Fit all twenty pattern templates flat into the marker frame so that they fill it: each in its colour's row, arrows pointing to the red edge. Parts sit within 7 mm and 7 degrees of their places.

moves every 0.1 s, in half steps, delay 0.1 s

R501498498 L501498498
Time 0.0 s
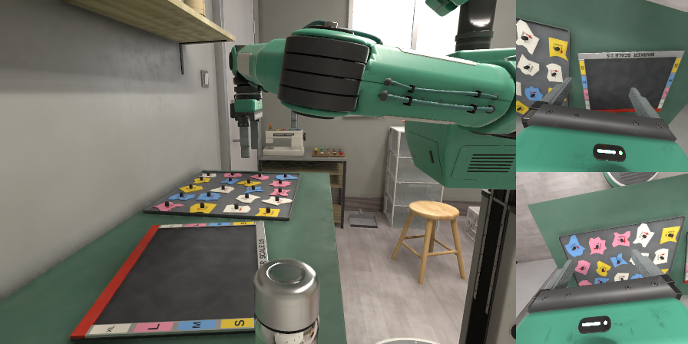C513 R537526555500600500481500402110e616484602 L494530439500600500482500402110e521489351

B500499503
B499497512
B499493523
B498490535
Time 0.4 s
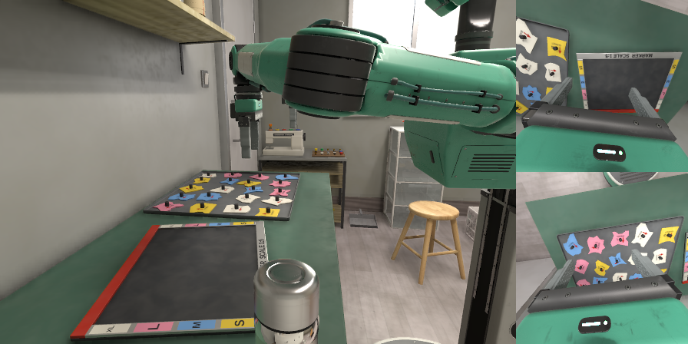C513 R535526553500600500483500401110e614484602 L495530436500600500485500401110e522489349

B498487545
B497484554
B497481562
B497480570
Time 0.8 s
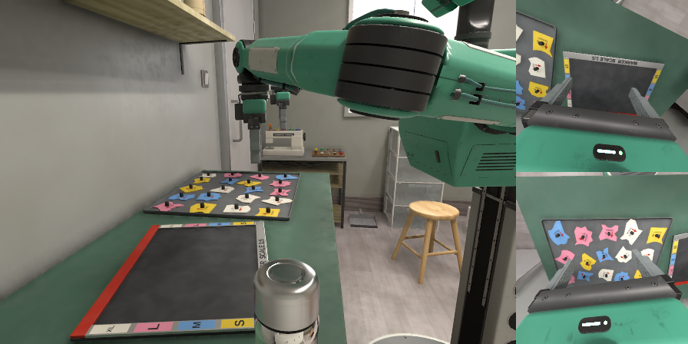C513 R520526540500600500500500400110e588484602 L500530418500600500502500400110e543489337

B497479574
B497478577
B497477578
B497477578
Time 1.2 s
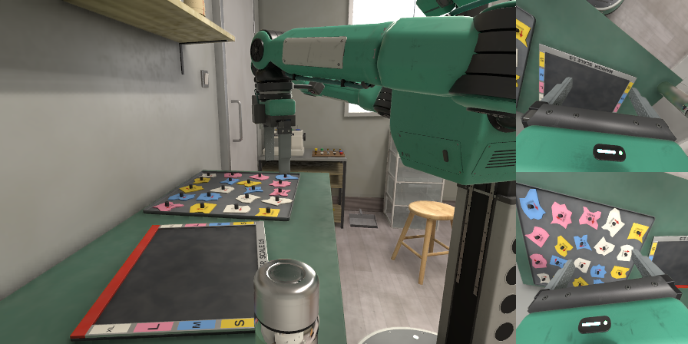C513 R503526519500600500523500403110e555484594 L512530395500600500525500403110e572489326

B497478575
B497479571
B497481565
B497483558
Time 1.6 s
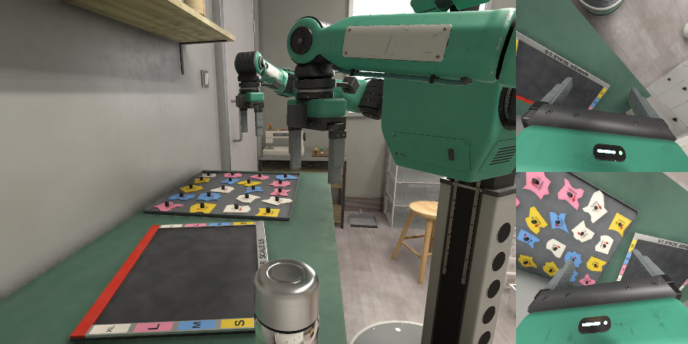C513 R493526498500600500541500409110e533484584 L525530379500600500543500410110e595489322

B498486549
B498489538
B499492527
B499496516
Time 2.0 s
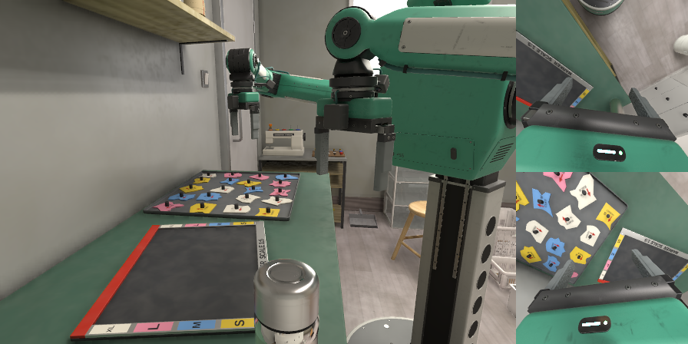C513 R488526483500600500553500415110e515484572 L537530369500600500555500416110e615489322

hold
hold
hold
hold
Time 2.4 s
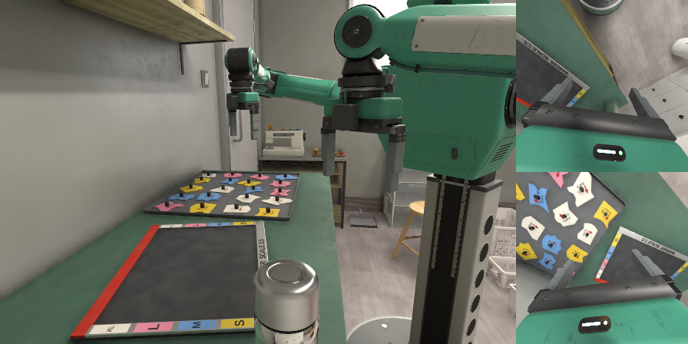C513 R488526480500600500555500416110e512484569 L539530367500600500556500417110e619489323

R509514502500504500460 L516498498
R515534503500510500460 L532498497
R526558504500514500460 L554498494
R532578505500514500460 L572498491
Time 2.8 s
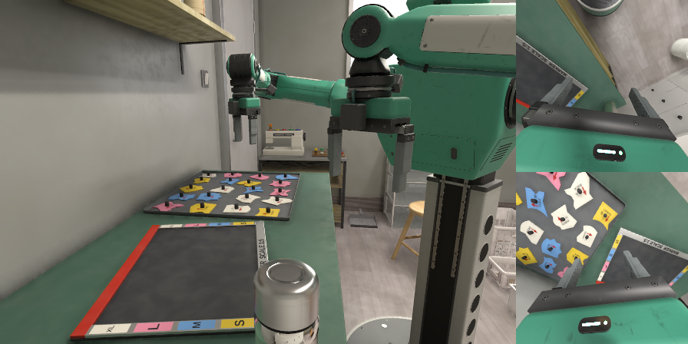C513 R491534481500600500550500413062e512487571 L544530367500600500556500417110e624490320

R536590506500516500470 L582498489
R536592506500516500500e502524508 L580498490
R536592506500516500500e502518508 L570498492
R535592508500516500500 L558498493
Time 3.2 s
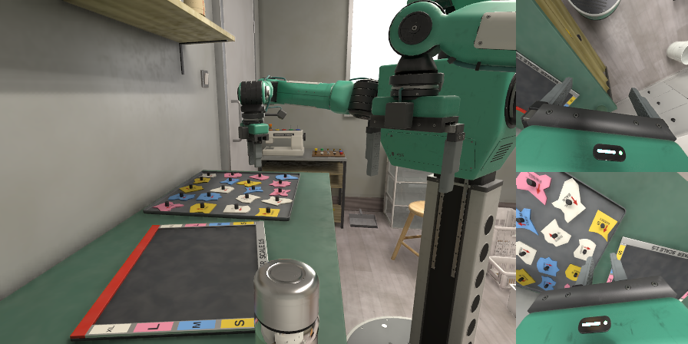C513 R498554482500600500539500408032e513493573 L561530365499600500556500417110e638491315

R535590508500516500500 L540498495
R534590506500516500500 L524498498
R530580505498512500500 L512500499
R524564505498508500500
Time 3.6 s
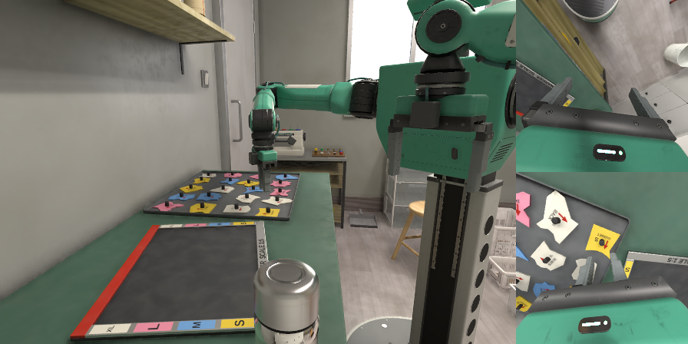C513 R504572484500600500529500404032e513497574 L566530364500600500556500417110e643491314

R517544504500506500500
R513526501 L502498501
R506510501
hold
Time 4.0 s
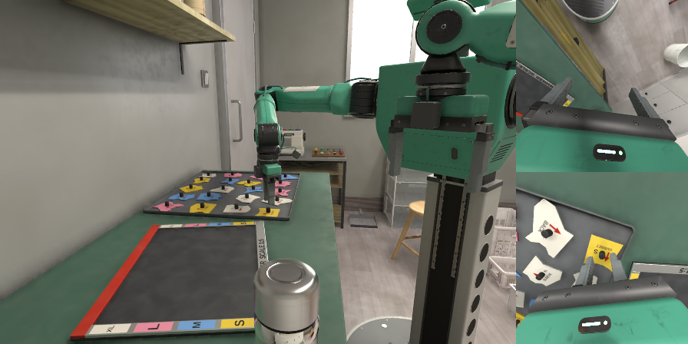C513 R507581484500600500526500403032e512500573 L566530364500600500556500417110e643491314

hold
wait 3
R504496499 L506498501
hold
hold
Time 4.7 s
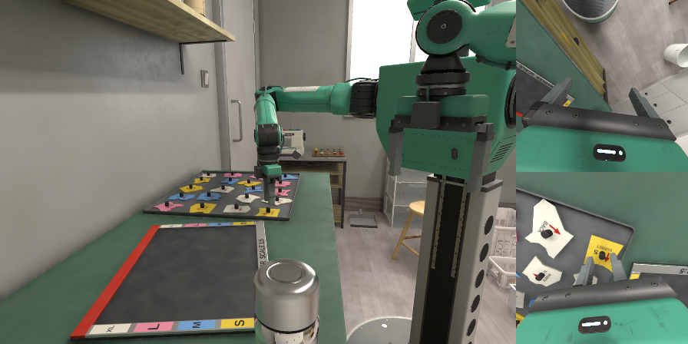C513 R507581484500600500526500403032e512500573 L567530364500600500556500417110e643491314

L502498500
hold
R500500500
R498510499
R496522499e492502492
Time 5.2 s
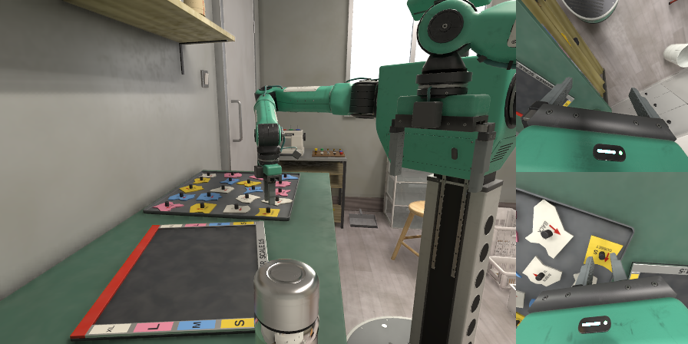C513 R507581484500600500526500403032e512501573 L567530364500600500556500417110e644491314

R496526499e493502487
R500526500e491504490
R502518500e496502493
R502508500
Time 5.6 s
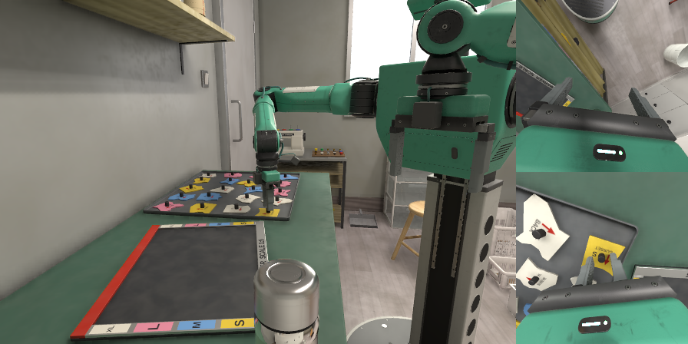C513 R506586484500600500526500403032e511501571 L567530364500600500556500417110e644491314

hold
R502500500
R502500501498500500478
R502498501
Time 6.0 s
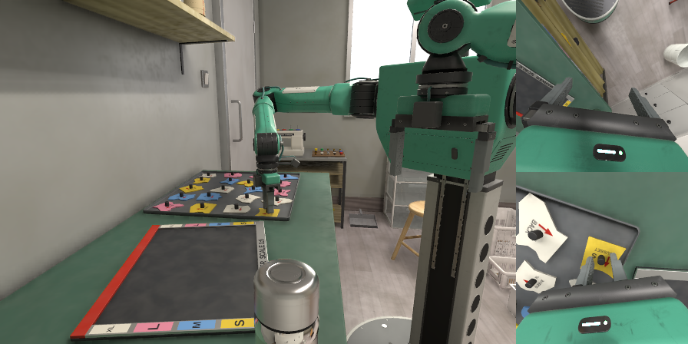C513 R506588484500600500526500403032e511501571 L567530364500600500556500417110e644491314

hold
hold
R502496500
R502480500500500502496
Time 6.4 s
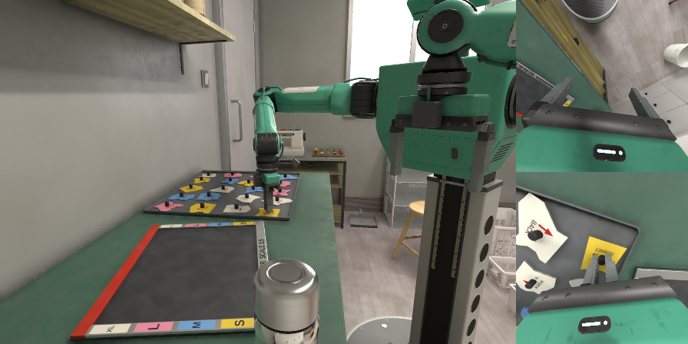C513 R506588484500600499526499403013e511501571 L567530364500600500556500417110e644491314

R499462496
R487450470500494500500
R472450441502488500500
R458468419502482500500
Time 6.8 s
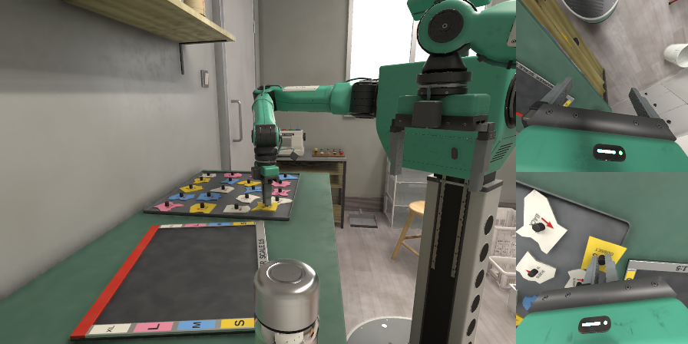C513 R504579480500600499529500404013e510500570 L567530364500600500556500417110e644491314

R452488409500480500500e453486406
R451500407500478500500e457488403
R454502408499478502500
R461512423499482502500
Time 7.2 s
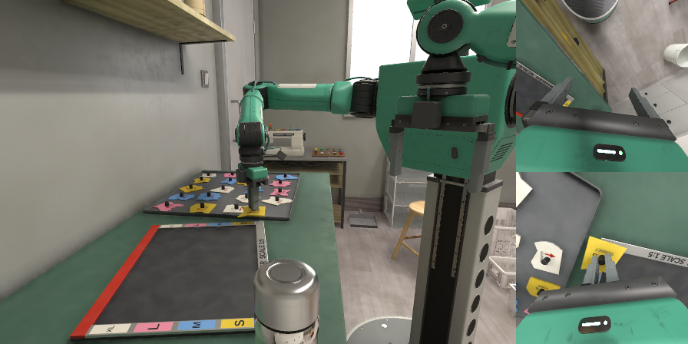C513 R491577457500600501545500411013e499496546 L567530364500600500556500417110e643491314

R469522439498488500500
R484526467498494500500
R495522489
R500512502
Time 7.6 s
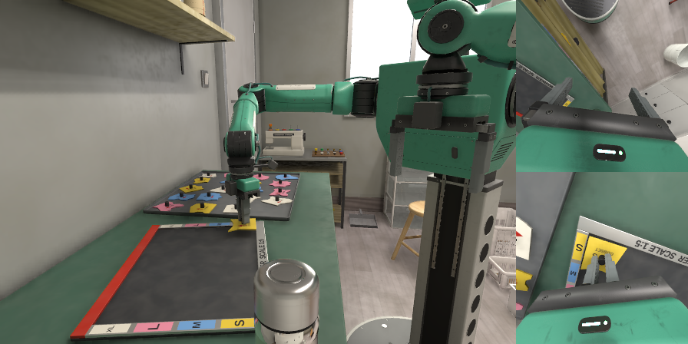C513 R487583449500600500550500413013e496499537 L567530364500600500556500417110e644491314

hold
hold
hold
hold
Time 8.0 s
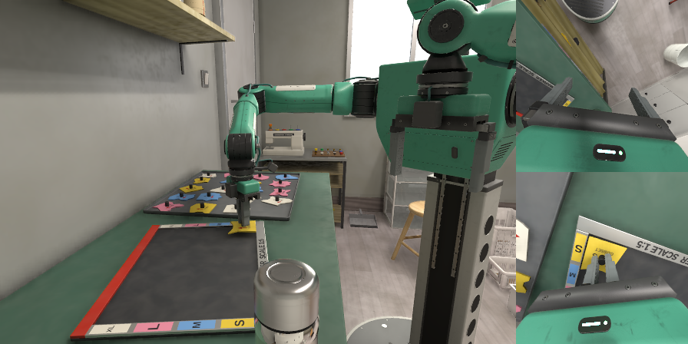C513 R487583449500600500550500413013e496499537 L567530364500600500556500417110e644491314

hold
hold
R500506502
R499512502
R499514502
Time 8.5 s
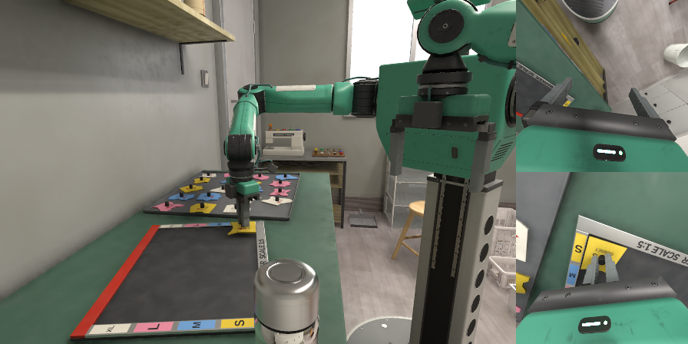C513 R487584449500600500550500413013e496500537 L567530364500600500556500417110e644491314

R500512502
R502510501500502500500
R502506501
hold
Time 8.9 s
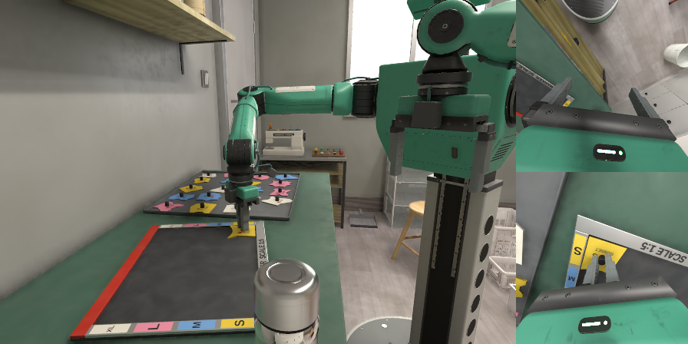C513 R486587449500600500549500413013e496501536 L567530364500600500556500417110e644491314

hold
R502502500500500500519
hold
hold
R502498501
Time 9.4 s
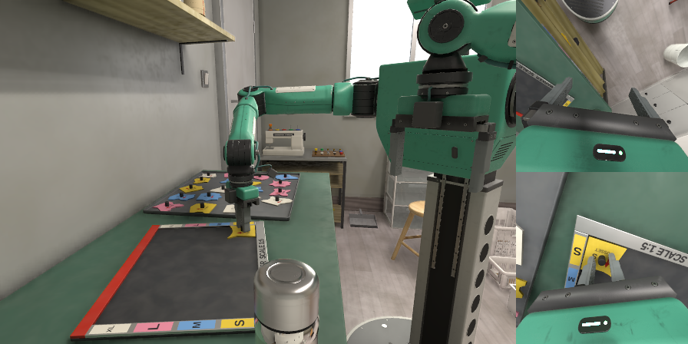C513 R486587449500600500549500413032e496501536 L567530364500600500556500417110e644491314

R502486501
R502470501
R493458512500504500500
R477456532500514500500e508478527
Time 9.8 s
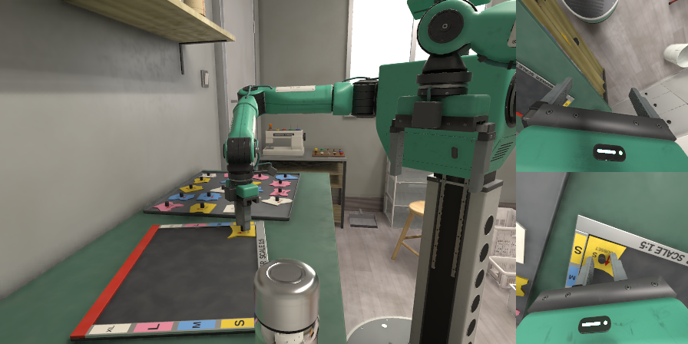C513 R486584450500600500549500413032e497499538 L567530364500600500556500417110e644491314

R463464552500524500500e512482540 Le498502500
R455480564500532500500e514496550
R448492568500536500500e515496548
R449502572502536500500
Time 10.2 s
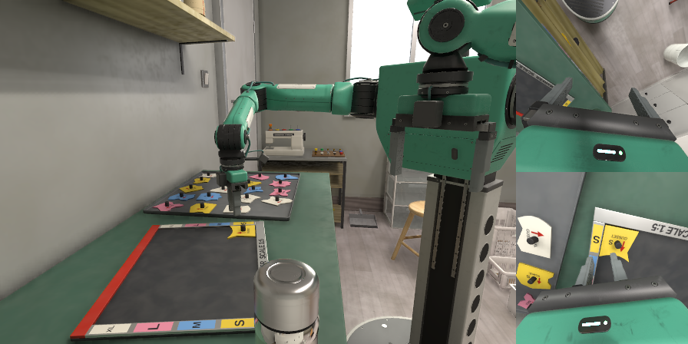C513 R479577459500600500534500406032e499497546 L567529364500600500556500417110e644490314

R448498568502536500500
R448496568500536502500
R449498570500538502500
R449498570500536500500
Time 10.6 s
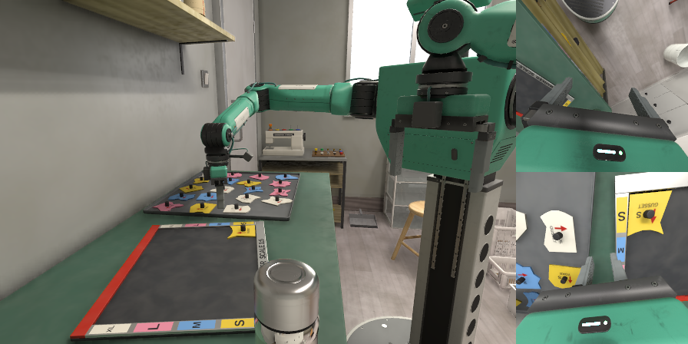C513 R467578474500600500508500400032e503498556 L567530364500600500556500417110e644491314

R448498568500536500500
R450498567500536502500e511500522
R453504564500532502500e508498515
R456514560500526500500
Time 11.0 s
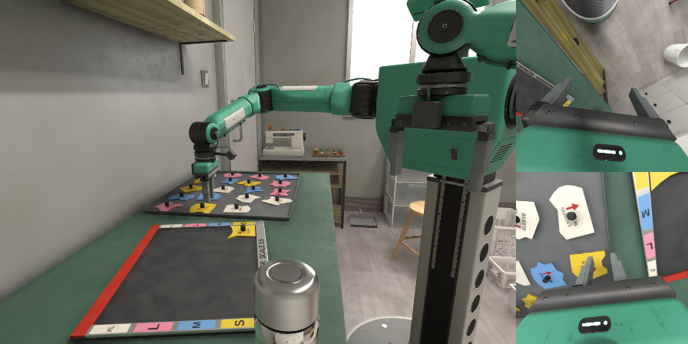C513 R456578489500600500480500402032e506499563 L567530364500600500556500417110e644491314

R467520545500518500500
R483520524
R496512509
hold
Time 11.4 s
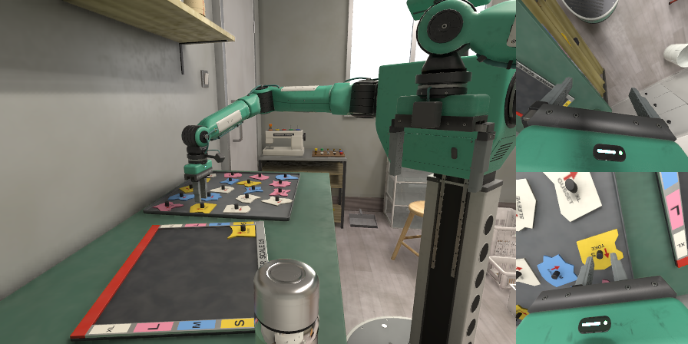C513 R448582499500600500467500406032e508500566 L567530364500600500556500417110e644491314

R502498500
hold
hold
R504506501
R507514503
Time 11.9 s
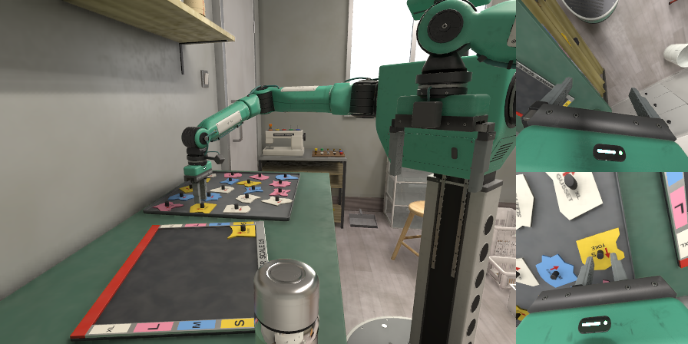C513 R448583499500600500467500406032e508500566 L567530364500600500556500417110e644491314

R507518503
R505516503
R504512501
R502506500
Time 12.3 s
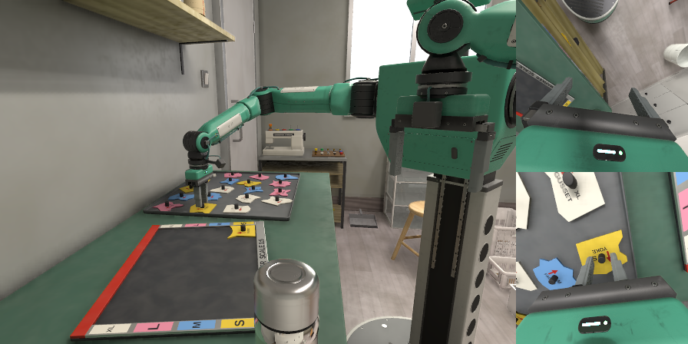C513 R449587500500600500467500406032e508501566 L567530364500600500556500417110e644491314

hold
hold
R504496499500500500478
hold
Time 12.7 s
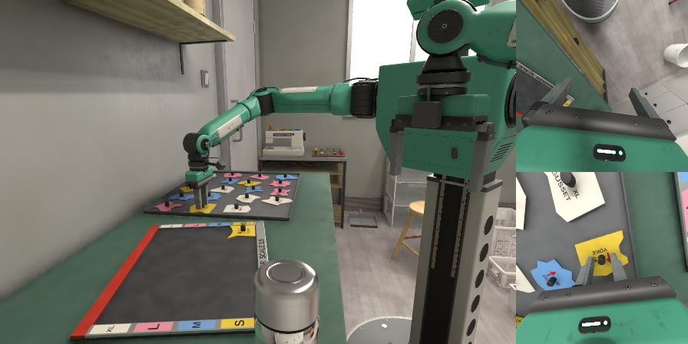C513 R449588500500600500467500406032e507502565 L567530364500600500556500417110e644491314

R502498501
R502498501
R502496501
R502480500500500500496
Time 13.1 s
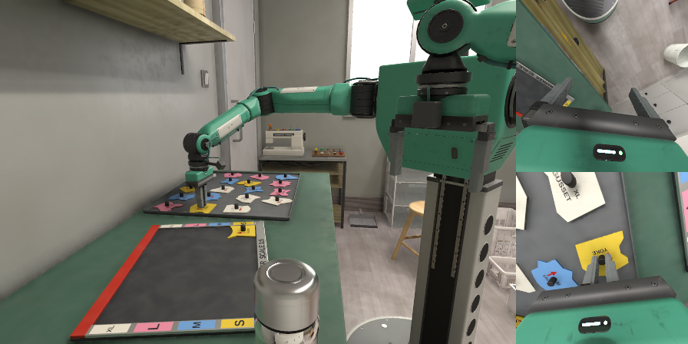C513 R449588500500600500467500406014e507502565 L567530364500600500556500417110e644491314

R505464495
R516450474500498502500
R531446448500496502500
R542464426500494500500
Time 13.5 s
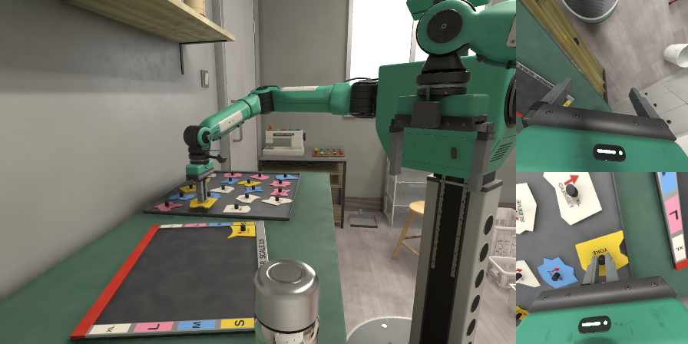C513 R451580496499600500468500405013e508500566 L567530364500600500556500417110e644491314

R548486415500492498500e474490451
R549498410500490498500e473492445
R549498410500492500500e475496444
R551498412500492500500e476494442
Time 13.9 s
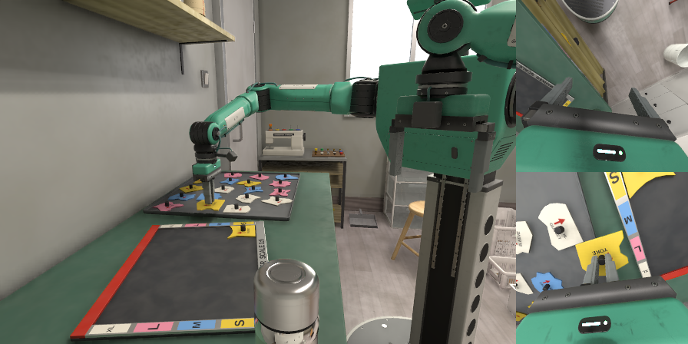C513 R460577478500600500474500404013e504498558 L567530364500600500556500417110e644491314

R551496412500492500500
R549496412500492500500
R549498412500492500500
R549498412498490500500
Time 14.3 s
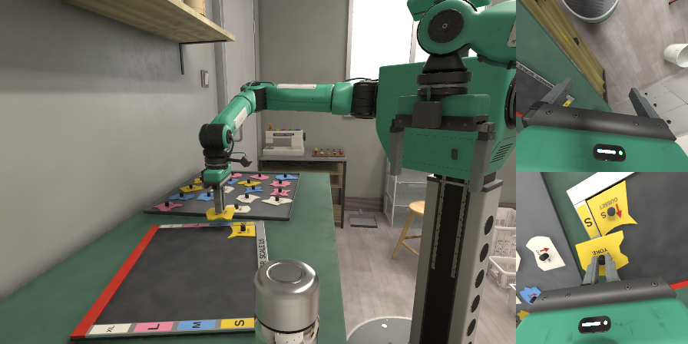C513 R471577458500600501479501402013e499497545 L567530364500600500556500417110e644491314

R549498412498490500500
R549500412500492500500e485502419
R548504415500492500500e489500418
R541516429e493506428
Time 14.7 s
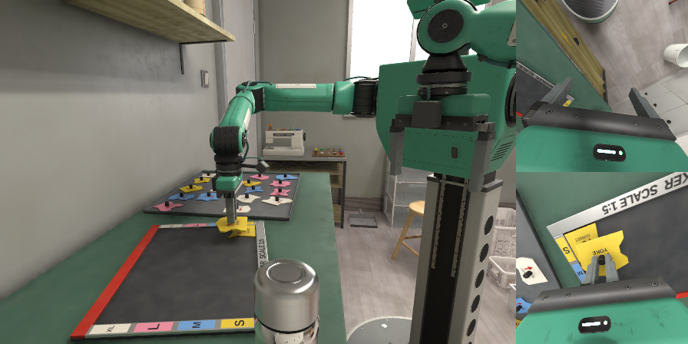C513 R481577439500600501486501401013e495497529 L567529364500600500556500417110e644490314

R529530450500496500500e496516441
R516526474e498516466
R506522492
R502510501
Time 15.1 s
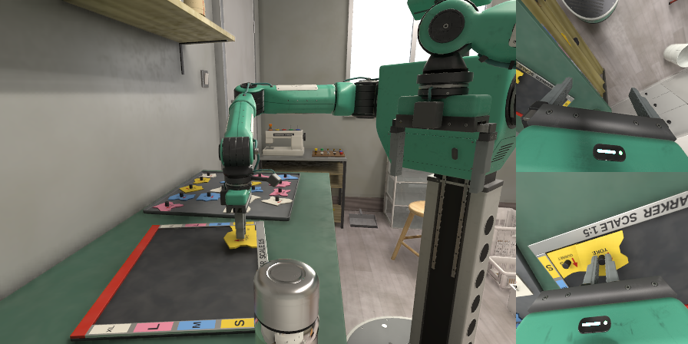C513 R486584429500600501488501401013e494500517 L567530364500600500556500417110e644491314

hold
hold
hold
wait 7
R499502504
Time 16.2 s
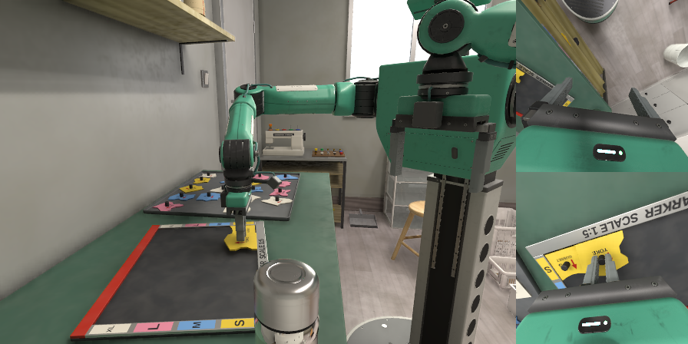C513 R486584429500600501489500401013e494500517 L567530364500600500556500417110e644491314

R497506505
R499508502
R502508501
R502508501
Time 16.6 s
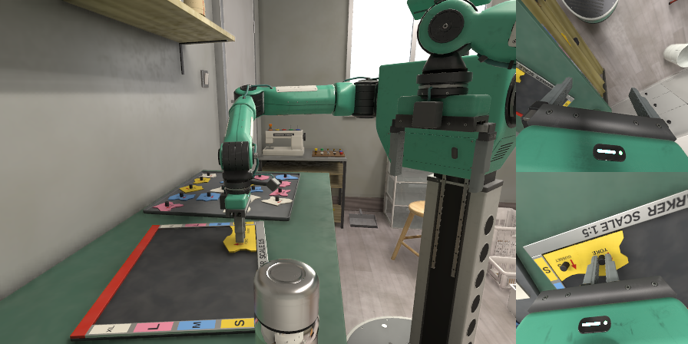C513 R485586430500600501489501401013e494501517 L567530364500600500556500417110e644491314

R502506501
R502502501
hold
R502500501500500500500
hold
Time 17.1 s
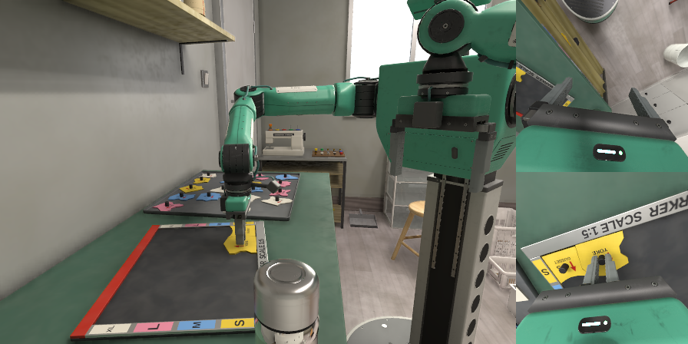C513 R485587430500600500488500401013e494502517 L567530364500600500556500417110e644491314

R502500501500500500519
hold
hold
hold
R502494501
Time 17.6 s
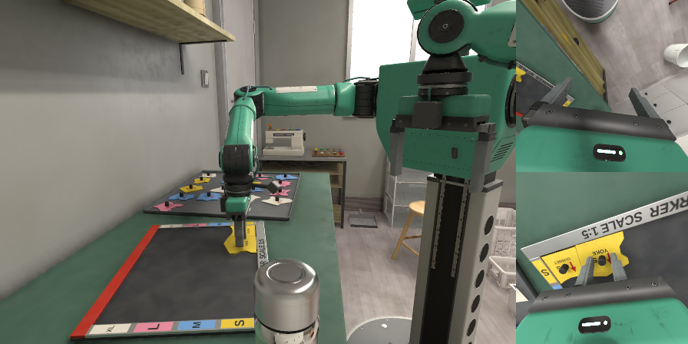C513 R485587430500600500488500401032e494502517 L567530364500600500556500417110e644491314

R502480501
R499464506500502500500
R489456533500510500500
R480458564500518500500
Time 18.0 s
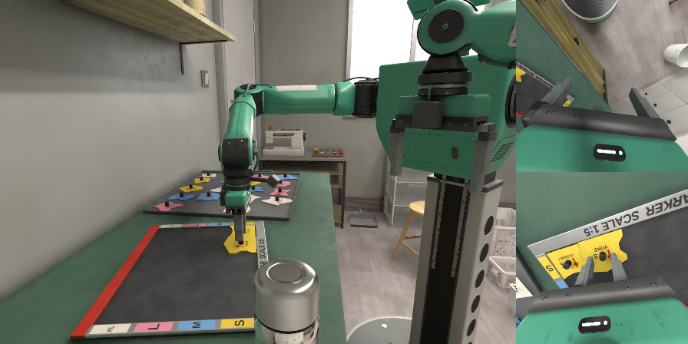C513 R485582431500600500487500401032e494500518 L567530364500600500556500417110e644491314

R472472589500526500500
R468488600500532500500e513490583
R466498602500534500500
R466498602500534500500
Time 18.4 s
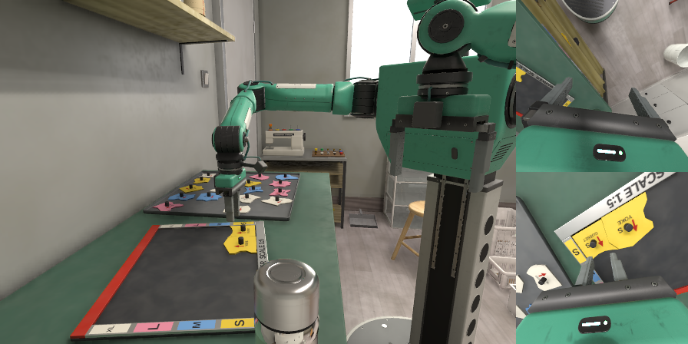C513 R479578450500600500467500406032e496497535 L567530364500600500556500417110e644491314

R468498602500534500500
R468498602500534500500
R468498602502534500500
R466498600502534500500e532498566
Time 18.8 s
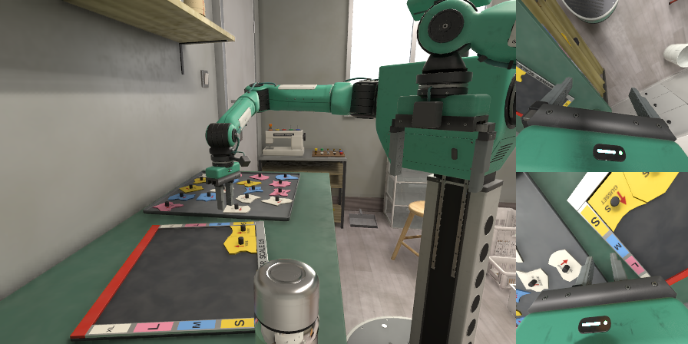C513 R471578475500600500441500419032e504498558 L567530364500600500556500417110e644491314

R466498600500534500500
R468498600500534500500
R468498600500534502500
R466498600502534501500
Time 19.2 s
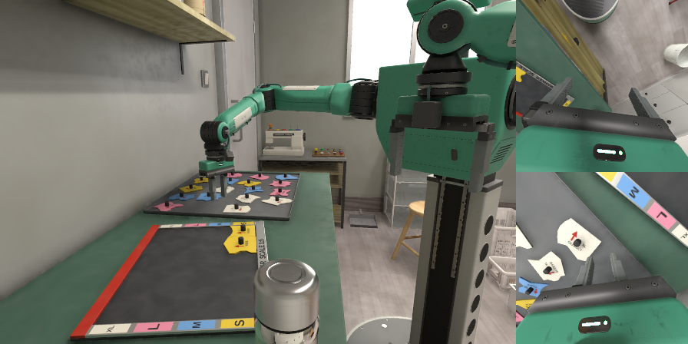C513 R463578497500600499422500437032e512499573 L567530364500600500556500417110e644491314

R468496600502534500500
R468496600500534500500e532502540
R468498602500534500500e531500536
R468498602500534502500e528502530
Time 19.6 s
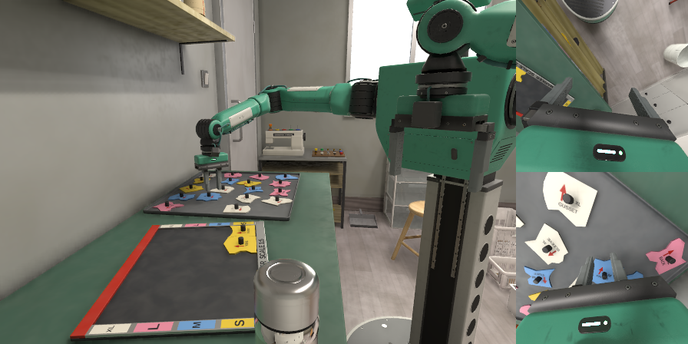C513 R456578519500600499409500459032e520500583 L567530364500600500556500417110e644491314

R468498600502534501500
R468496600502534500500
R468498600500534500500
R468498600500534502500
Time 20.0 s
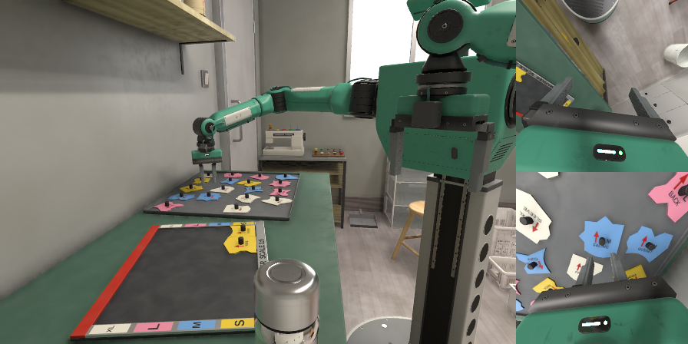C513 R450578539501600500402501481032e525501587 L567530364500600500556500417110e644491314

R468496600500534502500
R468496600500534502500
R468498600502534500500
R468498600502534500500
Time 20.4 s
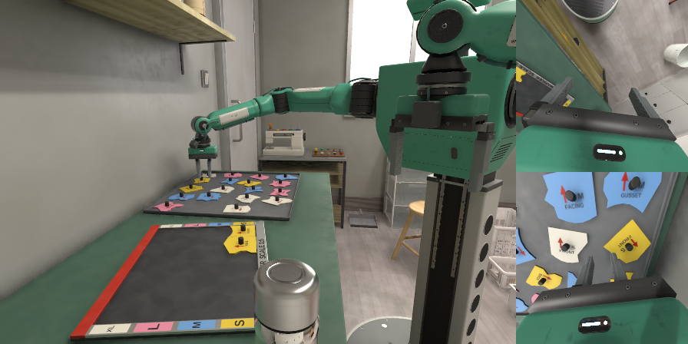C513 R442578561500600499400500506032e528502590 L567530364500600500556500417110e644491314

R468496598500534502500
R469498596500532502500
R473508584502526501500
R479516567502520500500e471500474
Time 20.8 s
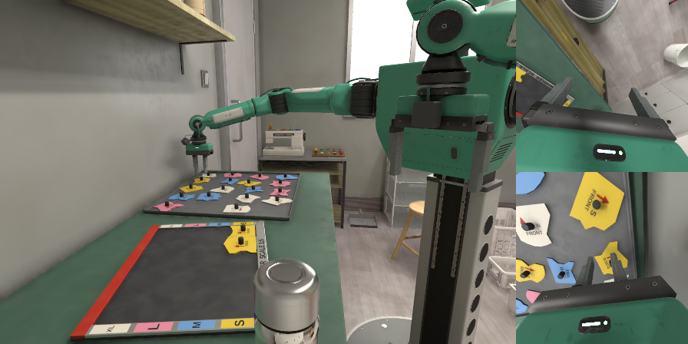C513 R435578582500600499405500531032e526502589 L567530364500600500556500417110e644491314

R489520542e476500477
R496516519500504502500e484502485
R501508506
R502500501
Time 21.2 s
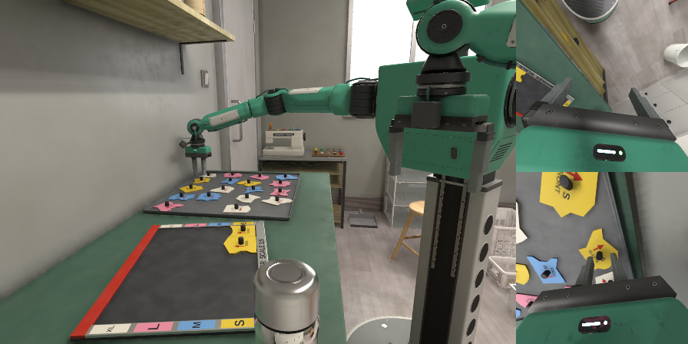C513 R432583590500600500407500538032e522503585 L567530364500600500556500417110e644491314

hold
hold
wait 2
R503496497
R505496495
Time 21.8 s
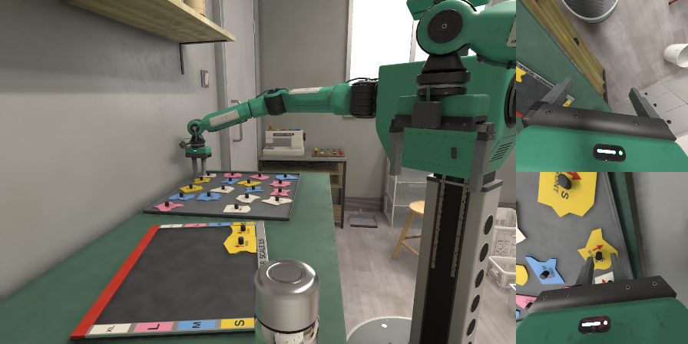C513 R432583590500600500407500538032e522503585 L567530364500600500556500417110e644491314

hold
hold
hold
R508506498
R511514495
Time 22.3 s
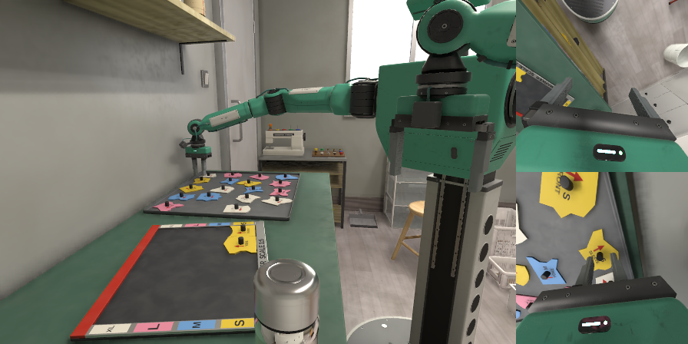C513 R433583590500600500407500538032e523503585 L567530364500600500556500417110e644491314

R511516495
R507514496
R504510499
R502504500
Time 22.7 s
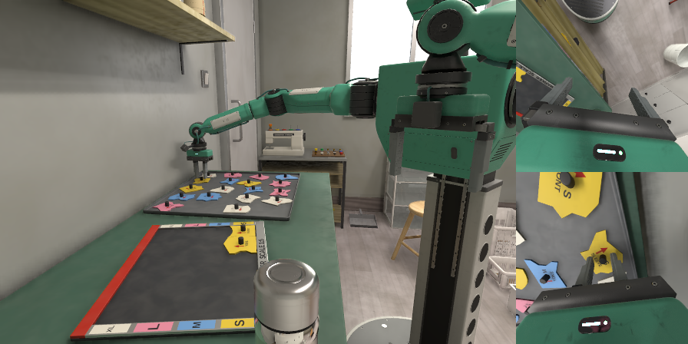C513 R434587589500600500407500538032e523504585 L567530364500600500556500417110e644491314

R502500500
hold
hold
R504496499500500500478
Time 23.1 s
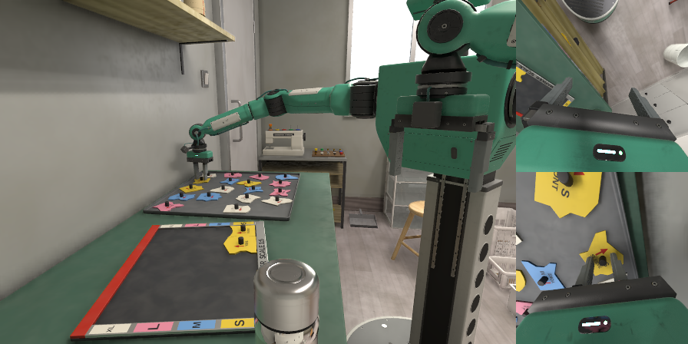C513 R434588589500600500407500538032e523504585 L567530364500600500556500417110e644491314

hold
hold
R502496500500500500496
R502494500
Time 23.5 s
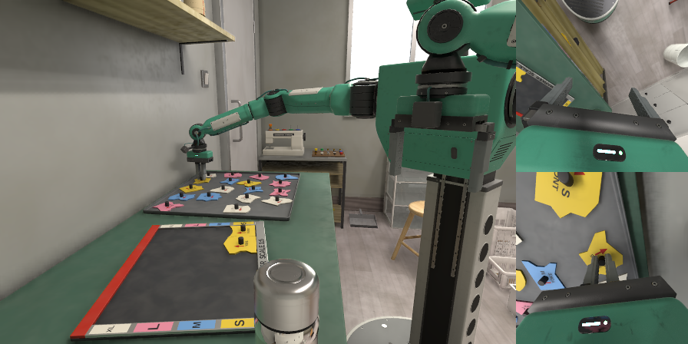C513 R434588589500600500407500538013e523504585 L567530364500600500556500417110e644491314

R504478499
R504458493
R514448464
R525448431500498500500
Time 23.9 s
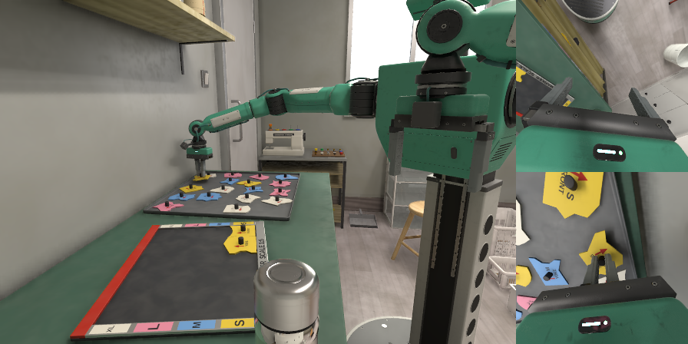C513 R434582588500600500407500538013e524503586 L567530364500600500556500417110e644491314

R532466408
R535486397
R534496391500498500500
R535498393
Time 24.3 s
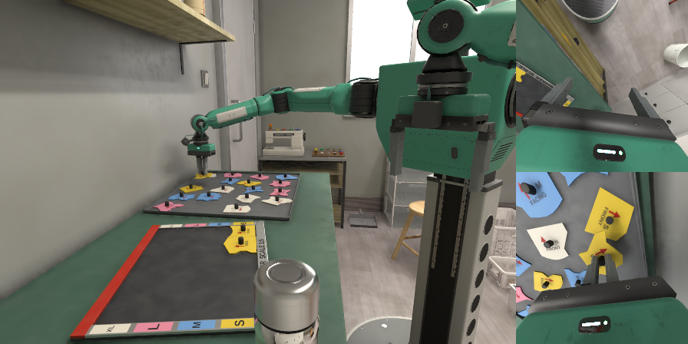C513 R441577565500600501407499536013e528502591 L567530364500600500556500417110e644491314

R536498393
R538498392
R536498391498498499500e476492477 Le500500500
R536496391e471490472
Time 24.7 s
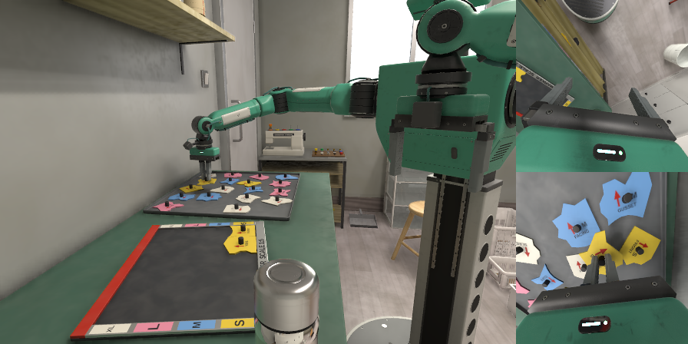C513 R447577544500600501407499536013e527502589 L567530364500600500556500417110e644491314

R535496393500498500500e470490468
R536498393500498500500
R536498391
R536498393
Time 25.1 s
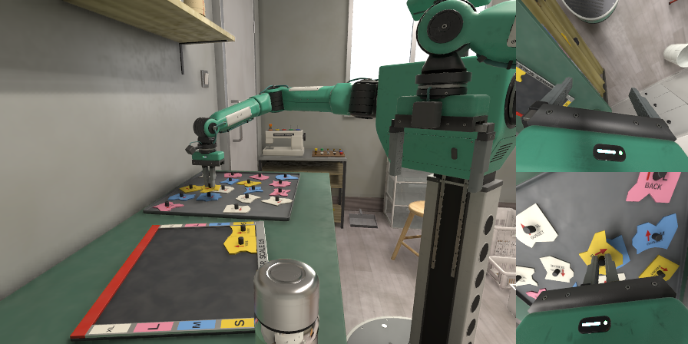C513 R454577521500600500406500535013e521500583 L567530364500600500556500417110e644491314

R535498393500498500500
R535496393
R536496393e456486434
R536498393498498500500
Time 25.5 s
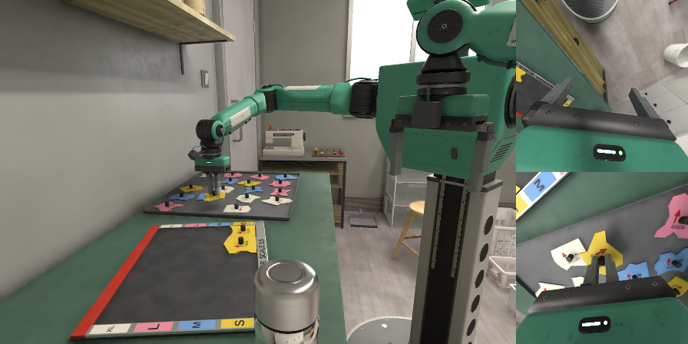C513 R461577497500600501406500534013e512499573 L567530364500600500556500417110e644491314

R535496393
R535498393
R536498393500498500500
R536498393
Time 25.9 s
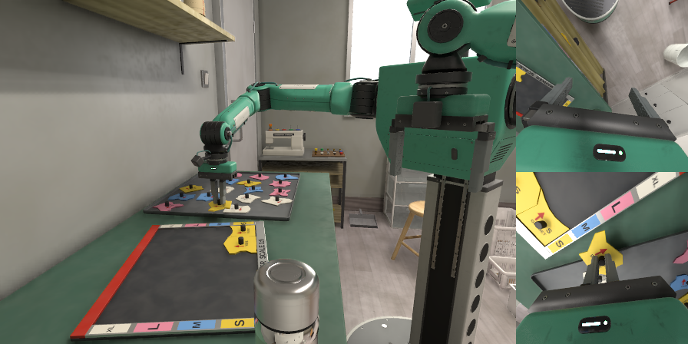C513 R468577474500600500406499533013e504497558 L567530364500600500556500417110e644491314

R535498393e468494407
R535496393498498500500e473492402
R535498393
R535498395500498500500
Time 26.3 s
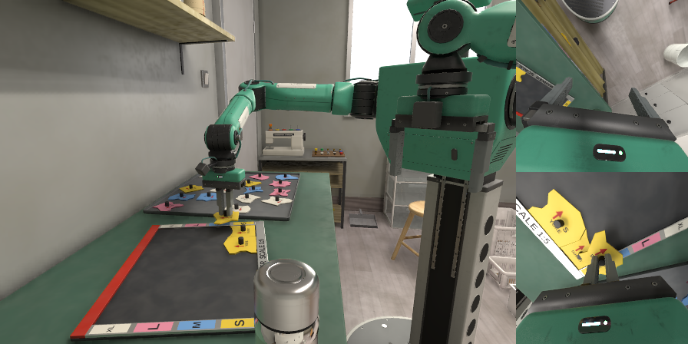C513 R475577450500600500405500531013e497496539 L567530364500600500556500417110e644491314

R535496395
R535498395
R535500393498498500500
R534504398e503508399
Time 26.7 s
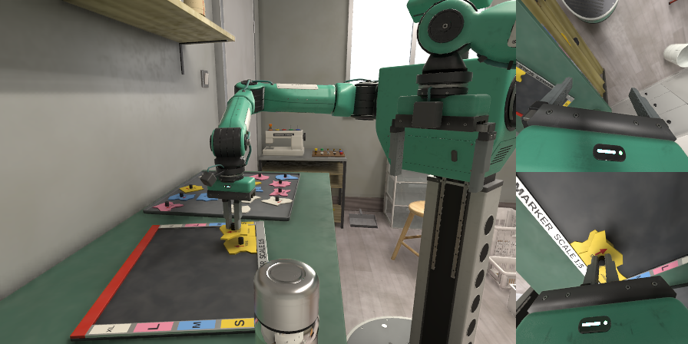C513 R483577424500600501405500530013e494497512 L567530364500600500556500417110e644491314

R529514413e507510408
R522526435
R513532468
R504522491
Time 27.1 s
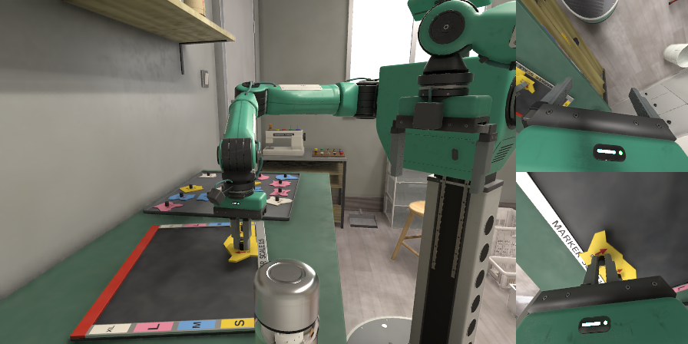C513 R487582409500600500405500530013e495499499 L567530363500600500556500417110e644491314

R500512502
hold
hold
R502498501
hold
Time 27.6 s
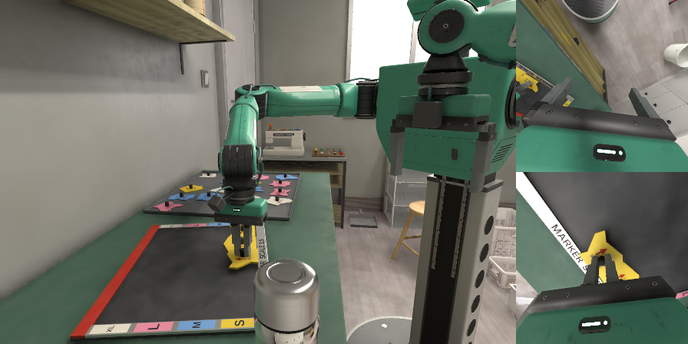C513 R487584409500600500405500530013e496501497 L567530364500600500556500417110e644491314

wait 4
R499498504
R499498506
hold
hold
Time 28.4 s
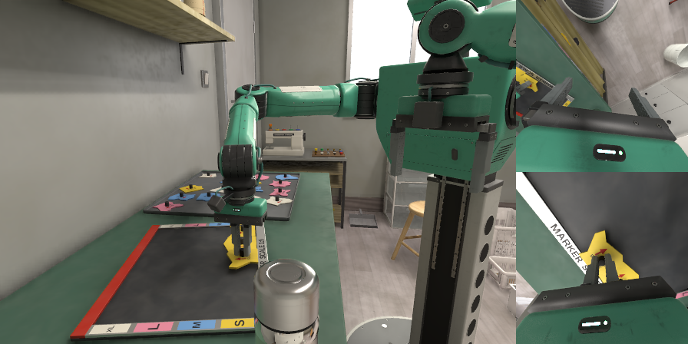C513 R487584409500600500405500530013e496501498 L567530364500600500556500417110e644491314

hold
R499502502
R495506503
R497510505
R500510502
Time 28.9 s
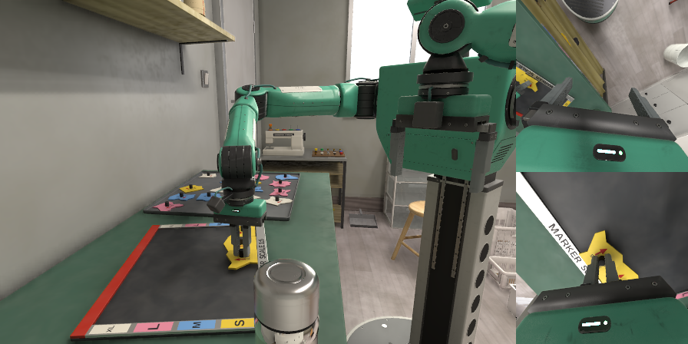C513 R487585410500600500405500530013e496502498 L567530364500600500556500417110e644491314

R502508501
R503506503
hold
hold
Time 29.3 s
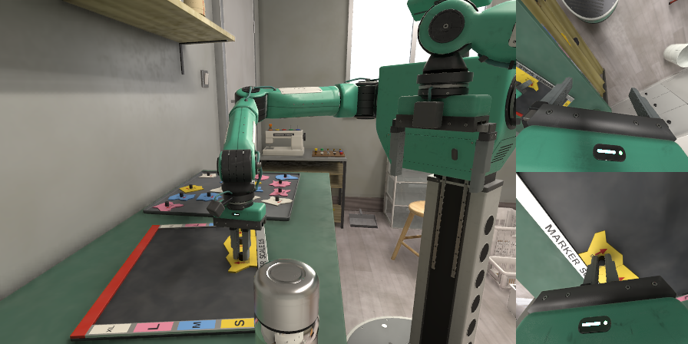C513 R487587410499600500405500530013e496503498 L567530364500600500556500417110e644491314

hold
R500502502501500498519
hold
hold
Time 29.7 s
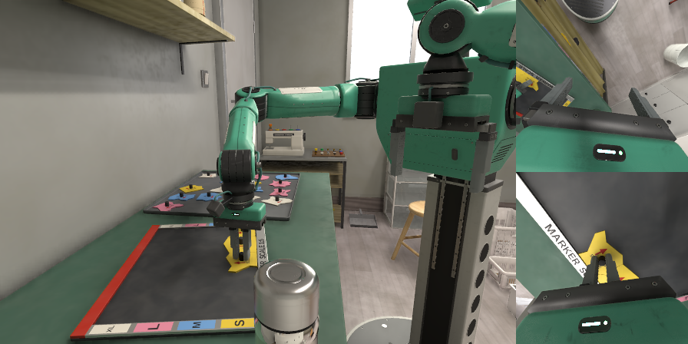C513 R486587410500600500405500530032e496503498 L567530364500600500556500417110e644491314

R502498501
R503488503
R503470503
R501456520500502502500
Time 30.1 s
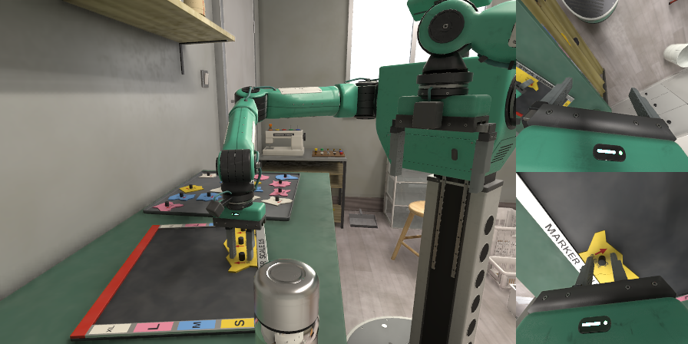C513 R487585410500600500405500530032e496502498 L567530364500600500556500417110e644491314

R500452553500506502500
R502464586500510500500
R502482606500514498500
R502496613500516498500
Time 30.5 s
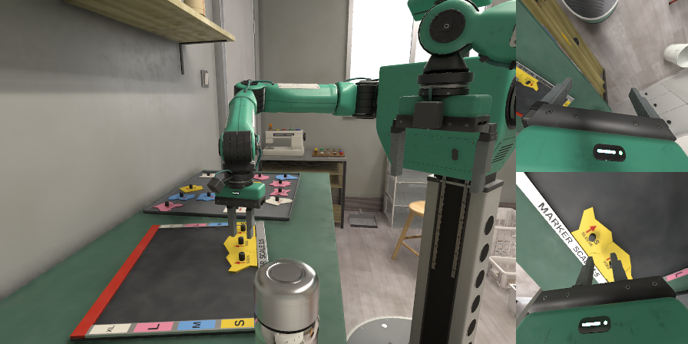C513 R487578423500600500406500535032e494497509 L567530364500600500556500417110e644491314

R500498613500516500500e507490599
R501498611500516500500
R503498610502518500500
R503498610502518500500
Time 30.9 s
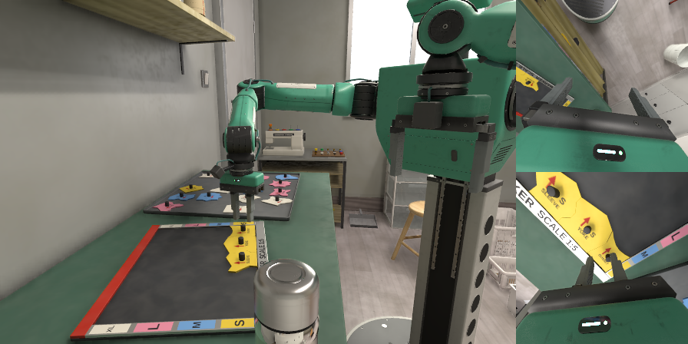C513 R487578447500600499412500547032e496495533 L567530364500600500556500417110e644491314

R501498611500516500500
R501498611500516500500e535502599
R501498611502516500500
R501498611502516500500
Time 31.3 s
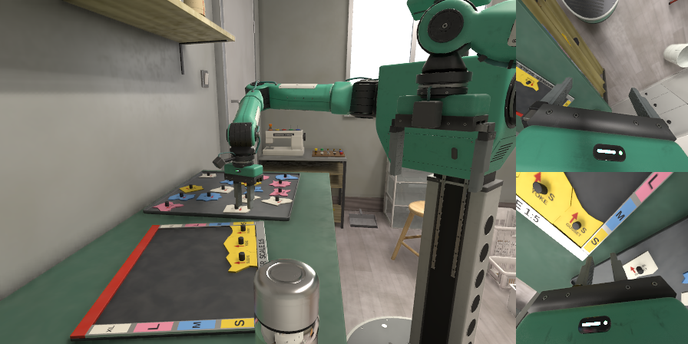C513 R487577474500600500419500559032e505496561 L567529364500600500556500417110e644490314

R503500610502516500500
R503496608500516500500
R501498611500516500500
R501498611500516500500
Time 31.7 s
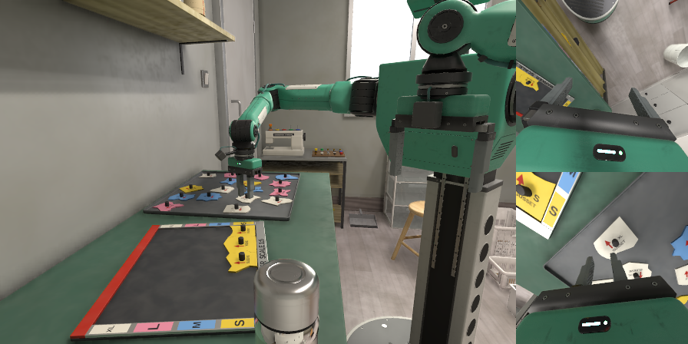C513 R487578498500600500427500568032e520499582 L567530364500600500556500417110e644490314

R503498608502516500500
R503498608502516500500e578522568
R501498611500516500500e582524561
R501498611500516500500e585522556
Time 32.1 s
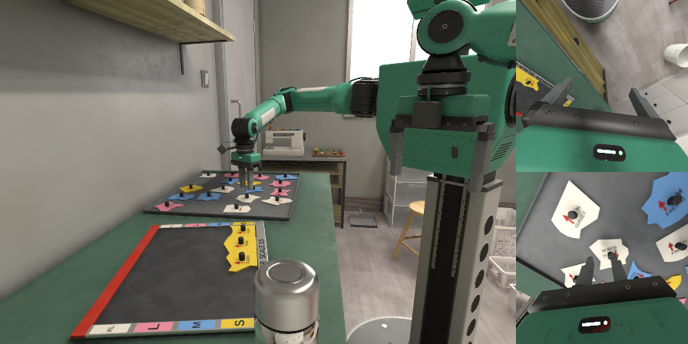C513 R488578522500600500436501576032e538504598 L567530364500600500556500417110e644491314

R501496609500516502500e581520547
R503498608502516501500e577522539
R503498608502516500500
R503498608502516500500
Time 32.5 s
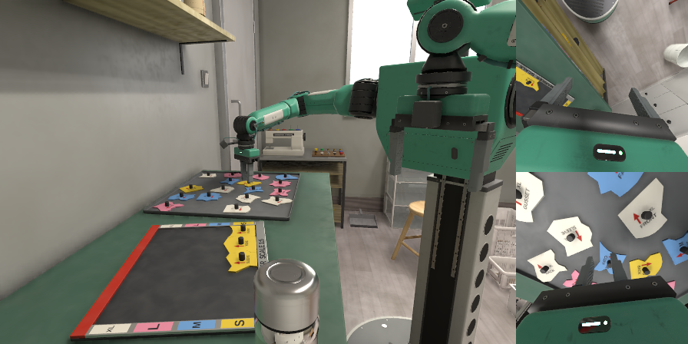C513 R488578543500600500444500583032e552507606 L567530364500600500556500417110e644491314

R503498608502516500500
R501502600500516500500e553512516
R501512584500512502500e542514511
R502520559500508502500e526508506
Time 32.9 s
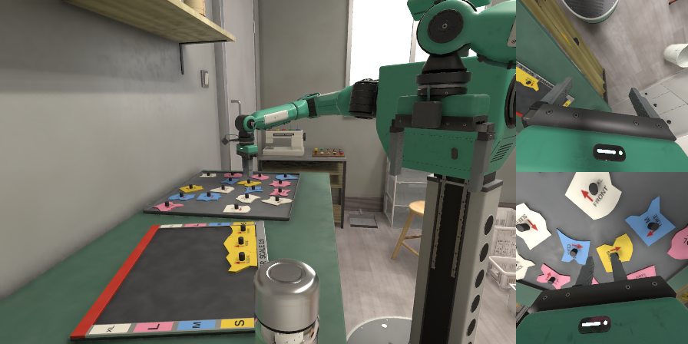C513 R488579566500600499454501589032e566510611 L567530364500600500556500417110e644491314

R501520533e506502501
R503514512
R502504501502500500500
hold
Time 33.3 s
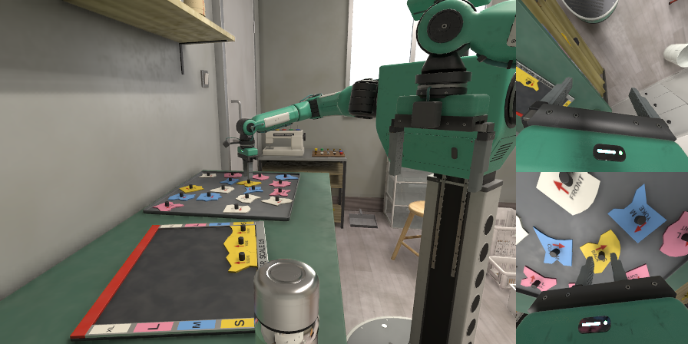C513 R488583572500600500456500590032e570511612 L567530364500600500556500417110e644491314

hold
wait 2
R503498497
hold
hold
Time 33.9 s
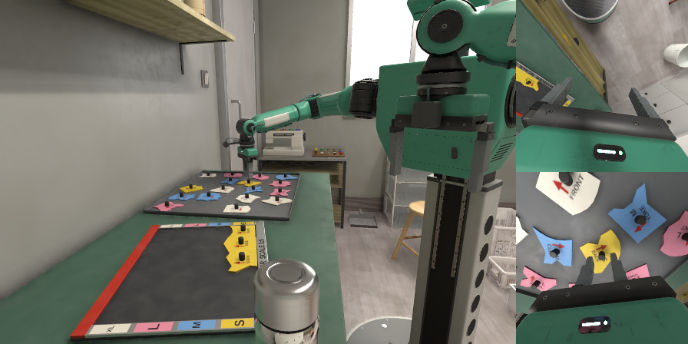C513 R488583572500600500456500590032e570511612 L567530364500600500556500417110e644491314

hold
R504504499
R504514499
R504518499
R504516499
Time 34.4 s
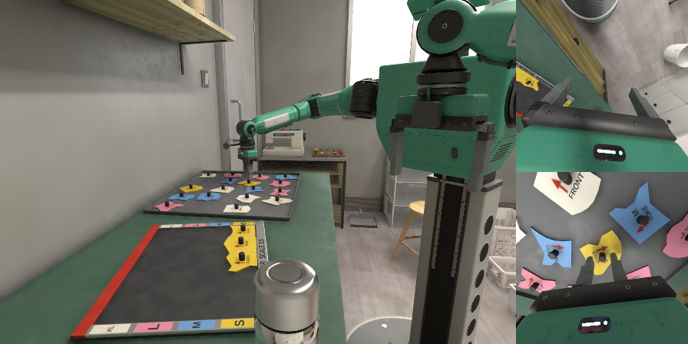C513 R488585572500600500456500590032e570510612 L567530364500600500556500417110e644491314

R504510499
R502504500
hold
hold
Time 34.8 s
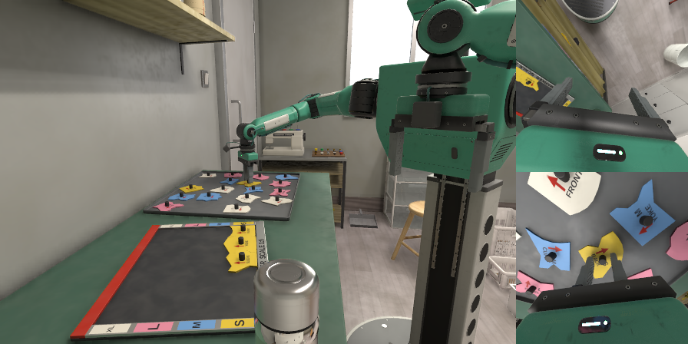C513 R488587572500600500456500590032e569510612 L567530364500600500556500417110e644491314

R504498499500500500478
hold
hold
hold
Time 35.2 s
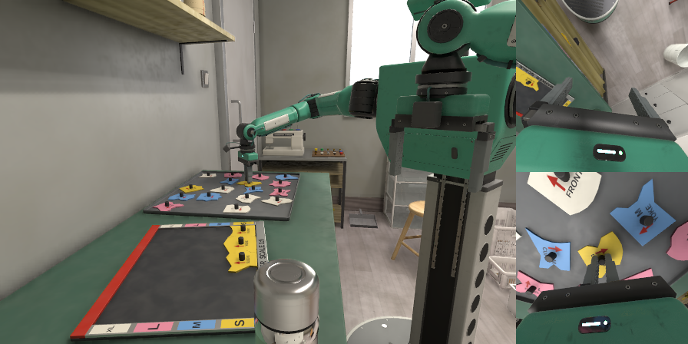C513 R489587572500600500456500590013e569510612 L567530364500600500556500417110e644491314

R502494500
R502480500500500502496
R503462495e506508501
R504450466500496500500
R502450432500490500500
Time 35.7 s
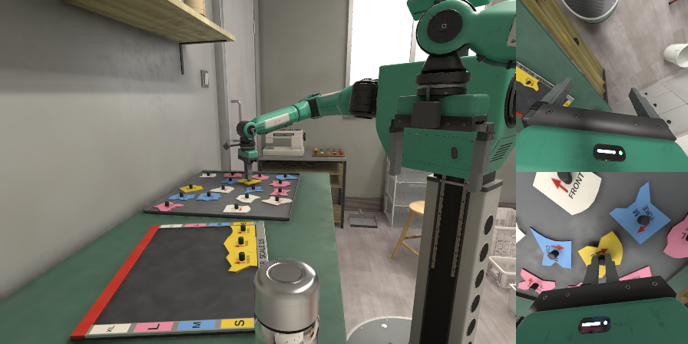C513 R489584571500600500456499590013e570511612 L567530364500600500556500417110e644491314

R501466407500486500500
R502488395500486498500
R501498391500484498500e426490474
R503498390498484500500
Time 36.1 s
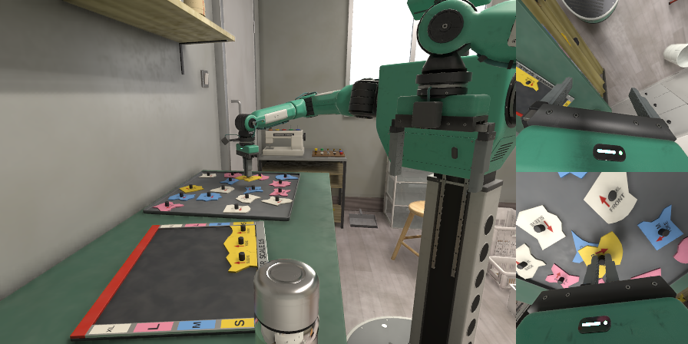C513 R488577553500600501449500586013e561508609 L567530364500600500556500417110e644491314

R504496392498484500500
R504498392500484500500
R503498390500484500500
R503498390498484500500
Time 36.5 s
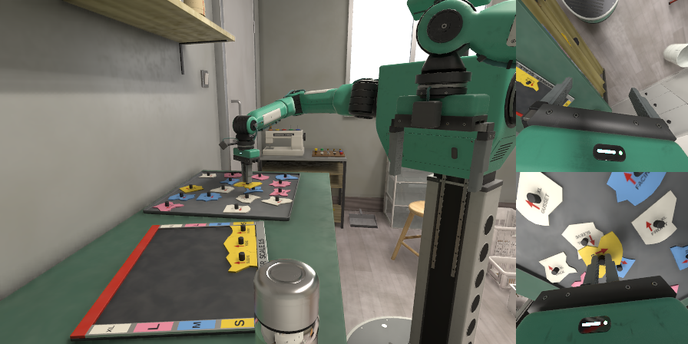C513 R488577530500600501438500579013e543505602 L567530364500600500556500417110e644491314

R504498392498484500500
R502498393500486500500
R502496393500484500500e417480417
R502498393498484500500e422480412
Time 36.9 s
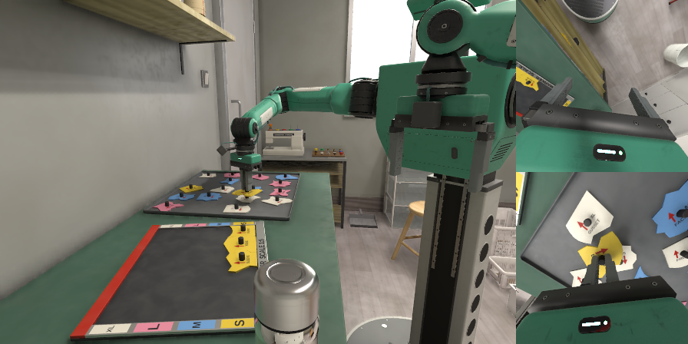C513 R488577506500600501430500571013e525501588 L567530364500600500556500417110e644491314

R504498392498484500500e430480412
R504498392498484500500
R502496393500484500500
R502496393500484500500
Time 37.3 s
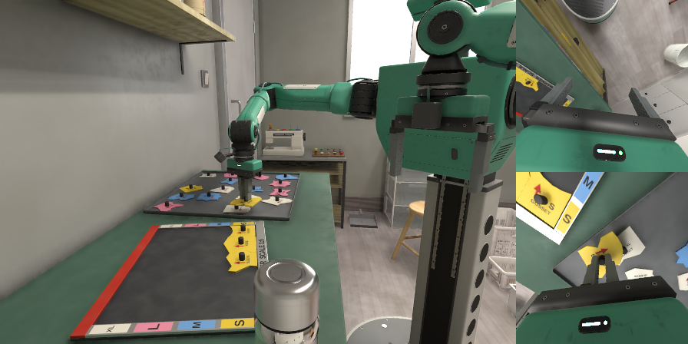C513 R487577479500600500421500561013e506496563 L567530364500600500556500417110e644491314

R502498393498484500500
R504498392498484500500e460492392
R504498392499484502500
R502496393500484502500
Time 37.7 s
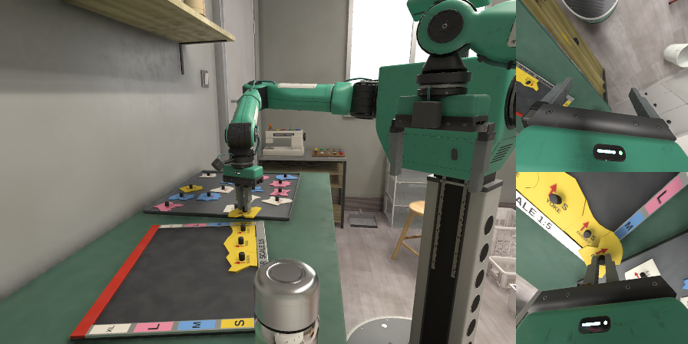C513 R487577459501600500415500552013e499495546 L567530364500600500556500417110e644491314

R502498393500484500500
R502498393498484500500
R502498395498484500500
R502498395498486500500
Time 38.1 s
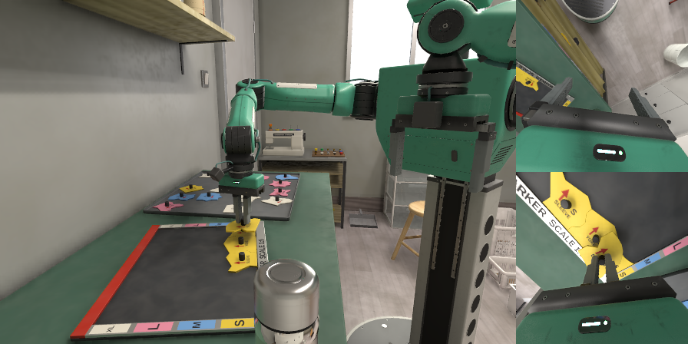C513 R487577435500600501409500541013e495496523 L567530364500600500556500417110e644491314

R502498393498486500500e504506392
R500498393499484502500
R500500395499484502500
R501508399500484500500
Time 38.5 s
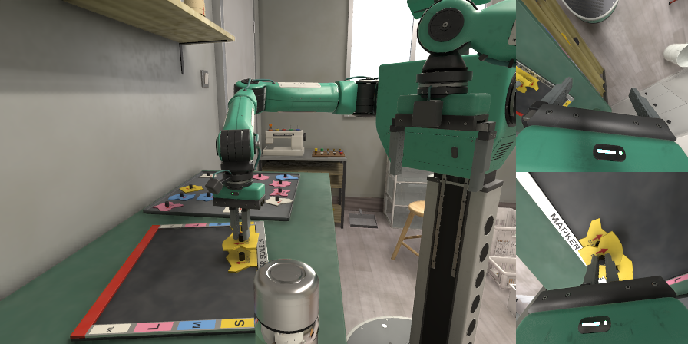C513 R487577411500600500405500531013e495497500 L567530364500600500556500417110e644490314

R500514414498486500500
R501526436499490502500
R500528467
R500524492
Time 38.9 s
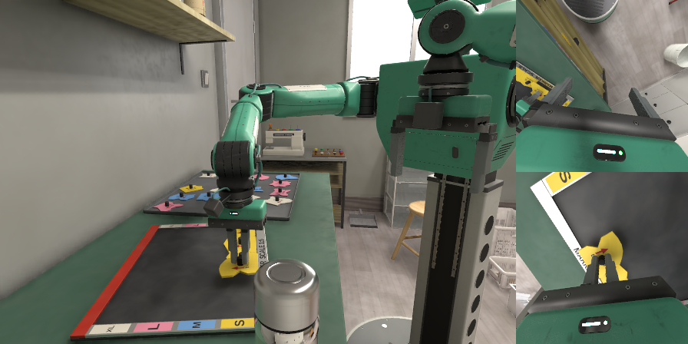C513 R487580392500600500402500521013e500502481 L567530363500600500556500417110e644490314

R499512502
hold
hold
hold
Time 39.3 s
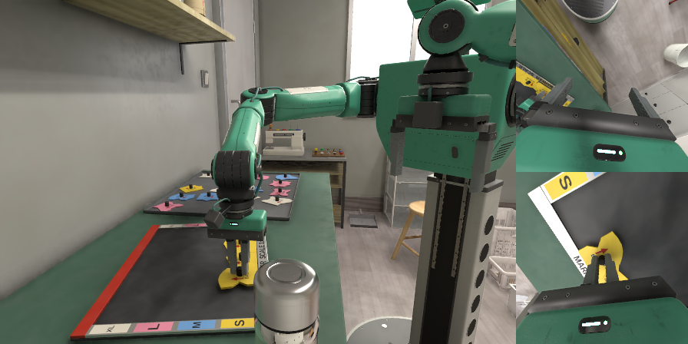C513 R486584391500600500402500520013e501504479 L567530364500600500556500417110e644490314

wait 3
R501498504
R501498506
hold
R501498504
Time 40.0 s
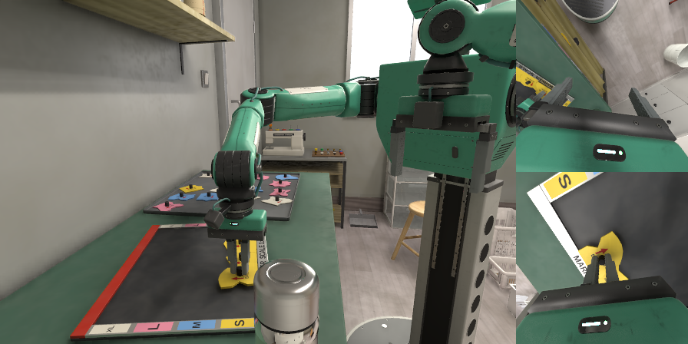C513 R486584391500600500402500521013e501504480 L567530364500600500556500417110e644490314

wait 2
R500500502
R500502500
R500504500
R500508502
R503508503
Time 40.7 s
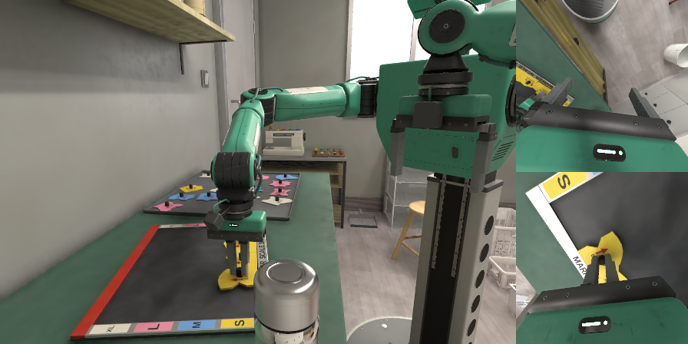C513 R486585391500600500402500520013e501504479 L567530364500600500556500417110e644490314

R503506505
hold
R501500504
R500500502
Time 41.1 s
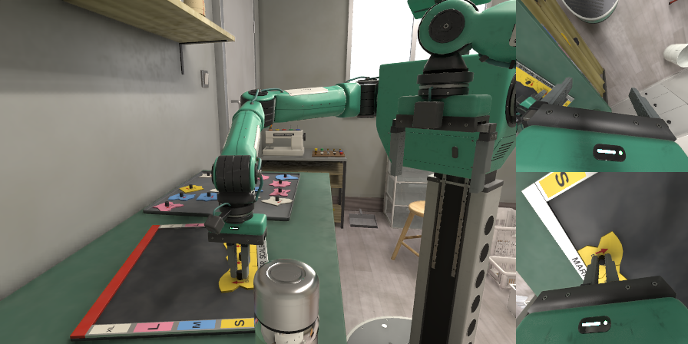C513 R486586391500600500402500520013e501505479 L567530364500600500556500417110e644490314

hold
R500500502500500500519
hold
hold
hold
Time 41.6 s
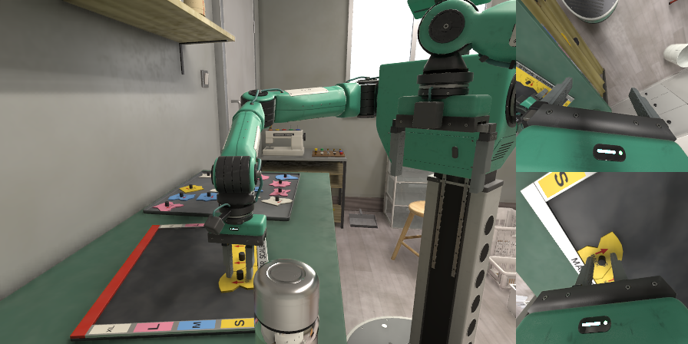C513 R486587391500600500402500520032e501505479 L567530364500600500556500417110e644490314

R501494504
R501478504
R500462508
R488458538500502500500
R476464571
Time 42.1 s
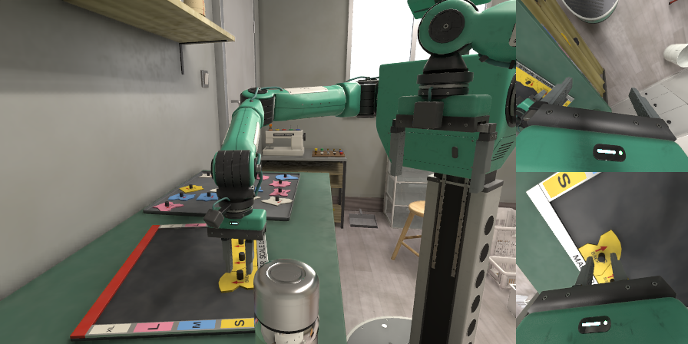C513 R486582392499600500402499521032e499502483 L567530363500600500556500417110e644490314

R465478597500504498500
R464490607500504498500e480486591
R462498610500504500500
R464498607500504500500
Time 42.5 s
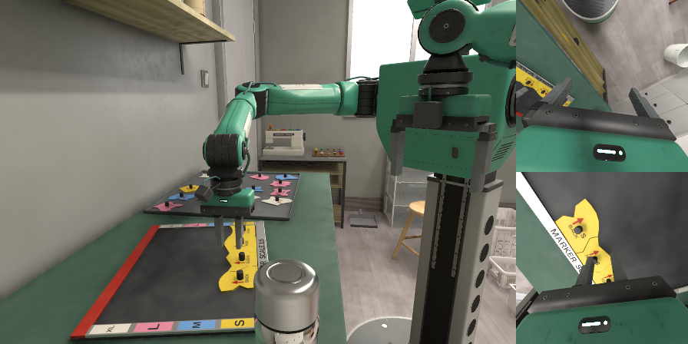C513 R479578413500600500403500523032e495498504 L567530364500600500556500417110e644491314

R463496605500504500500
R464498607502504500500
R464498607502504500500
R463498605500504500500e507496583
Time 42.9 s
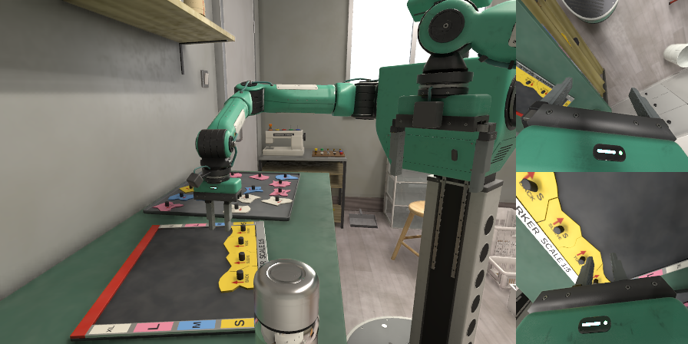C513 R471578433500600500403500526032e494498520 L567530364500600500556500417110e644491314

R463498605500504500500
R465498605500504500500
R465502607502504500500
R463498605500506500500
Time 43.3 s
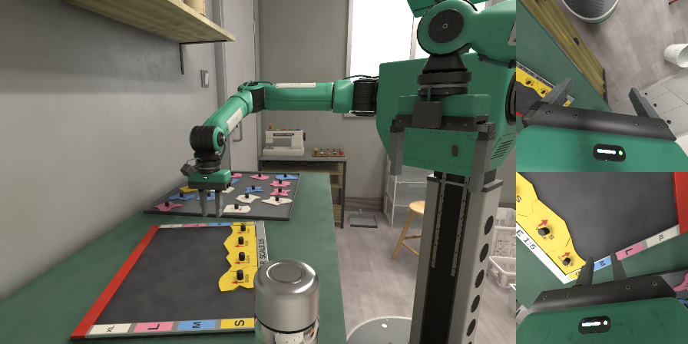C513 R462578459500600500404500529032e498497543 L567530364500600500556500417110e644490314

R463498605
R463498605500504500500
R463498605502504500500
R465498605502504501500
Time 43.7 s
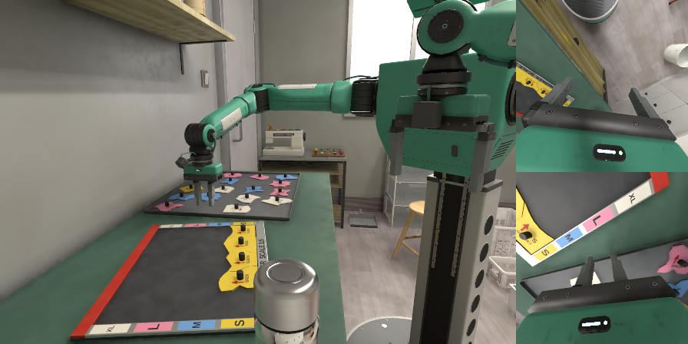C513 R454578482500600499405501533032e504499559 L567530364500600500556500417110e644490314

R465496605500504502500e528498549
R463496605500504500500e524496542
R463496605500506500500
R465496605
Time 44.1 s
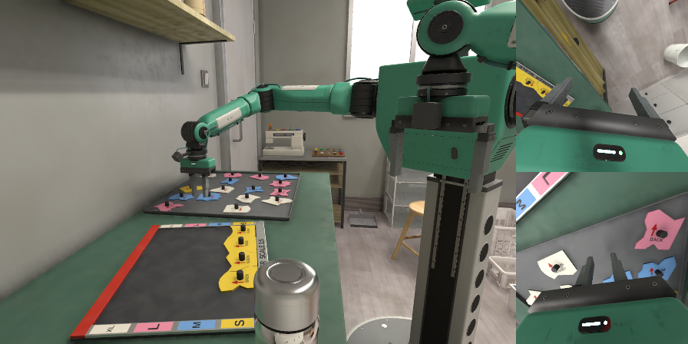C513 R446578505500600500406500535032e510499570 L567530364500600500556500417110e644491314

R465498605502504501500
R463498603502504501500
R463498603500504500500
R465496605500504500500
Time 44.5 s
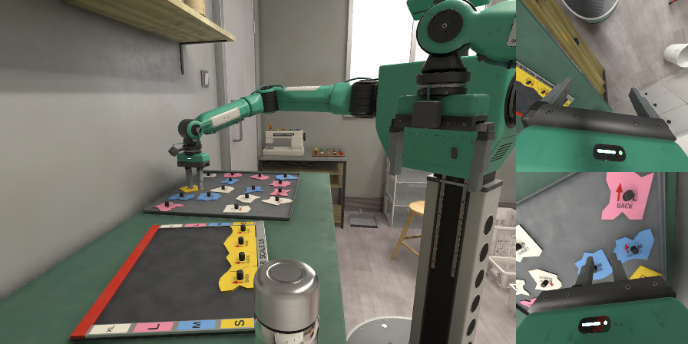C513 R439578525500600500407500538032e514500575 L567530364500600500556500417110e644491314

R467496604500504502500
R466498600500504502500
R469508587502504500500
R477516569e487504487
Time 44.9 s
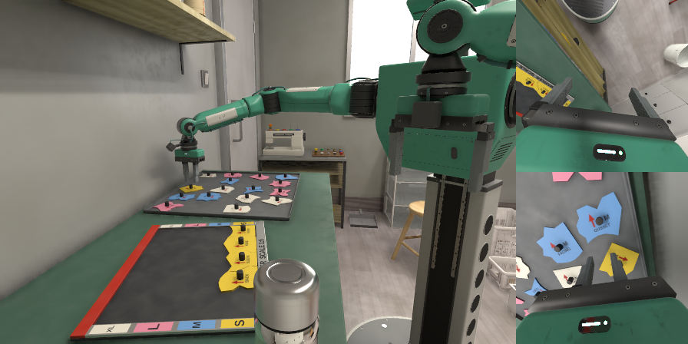C513 R430578551500600499409500541032e516502578 L567530364500600500556500417110e644491314

R485520542500502502500e487502487
R494516520
R501508506
hold
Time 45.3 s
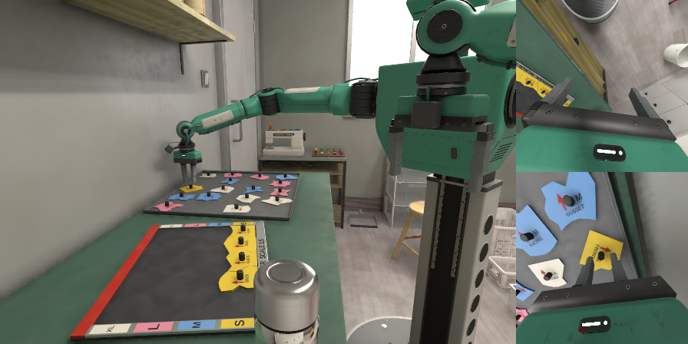C513 R427582559500600500409500542032e515502577 L567530364500600500556500417110e644491314

hold
hold
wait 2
R503496497
R505496495
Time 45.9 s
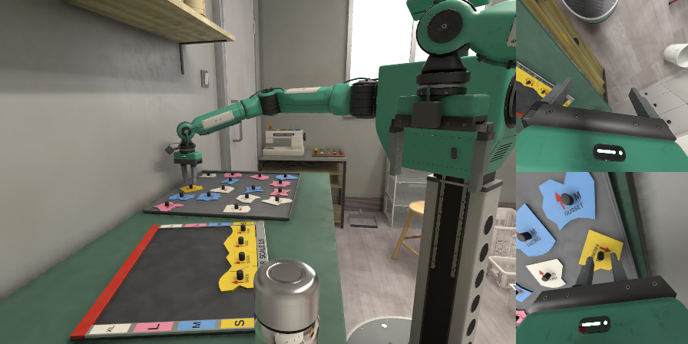C513 R427583559500600500409500542032e515502577 L567530364500600500556500417110e644491314

hold
hold
R504506499
R506514499
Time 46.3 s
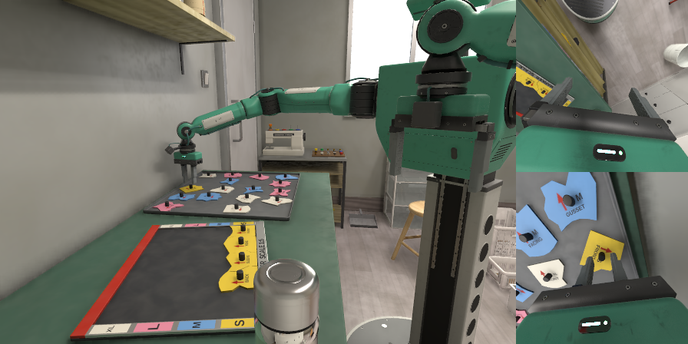C513 R427583558500600500409500542032e515502577 L567530364500600500556500417110e644491314

R505516497
R503514497
R504510499
R504504499
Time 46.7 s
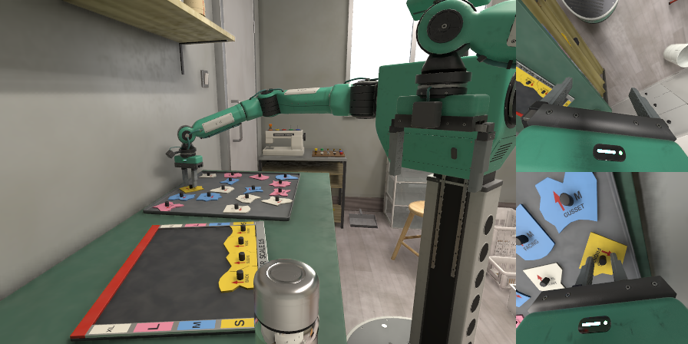C513 R428587558500600500409500542032e515503576 L567530364500600500556500417110e644491314

hold
hold
R502498500500500500478
hold
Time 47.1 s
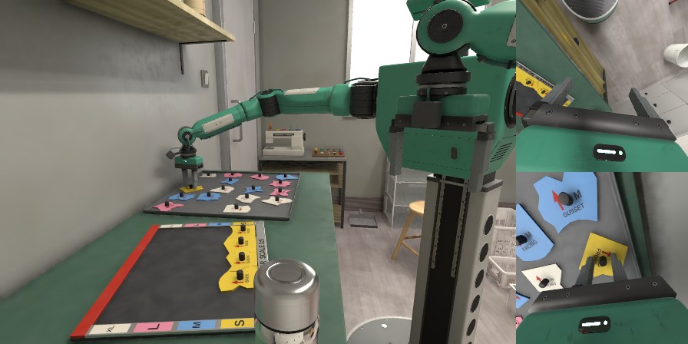C513 R428588558500600500409500542019e515504576 L567530364500600500556500417110e644491314

R504496499
R504496499
R504486499
R502468500500500500496
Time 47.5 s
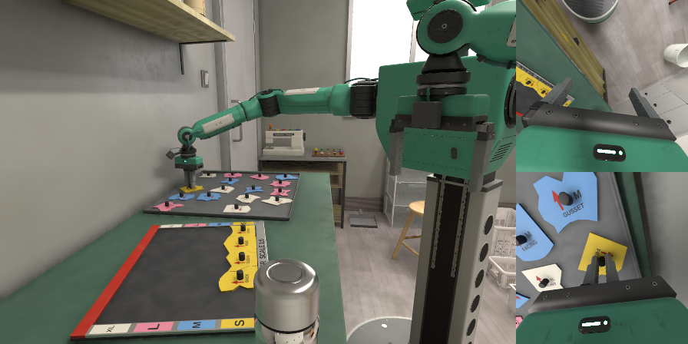C513 R428587558500600500409500542013e515504576 L567530364500600500556500417110e644491314

R508454482500498500500
R519446450500494500500
R529454421500488500500
R535476403500486500500
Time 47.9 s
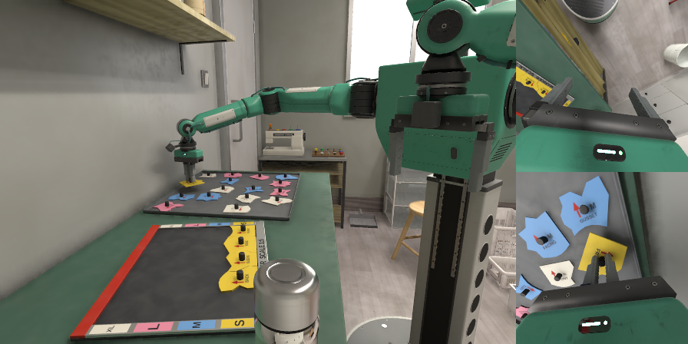C513 R430578551500600500408500539013e516501578 L567530364500600500556500417110e644491314

R537494397500484500500
R537498395500484500500e482492475
R537498395500484500500e479488470
R537496395500484500500
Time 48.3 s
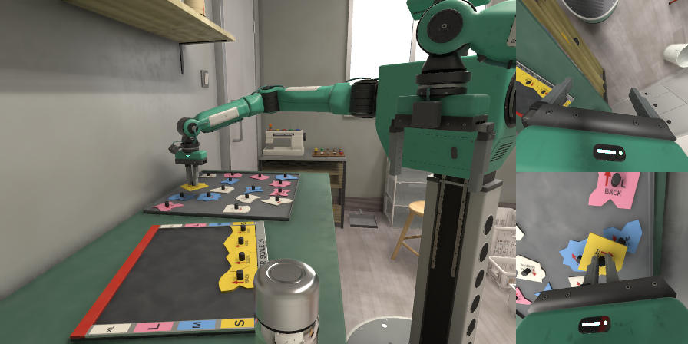C513 R437577529500600500404500528013e515500576 L567530364500600500556500417110e644491314

R537496395500482498500
R537496395500482498500
R537498397498484500500
R537498397498484500500
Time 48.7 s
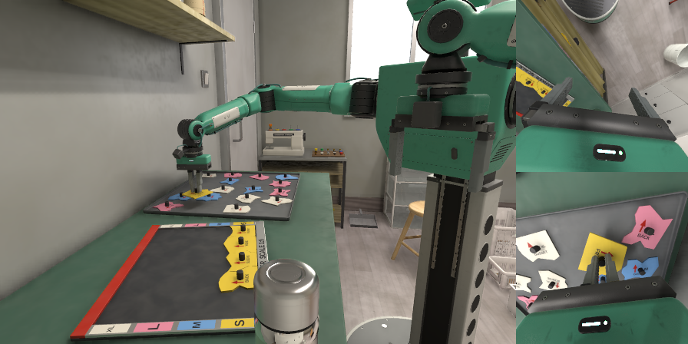C513 R444577506500600501401500516013e510499569 L567530364500600500556500417110e644491314

R537496397500484500500e467492440
R537498395500484500500
R535496395498484500500
R537498397500484500500
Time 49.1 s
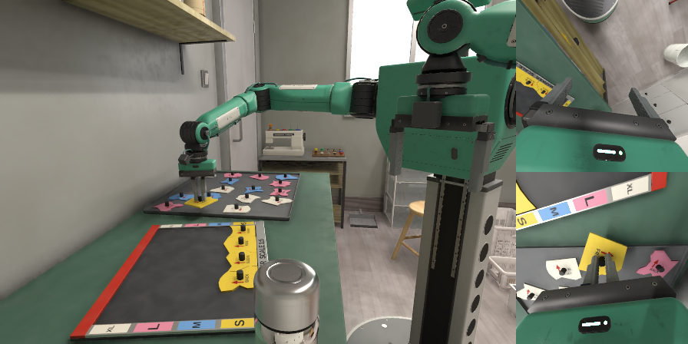C513 R452577480500600500400500502013e502498555 L567530364500600500556500417110e644491314

R537496397500484500500
R537498397500484500500e475494422
R535498397498484500500
R535498395498484500500
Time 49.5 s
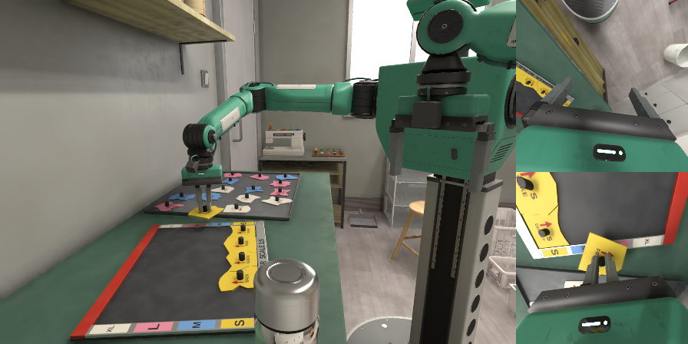C513 R459577460500600501400500491013e498497543 L567530364500600500556500417110e644491314

R535498397500484500500
R537498397500484500500
R535496397498484500500
R535498397498482500500e496504404
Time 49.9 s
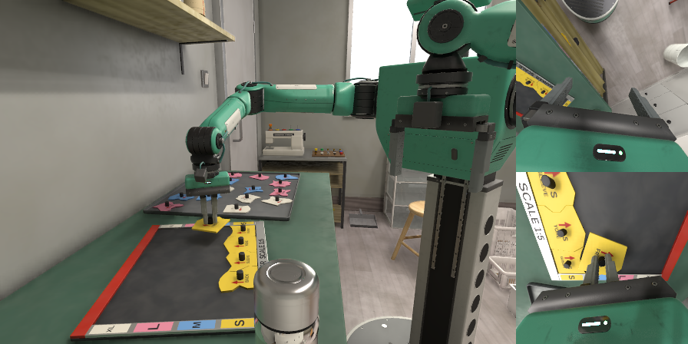C513 R467577434500600500403500478013e494498520 L567530364500600500556500417110e644491314

R535498397500484500500e503502399
R537498397500484500500
R535498397500484500500
R535494397498484500500
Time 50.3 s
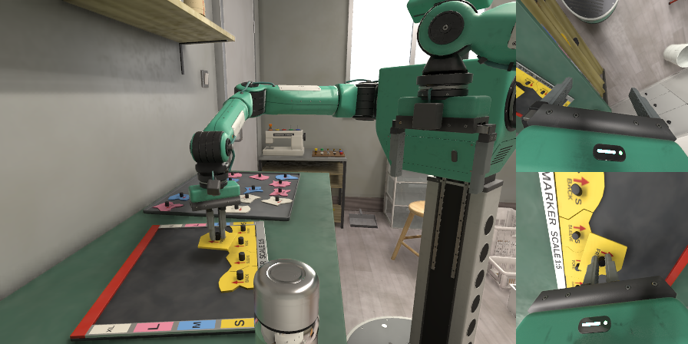C513 R473577414500600501406501467013e495499504 L567530364500600500556500417110e644492314

R536498399498484500500
R534498400499484502500
R535500397499484502500
R535500397500484500500
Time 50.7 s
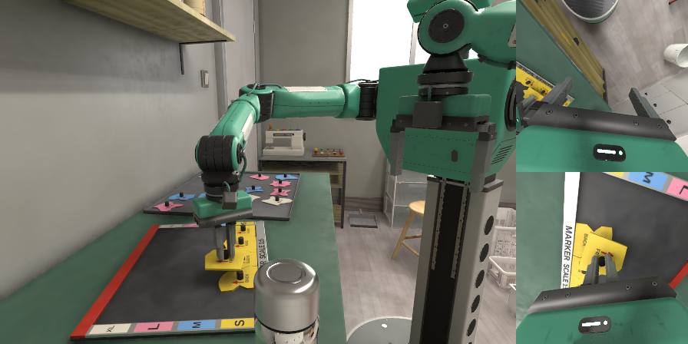C513 R481577389500600500411500455013e502502477 L567530364500600500556500417110e644491314

R532508410500484500500
R526522428498488500500
R516530453498492500500
R506526480
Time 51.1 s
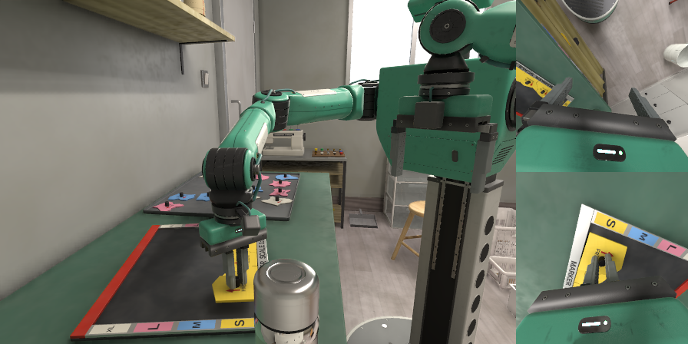C513 R486581373501600501415501447013e509506463 L567530363500600500556500417110e644491314

R502516500
R501506506
hold
hold
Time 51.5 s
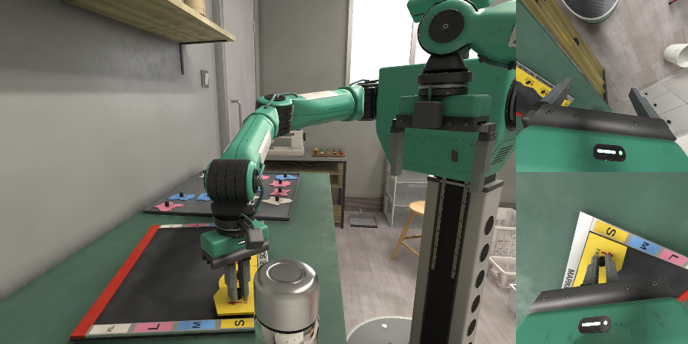C513 R487584371500600500416500446013e511509459 L567530364500600500556500417110e644491314

hold
hold
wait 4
R499498506
R500498508
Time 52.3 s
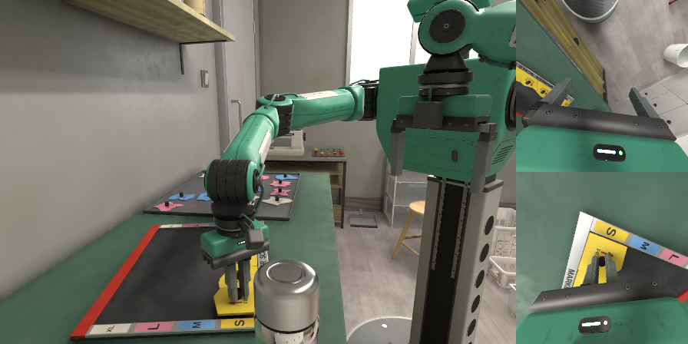C513 R487584371500600500416500446013e511509459 L567530364500600500556500417110e644491314

hold
hold
hold
R500500502
R501506504
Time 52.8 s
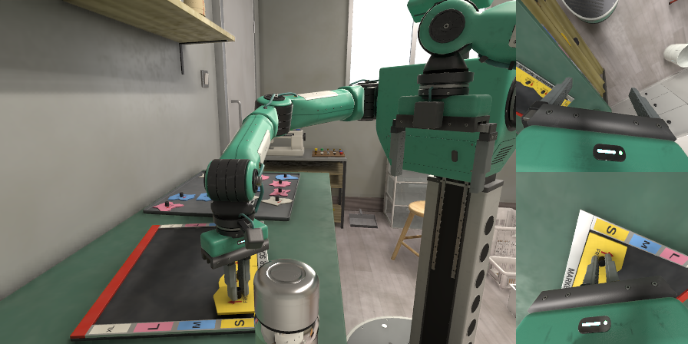C513 R487584372500600500416500446013e511509460 L567530364500600500556500417110e644491314

R503510503
R503510503
R503508503
R503506503
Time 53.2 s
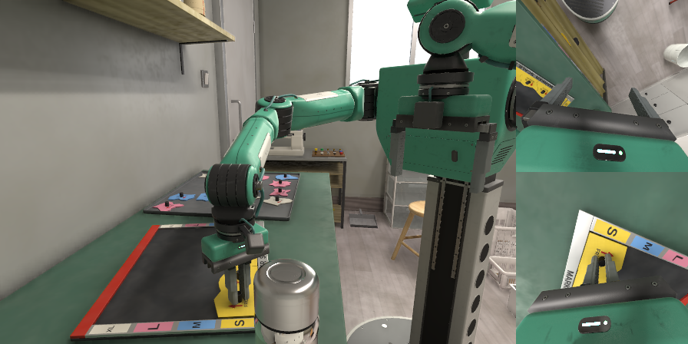C513 R487587372500600500416500446013e511510460 L567530364500600500556500417110e644491314

hold
R503500503
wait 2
R501500504500500500519
hold
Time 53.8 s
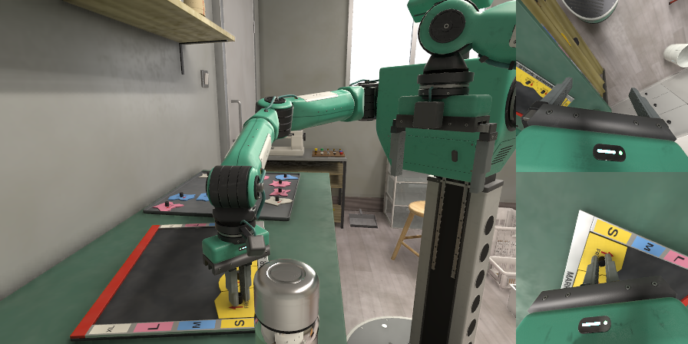C513 R487587372500600500416500446013e511511460 L567530364500600500556500417110e644491314

hold
hold
R503494503
R503478503
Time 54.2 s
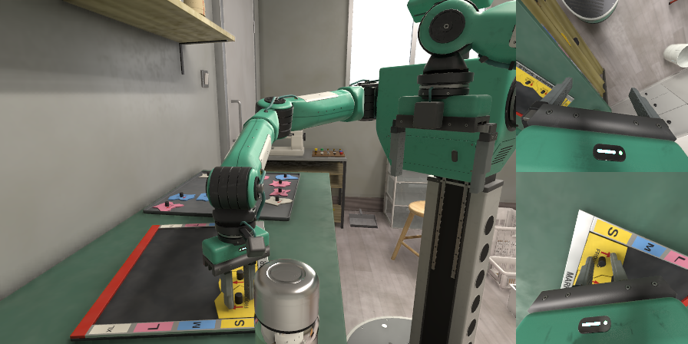C513 R487587372500600500416500446032e511511460 L567530364500600500556500417110e644491314

R500462508
R492454537500502500500
R484456572500506500500
R476472598500508500500
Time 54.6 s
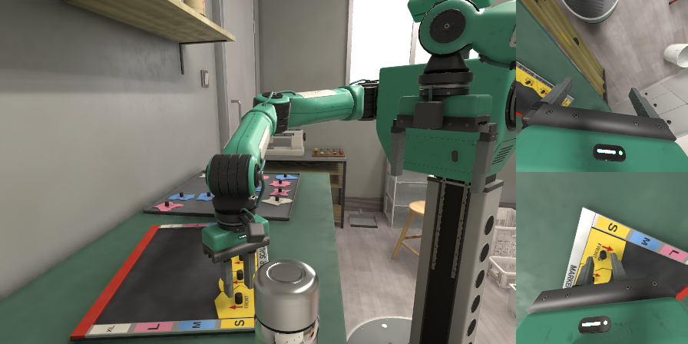C513 R486580377500600500415500447032e506505469 L567530363500600500556500417110e644491314

R474488609500508500500
R477498610500508498500
R476498608500508498500
R475498611500510500500
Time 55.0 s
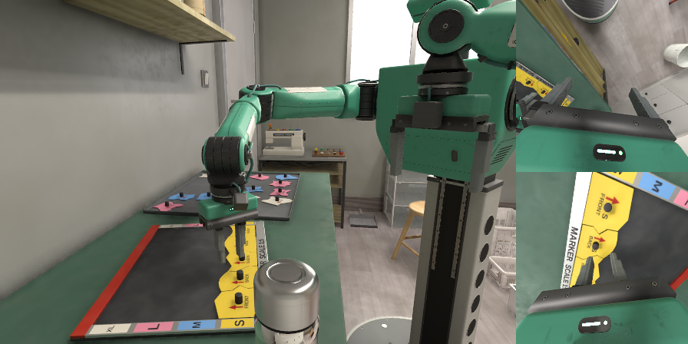C513 R481578397500600500412500452032e498502486 L567530364500600500556500417110e644491314

R477498610500510500500
R477498610502508500500e489492595
R474498609502508500500e494492590
R474498609502508500500e499494593
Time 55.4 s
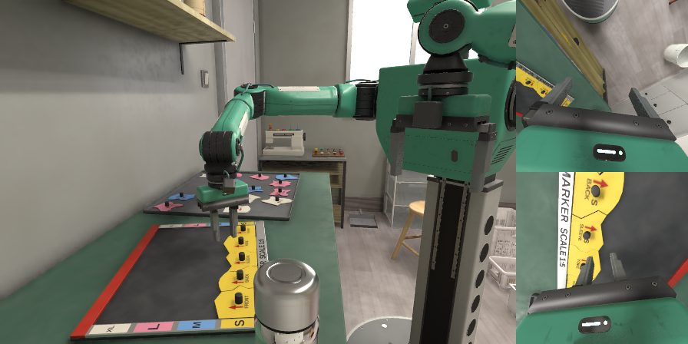C513 R476578420500600500409499458032e494500509 L567530364500600500556500417110e644492314

R476498608500508500500e505496589 Le494502501
R478500608500510500500e508500588
R476500606500510498500e515500589
R474496607500508500500
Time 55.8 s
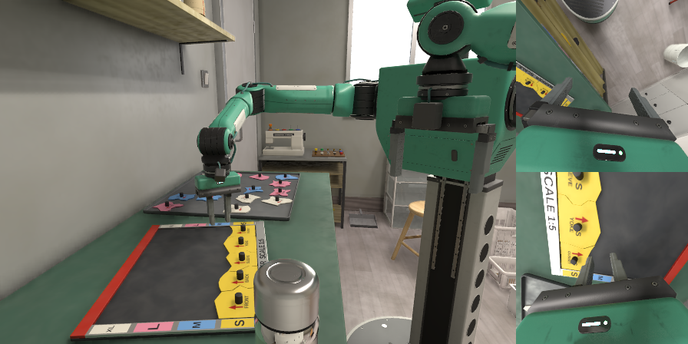C513 R471578444500600500407499464032e495499530 L567530364500600500556500417110e644492314

R476498608502508500500
R476494606502510500500
R478498606500510500500
R476498606500508500500
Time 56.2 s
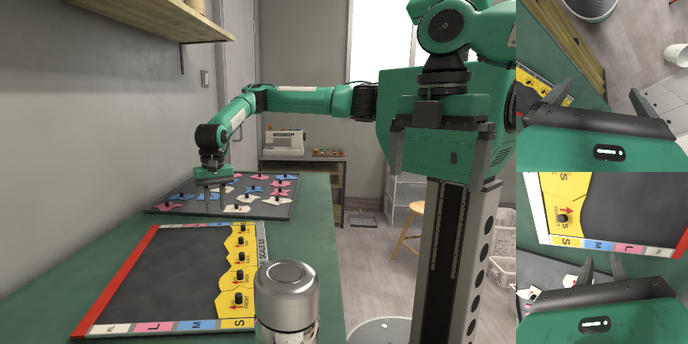C513 R465578467500600500404500470032e500499550 L567530364500600500556500417110e644492314

R476498608502508500500e532498568
R476498606502508500500
R476498606500508500500
R476500608500510500500
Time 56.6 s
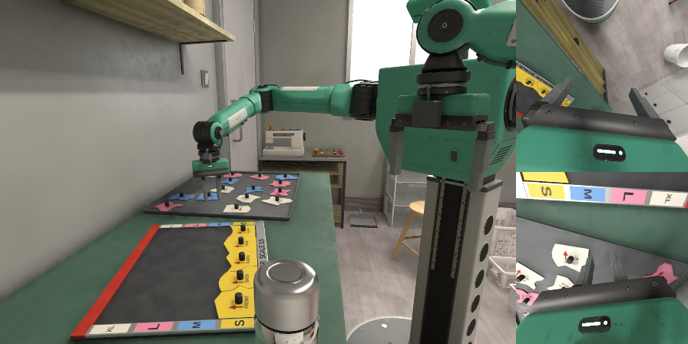C513 R459577490500600500403500476032e508499566 L567530364500600500556500417110e644492314

R476496606500510502500
R478496606502508501500
R479500602502508500500
R480508589500508500500
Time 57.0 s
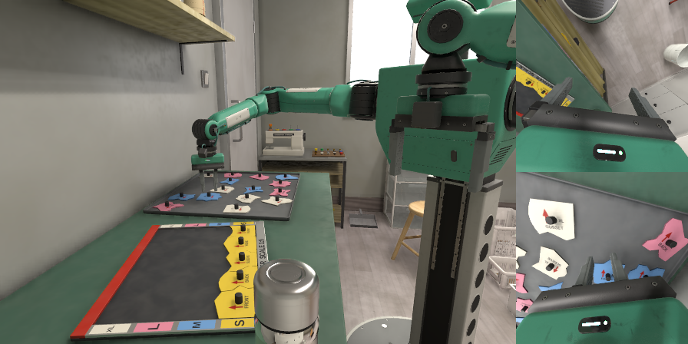C513 R454578514500600500401500483032e517501579 L567530364500600500556500417110e644492314

R484516572
R492520543
R498518519
R501510506502502500500
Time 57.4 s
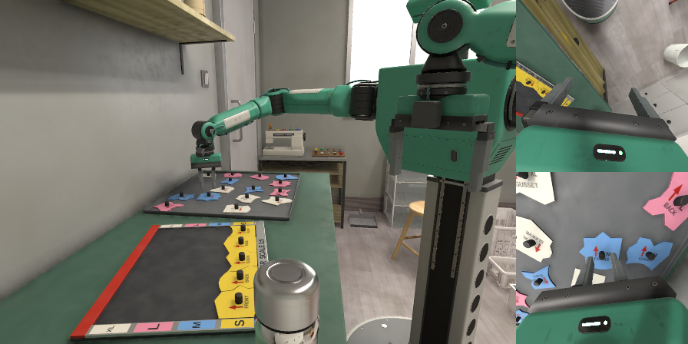C513 R450582530500600500401500487032e522503585 L567530364500600500556500417110e644492314

hold
hold
hold
hold
hold
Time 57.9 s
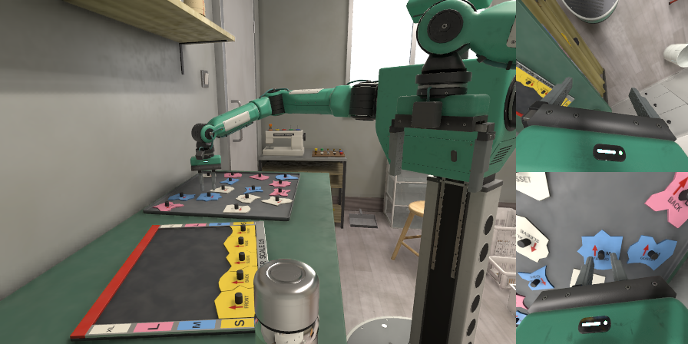C513 R450583530501600500401501487032e522503584 L567530364500600500556500417110e644492314

R503496495
hold
hold
R504498499
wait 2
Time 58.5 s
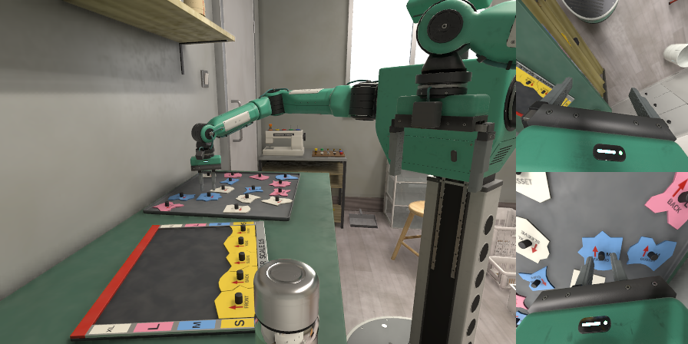C513 R450583530500600500401501487032e521503584 L567530364500600500556500417110e644492314

R504504499
R504512499
R504516499e495498495
R504516501e495498495
R504510501e495498497
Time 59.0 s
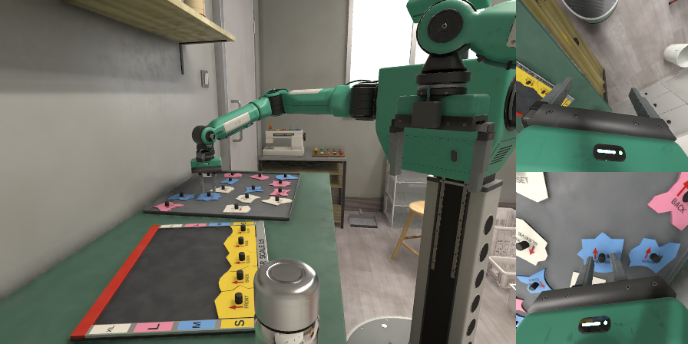C513 R451585530500600500401500487032e521503584 L567530364500600500556500417110e644492314

R502504500499500502478e495500497
R501500498
R502500500500500500500
R502498500
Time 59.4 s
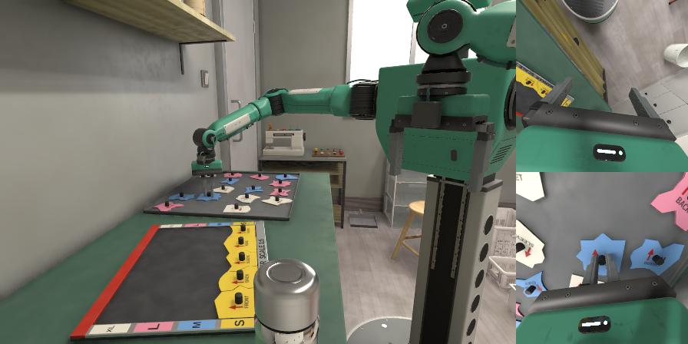C513 R451587530500600500401500487013e521503584 L567530364500600500556500417110e644491314

hold
R504484499500500500496
R503466497
R509450475500512500500
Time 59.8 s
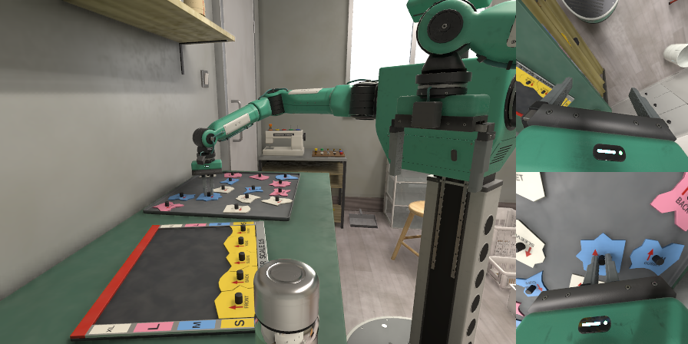C513 R451585530500600500401500487013e521503584 L567530364500600500556500417110e644491314

R515446443500526500500
R520460417502538500500
R522482402502548500500
R523496398500552500500e459486446
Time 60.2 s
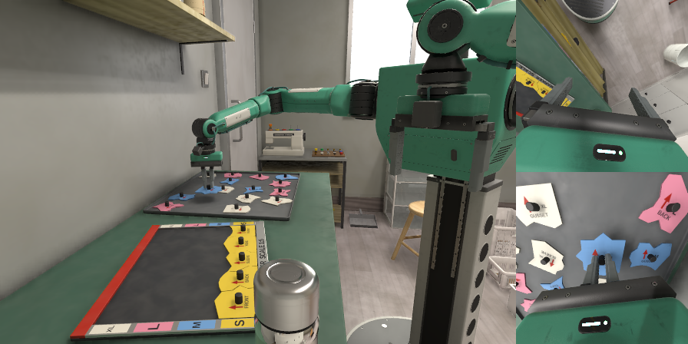C513 R453577519500600500400500505013e519501581 L567530364500600500556500417110e644491314

R525498398498554500500
R525496398498554500500
R527498397500554500500
R525498398500554500500
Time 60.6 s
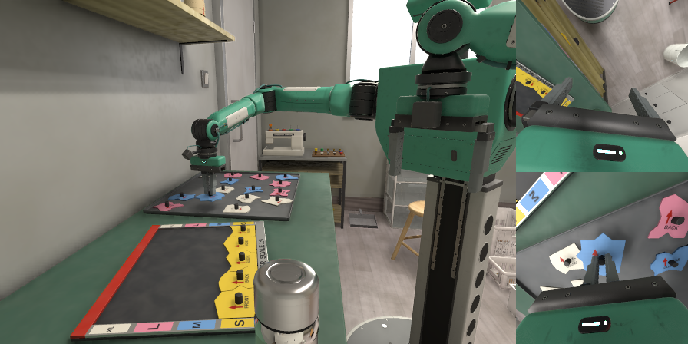C513 R457577497500600500410500543013e510499570 L567530364500600500556500417110e644491314

R525498398500554500500
R525498398500554500500e462492418
R523498398498552500500e466488418
R523498398498552500500e470494417
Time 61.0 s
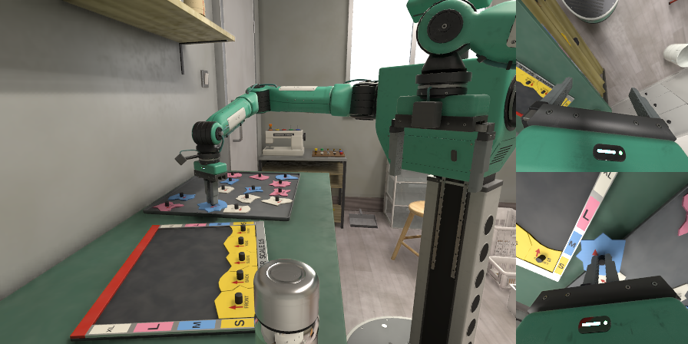C513 R462577474500600500434500575013e502498554 L567530364500600500556500417110e644492314

R524500400500554500500
R521512415500546500500
R517524432500534500500
R511528460500520500500
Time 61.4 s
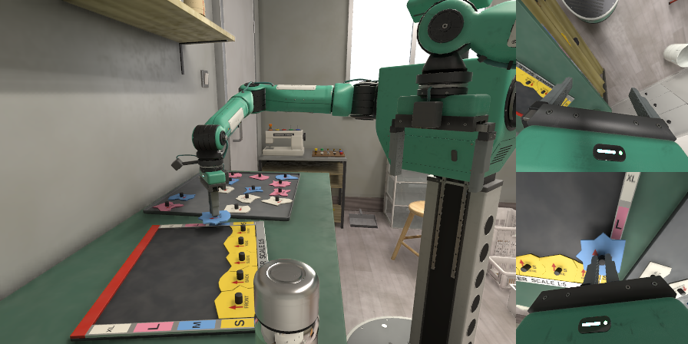C513 R466578453500600500466500594013e497498537 L567530364500600500556500417110e644491314

R507524486
R502514501
hold
R500498502
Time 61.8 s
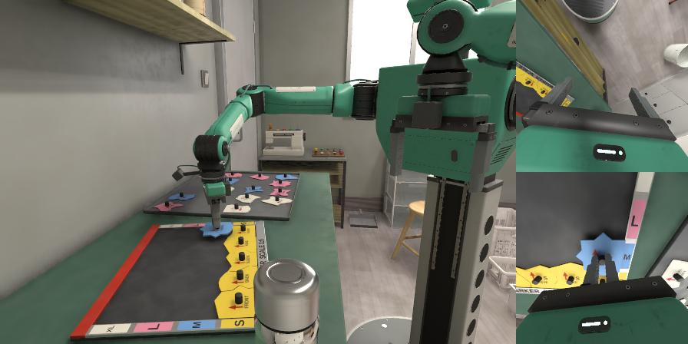C513 R468583448500600500475500597013e495500532 L567530364500600500556500417110e644491314

hold
hold
hold
hold
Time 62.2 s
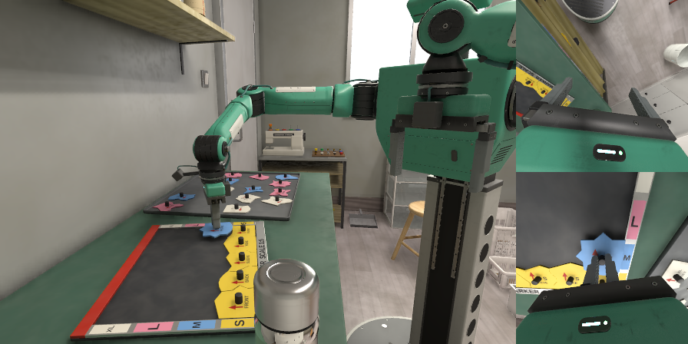C513 R467583448500600500475500597013e495500532 L567530364500600500556500417110e644491314

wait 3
R501498504
hold
R502498501
hold
hold
R500502500
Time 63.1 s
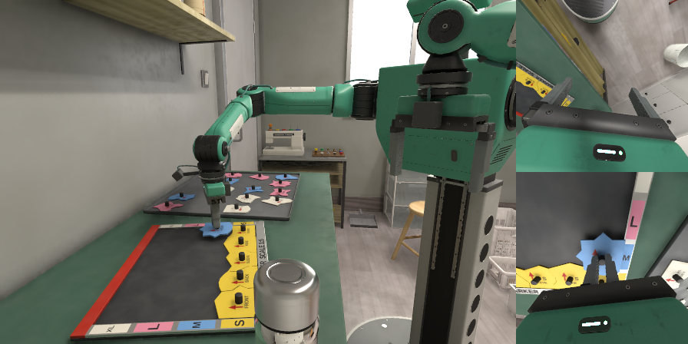C513 R467583448500600500475500597013e495500532 L567530364500600500556500417110e644491314

R498506500
R498508500
R500508500
R504508501
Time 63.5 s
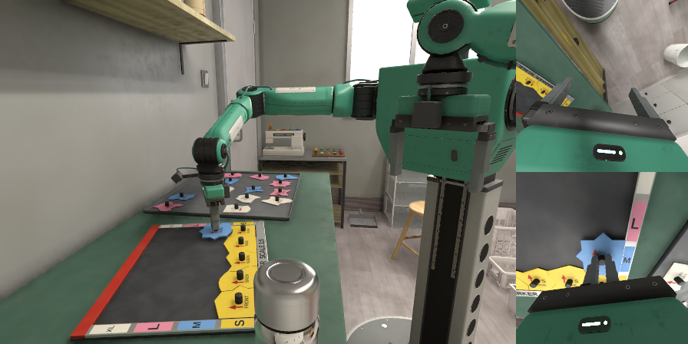C513 R467585448500600500475500597013e495501532 L567530364500600500556500417110e644491314

R507506503
R505504503
hold
R503500503500502500500
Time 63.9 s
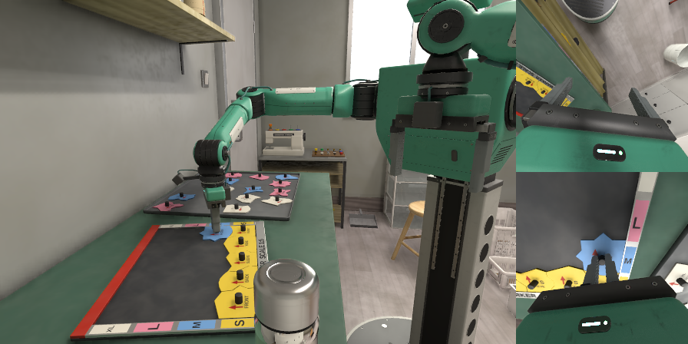C513 R467586448500600500475500597013e495502531 L567530364500600500556500417110e644491314

hold
hold
R502500501500500500519
hold
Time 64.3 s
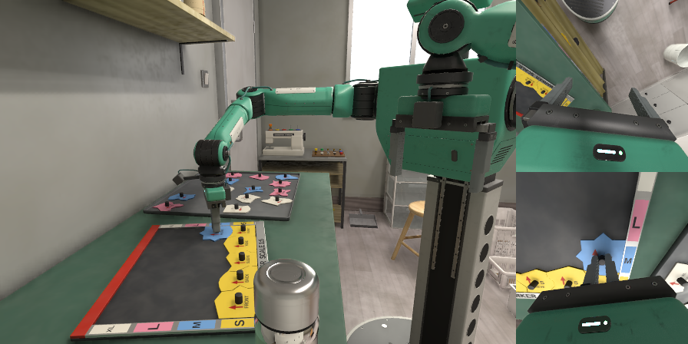C513 R467586448500600500475500597020e495502532 L567530364500600500556500417110e644491314

hold
hold
hold
R502482501
R503464503
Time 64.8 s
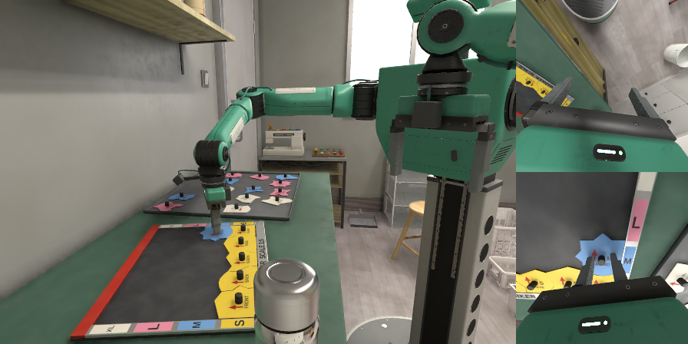C513 R467586448500600500475500597032e495501532 L567530364500600500556500417110e644491314

R509456531
R517458566500502500500
R526472593500504500500
R529488604500504500500e530494592
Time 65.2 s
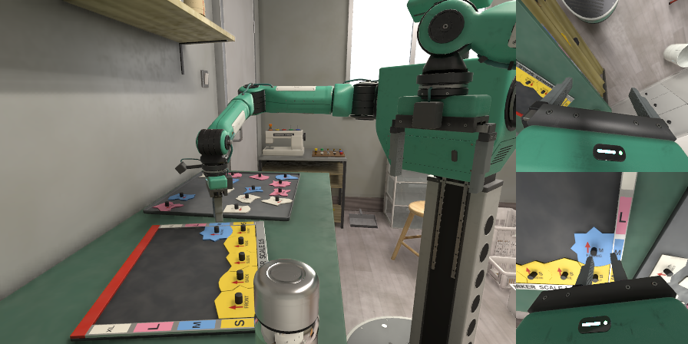C513 R470578457499600500476500597032e499498545 L567530364500600500556500417110e644491314

R529498608500504498500e536498592
R527498607500504500500
R529500608500504500500
R529498608500504500500
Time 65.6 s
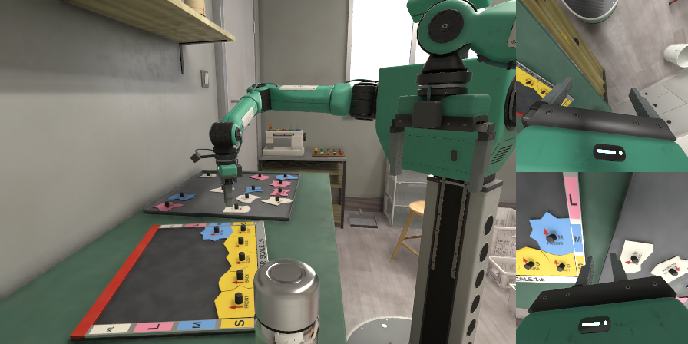C513 R475578478500600500479500598032e506498562 L567530364500600500556500417110e644492314

R529498608502504500500
R529498606502504500500
R529498606500504500500
R529496606500504500500
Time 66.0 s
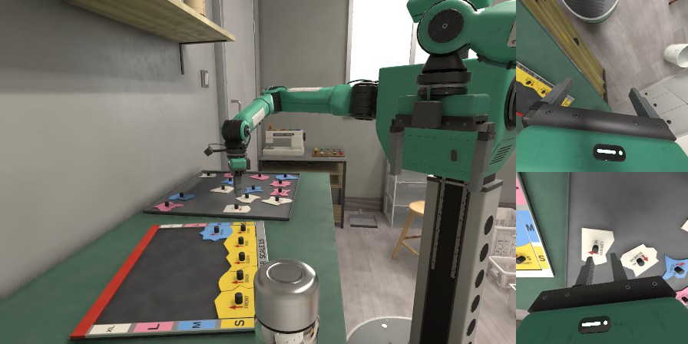C513 R481578501500600500482500598032e520501583 L567530364500600500556500417110e644492314

R529498608502504500500
R529498606502504500500
R529498606500504500500e594520558
R529498604500506500500e597524553
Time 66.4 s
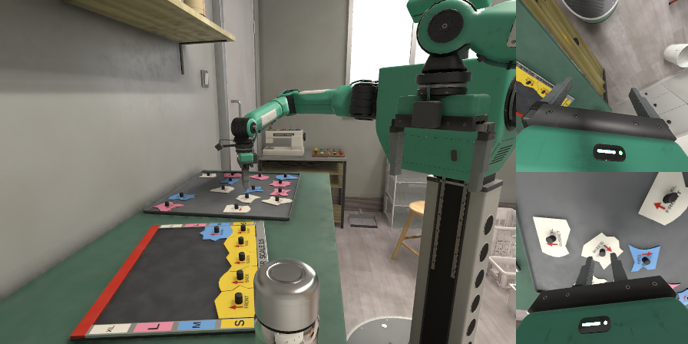C513 R488578527500600500485500599032e545506603 L567530364500600500556500417110e644492314

R526506593e583522540
R522516575502502500500
R514520550
R508520525
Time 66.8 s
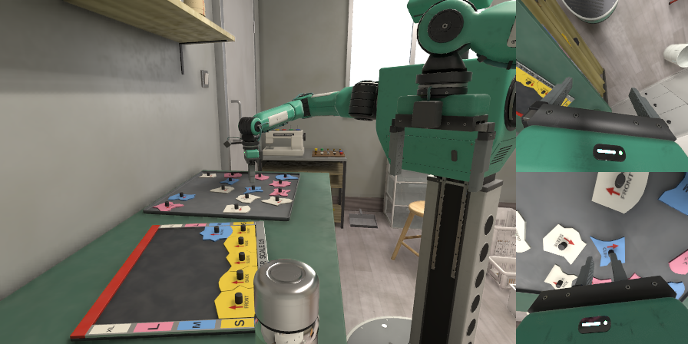C513 R493580545500600499488501599032e559510609 L567530364500600500556500417110e643492314

R504512507
R502502501
hold
hold
hold
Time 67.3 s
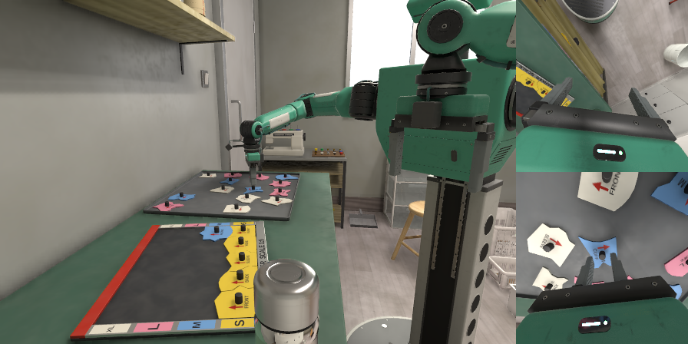C513 R494583548500600500488500599032e561509609 L567530364500600500556500417110e643492314

hold
hold
R501498498
hold
R503498497
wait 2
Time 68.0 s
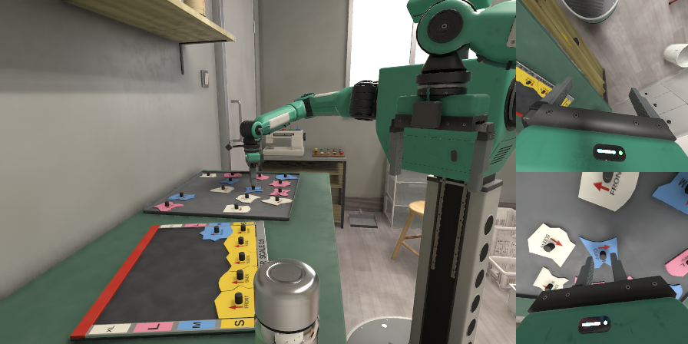C513 R494583548500600500488500599032e560509609 L567530364500600500556500417110e643492314

R502506500
R502514501
R502516501
R502516500
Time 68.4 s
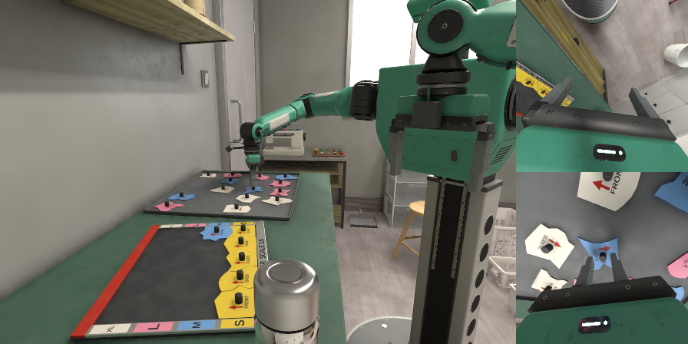C513 R493586548500600500488500599032e560509609 L567530364500600500556500417110e643492314

R502510500
R502504500
hold
hold
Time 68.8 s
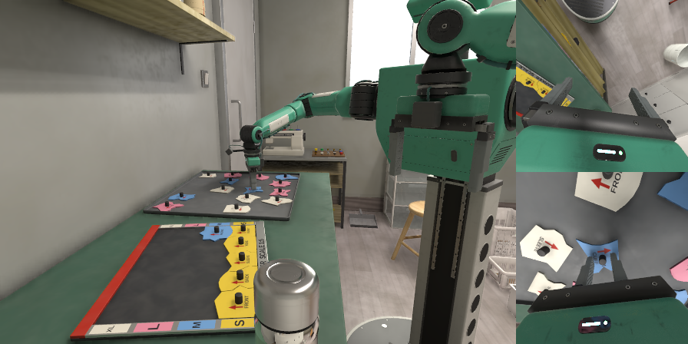C513 R493588548500600500488500599032e559509609 L567530364500600500556500417110e643492314

R504498499500500500478
hold
hold
hold
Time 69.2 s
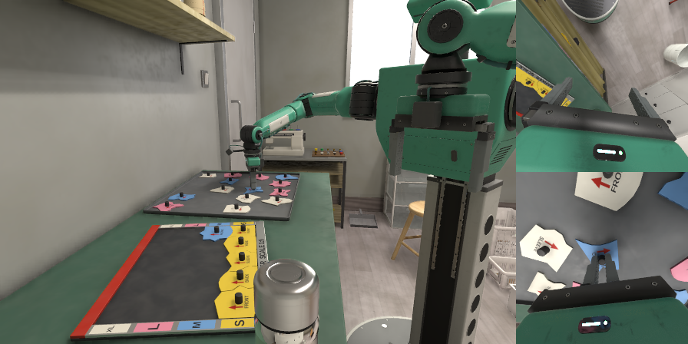C513 R494588548500600500488500599013e559509609 L567530364500600500556500417110e643492314

R502494500
R502478500500500500496
R501462494500498500500
R496450466500490500500e480504492
R488450433500480500500
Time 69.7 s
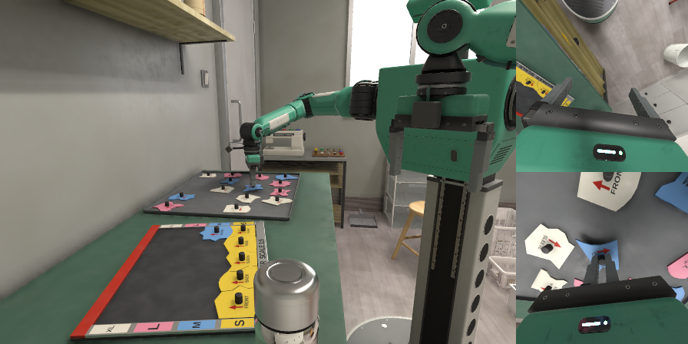C513 R493584548500600500487500599013e560509609 L567530364500600500556500417110e643492314

R483468410500470500500
R480488398500464500500
R481498393500462500500
R483498393500462500500
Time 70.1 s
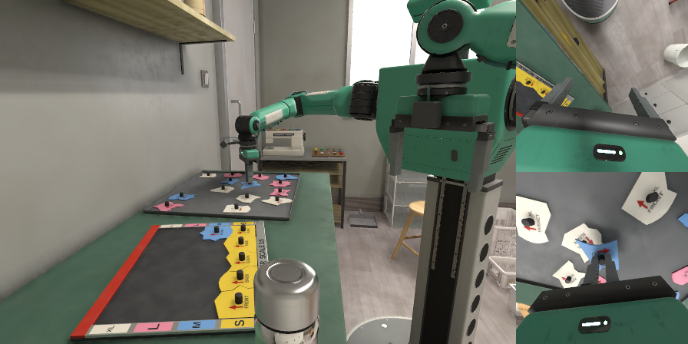C513 R489577530500600500467500595013e545506602 L567530364500600500556500417110e643492314

R482496395498460500500
R482496395498460500500
R481498393500462500500e414478415
R479498394500462500500e419476410
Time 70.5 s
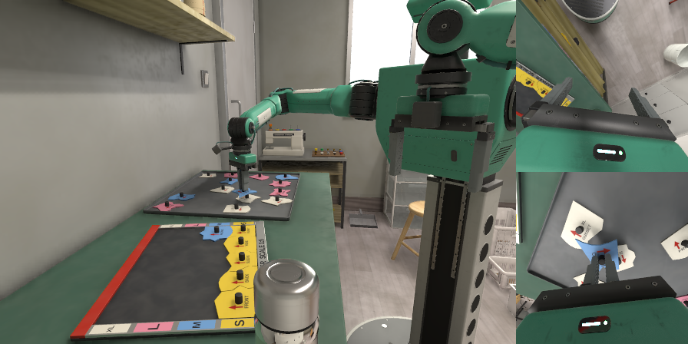C513 R485577507500600500441500581013e525502588 L567530364500600500556500417110e643492314

R479498394498462500500e427482406
R482498395499462502500e437486408
R484498395499462502500
R482496395500462500500
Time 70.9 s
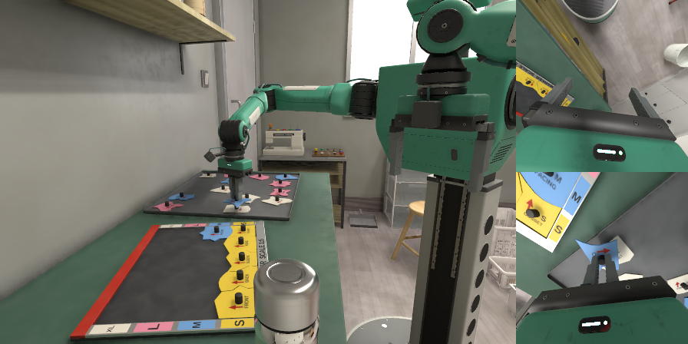C513 R479577484500600500420500561013e509498568 L567530364500600500556500417110e644492314

R479496394500462500500
R479498394498460500500
R482498395498460500500
R482498395498462500500
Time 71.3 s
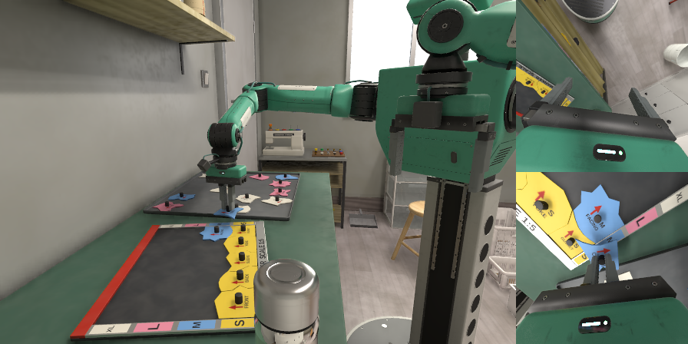C513 R474577458501600500405500531013e498497541 L567530364500600500556500417110e643492314

R482500395499462502500e479502392
R481502400499464502500
R484514413498470500500
R489526437500476500500
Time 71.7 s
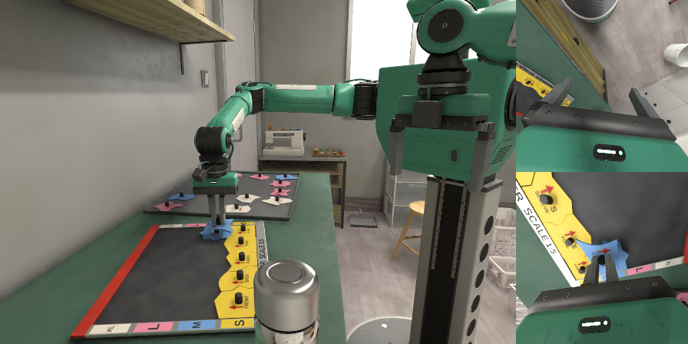C513 R470577438500600500400500507013e495498524 L567530364500600500556500417110e644491314

R494528466
R498522490499496502500
R500512502
hold
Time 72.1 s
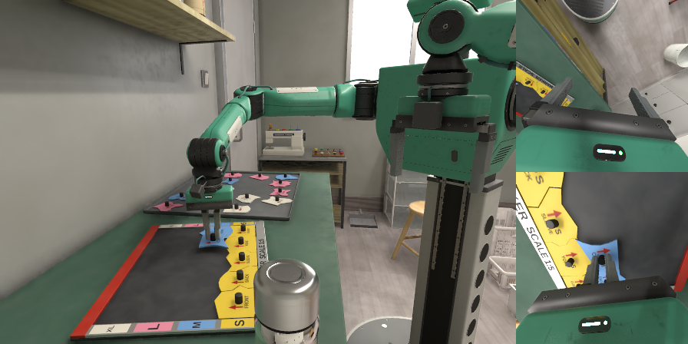C513 R468583428500600500400500496013e494502514 L567530364500600500556500417110e644491314

hold
hold
hold
hold
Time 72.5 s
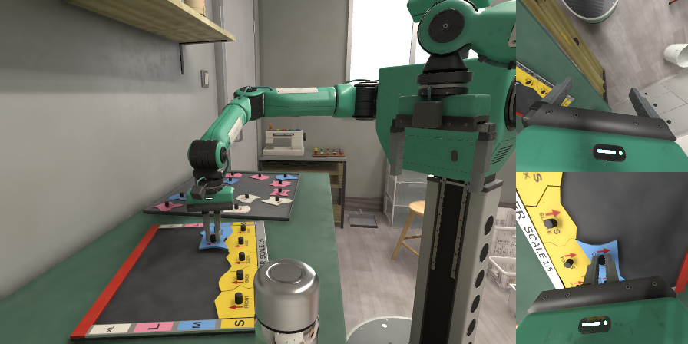C513 R468584429500600500400500495013e494502514 L567530364500600500556500417110e644491314

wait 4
R501498504
hold
hold
hold
R500502502
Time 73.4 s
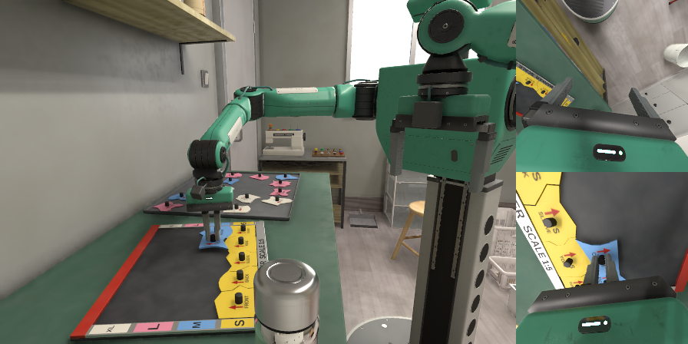C513 R468584429500600500400500496013e494502514 L567530364500600500556500417110e644491314

R501506504500498500500
R501508504
R500508502
R502508501
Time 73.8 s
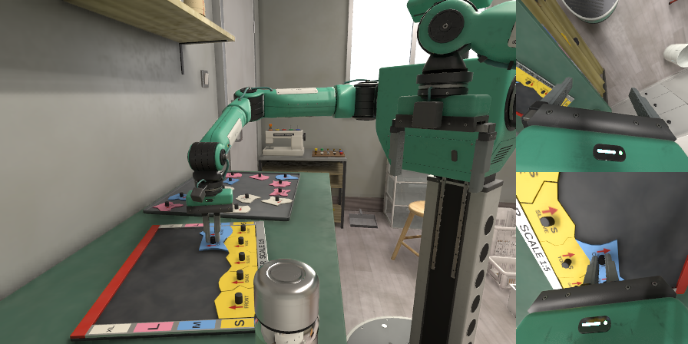C513 R467585429500600500400500495013e494503514 L567530364500600500556500417110e644491314

R507506503
hold
hold
hold
R502500501500500500519
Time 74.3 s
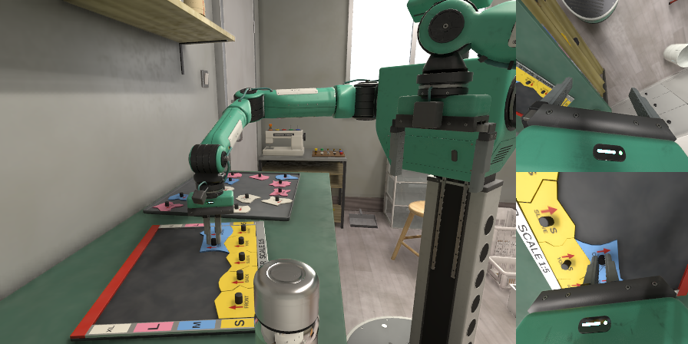C513 R468586429500600500400500495013e494503514 L567530364500600500556500417110e644491314

hold
hold
R500498502
R500488502
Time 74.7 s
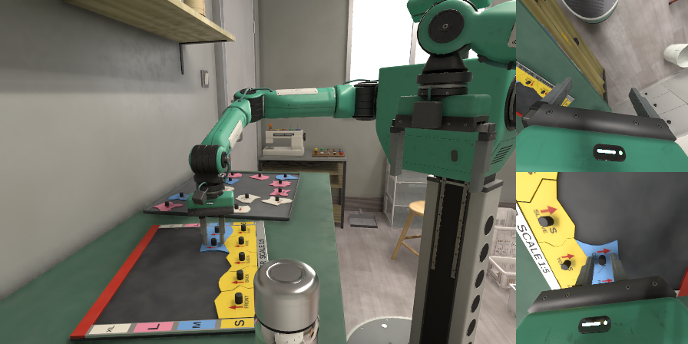C513 R468587429500600500400500495032e494504514 L567530364500600500556500417110e644491314

R502470501
R490456519500502500500
R468456549500506500500
R452468575500510500500
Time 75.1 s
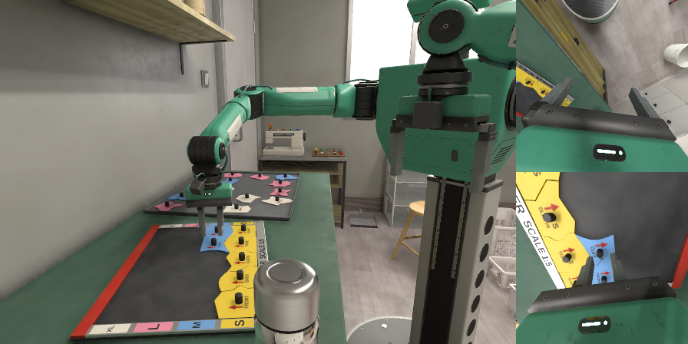C513 R465580434500600500400500497032e494500519 L567530364500600500556500417110e644491314

R442484587500514500500e505492558
R439496592500514500500e506494554
R438500595500514500500
R438498593500516500500
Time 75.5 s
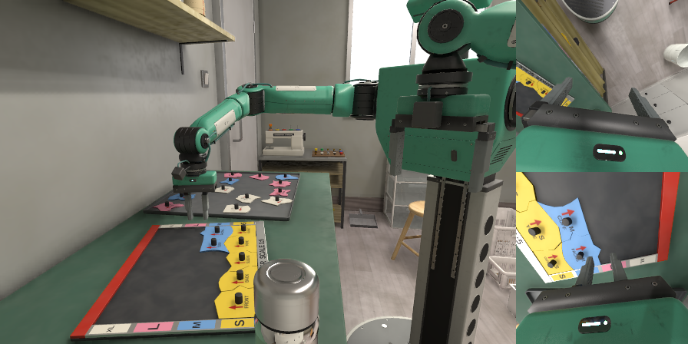C513 R454578451500600500400500505032e495499529 L567530364500600500556500417110e644492314

R438496593500516500500
R438498595500514500500
R440498594500514500500
R439498592502514501500
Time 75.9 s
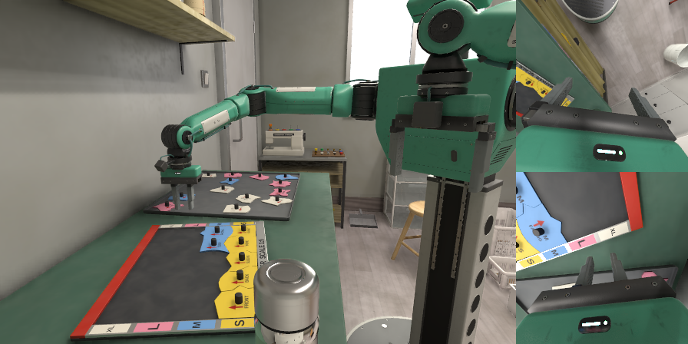C513 R440578472500600499401501517032e497500540 L567530364500600500556500417110e644492314

R439498592502514501500
R439498592500514502500e502502510
R439498592500516500500
R443502583500514502500
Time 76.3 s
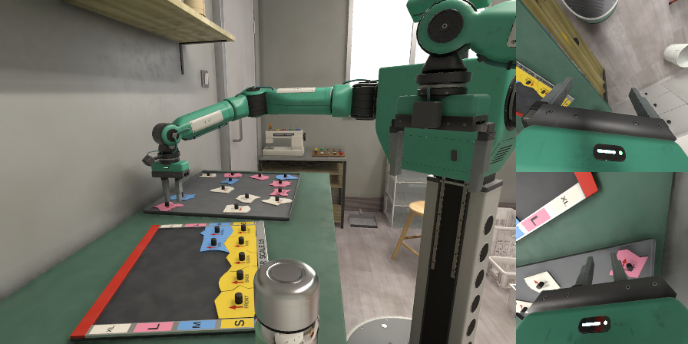C513 R426578492500600500404500527032e499501546 L567530364500600500556500417110e644491314

R453514571500510502500
R469520550500506502500
R484518526
R496512509
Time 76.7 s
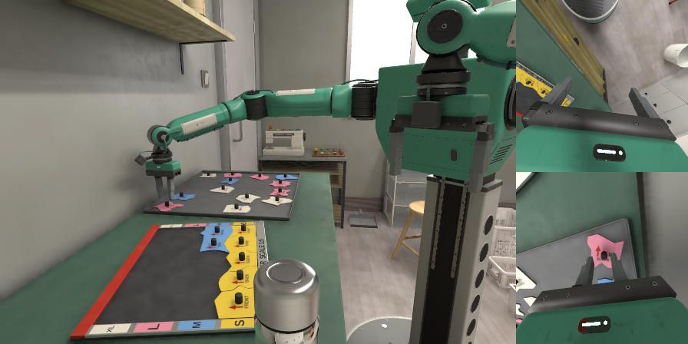C513 R417582506500600500406500534032e499505545 L567530364500600500556500417110e644491314

R502504501
hold
hold
hold
hold
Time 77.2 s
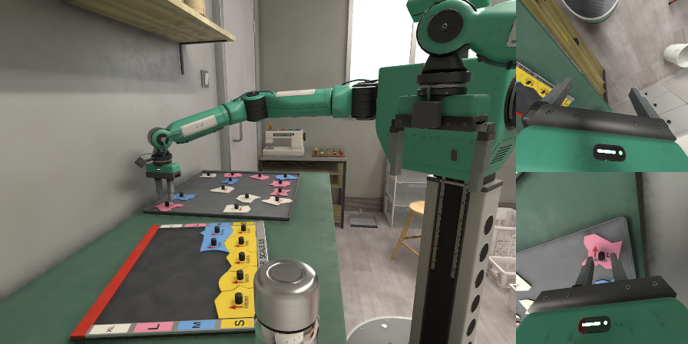C513 R417583506500600500406500534032e499505545 L567530364500600500556500417110e644491314

hold
R503496497
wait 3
R504504499
R504512499
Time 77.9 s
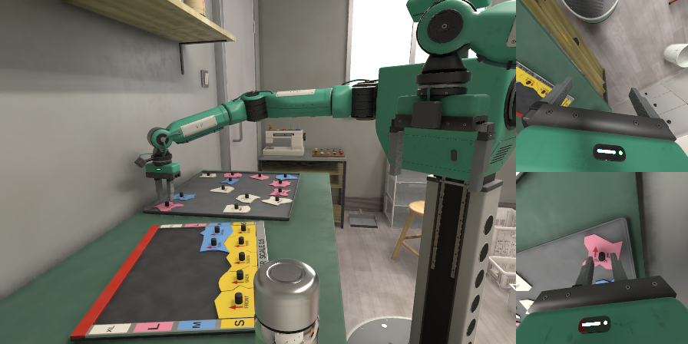C513 R417583506500600500406500534032e499506545 L567530364500600500556500417110e644491314

R504516499
R504516499
R504510499
R504502499500500500478
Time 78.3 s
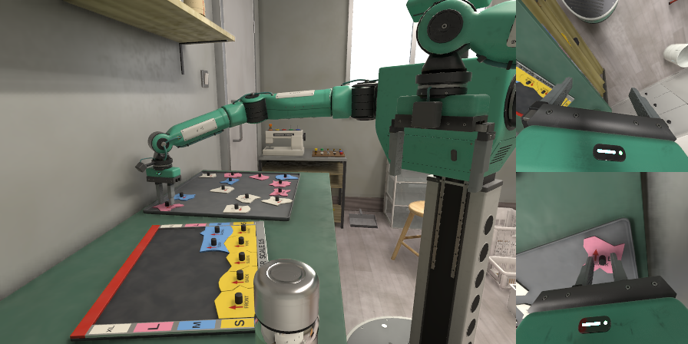C513 R417587506500600500406500534032e498507544 L567530364500600500556500417110e644491314

hold
hold
R502498501
R502494501
R502478500500500500496
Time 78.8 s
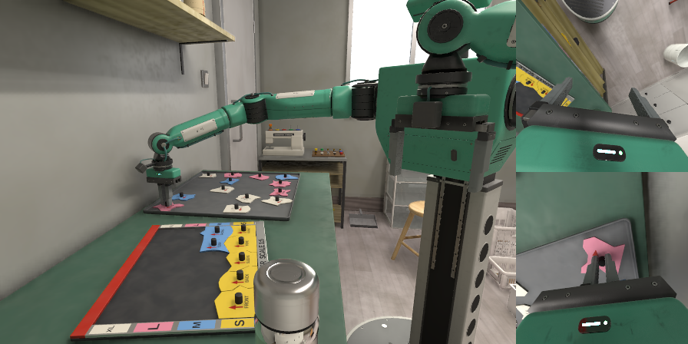C513 R417587506500600500406500534013e498507544 L567530364500600500556500417110e644491314

R507460494500502500500
R521448468500514500500
R539448437500526500500
R552466414500536500500
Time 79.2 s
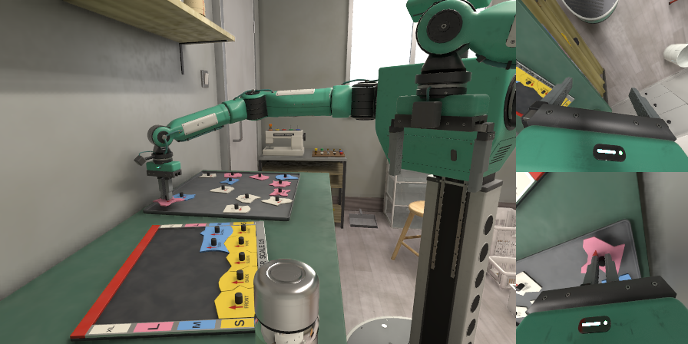C513 R419579501500600500409500540013e499504546 L567530364500600500556500417110e644491314

R558486404500544500500e492484473
R559498402500548498500
R557498402500548500500
R560498404500548500500
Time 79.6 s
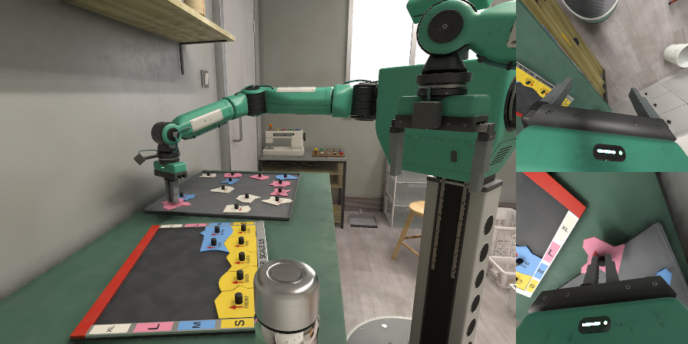C513 R431577481500600500426500568013e498500543 L567530364500600500556500417110e644492314

R560496404500548500500
R560498404500548500500
R556502407500546500500e491494443
R547514421500538498500e490502441
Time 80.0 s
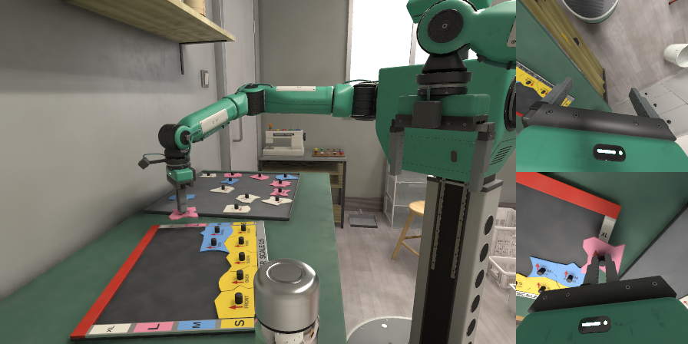C513 R443577459500600500455499589013e496499534 L567530364500600500556500417110e644492314

R537524438498530499500e492510448
R523530466498516500500
R510524489
R502512501
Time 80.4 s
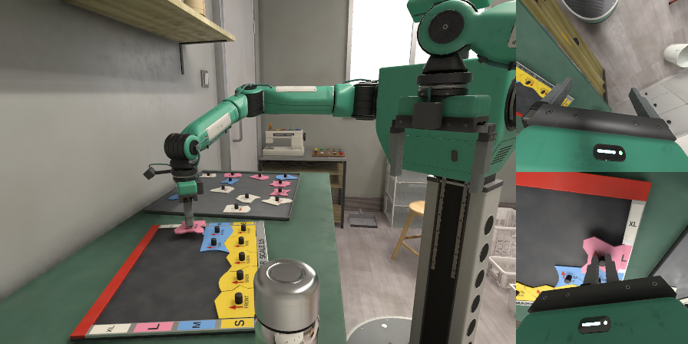C513 R449582448500600500471500596013e495500525 L567530364500600500556500417110e644492314

hold
hold
hold
R502498501500502500500
hold
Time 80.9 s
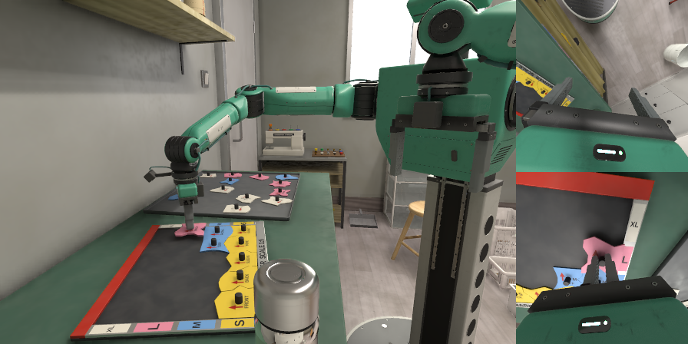C513 R449584448500600500471500596013e495501525 L567530364500600500556500417110e644491314

hold
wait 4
R500498502
hold
hold
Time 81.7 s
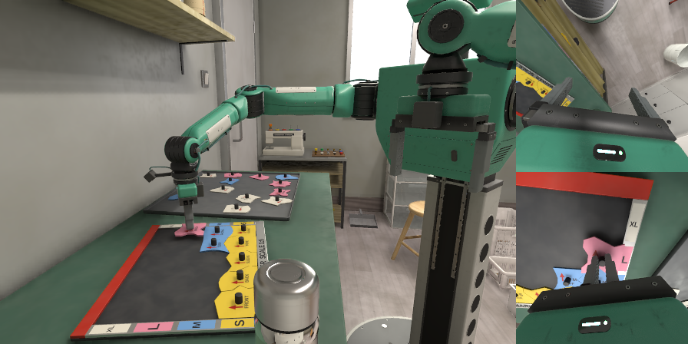C513 R449584448500600500472500596013e495501525 L567530364500600500556500417110e644491314

hold
R498502499
R495506497500498500500
R497508497
R500510500
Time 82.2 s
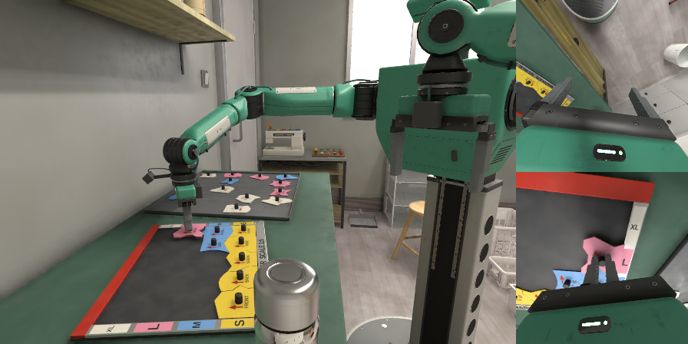C513 R448585448500600500471500596013e494501524 L567530364500600500556500417110e644491314

R505508503
R509506504
hold
hold
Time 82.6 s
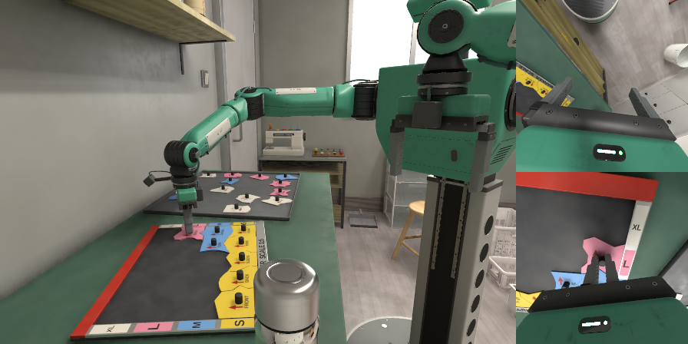C513 R448587448500600500471500596013e494502524 L567530364500600500556500417110e644491314

hold
R502500501500500500519
hold
hold
hold
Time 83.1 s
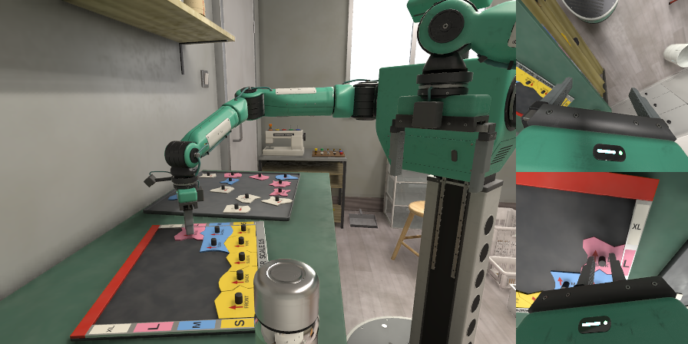C513 R449587448500600500471500596032e494502524 L567530364500600500556500417110e644491314

R502494501
R502478501
R503462505500502500500
R506456536500506500500
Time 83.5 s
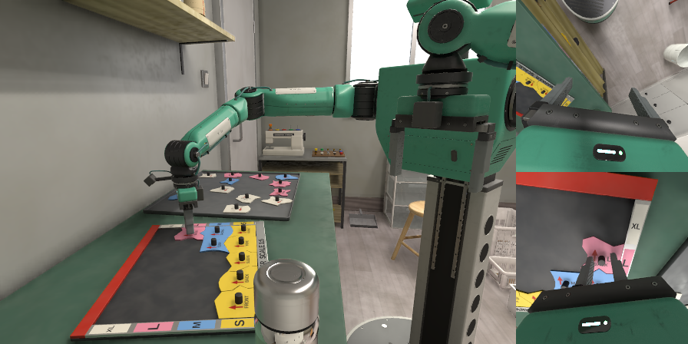C513 R449585448500600500471500596032e494502524 L567530364500600500556500417110e644491314

R509458572500512500500
R511474598500518500500
R513488608500522500500
R516498611500524500500
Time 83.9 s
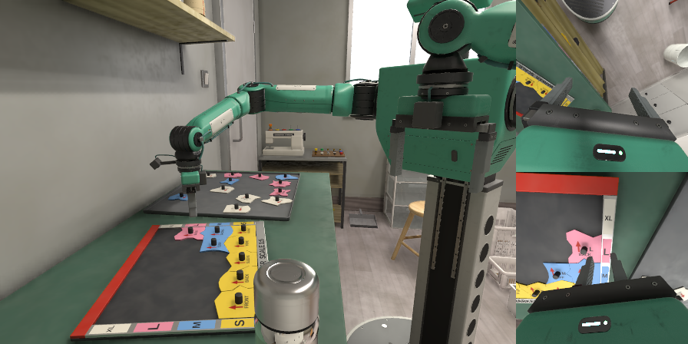C513 R451578464500600500481500598032e498498544 L567530364500600500556500417110e644491314

R515498609500524500500
R515498607501524498500e536496582
R513498608502524500500
R513496608500524500500
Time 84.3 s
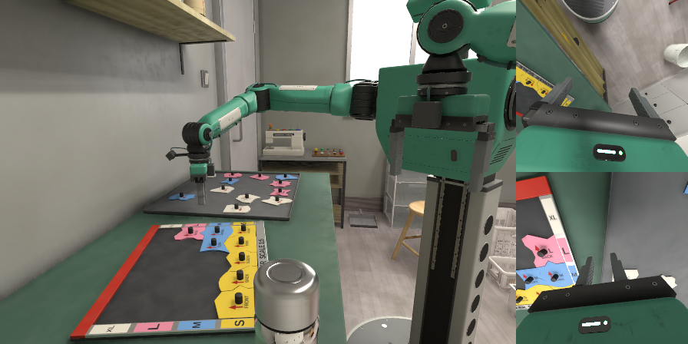C513 R453578488500600500499500600032e507497564 L567530364500600500556500417110e644492314

R515498609500524500500
R515496609500524500500
R513496610502524500500
R515498607502522500500
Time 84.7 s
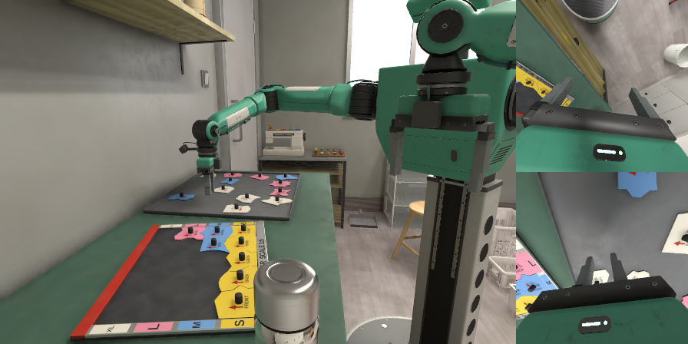C513 R456578509500600499516501599032e516499577 L567530364500600500556500417110e644492314

R515498607500522500500
R515498607500524500500
R515498609502524500500
R515496609502524500500
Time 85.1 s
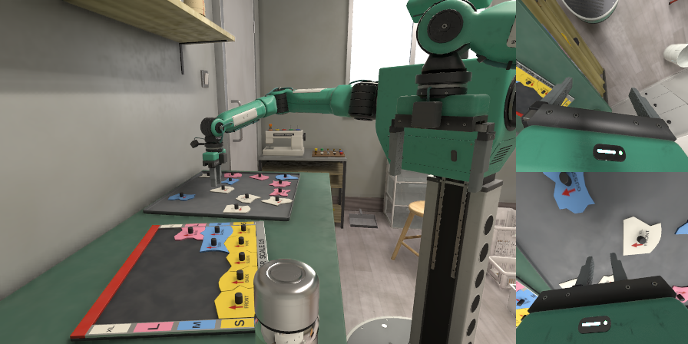C513 R459578536500600500535500594032e532504594 L567530364500600500556500417110e644492314

R513496608500524500500
R513498608500524500500
R513496608500522500500e552516529
R515496607502522500500e547520526
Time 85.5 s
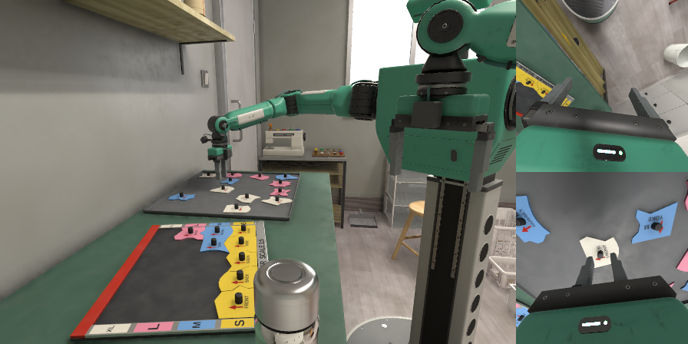C513 R462578557500600500549500587032e542506601 L567530364500600500556500417110e644492314

R515498607502524501500
R515498609502524501500
R515496609500524500500
R515496607500524500500e532508513
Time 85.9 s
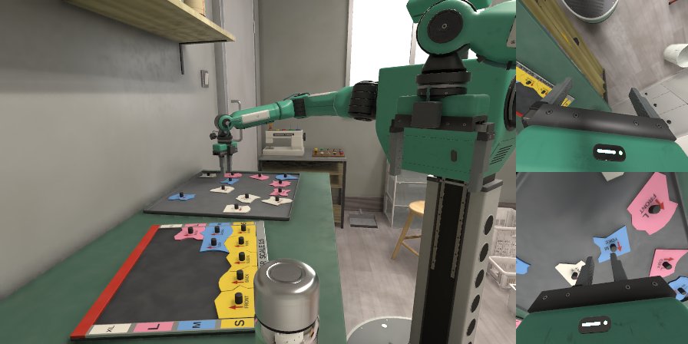C513 R465578580500600500564500577032e553509606 L567530364500600500556500417110e644492314

R512500604500522500500e525512509
R511508592502518500500
R511516573502514500500
R509520545502508501500
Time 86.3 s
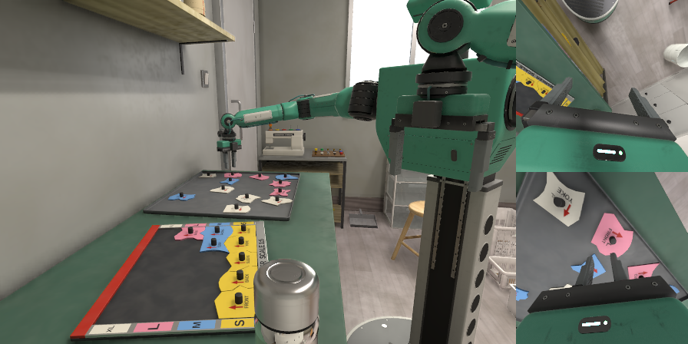C513 R468579605501600500576500565032e559511609 L567530364500600500556500417110e644492314

R505518519
R503508505
R502500501500500500500
hold
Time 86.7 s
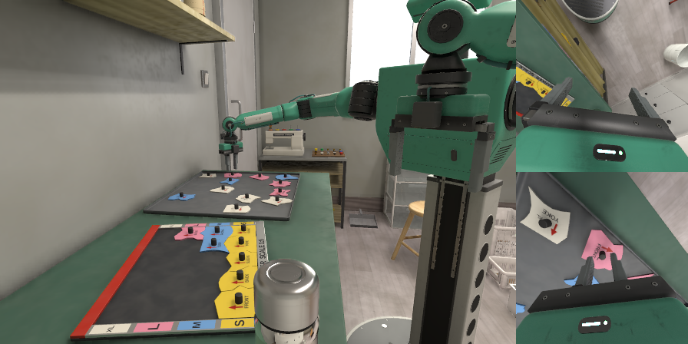C513 R468583609500600500578500563032e560511609 L567530364500600500556500417110e644492314

hold
hold
hold
R503496497
R503496495
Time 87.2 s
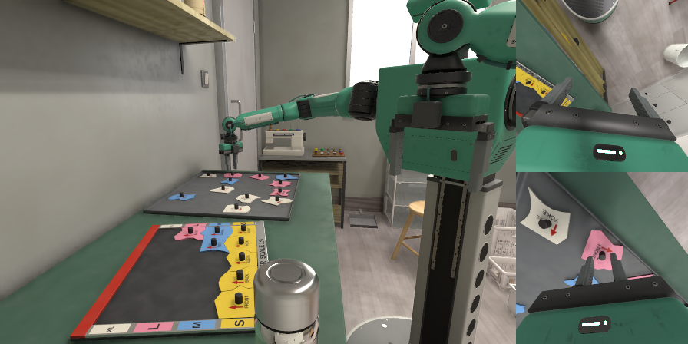C513 R468583609500600500578500563032e560511609 L567530364500600500556500417110e644492314

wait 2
R502498500
hold
R502502500
R504510501
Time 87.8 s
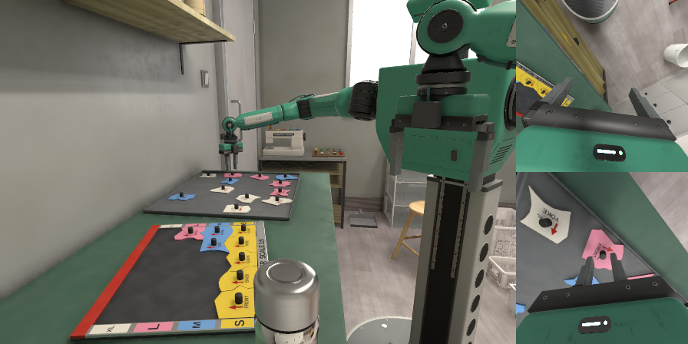C513 R468583609500600500578500563032e559511609 L567530364500600500556500417110e644492314

R504514501
R504516499
R502512500
R502508500
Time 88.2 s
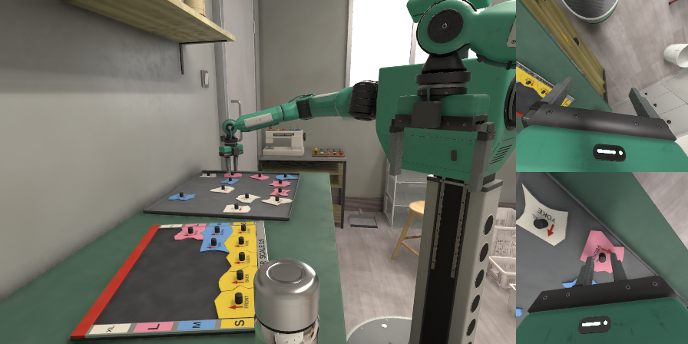C513 R468586609500600500578500563032e559511609 L567530364500600500556500417110e644492314

R504502499500500500478
hold
hold
R502498500
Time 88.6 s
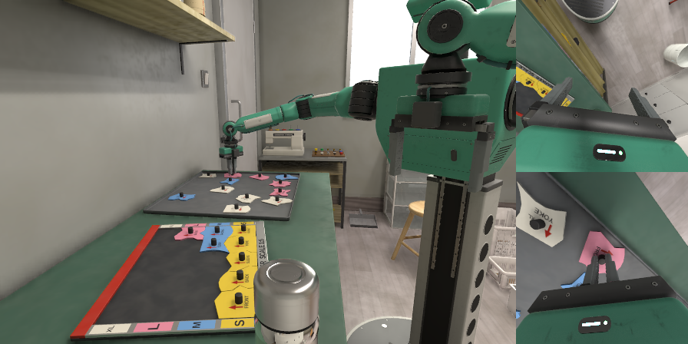C513 R468587609500600500578500563013e559511609 L567530364500600500556500417110e644492314

R502488500e502506500
R502470500500500500496
R502454481500492500500
R498446449500478500500
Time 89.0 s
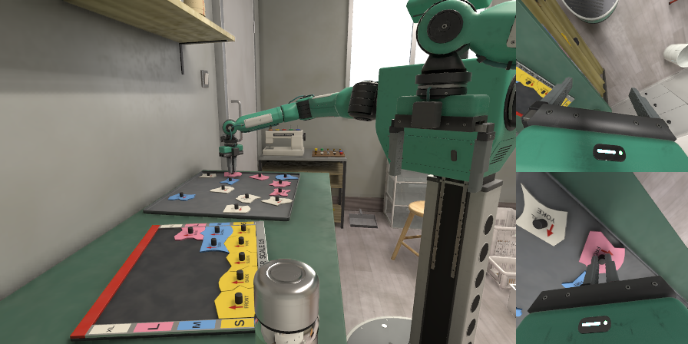C513 R468585609500600500578500563013e559511609 L567530364500600500556500417110e644492314

R495456419500464500500
R493478401500454500500e477498491
R491494393500448500500
R491498391498448500500
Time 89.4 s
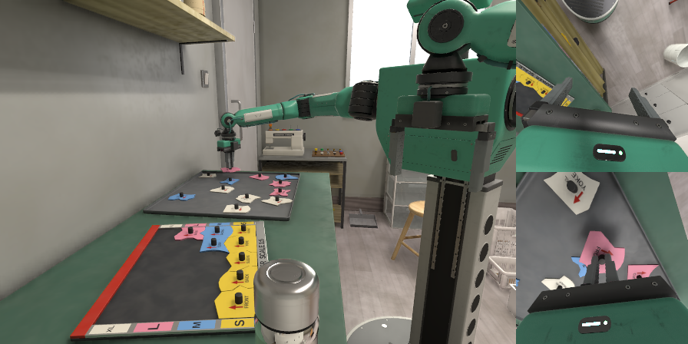C513 R467577594500600501560499580013e558511608 L567530364500600500556500417110e644492314

R493498393498448500500
R493498393500446500500
R493498393500446500500
R493496393498448500500
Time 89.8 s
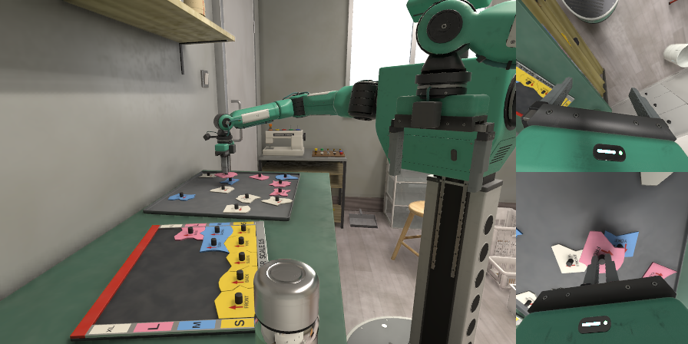C513 R464577567500600501519499598013e546507603 L567530364500600500556500417110e644491314

R493496393498448500500
R493496393500448500500
R493498393500448500500
R493498393500446500500
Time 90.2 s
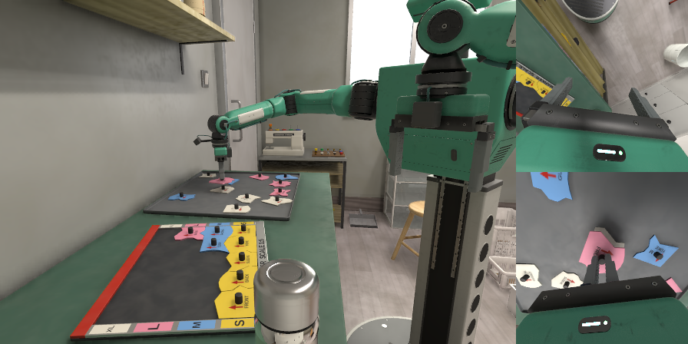C513 R462577547500600500484500599013e537504598 L567530364500600500556500417110e644491314

R491496393498446500500
R491496393498448500500
R493498393500448500500e435480435 Le498502500
R493498393500448500500e436478429
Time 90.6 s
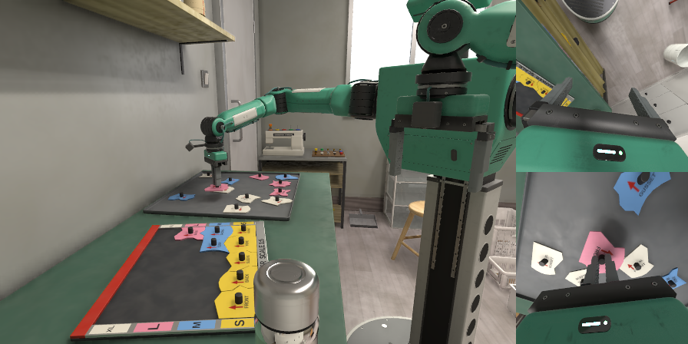C513 R459577521500600500442500582013e521501583 L567530364500600500556500417110e644491314

R491494393500448500500e439480424
R494496395498448500500
R493498393498446500500
R492498395500446500500
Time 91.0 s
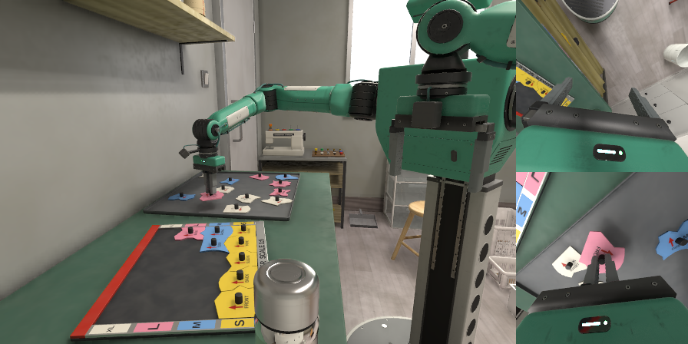C513 R457577497500600500415500553013e509498567 L567530364500600500556500417110e644492314

R493498393500448500500
R493496391499448502500
R491498393499448502500
R491496393498448500500e466500399
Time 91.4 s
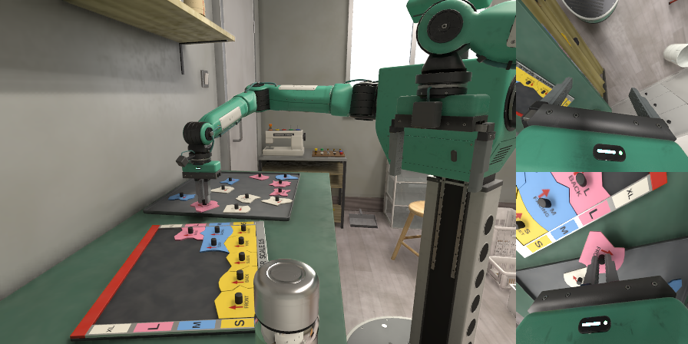C513 R454577477500600500402500520013e502497553 L567530364500600500556500417110e644492314

R494498395500448500500e471500396
R493498393500446502500e477506394
R492498395498446500500e484508397
R492498395498448500500e490512396
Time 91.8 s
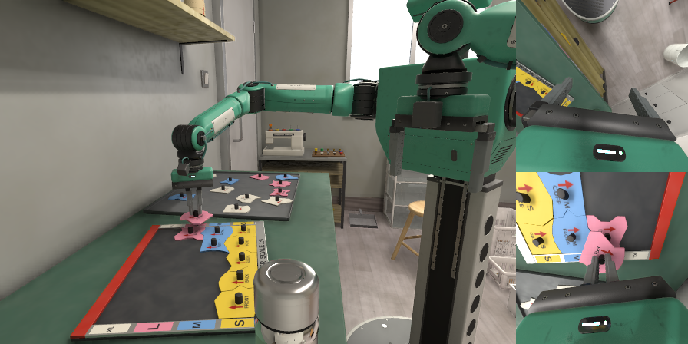C513 R452577453500600501402500480013e496498532 L567530364500600500556500417110e644492314

R492508405499452502500
R496522423500462502500
R496526449500476500500
R499524478
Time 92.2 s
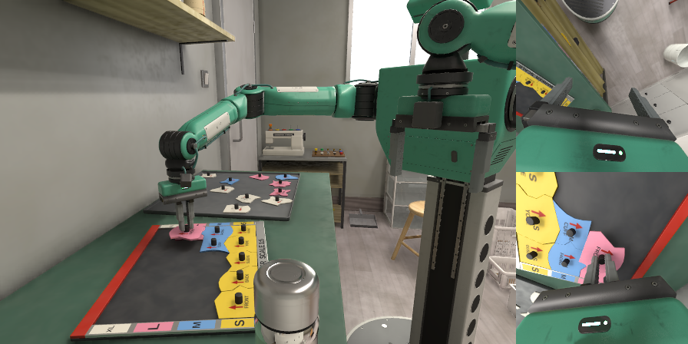C513 R450579433500600500415500448013e494501511 L567530364500600500556500417110e644492314

R501518498498498500500
hold
hold
hold
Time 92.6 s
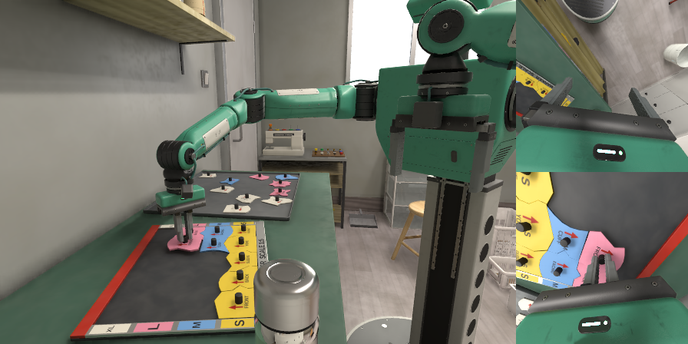C513 R450584430500600500417500444013e494504508 L567530364500600500556500417110e644492314

hold
hold
hold
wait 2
R501498504
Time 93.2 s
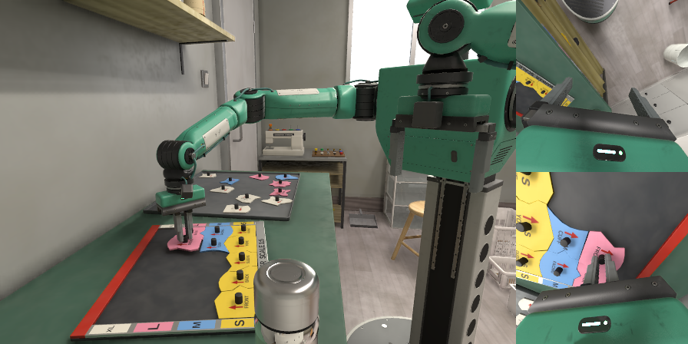C513 R450584430500600500417500444013e494504508 L567530364500600500556500417110e644492314

hold
R503498503
hold
hold
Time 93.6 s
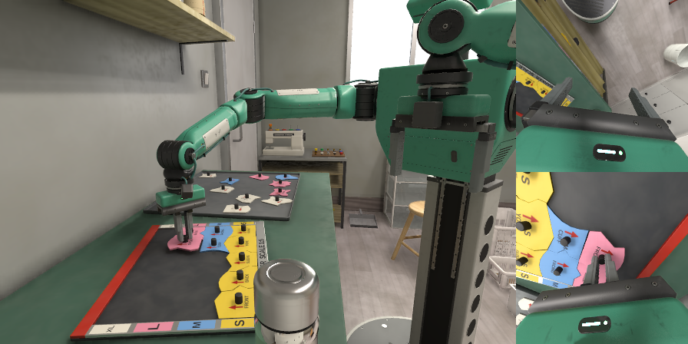C513 R450584430500600500417500444013e494504508 L567530364500600500556500417110e644492314

hold
R502500501500498500500
R504502501500496500500
R504506499
R502510501
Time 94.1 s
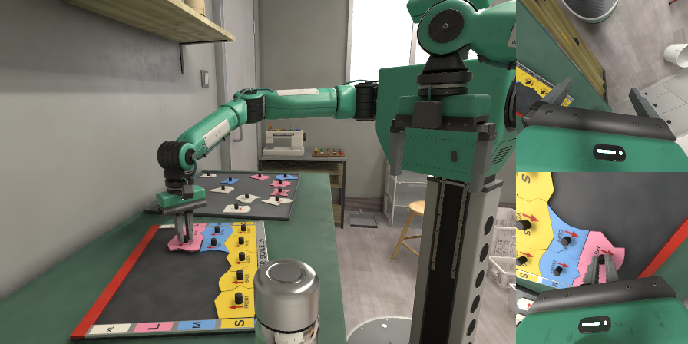C513 R450585430500600500418500442013e494504508 L567530364500600500556500417110e644492314

R503510503500502500500
R501506506
R501502504500502502500
hold
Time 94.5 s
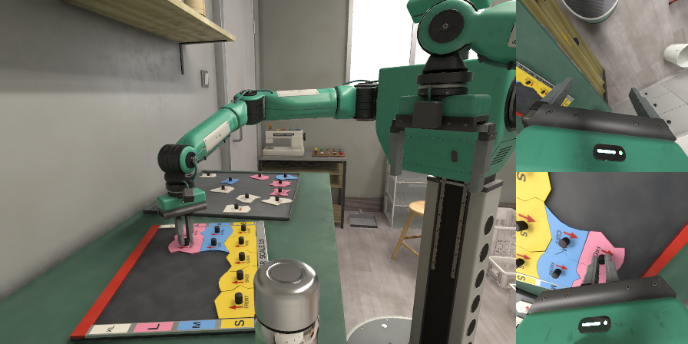C513 R450586430500600500418500443013e494505508 L567530364500600500556500417110e644492314

hold
R502500501500502500519
hold
R502500501500500500500
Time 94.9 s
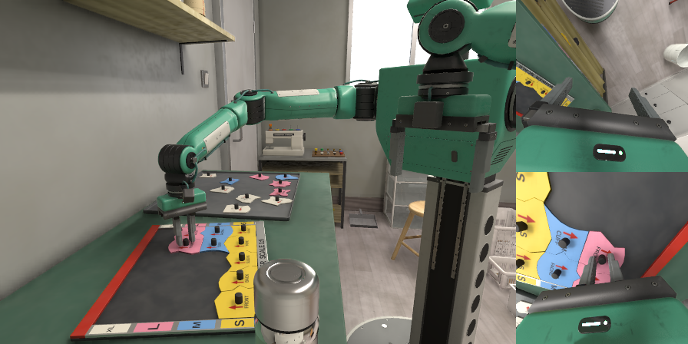C513 R450586431500600500417500444032e494505508 L567530364500600500556500417110e644492314

hold
R502494501
R500478502
R504462507
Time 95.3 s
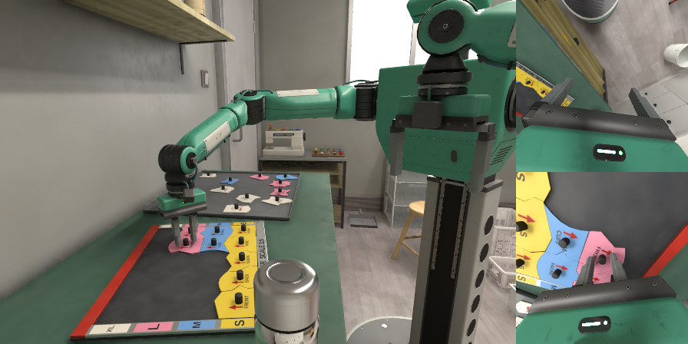C513 R450585431500600500417500444032e494504508 L567530364500600500556500417110e644492314

R518458533
R532462564
R543476588
R548490598e509486599
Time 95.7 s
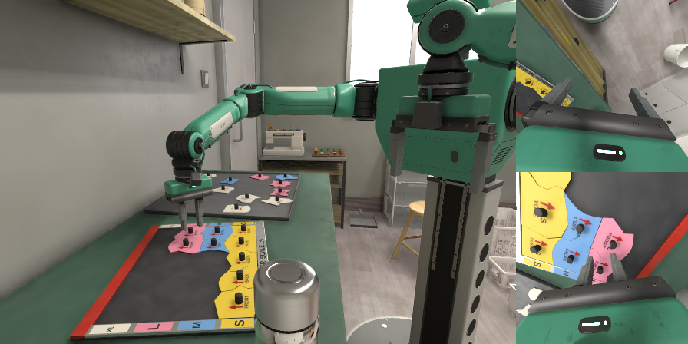C513 R454578440499600500417500444032e494500518 L567530364500600500556500417110e644492314

R550498597500502498500e514488595
R549498595
R550500597
R550498599
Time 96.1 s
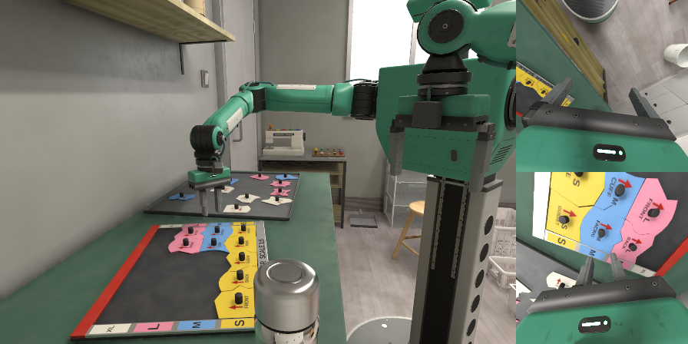C513 R466578463500600499417499444032e499497546 L567530364500600500556500417110e644492314

R550498599
R550498597502502500500
R549498595
R549498595
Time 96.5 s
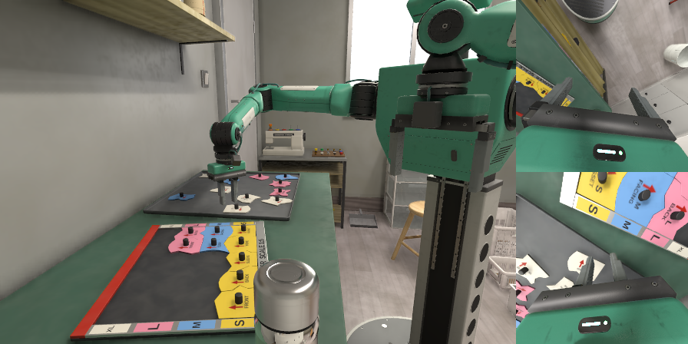C513 R477578484500600500416500445032e509499568 L567530364500600500556500417110e644491314

R550498597
R550496597
R549496595
R549498595500502500500
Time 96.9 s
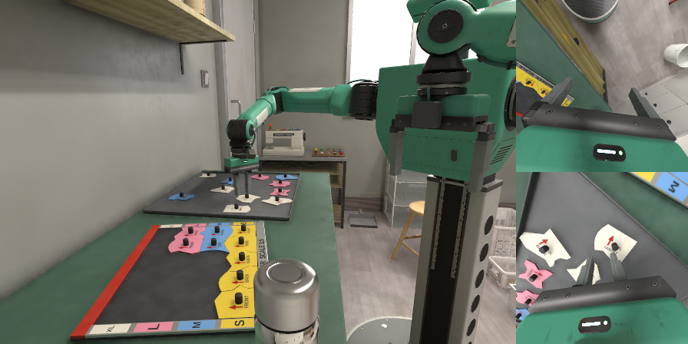C513 R486578503500600500416500445032e520501583 L567530364500600500556500417110e644492314

R549500595
R549498595
R549498595e602528560
R549498595
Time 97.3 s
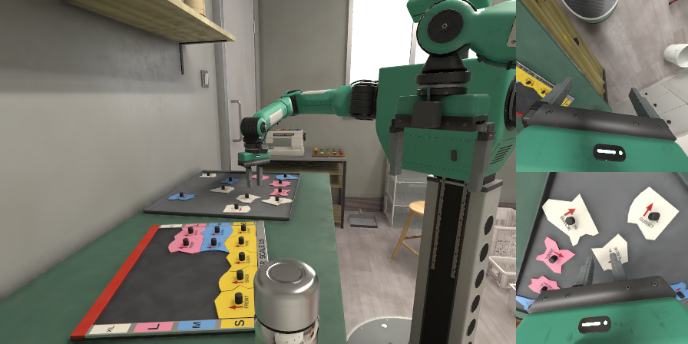C513 R496578524500600500416500446032e541505600 L567530364500600500556500417110e644492314

R549498593
R549498595
R549498595502502500500e614520531
R549498595e617520524
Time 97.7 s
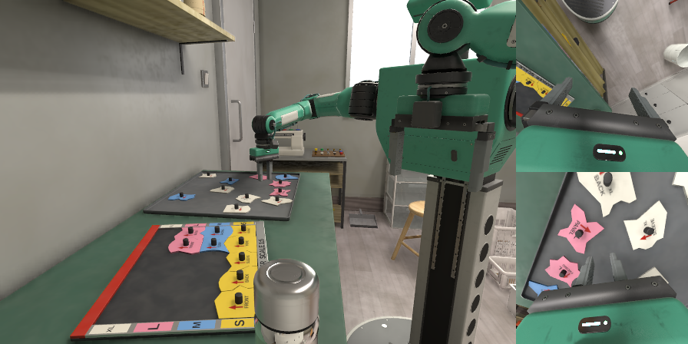C513 R507578544500600500416500446032e566511611 L567530364500600500556500417110e643492314

R549498595e615510516
R550498597e611502509
R549498595e605500502
R549498593500502500500e598494496
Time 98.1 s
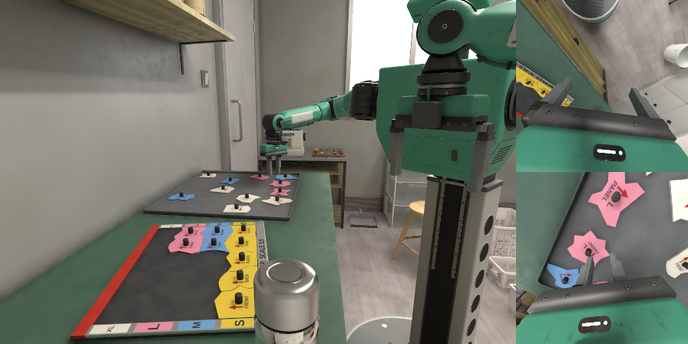C513 R517578565500600500416500446032e592514615 L567530364500600500556500417110e643492314

R549498595e594496490
R547500594e588498488
R542508581e569494488
R534518564e545496489
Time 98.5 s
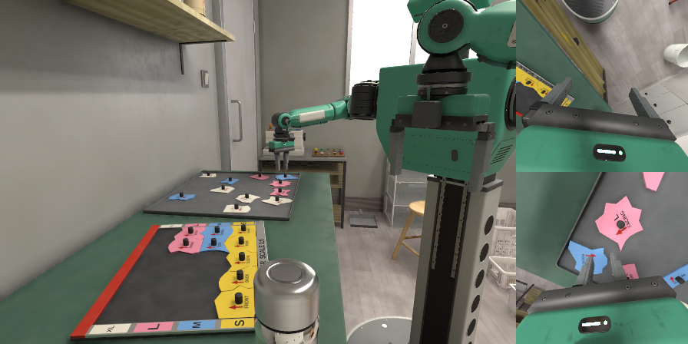C513 R528578585500600499415500447032e614513613 L567530364500600500556500417110e643492314

R519522539e526490496
R511518520e504484499
R506510507e496486501
hold
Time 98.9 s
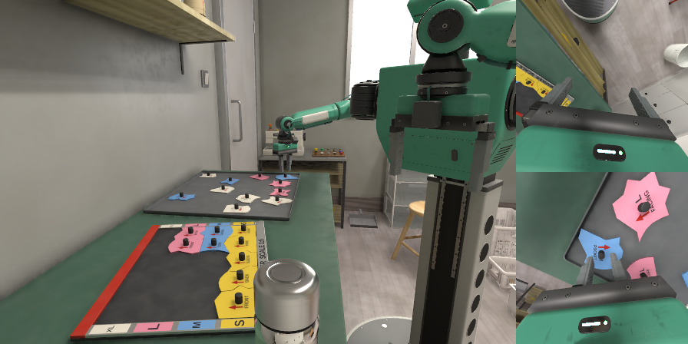C513 R531583593500600500415500447032e620510612 L567530364500600500556500417110e643491314

hold
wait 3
R501498498
hold
hold
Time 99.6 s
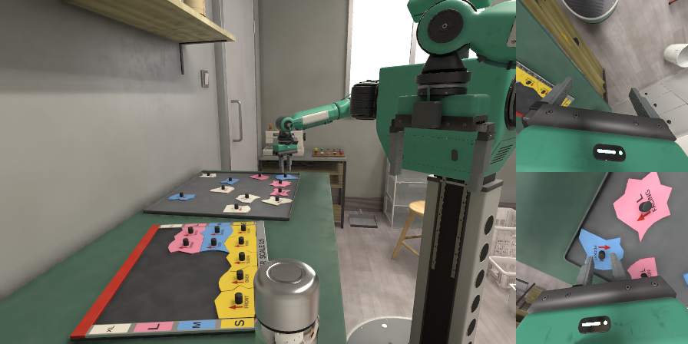C513 R531583593500600500415500447032e620510612 L567530364500600500556500417110e643492314

hold
R502506500e494496501
R504514499e495484503
R504518499e493482504
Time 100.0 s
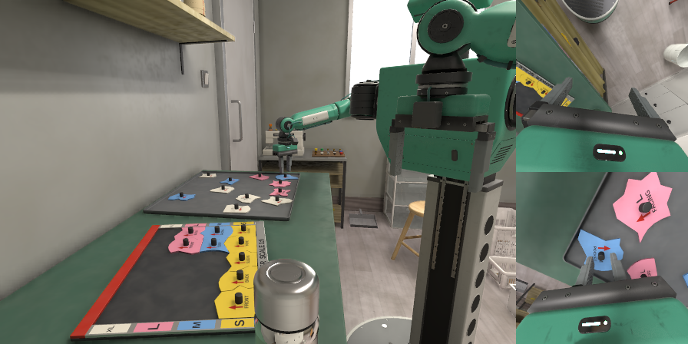C513 R531585593500600500415500447032e619509612 L567530364500600500556500417110e643492314

R504516499e486480503
R502512500e491478504
R502506500e493478504
Re492486502
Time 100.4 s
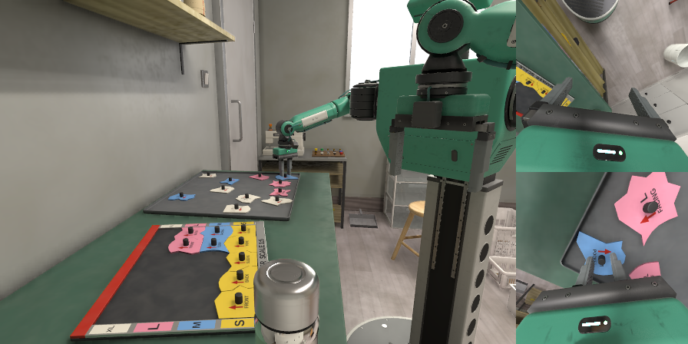C513 R531587593500600500415500447032e618505613 L567530364500600500556500417110e643492314

hold
hold
R502498500500500500478
hold
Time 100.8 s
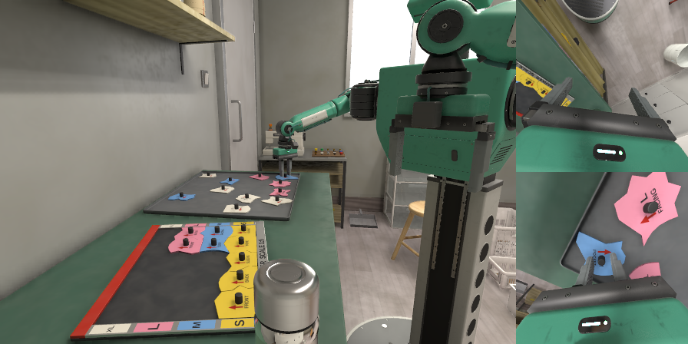C513 R531588593500600500415500447032e617504613 L567530364500600500556500417110e643492314

hold
hold
R504496499
R504480499500500502496
R501462496
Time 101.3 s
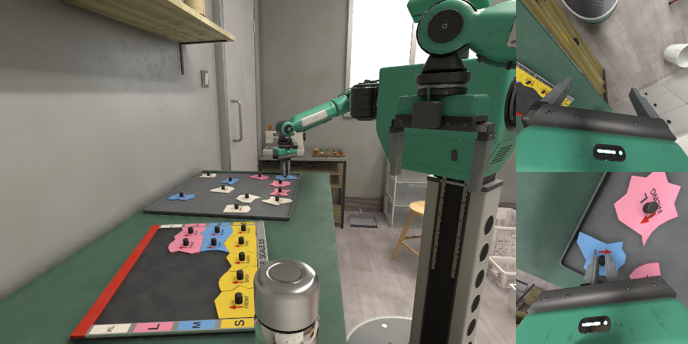C513 R531587592500600500415500447013e617504613 L567530364500600500556500417110e643492314

R493452469500502500500e486492501
R481450437500504500500e466498506
R471468412500504500500e443504511
R469488403500504500500e423508512
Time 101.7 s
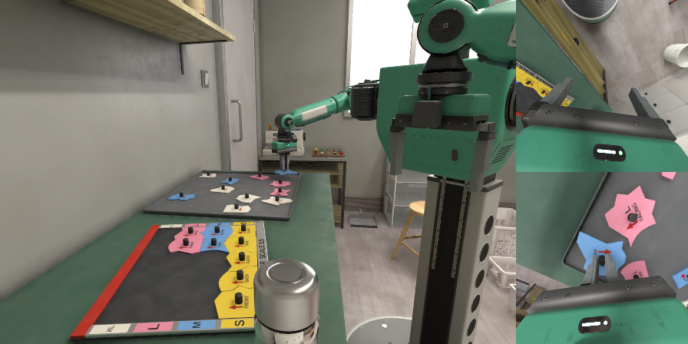C513 R528577583499600500414500449013e611502614 L567530364500600500556500417110e643492314

R468496399500506500500e408510511
R470498398498506500500e402508504
R472500398498504500500e397514499
R470498398498504500500e387514492
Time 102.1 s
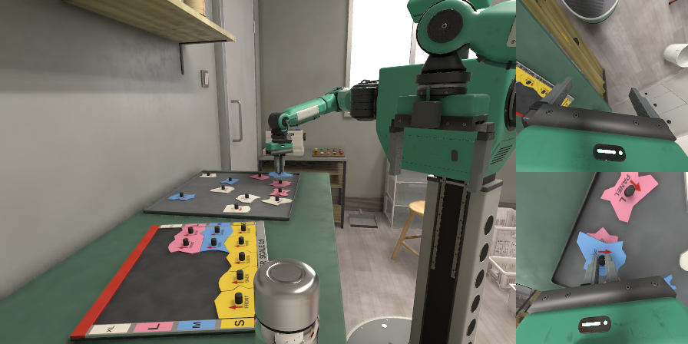C513 R521577564500600500412500452013e596503615 L567530364500600500556500417110e643492314

R468498399500506500500e382508489
R468498399500506500500e376504478
R468498397498506500500e375506468
R469496396498506500500
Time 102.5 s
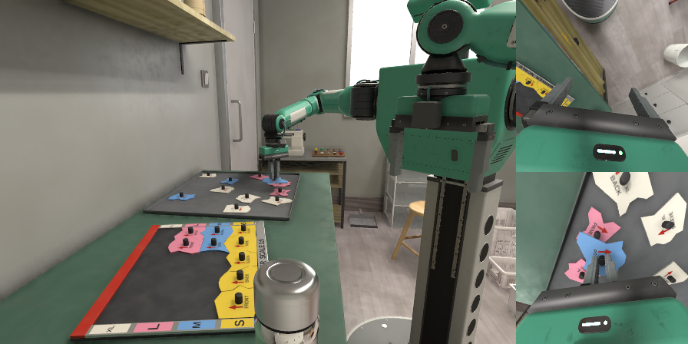C513 R514577542500600501411500455013e571505613 L567530364500600500556500417110e643492314

R470498398
R470498398500504500500
R468498399500506500500
R468498399498506500500
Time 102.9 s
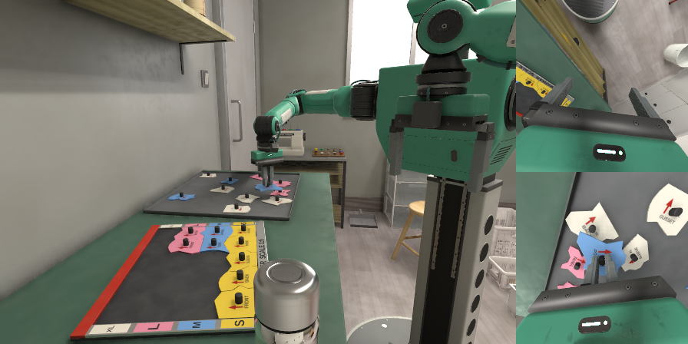C513 R506577520500600500409501459013e544505602 L567530364500600500556500417110e643492314

R470498398498506500500
R470496398500506502500
R468496399500504502500e411490408
R468498399498504500500e420490406
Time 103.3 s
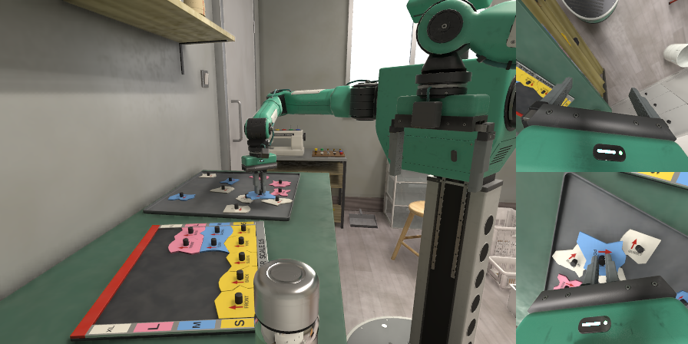C513 R499577497500600501407500463013e522504585 L567530364500600500556500417110e643492314

R468498399498506500500e432492403
R468498401500506500500e438494402
R468496399500504502500
R468496399499504502500
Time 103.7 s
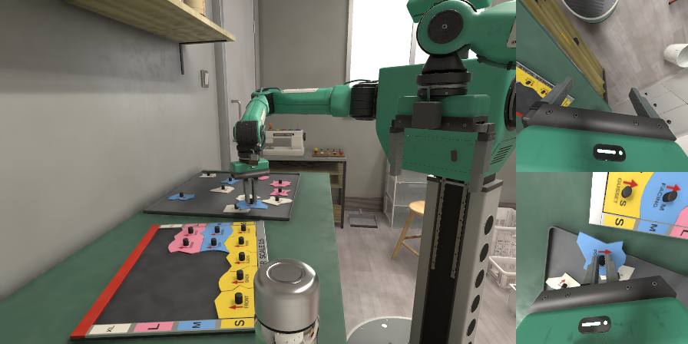C513 R491577475501600500406501467013e507502564 L567530364500600500556500417110e644492314

R470498398498506500500
R468498399498506500500
R468498399500504502500
R468498399500504502500
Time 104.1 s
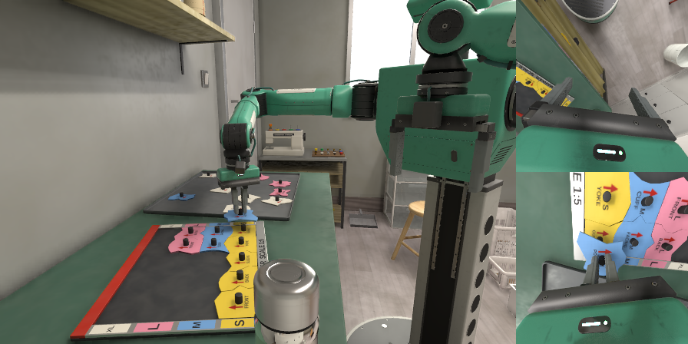C513 R482577450501600500404501471013e496503537 L567530364500600500556500417110e644492314

R468498399498506500500
R468498401498506500500e489500394
R469500403499506502500e497500392
R467502403499504502500e503510390
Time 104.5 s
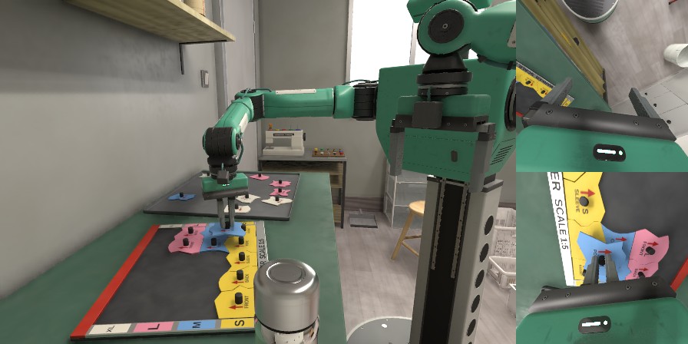C513 R476577431501600500403501474013e494503520 L567530364500600500556500417110e644492314

R473514418500504500500e508520402
R480526439e510524422
R488528468499502502500
R496522491
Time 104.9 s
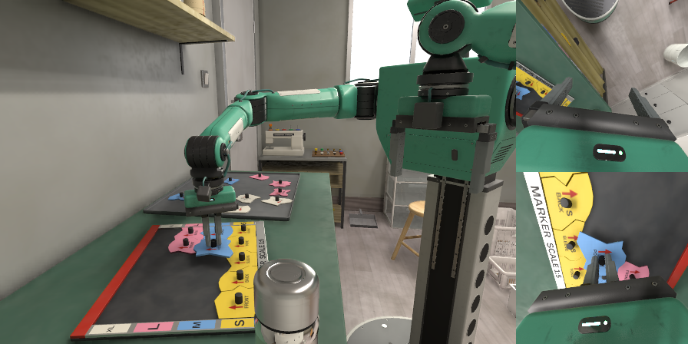C513 R470580412501600501403501477013e495506499 L567530364500600500556500417110e644491314

R501512504
hold
hold
hold
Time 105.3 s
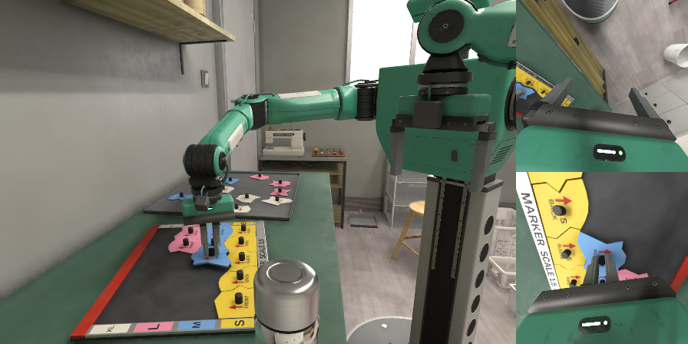C513 R469584411500600500402500478013e496508498 L567530364500600500556500417110e644491314

hold
hold
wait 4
R501498504
hold
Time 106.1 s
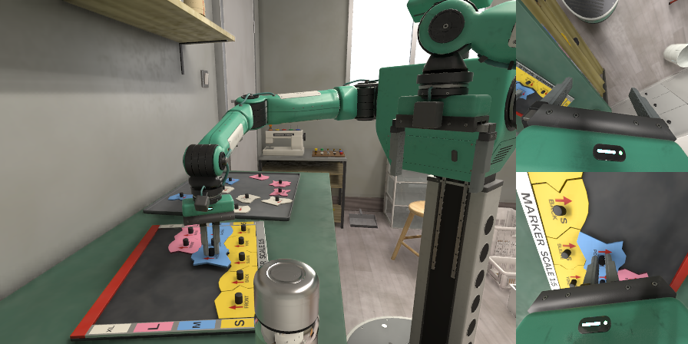C513 R469584411500600500402500478013e496508498 L567530364500600500556500417110e644491314

hold
hold
R500500500500496500500
R498504499500494500500
R498508500
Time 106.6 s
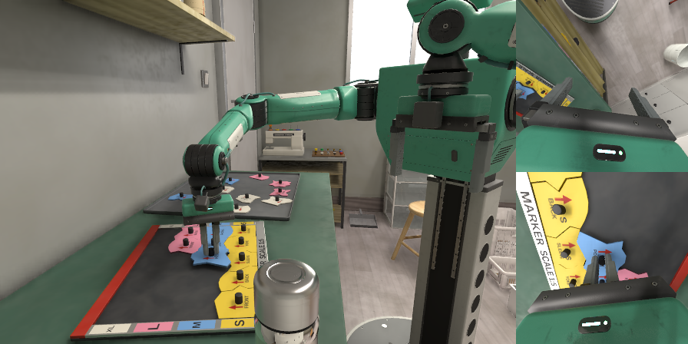C513 R469584411500600500403500477013e496508498 L567530364500600500556500417110e644491314

R500510502
R505508503
R507506503500502500500
hold
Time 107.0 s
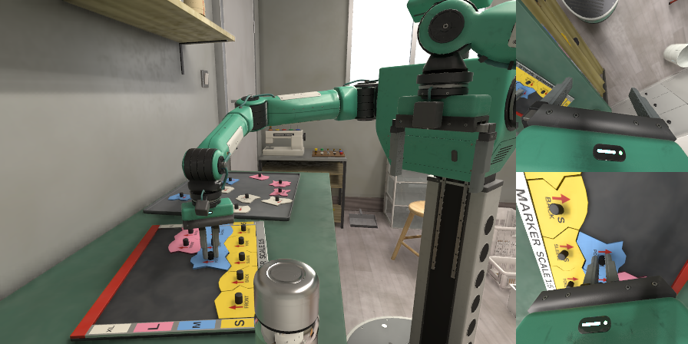C513 R469586411500600500403500475013e496509497 L567530364500600500556500417110e644491314

hold
R502500501
hold
R502500501500500500519
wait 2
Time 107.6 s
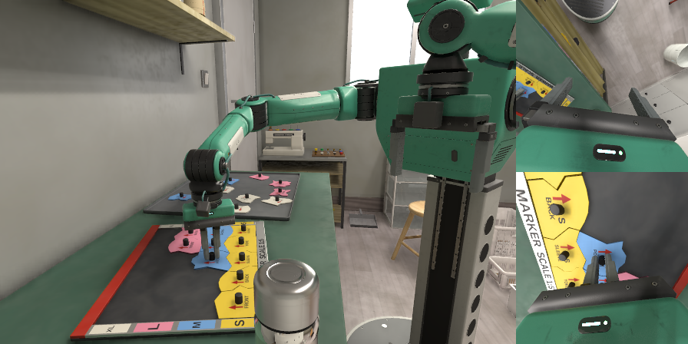C513 R469587411500600500403500476028e496510497 L567530364500600500556500417110e644491314

hold
R500494502
R501480504
R502464508
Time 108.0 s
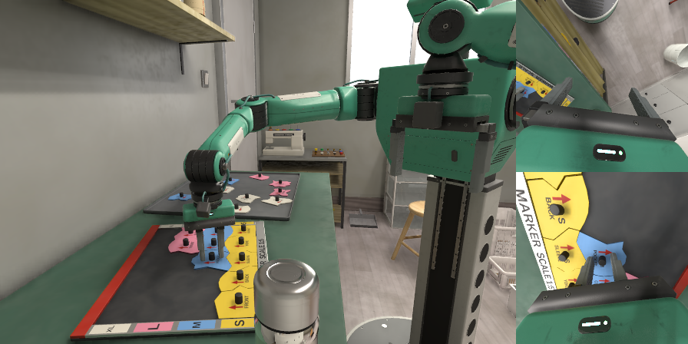C513 R469586411500600500403500476032e496510497 L567530364500600500556500417110e644491314

R506458534
R509460566
R511476592500498500500
R512490602
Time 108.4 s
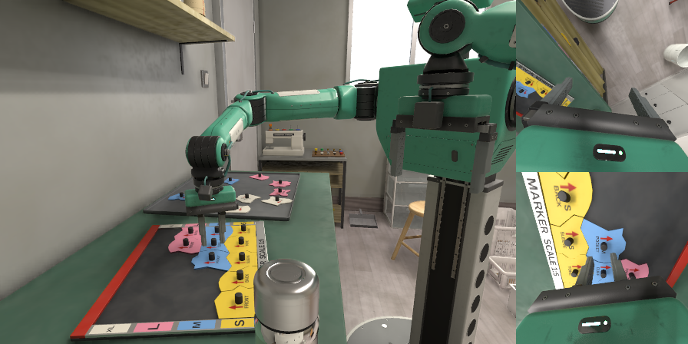C513 R470579418500600500403500476032e494505506 L567530363500600500556500417110e644491314

R512498604500498500500
R512498602500496500500
R514500604
R514498604501498498500
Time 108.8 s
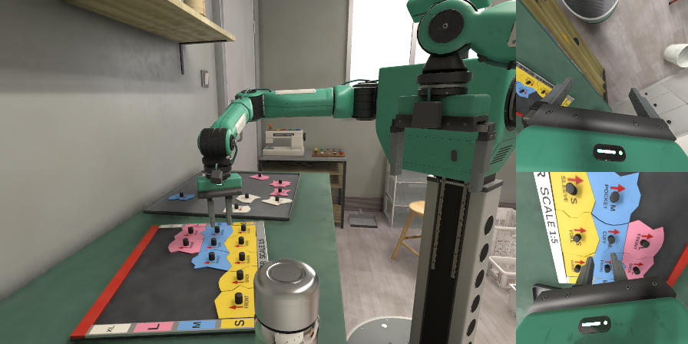C513 R472578440499600500403499474032e495504528 L567530364500600500556500417110e644491314

R512498604501498498500
R512498602500496500500e527494590
R514498602e531494589
R514498604e537498588
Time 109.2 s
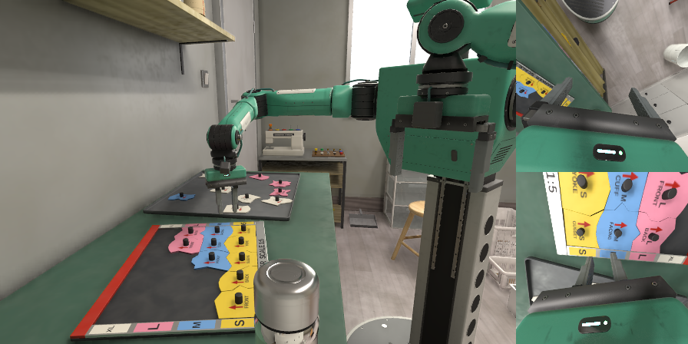C513 R475578462500600500404500472032e500503550 L567530364500600500556500417110e644491314

R514500604502498500500e540502585
R513500598e543502578
R512508586500498500500e540504565
R510518568500498500500
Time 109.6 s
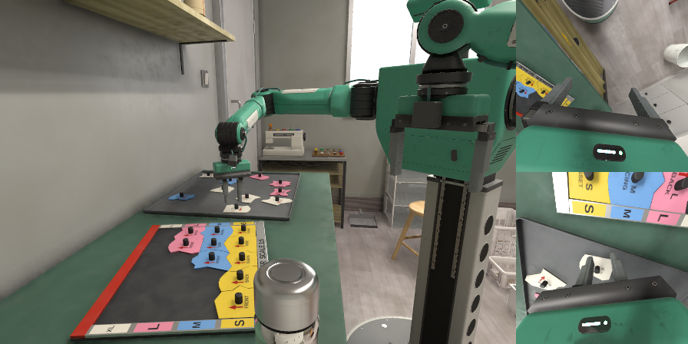C513 R478578484500600500404499471032e510503569 L567530364500600500556500417110e644491314

R506520542
R502518518
R503510505
hold
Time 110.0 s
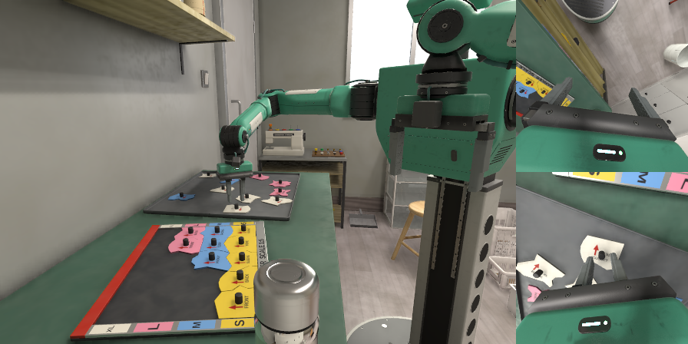C513 R479583495500600500405500470032e515504577 L567530364500600500556500417110e644492314

hold
hold
hold
hold
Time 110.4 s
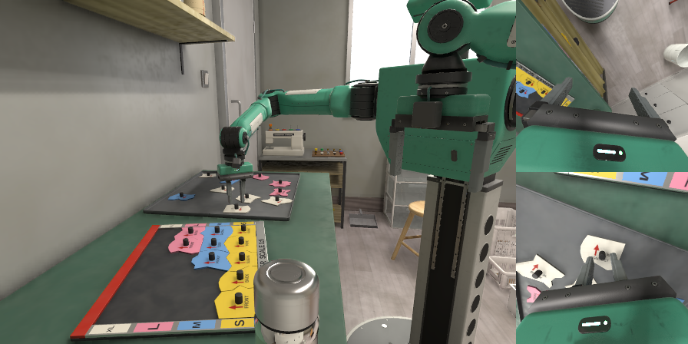C513 R479583495500600500405500470032e515504577 L567530364500600500556500417110e644492314

R501498498
hold
R501498498
hold
hold
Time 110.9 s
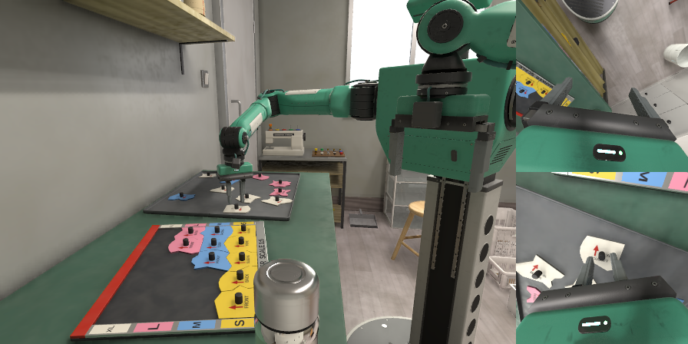C513 R479583494500600500405500470032e515504577 L567530364500600500556500417110e644492314

hold
R502506500
R502514500
R502516500
R502514500
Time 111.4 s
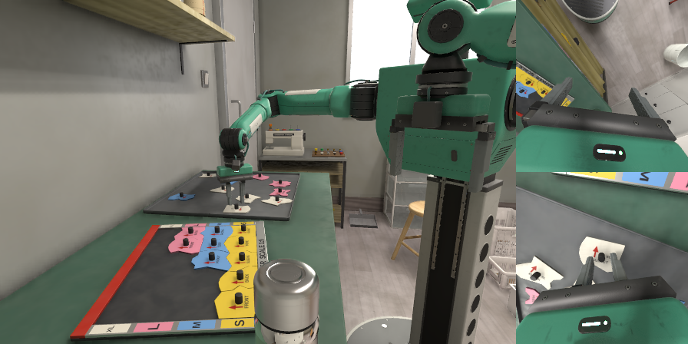C513 R479585494500600500405500470032e515505576 L567530364500600500556500417110e644492314

R504510499
R504504499500500500478
R502500500
hold
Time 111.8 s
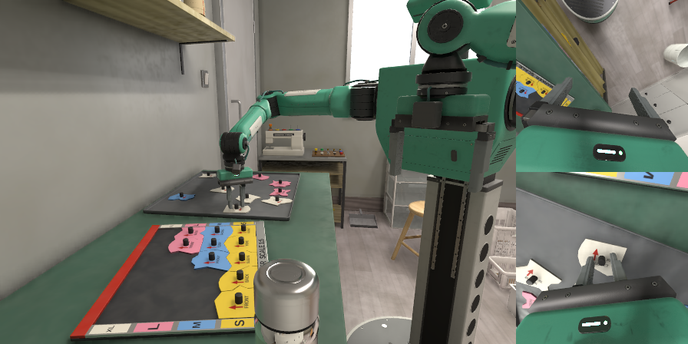C513 R479587494500600500405500470014e514505576 L567530364500600500556500417110e644492314

hold
R502496500
R502482500500500500496
R500466498500502500500
R483452481500516500500
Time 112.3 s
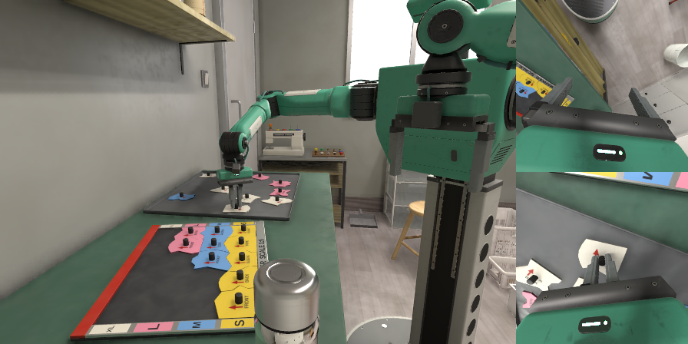C513 R479585494500600500405500470013e515505576 L567530364500600500556500417110e644492314

R464448459500534500500
R446464443502548500500
R437486435500556500500e451492423
R435496431500562500500e455494414
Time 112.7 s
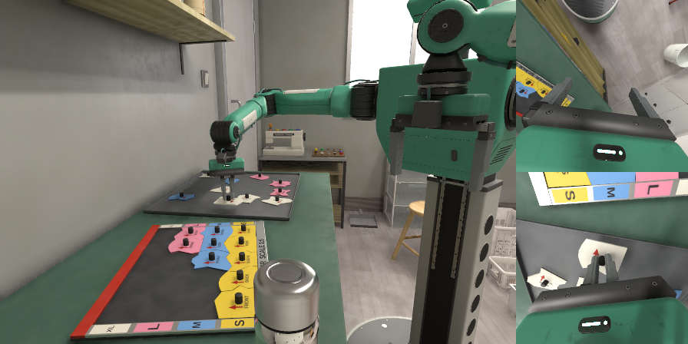C513 R471577487500600500400500492013e509503569 L567530364500600500556500417110e644492314

R433498432500562502500e457500414
R435498431500562502500e462502410
R435496431500562502500
R433496432500562502500
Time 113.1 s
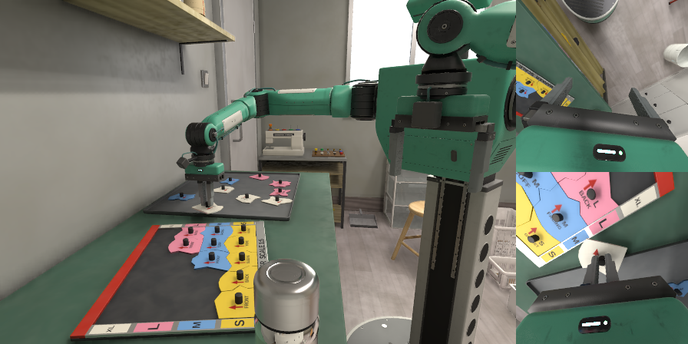C513 R454577470501600500410501543013e499503546 L567530364500600500556500417110e644491314

R433500432500560502500
R433502432500560502500
R437504435499560502500
R448514446499550502500
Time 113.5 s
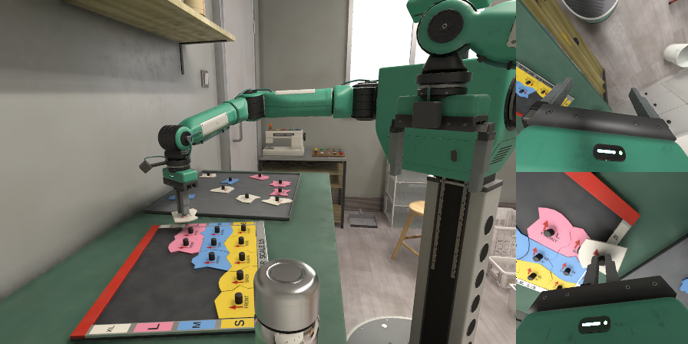C513 R441577457501600500434500575013e495504530 L567530364500600500556500417110e644491314

R460524460500538502500
R478528478500520502500
R494522493500506502500
R500510502
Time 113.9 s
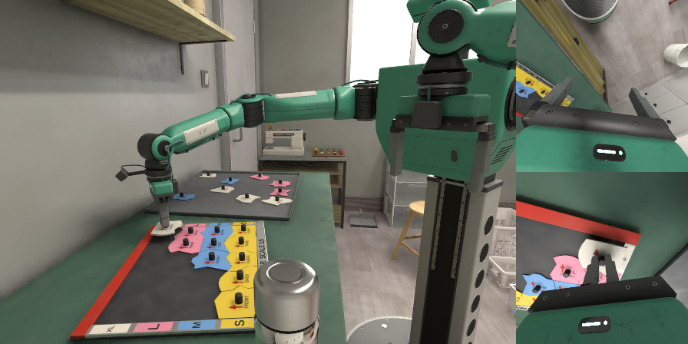C513 R432582447501600500458500591013e494508514 L567530364500600500556500417110e644491314

R503502503
hold
hold
hold
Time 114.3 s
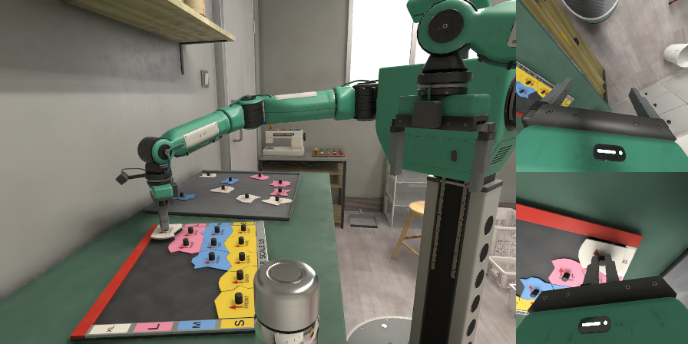C513 R432584447500600500458500591013e494509514 L567530364500600500556500417110e644491314

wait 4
R503496503
hold
hold
hold
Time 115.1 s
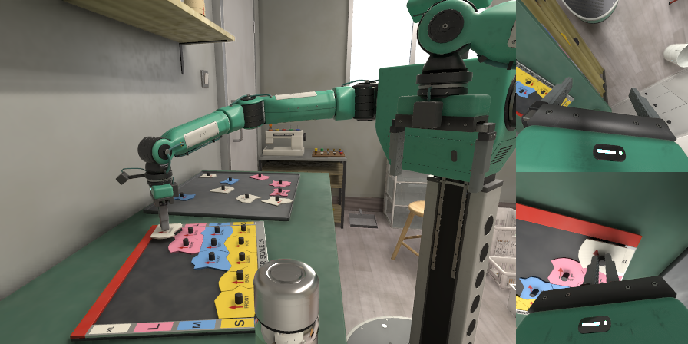C513 R432583448500600500458500591013e494509514 L567530364500600500556500417110e644491314

R502502500
R500506498500502500500
R500508500
R502508501
R503508503
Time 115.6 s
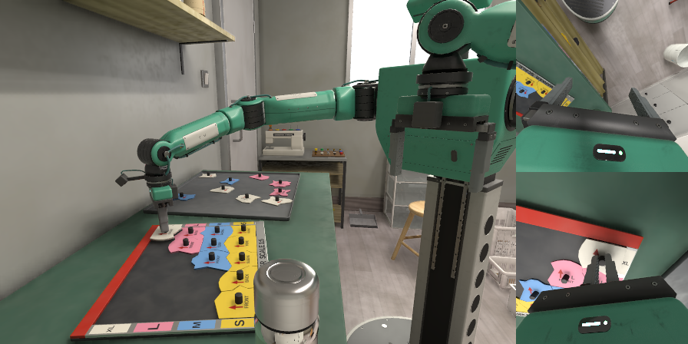C513 R431585447500600500459500591013e494510513 L567530364500600500556500417110e644491314

R503506505
R501502506
hold
hold
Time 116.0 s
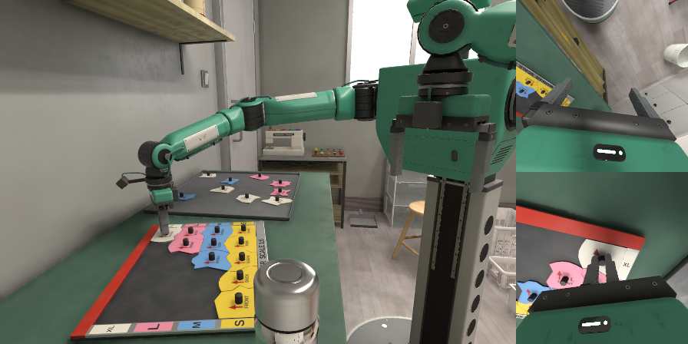C513 R432586447500600500459500591013e494511514 L567530364500600500556500417110e644491314

R502498501500500500500
hold
hold
hold
R502498501
hold
hold
hold
R502498501500500500519
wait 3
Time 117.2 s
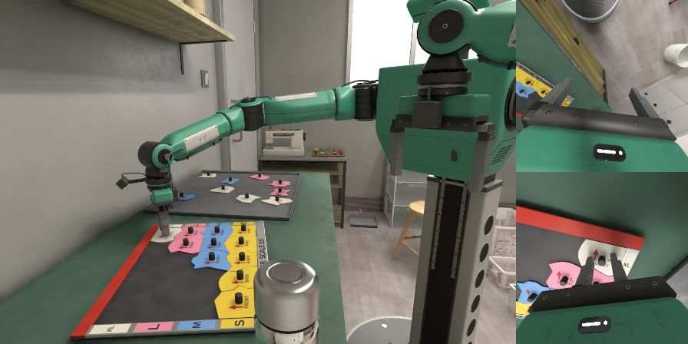C513 R432586447500600500459500591032e494511513 L567530364500600500556500417110e644491314

R502492501
R503478503
R503462512
R502458545500494500500
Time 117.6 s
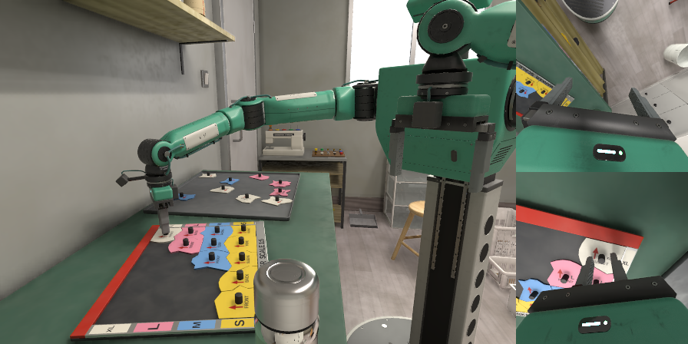C513 R432582448500600500459500591032e494509515 L567530364500600500556500417110e644491314

R504464579500490500500
R505478601500486500500
R505492610500484500500
R506500612500482500500
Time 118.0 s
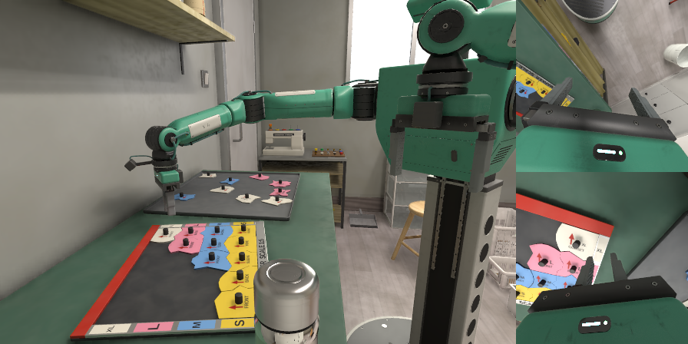C513 R432578465500600500451500587032e495506529 L567530364500600500556500417110e644491314

R505498610500482500500
R507498609500484500500
R508496611500484500500
R508498611500482500500
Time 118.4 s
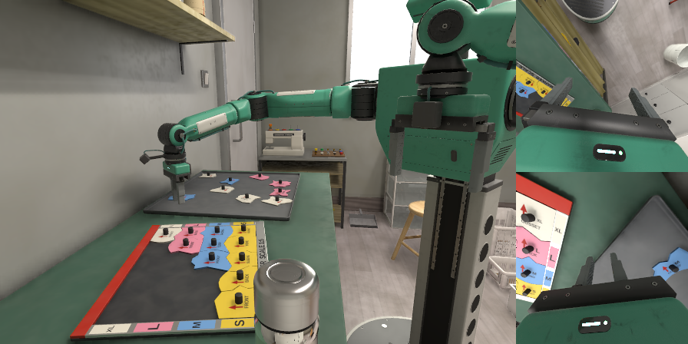C513 R434578492500600500439500579032e502505554 L567530364500600500556500417110e644492314

R505498610500482500500
R505498610502482500500e530494559
R505496610502484500500e529492553
R507496609500484500500
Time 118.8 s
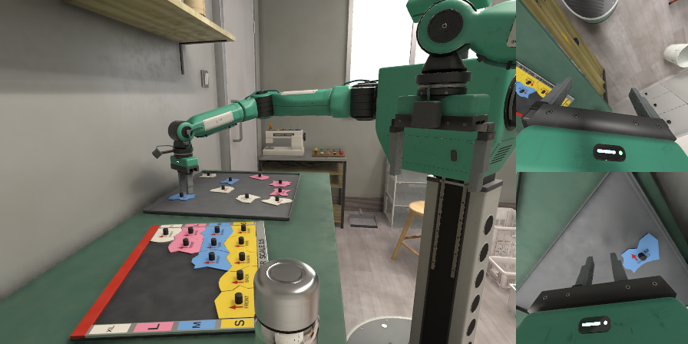C513 R434578513500600500430500571032e507505565 L567530364500600500556500417110e644491314

R507498609500482500500
R507498609500482500500
R505496610500484500500
R505496610500484500500
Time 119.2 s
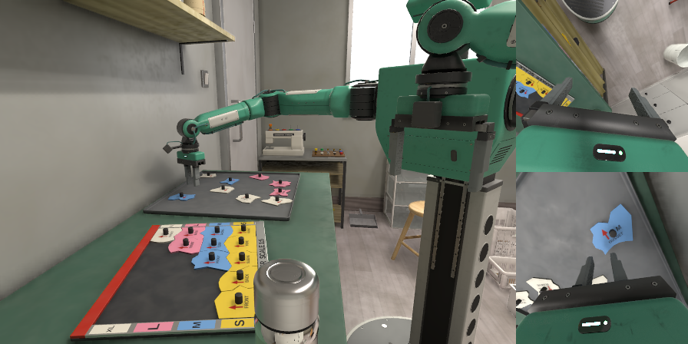C513 R436578540500600500420500560032e518505580 L567530364500600500556500417110e644492314

R507496609500482500500
R507498609502482500500
R505498610502484501500
R505496608500484502500
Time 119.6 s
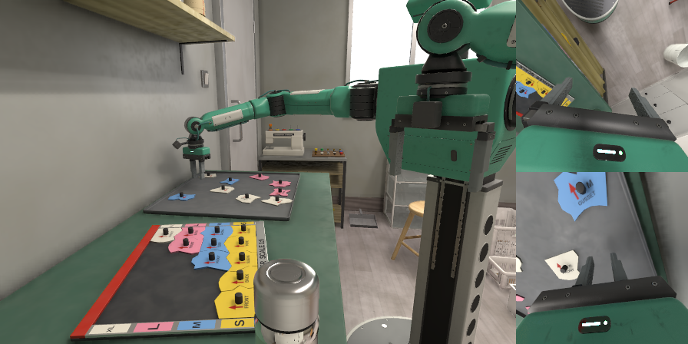C513 R436578561500600500414500551032e523505586 L567530364500600500556500417110e644492314

R507496609500482500500
R507496609500482500500
R505498608500482500500
R505498610502484500500
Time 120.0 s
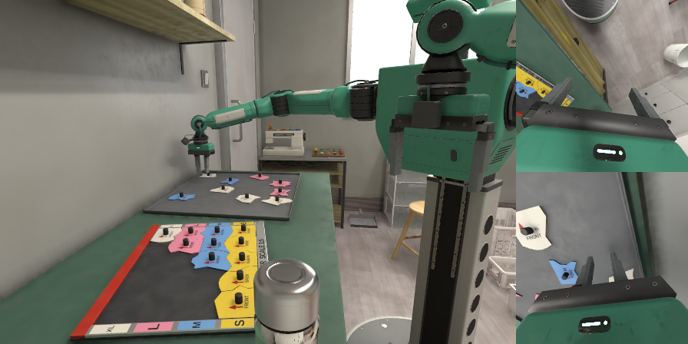C513 R437578585500600499408500539032e528505591 L567530364500600500556500417110e644492314

R506500605502484501500
R507508591500486502500
R506516570500490500500
R504520542
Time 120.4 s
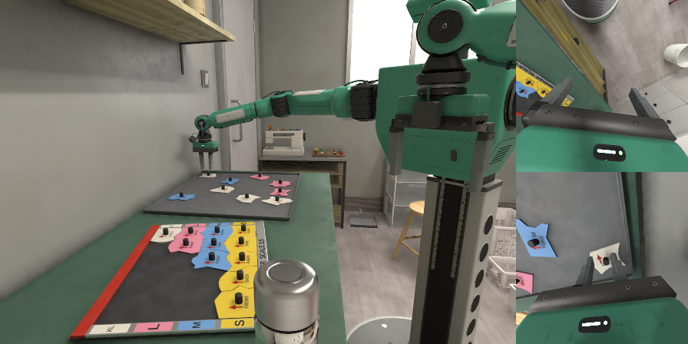C513 R439580607500600499404500529032e529506591 L567530364500600500556500417110e644492314

R503518520
hold
hold
hold
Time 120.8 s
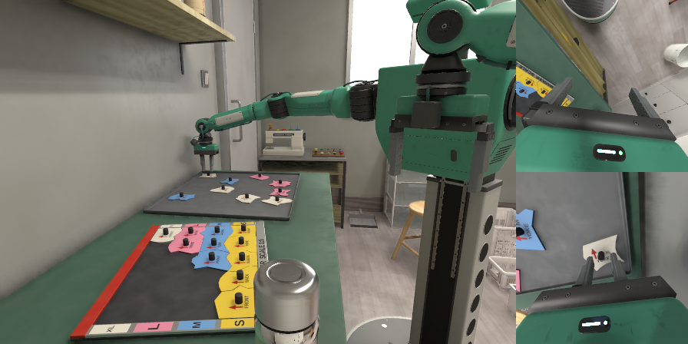C513 R439583611500600500404500528032e527507589 L567530364500600500556500417110e644492314

hold
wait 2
R503498497
R503498495
hold
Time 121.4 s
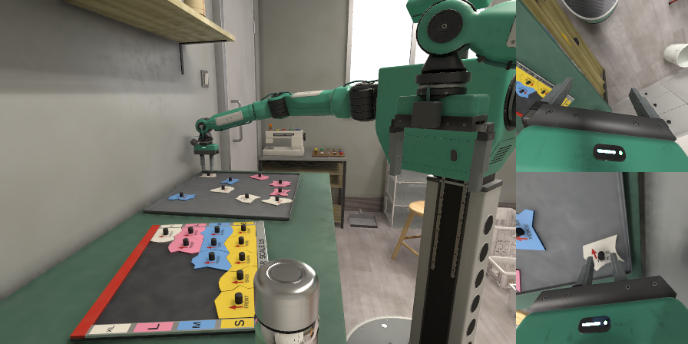C513 R438583611500600500404500528032e527507589 L567530364500600500556500417110e644492314

hold
R504498499
R504504499
R504512499
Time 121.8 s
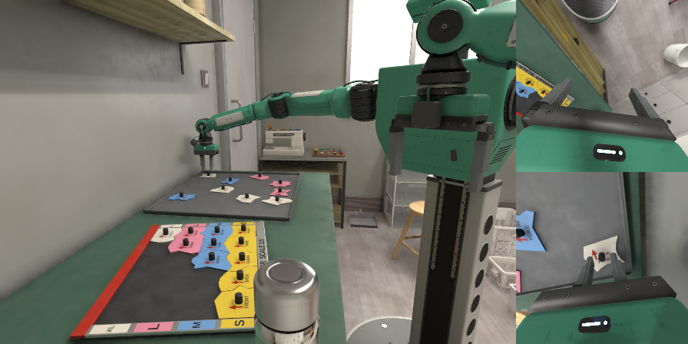C513 R439583610500600500404500528032e527507589 L567530364500600500556500417110e644492314

R503514497
R504514499
R504510499
R504504499
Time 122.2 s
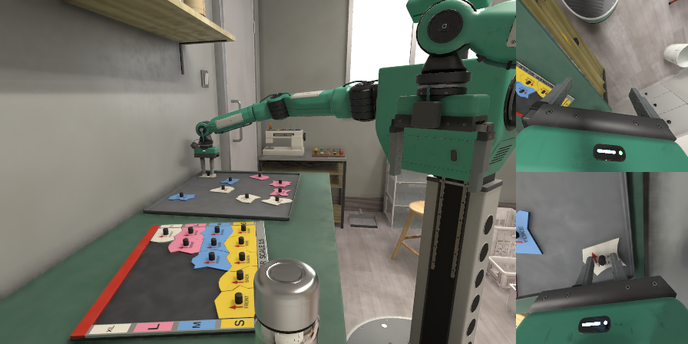C513 R439587610500600500404500528032e526508588 L567530364500600500556500417110e644492314

hold
hold
R504496499500500500478
hold
hold
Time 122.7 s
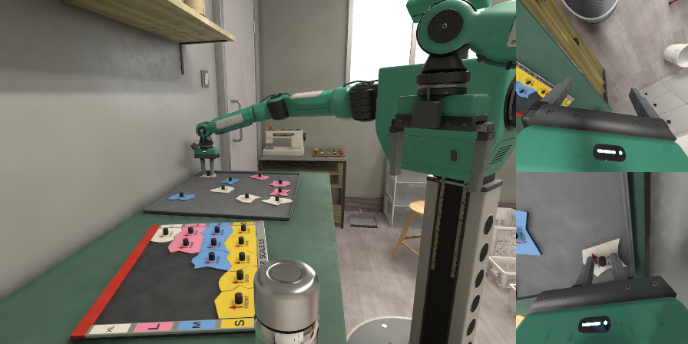C513 R439587610500600500404500528026e526508588 L567530364500600500556500417110e644492314

hold
R502494500
R502478500500500502496
R503460493
R504440472500506500500
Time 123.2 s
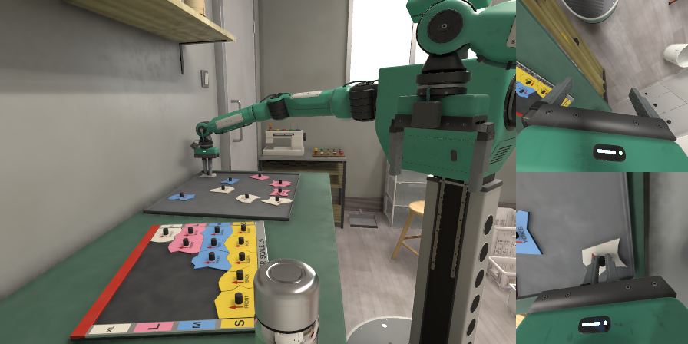C513 R439586610500600500404500528013e526507589 L567530364500600500556500417110e644492314

R506432445500516500500
R506452419500522500500
R507480400500526500500
R505494392500528500500
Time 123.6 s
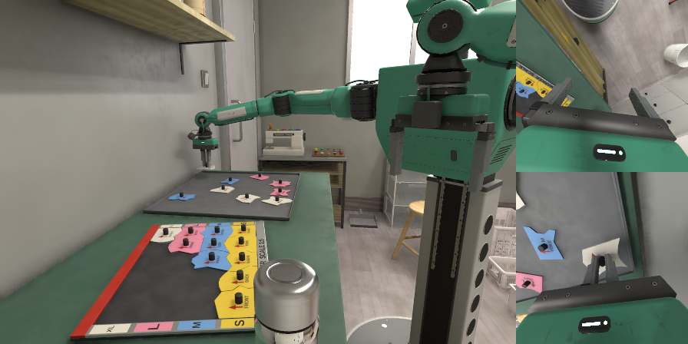C513 R439574597500600500408499539013e531505593 L567530364500600500556500417110e644492314

R505498392500528498500
R508498393498528499500
R507496391498528500500e482494484 Le499500502
R507496391500528500500
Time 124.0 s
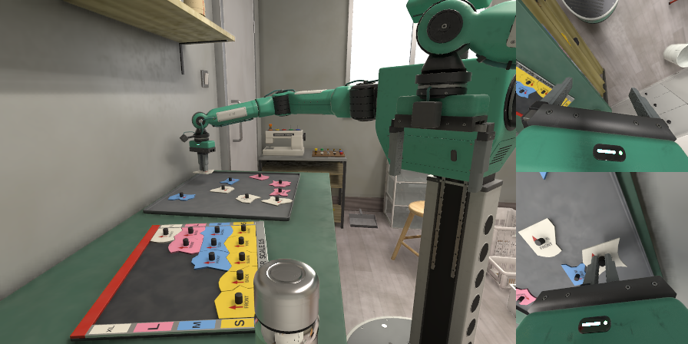C513 R440575573500600500418500558013e529504591 L567530364500600500556500417110e644492314

R505494392500528500500
R508500395500528500500
R506498396498528500500
R507498408498524500500
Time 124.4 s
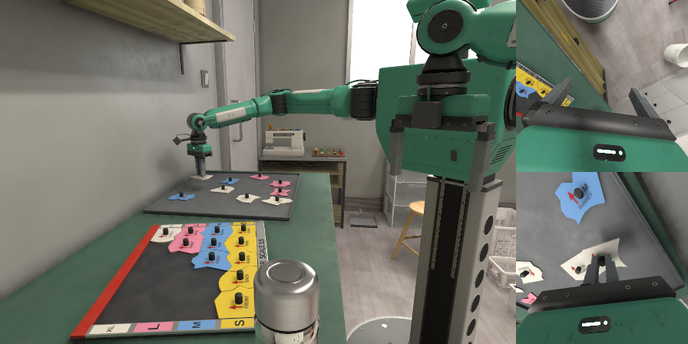C513 R440574553500600501430500572013e525504588 L567530364500600500556500417110e644491314

R506496422500518500500
R506496445
R505496468
R503498487498500500500
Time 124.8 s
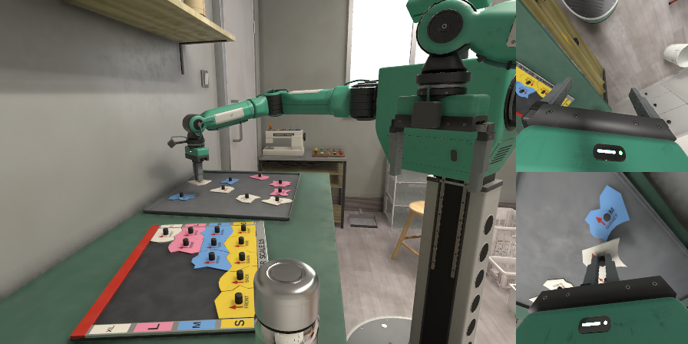C513 R441574535500600501441500580013e519504582 L567530364500600500556500417110e644491314

hold
hold
R504496499
B501501500
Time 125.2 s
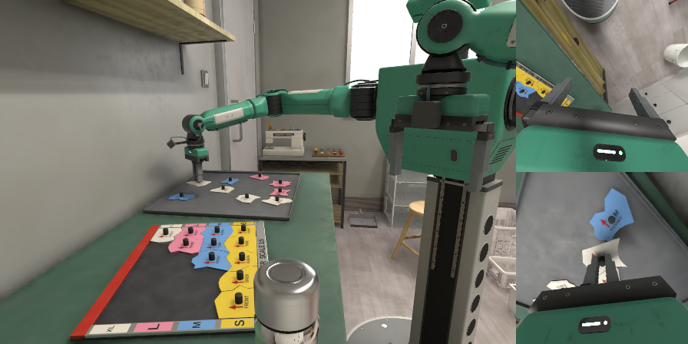C513 R441575535500600500441500580013e519504582 L567530364500600500556500417110e644491314

B505505498
B514514494
B524524490
B532533487
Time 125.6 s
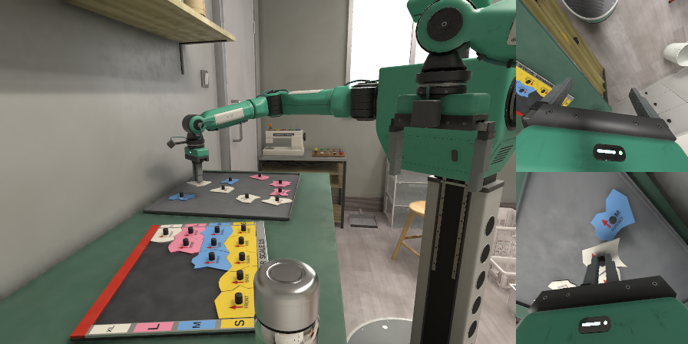C513 R441575533500600499441501581013e520504579 L566529362500600499555499417110e642492310

B538539485
B542543484
B543544483
B540541483
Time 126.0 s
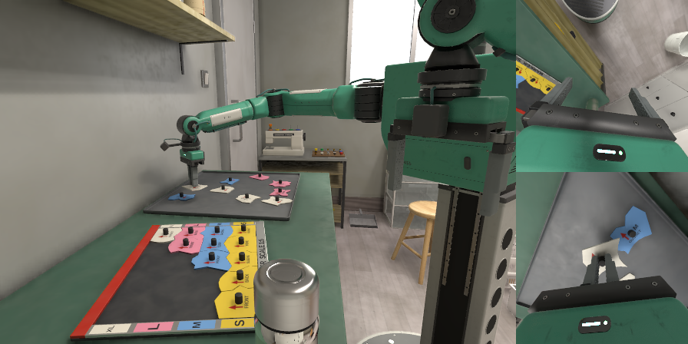C513 R439574518500600500445500583013e520504562 L556530342500600500552500415110e631492288

B536537485
B530530488
B522522492
B511512496
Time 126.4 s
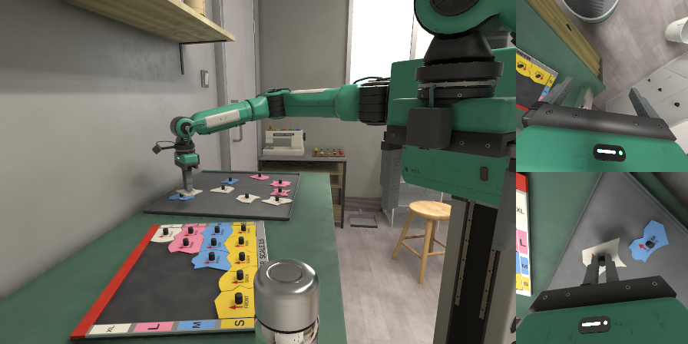C513 R437574505500600500449500586013e520504546 L546530324500600500548500412110e618491267

hold
hold
hold
hold
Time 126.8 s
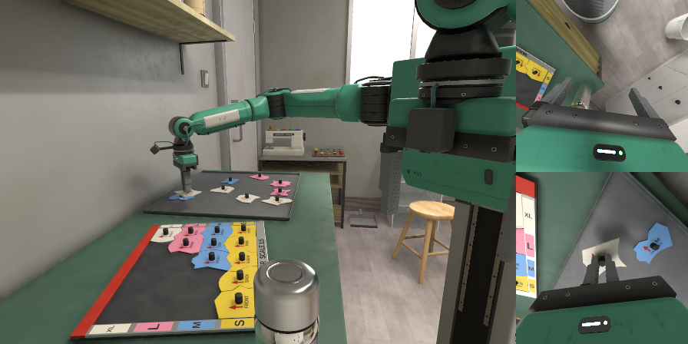C513 R437574503500600500449500586013e520504543 L545530321500600500547500412110e616491263

hold
hold
hold
hold
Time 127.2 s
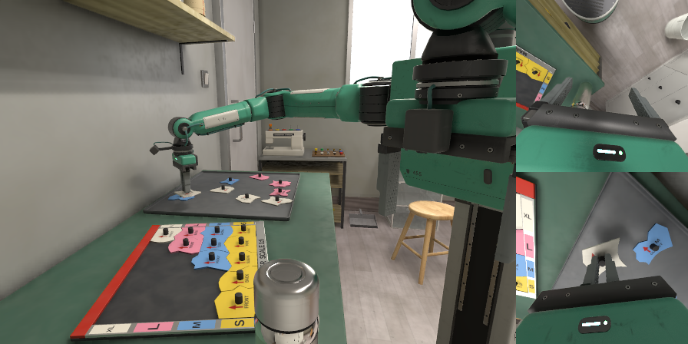C513 R436575503500600500449500586013e520504542 L544530320500600500547500412110e615491263

hold
hold
R502498481500506500500
R501498461500514500500
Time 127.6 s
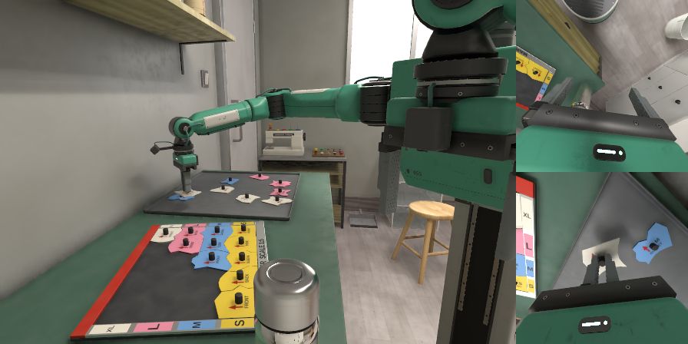C513 R437575503500600500450500586013e519504542 L544530321500600500547500412110e615491263

R499498434502520500500
R498500412500522500500
R498500402500524500500
R497500400500524500500
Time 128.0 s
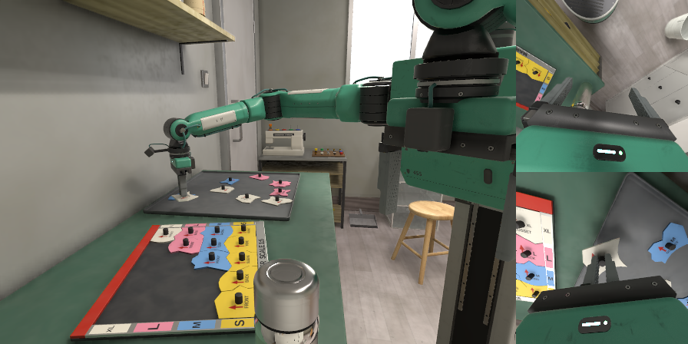C513 R436575490500600500461500592013e514505537 L544530321500600500547500412110e615491263

R497500400500524500500
R497500400500524500500e455498441
R497500400500524502500
R497500400500524502500
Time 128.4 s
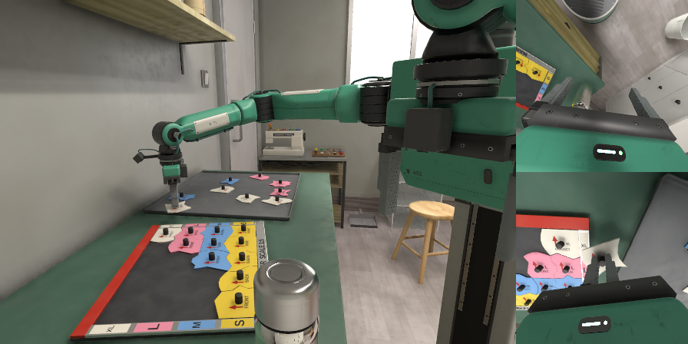C513 R434576466500600500481500598013e503505523 L544530321500600500547500412110e615491263

R497500400498524500500
R495500400498524500500
R497504400500524500500
R498506404500524500500
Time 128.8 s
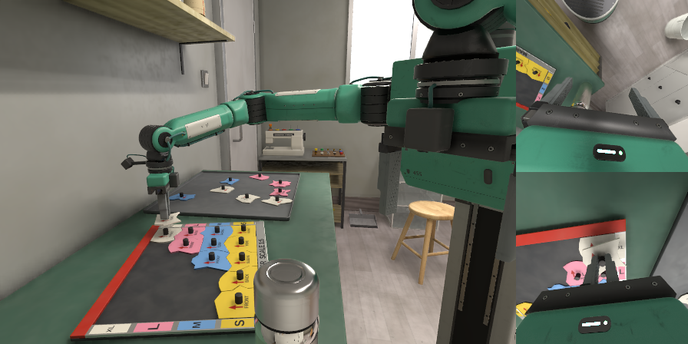C513 R433576447500600500497500600013e497506512 L544530321500600500547500412110e615491263

R497516418500520500500
R498526441500514502500
R501528469
R502520489498502500500
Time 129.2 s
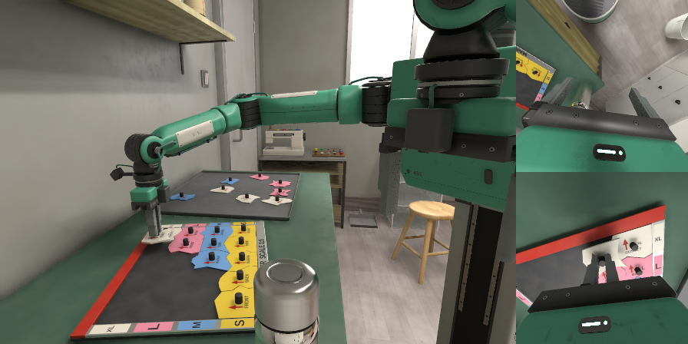C513 R431580429500600500512500599013e492509498 L544530320500600500547500412110e615491263

R502510500
hold
hold
hold
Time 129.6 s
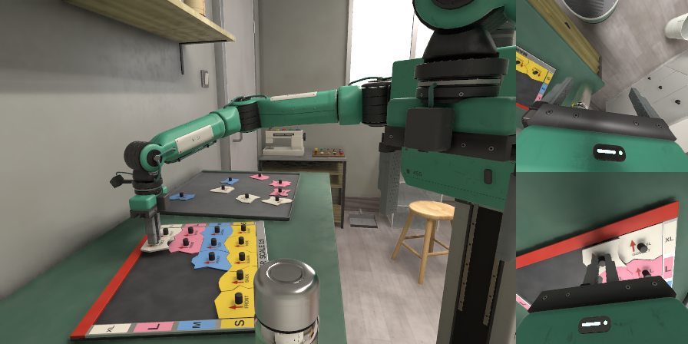C513 R431584428500600500513500599013e491510497 L544530321500600500547500412110e615491263

hold
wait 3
R503496503
hold
hold
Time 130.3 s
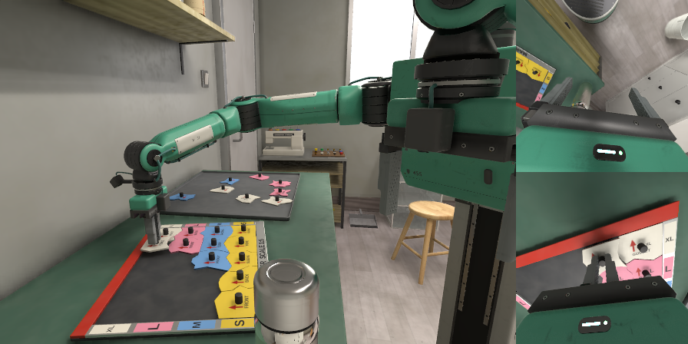C513 R431583428500600500513500599013e491510497 L544530321500600500547500412110e615491263

hold
R502504500
R501510498502502500500
R501512498e496500484
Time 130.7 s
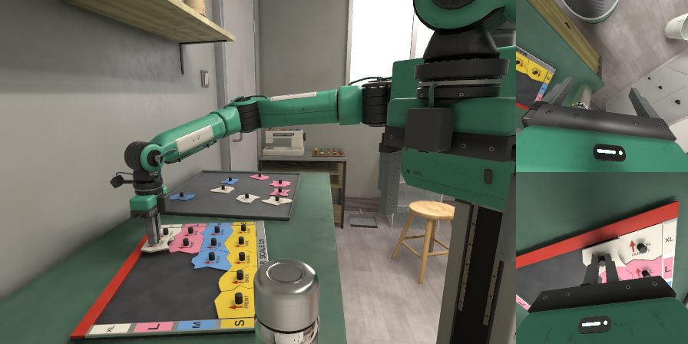C513 R431585428500600500513500599013e491511496 L544530321500600500547500412110e615491263

R502510500
R502506501
R503506503
hold
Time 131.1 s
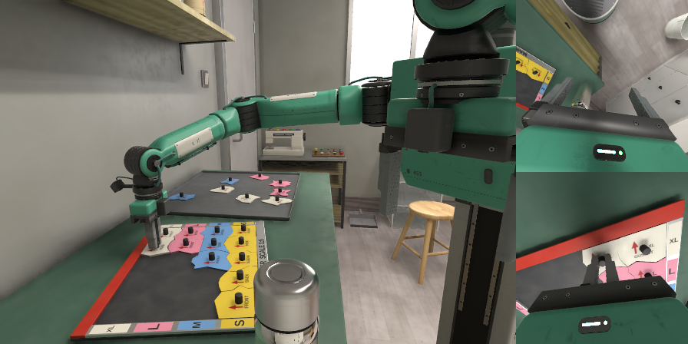C513 R431587428500600500513500599013e491511496 L544530321500600500547500412110e615491263

hold
R503498503500500500519
hold
hold
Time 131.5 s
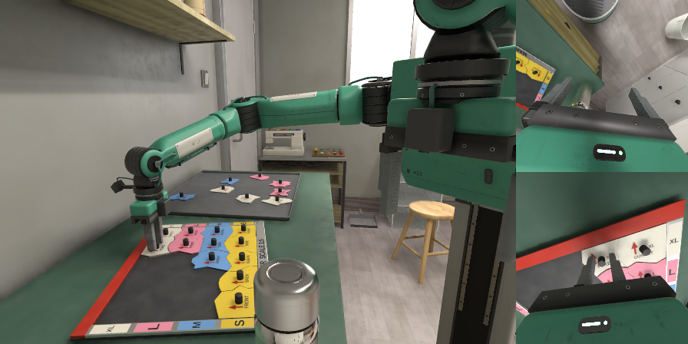C513 R431587428500600500514500599032e491511496 L544530321500600500547500412110e616491263

R502498500
R501494498
R502478500
R501462506500498502500
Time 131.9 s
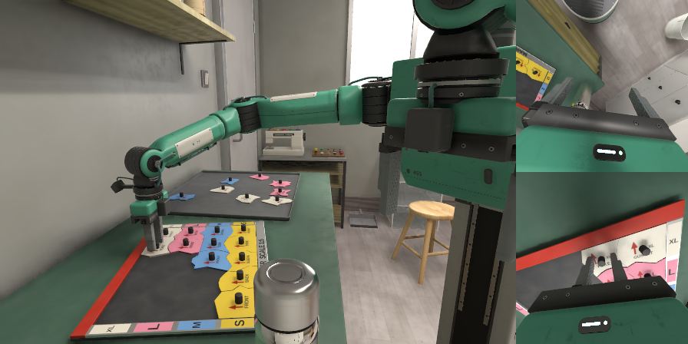C513 R431585428500600500513500599032e491510496 L544530321500600500547500412110e615491263

R500456533500490502500
R497458564500480500500
R494474588500472500500
R494490598500466500500
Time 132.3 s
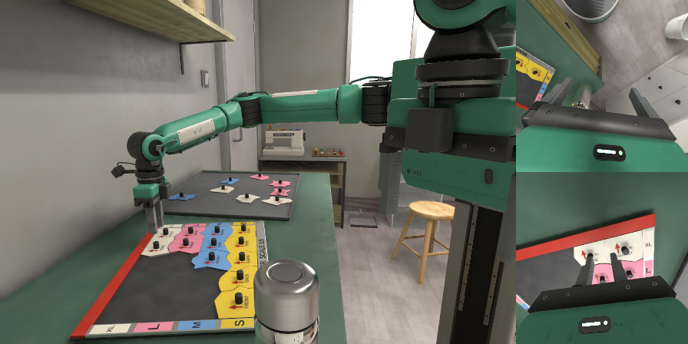C513 R431578437500600500503500600032e493507502 L544530321500600500547500412110e615491263

R495498600500464500500
R494498598500464500500
R494498598500464500500
R494498598500462500500
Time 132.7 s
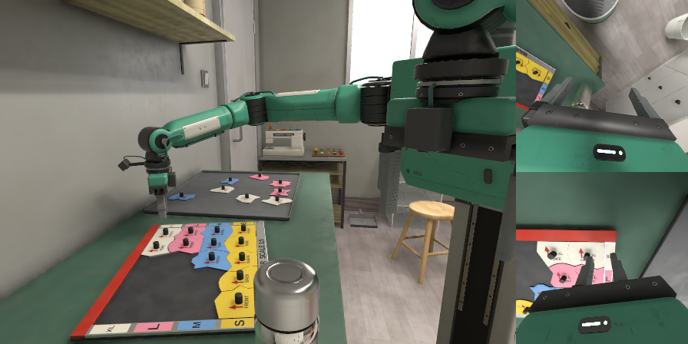C513 R429578462500600500473500596032e501507519 L544530321500600500547500412110e615491263

R494498598500462500500
R494496598500464500500
R494496598502464500500e522492532
R494496598502464500500
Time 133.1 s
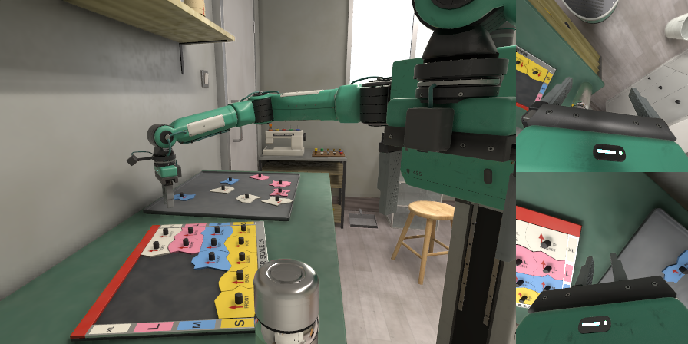C513 R428578481500600500451500587032e506507526 L544530321500600500547500412110e615491263

R494496596500464500500
R494496598500464502500
R494496598500462502500
R494498598500462500500
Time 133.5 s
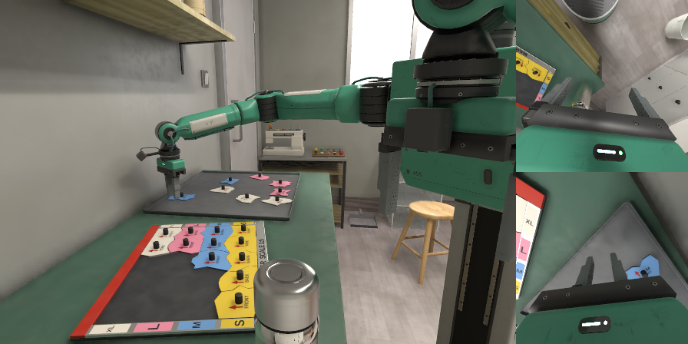C513 R426578505500600500426500567032e512506535 L544530321500600500547500412110e615492263

R494498596500464500500
R496500596500464500500
R495506585502470500500
R496516571502478501500
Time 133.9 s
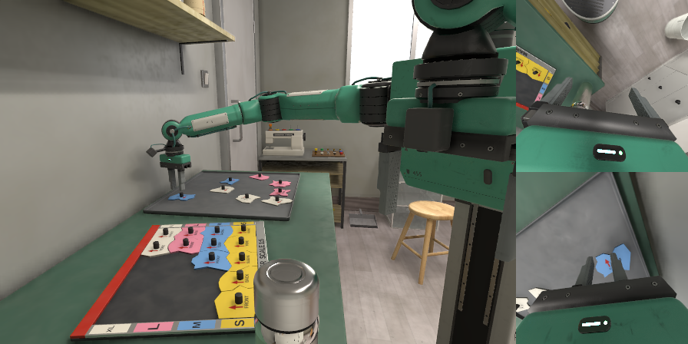C513 R424578523500600500413501549032e515507537 L544530321500600500547500412110e615492263

R498520546500488502500
R501516522
R503508505
hold
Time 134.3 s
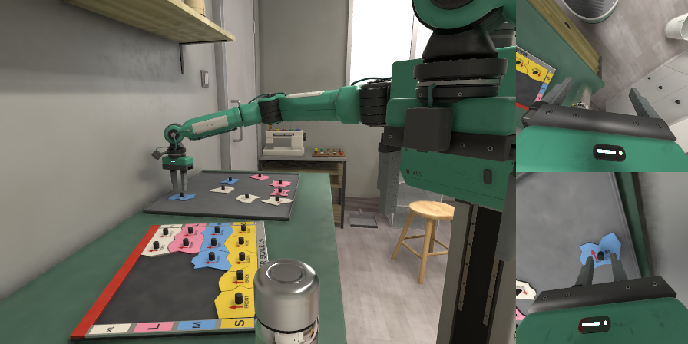C513 R424582532500600500409500542032e515508538 L544530321500600500547500412110e615492263

hold
hold
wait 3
R501496498
hold
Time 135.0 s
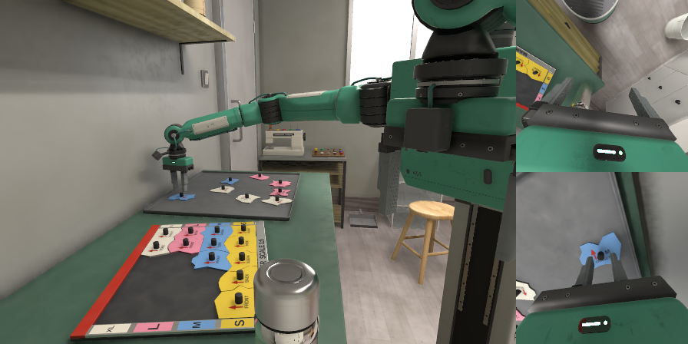C513 R424583532500600500409500542032e515508538 L544530321500600500547500412110e615492263

hold
hold
R506506499
R507514496
R506516499
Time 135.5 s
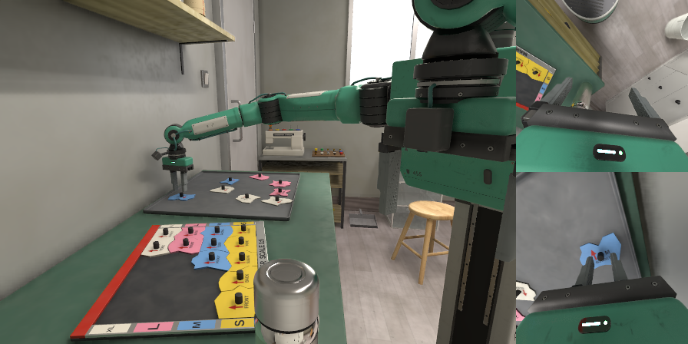C513 R424583531500600500409500542032e515508538 L544530321500600500547500412110e615492263

R504514499
R504510499
R503504497
hold
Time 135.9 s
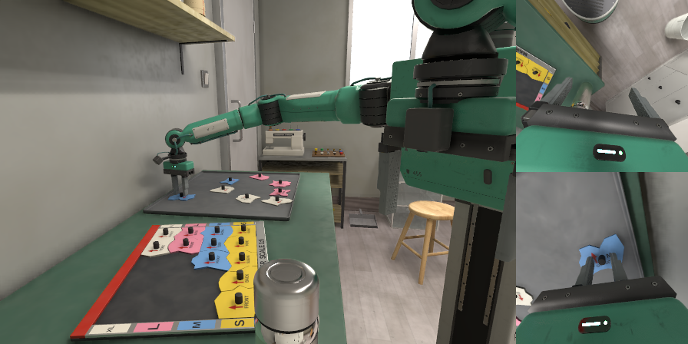C513 R424587531500600500409500542032e515509537 L544530321500600500547500412110e615492263

hold
R502498500500500500478
hold
hold
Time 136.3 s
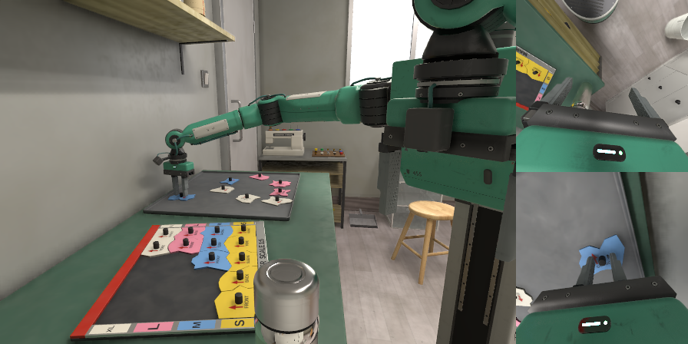C513 R424587531500600500409500542014e514510537 L544530321500600500547500412110e615492263

hold
R504494499
R504478499500500500496
R504460493
R513448466500508500500e506480507
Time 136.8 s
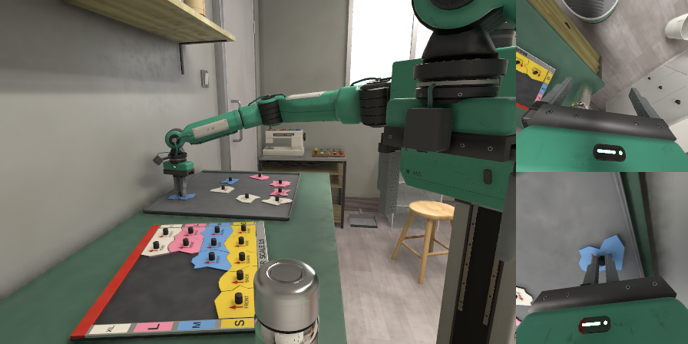C513 R424586531500600500409500542013e515509537 L544530321500600500547500412110e615492263

R524448437500516500500e509478510
R533464412500522500500
R536486401500526500500
R537496397500528500500
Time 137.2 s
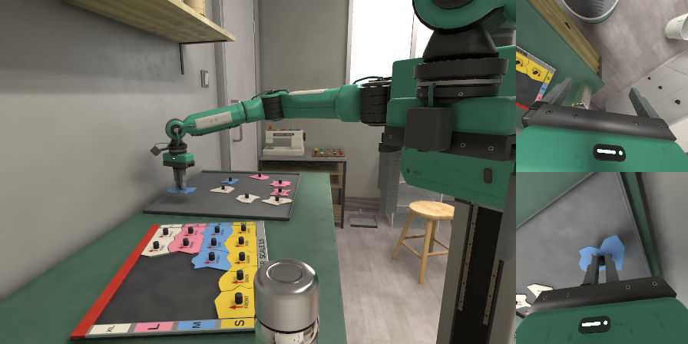C513 R428577519500600500414500551013e517505540 L544530321500600500547500412110e616491263

R537498395500530498500
R537498395498530499500
R537498397498530500500
R537496397500528500500
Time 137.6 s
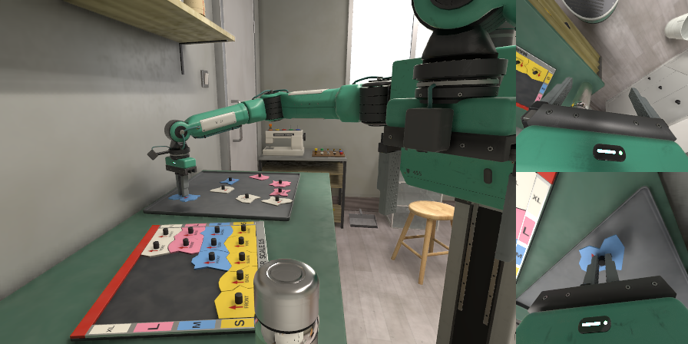C513 R435577497500600500427500569013e516506539 L544530321500600500547500412110e615491263

R537496395500528500500e470494470
R537498397500530500500
R537496397500530500500
R537498397500530498500
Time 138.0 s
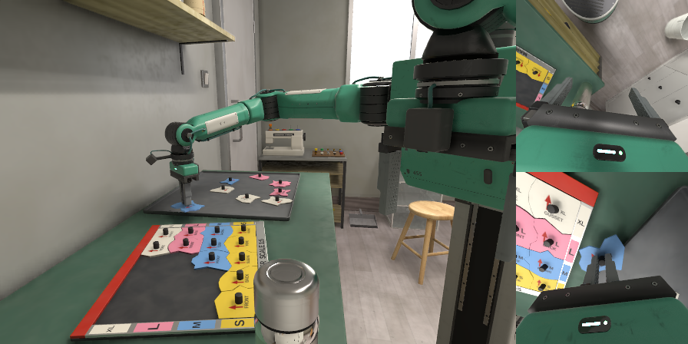C513 R443577474500600501444499583013e512505534 L544530321500600500547500412110e615491263

R535498397498528500500
R535498397498528500500
R537496397500530500500
R537496397500530500500e460500435
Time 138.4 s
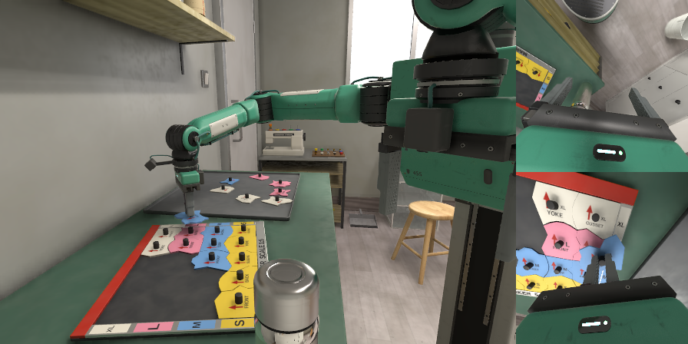C513 R450577452500600500463500593013e505506525 L544530321500600500547500412110e615491263

R537498397500528500500e462496433
R537498397500528500500
R535498397500530500500
R536496399500530500500
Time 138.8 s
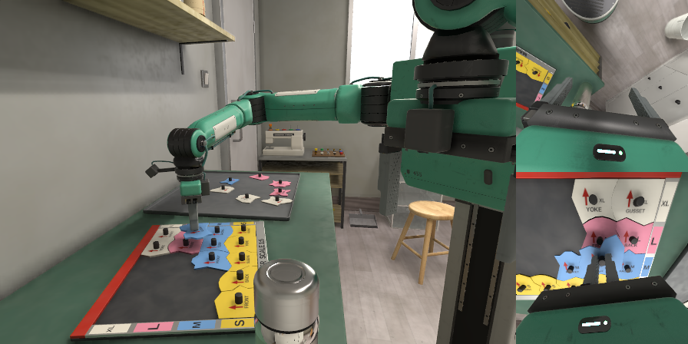C513 R457577429500600501484499599013e497506511 L544530321500600500547500412110e615492263

R536498399500528500500
R536500399498528500500
R534504402498528500500e477502413
R530514417498524500500e484506422
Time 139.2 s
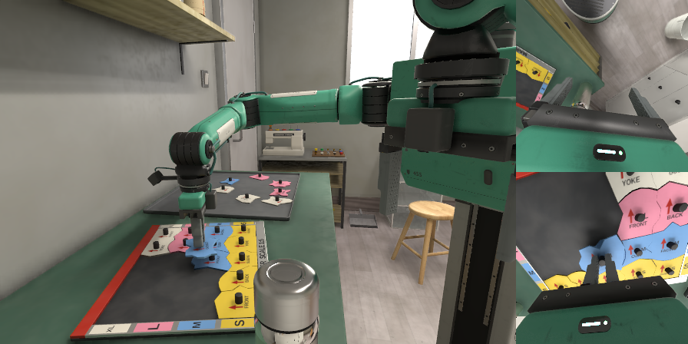C513 R465577404500600500509500600013e489507489 L544530321500600500547500412110e615492263

R522524437500518500500
R515528466
R508526490
R502512501
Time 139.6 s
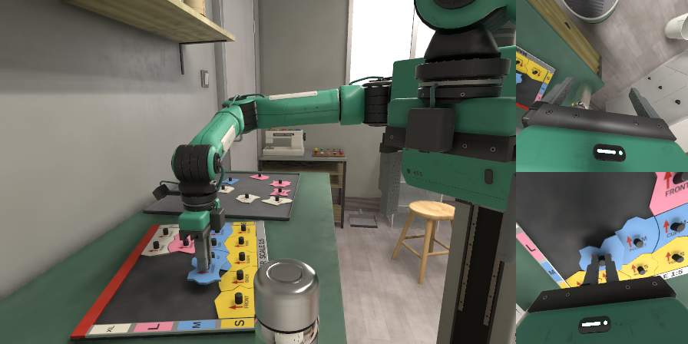C513 R469582392500600501519499598013e488510481 L544530320500600500547500412110e615491263

hold
R502498501500502500500
hold
R502498500500500500500
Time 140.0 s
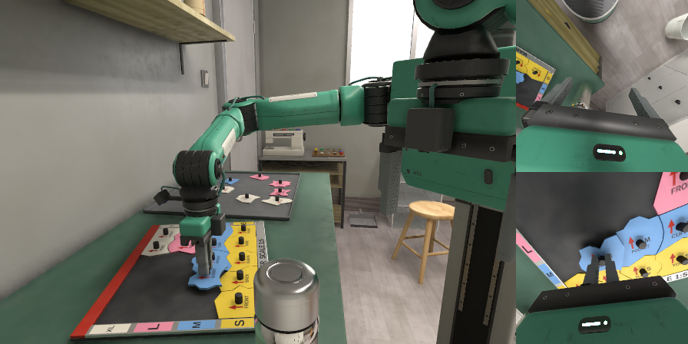C513 R469584392500600500520500598013e488511481 L544530321500600500547500412110e615491263

hold
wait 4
R501498504
hold
R501498504
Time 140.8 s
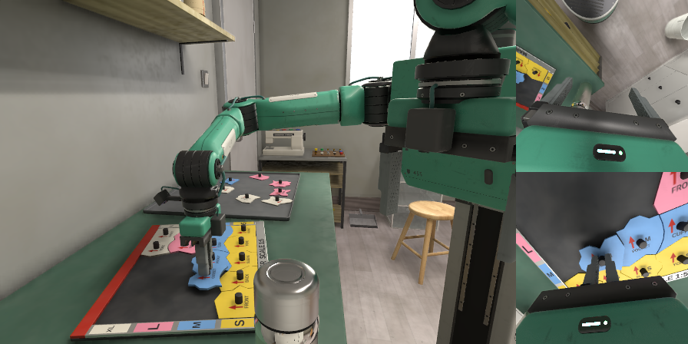C513 R469584392500600500520500598013e488511481 L544530320500600500547500412110e615491263

hold
hold
R498502499
R495508497
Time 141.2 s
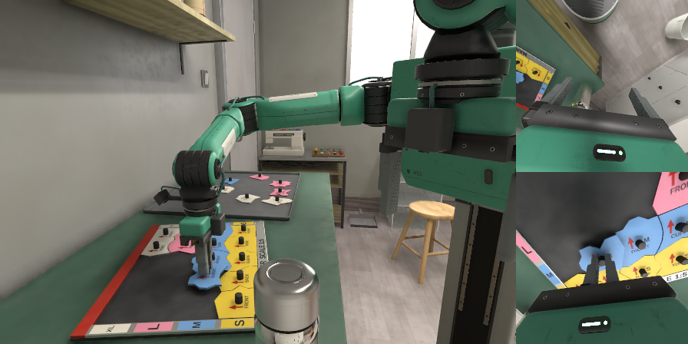C513 R469584392500600500520500598013e488511481 L544530320500600500547500412110e615491263

R498510499
R502510500
R504508501
R504506501
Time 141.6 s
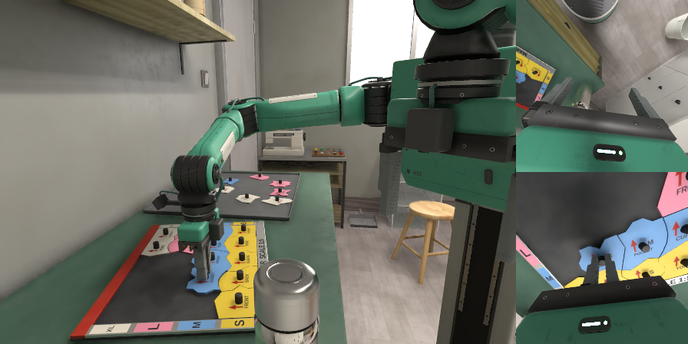C513 R468586392500600500520500598013e488512480 L544530320500600500547500412110e615491263

R504502501
hold
hold
hold
R502500501500502500519
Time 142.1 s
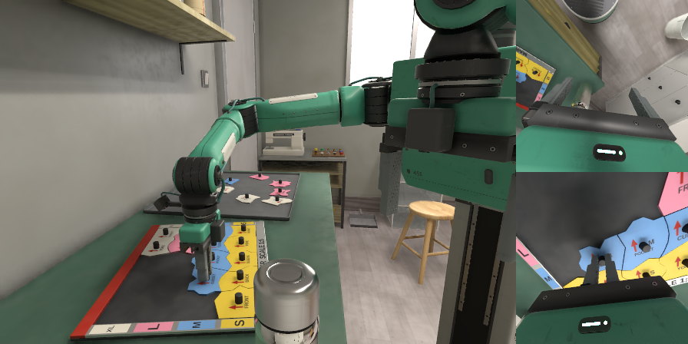C513 R469587392500600500520500598013e488512480 L544530320500600500547500412110e615491263

hold
hold
hold
R502488501
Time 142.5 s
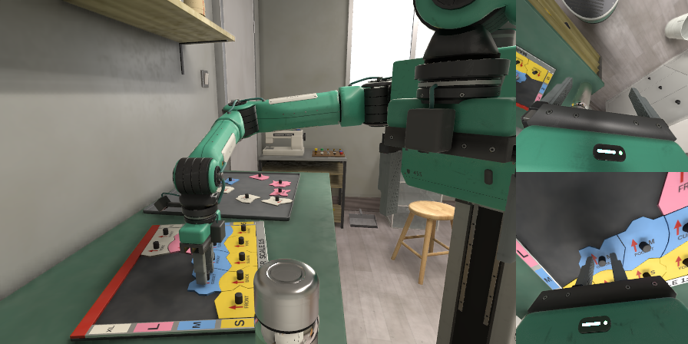C513 R469587392500600500520500598032e488512480 L544530320500600500547500412110e615491263

R502470501
R500458518500494500500
R500456551500486500500
R501466582500476500500
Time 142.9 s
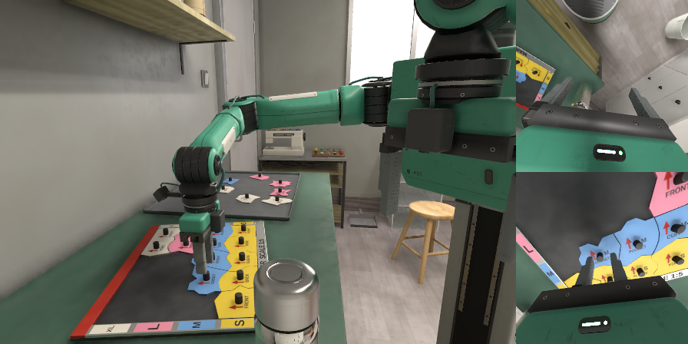C513 R469581394500600500517500599032e488510482 L544530320500600500547500412110e615491263

R501482600500470500500
R501494609500468498500
R499498609500466498500
R500500607500466500500e538492590
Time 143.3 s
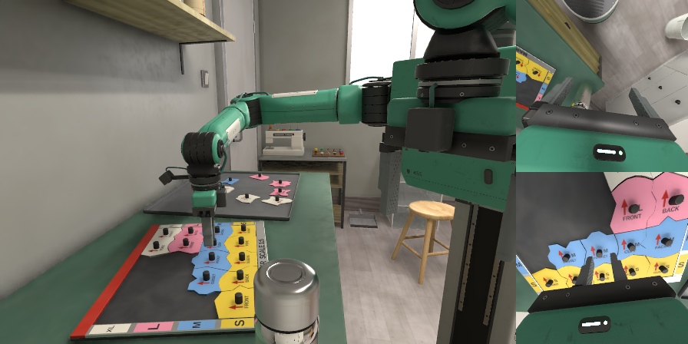C513 R468578416500600500495500600032e493508501 L544530321500600500547500412110e615491263

R500500605500466500500e540490585
R500498607500466500500e543490578
R500498607502466500500
R500496605500466500500
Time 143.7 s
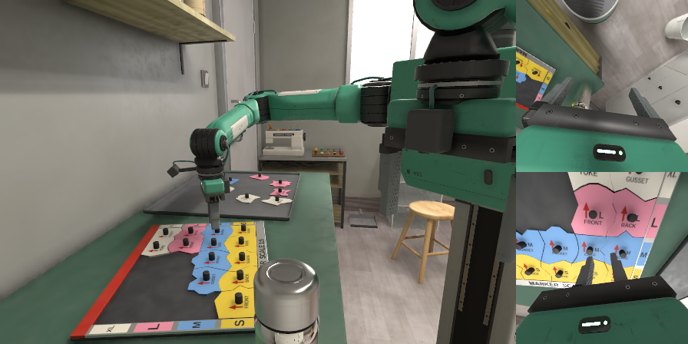C513 R468578439500600500469500595032e502506521 L544530321500600500547500412110e615492263

R500498607500466500500
R500498607500466500500
R500498607500466502500
R500498605500466502500
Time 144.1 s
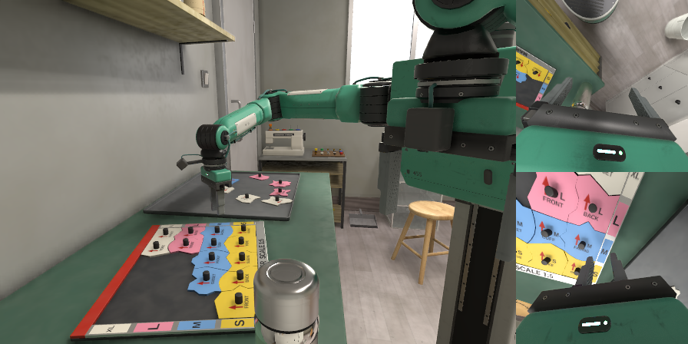C513 R468578466500600499444500583032e519505542 L544530321500600500547500412110e615492263

R500498605502464500500
R500498605502464500500
R500496605500466500500
R500496607500466500500
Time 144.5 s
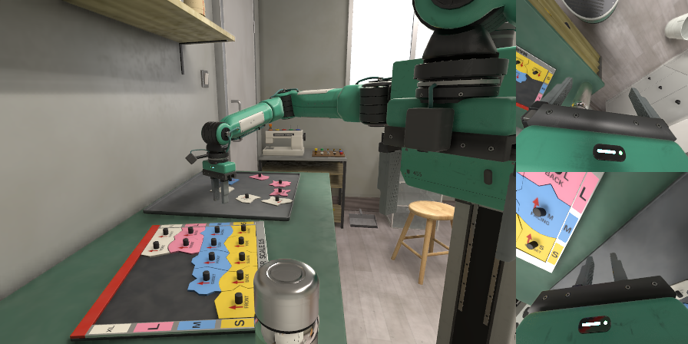C513 R468578486500600500426500567032e529505550 L544530321500600500547500412110e615492263

R500498607500466500500
R500498605500466502500
R500498605502466501500
R500498605502466500500
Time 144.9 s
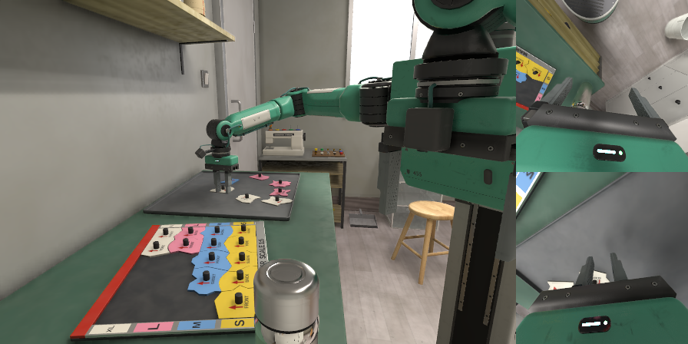C513 R468578509500600500411500547032e543504558 L544530321500600500547500412110e615492263

R500496605500466500500e541502517 Le498498500
R500496605500464502500e539504516
R500498605500464502500e531502511
R502498606502466500500e525500509
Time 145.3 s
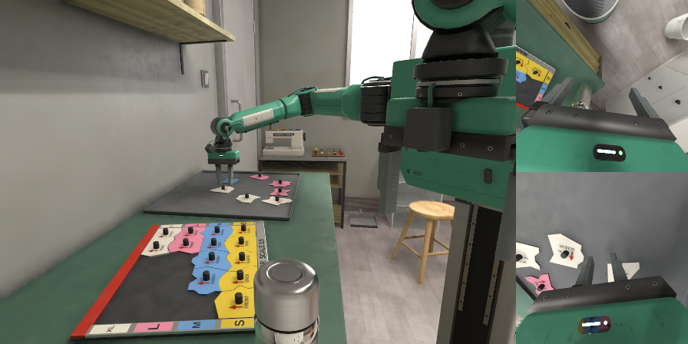C513 R468578532500600500402500522032e552503562 L544530321500600500547500412110e615491263

R502496604502466500500e520500506
R500496605500466500500e514500505
R500498607500466502500e509500502
R500498607502466501500e502500501
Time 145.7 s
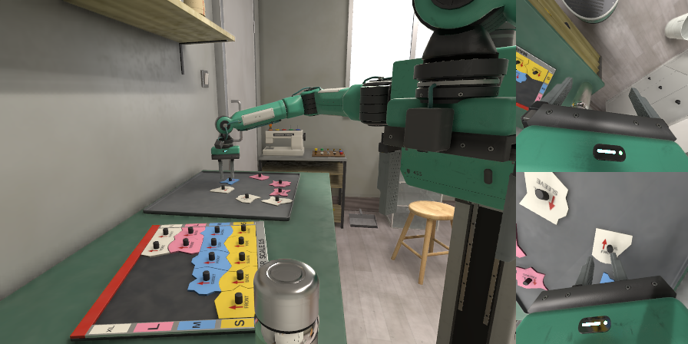C513 R468578555500600499400500497032e557503564 L544530321500600500547500412110e615491263

R500498605502464500500e495498497
R500502595500468500500e486500495
R500512580500474500500e484502493
R503518557502484501500e484504493
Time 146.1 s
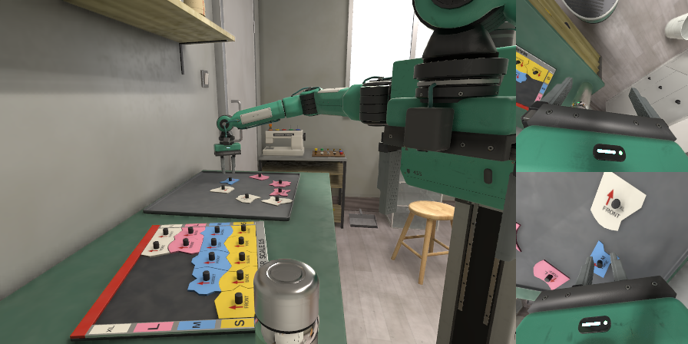C513 R467579579500600499404500471032e556504564 L544530321500600500547500412110e615491263

R503518530
R503512512
R503504503
R502500500
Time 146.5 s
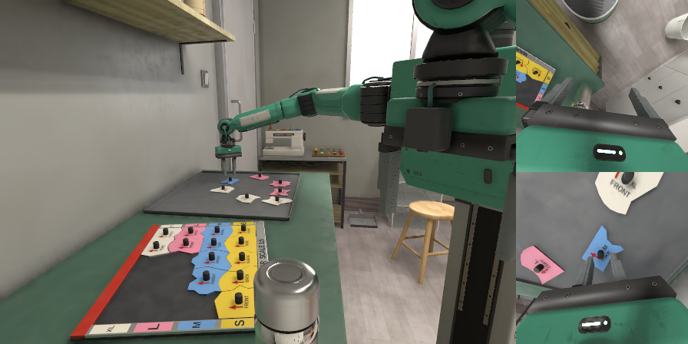C513 R467582584500600500405500468032e555504563 L544530321500600500547500412110e616491263

hold
hold
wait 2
R503496497
hold
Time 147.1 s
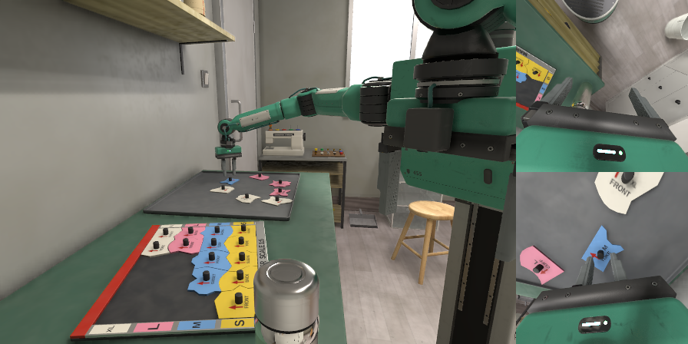C513 R467583583500600500405500468032e555504563 L544530321500600500547500412110e615491263

R503496497
hold
hold
R505506497
R507514496
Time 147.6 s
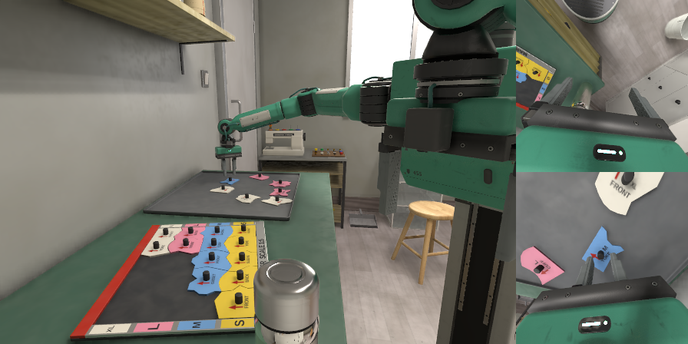C513 R468583583500600500405500468032e555504563 L544530321500600500547500412110e615491263

R506516499
R504514499
R504510499500498500500
R504506499
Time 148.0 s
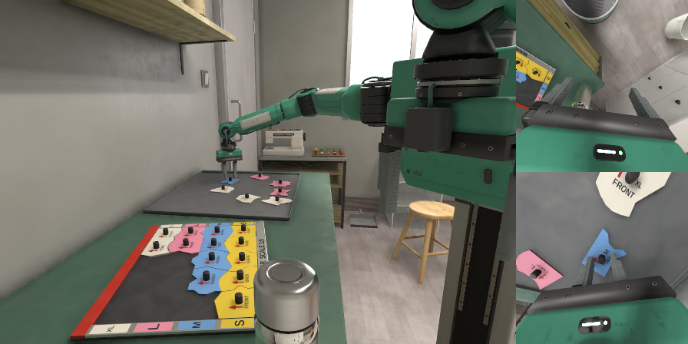C513 R468587583500600500405500468032e555504563 L544530321500600500547500412110e615491263

hold
hold
R502496500500500500478
hold
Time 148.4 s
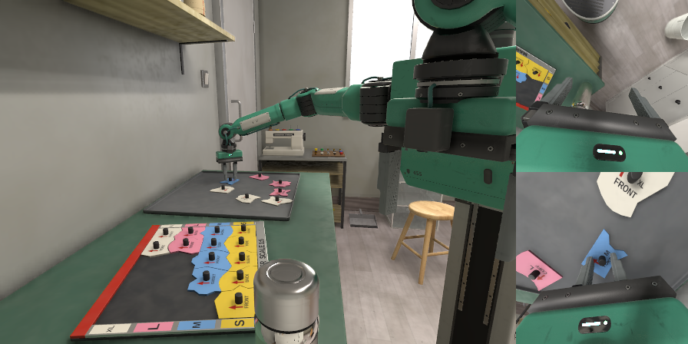C513 R468587583500600500405500468028e554504563 L544530321500600500547500412110e615491263

hold
hold
R504494499
R504478499500500500496
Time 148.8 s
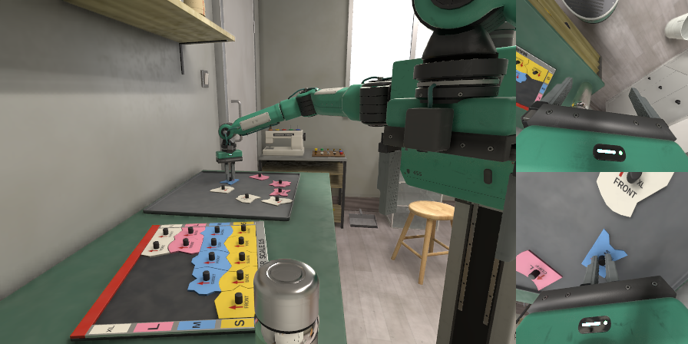C513 R468587583500600500405500468013e554504563 L544530321500600500547500412110e615491263

R503460493500502500500
R502450465500512500500
R504450431500522500500
R505466408500528500500e514502507
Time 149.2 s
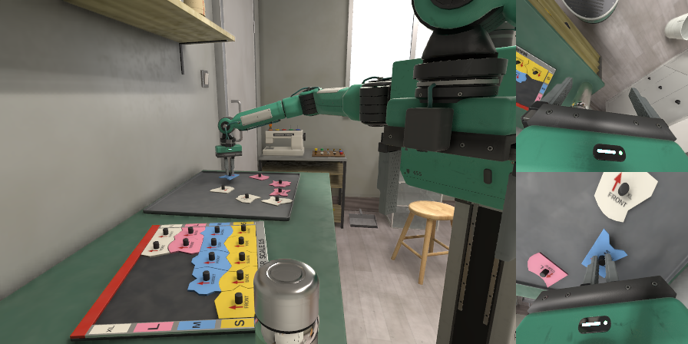C513 R468579578500600500404500473013e557503564 L544530321500600500547500412110e616491263

R504486396500534500500e502504501
R502498393498538500500e494502499
R504498394498538500500e489500496
R504498394498538500500e483500496
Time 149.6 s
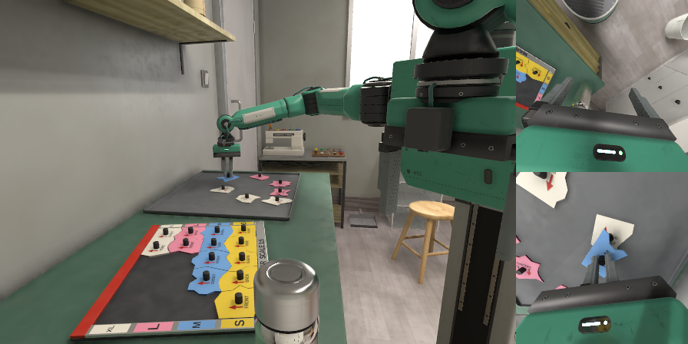C513 R468577553500600500400500502013e559503564 L544530321500600500547500412110e615491263

R504496392500538500500e475500491
R504498392500538500500e471502490
R504498394498538500500
R504498394498538500500
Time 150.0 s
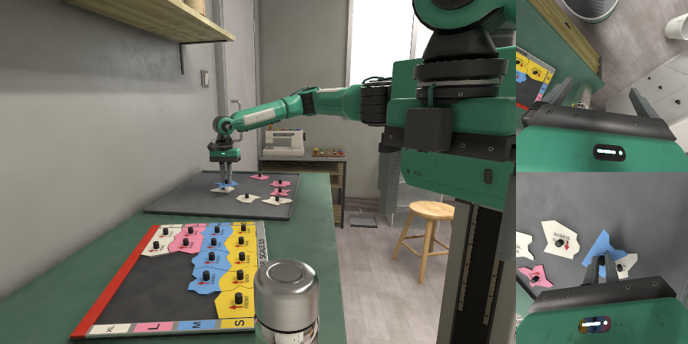C513 R468577530500600500405500530013e553503563 L544530321500600500547500412110e615491263

R506496394500538500500
R506496394500538500500
R504498394500540500500
R504498394498540500500
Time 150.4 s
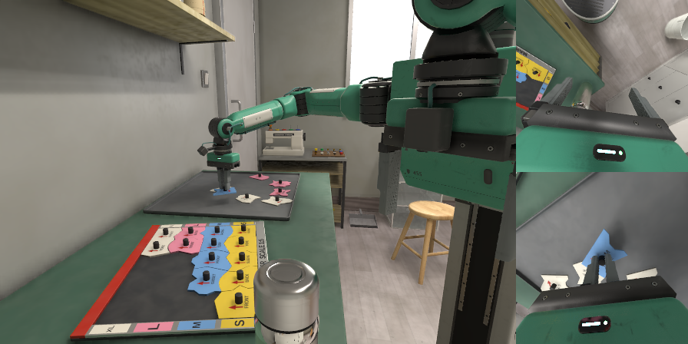C513 R469577510500600501415500553013e546503560 L544530321500600500547500412110e615491263

R504498396498538500500
R504498396500538500500
R504498394500538498500
R505496392500538500500e431502452
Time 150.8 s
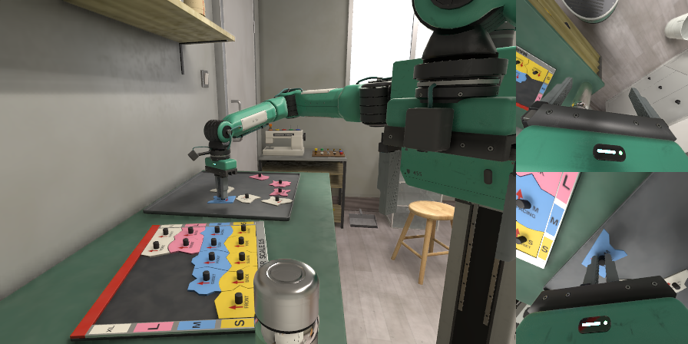C513 R469577484500600500437500577013e530505551 L544530321500600500547500412110e615491263

R504496394500538500500e430498449
R504496394498538500500e431498442
R504498396498538500500
R504498394500538500500
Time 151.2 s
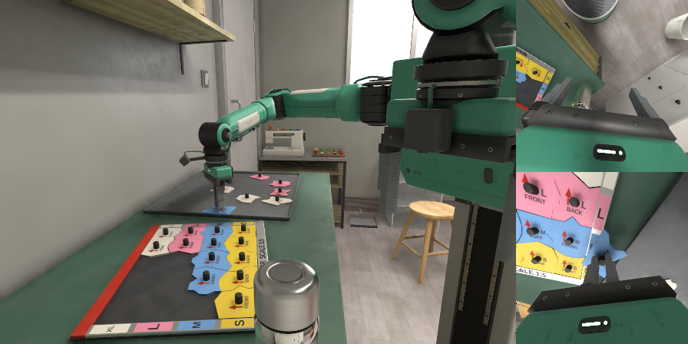C513 R469577461500600500461500592013e516505539 L544530321500600500547500412110e615491263

R504498394500538500500
R504496394500538500500
R504498396500538500500
R504498396500538500500e445498412
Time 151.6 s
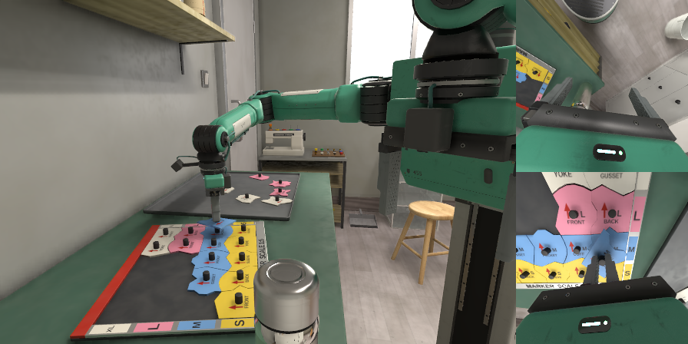C513 R469577441501600500485500599013e506506527 L544530321500600500547500412110e615491263

R504498396500538500500e450500411
R504496396500538502500e456506408
R504498396500538502500e459504403
R502500397498538500500
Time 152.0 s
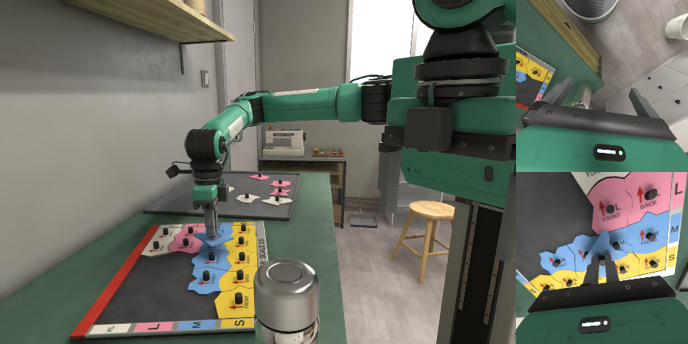C513 R469577418500600501514499599013e495507508 L544530321500600500547500412110e616490263

R502496395498538500500
R504494394500538500500
R504500396500538500500
R504500396498538500500
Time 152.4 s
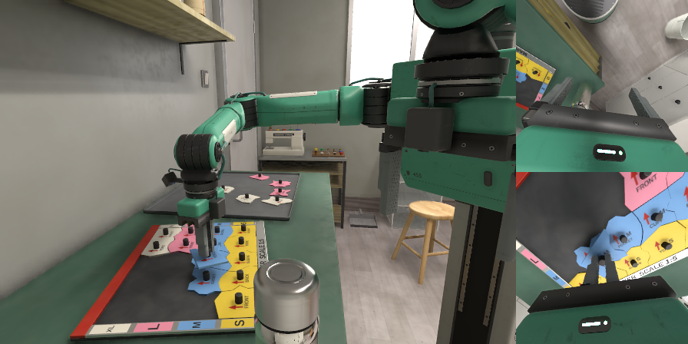C513 R469577395501600501541499591013e489508487 L544530321500600500547500412110e615492263

R503502399499536502500
R502514413500530502500
R503528434500524500500
R502530465
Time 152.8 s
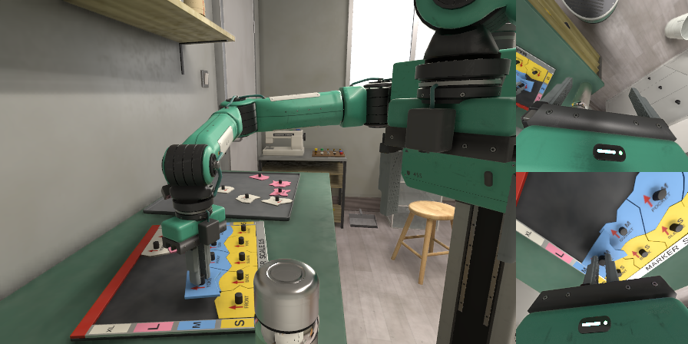C513 R469579374500600501563499578013e487510466 L544530320500600500547500412110e615492263

R502524489498504500500
R502512501
hold
hold
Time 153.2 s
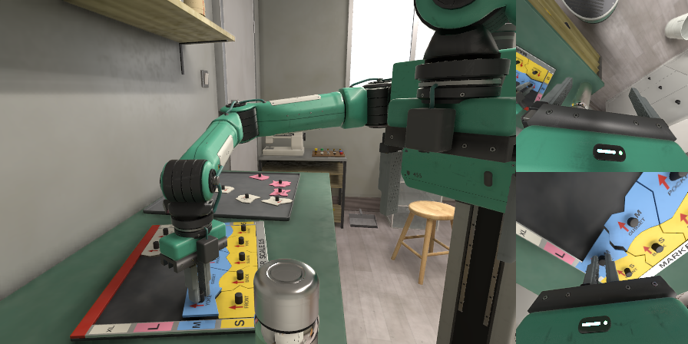C513 R469584371500600500566500575013e488513461 L544530321500600500547500412110e615492263

hold
hold
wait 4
R501498504
hold
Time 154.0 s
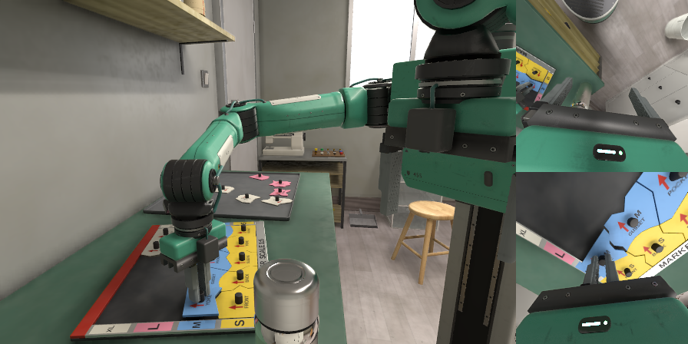C513 R469584371500600500566500576013e488513461 L544530320500600500547500412110e616492263

R501498504
hold
hold
R498502500
R496504501500498500500
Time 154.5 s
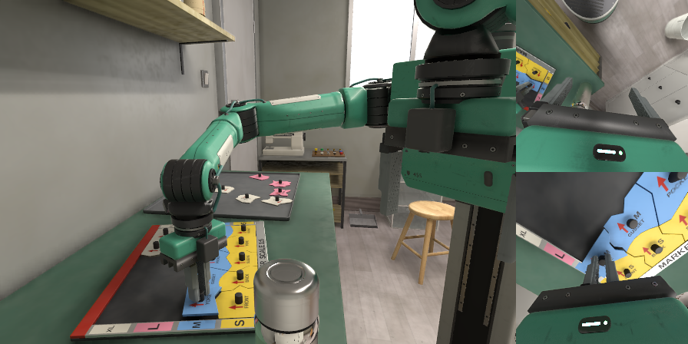C513 R469584372500600500566500576013e488513462 L544530320500600500547500412110e615492263

R498508500
R500510502
R502508501
R504504501
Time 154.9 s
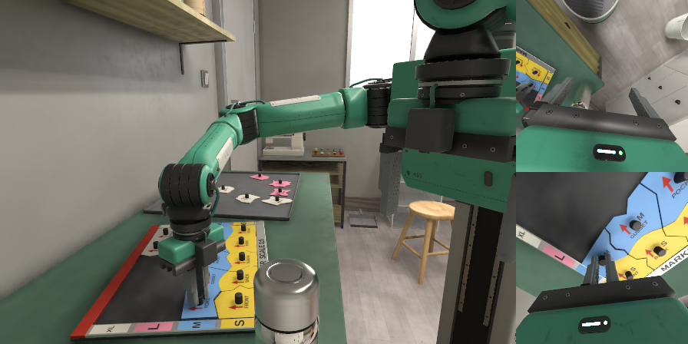C513 R469586372500600500565500576013e488514461 L544530320500600500547500412110e615492263

R504502501
hold
hold
R501500504500500500519
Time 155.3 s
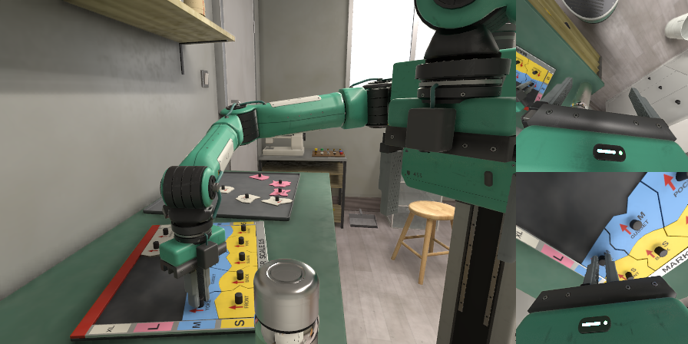C513 R469587372500600500565500576013e488515461 L544530320500600500547500412110e615492263

hold
hold
hold
R502488501
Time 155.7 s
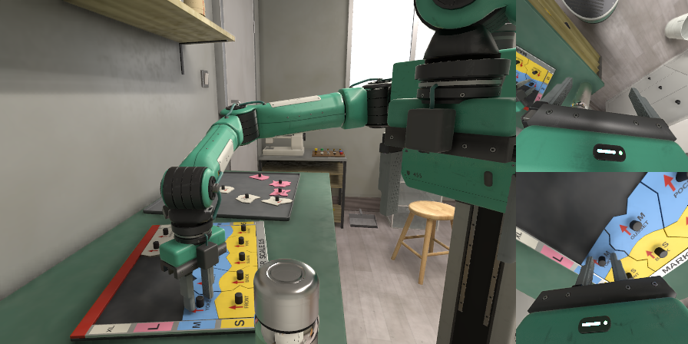C513 R469587372500600500565500576032e488515461 L544530320500600500547500412110e615492263

R502470501
R507458519
R517456554
R526468584500498500500e499474582
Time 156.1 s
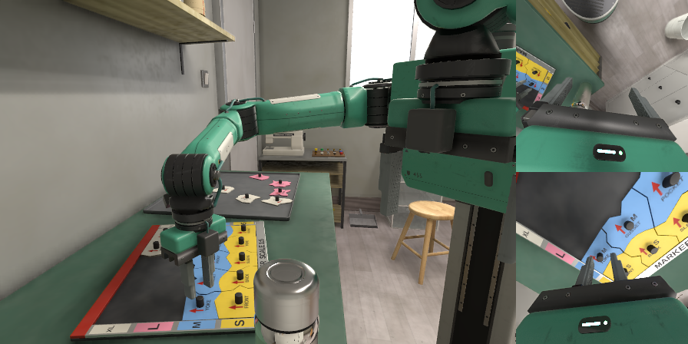C513 R470581374500600500565500576032e487512463 L544530320500600500547500412110e615492263

R532484599e504482596
R533496605
R533500607501498498500
R533498607
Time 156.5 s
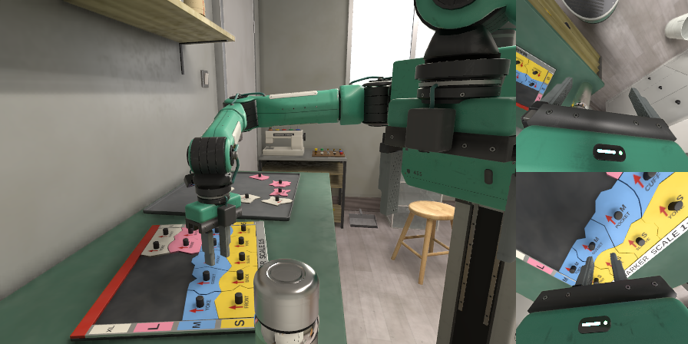C513 R477578398500600500564500577032e489508489 L544530321500600500547500412110e616491263

R533500607500498500500
R533500607500498500500
R533498607
R533498605502498500500
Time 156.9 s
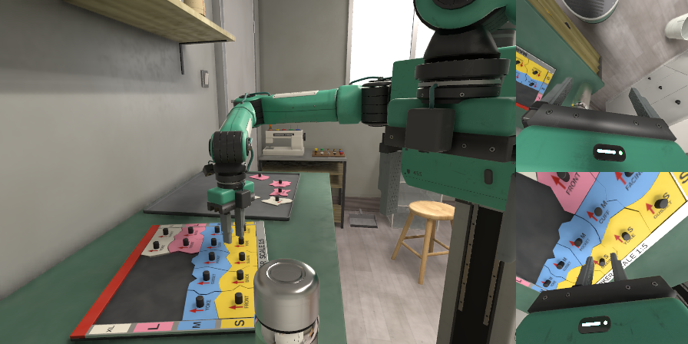C513 R484578421500600499563501578032e497508512 L544530321500600500547500412110e616491263

R533500605502496500500
R532500603
R534498603
R535498605500498500500
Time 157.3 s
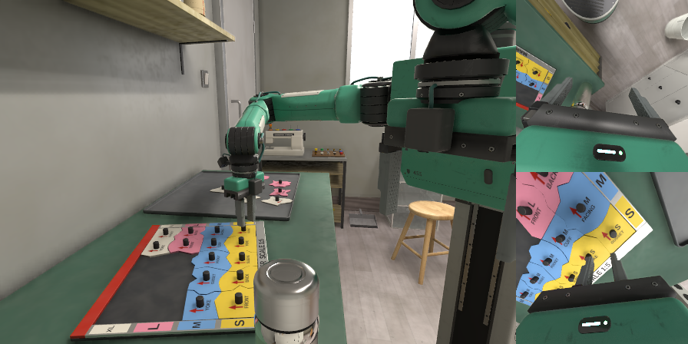C513 R490578441500600500561500579032e507507528 L544530321500600500547500412110e615491263

R533498605
R532498603502498500500
R532498601502498500500
R532498603500498500500
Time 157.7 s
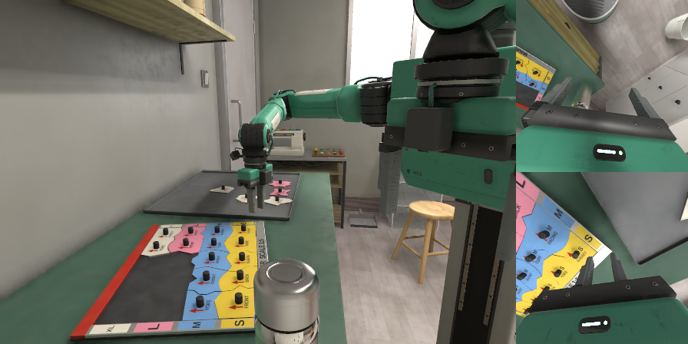C513 R497578464500600500560500580032e526506548 L544530321500600500547500412110e615491263

R533498605500498500500
R534498603e611490554
R532498603502498500500e613494545
R532498603e613494535
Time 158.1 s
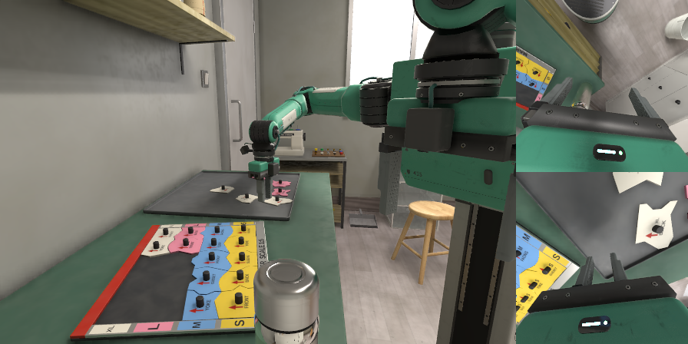C513 R504578487500600500559500581032e550503562 L544530321500600500547500412110e615491263

R532496603500498500500e617488528
R532498603500498500500e613488519
R534498603502498500500e608486512
R532498601502498500500e600488505
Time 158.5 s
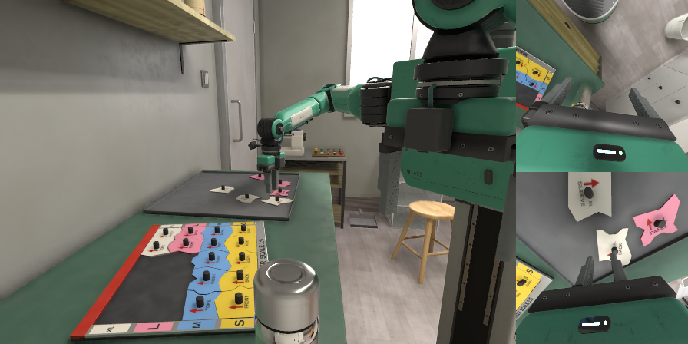C513 R512578510500600500558500582032e577501568 L544530321500600500547500412110e615492263

R530498602500498500500
R529504596500498500500
R527514580
R519520555e534500496
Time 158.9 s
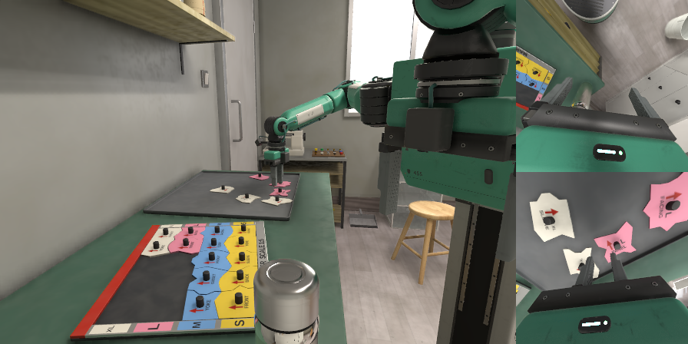C513 R518579531500600499557500582032e597497568 L544530321500600500547500412110e615491263

R511520530
R505514513
hold
hold
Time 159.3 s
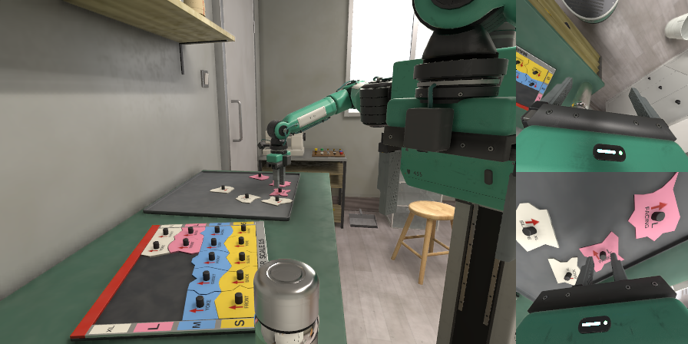C513 R520583537500600500557500582032e602497567 L544530321500600500547500412110e615492263

hold
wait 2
R503498495
hold
hold
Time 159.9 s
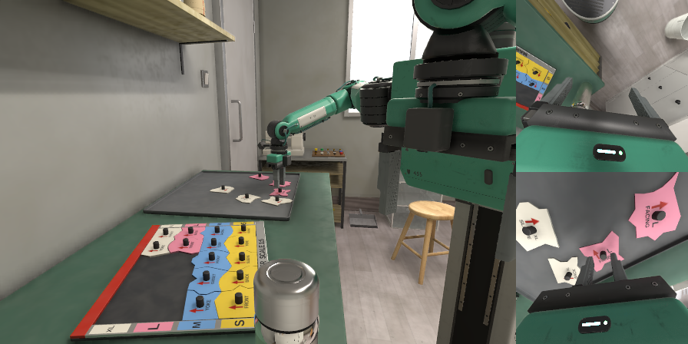C513 R520583536500600500557500582032e602497567 L544530321500600500547500412110e615492263

hold
R502506501
R504514501
R504518499
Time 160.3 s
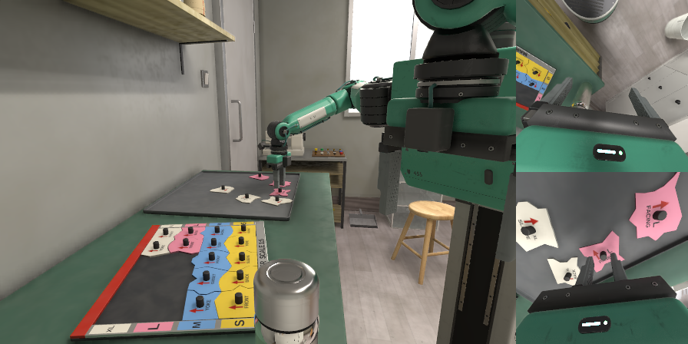C513 R520584537500600500557500582032e601497567 L544530321500600500547500412110e615492263

R504516499
R502510501
R502506500
hold
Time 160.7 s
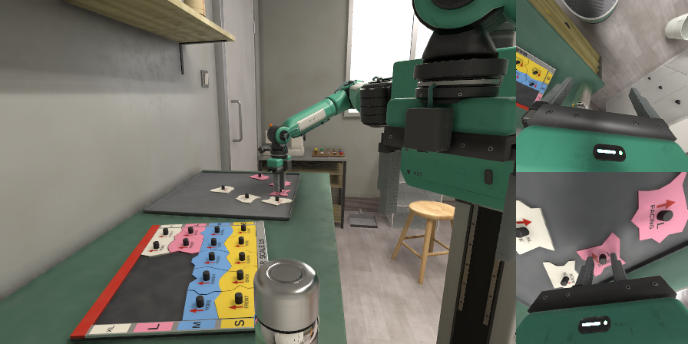C513 R520587537500600500557500582032e600497567 L544530321500600500547500412110e615492263

hold
R502498500500500502478
hold
hold
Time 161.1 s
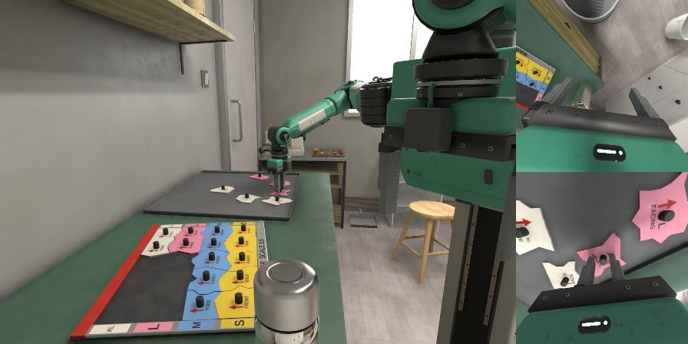C513 R520588537500600500557500582014e600497567 L544530321500600500547500412110e615492263

hold
R502494500
R504480499500500500496
R501462496e508502498
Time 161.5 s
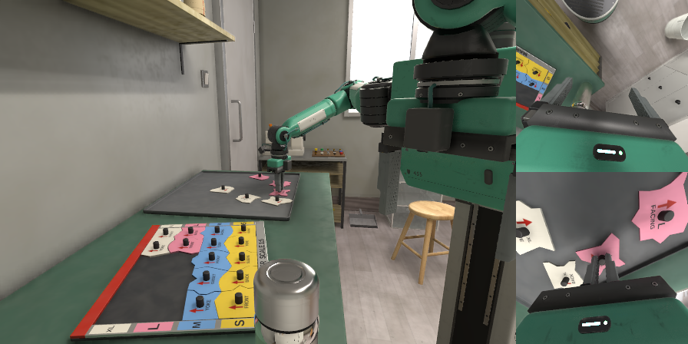C513 R520586537500600500557500582013e601497567 L544530321500600500547500412110e615492263

R487450470500498500500
R472450443500496500500
R459468421500494500500
R452488411500494500500e405514506
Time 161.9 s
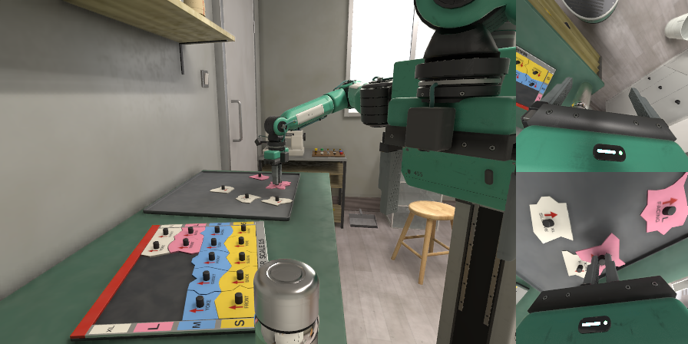C513 R514577526500600500554500584013e593498568 L544530321500600500547500412110e615492263

R451498407500494500500e391522499
R453498406500494500500
R453498406500494500500
R453498406500494500500
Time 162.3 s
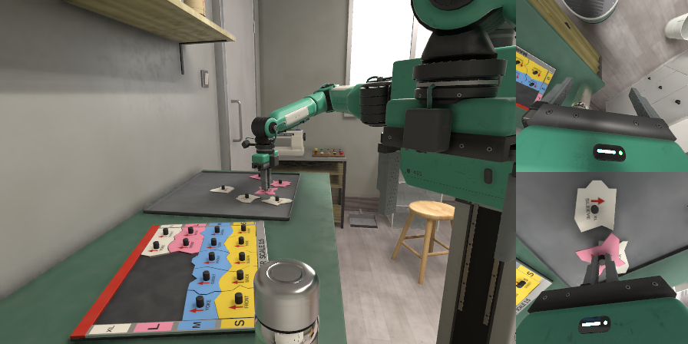C513 R503577506500600501551499586013e569501567 L544530321500600500547500412110e615491263

R451498407498494500500
R451498407498494500500
R451498407498494500500
R453498406500494502500
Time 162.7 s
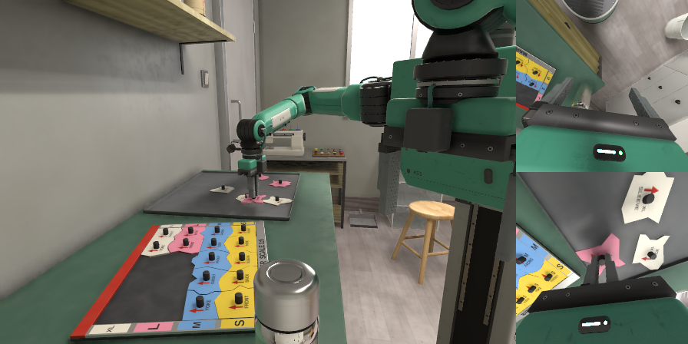C513 R493577488501600500547500588013e550502562 L544530321500600500547500412110e615491263

R453496406500494502500
R453496406500494500500
R451498407500494500500e406506432
R452498409499494502500e413504426
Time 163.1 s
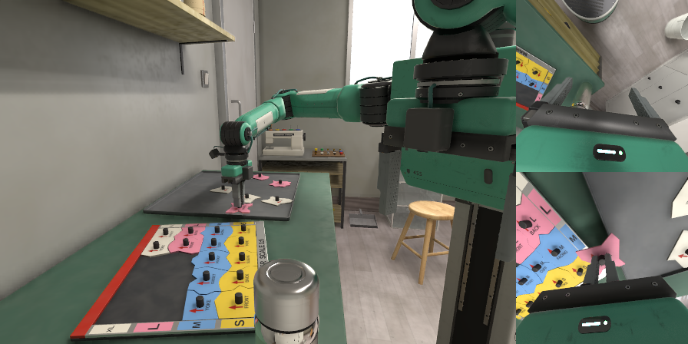C513 R480577465501600501543499590013e523505545 L544530321500600500547500412110e615491263

R452498409499494502500e418500421
R451498407500494500500e423504417
R451496407500494500500
R453498406500494502500
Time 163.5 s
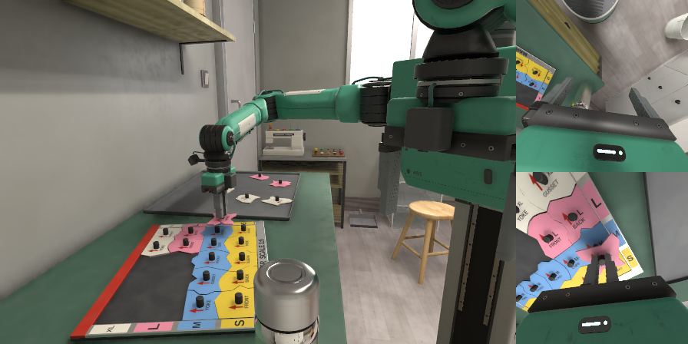C513 R469577445501600500539499592013e507506528 L544530321500600500547500412110e615491263

R452498409499494502500
R451498407498494500500
R452498409500494500500
R455502412500494502500e459500403
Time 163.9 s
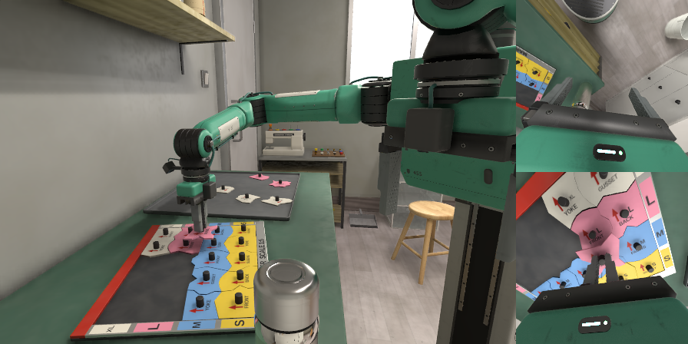C513 R458577425501600500534499594013e495508508 L544530321500600500547500412110e615491263

R462514425499494502500
R470524441
R484526469
R496520491
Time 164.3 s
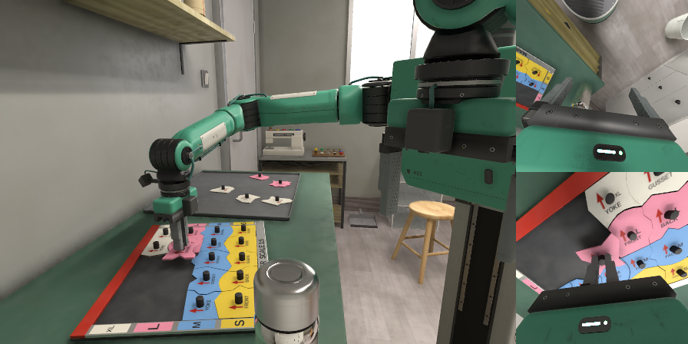C513 R451582412500600500532500595013e491510494 L544530320500600500547500412110e616491263

R500512502
hold
hold
hold
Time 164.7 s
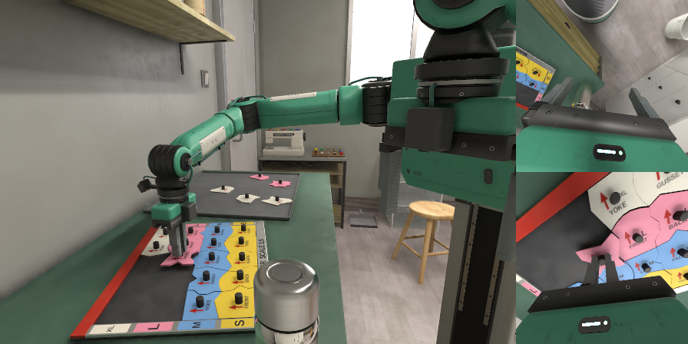C513 R451584412500600500532500595013e491511494 L544530321500600500547500412110e616491263

hold
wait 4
R503498503
hold
hold
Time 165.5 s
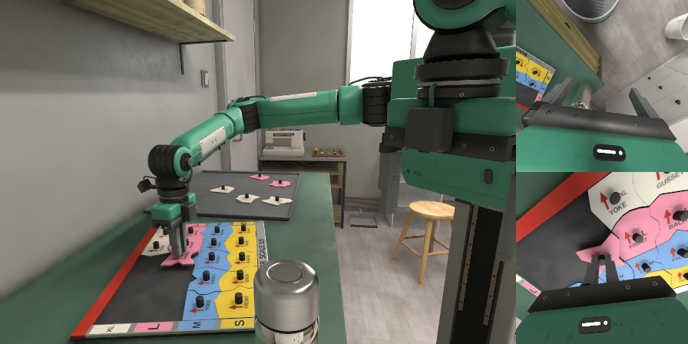C513 R451584412500600500532500595013e491511494 L544530321500600500547500412110e616491263

hold
R500502500
R500506498
R501508498
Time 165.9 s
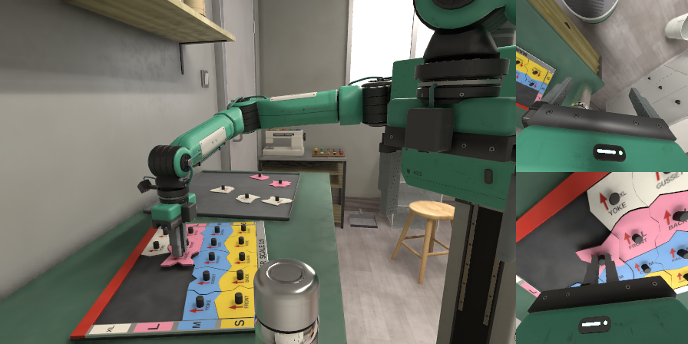C513 R451584412500600500532500595013e491511494 L544530321500600500547500412110e616491263

R502510500
R505508503
R507506504
hold
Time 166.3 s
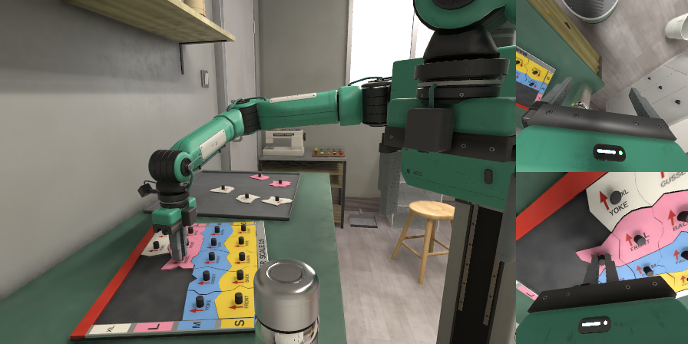C513 R451587412500600500532500595013e491512494 L544530321500600500547500412110e616491263

hold
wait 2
R502500501500500500519
hold
hold
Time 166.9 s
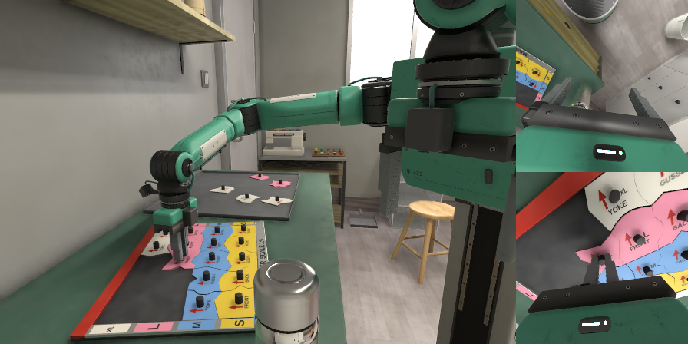C513 R451587412500600500532500595020e491512494 L544530321500600500547500412110e616491263

hold
R502494500
R502480500
R503462505
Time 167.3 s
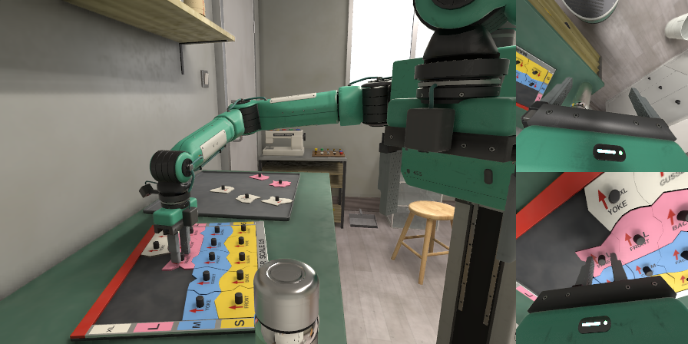C513 R451586412500600500532500595032e491511494 L544530321500600500547500412110e616491263

R516454533
R531458563
R540474585500502500500
R543490597500504500500
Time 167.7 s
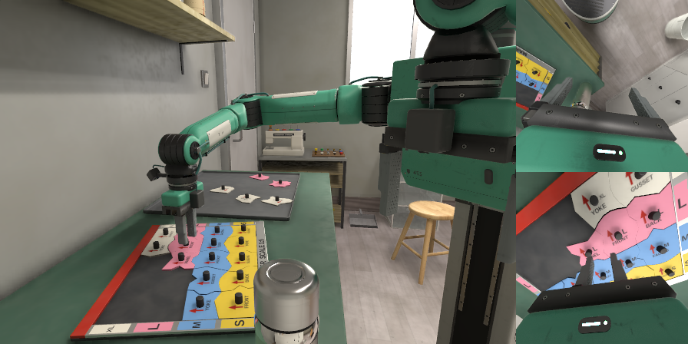C513 R456578421500600500532500595032e493508503 L544530320500600500547500412110e616491263

R546498600
R548500598501502498500
R547498596502504500500
R545498596500504500500e560492582
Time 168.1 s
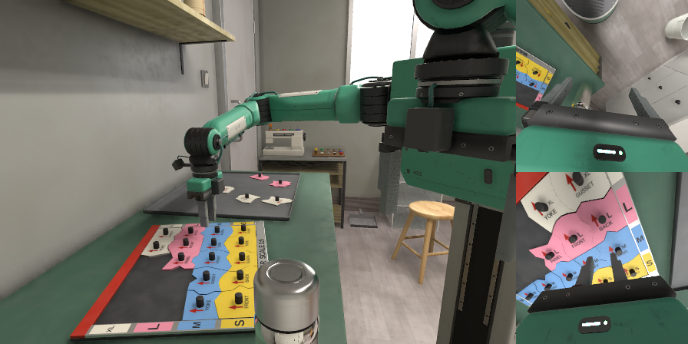C513 R466578445500600500535500594032e506507528 L544530321500600500547500412110e616491263

R546498598e566488581
R548498598500502498500
R547498596502504500500
R547498596502504500500
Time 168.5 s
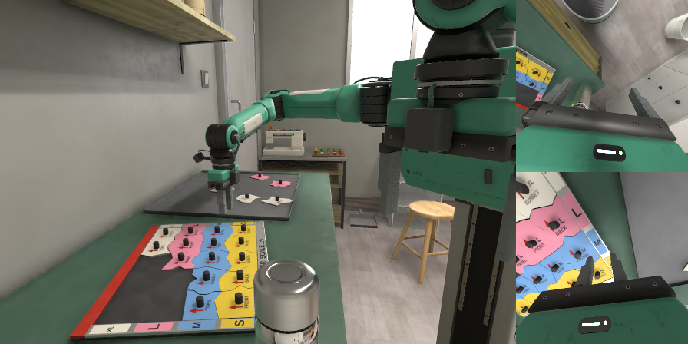C513 R475578464500600499536501593032e518505541 L544530321500600500547500412110e615491263

R545498596
R546498598500502500500
R548498598500504500500
R548498598
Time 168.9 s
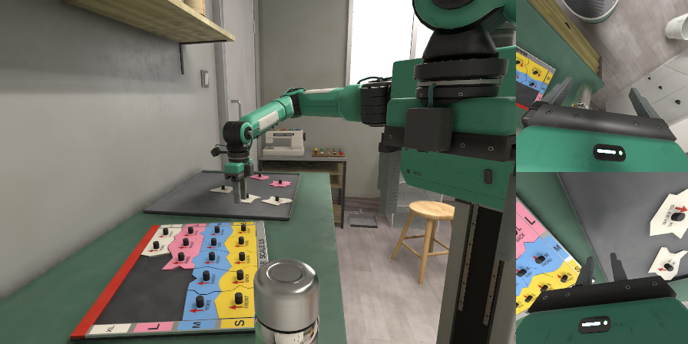C513 R485578485500600500538500592032e538504556 L544530321500600500547500412110e615491263

R545498596500502500500e596494541
R545498596502504500500e598496534
R547498596
R547498596500502500500
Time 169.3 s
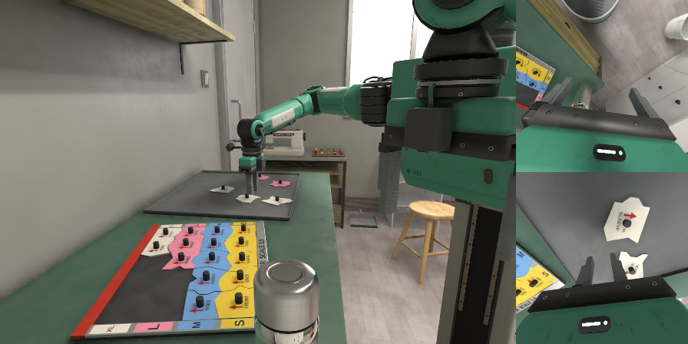C513 R496578509500600500541500591032e566502566 L544530321500600500547500412110e615491263

R545496596500504500500
R545496596e593492509
R545498596502502500500e587494504
R547498596500504500500e584494499
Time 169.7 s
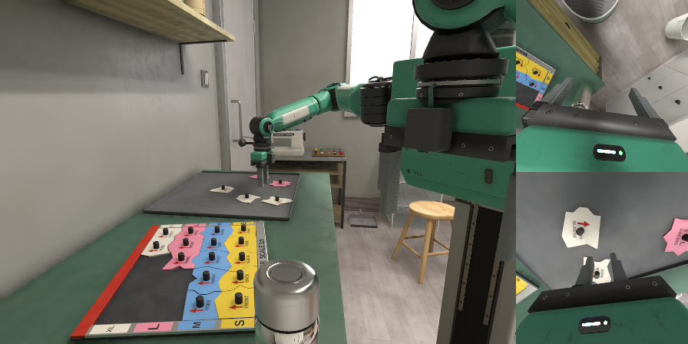C513 R505578527500600500542500591032e582500568 L544530321500600500547500412110e615491263

R547498596500504500500e579490496
R545498596e572492493
R546498598502502500500e564492491
R545500594502504500500e557494491
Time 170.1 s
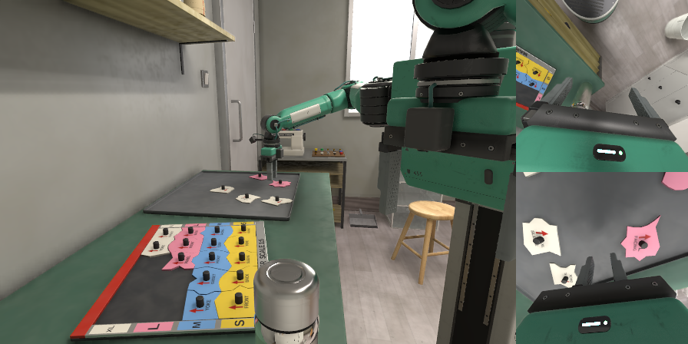C513 R515578549500600500544500590032e600498567 L544530321500600500547500412110e615491263

R540508581e543496492
R532518564500502500500e525498494
R520520541e510504498
R510518518
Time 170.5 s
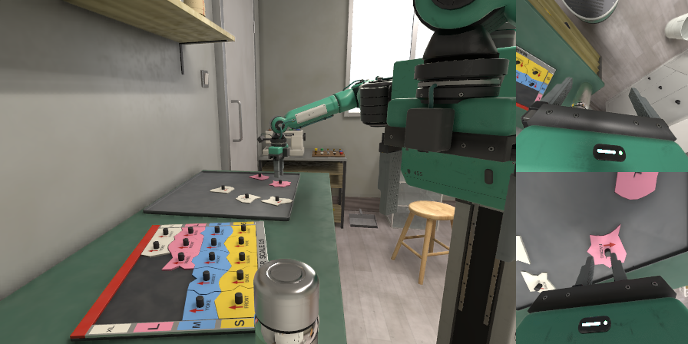C513 R522581565500600500546500589032e610497566 L544530321500600500547500412110e615492263

R505510505
hold
hold
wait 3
R501498498
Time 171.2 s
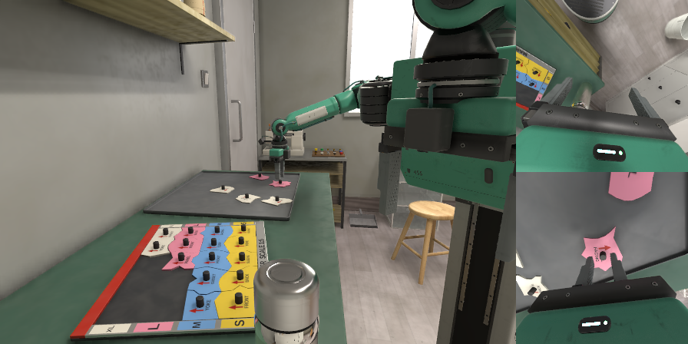C513 R523583566500600500546500589032e610498566 L544530321500600500547500412110e615491263

hold
hold
hold
R504506499
R504514501
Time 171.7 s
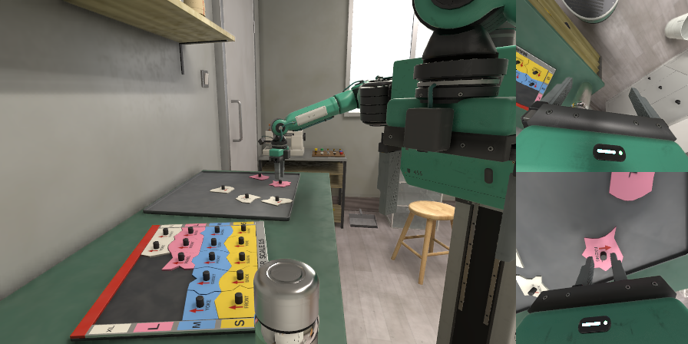C513 R523583566500600500546500589032e610498566 L544530321500600500547500412110e615491263

R504516501
R502514501
R502510500
R502506500
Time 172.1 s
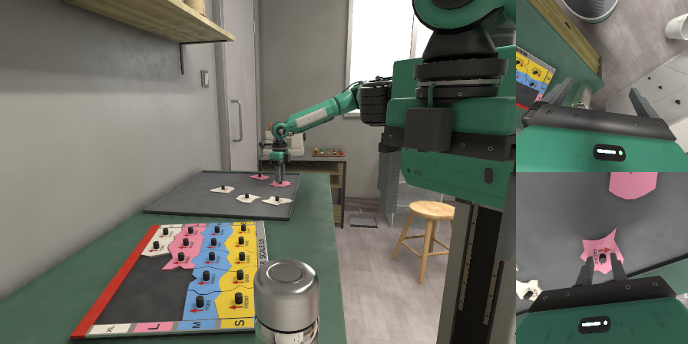C513 R523586566500600500546500589032e609498566 L544530321500600500547500412110e615491263

hold
hold
R502498500500500502478
hold
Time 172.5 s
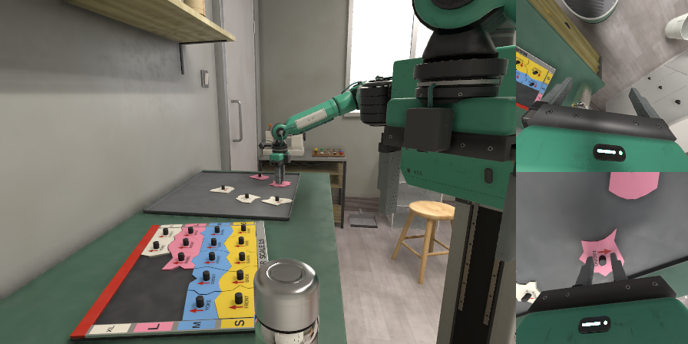C513 R523588566500600500546500589032e609499566 L544530321500600500547500412110e615491263

R504498499500500500500
hold
R502494500
R502478500500500500496e506500499
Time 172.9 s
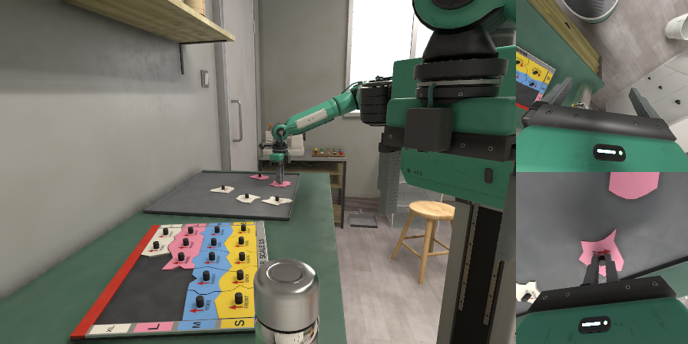C513 R523587566500600500546500589013e609498566 L544530321500600500547500412110e615491263

R501460494500498500500e510496498
R490450465500490500500e500490500
R476450432500480500500e481488505
R466470409500472500500e457494508
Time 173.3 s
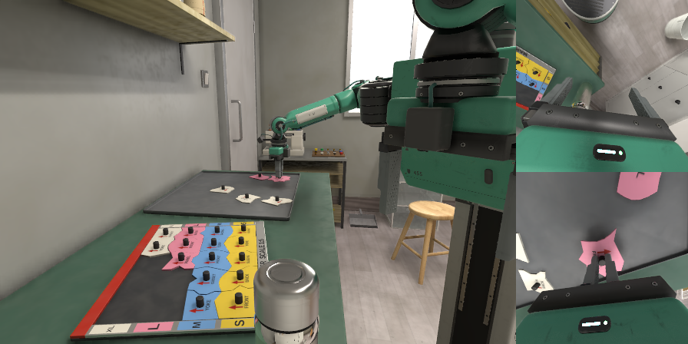C513 R520578559500600500539500592013e609497566 L544530321500600500547500412110e615491263

R462488400500466500500e441500510
R461498396500462500500e430504510
R461498396500462500500e426510509
R463498396498464500500
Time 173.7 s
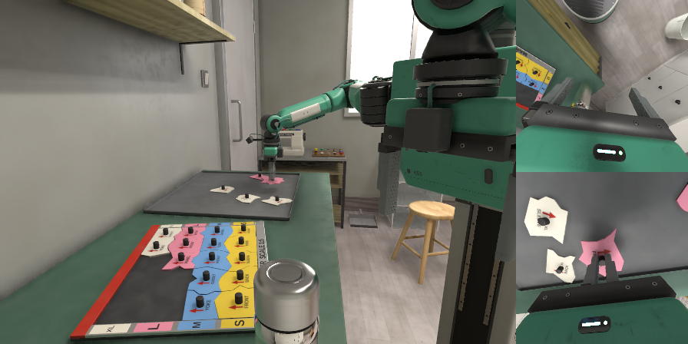C513 R512577540500600501516499599013e599497568 L544530321500600500547500412110e615491263

R463498396498464500500
R461498394500462500500
R461498394500462500500
R461498396498464500500
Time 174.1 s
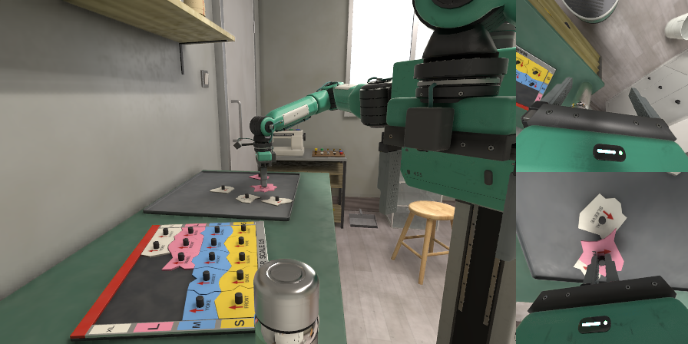C513 R503577517500600501488499599013e580498568 L544530321500600500547500412110e615492263

R462498398498464500500
R461498396500462500500
R461496396500464502500
R461496396499464502500
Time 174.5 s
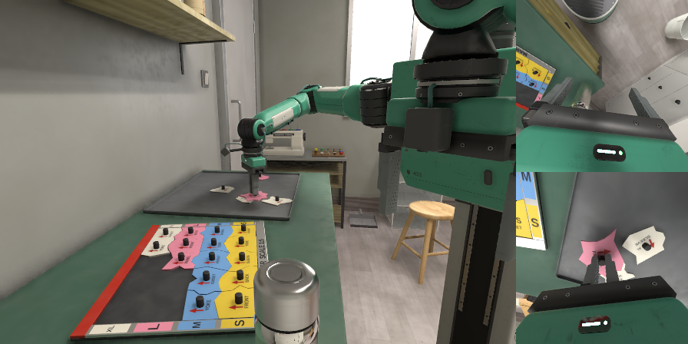C513 R494577495500600501461500592013e556501564 L544530321500600500547500412110e615492263

R461498396498462500500
R461498396500462500500e394514441
R461498396500464500500e396510432
R461498396498464500500e403508426
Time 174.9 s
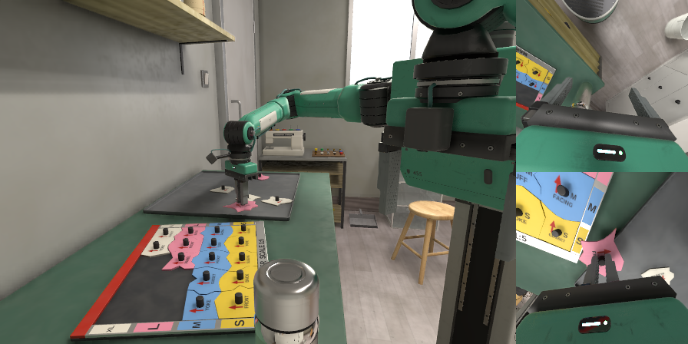C513 R483577470500600500435500576013e528505549 L544530321500600500547500412110e615491263

R461498396499464502500e410508423
R461496396500464502500e415508417
R461496396500462500500e419506410
R462498398500462500500
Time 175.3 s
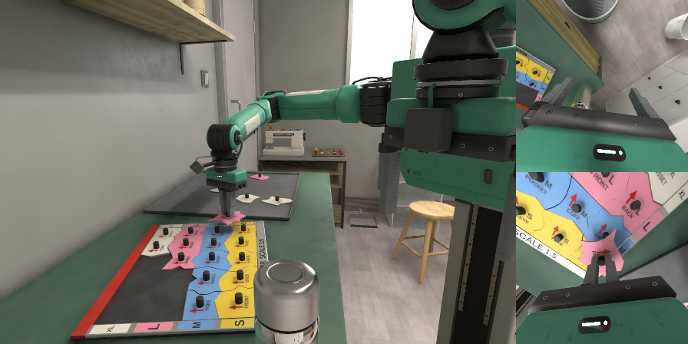C513 R475577450500600500418500558013e513507536 L544530321500600500547500412110e615491263

R461498396499464502500
R461498396499464502500
R461498396498462500500
R461496396500462500500
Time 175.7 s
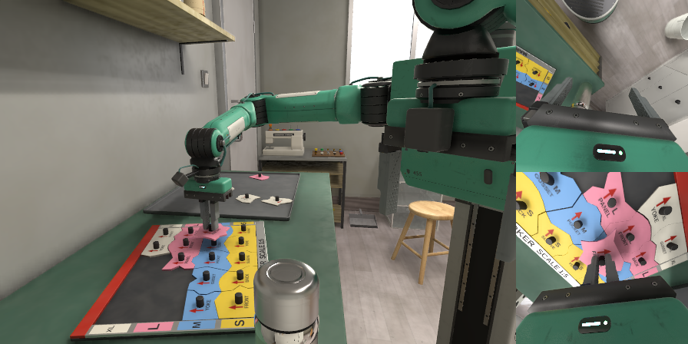C513 R465577424501600500404500529013e496509510 L544530321500600500547500412110e615491263

R462496398500464502500
R462498398499464502500e466498391
R463502402498464500500e475504395
R466514416499470502500e482510404
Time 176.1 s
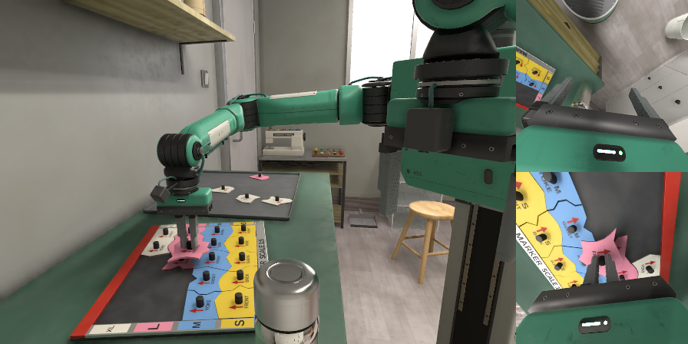C513 R456577402501600500400501502013e489509487 L544530321500600500547500412110e615491263

R475528436499478502500e490520424
R486528466e495518452
R498520490e499512480
R503514503500500500500
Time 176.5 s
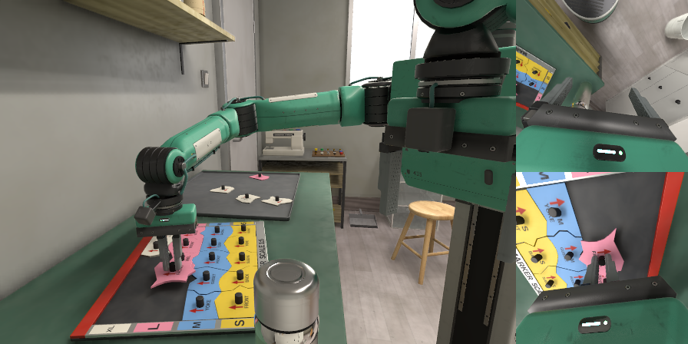C513 R452583393500600500400500492013e488512477 L544530320500600500547500412110e616491263

hold
hold
hold
hold
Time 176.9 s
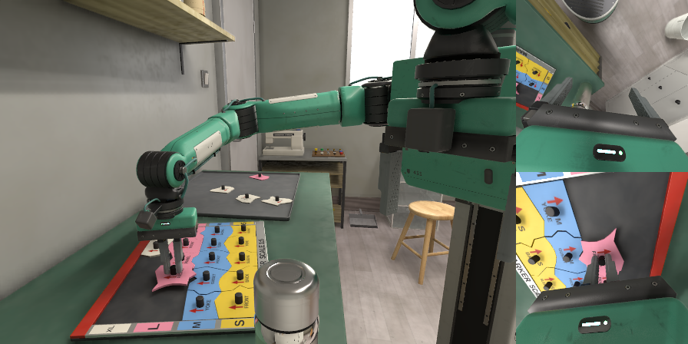C513 R452584393500600500400500492013e488512477 L544530320500600500547500412110e616491263

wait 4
R500498502
hold
hold
hold
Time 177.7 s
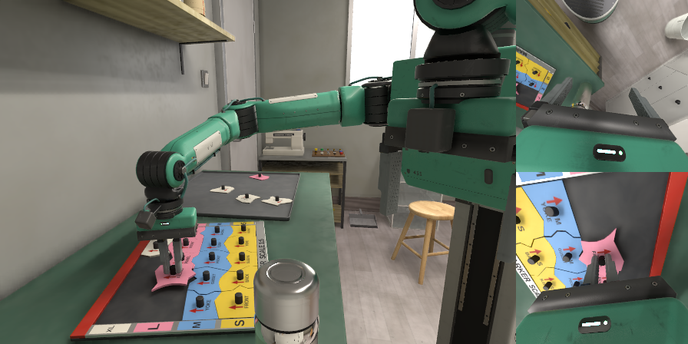C513 R452584393500600500400500492013e488512477 L544530320500600500547500412110e616491263

R502502501
R502506500
R500508500
R500510500
R502508501
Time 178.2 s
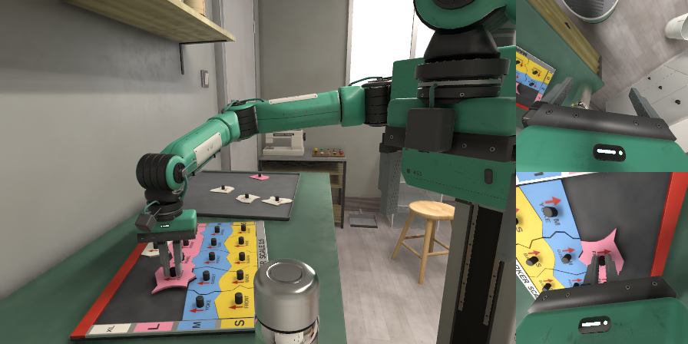C513 R451585393500600500400500492013e488513477 L544530320500600500547500412110e616491263

R504506501
hold
hold
R502500501
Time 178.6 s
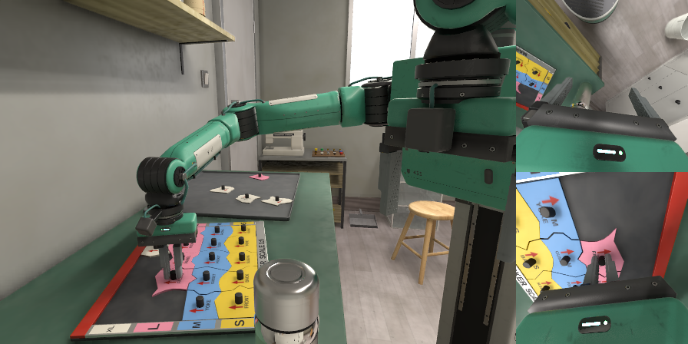C513 R452587393500600500400500492013e488514477 L544530321500600500547500412110e616491263

hold
R502500501500500500519
hold
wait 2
R502494501
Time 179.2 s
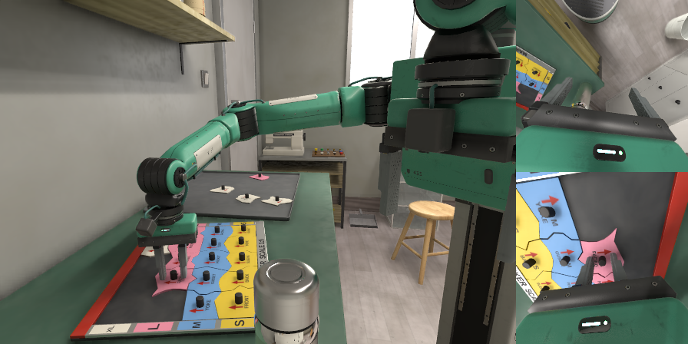C513 R452587393500600500400500492032e488514477 L544530320500600500547500412110e616491263

R502478501
R502462508
R508456535500510500500
R517460566500520500500
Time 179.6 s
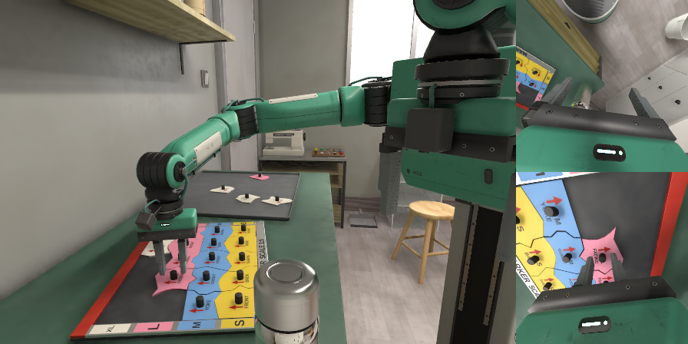C513 R452582394500600500400500493032e488511481 L544530320500600500547500412110e616491263

R521474592500530500500
R524490601500534500500
R524498603500536500500
R526500601500538500500
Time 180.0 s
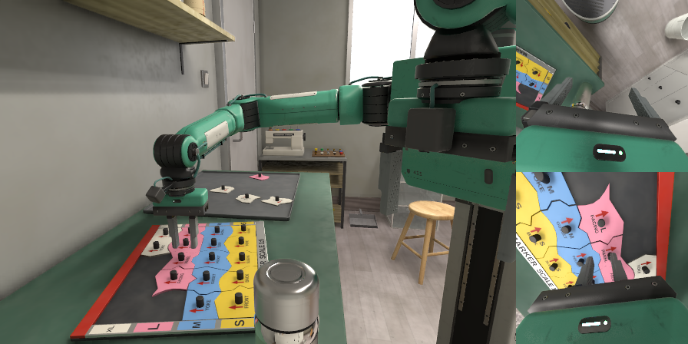C513 R456578411500600500401500512032e491509496 L544530321500600500547500412110e616491263

R526498601500538500500
R526498601500536500500
R526498601500536498500
R526498601501538498500e546490575
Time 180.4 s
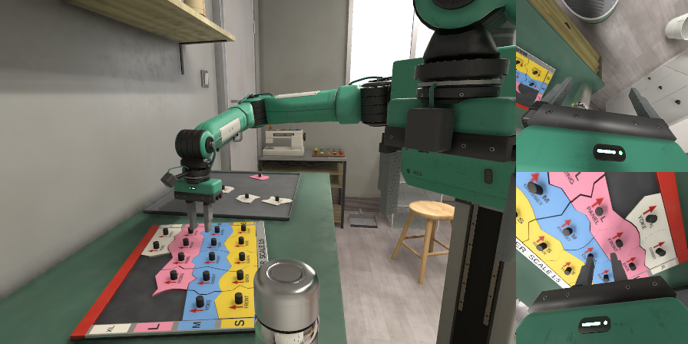C513 R462578436499600500409500542032e502509521 L544530321500600500547500412110e616491263

R526498601502538500500e553486576
R526498601500536500500
R526498601500536500500
R526498601502538500500
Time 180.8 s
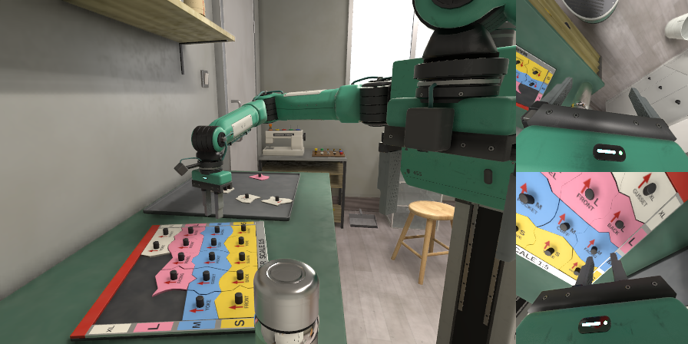C513 R467578458500600500425500566032e516506539 L544530321500600500547500412110e615491263

R526498601502538500500
R525498599500536500500
R525498599500536500500
R526498601500538498500
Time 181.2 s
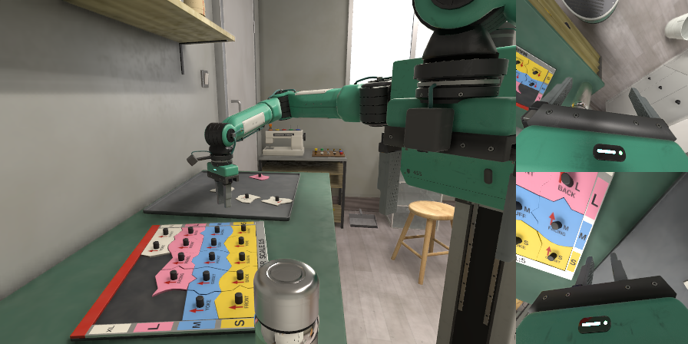C513 R472578477499600500443500582032e528505549 L544530321500600500547500412110e615491263

R526498601500538500500
R525498599502536500500
R525496599502536500500
R526496601500538500500e573496530
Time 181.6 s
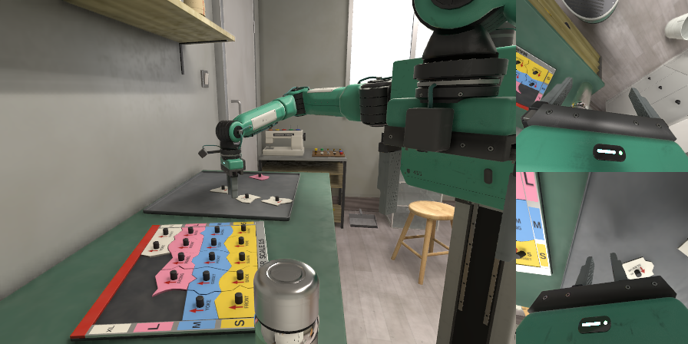C513 R477578499500600500468500595032e545503559 L544530321500600500547500412110e615491263

R526498601500538500500e572498526
R525498599500536500500e564498520
R525498599502536500500
R526498601502538500500
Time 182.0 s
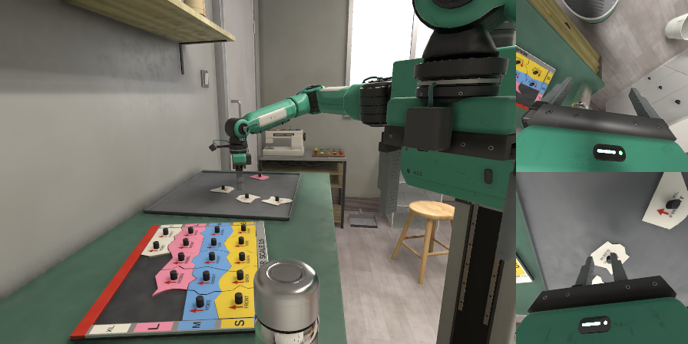C513 R483578521500600499496501600032e561501565 L544530321500600500547500412110e615491263

R526496601500536500500
R525496599500536502500e549498507
R526498601502538500500e545502506
R526498601502538500500
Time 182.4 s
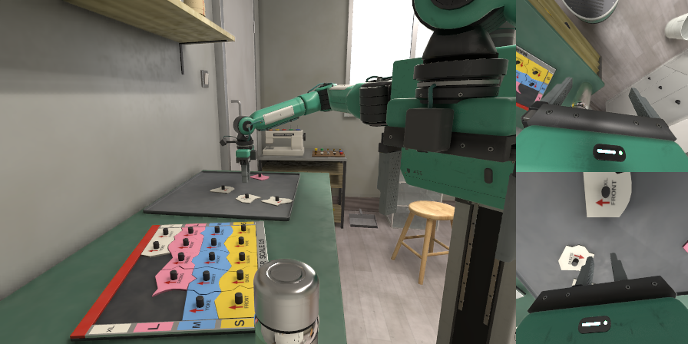C513 R488578543500600500524501597032e574500568 L544530321500600500547500412110e615491263

R524498601500536500500
R526498601500536500500
R525496599502536501500e529504501
R525496599502538501500
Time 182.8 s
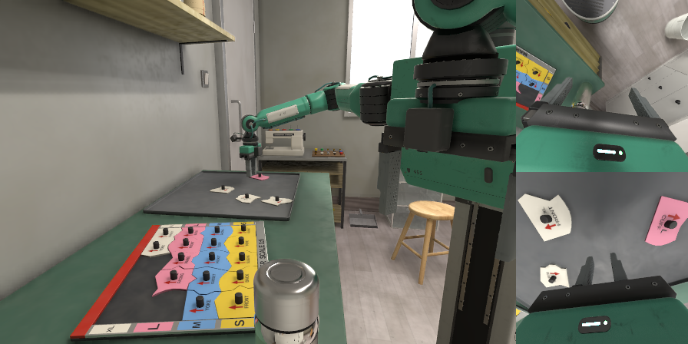C513 R493578565500600499550500587032e583499568 L544530321500600500547500412110e615491263

R526498601500538500500
R525500599500536500500
R522508585502530500500e500506500
R518516570502522500500e498514500
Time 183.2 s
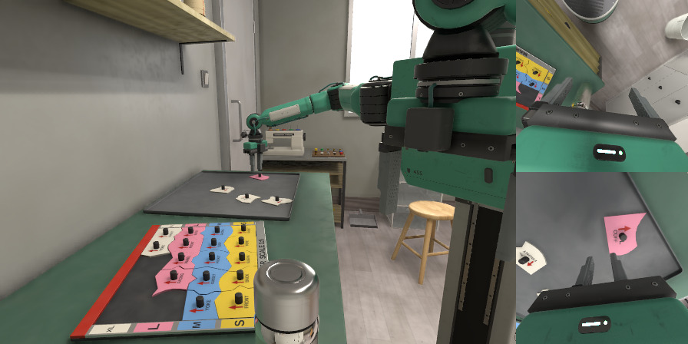C513 R499578587500600499572501569032e586499568 L544530321500600500547500412110e615491263

R512520544502512500500e494512499
R507518521e494506499
R503510505e496500499
hold
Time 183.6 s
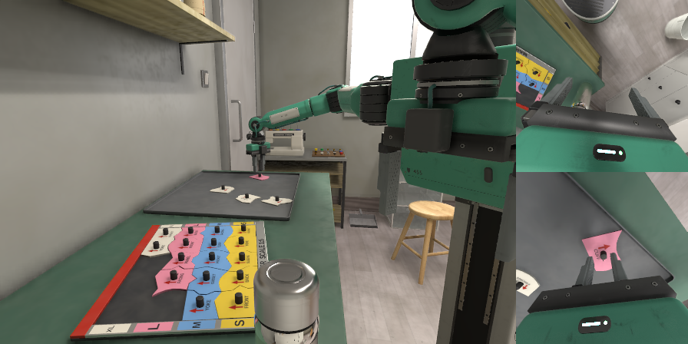C513 R501583597500600500579500561032e585502568 L544530321500600500547500412110e615491263

hold
hold
hold
hold
hold
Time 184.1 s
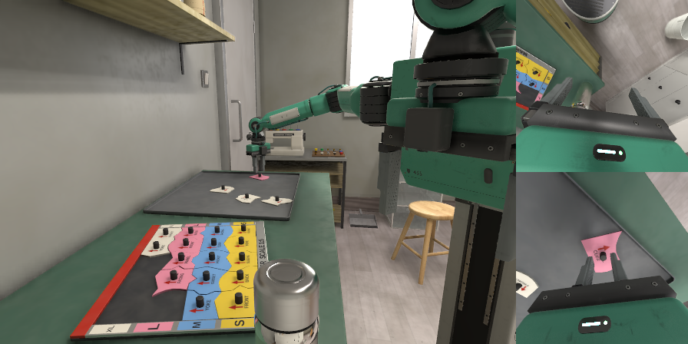C513 R501583597500600500579500561032e585501568 L544530321500600500547500412110e615491263

R503498497
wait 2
R502496500
hold
R504502499
R506510501
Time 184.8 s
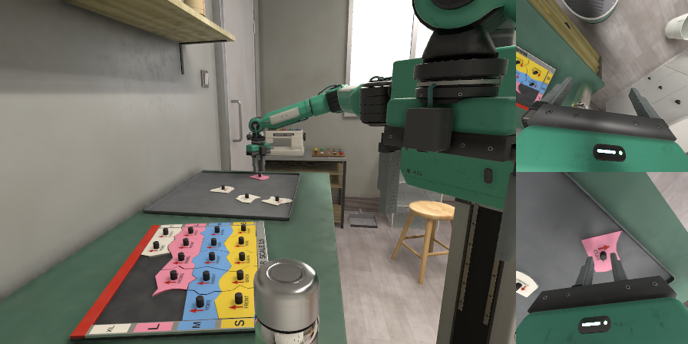C513 R501583597500600500579499561032e585501568 L544530321500600500547500412110e615491263

R504514501
R504516501
R504512499
R502508500
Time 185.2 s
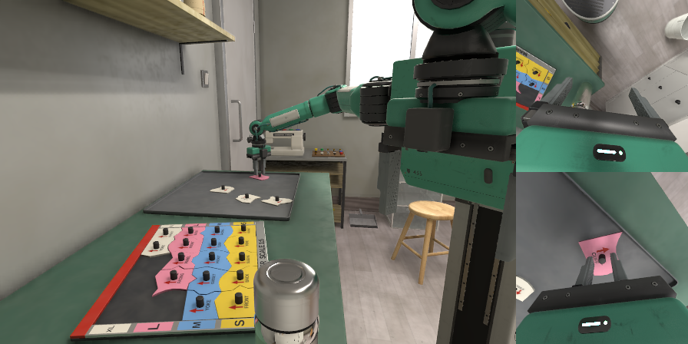C513 R502587597500600500579499561032e585502568 L544530321500600500547500412110e615491263

hold
hold
R504498499500500502478
hold
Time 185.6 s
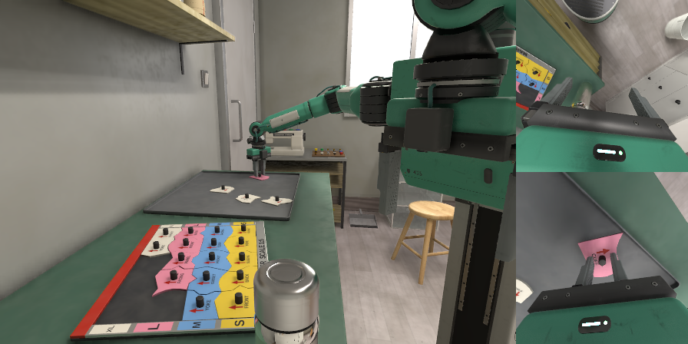C513 R502588597500600500579500561032e584502568 L544530321500600500547500412110e615491263

hold
R502496500
R502494500
R501478498500500500496
R503462493500498500500e510494500
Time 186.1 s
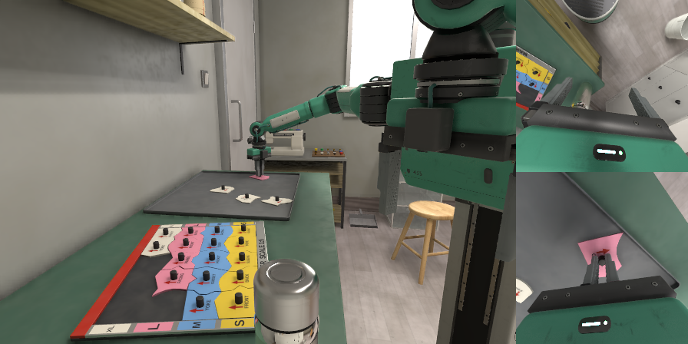C513 R502587598500600500579500561013e585502568 L544530321500600500547500412110e615491263

R496450466500490500500e510490500
R488450433498482500500e510490500
R484466405500474500500e500490500
R482486395500470500500e492492500
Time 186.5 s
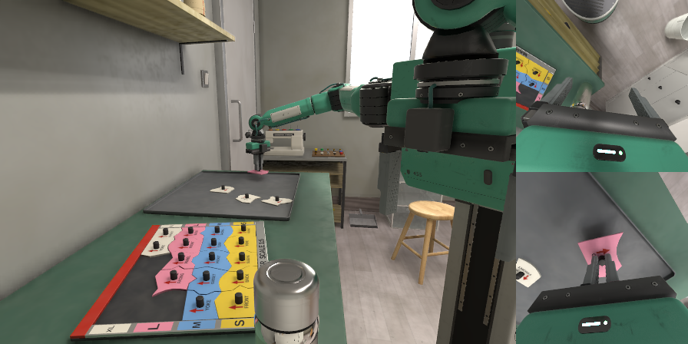C513 R500578590500600500574500567013e587500568 L544530321500600500547500412110e615492263

R481498392498466499500e482502500
R481500392498466500500e475500500
R481498392500466500500e475500500
R483498391500466500500e469504499
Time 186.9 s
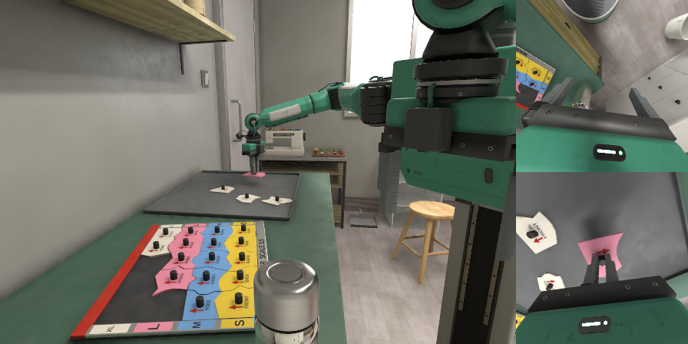C513 R495577567500600500556500583013e585499568 L544530321500600500547500412110e615491263

R481496392498466500500e458504497
R481498392498468500500e454502496
R481498393500468500500e445506494
R481498393500466500500e440508491
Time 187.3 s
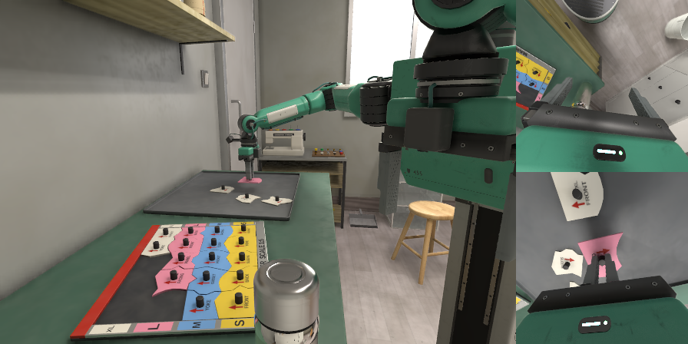C513 R490577544500600500534500594013e577499568 L544530321500600500547500412110e615491263

R481496392498466500500
R481498392498466500500
R481496392500466500500
R481498393500466500500
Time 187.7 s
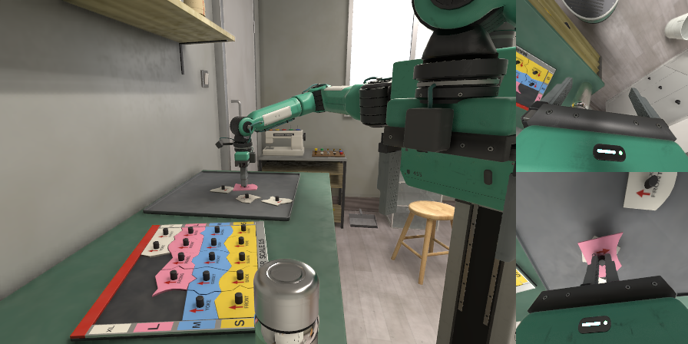C513 R485577518500600500505500600013e559501565 L544530321500600500547500412110e615491263

R481498393498468500500
R481498393498468500500
R481498392500466500500
R481498392500466500500
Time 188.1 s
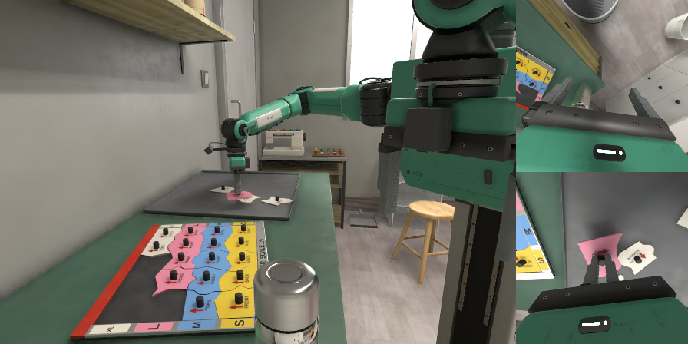C513 R480577498500600500484500599013e546503560 L544530321500600500547500412110e615491263

R481496392500466500500
R481496393498466500500e413510442
R481498393498468500500e415504436
R481498393500468502500
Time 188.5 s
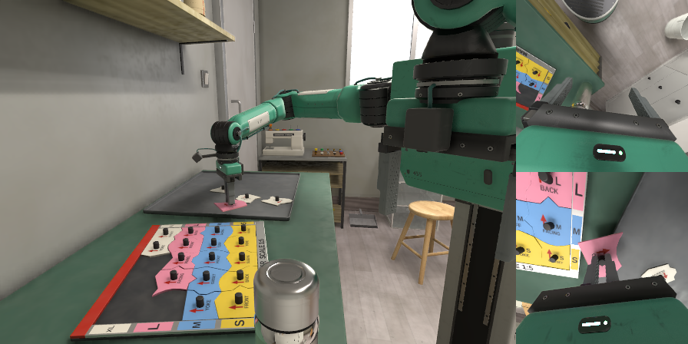C513 R475577474500600500459500591013e527506549 L544530321500600500547500412110e615491263

R481498392500466502500
R481496392498466500500
R481496393498466500500
R482498395500466500500
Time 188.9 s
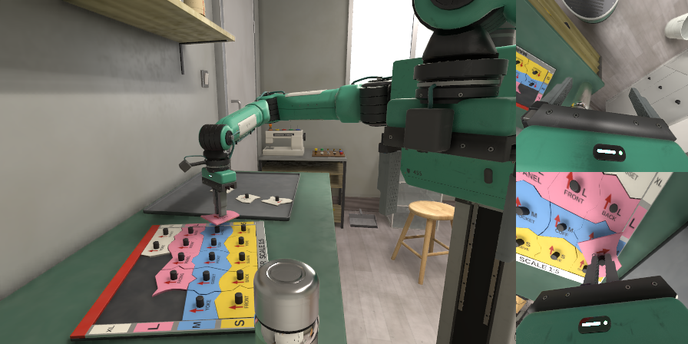C513 R470577451500600500437500578013e510507533 L544530321500600500547500412110e615491263

R481498393500468500500e438504404
R481498392499468502500e444498400
R479496394499466502500e452502400
R479496394500466500500
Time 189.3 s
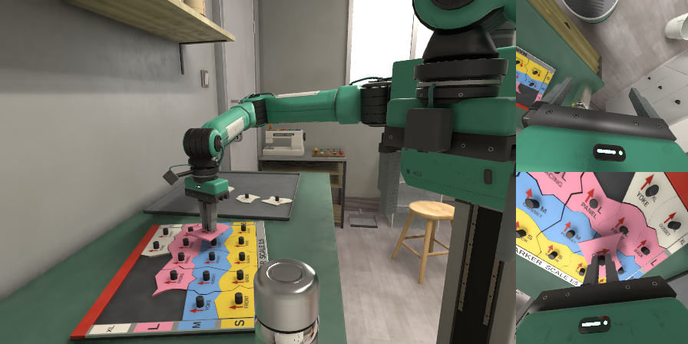C513 R465577427500600500420500560013e498508513 L544530321500600500547500412110e615492263

R481498393500468500500
R481500393499466502500
R481498393499466502500
R481498393498466500500
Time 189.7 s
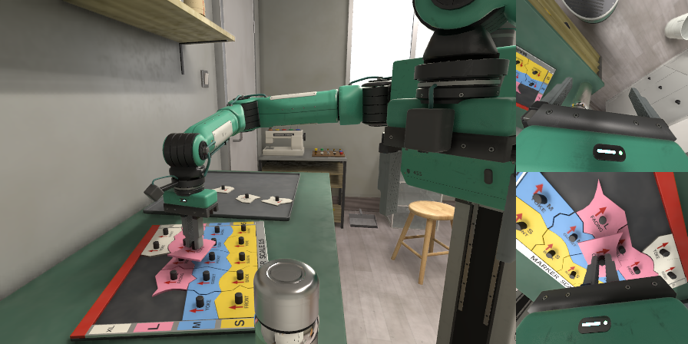C513 R460577401500600500406500534013e489510485 L544530321500600500547500412110e615491263

R480500396498468500500
R481502400499468502500
R484514413500472502500
R487526435500480502500
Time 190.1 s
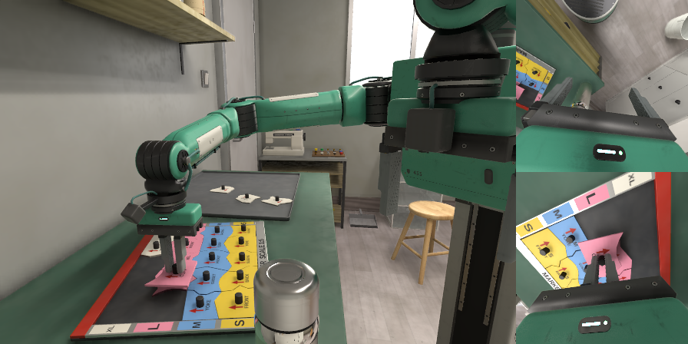C513 R456577381501600500401501513013e487511468 L544530320500600500547500412110e616491263

R492528465499490502500
R498522490
R501512504
hold
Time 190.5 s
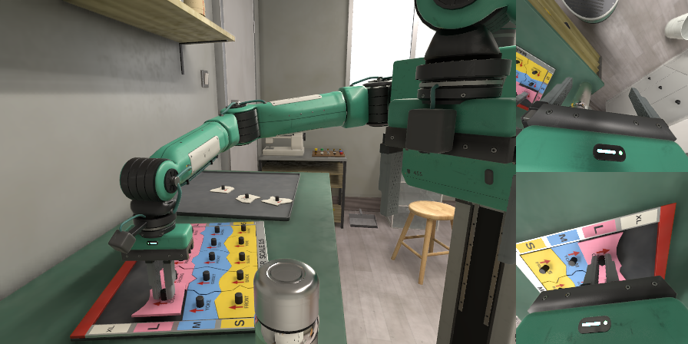C513 R454583371500600500400500504013e488514457 L544530320500600500547500412110e616491263

hold
hold
hold
hold
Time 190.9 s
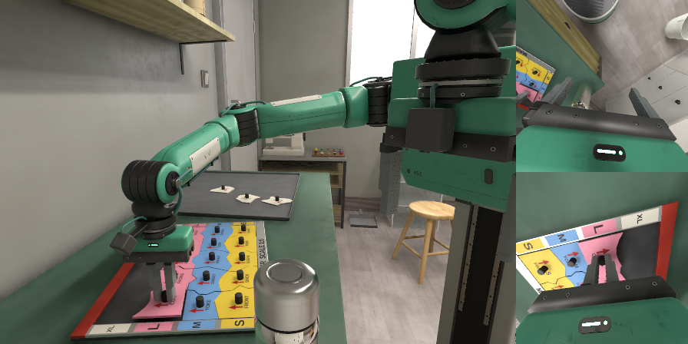C513 R454584372500600500400500504013e488515457 L544530320500600500547500412110e616491263

hold
hold
hold
R501498504
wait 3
R500502502
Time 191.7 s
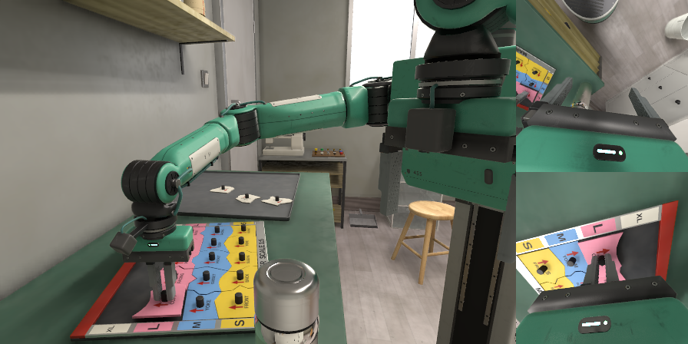C513 R453584372500600500400500504013e488515457 L544530320500600500547500412110e616491263

R500506502500498500500
R503510503
R503510503
R500508502
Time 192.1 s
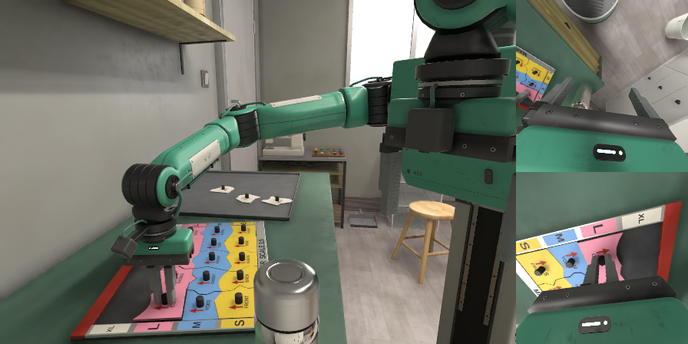C513 R454586372500600500400500503013e488516457 L544530320500600500547500412110e616491263

R500504502
R502502501500502500500
hold
hold
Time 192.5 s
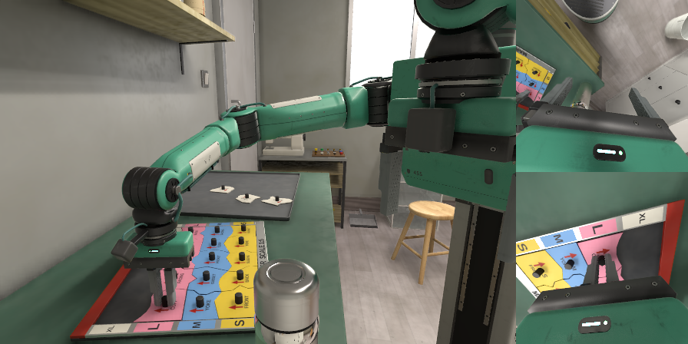C513 R453587372500600500400500504013e488516457 L544530320500600500547500412110e616491263

R502500501500500500519
hold
hold
hold
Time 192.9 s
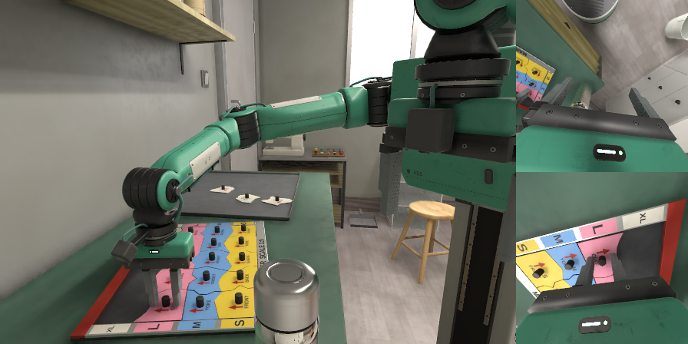C513 R454587372500600500400500504032e488516457 L544530320500600500547500412110e616491263

R500494502
R500480502
R502464508
R510456535500508500500
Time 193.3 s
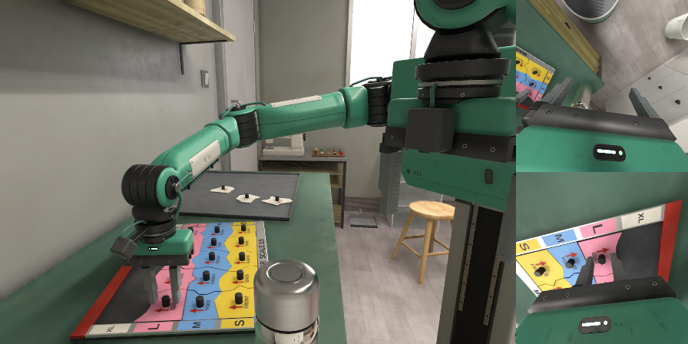C513 R453585372500600500400500504032e488516457 L544530320500600500547500412110e616491263

R517458566500520500500
R521472590500528500500e496478587
R522488602500534498500
R523498606500536498500
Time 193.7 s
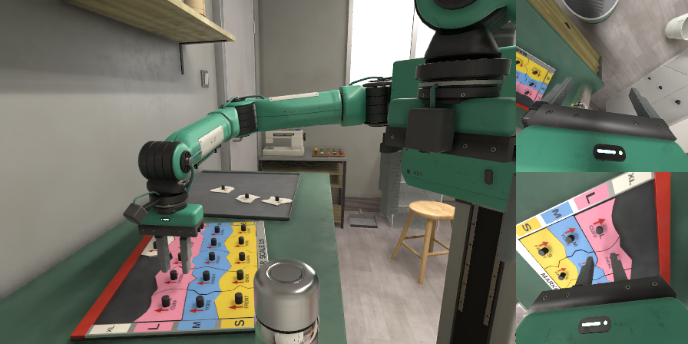C513 R457578387499600500402499520032e487511471 L544530321500600500547500412110e616491263

R524500603500536500500
R524500603500536500500
R524498603501536498500
R524498603501536498500
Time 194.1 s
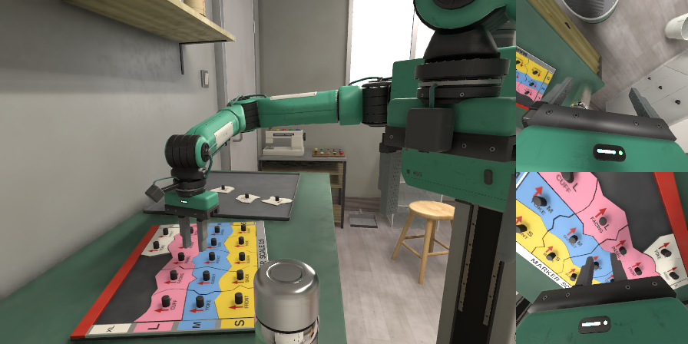C513 R462578412500600500412500548032e492510499 L544530321500600500547500412110e616491263

R524498603500536500500
R524498603500536500500
R524498601501536498500
R524500601501536498500
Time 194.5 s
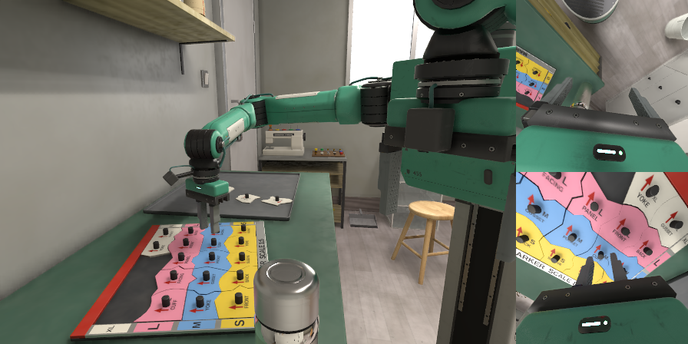C513 R467578432500600500427500568032e499509515 L544530321500600500547500412110e616491263

R524498601500536500500
R526498603500534500500
R526498603502534500500
R524498601502536500500
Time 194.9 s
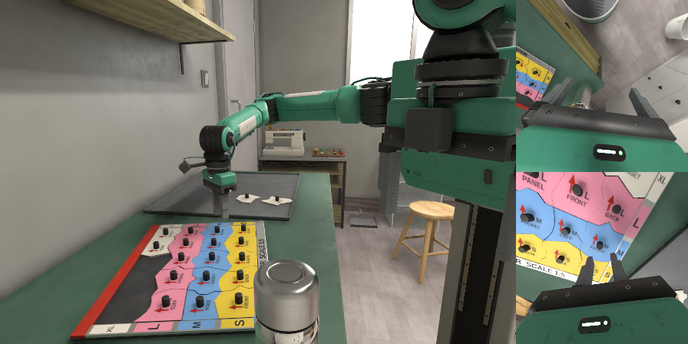C513 R473578457500600500450500587032e515508538 L544530321500600500547500412110e615491263

R524498601500536500500
R524498601500536500500
R524498601500536500500
R523498599502536500500
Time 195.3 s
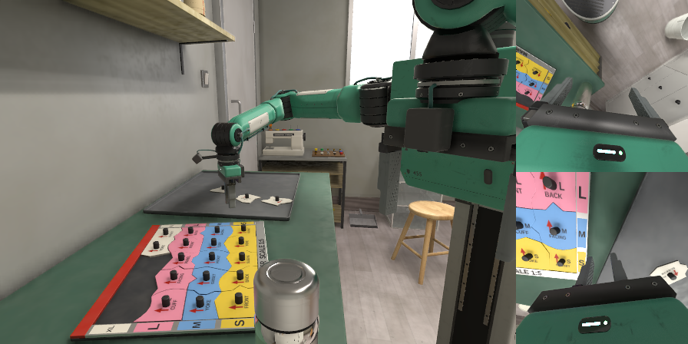C513 R477578476500600500472500596032e528506549 L544530321500600500547500412110e615491263

R524498601502536500500
R524498601500534500500
R526498601500534500500e579490537
R526498601500536500500e575494530
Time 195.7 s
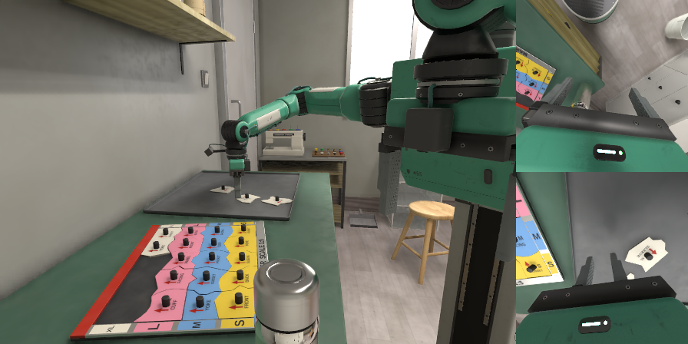C513 R482578498500600500498500600032e546502559 L544530321500600500547500412110e615491263

R523500597500536500500e571494524
R520508584502528500500e553494516
R516516566502520500500
R510518541500512500500
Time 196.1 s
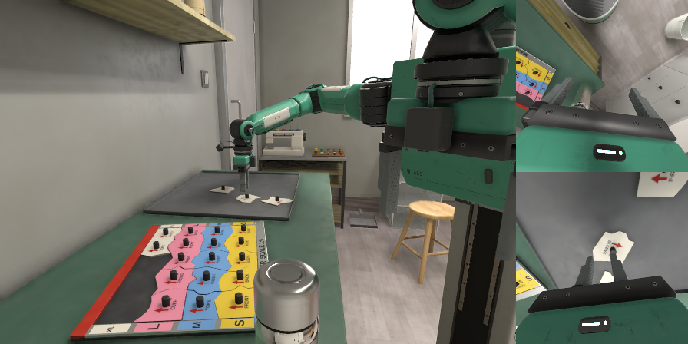C513 R487580519500600500523500597032e563500566 L544530321500600500547500412110e615491263

R507518521
R503510505
hold
hold
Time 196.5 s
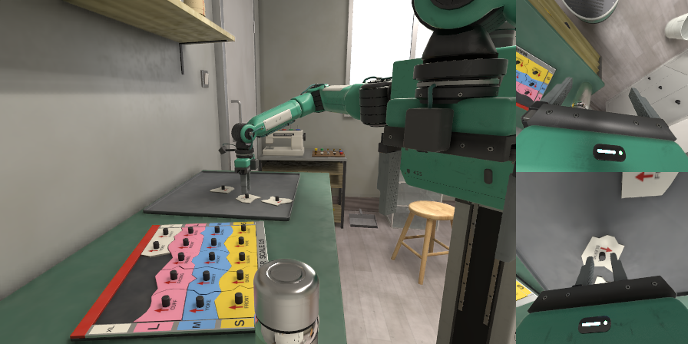C513 R487583522500600500525500597032e564500566 L544530321500600500547500412110e615491263

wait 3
R503498497
hold
R503496497
hold
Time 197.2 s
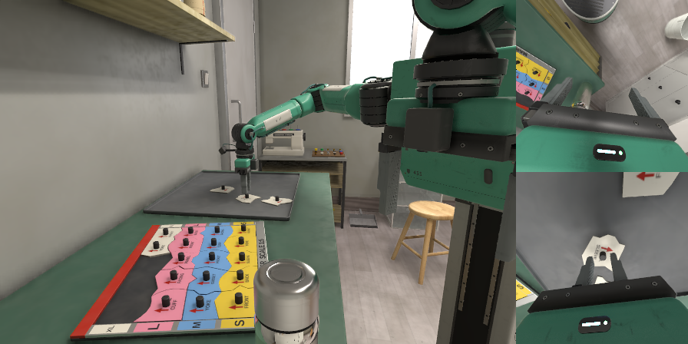C513 R488583522500600500525500597032e564500566 L544530321500600500547500412110e615491263

hold
R504506499
R504514501
R502518501
R502516500
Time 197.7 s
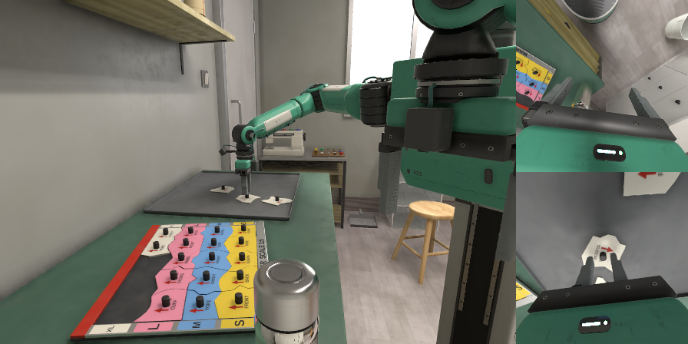C513 R488584522500600500525500597032e564500566 L544530321500600500547500412110e615491263

R502510500
R504504499500500500478
hold
hold
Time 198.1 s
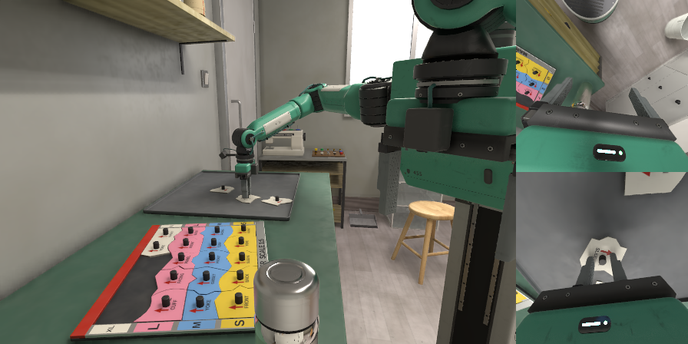C513 R488587522500600500525500597021e563500565 L544530321500600500547500412110e615491263

hold
R502494500
R502478500500500502496
R499462494500498502500
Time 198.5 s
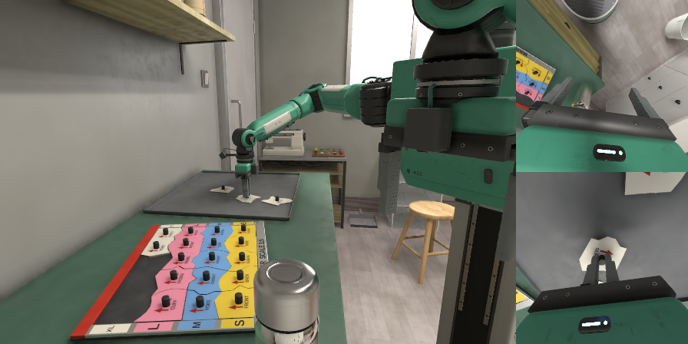C513 R488587522500600500525500597013e563500565 L544530321500600500547500412110e615491263

R488450468500484500500
R473450437500468500500
R461468415502452500500
R457488403502444500500
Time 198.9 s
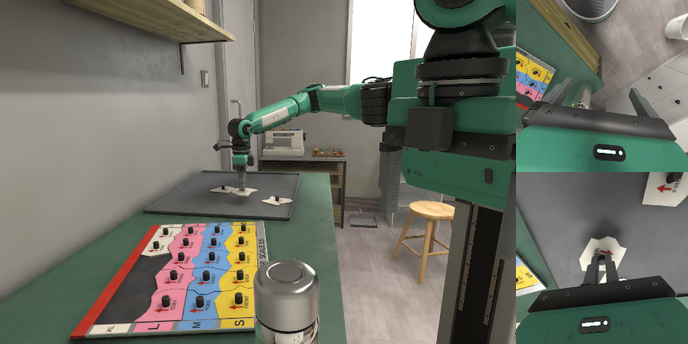C513 R483577513500600500509500600013e560500565 L544530321500600500547500412110e615491263

R456496399500440500500
R458498399498440500500
R458498401498440500500
R458498401500440502500
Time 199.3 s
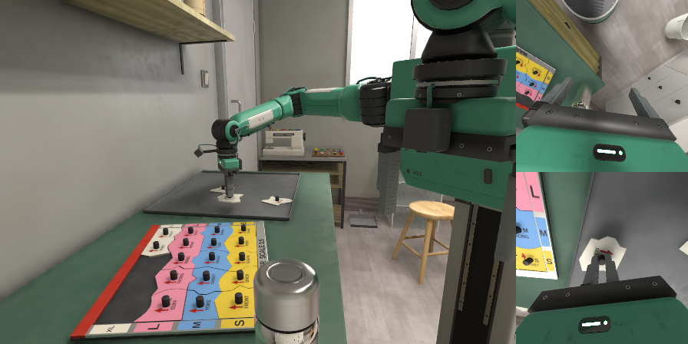C513 R473577491500600500465500594013e540503557 L544530321500600500547500412110e615491263

R456496399500440502500e409510437
R456498399498440500500e412504430
R456496399498440500500e419508427
R458498399500440502500e422508422
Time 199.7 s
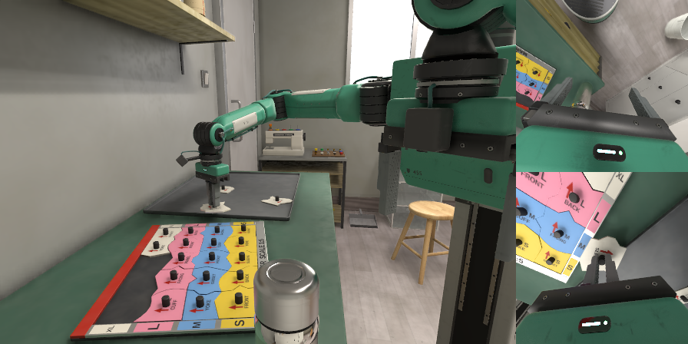C513 R461577467500600500423500564013e517506540 L544530321500600500547500412110e615491263

R458498401500442502500e427508416
R456496401498442500500
R458498401498440500500
R456498401500440502500
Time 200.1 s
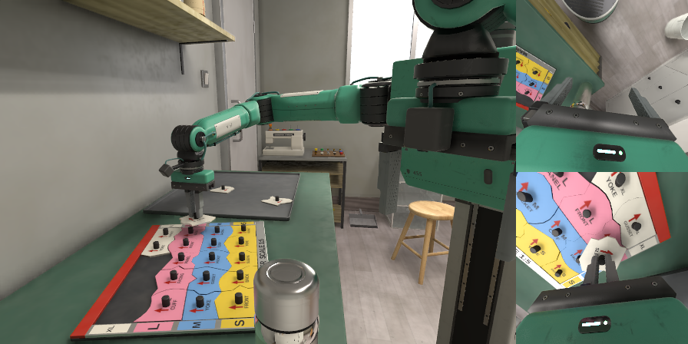C513 R453577448501600500405501530013e505507526 L544530321500600500547500412110e615491263

R456498401500440502500
R456498399499440502500
R456498401499440502500
R457500405500442502500
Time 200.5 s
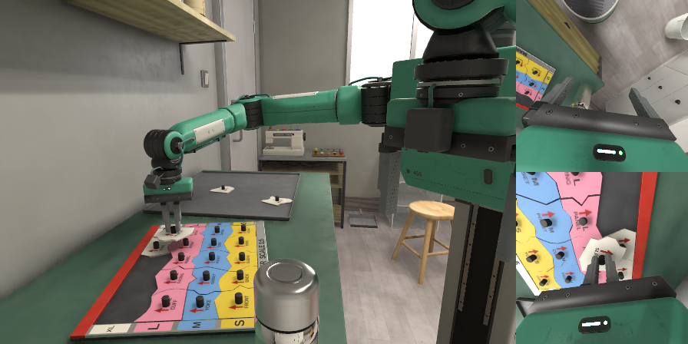C513 R442577426500600500401500485013e494509506 L544530321500600500547500412110e615491263

R465512420500452500500
R475526438500464500500
R486528466499480502500
R495522489
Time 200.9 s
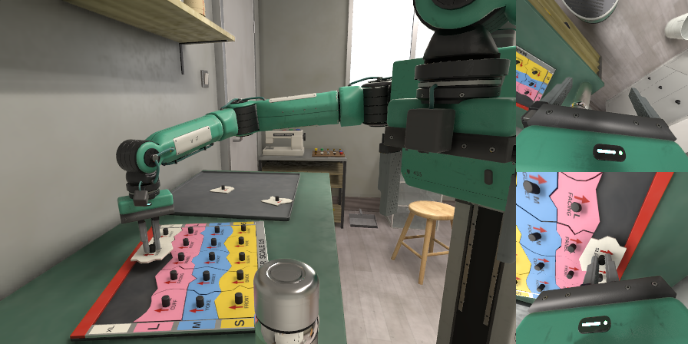C513 R435582410500600501412501453013e489513484 L544530320500600500547500412110e615491263

R500512502
hold
hold
hold
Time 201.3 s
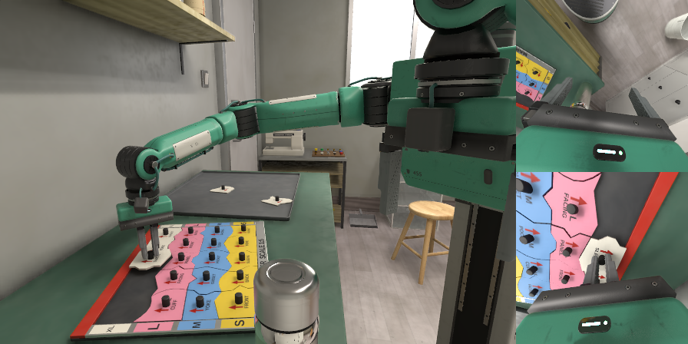C513 R435584410500600500412500453013e489514484 L544530321500600500547500412110e616491263

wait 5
R502496501
hold
hold
R502498501
hold
hold
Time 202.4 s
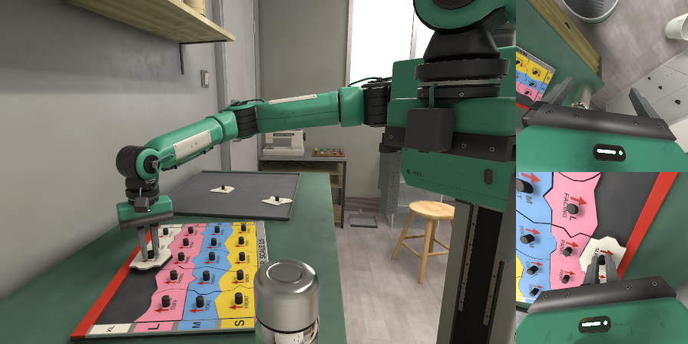C513 R435583410500600500412500453013e489513484 L544530321500600500547500412110e616491263

R502502501e498496490
R501508504
R500510502
R502512501
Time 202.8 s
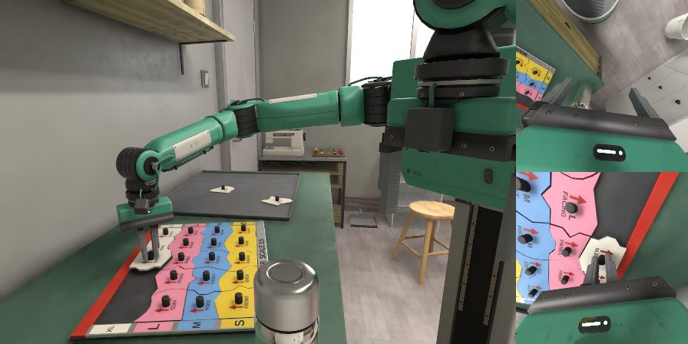C513 R434585410500600500412500453013e489513484 L544530321500600500547500412110e616491263

R502508501
R502504501
hold
R502500500
hold
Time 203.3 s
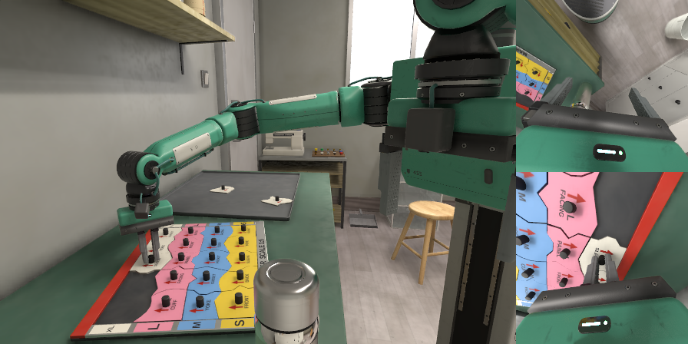C513 R434586410500600500412500453013e489514484 L544530321500600500547500412110e616491263

hold
R502500500500500500519
hold
hold
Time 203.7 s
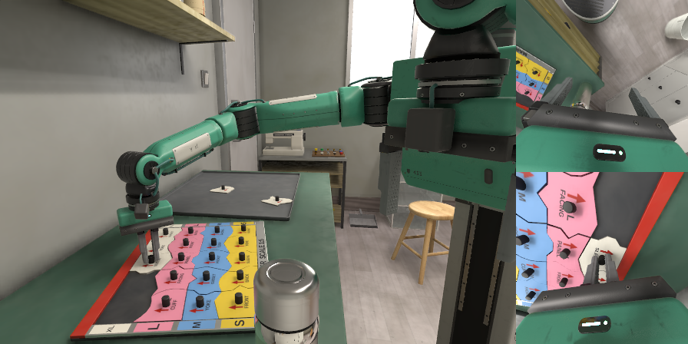C513 R434587410500600501412500453015e489514483 L544530321500600500547500412110e616491263

R502498501498500500500
R502488501
R502472501
R514458515
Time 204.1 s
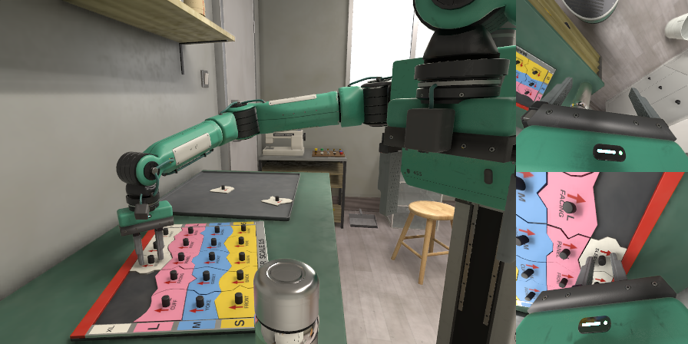C513 R434586410500600500412500453032e489514484 L544530321500600500547500412110e616491263

R532456540
R550464564
R561482576500502500500
R564496581
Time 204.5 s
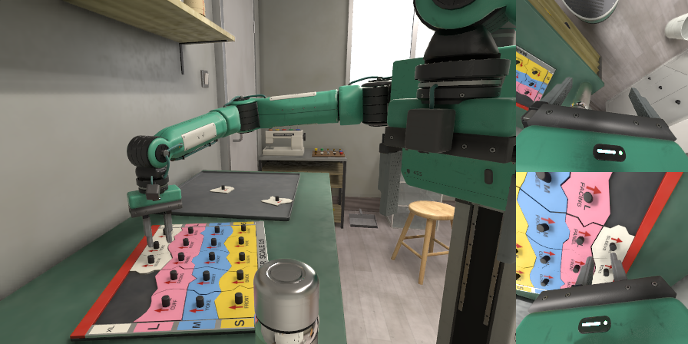C513 R442578420499600500412499453032e492509500 L544530321500600500547500412110e616491263

R567500583500502498500
R567500583
R567498583502502500500
R567498583502502500500
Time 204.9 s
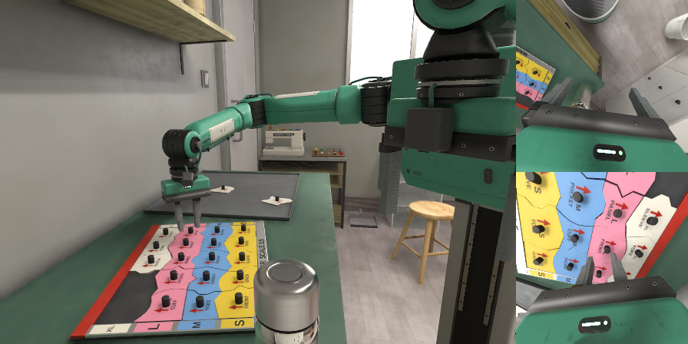C513 R456578437500600500411499454032e502509520 L544530321500600500547500412110e616491263

R567498583500502498500
R567498583500502498500
R567498583
R566500581502502500500
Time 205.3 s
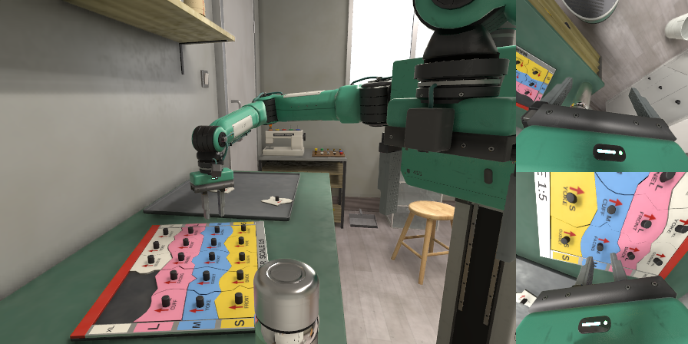C513 R468578453500600500410499455032e512508534 L544530321500600500547500412110e616491263

R566498581500504500500
R566498581
R566498581
R566498581501502498500
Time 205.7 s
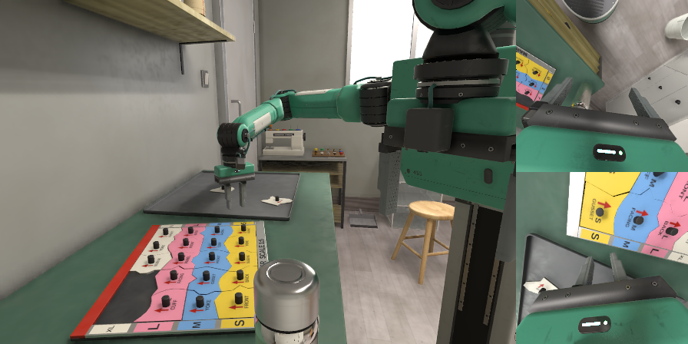C513 R484578473499600500410499457032e534505553 L544530321500600500547500412110e615491263

R566498581e590486551
R566498579500502500500e600490549
R564496580500502500500e604490541
R566496581e609486534
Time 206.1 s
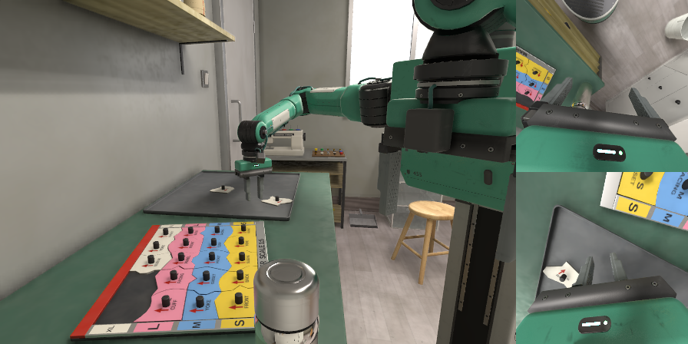C513 R497578488500600500409500458032e550502561 L544530321500600500547500412110e615492263

R566500581500502500500e611482525
R561506574e600484516
R549514560
R535518543502502500500
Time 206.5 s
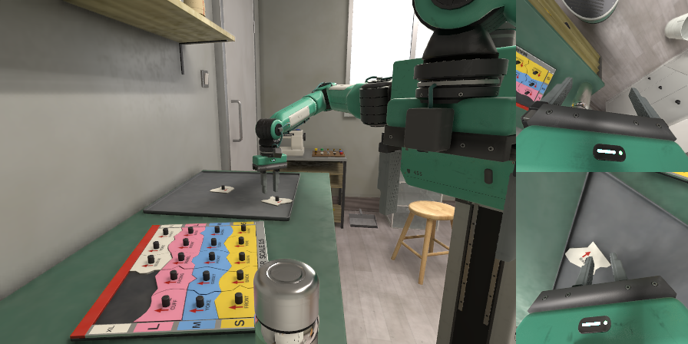C513 R510578506500600500409499459032e575499568 L544530321500600500547500412110e615491263

R520520524
R510514508
R505506503
hold
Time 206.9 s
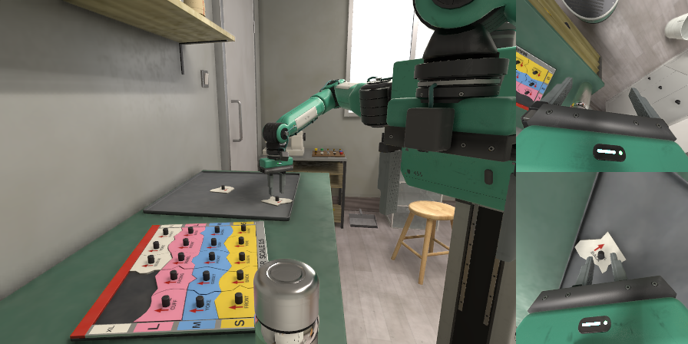C513 R515583512500600500408500460032e582496568 L544530321500600500547500412110e615491263

hold
hold
R504506499
R504514501
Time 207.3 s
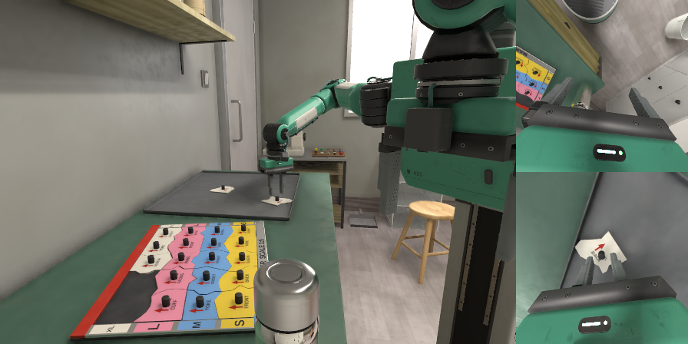C513 R515583512500600500408500460032e582496568 L544530321500600500547500412110e615491263

R504516501
R504516501
R502512500
R502506500
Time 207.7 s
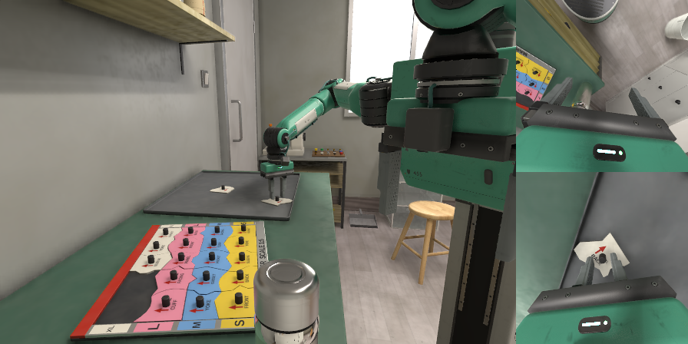C513 R516587512500600500408500460032e580496568 L544530321500600500547500412110e615491263

hold
hold
R502498500500500500478
hold
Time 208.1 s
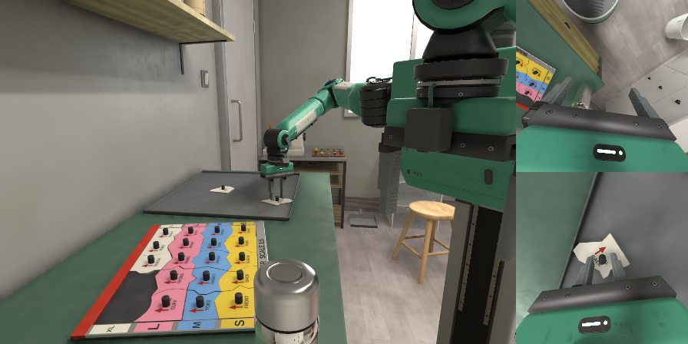C513 R516587512500600500408500460021e580496568 L544530321500600500547500412110e615491263

hold
hold
R504494499
R504480499500500500496e511508502
R499462494
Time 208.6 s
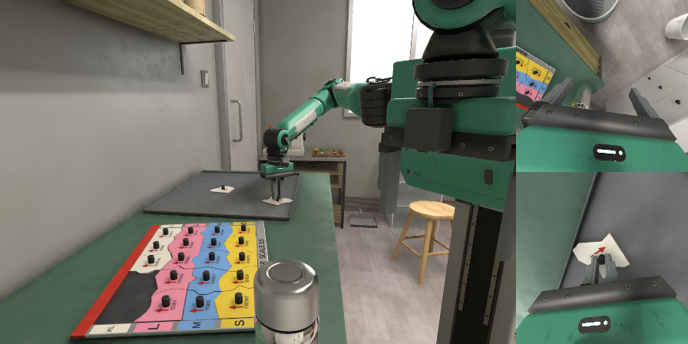C513 R516587512500600500408500460013e580496568 L544530321500600500547500412110e615491263

R483450471500504500500
R466450444500510500500
R451468421500514500500
R444488410500516500500
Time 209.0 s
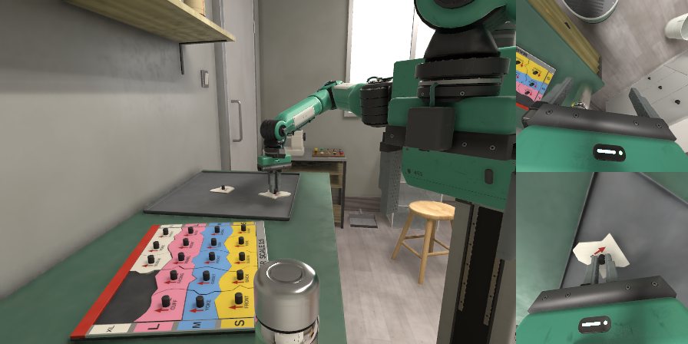C513 R512578506500600500407500464013e576498568 L545530321500600500547500412110e615491263

R442498409500518500500
R444498408499518502500
R444498408499518502500
R444498408500518500500
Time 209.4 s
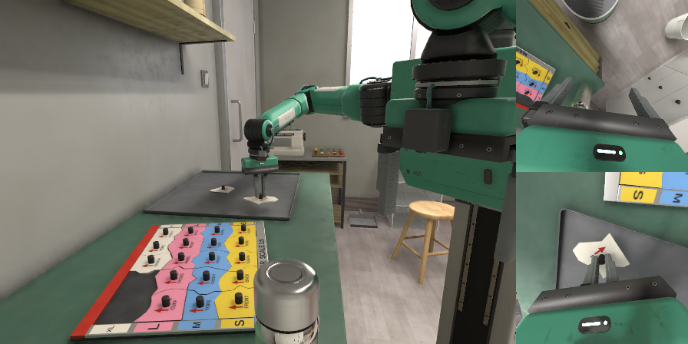C513 R499577487500600500403500476013e550502561 L544530321500600500547500412110e615491263

R444498408500518500500
R444498408500518502500e398512432
R444496408500518502500e405506428
R444496408498518500500e412504422
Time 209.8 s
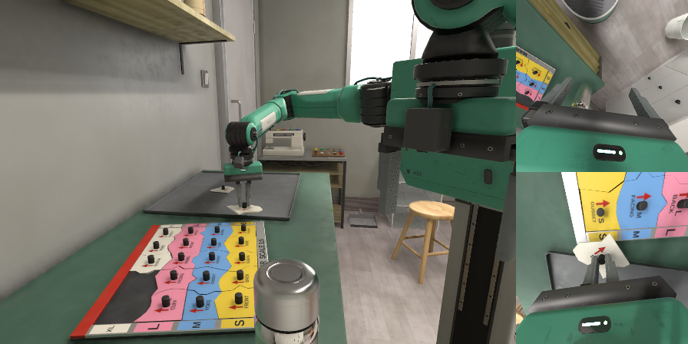C513 R486577467500600501401500490013e527506548 L544530321500600500547500412110e615491263

R444498408498518500500
R442498409500516502500
R444498408500516502500
R444498408500518500500
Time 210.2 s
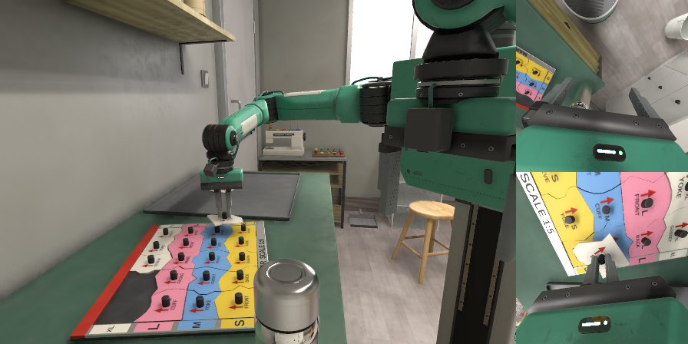C513 R471577445500600500400500504013e505508526 L544530321500600500547500412110e615491263

R442498411498518500500
R442498411499518502500
R444498410500518502500e453500398
R444498408500518502500
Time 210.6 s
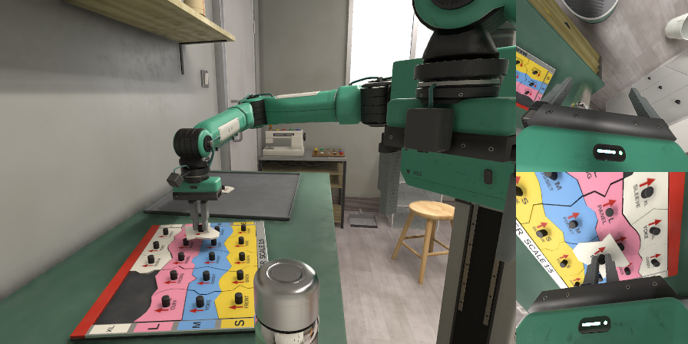C513 R459577427501600500401501517013e497509511 L544530321500600500547500412110e615491263

R442496409500518502500
R442498409499518502500
R442498411499518502500
R445502414500516502500
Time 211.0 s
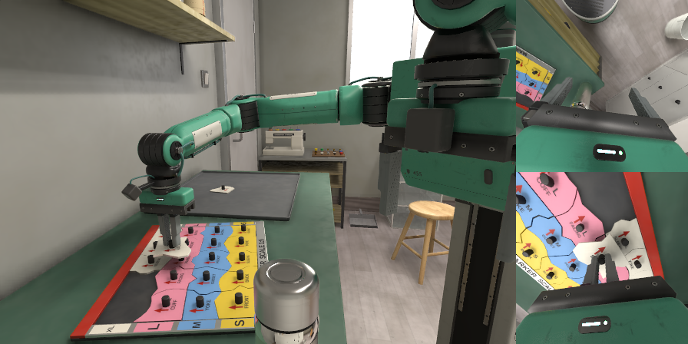C513 R446577407501600500405501530013e489510488 L544530321500600500547500412110e615491263

R454514427500514502500
R464526445499510502500
R479528472499506502500
R492522494
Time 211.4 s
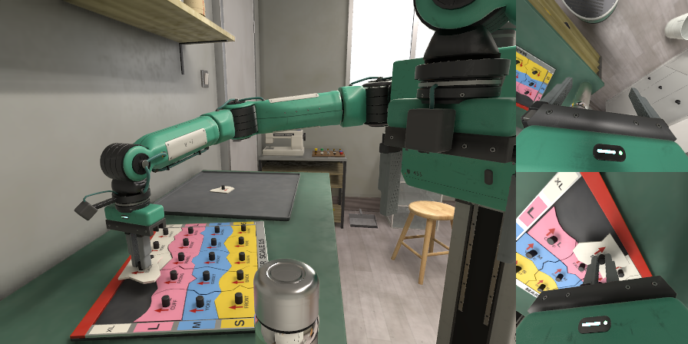C513 R435581390500600500409500540013e488513465 L544530320500600500547500412110e616491263

R499512502
hold
hold
hold
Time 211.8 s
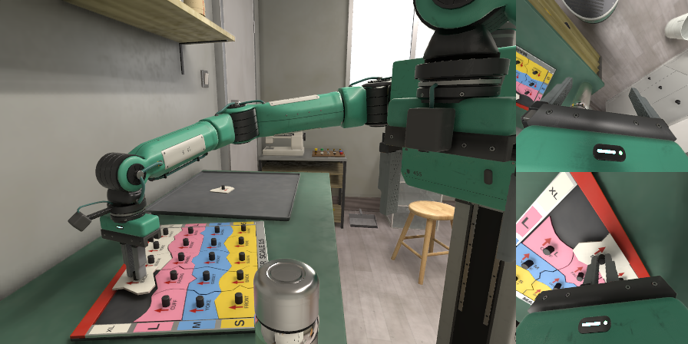C513 R434584390500600500409500541013e488514465 L544530321500600500547500412110e616491263

hold
hold
hold
R505502503
R505506505
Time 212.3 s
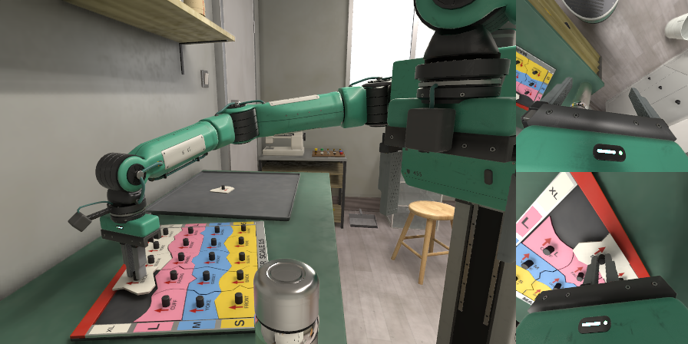C513 R434584390500600500409500541013e488514465 L544530320500600500547500412110e616491263

R505508505
R503510503
R502508501
R502506501
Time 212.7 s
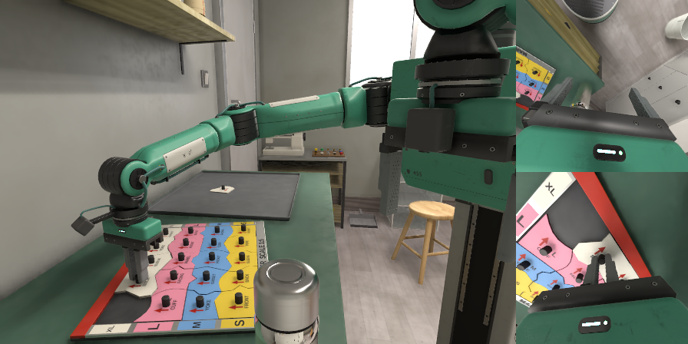C513 R435586390500600500409500541013e488516466 L544530320500600500547500412110e616491263

hold
hold
R502498501
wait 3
R502498501500500500519
hold
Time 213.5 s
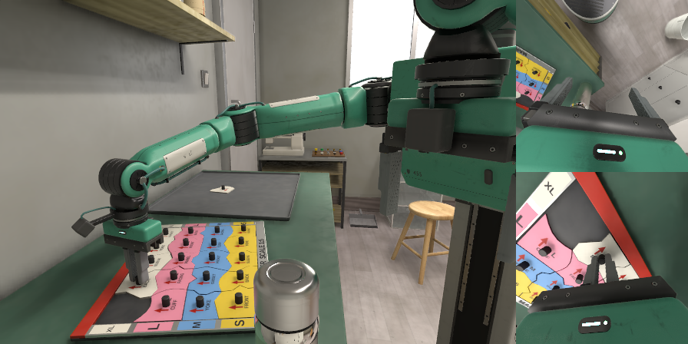C513 R435586390500600500409500541013e488516466 L544530320500600500547500412110e616491263

hold
hold
R500490502
R500474500
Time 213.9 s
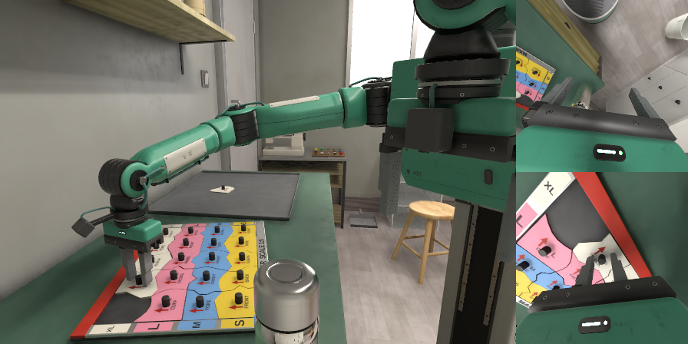C513 R435586390500600500409500541032e488515466 L544530320500600500547500412110e616491263

R503462514
R509458549
R516466585
R518480605
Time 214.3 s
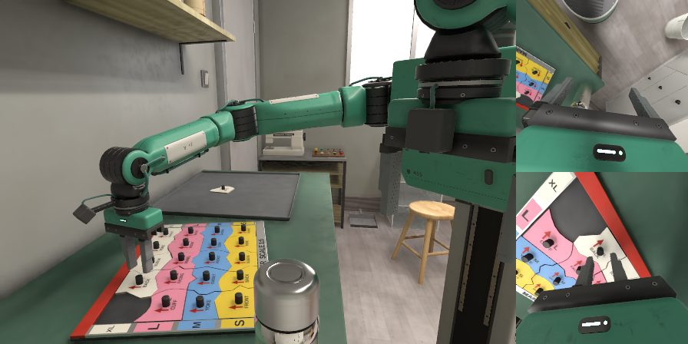C513 R436579397500600500409500541032e488511477 L544530320500600500547500412110e616491263

R520494610
R520498610
R520500610
R520498610
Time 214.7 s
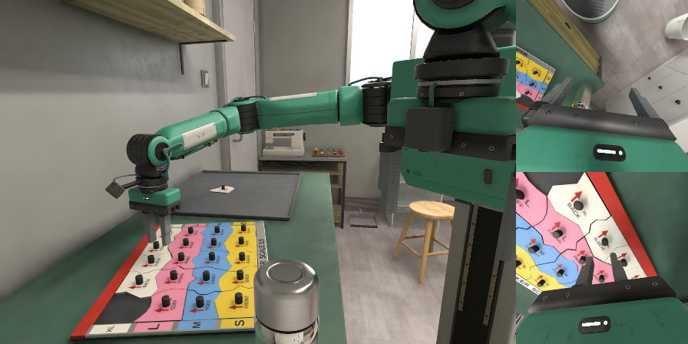C513 R440578420499600500409500541032e492510500 L544530321500600500547500412110e616491263

R520498610
R520498610
R519498608
R519498608500498500500
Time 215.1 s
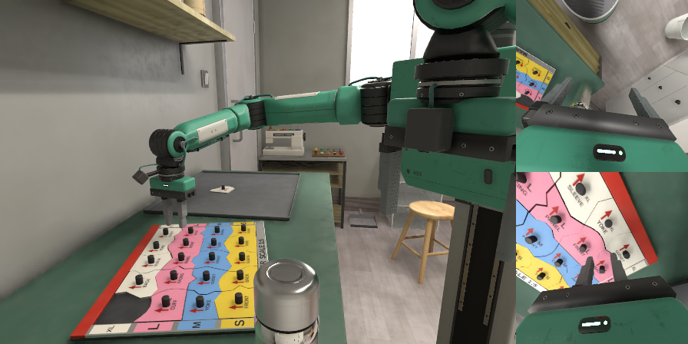C513 R444578444500600500409500541032e501509520 L544530321500600500547500412110e616491263

R519498608
R521498608e551490568
R521498608e552484564
R520496610
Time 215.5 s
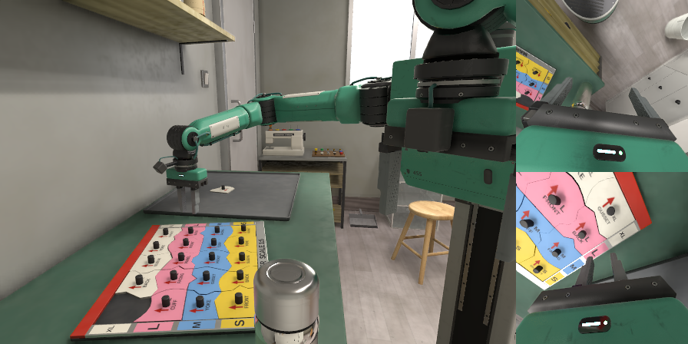C513 R448578465499600500408500540032e510508532 L544530321500600500547500412110e616491263

R519496608
R519498608
R519498608
R519498608
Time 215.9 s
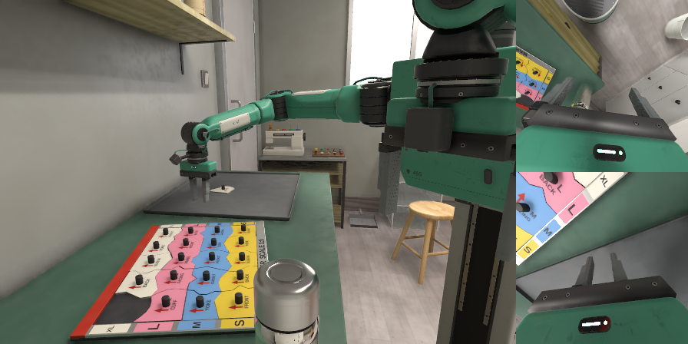C513 R452578489499600500408500540032e524506546 L544530321500600500547500412110e615491263

R521498608502498500500
R521496608
R519496608
R519498608
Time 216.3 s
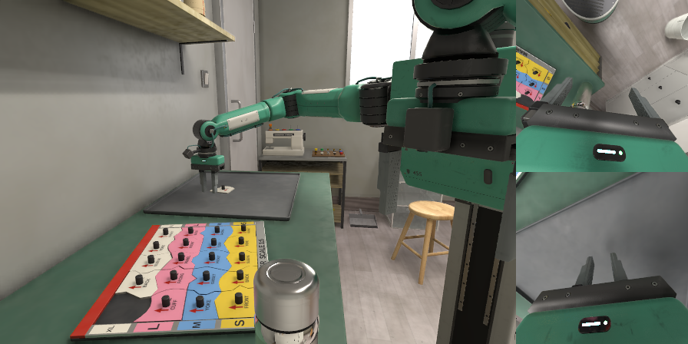C513 R456578516500600500408500539032e540504556 L544530321500600500547500412110e615491263

R519498608
R519496607
R519502600
R516512587
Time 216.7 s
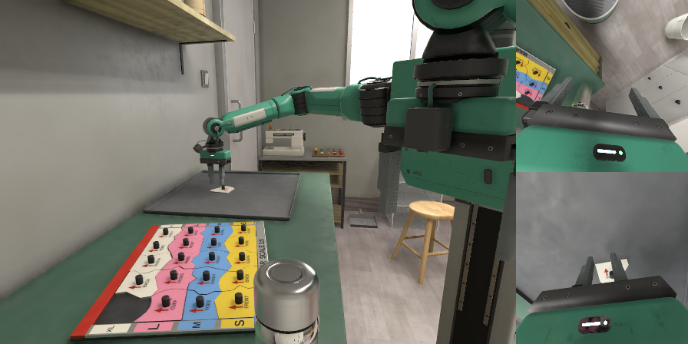C513 R460578540500600500408500539032e549501561 L544530321500600500547500412110e615491263

R513518565e512504507
R509518537
R504514516
hold
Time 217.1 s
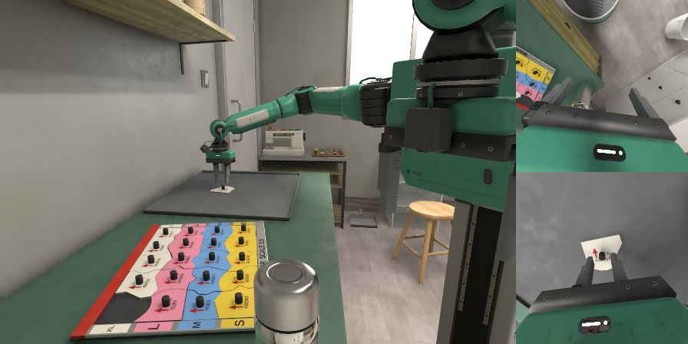C513 R462582551500600500408500539032e551502562 L544530321500600500547500412110e615491263

R504500499
hold
hold
hold
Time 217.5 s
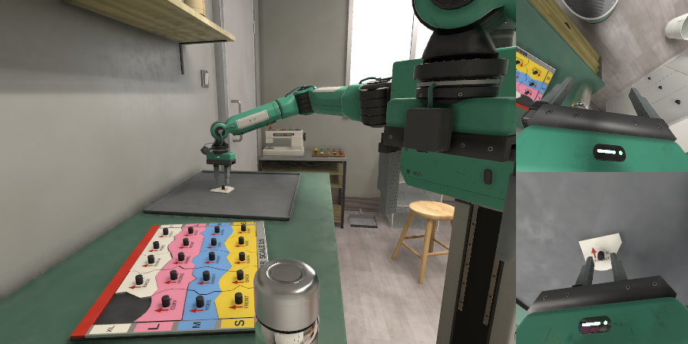C513 R462583552500600500408500539032e551502562 L544530321500600500547500412110e615491263

hold
R501496498
hold
R503498497
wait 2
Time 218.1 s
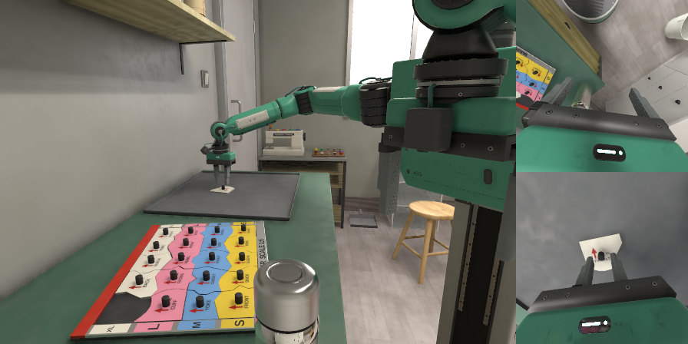C513 R462583552500600500408500539032e551502562 L544530321500600500547500412110e615491263

R504504499
R505512497
R505516497
R504516499
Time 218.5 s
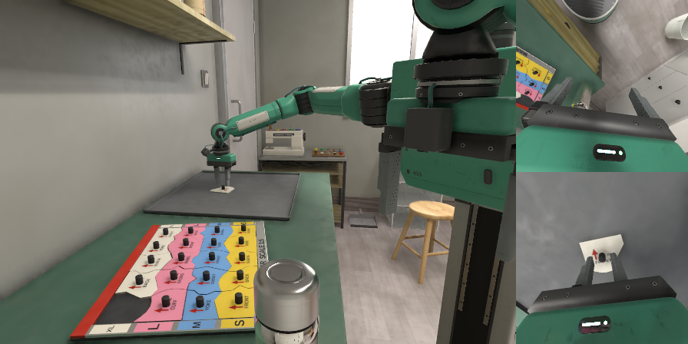C513 R463585551500600500408500539032e551502562 L544530321500600500547500412110e615491263

R502510500
R502504500
hold
hold
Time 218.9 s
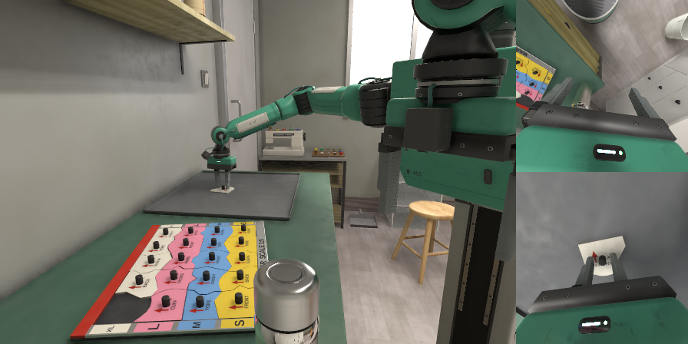C513 R463587551500600500408500539032e550502561 L544530321500600500547500412110e615491263

R502498500500500500478
hold
hold
hold
R501492498
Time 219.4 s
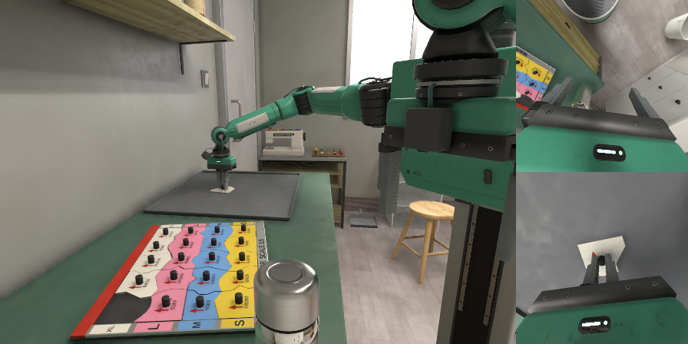C513 R463588551500600500408500539013e550502561 L544530321500600500547500412110e615491263

R502478500500500500496
R503462493
R498450466500504500500
R492448432500512500500
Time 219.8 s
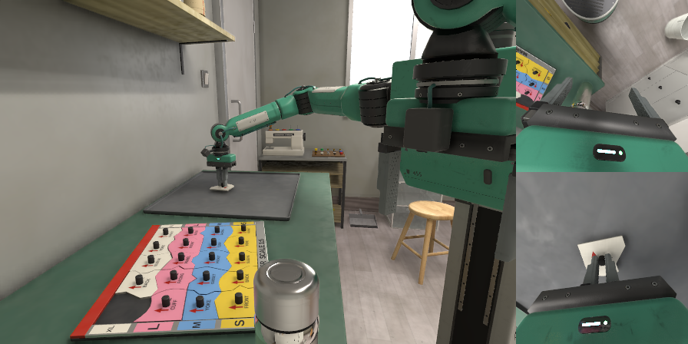C513 R463582550500600500408500540013e551501562 L544530321500600500547500412110e615491263

R489466408500516500500
R488486396500518500500
R487498390500520500500
R487498390500522500500
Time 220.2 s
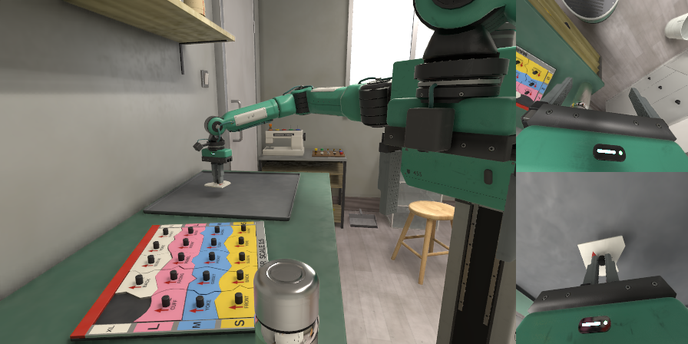C513 R460577530500600500414500551013e544503559 L544530321500600500547500412110e615491263

R487498392500520500500
R487496392498520500500
R487496392498520500500
R487498392500520500500e439508461
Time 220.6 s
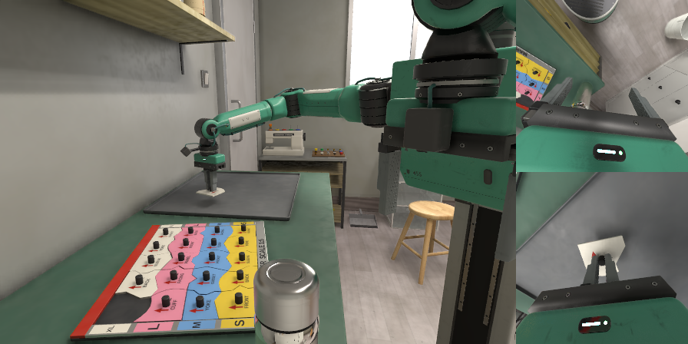C513 R456577509500600500422500562013e535504554 L544530321500600500547500412110e615491263

R487498392500520500500e434506454
R487496392500520500500e435502450
R487498392500520502500e435508443
R487498392500522502500
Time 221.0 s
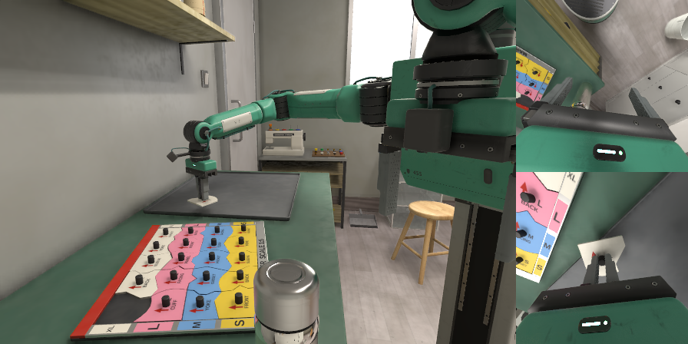C513 R452577483500600500433500574013e519506542 L544530321500600500547500412110e615491263

R487498392498522500500
R485496393498520500500
R487496392500520500500
R487498392500520500500
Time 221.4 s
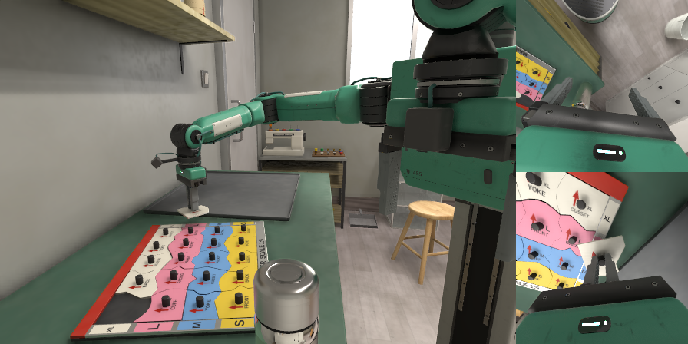C513 R449577463500600500444500583013e509508531 L544530321500600500547500412110e615491263

R487498392500520500500
R487498392500520500500e451500413
R487496392500520502500e453502406
R485496393500520502500e459508403
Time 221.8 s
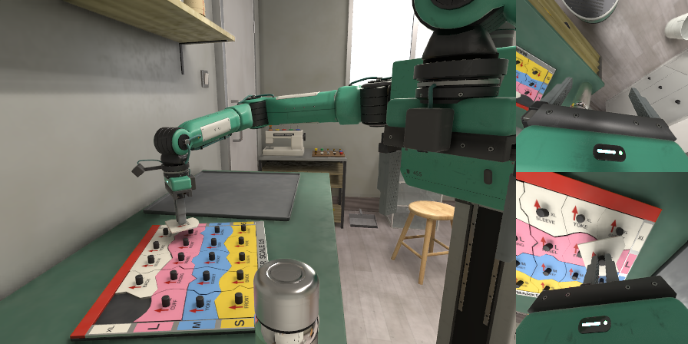C513 R445577436501600500460500591013e496509509 L544530321500600500547500412110e615491263

R487498394498520500500e465510403
R487498394498520500500e468506397
R486498395500520502500
R485496393500520502500
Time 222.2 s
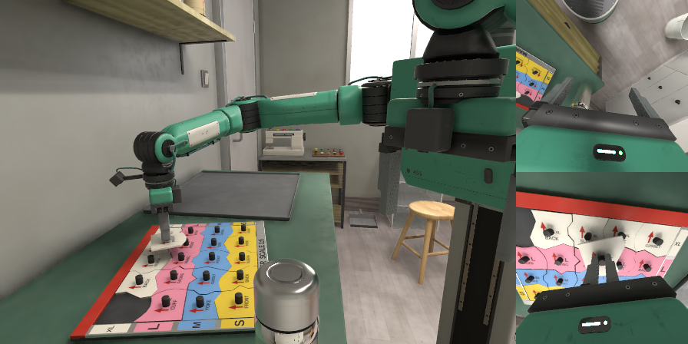C513 R441577416501600500472500596013e490510494 L544530321500600500547500412110e615491263

R487496392499520502500
R487498394499520502500
R486500395500520500500
R486502396500520500500
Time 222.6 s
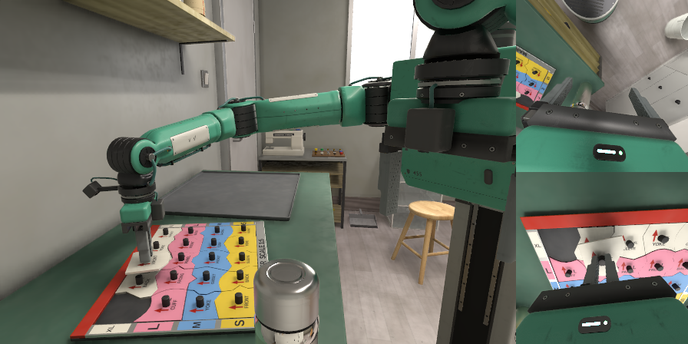C513 R438577392500600500487500599013e487512470 L544530320500600500547500412110e616491263

R490514412500516502500
R493526436499512502500
R496528466
R498522492
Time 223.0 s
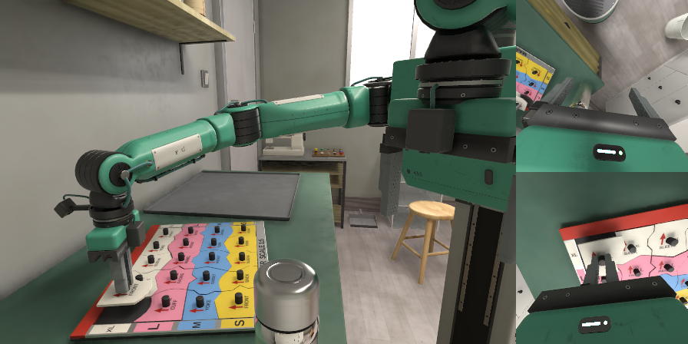C513 R435580373500600500500500600013e490514447 L544530320500600500547500412110e616491263

R501512504500500500500
hold
hold
hold
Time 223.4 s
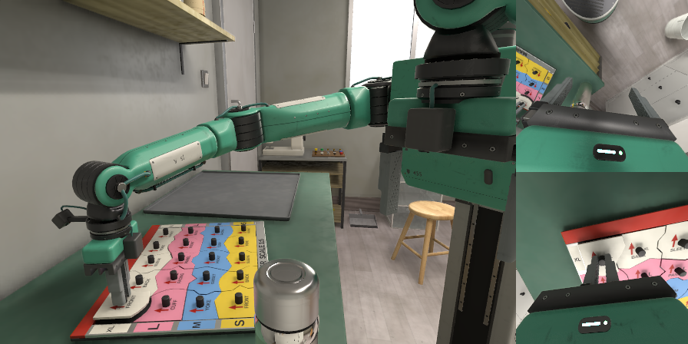C513 R434584371500600500501500600013e491516445 L544530321500600500547500412110e616491263

hold
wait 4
R501498504
R501498506
hold
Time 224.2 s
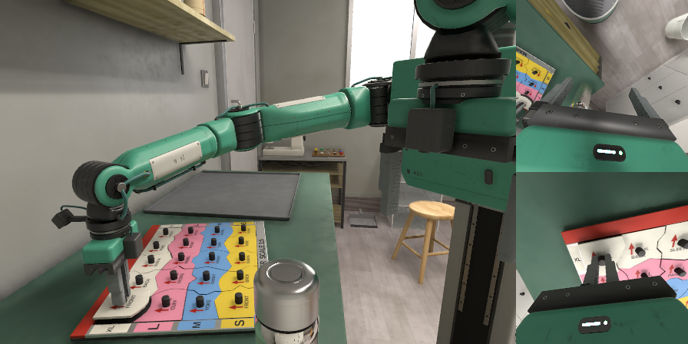C513 R434584372500600500500500600013e491516445 L544530320500600500547500412110e616491263

hold
hold
R502502501
R502506501
R503510503
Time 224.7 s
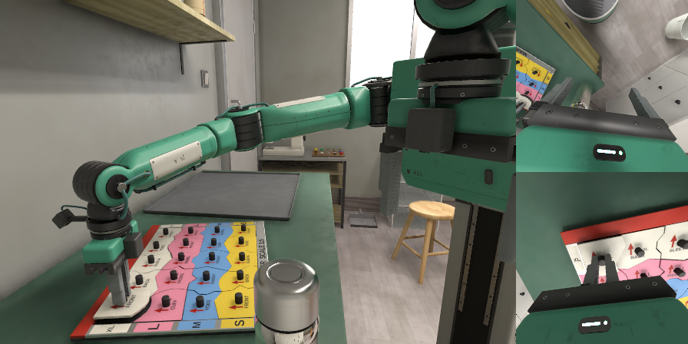C513 R434584372500600500500500600013e491516445 L544530320500600500547500412110e616491263

R503510503
R502508501
R502508501
hold
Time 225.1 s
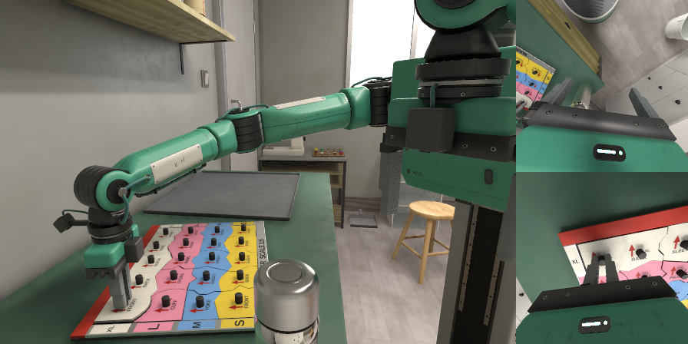C513 R434586372500600501501499600013e491517445 L545530320500600500547500412110e616491263

hold
hold
R502498501498502500500
R504490499
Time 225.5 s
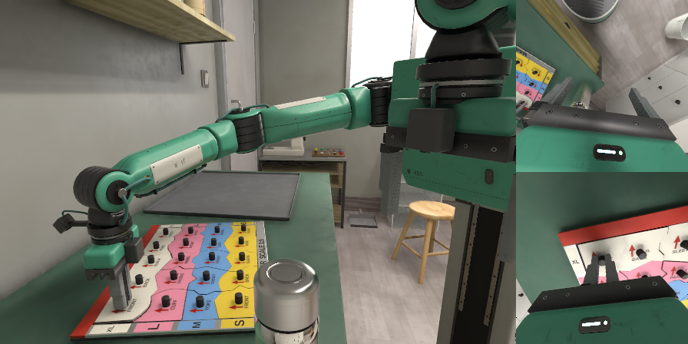C513 R434586372500600501501499600013e491517444 L544530320500600500547500412110e616491263

hold
hold
R502500501
R500506502
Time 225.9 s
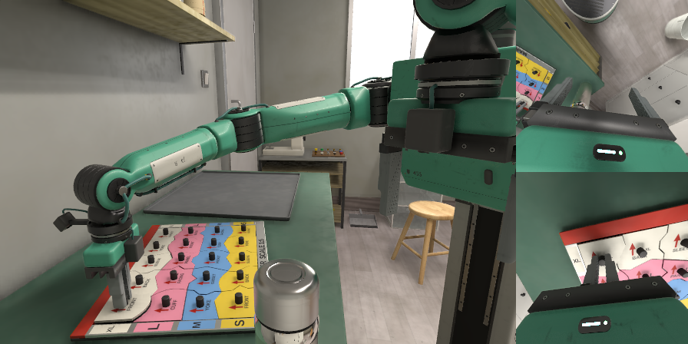C513 R435585371500600500501500600013e491517445 L544530320500600500547500412110e616491263

R502508501
R502506501
R503502503
hold
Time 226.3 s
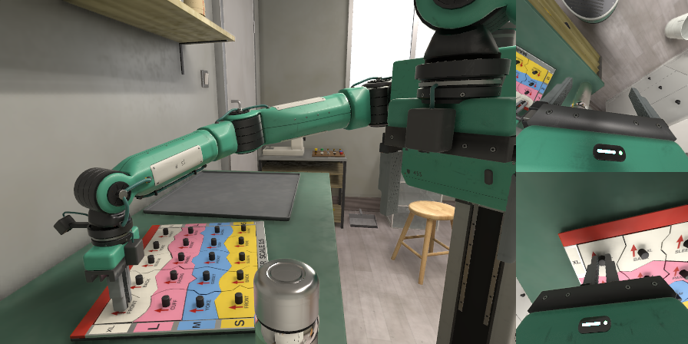C513 R434587371500600500501500600013e491517445 L544530320500600500547500412110e616491263

hold
hold
R502500501502500500519
hold
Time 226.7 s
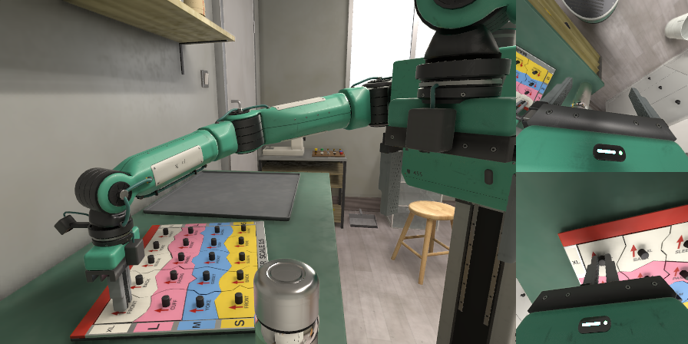C513 R434587371500600500501500600028e491518445 L544530320500600500547500412110e616491263

hold
R503498503
R503488503
R503472503
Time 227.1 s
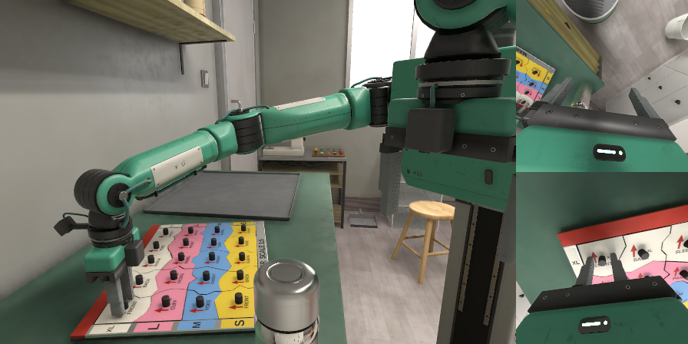C513 R435587372500600501501499600032e491517445 L544530320500600500547500412110e616491263

R502446501
R505418505
R515402511500500500538
R524400517
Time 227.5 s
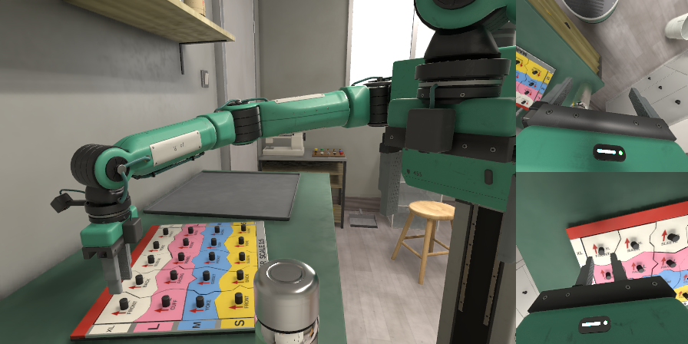C513 R436571372500600500501500600043e489510449 L544530320500600500547500412110e616491263

R542416529
R561438541
R571464547
R568484546
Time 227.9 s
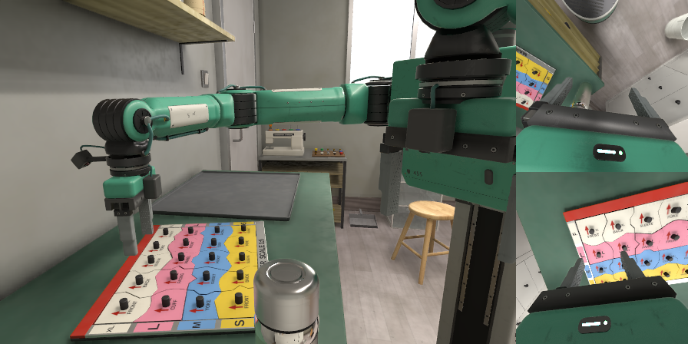C513 R447557380499600500501500600070e487503464 L544530320500600500547500412110e616491263

R553498535
R536500522
R521500511
hold
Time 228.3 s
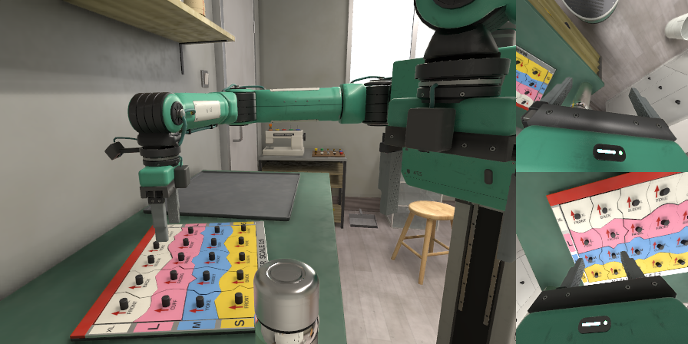C513 R455557385500600500501500600070e487503472 L544530320500600500547500412110e616491263

R505500503
hold
hold
hold
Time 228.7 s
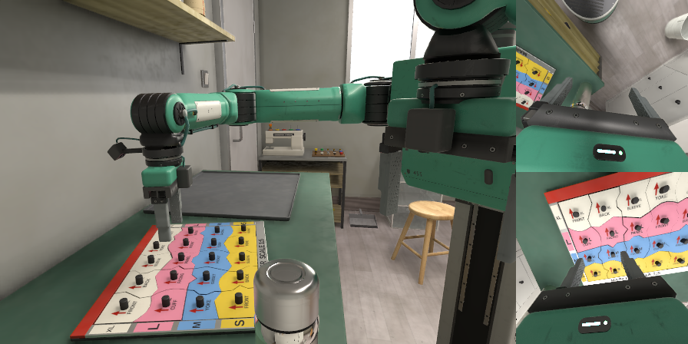C513 R456557385500600500501500600070e487503472 L544530320500600500547500412110e616491263

hold
hold
hold
hold
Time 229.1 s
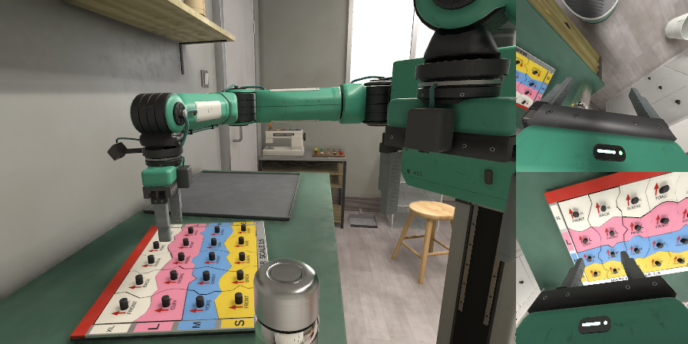C513 R456557385500600500501500600070e487503472 L544530320500600500547500412110e616491263

done
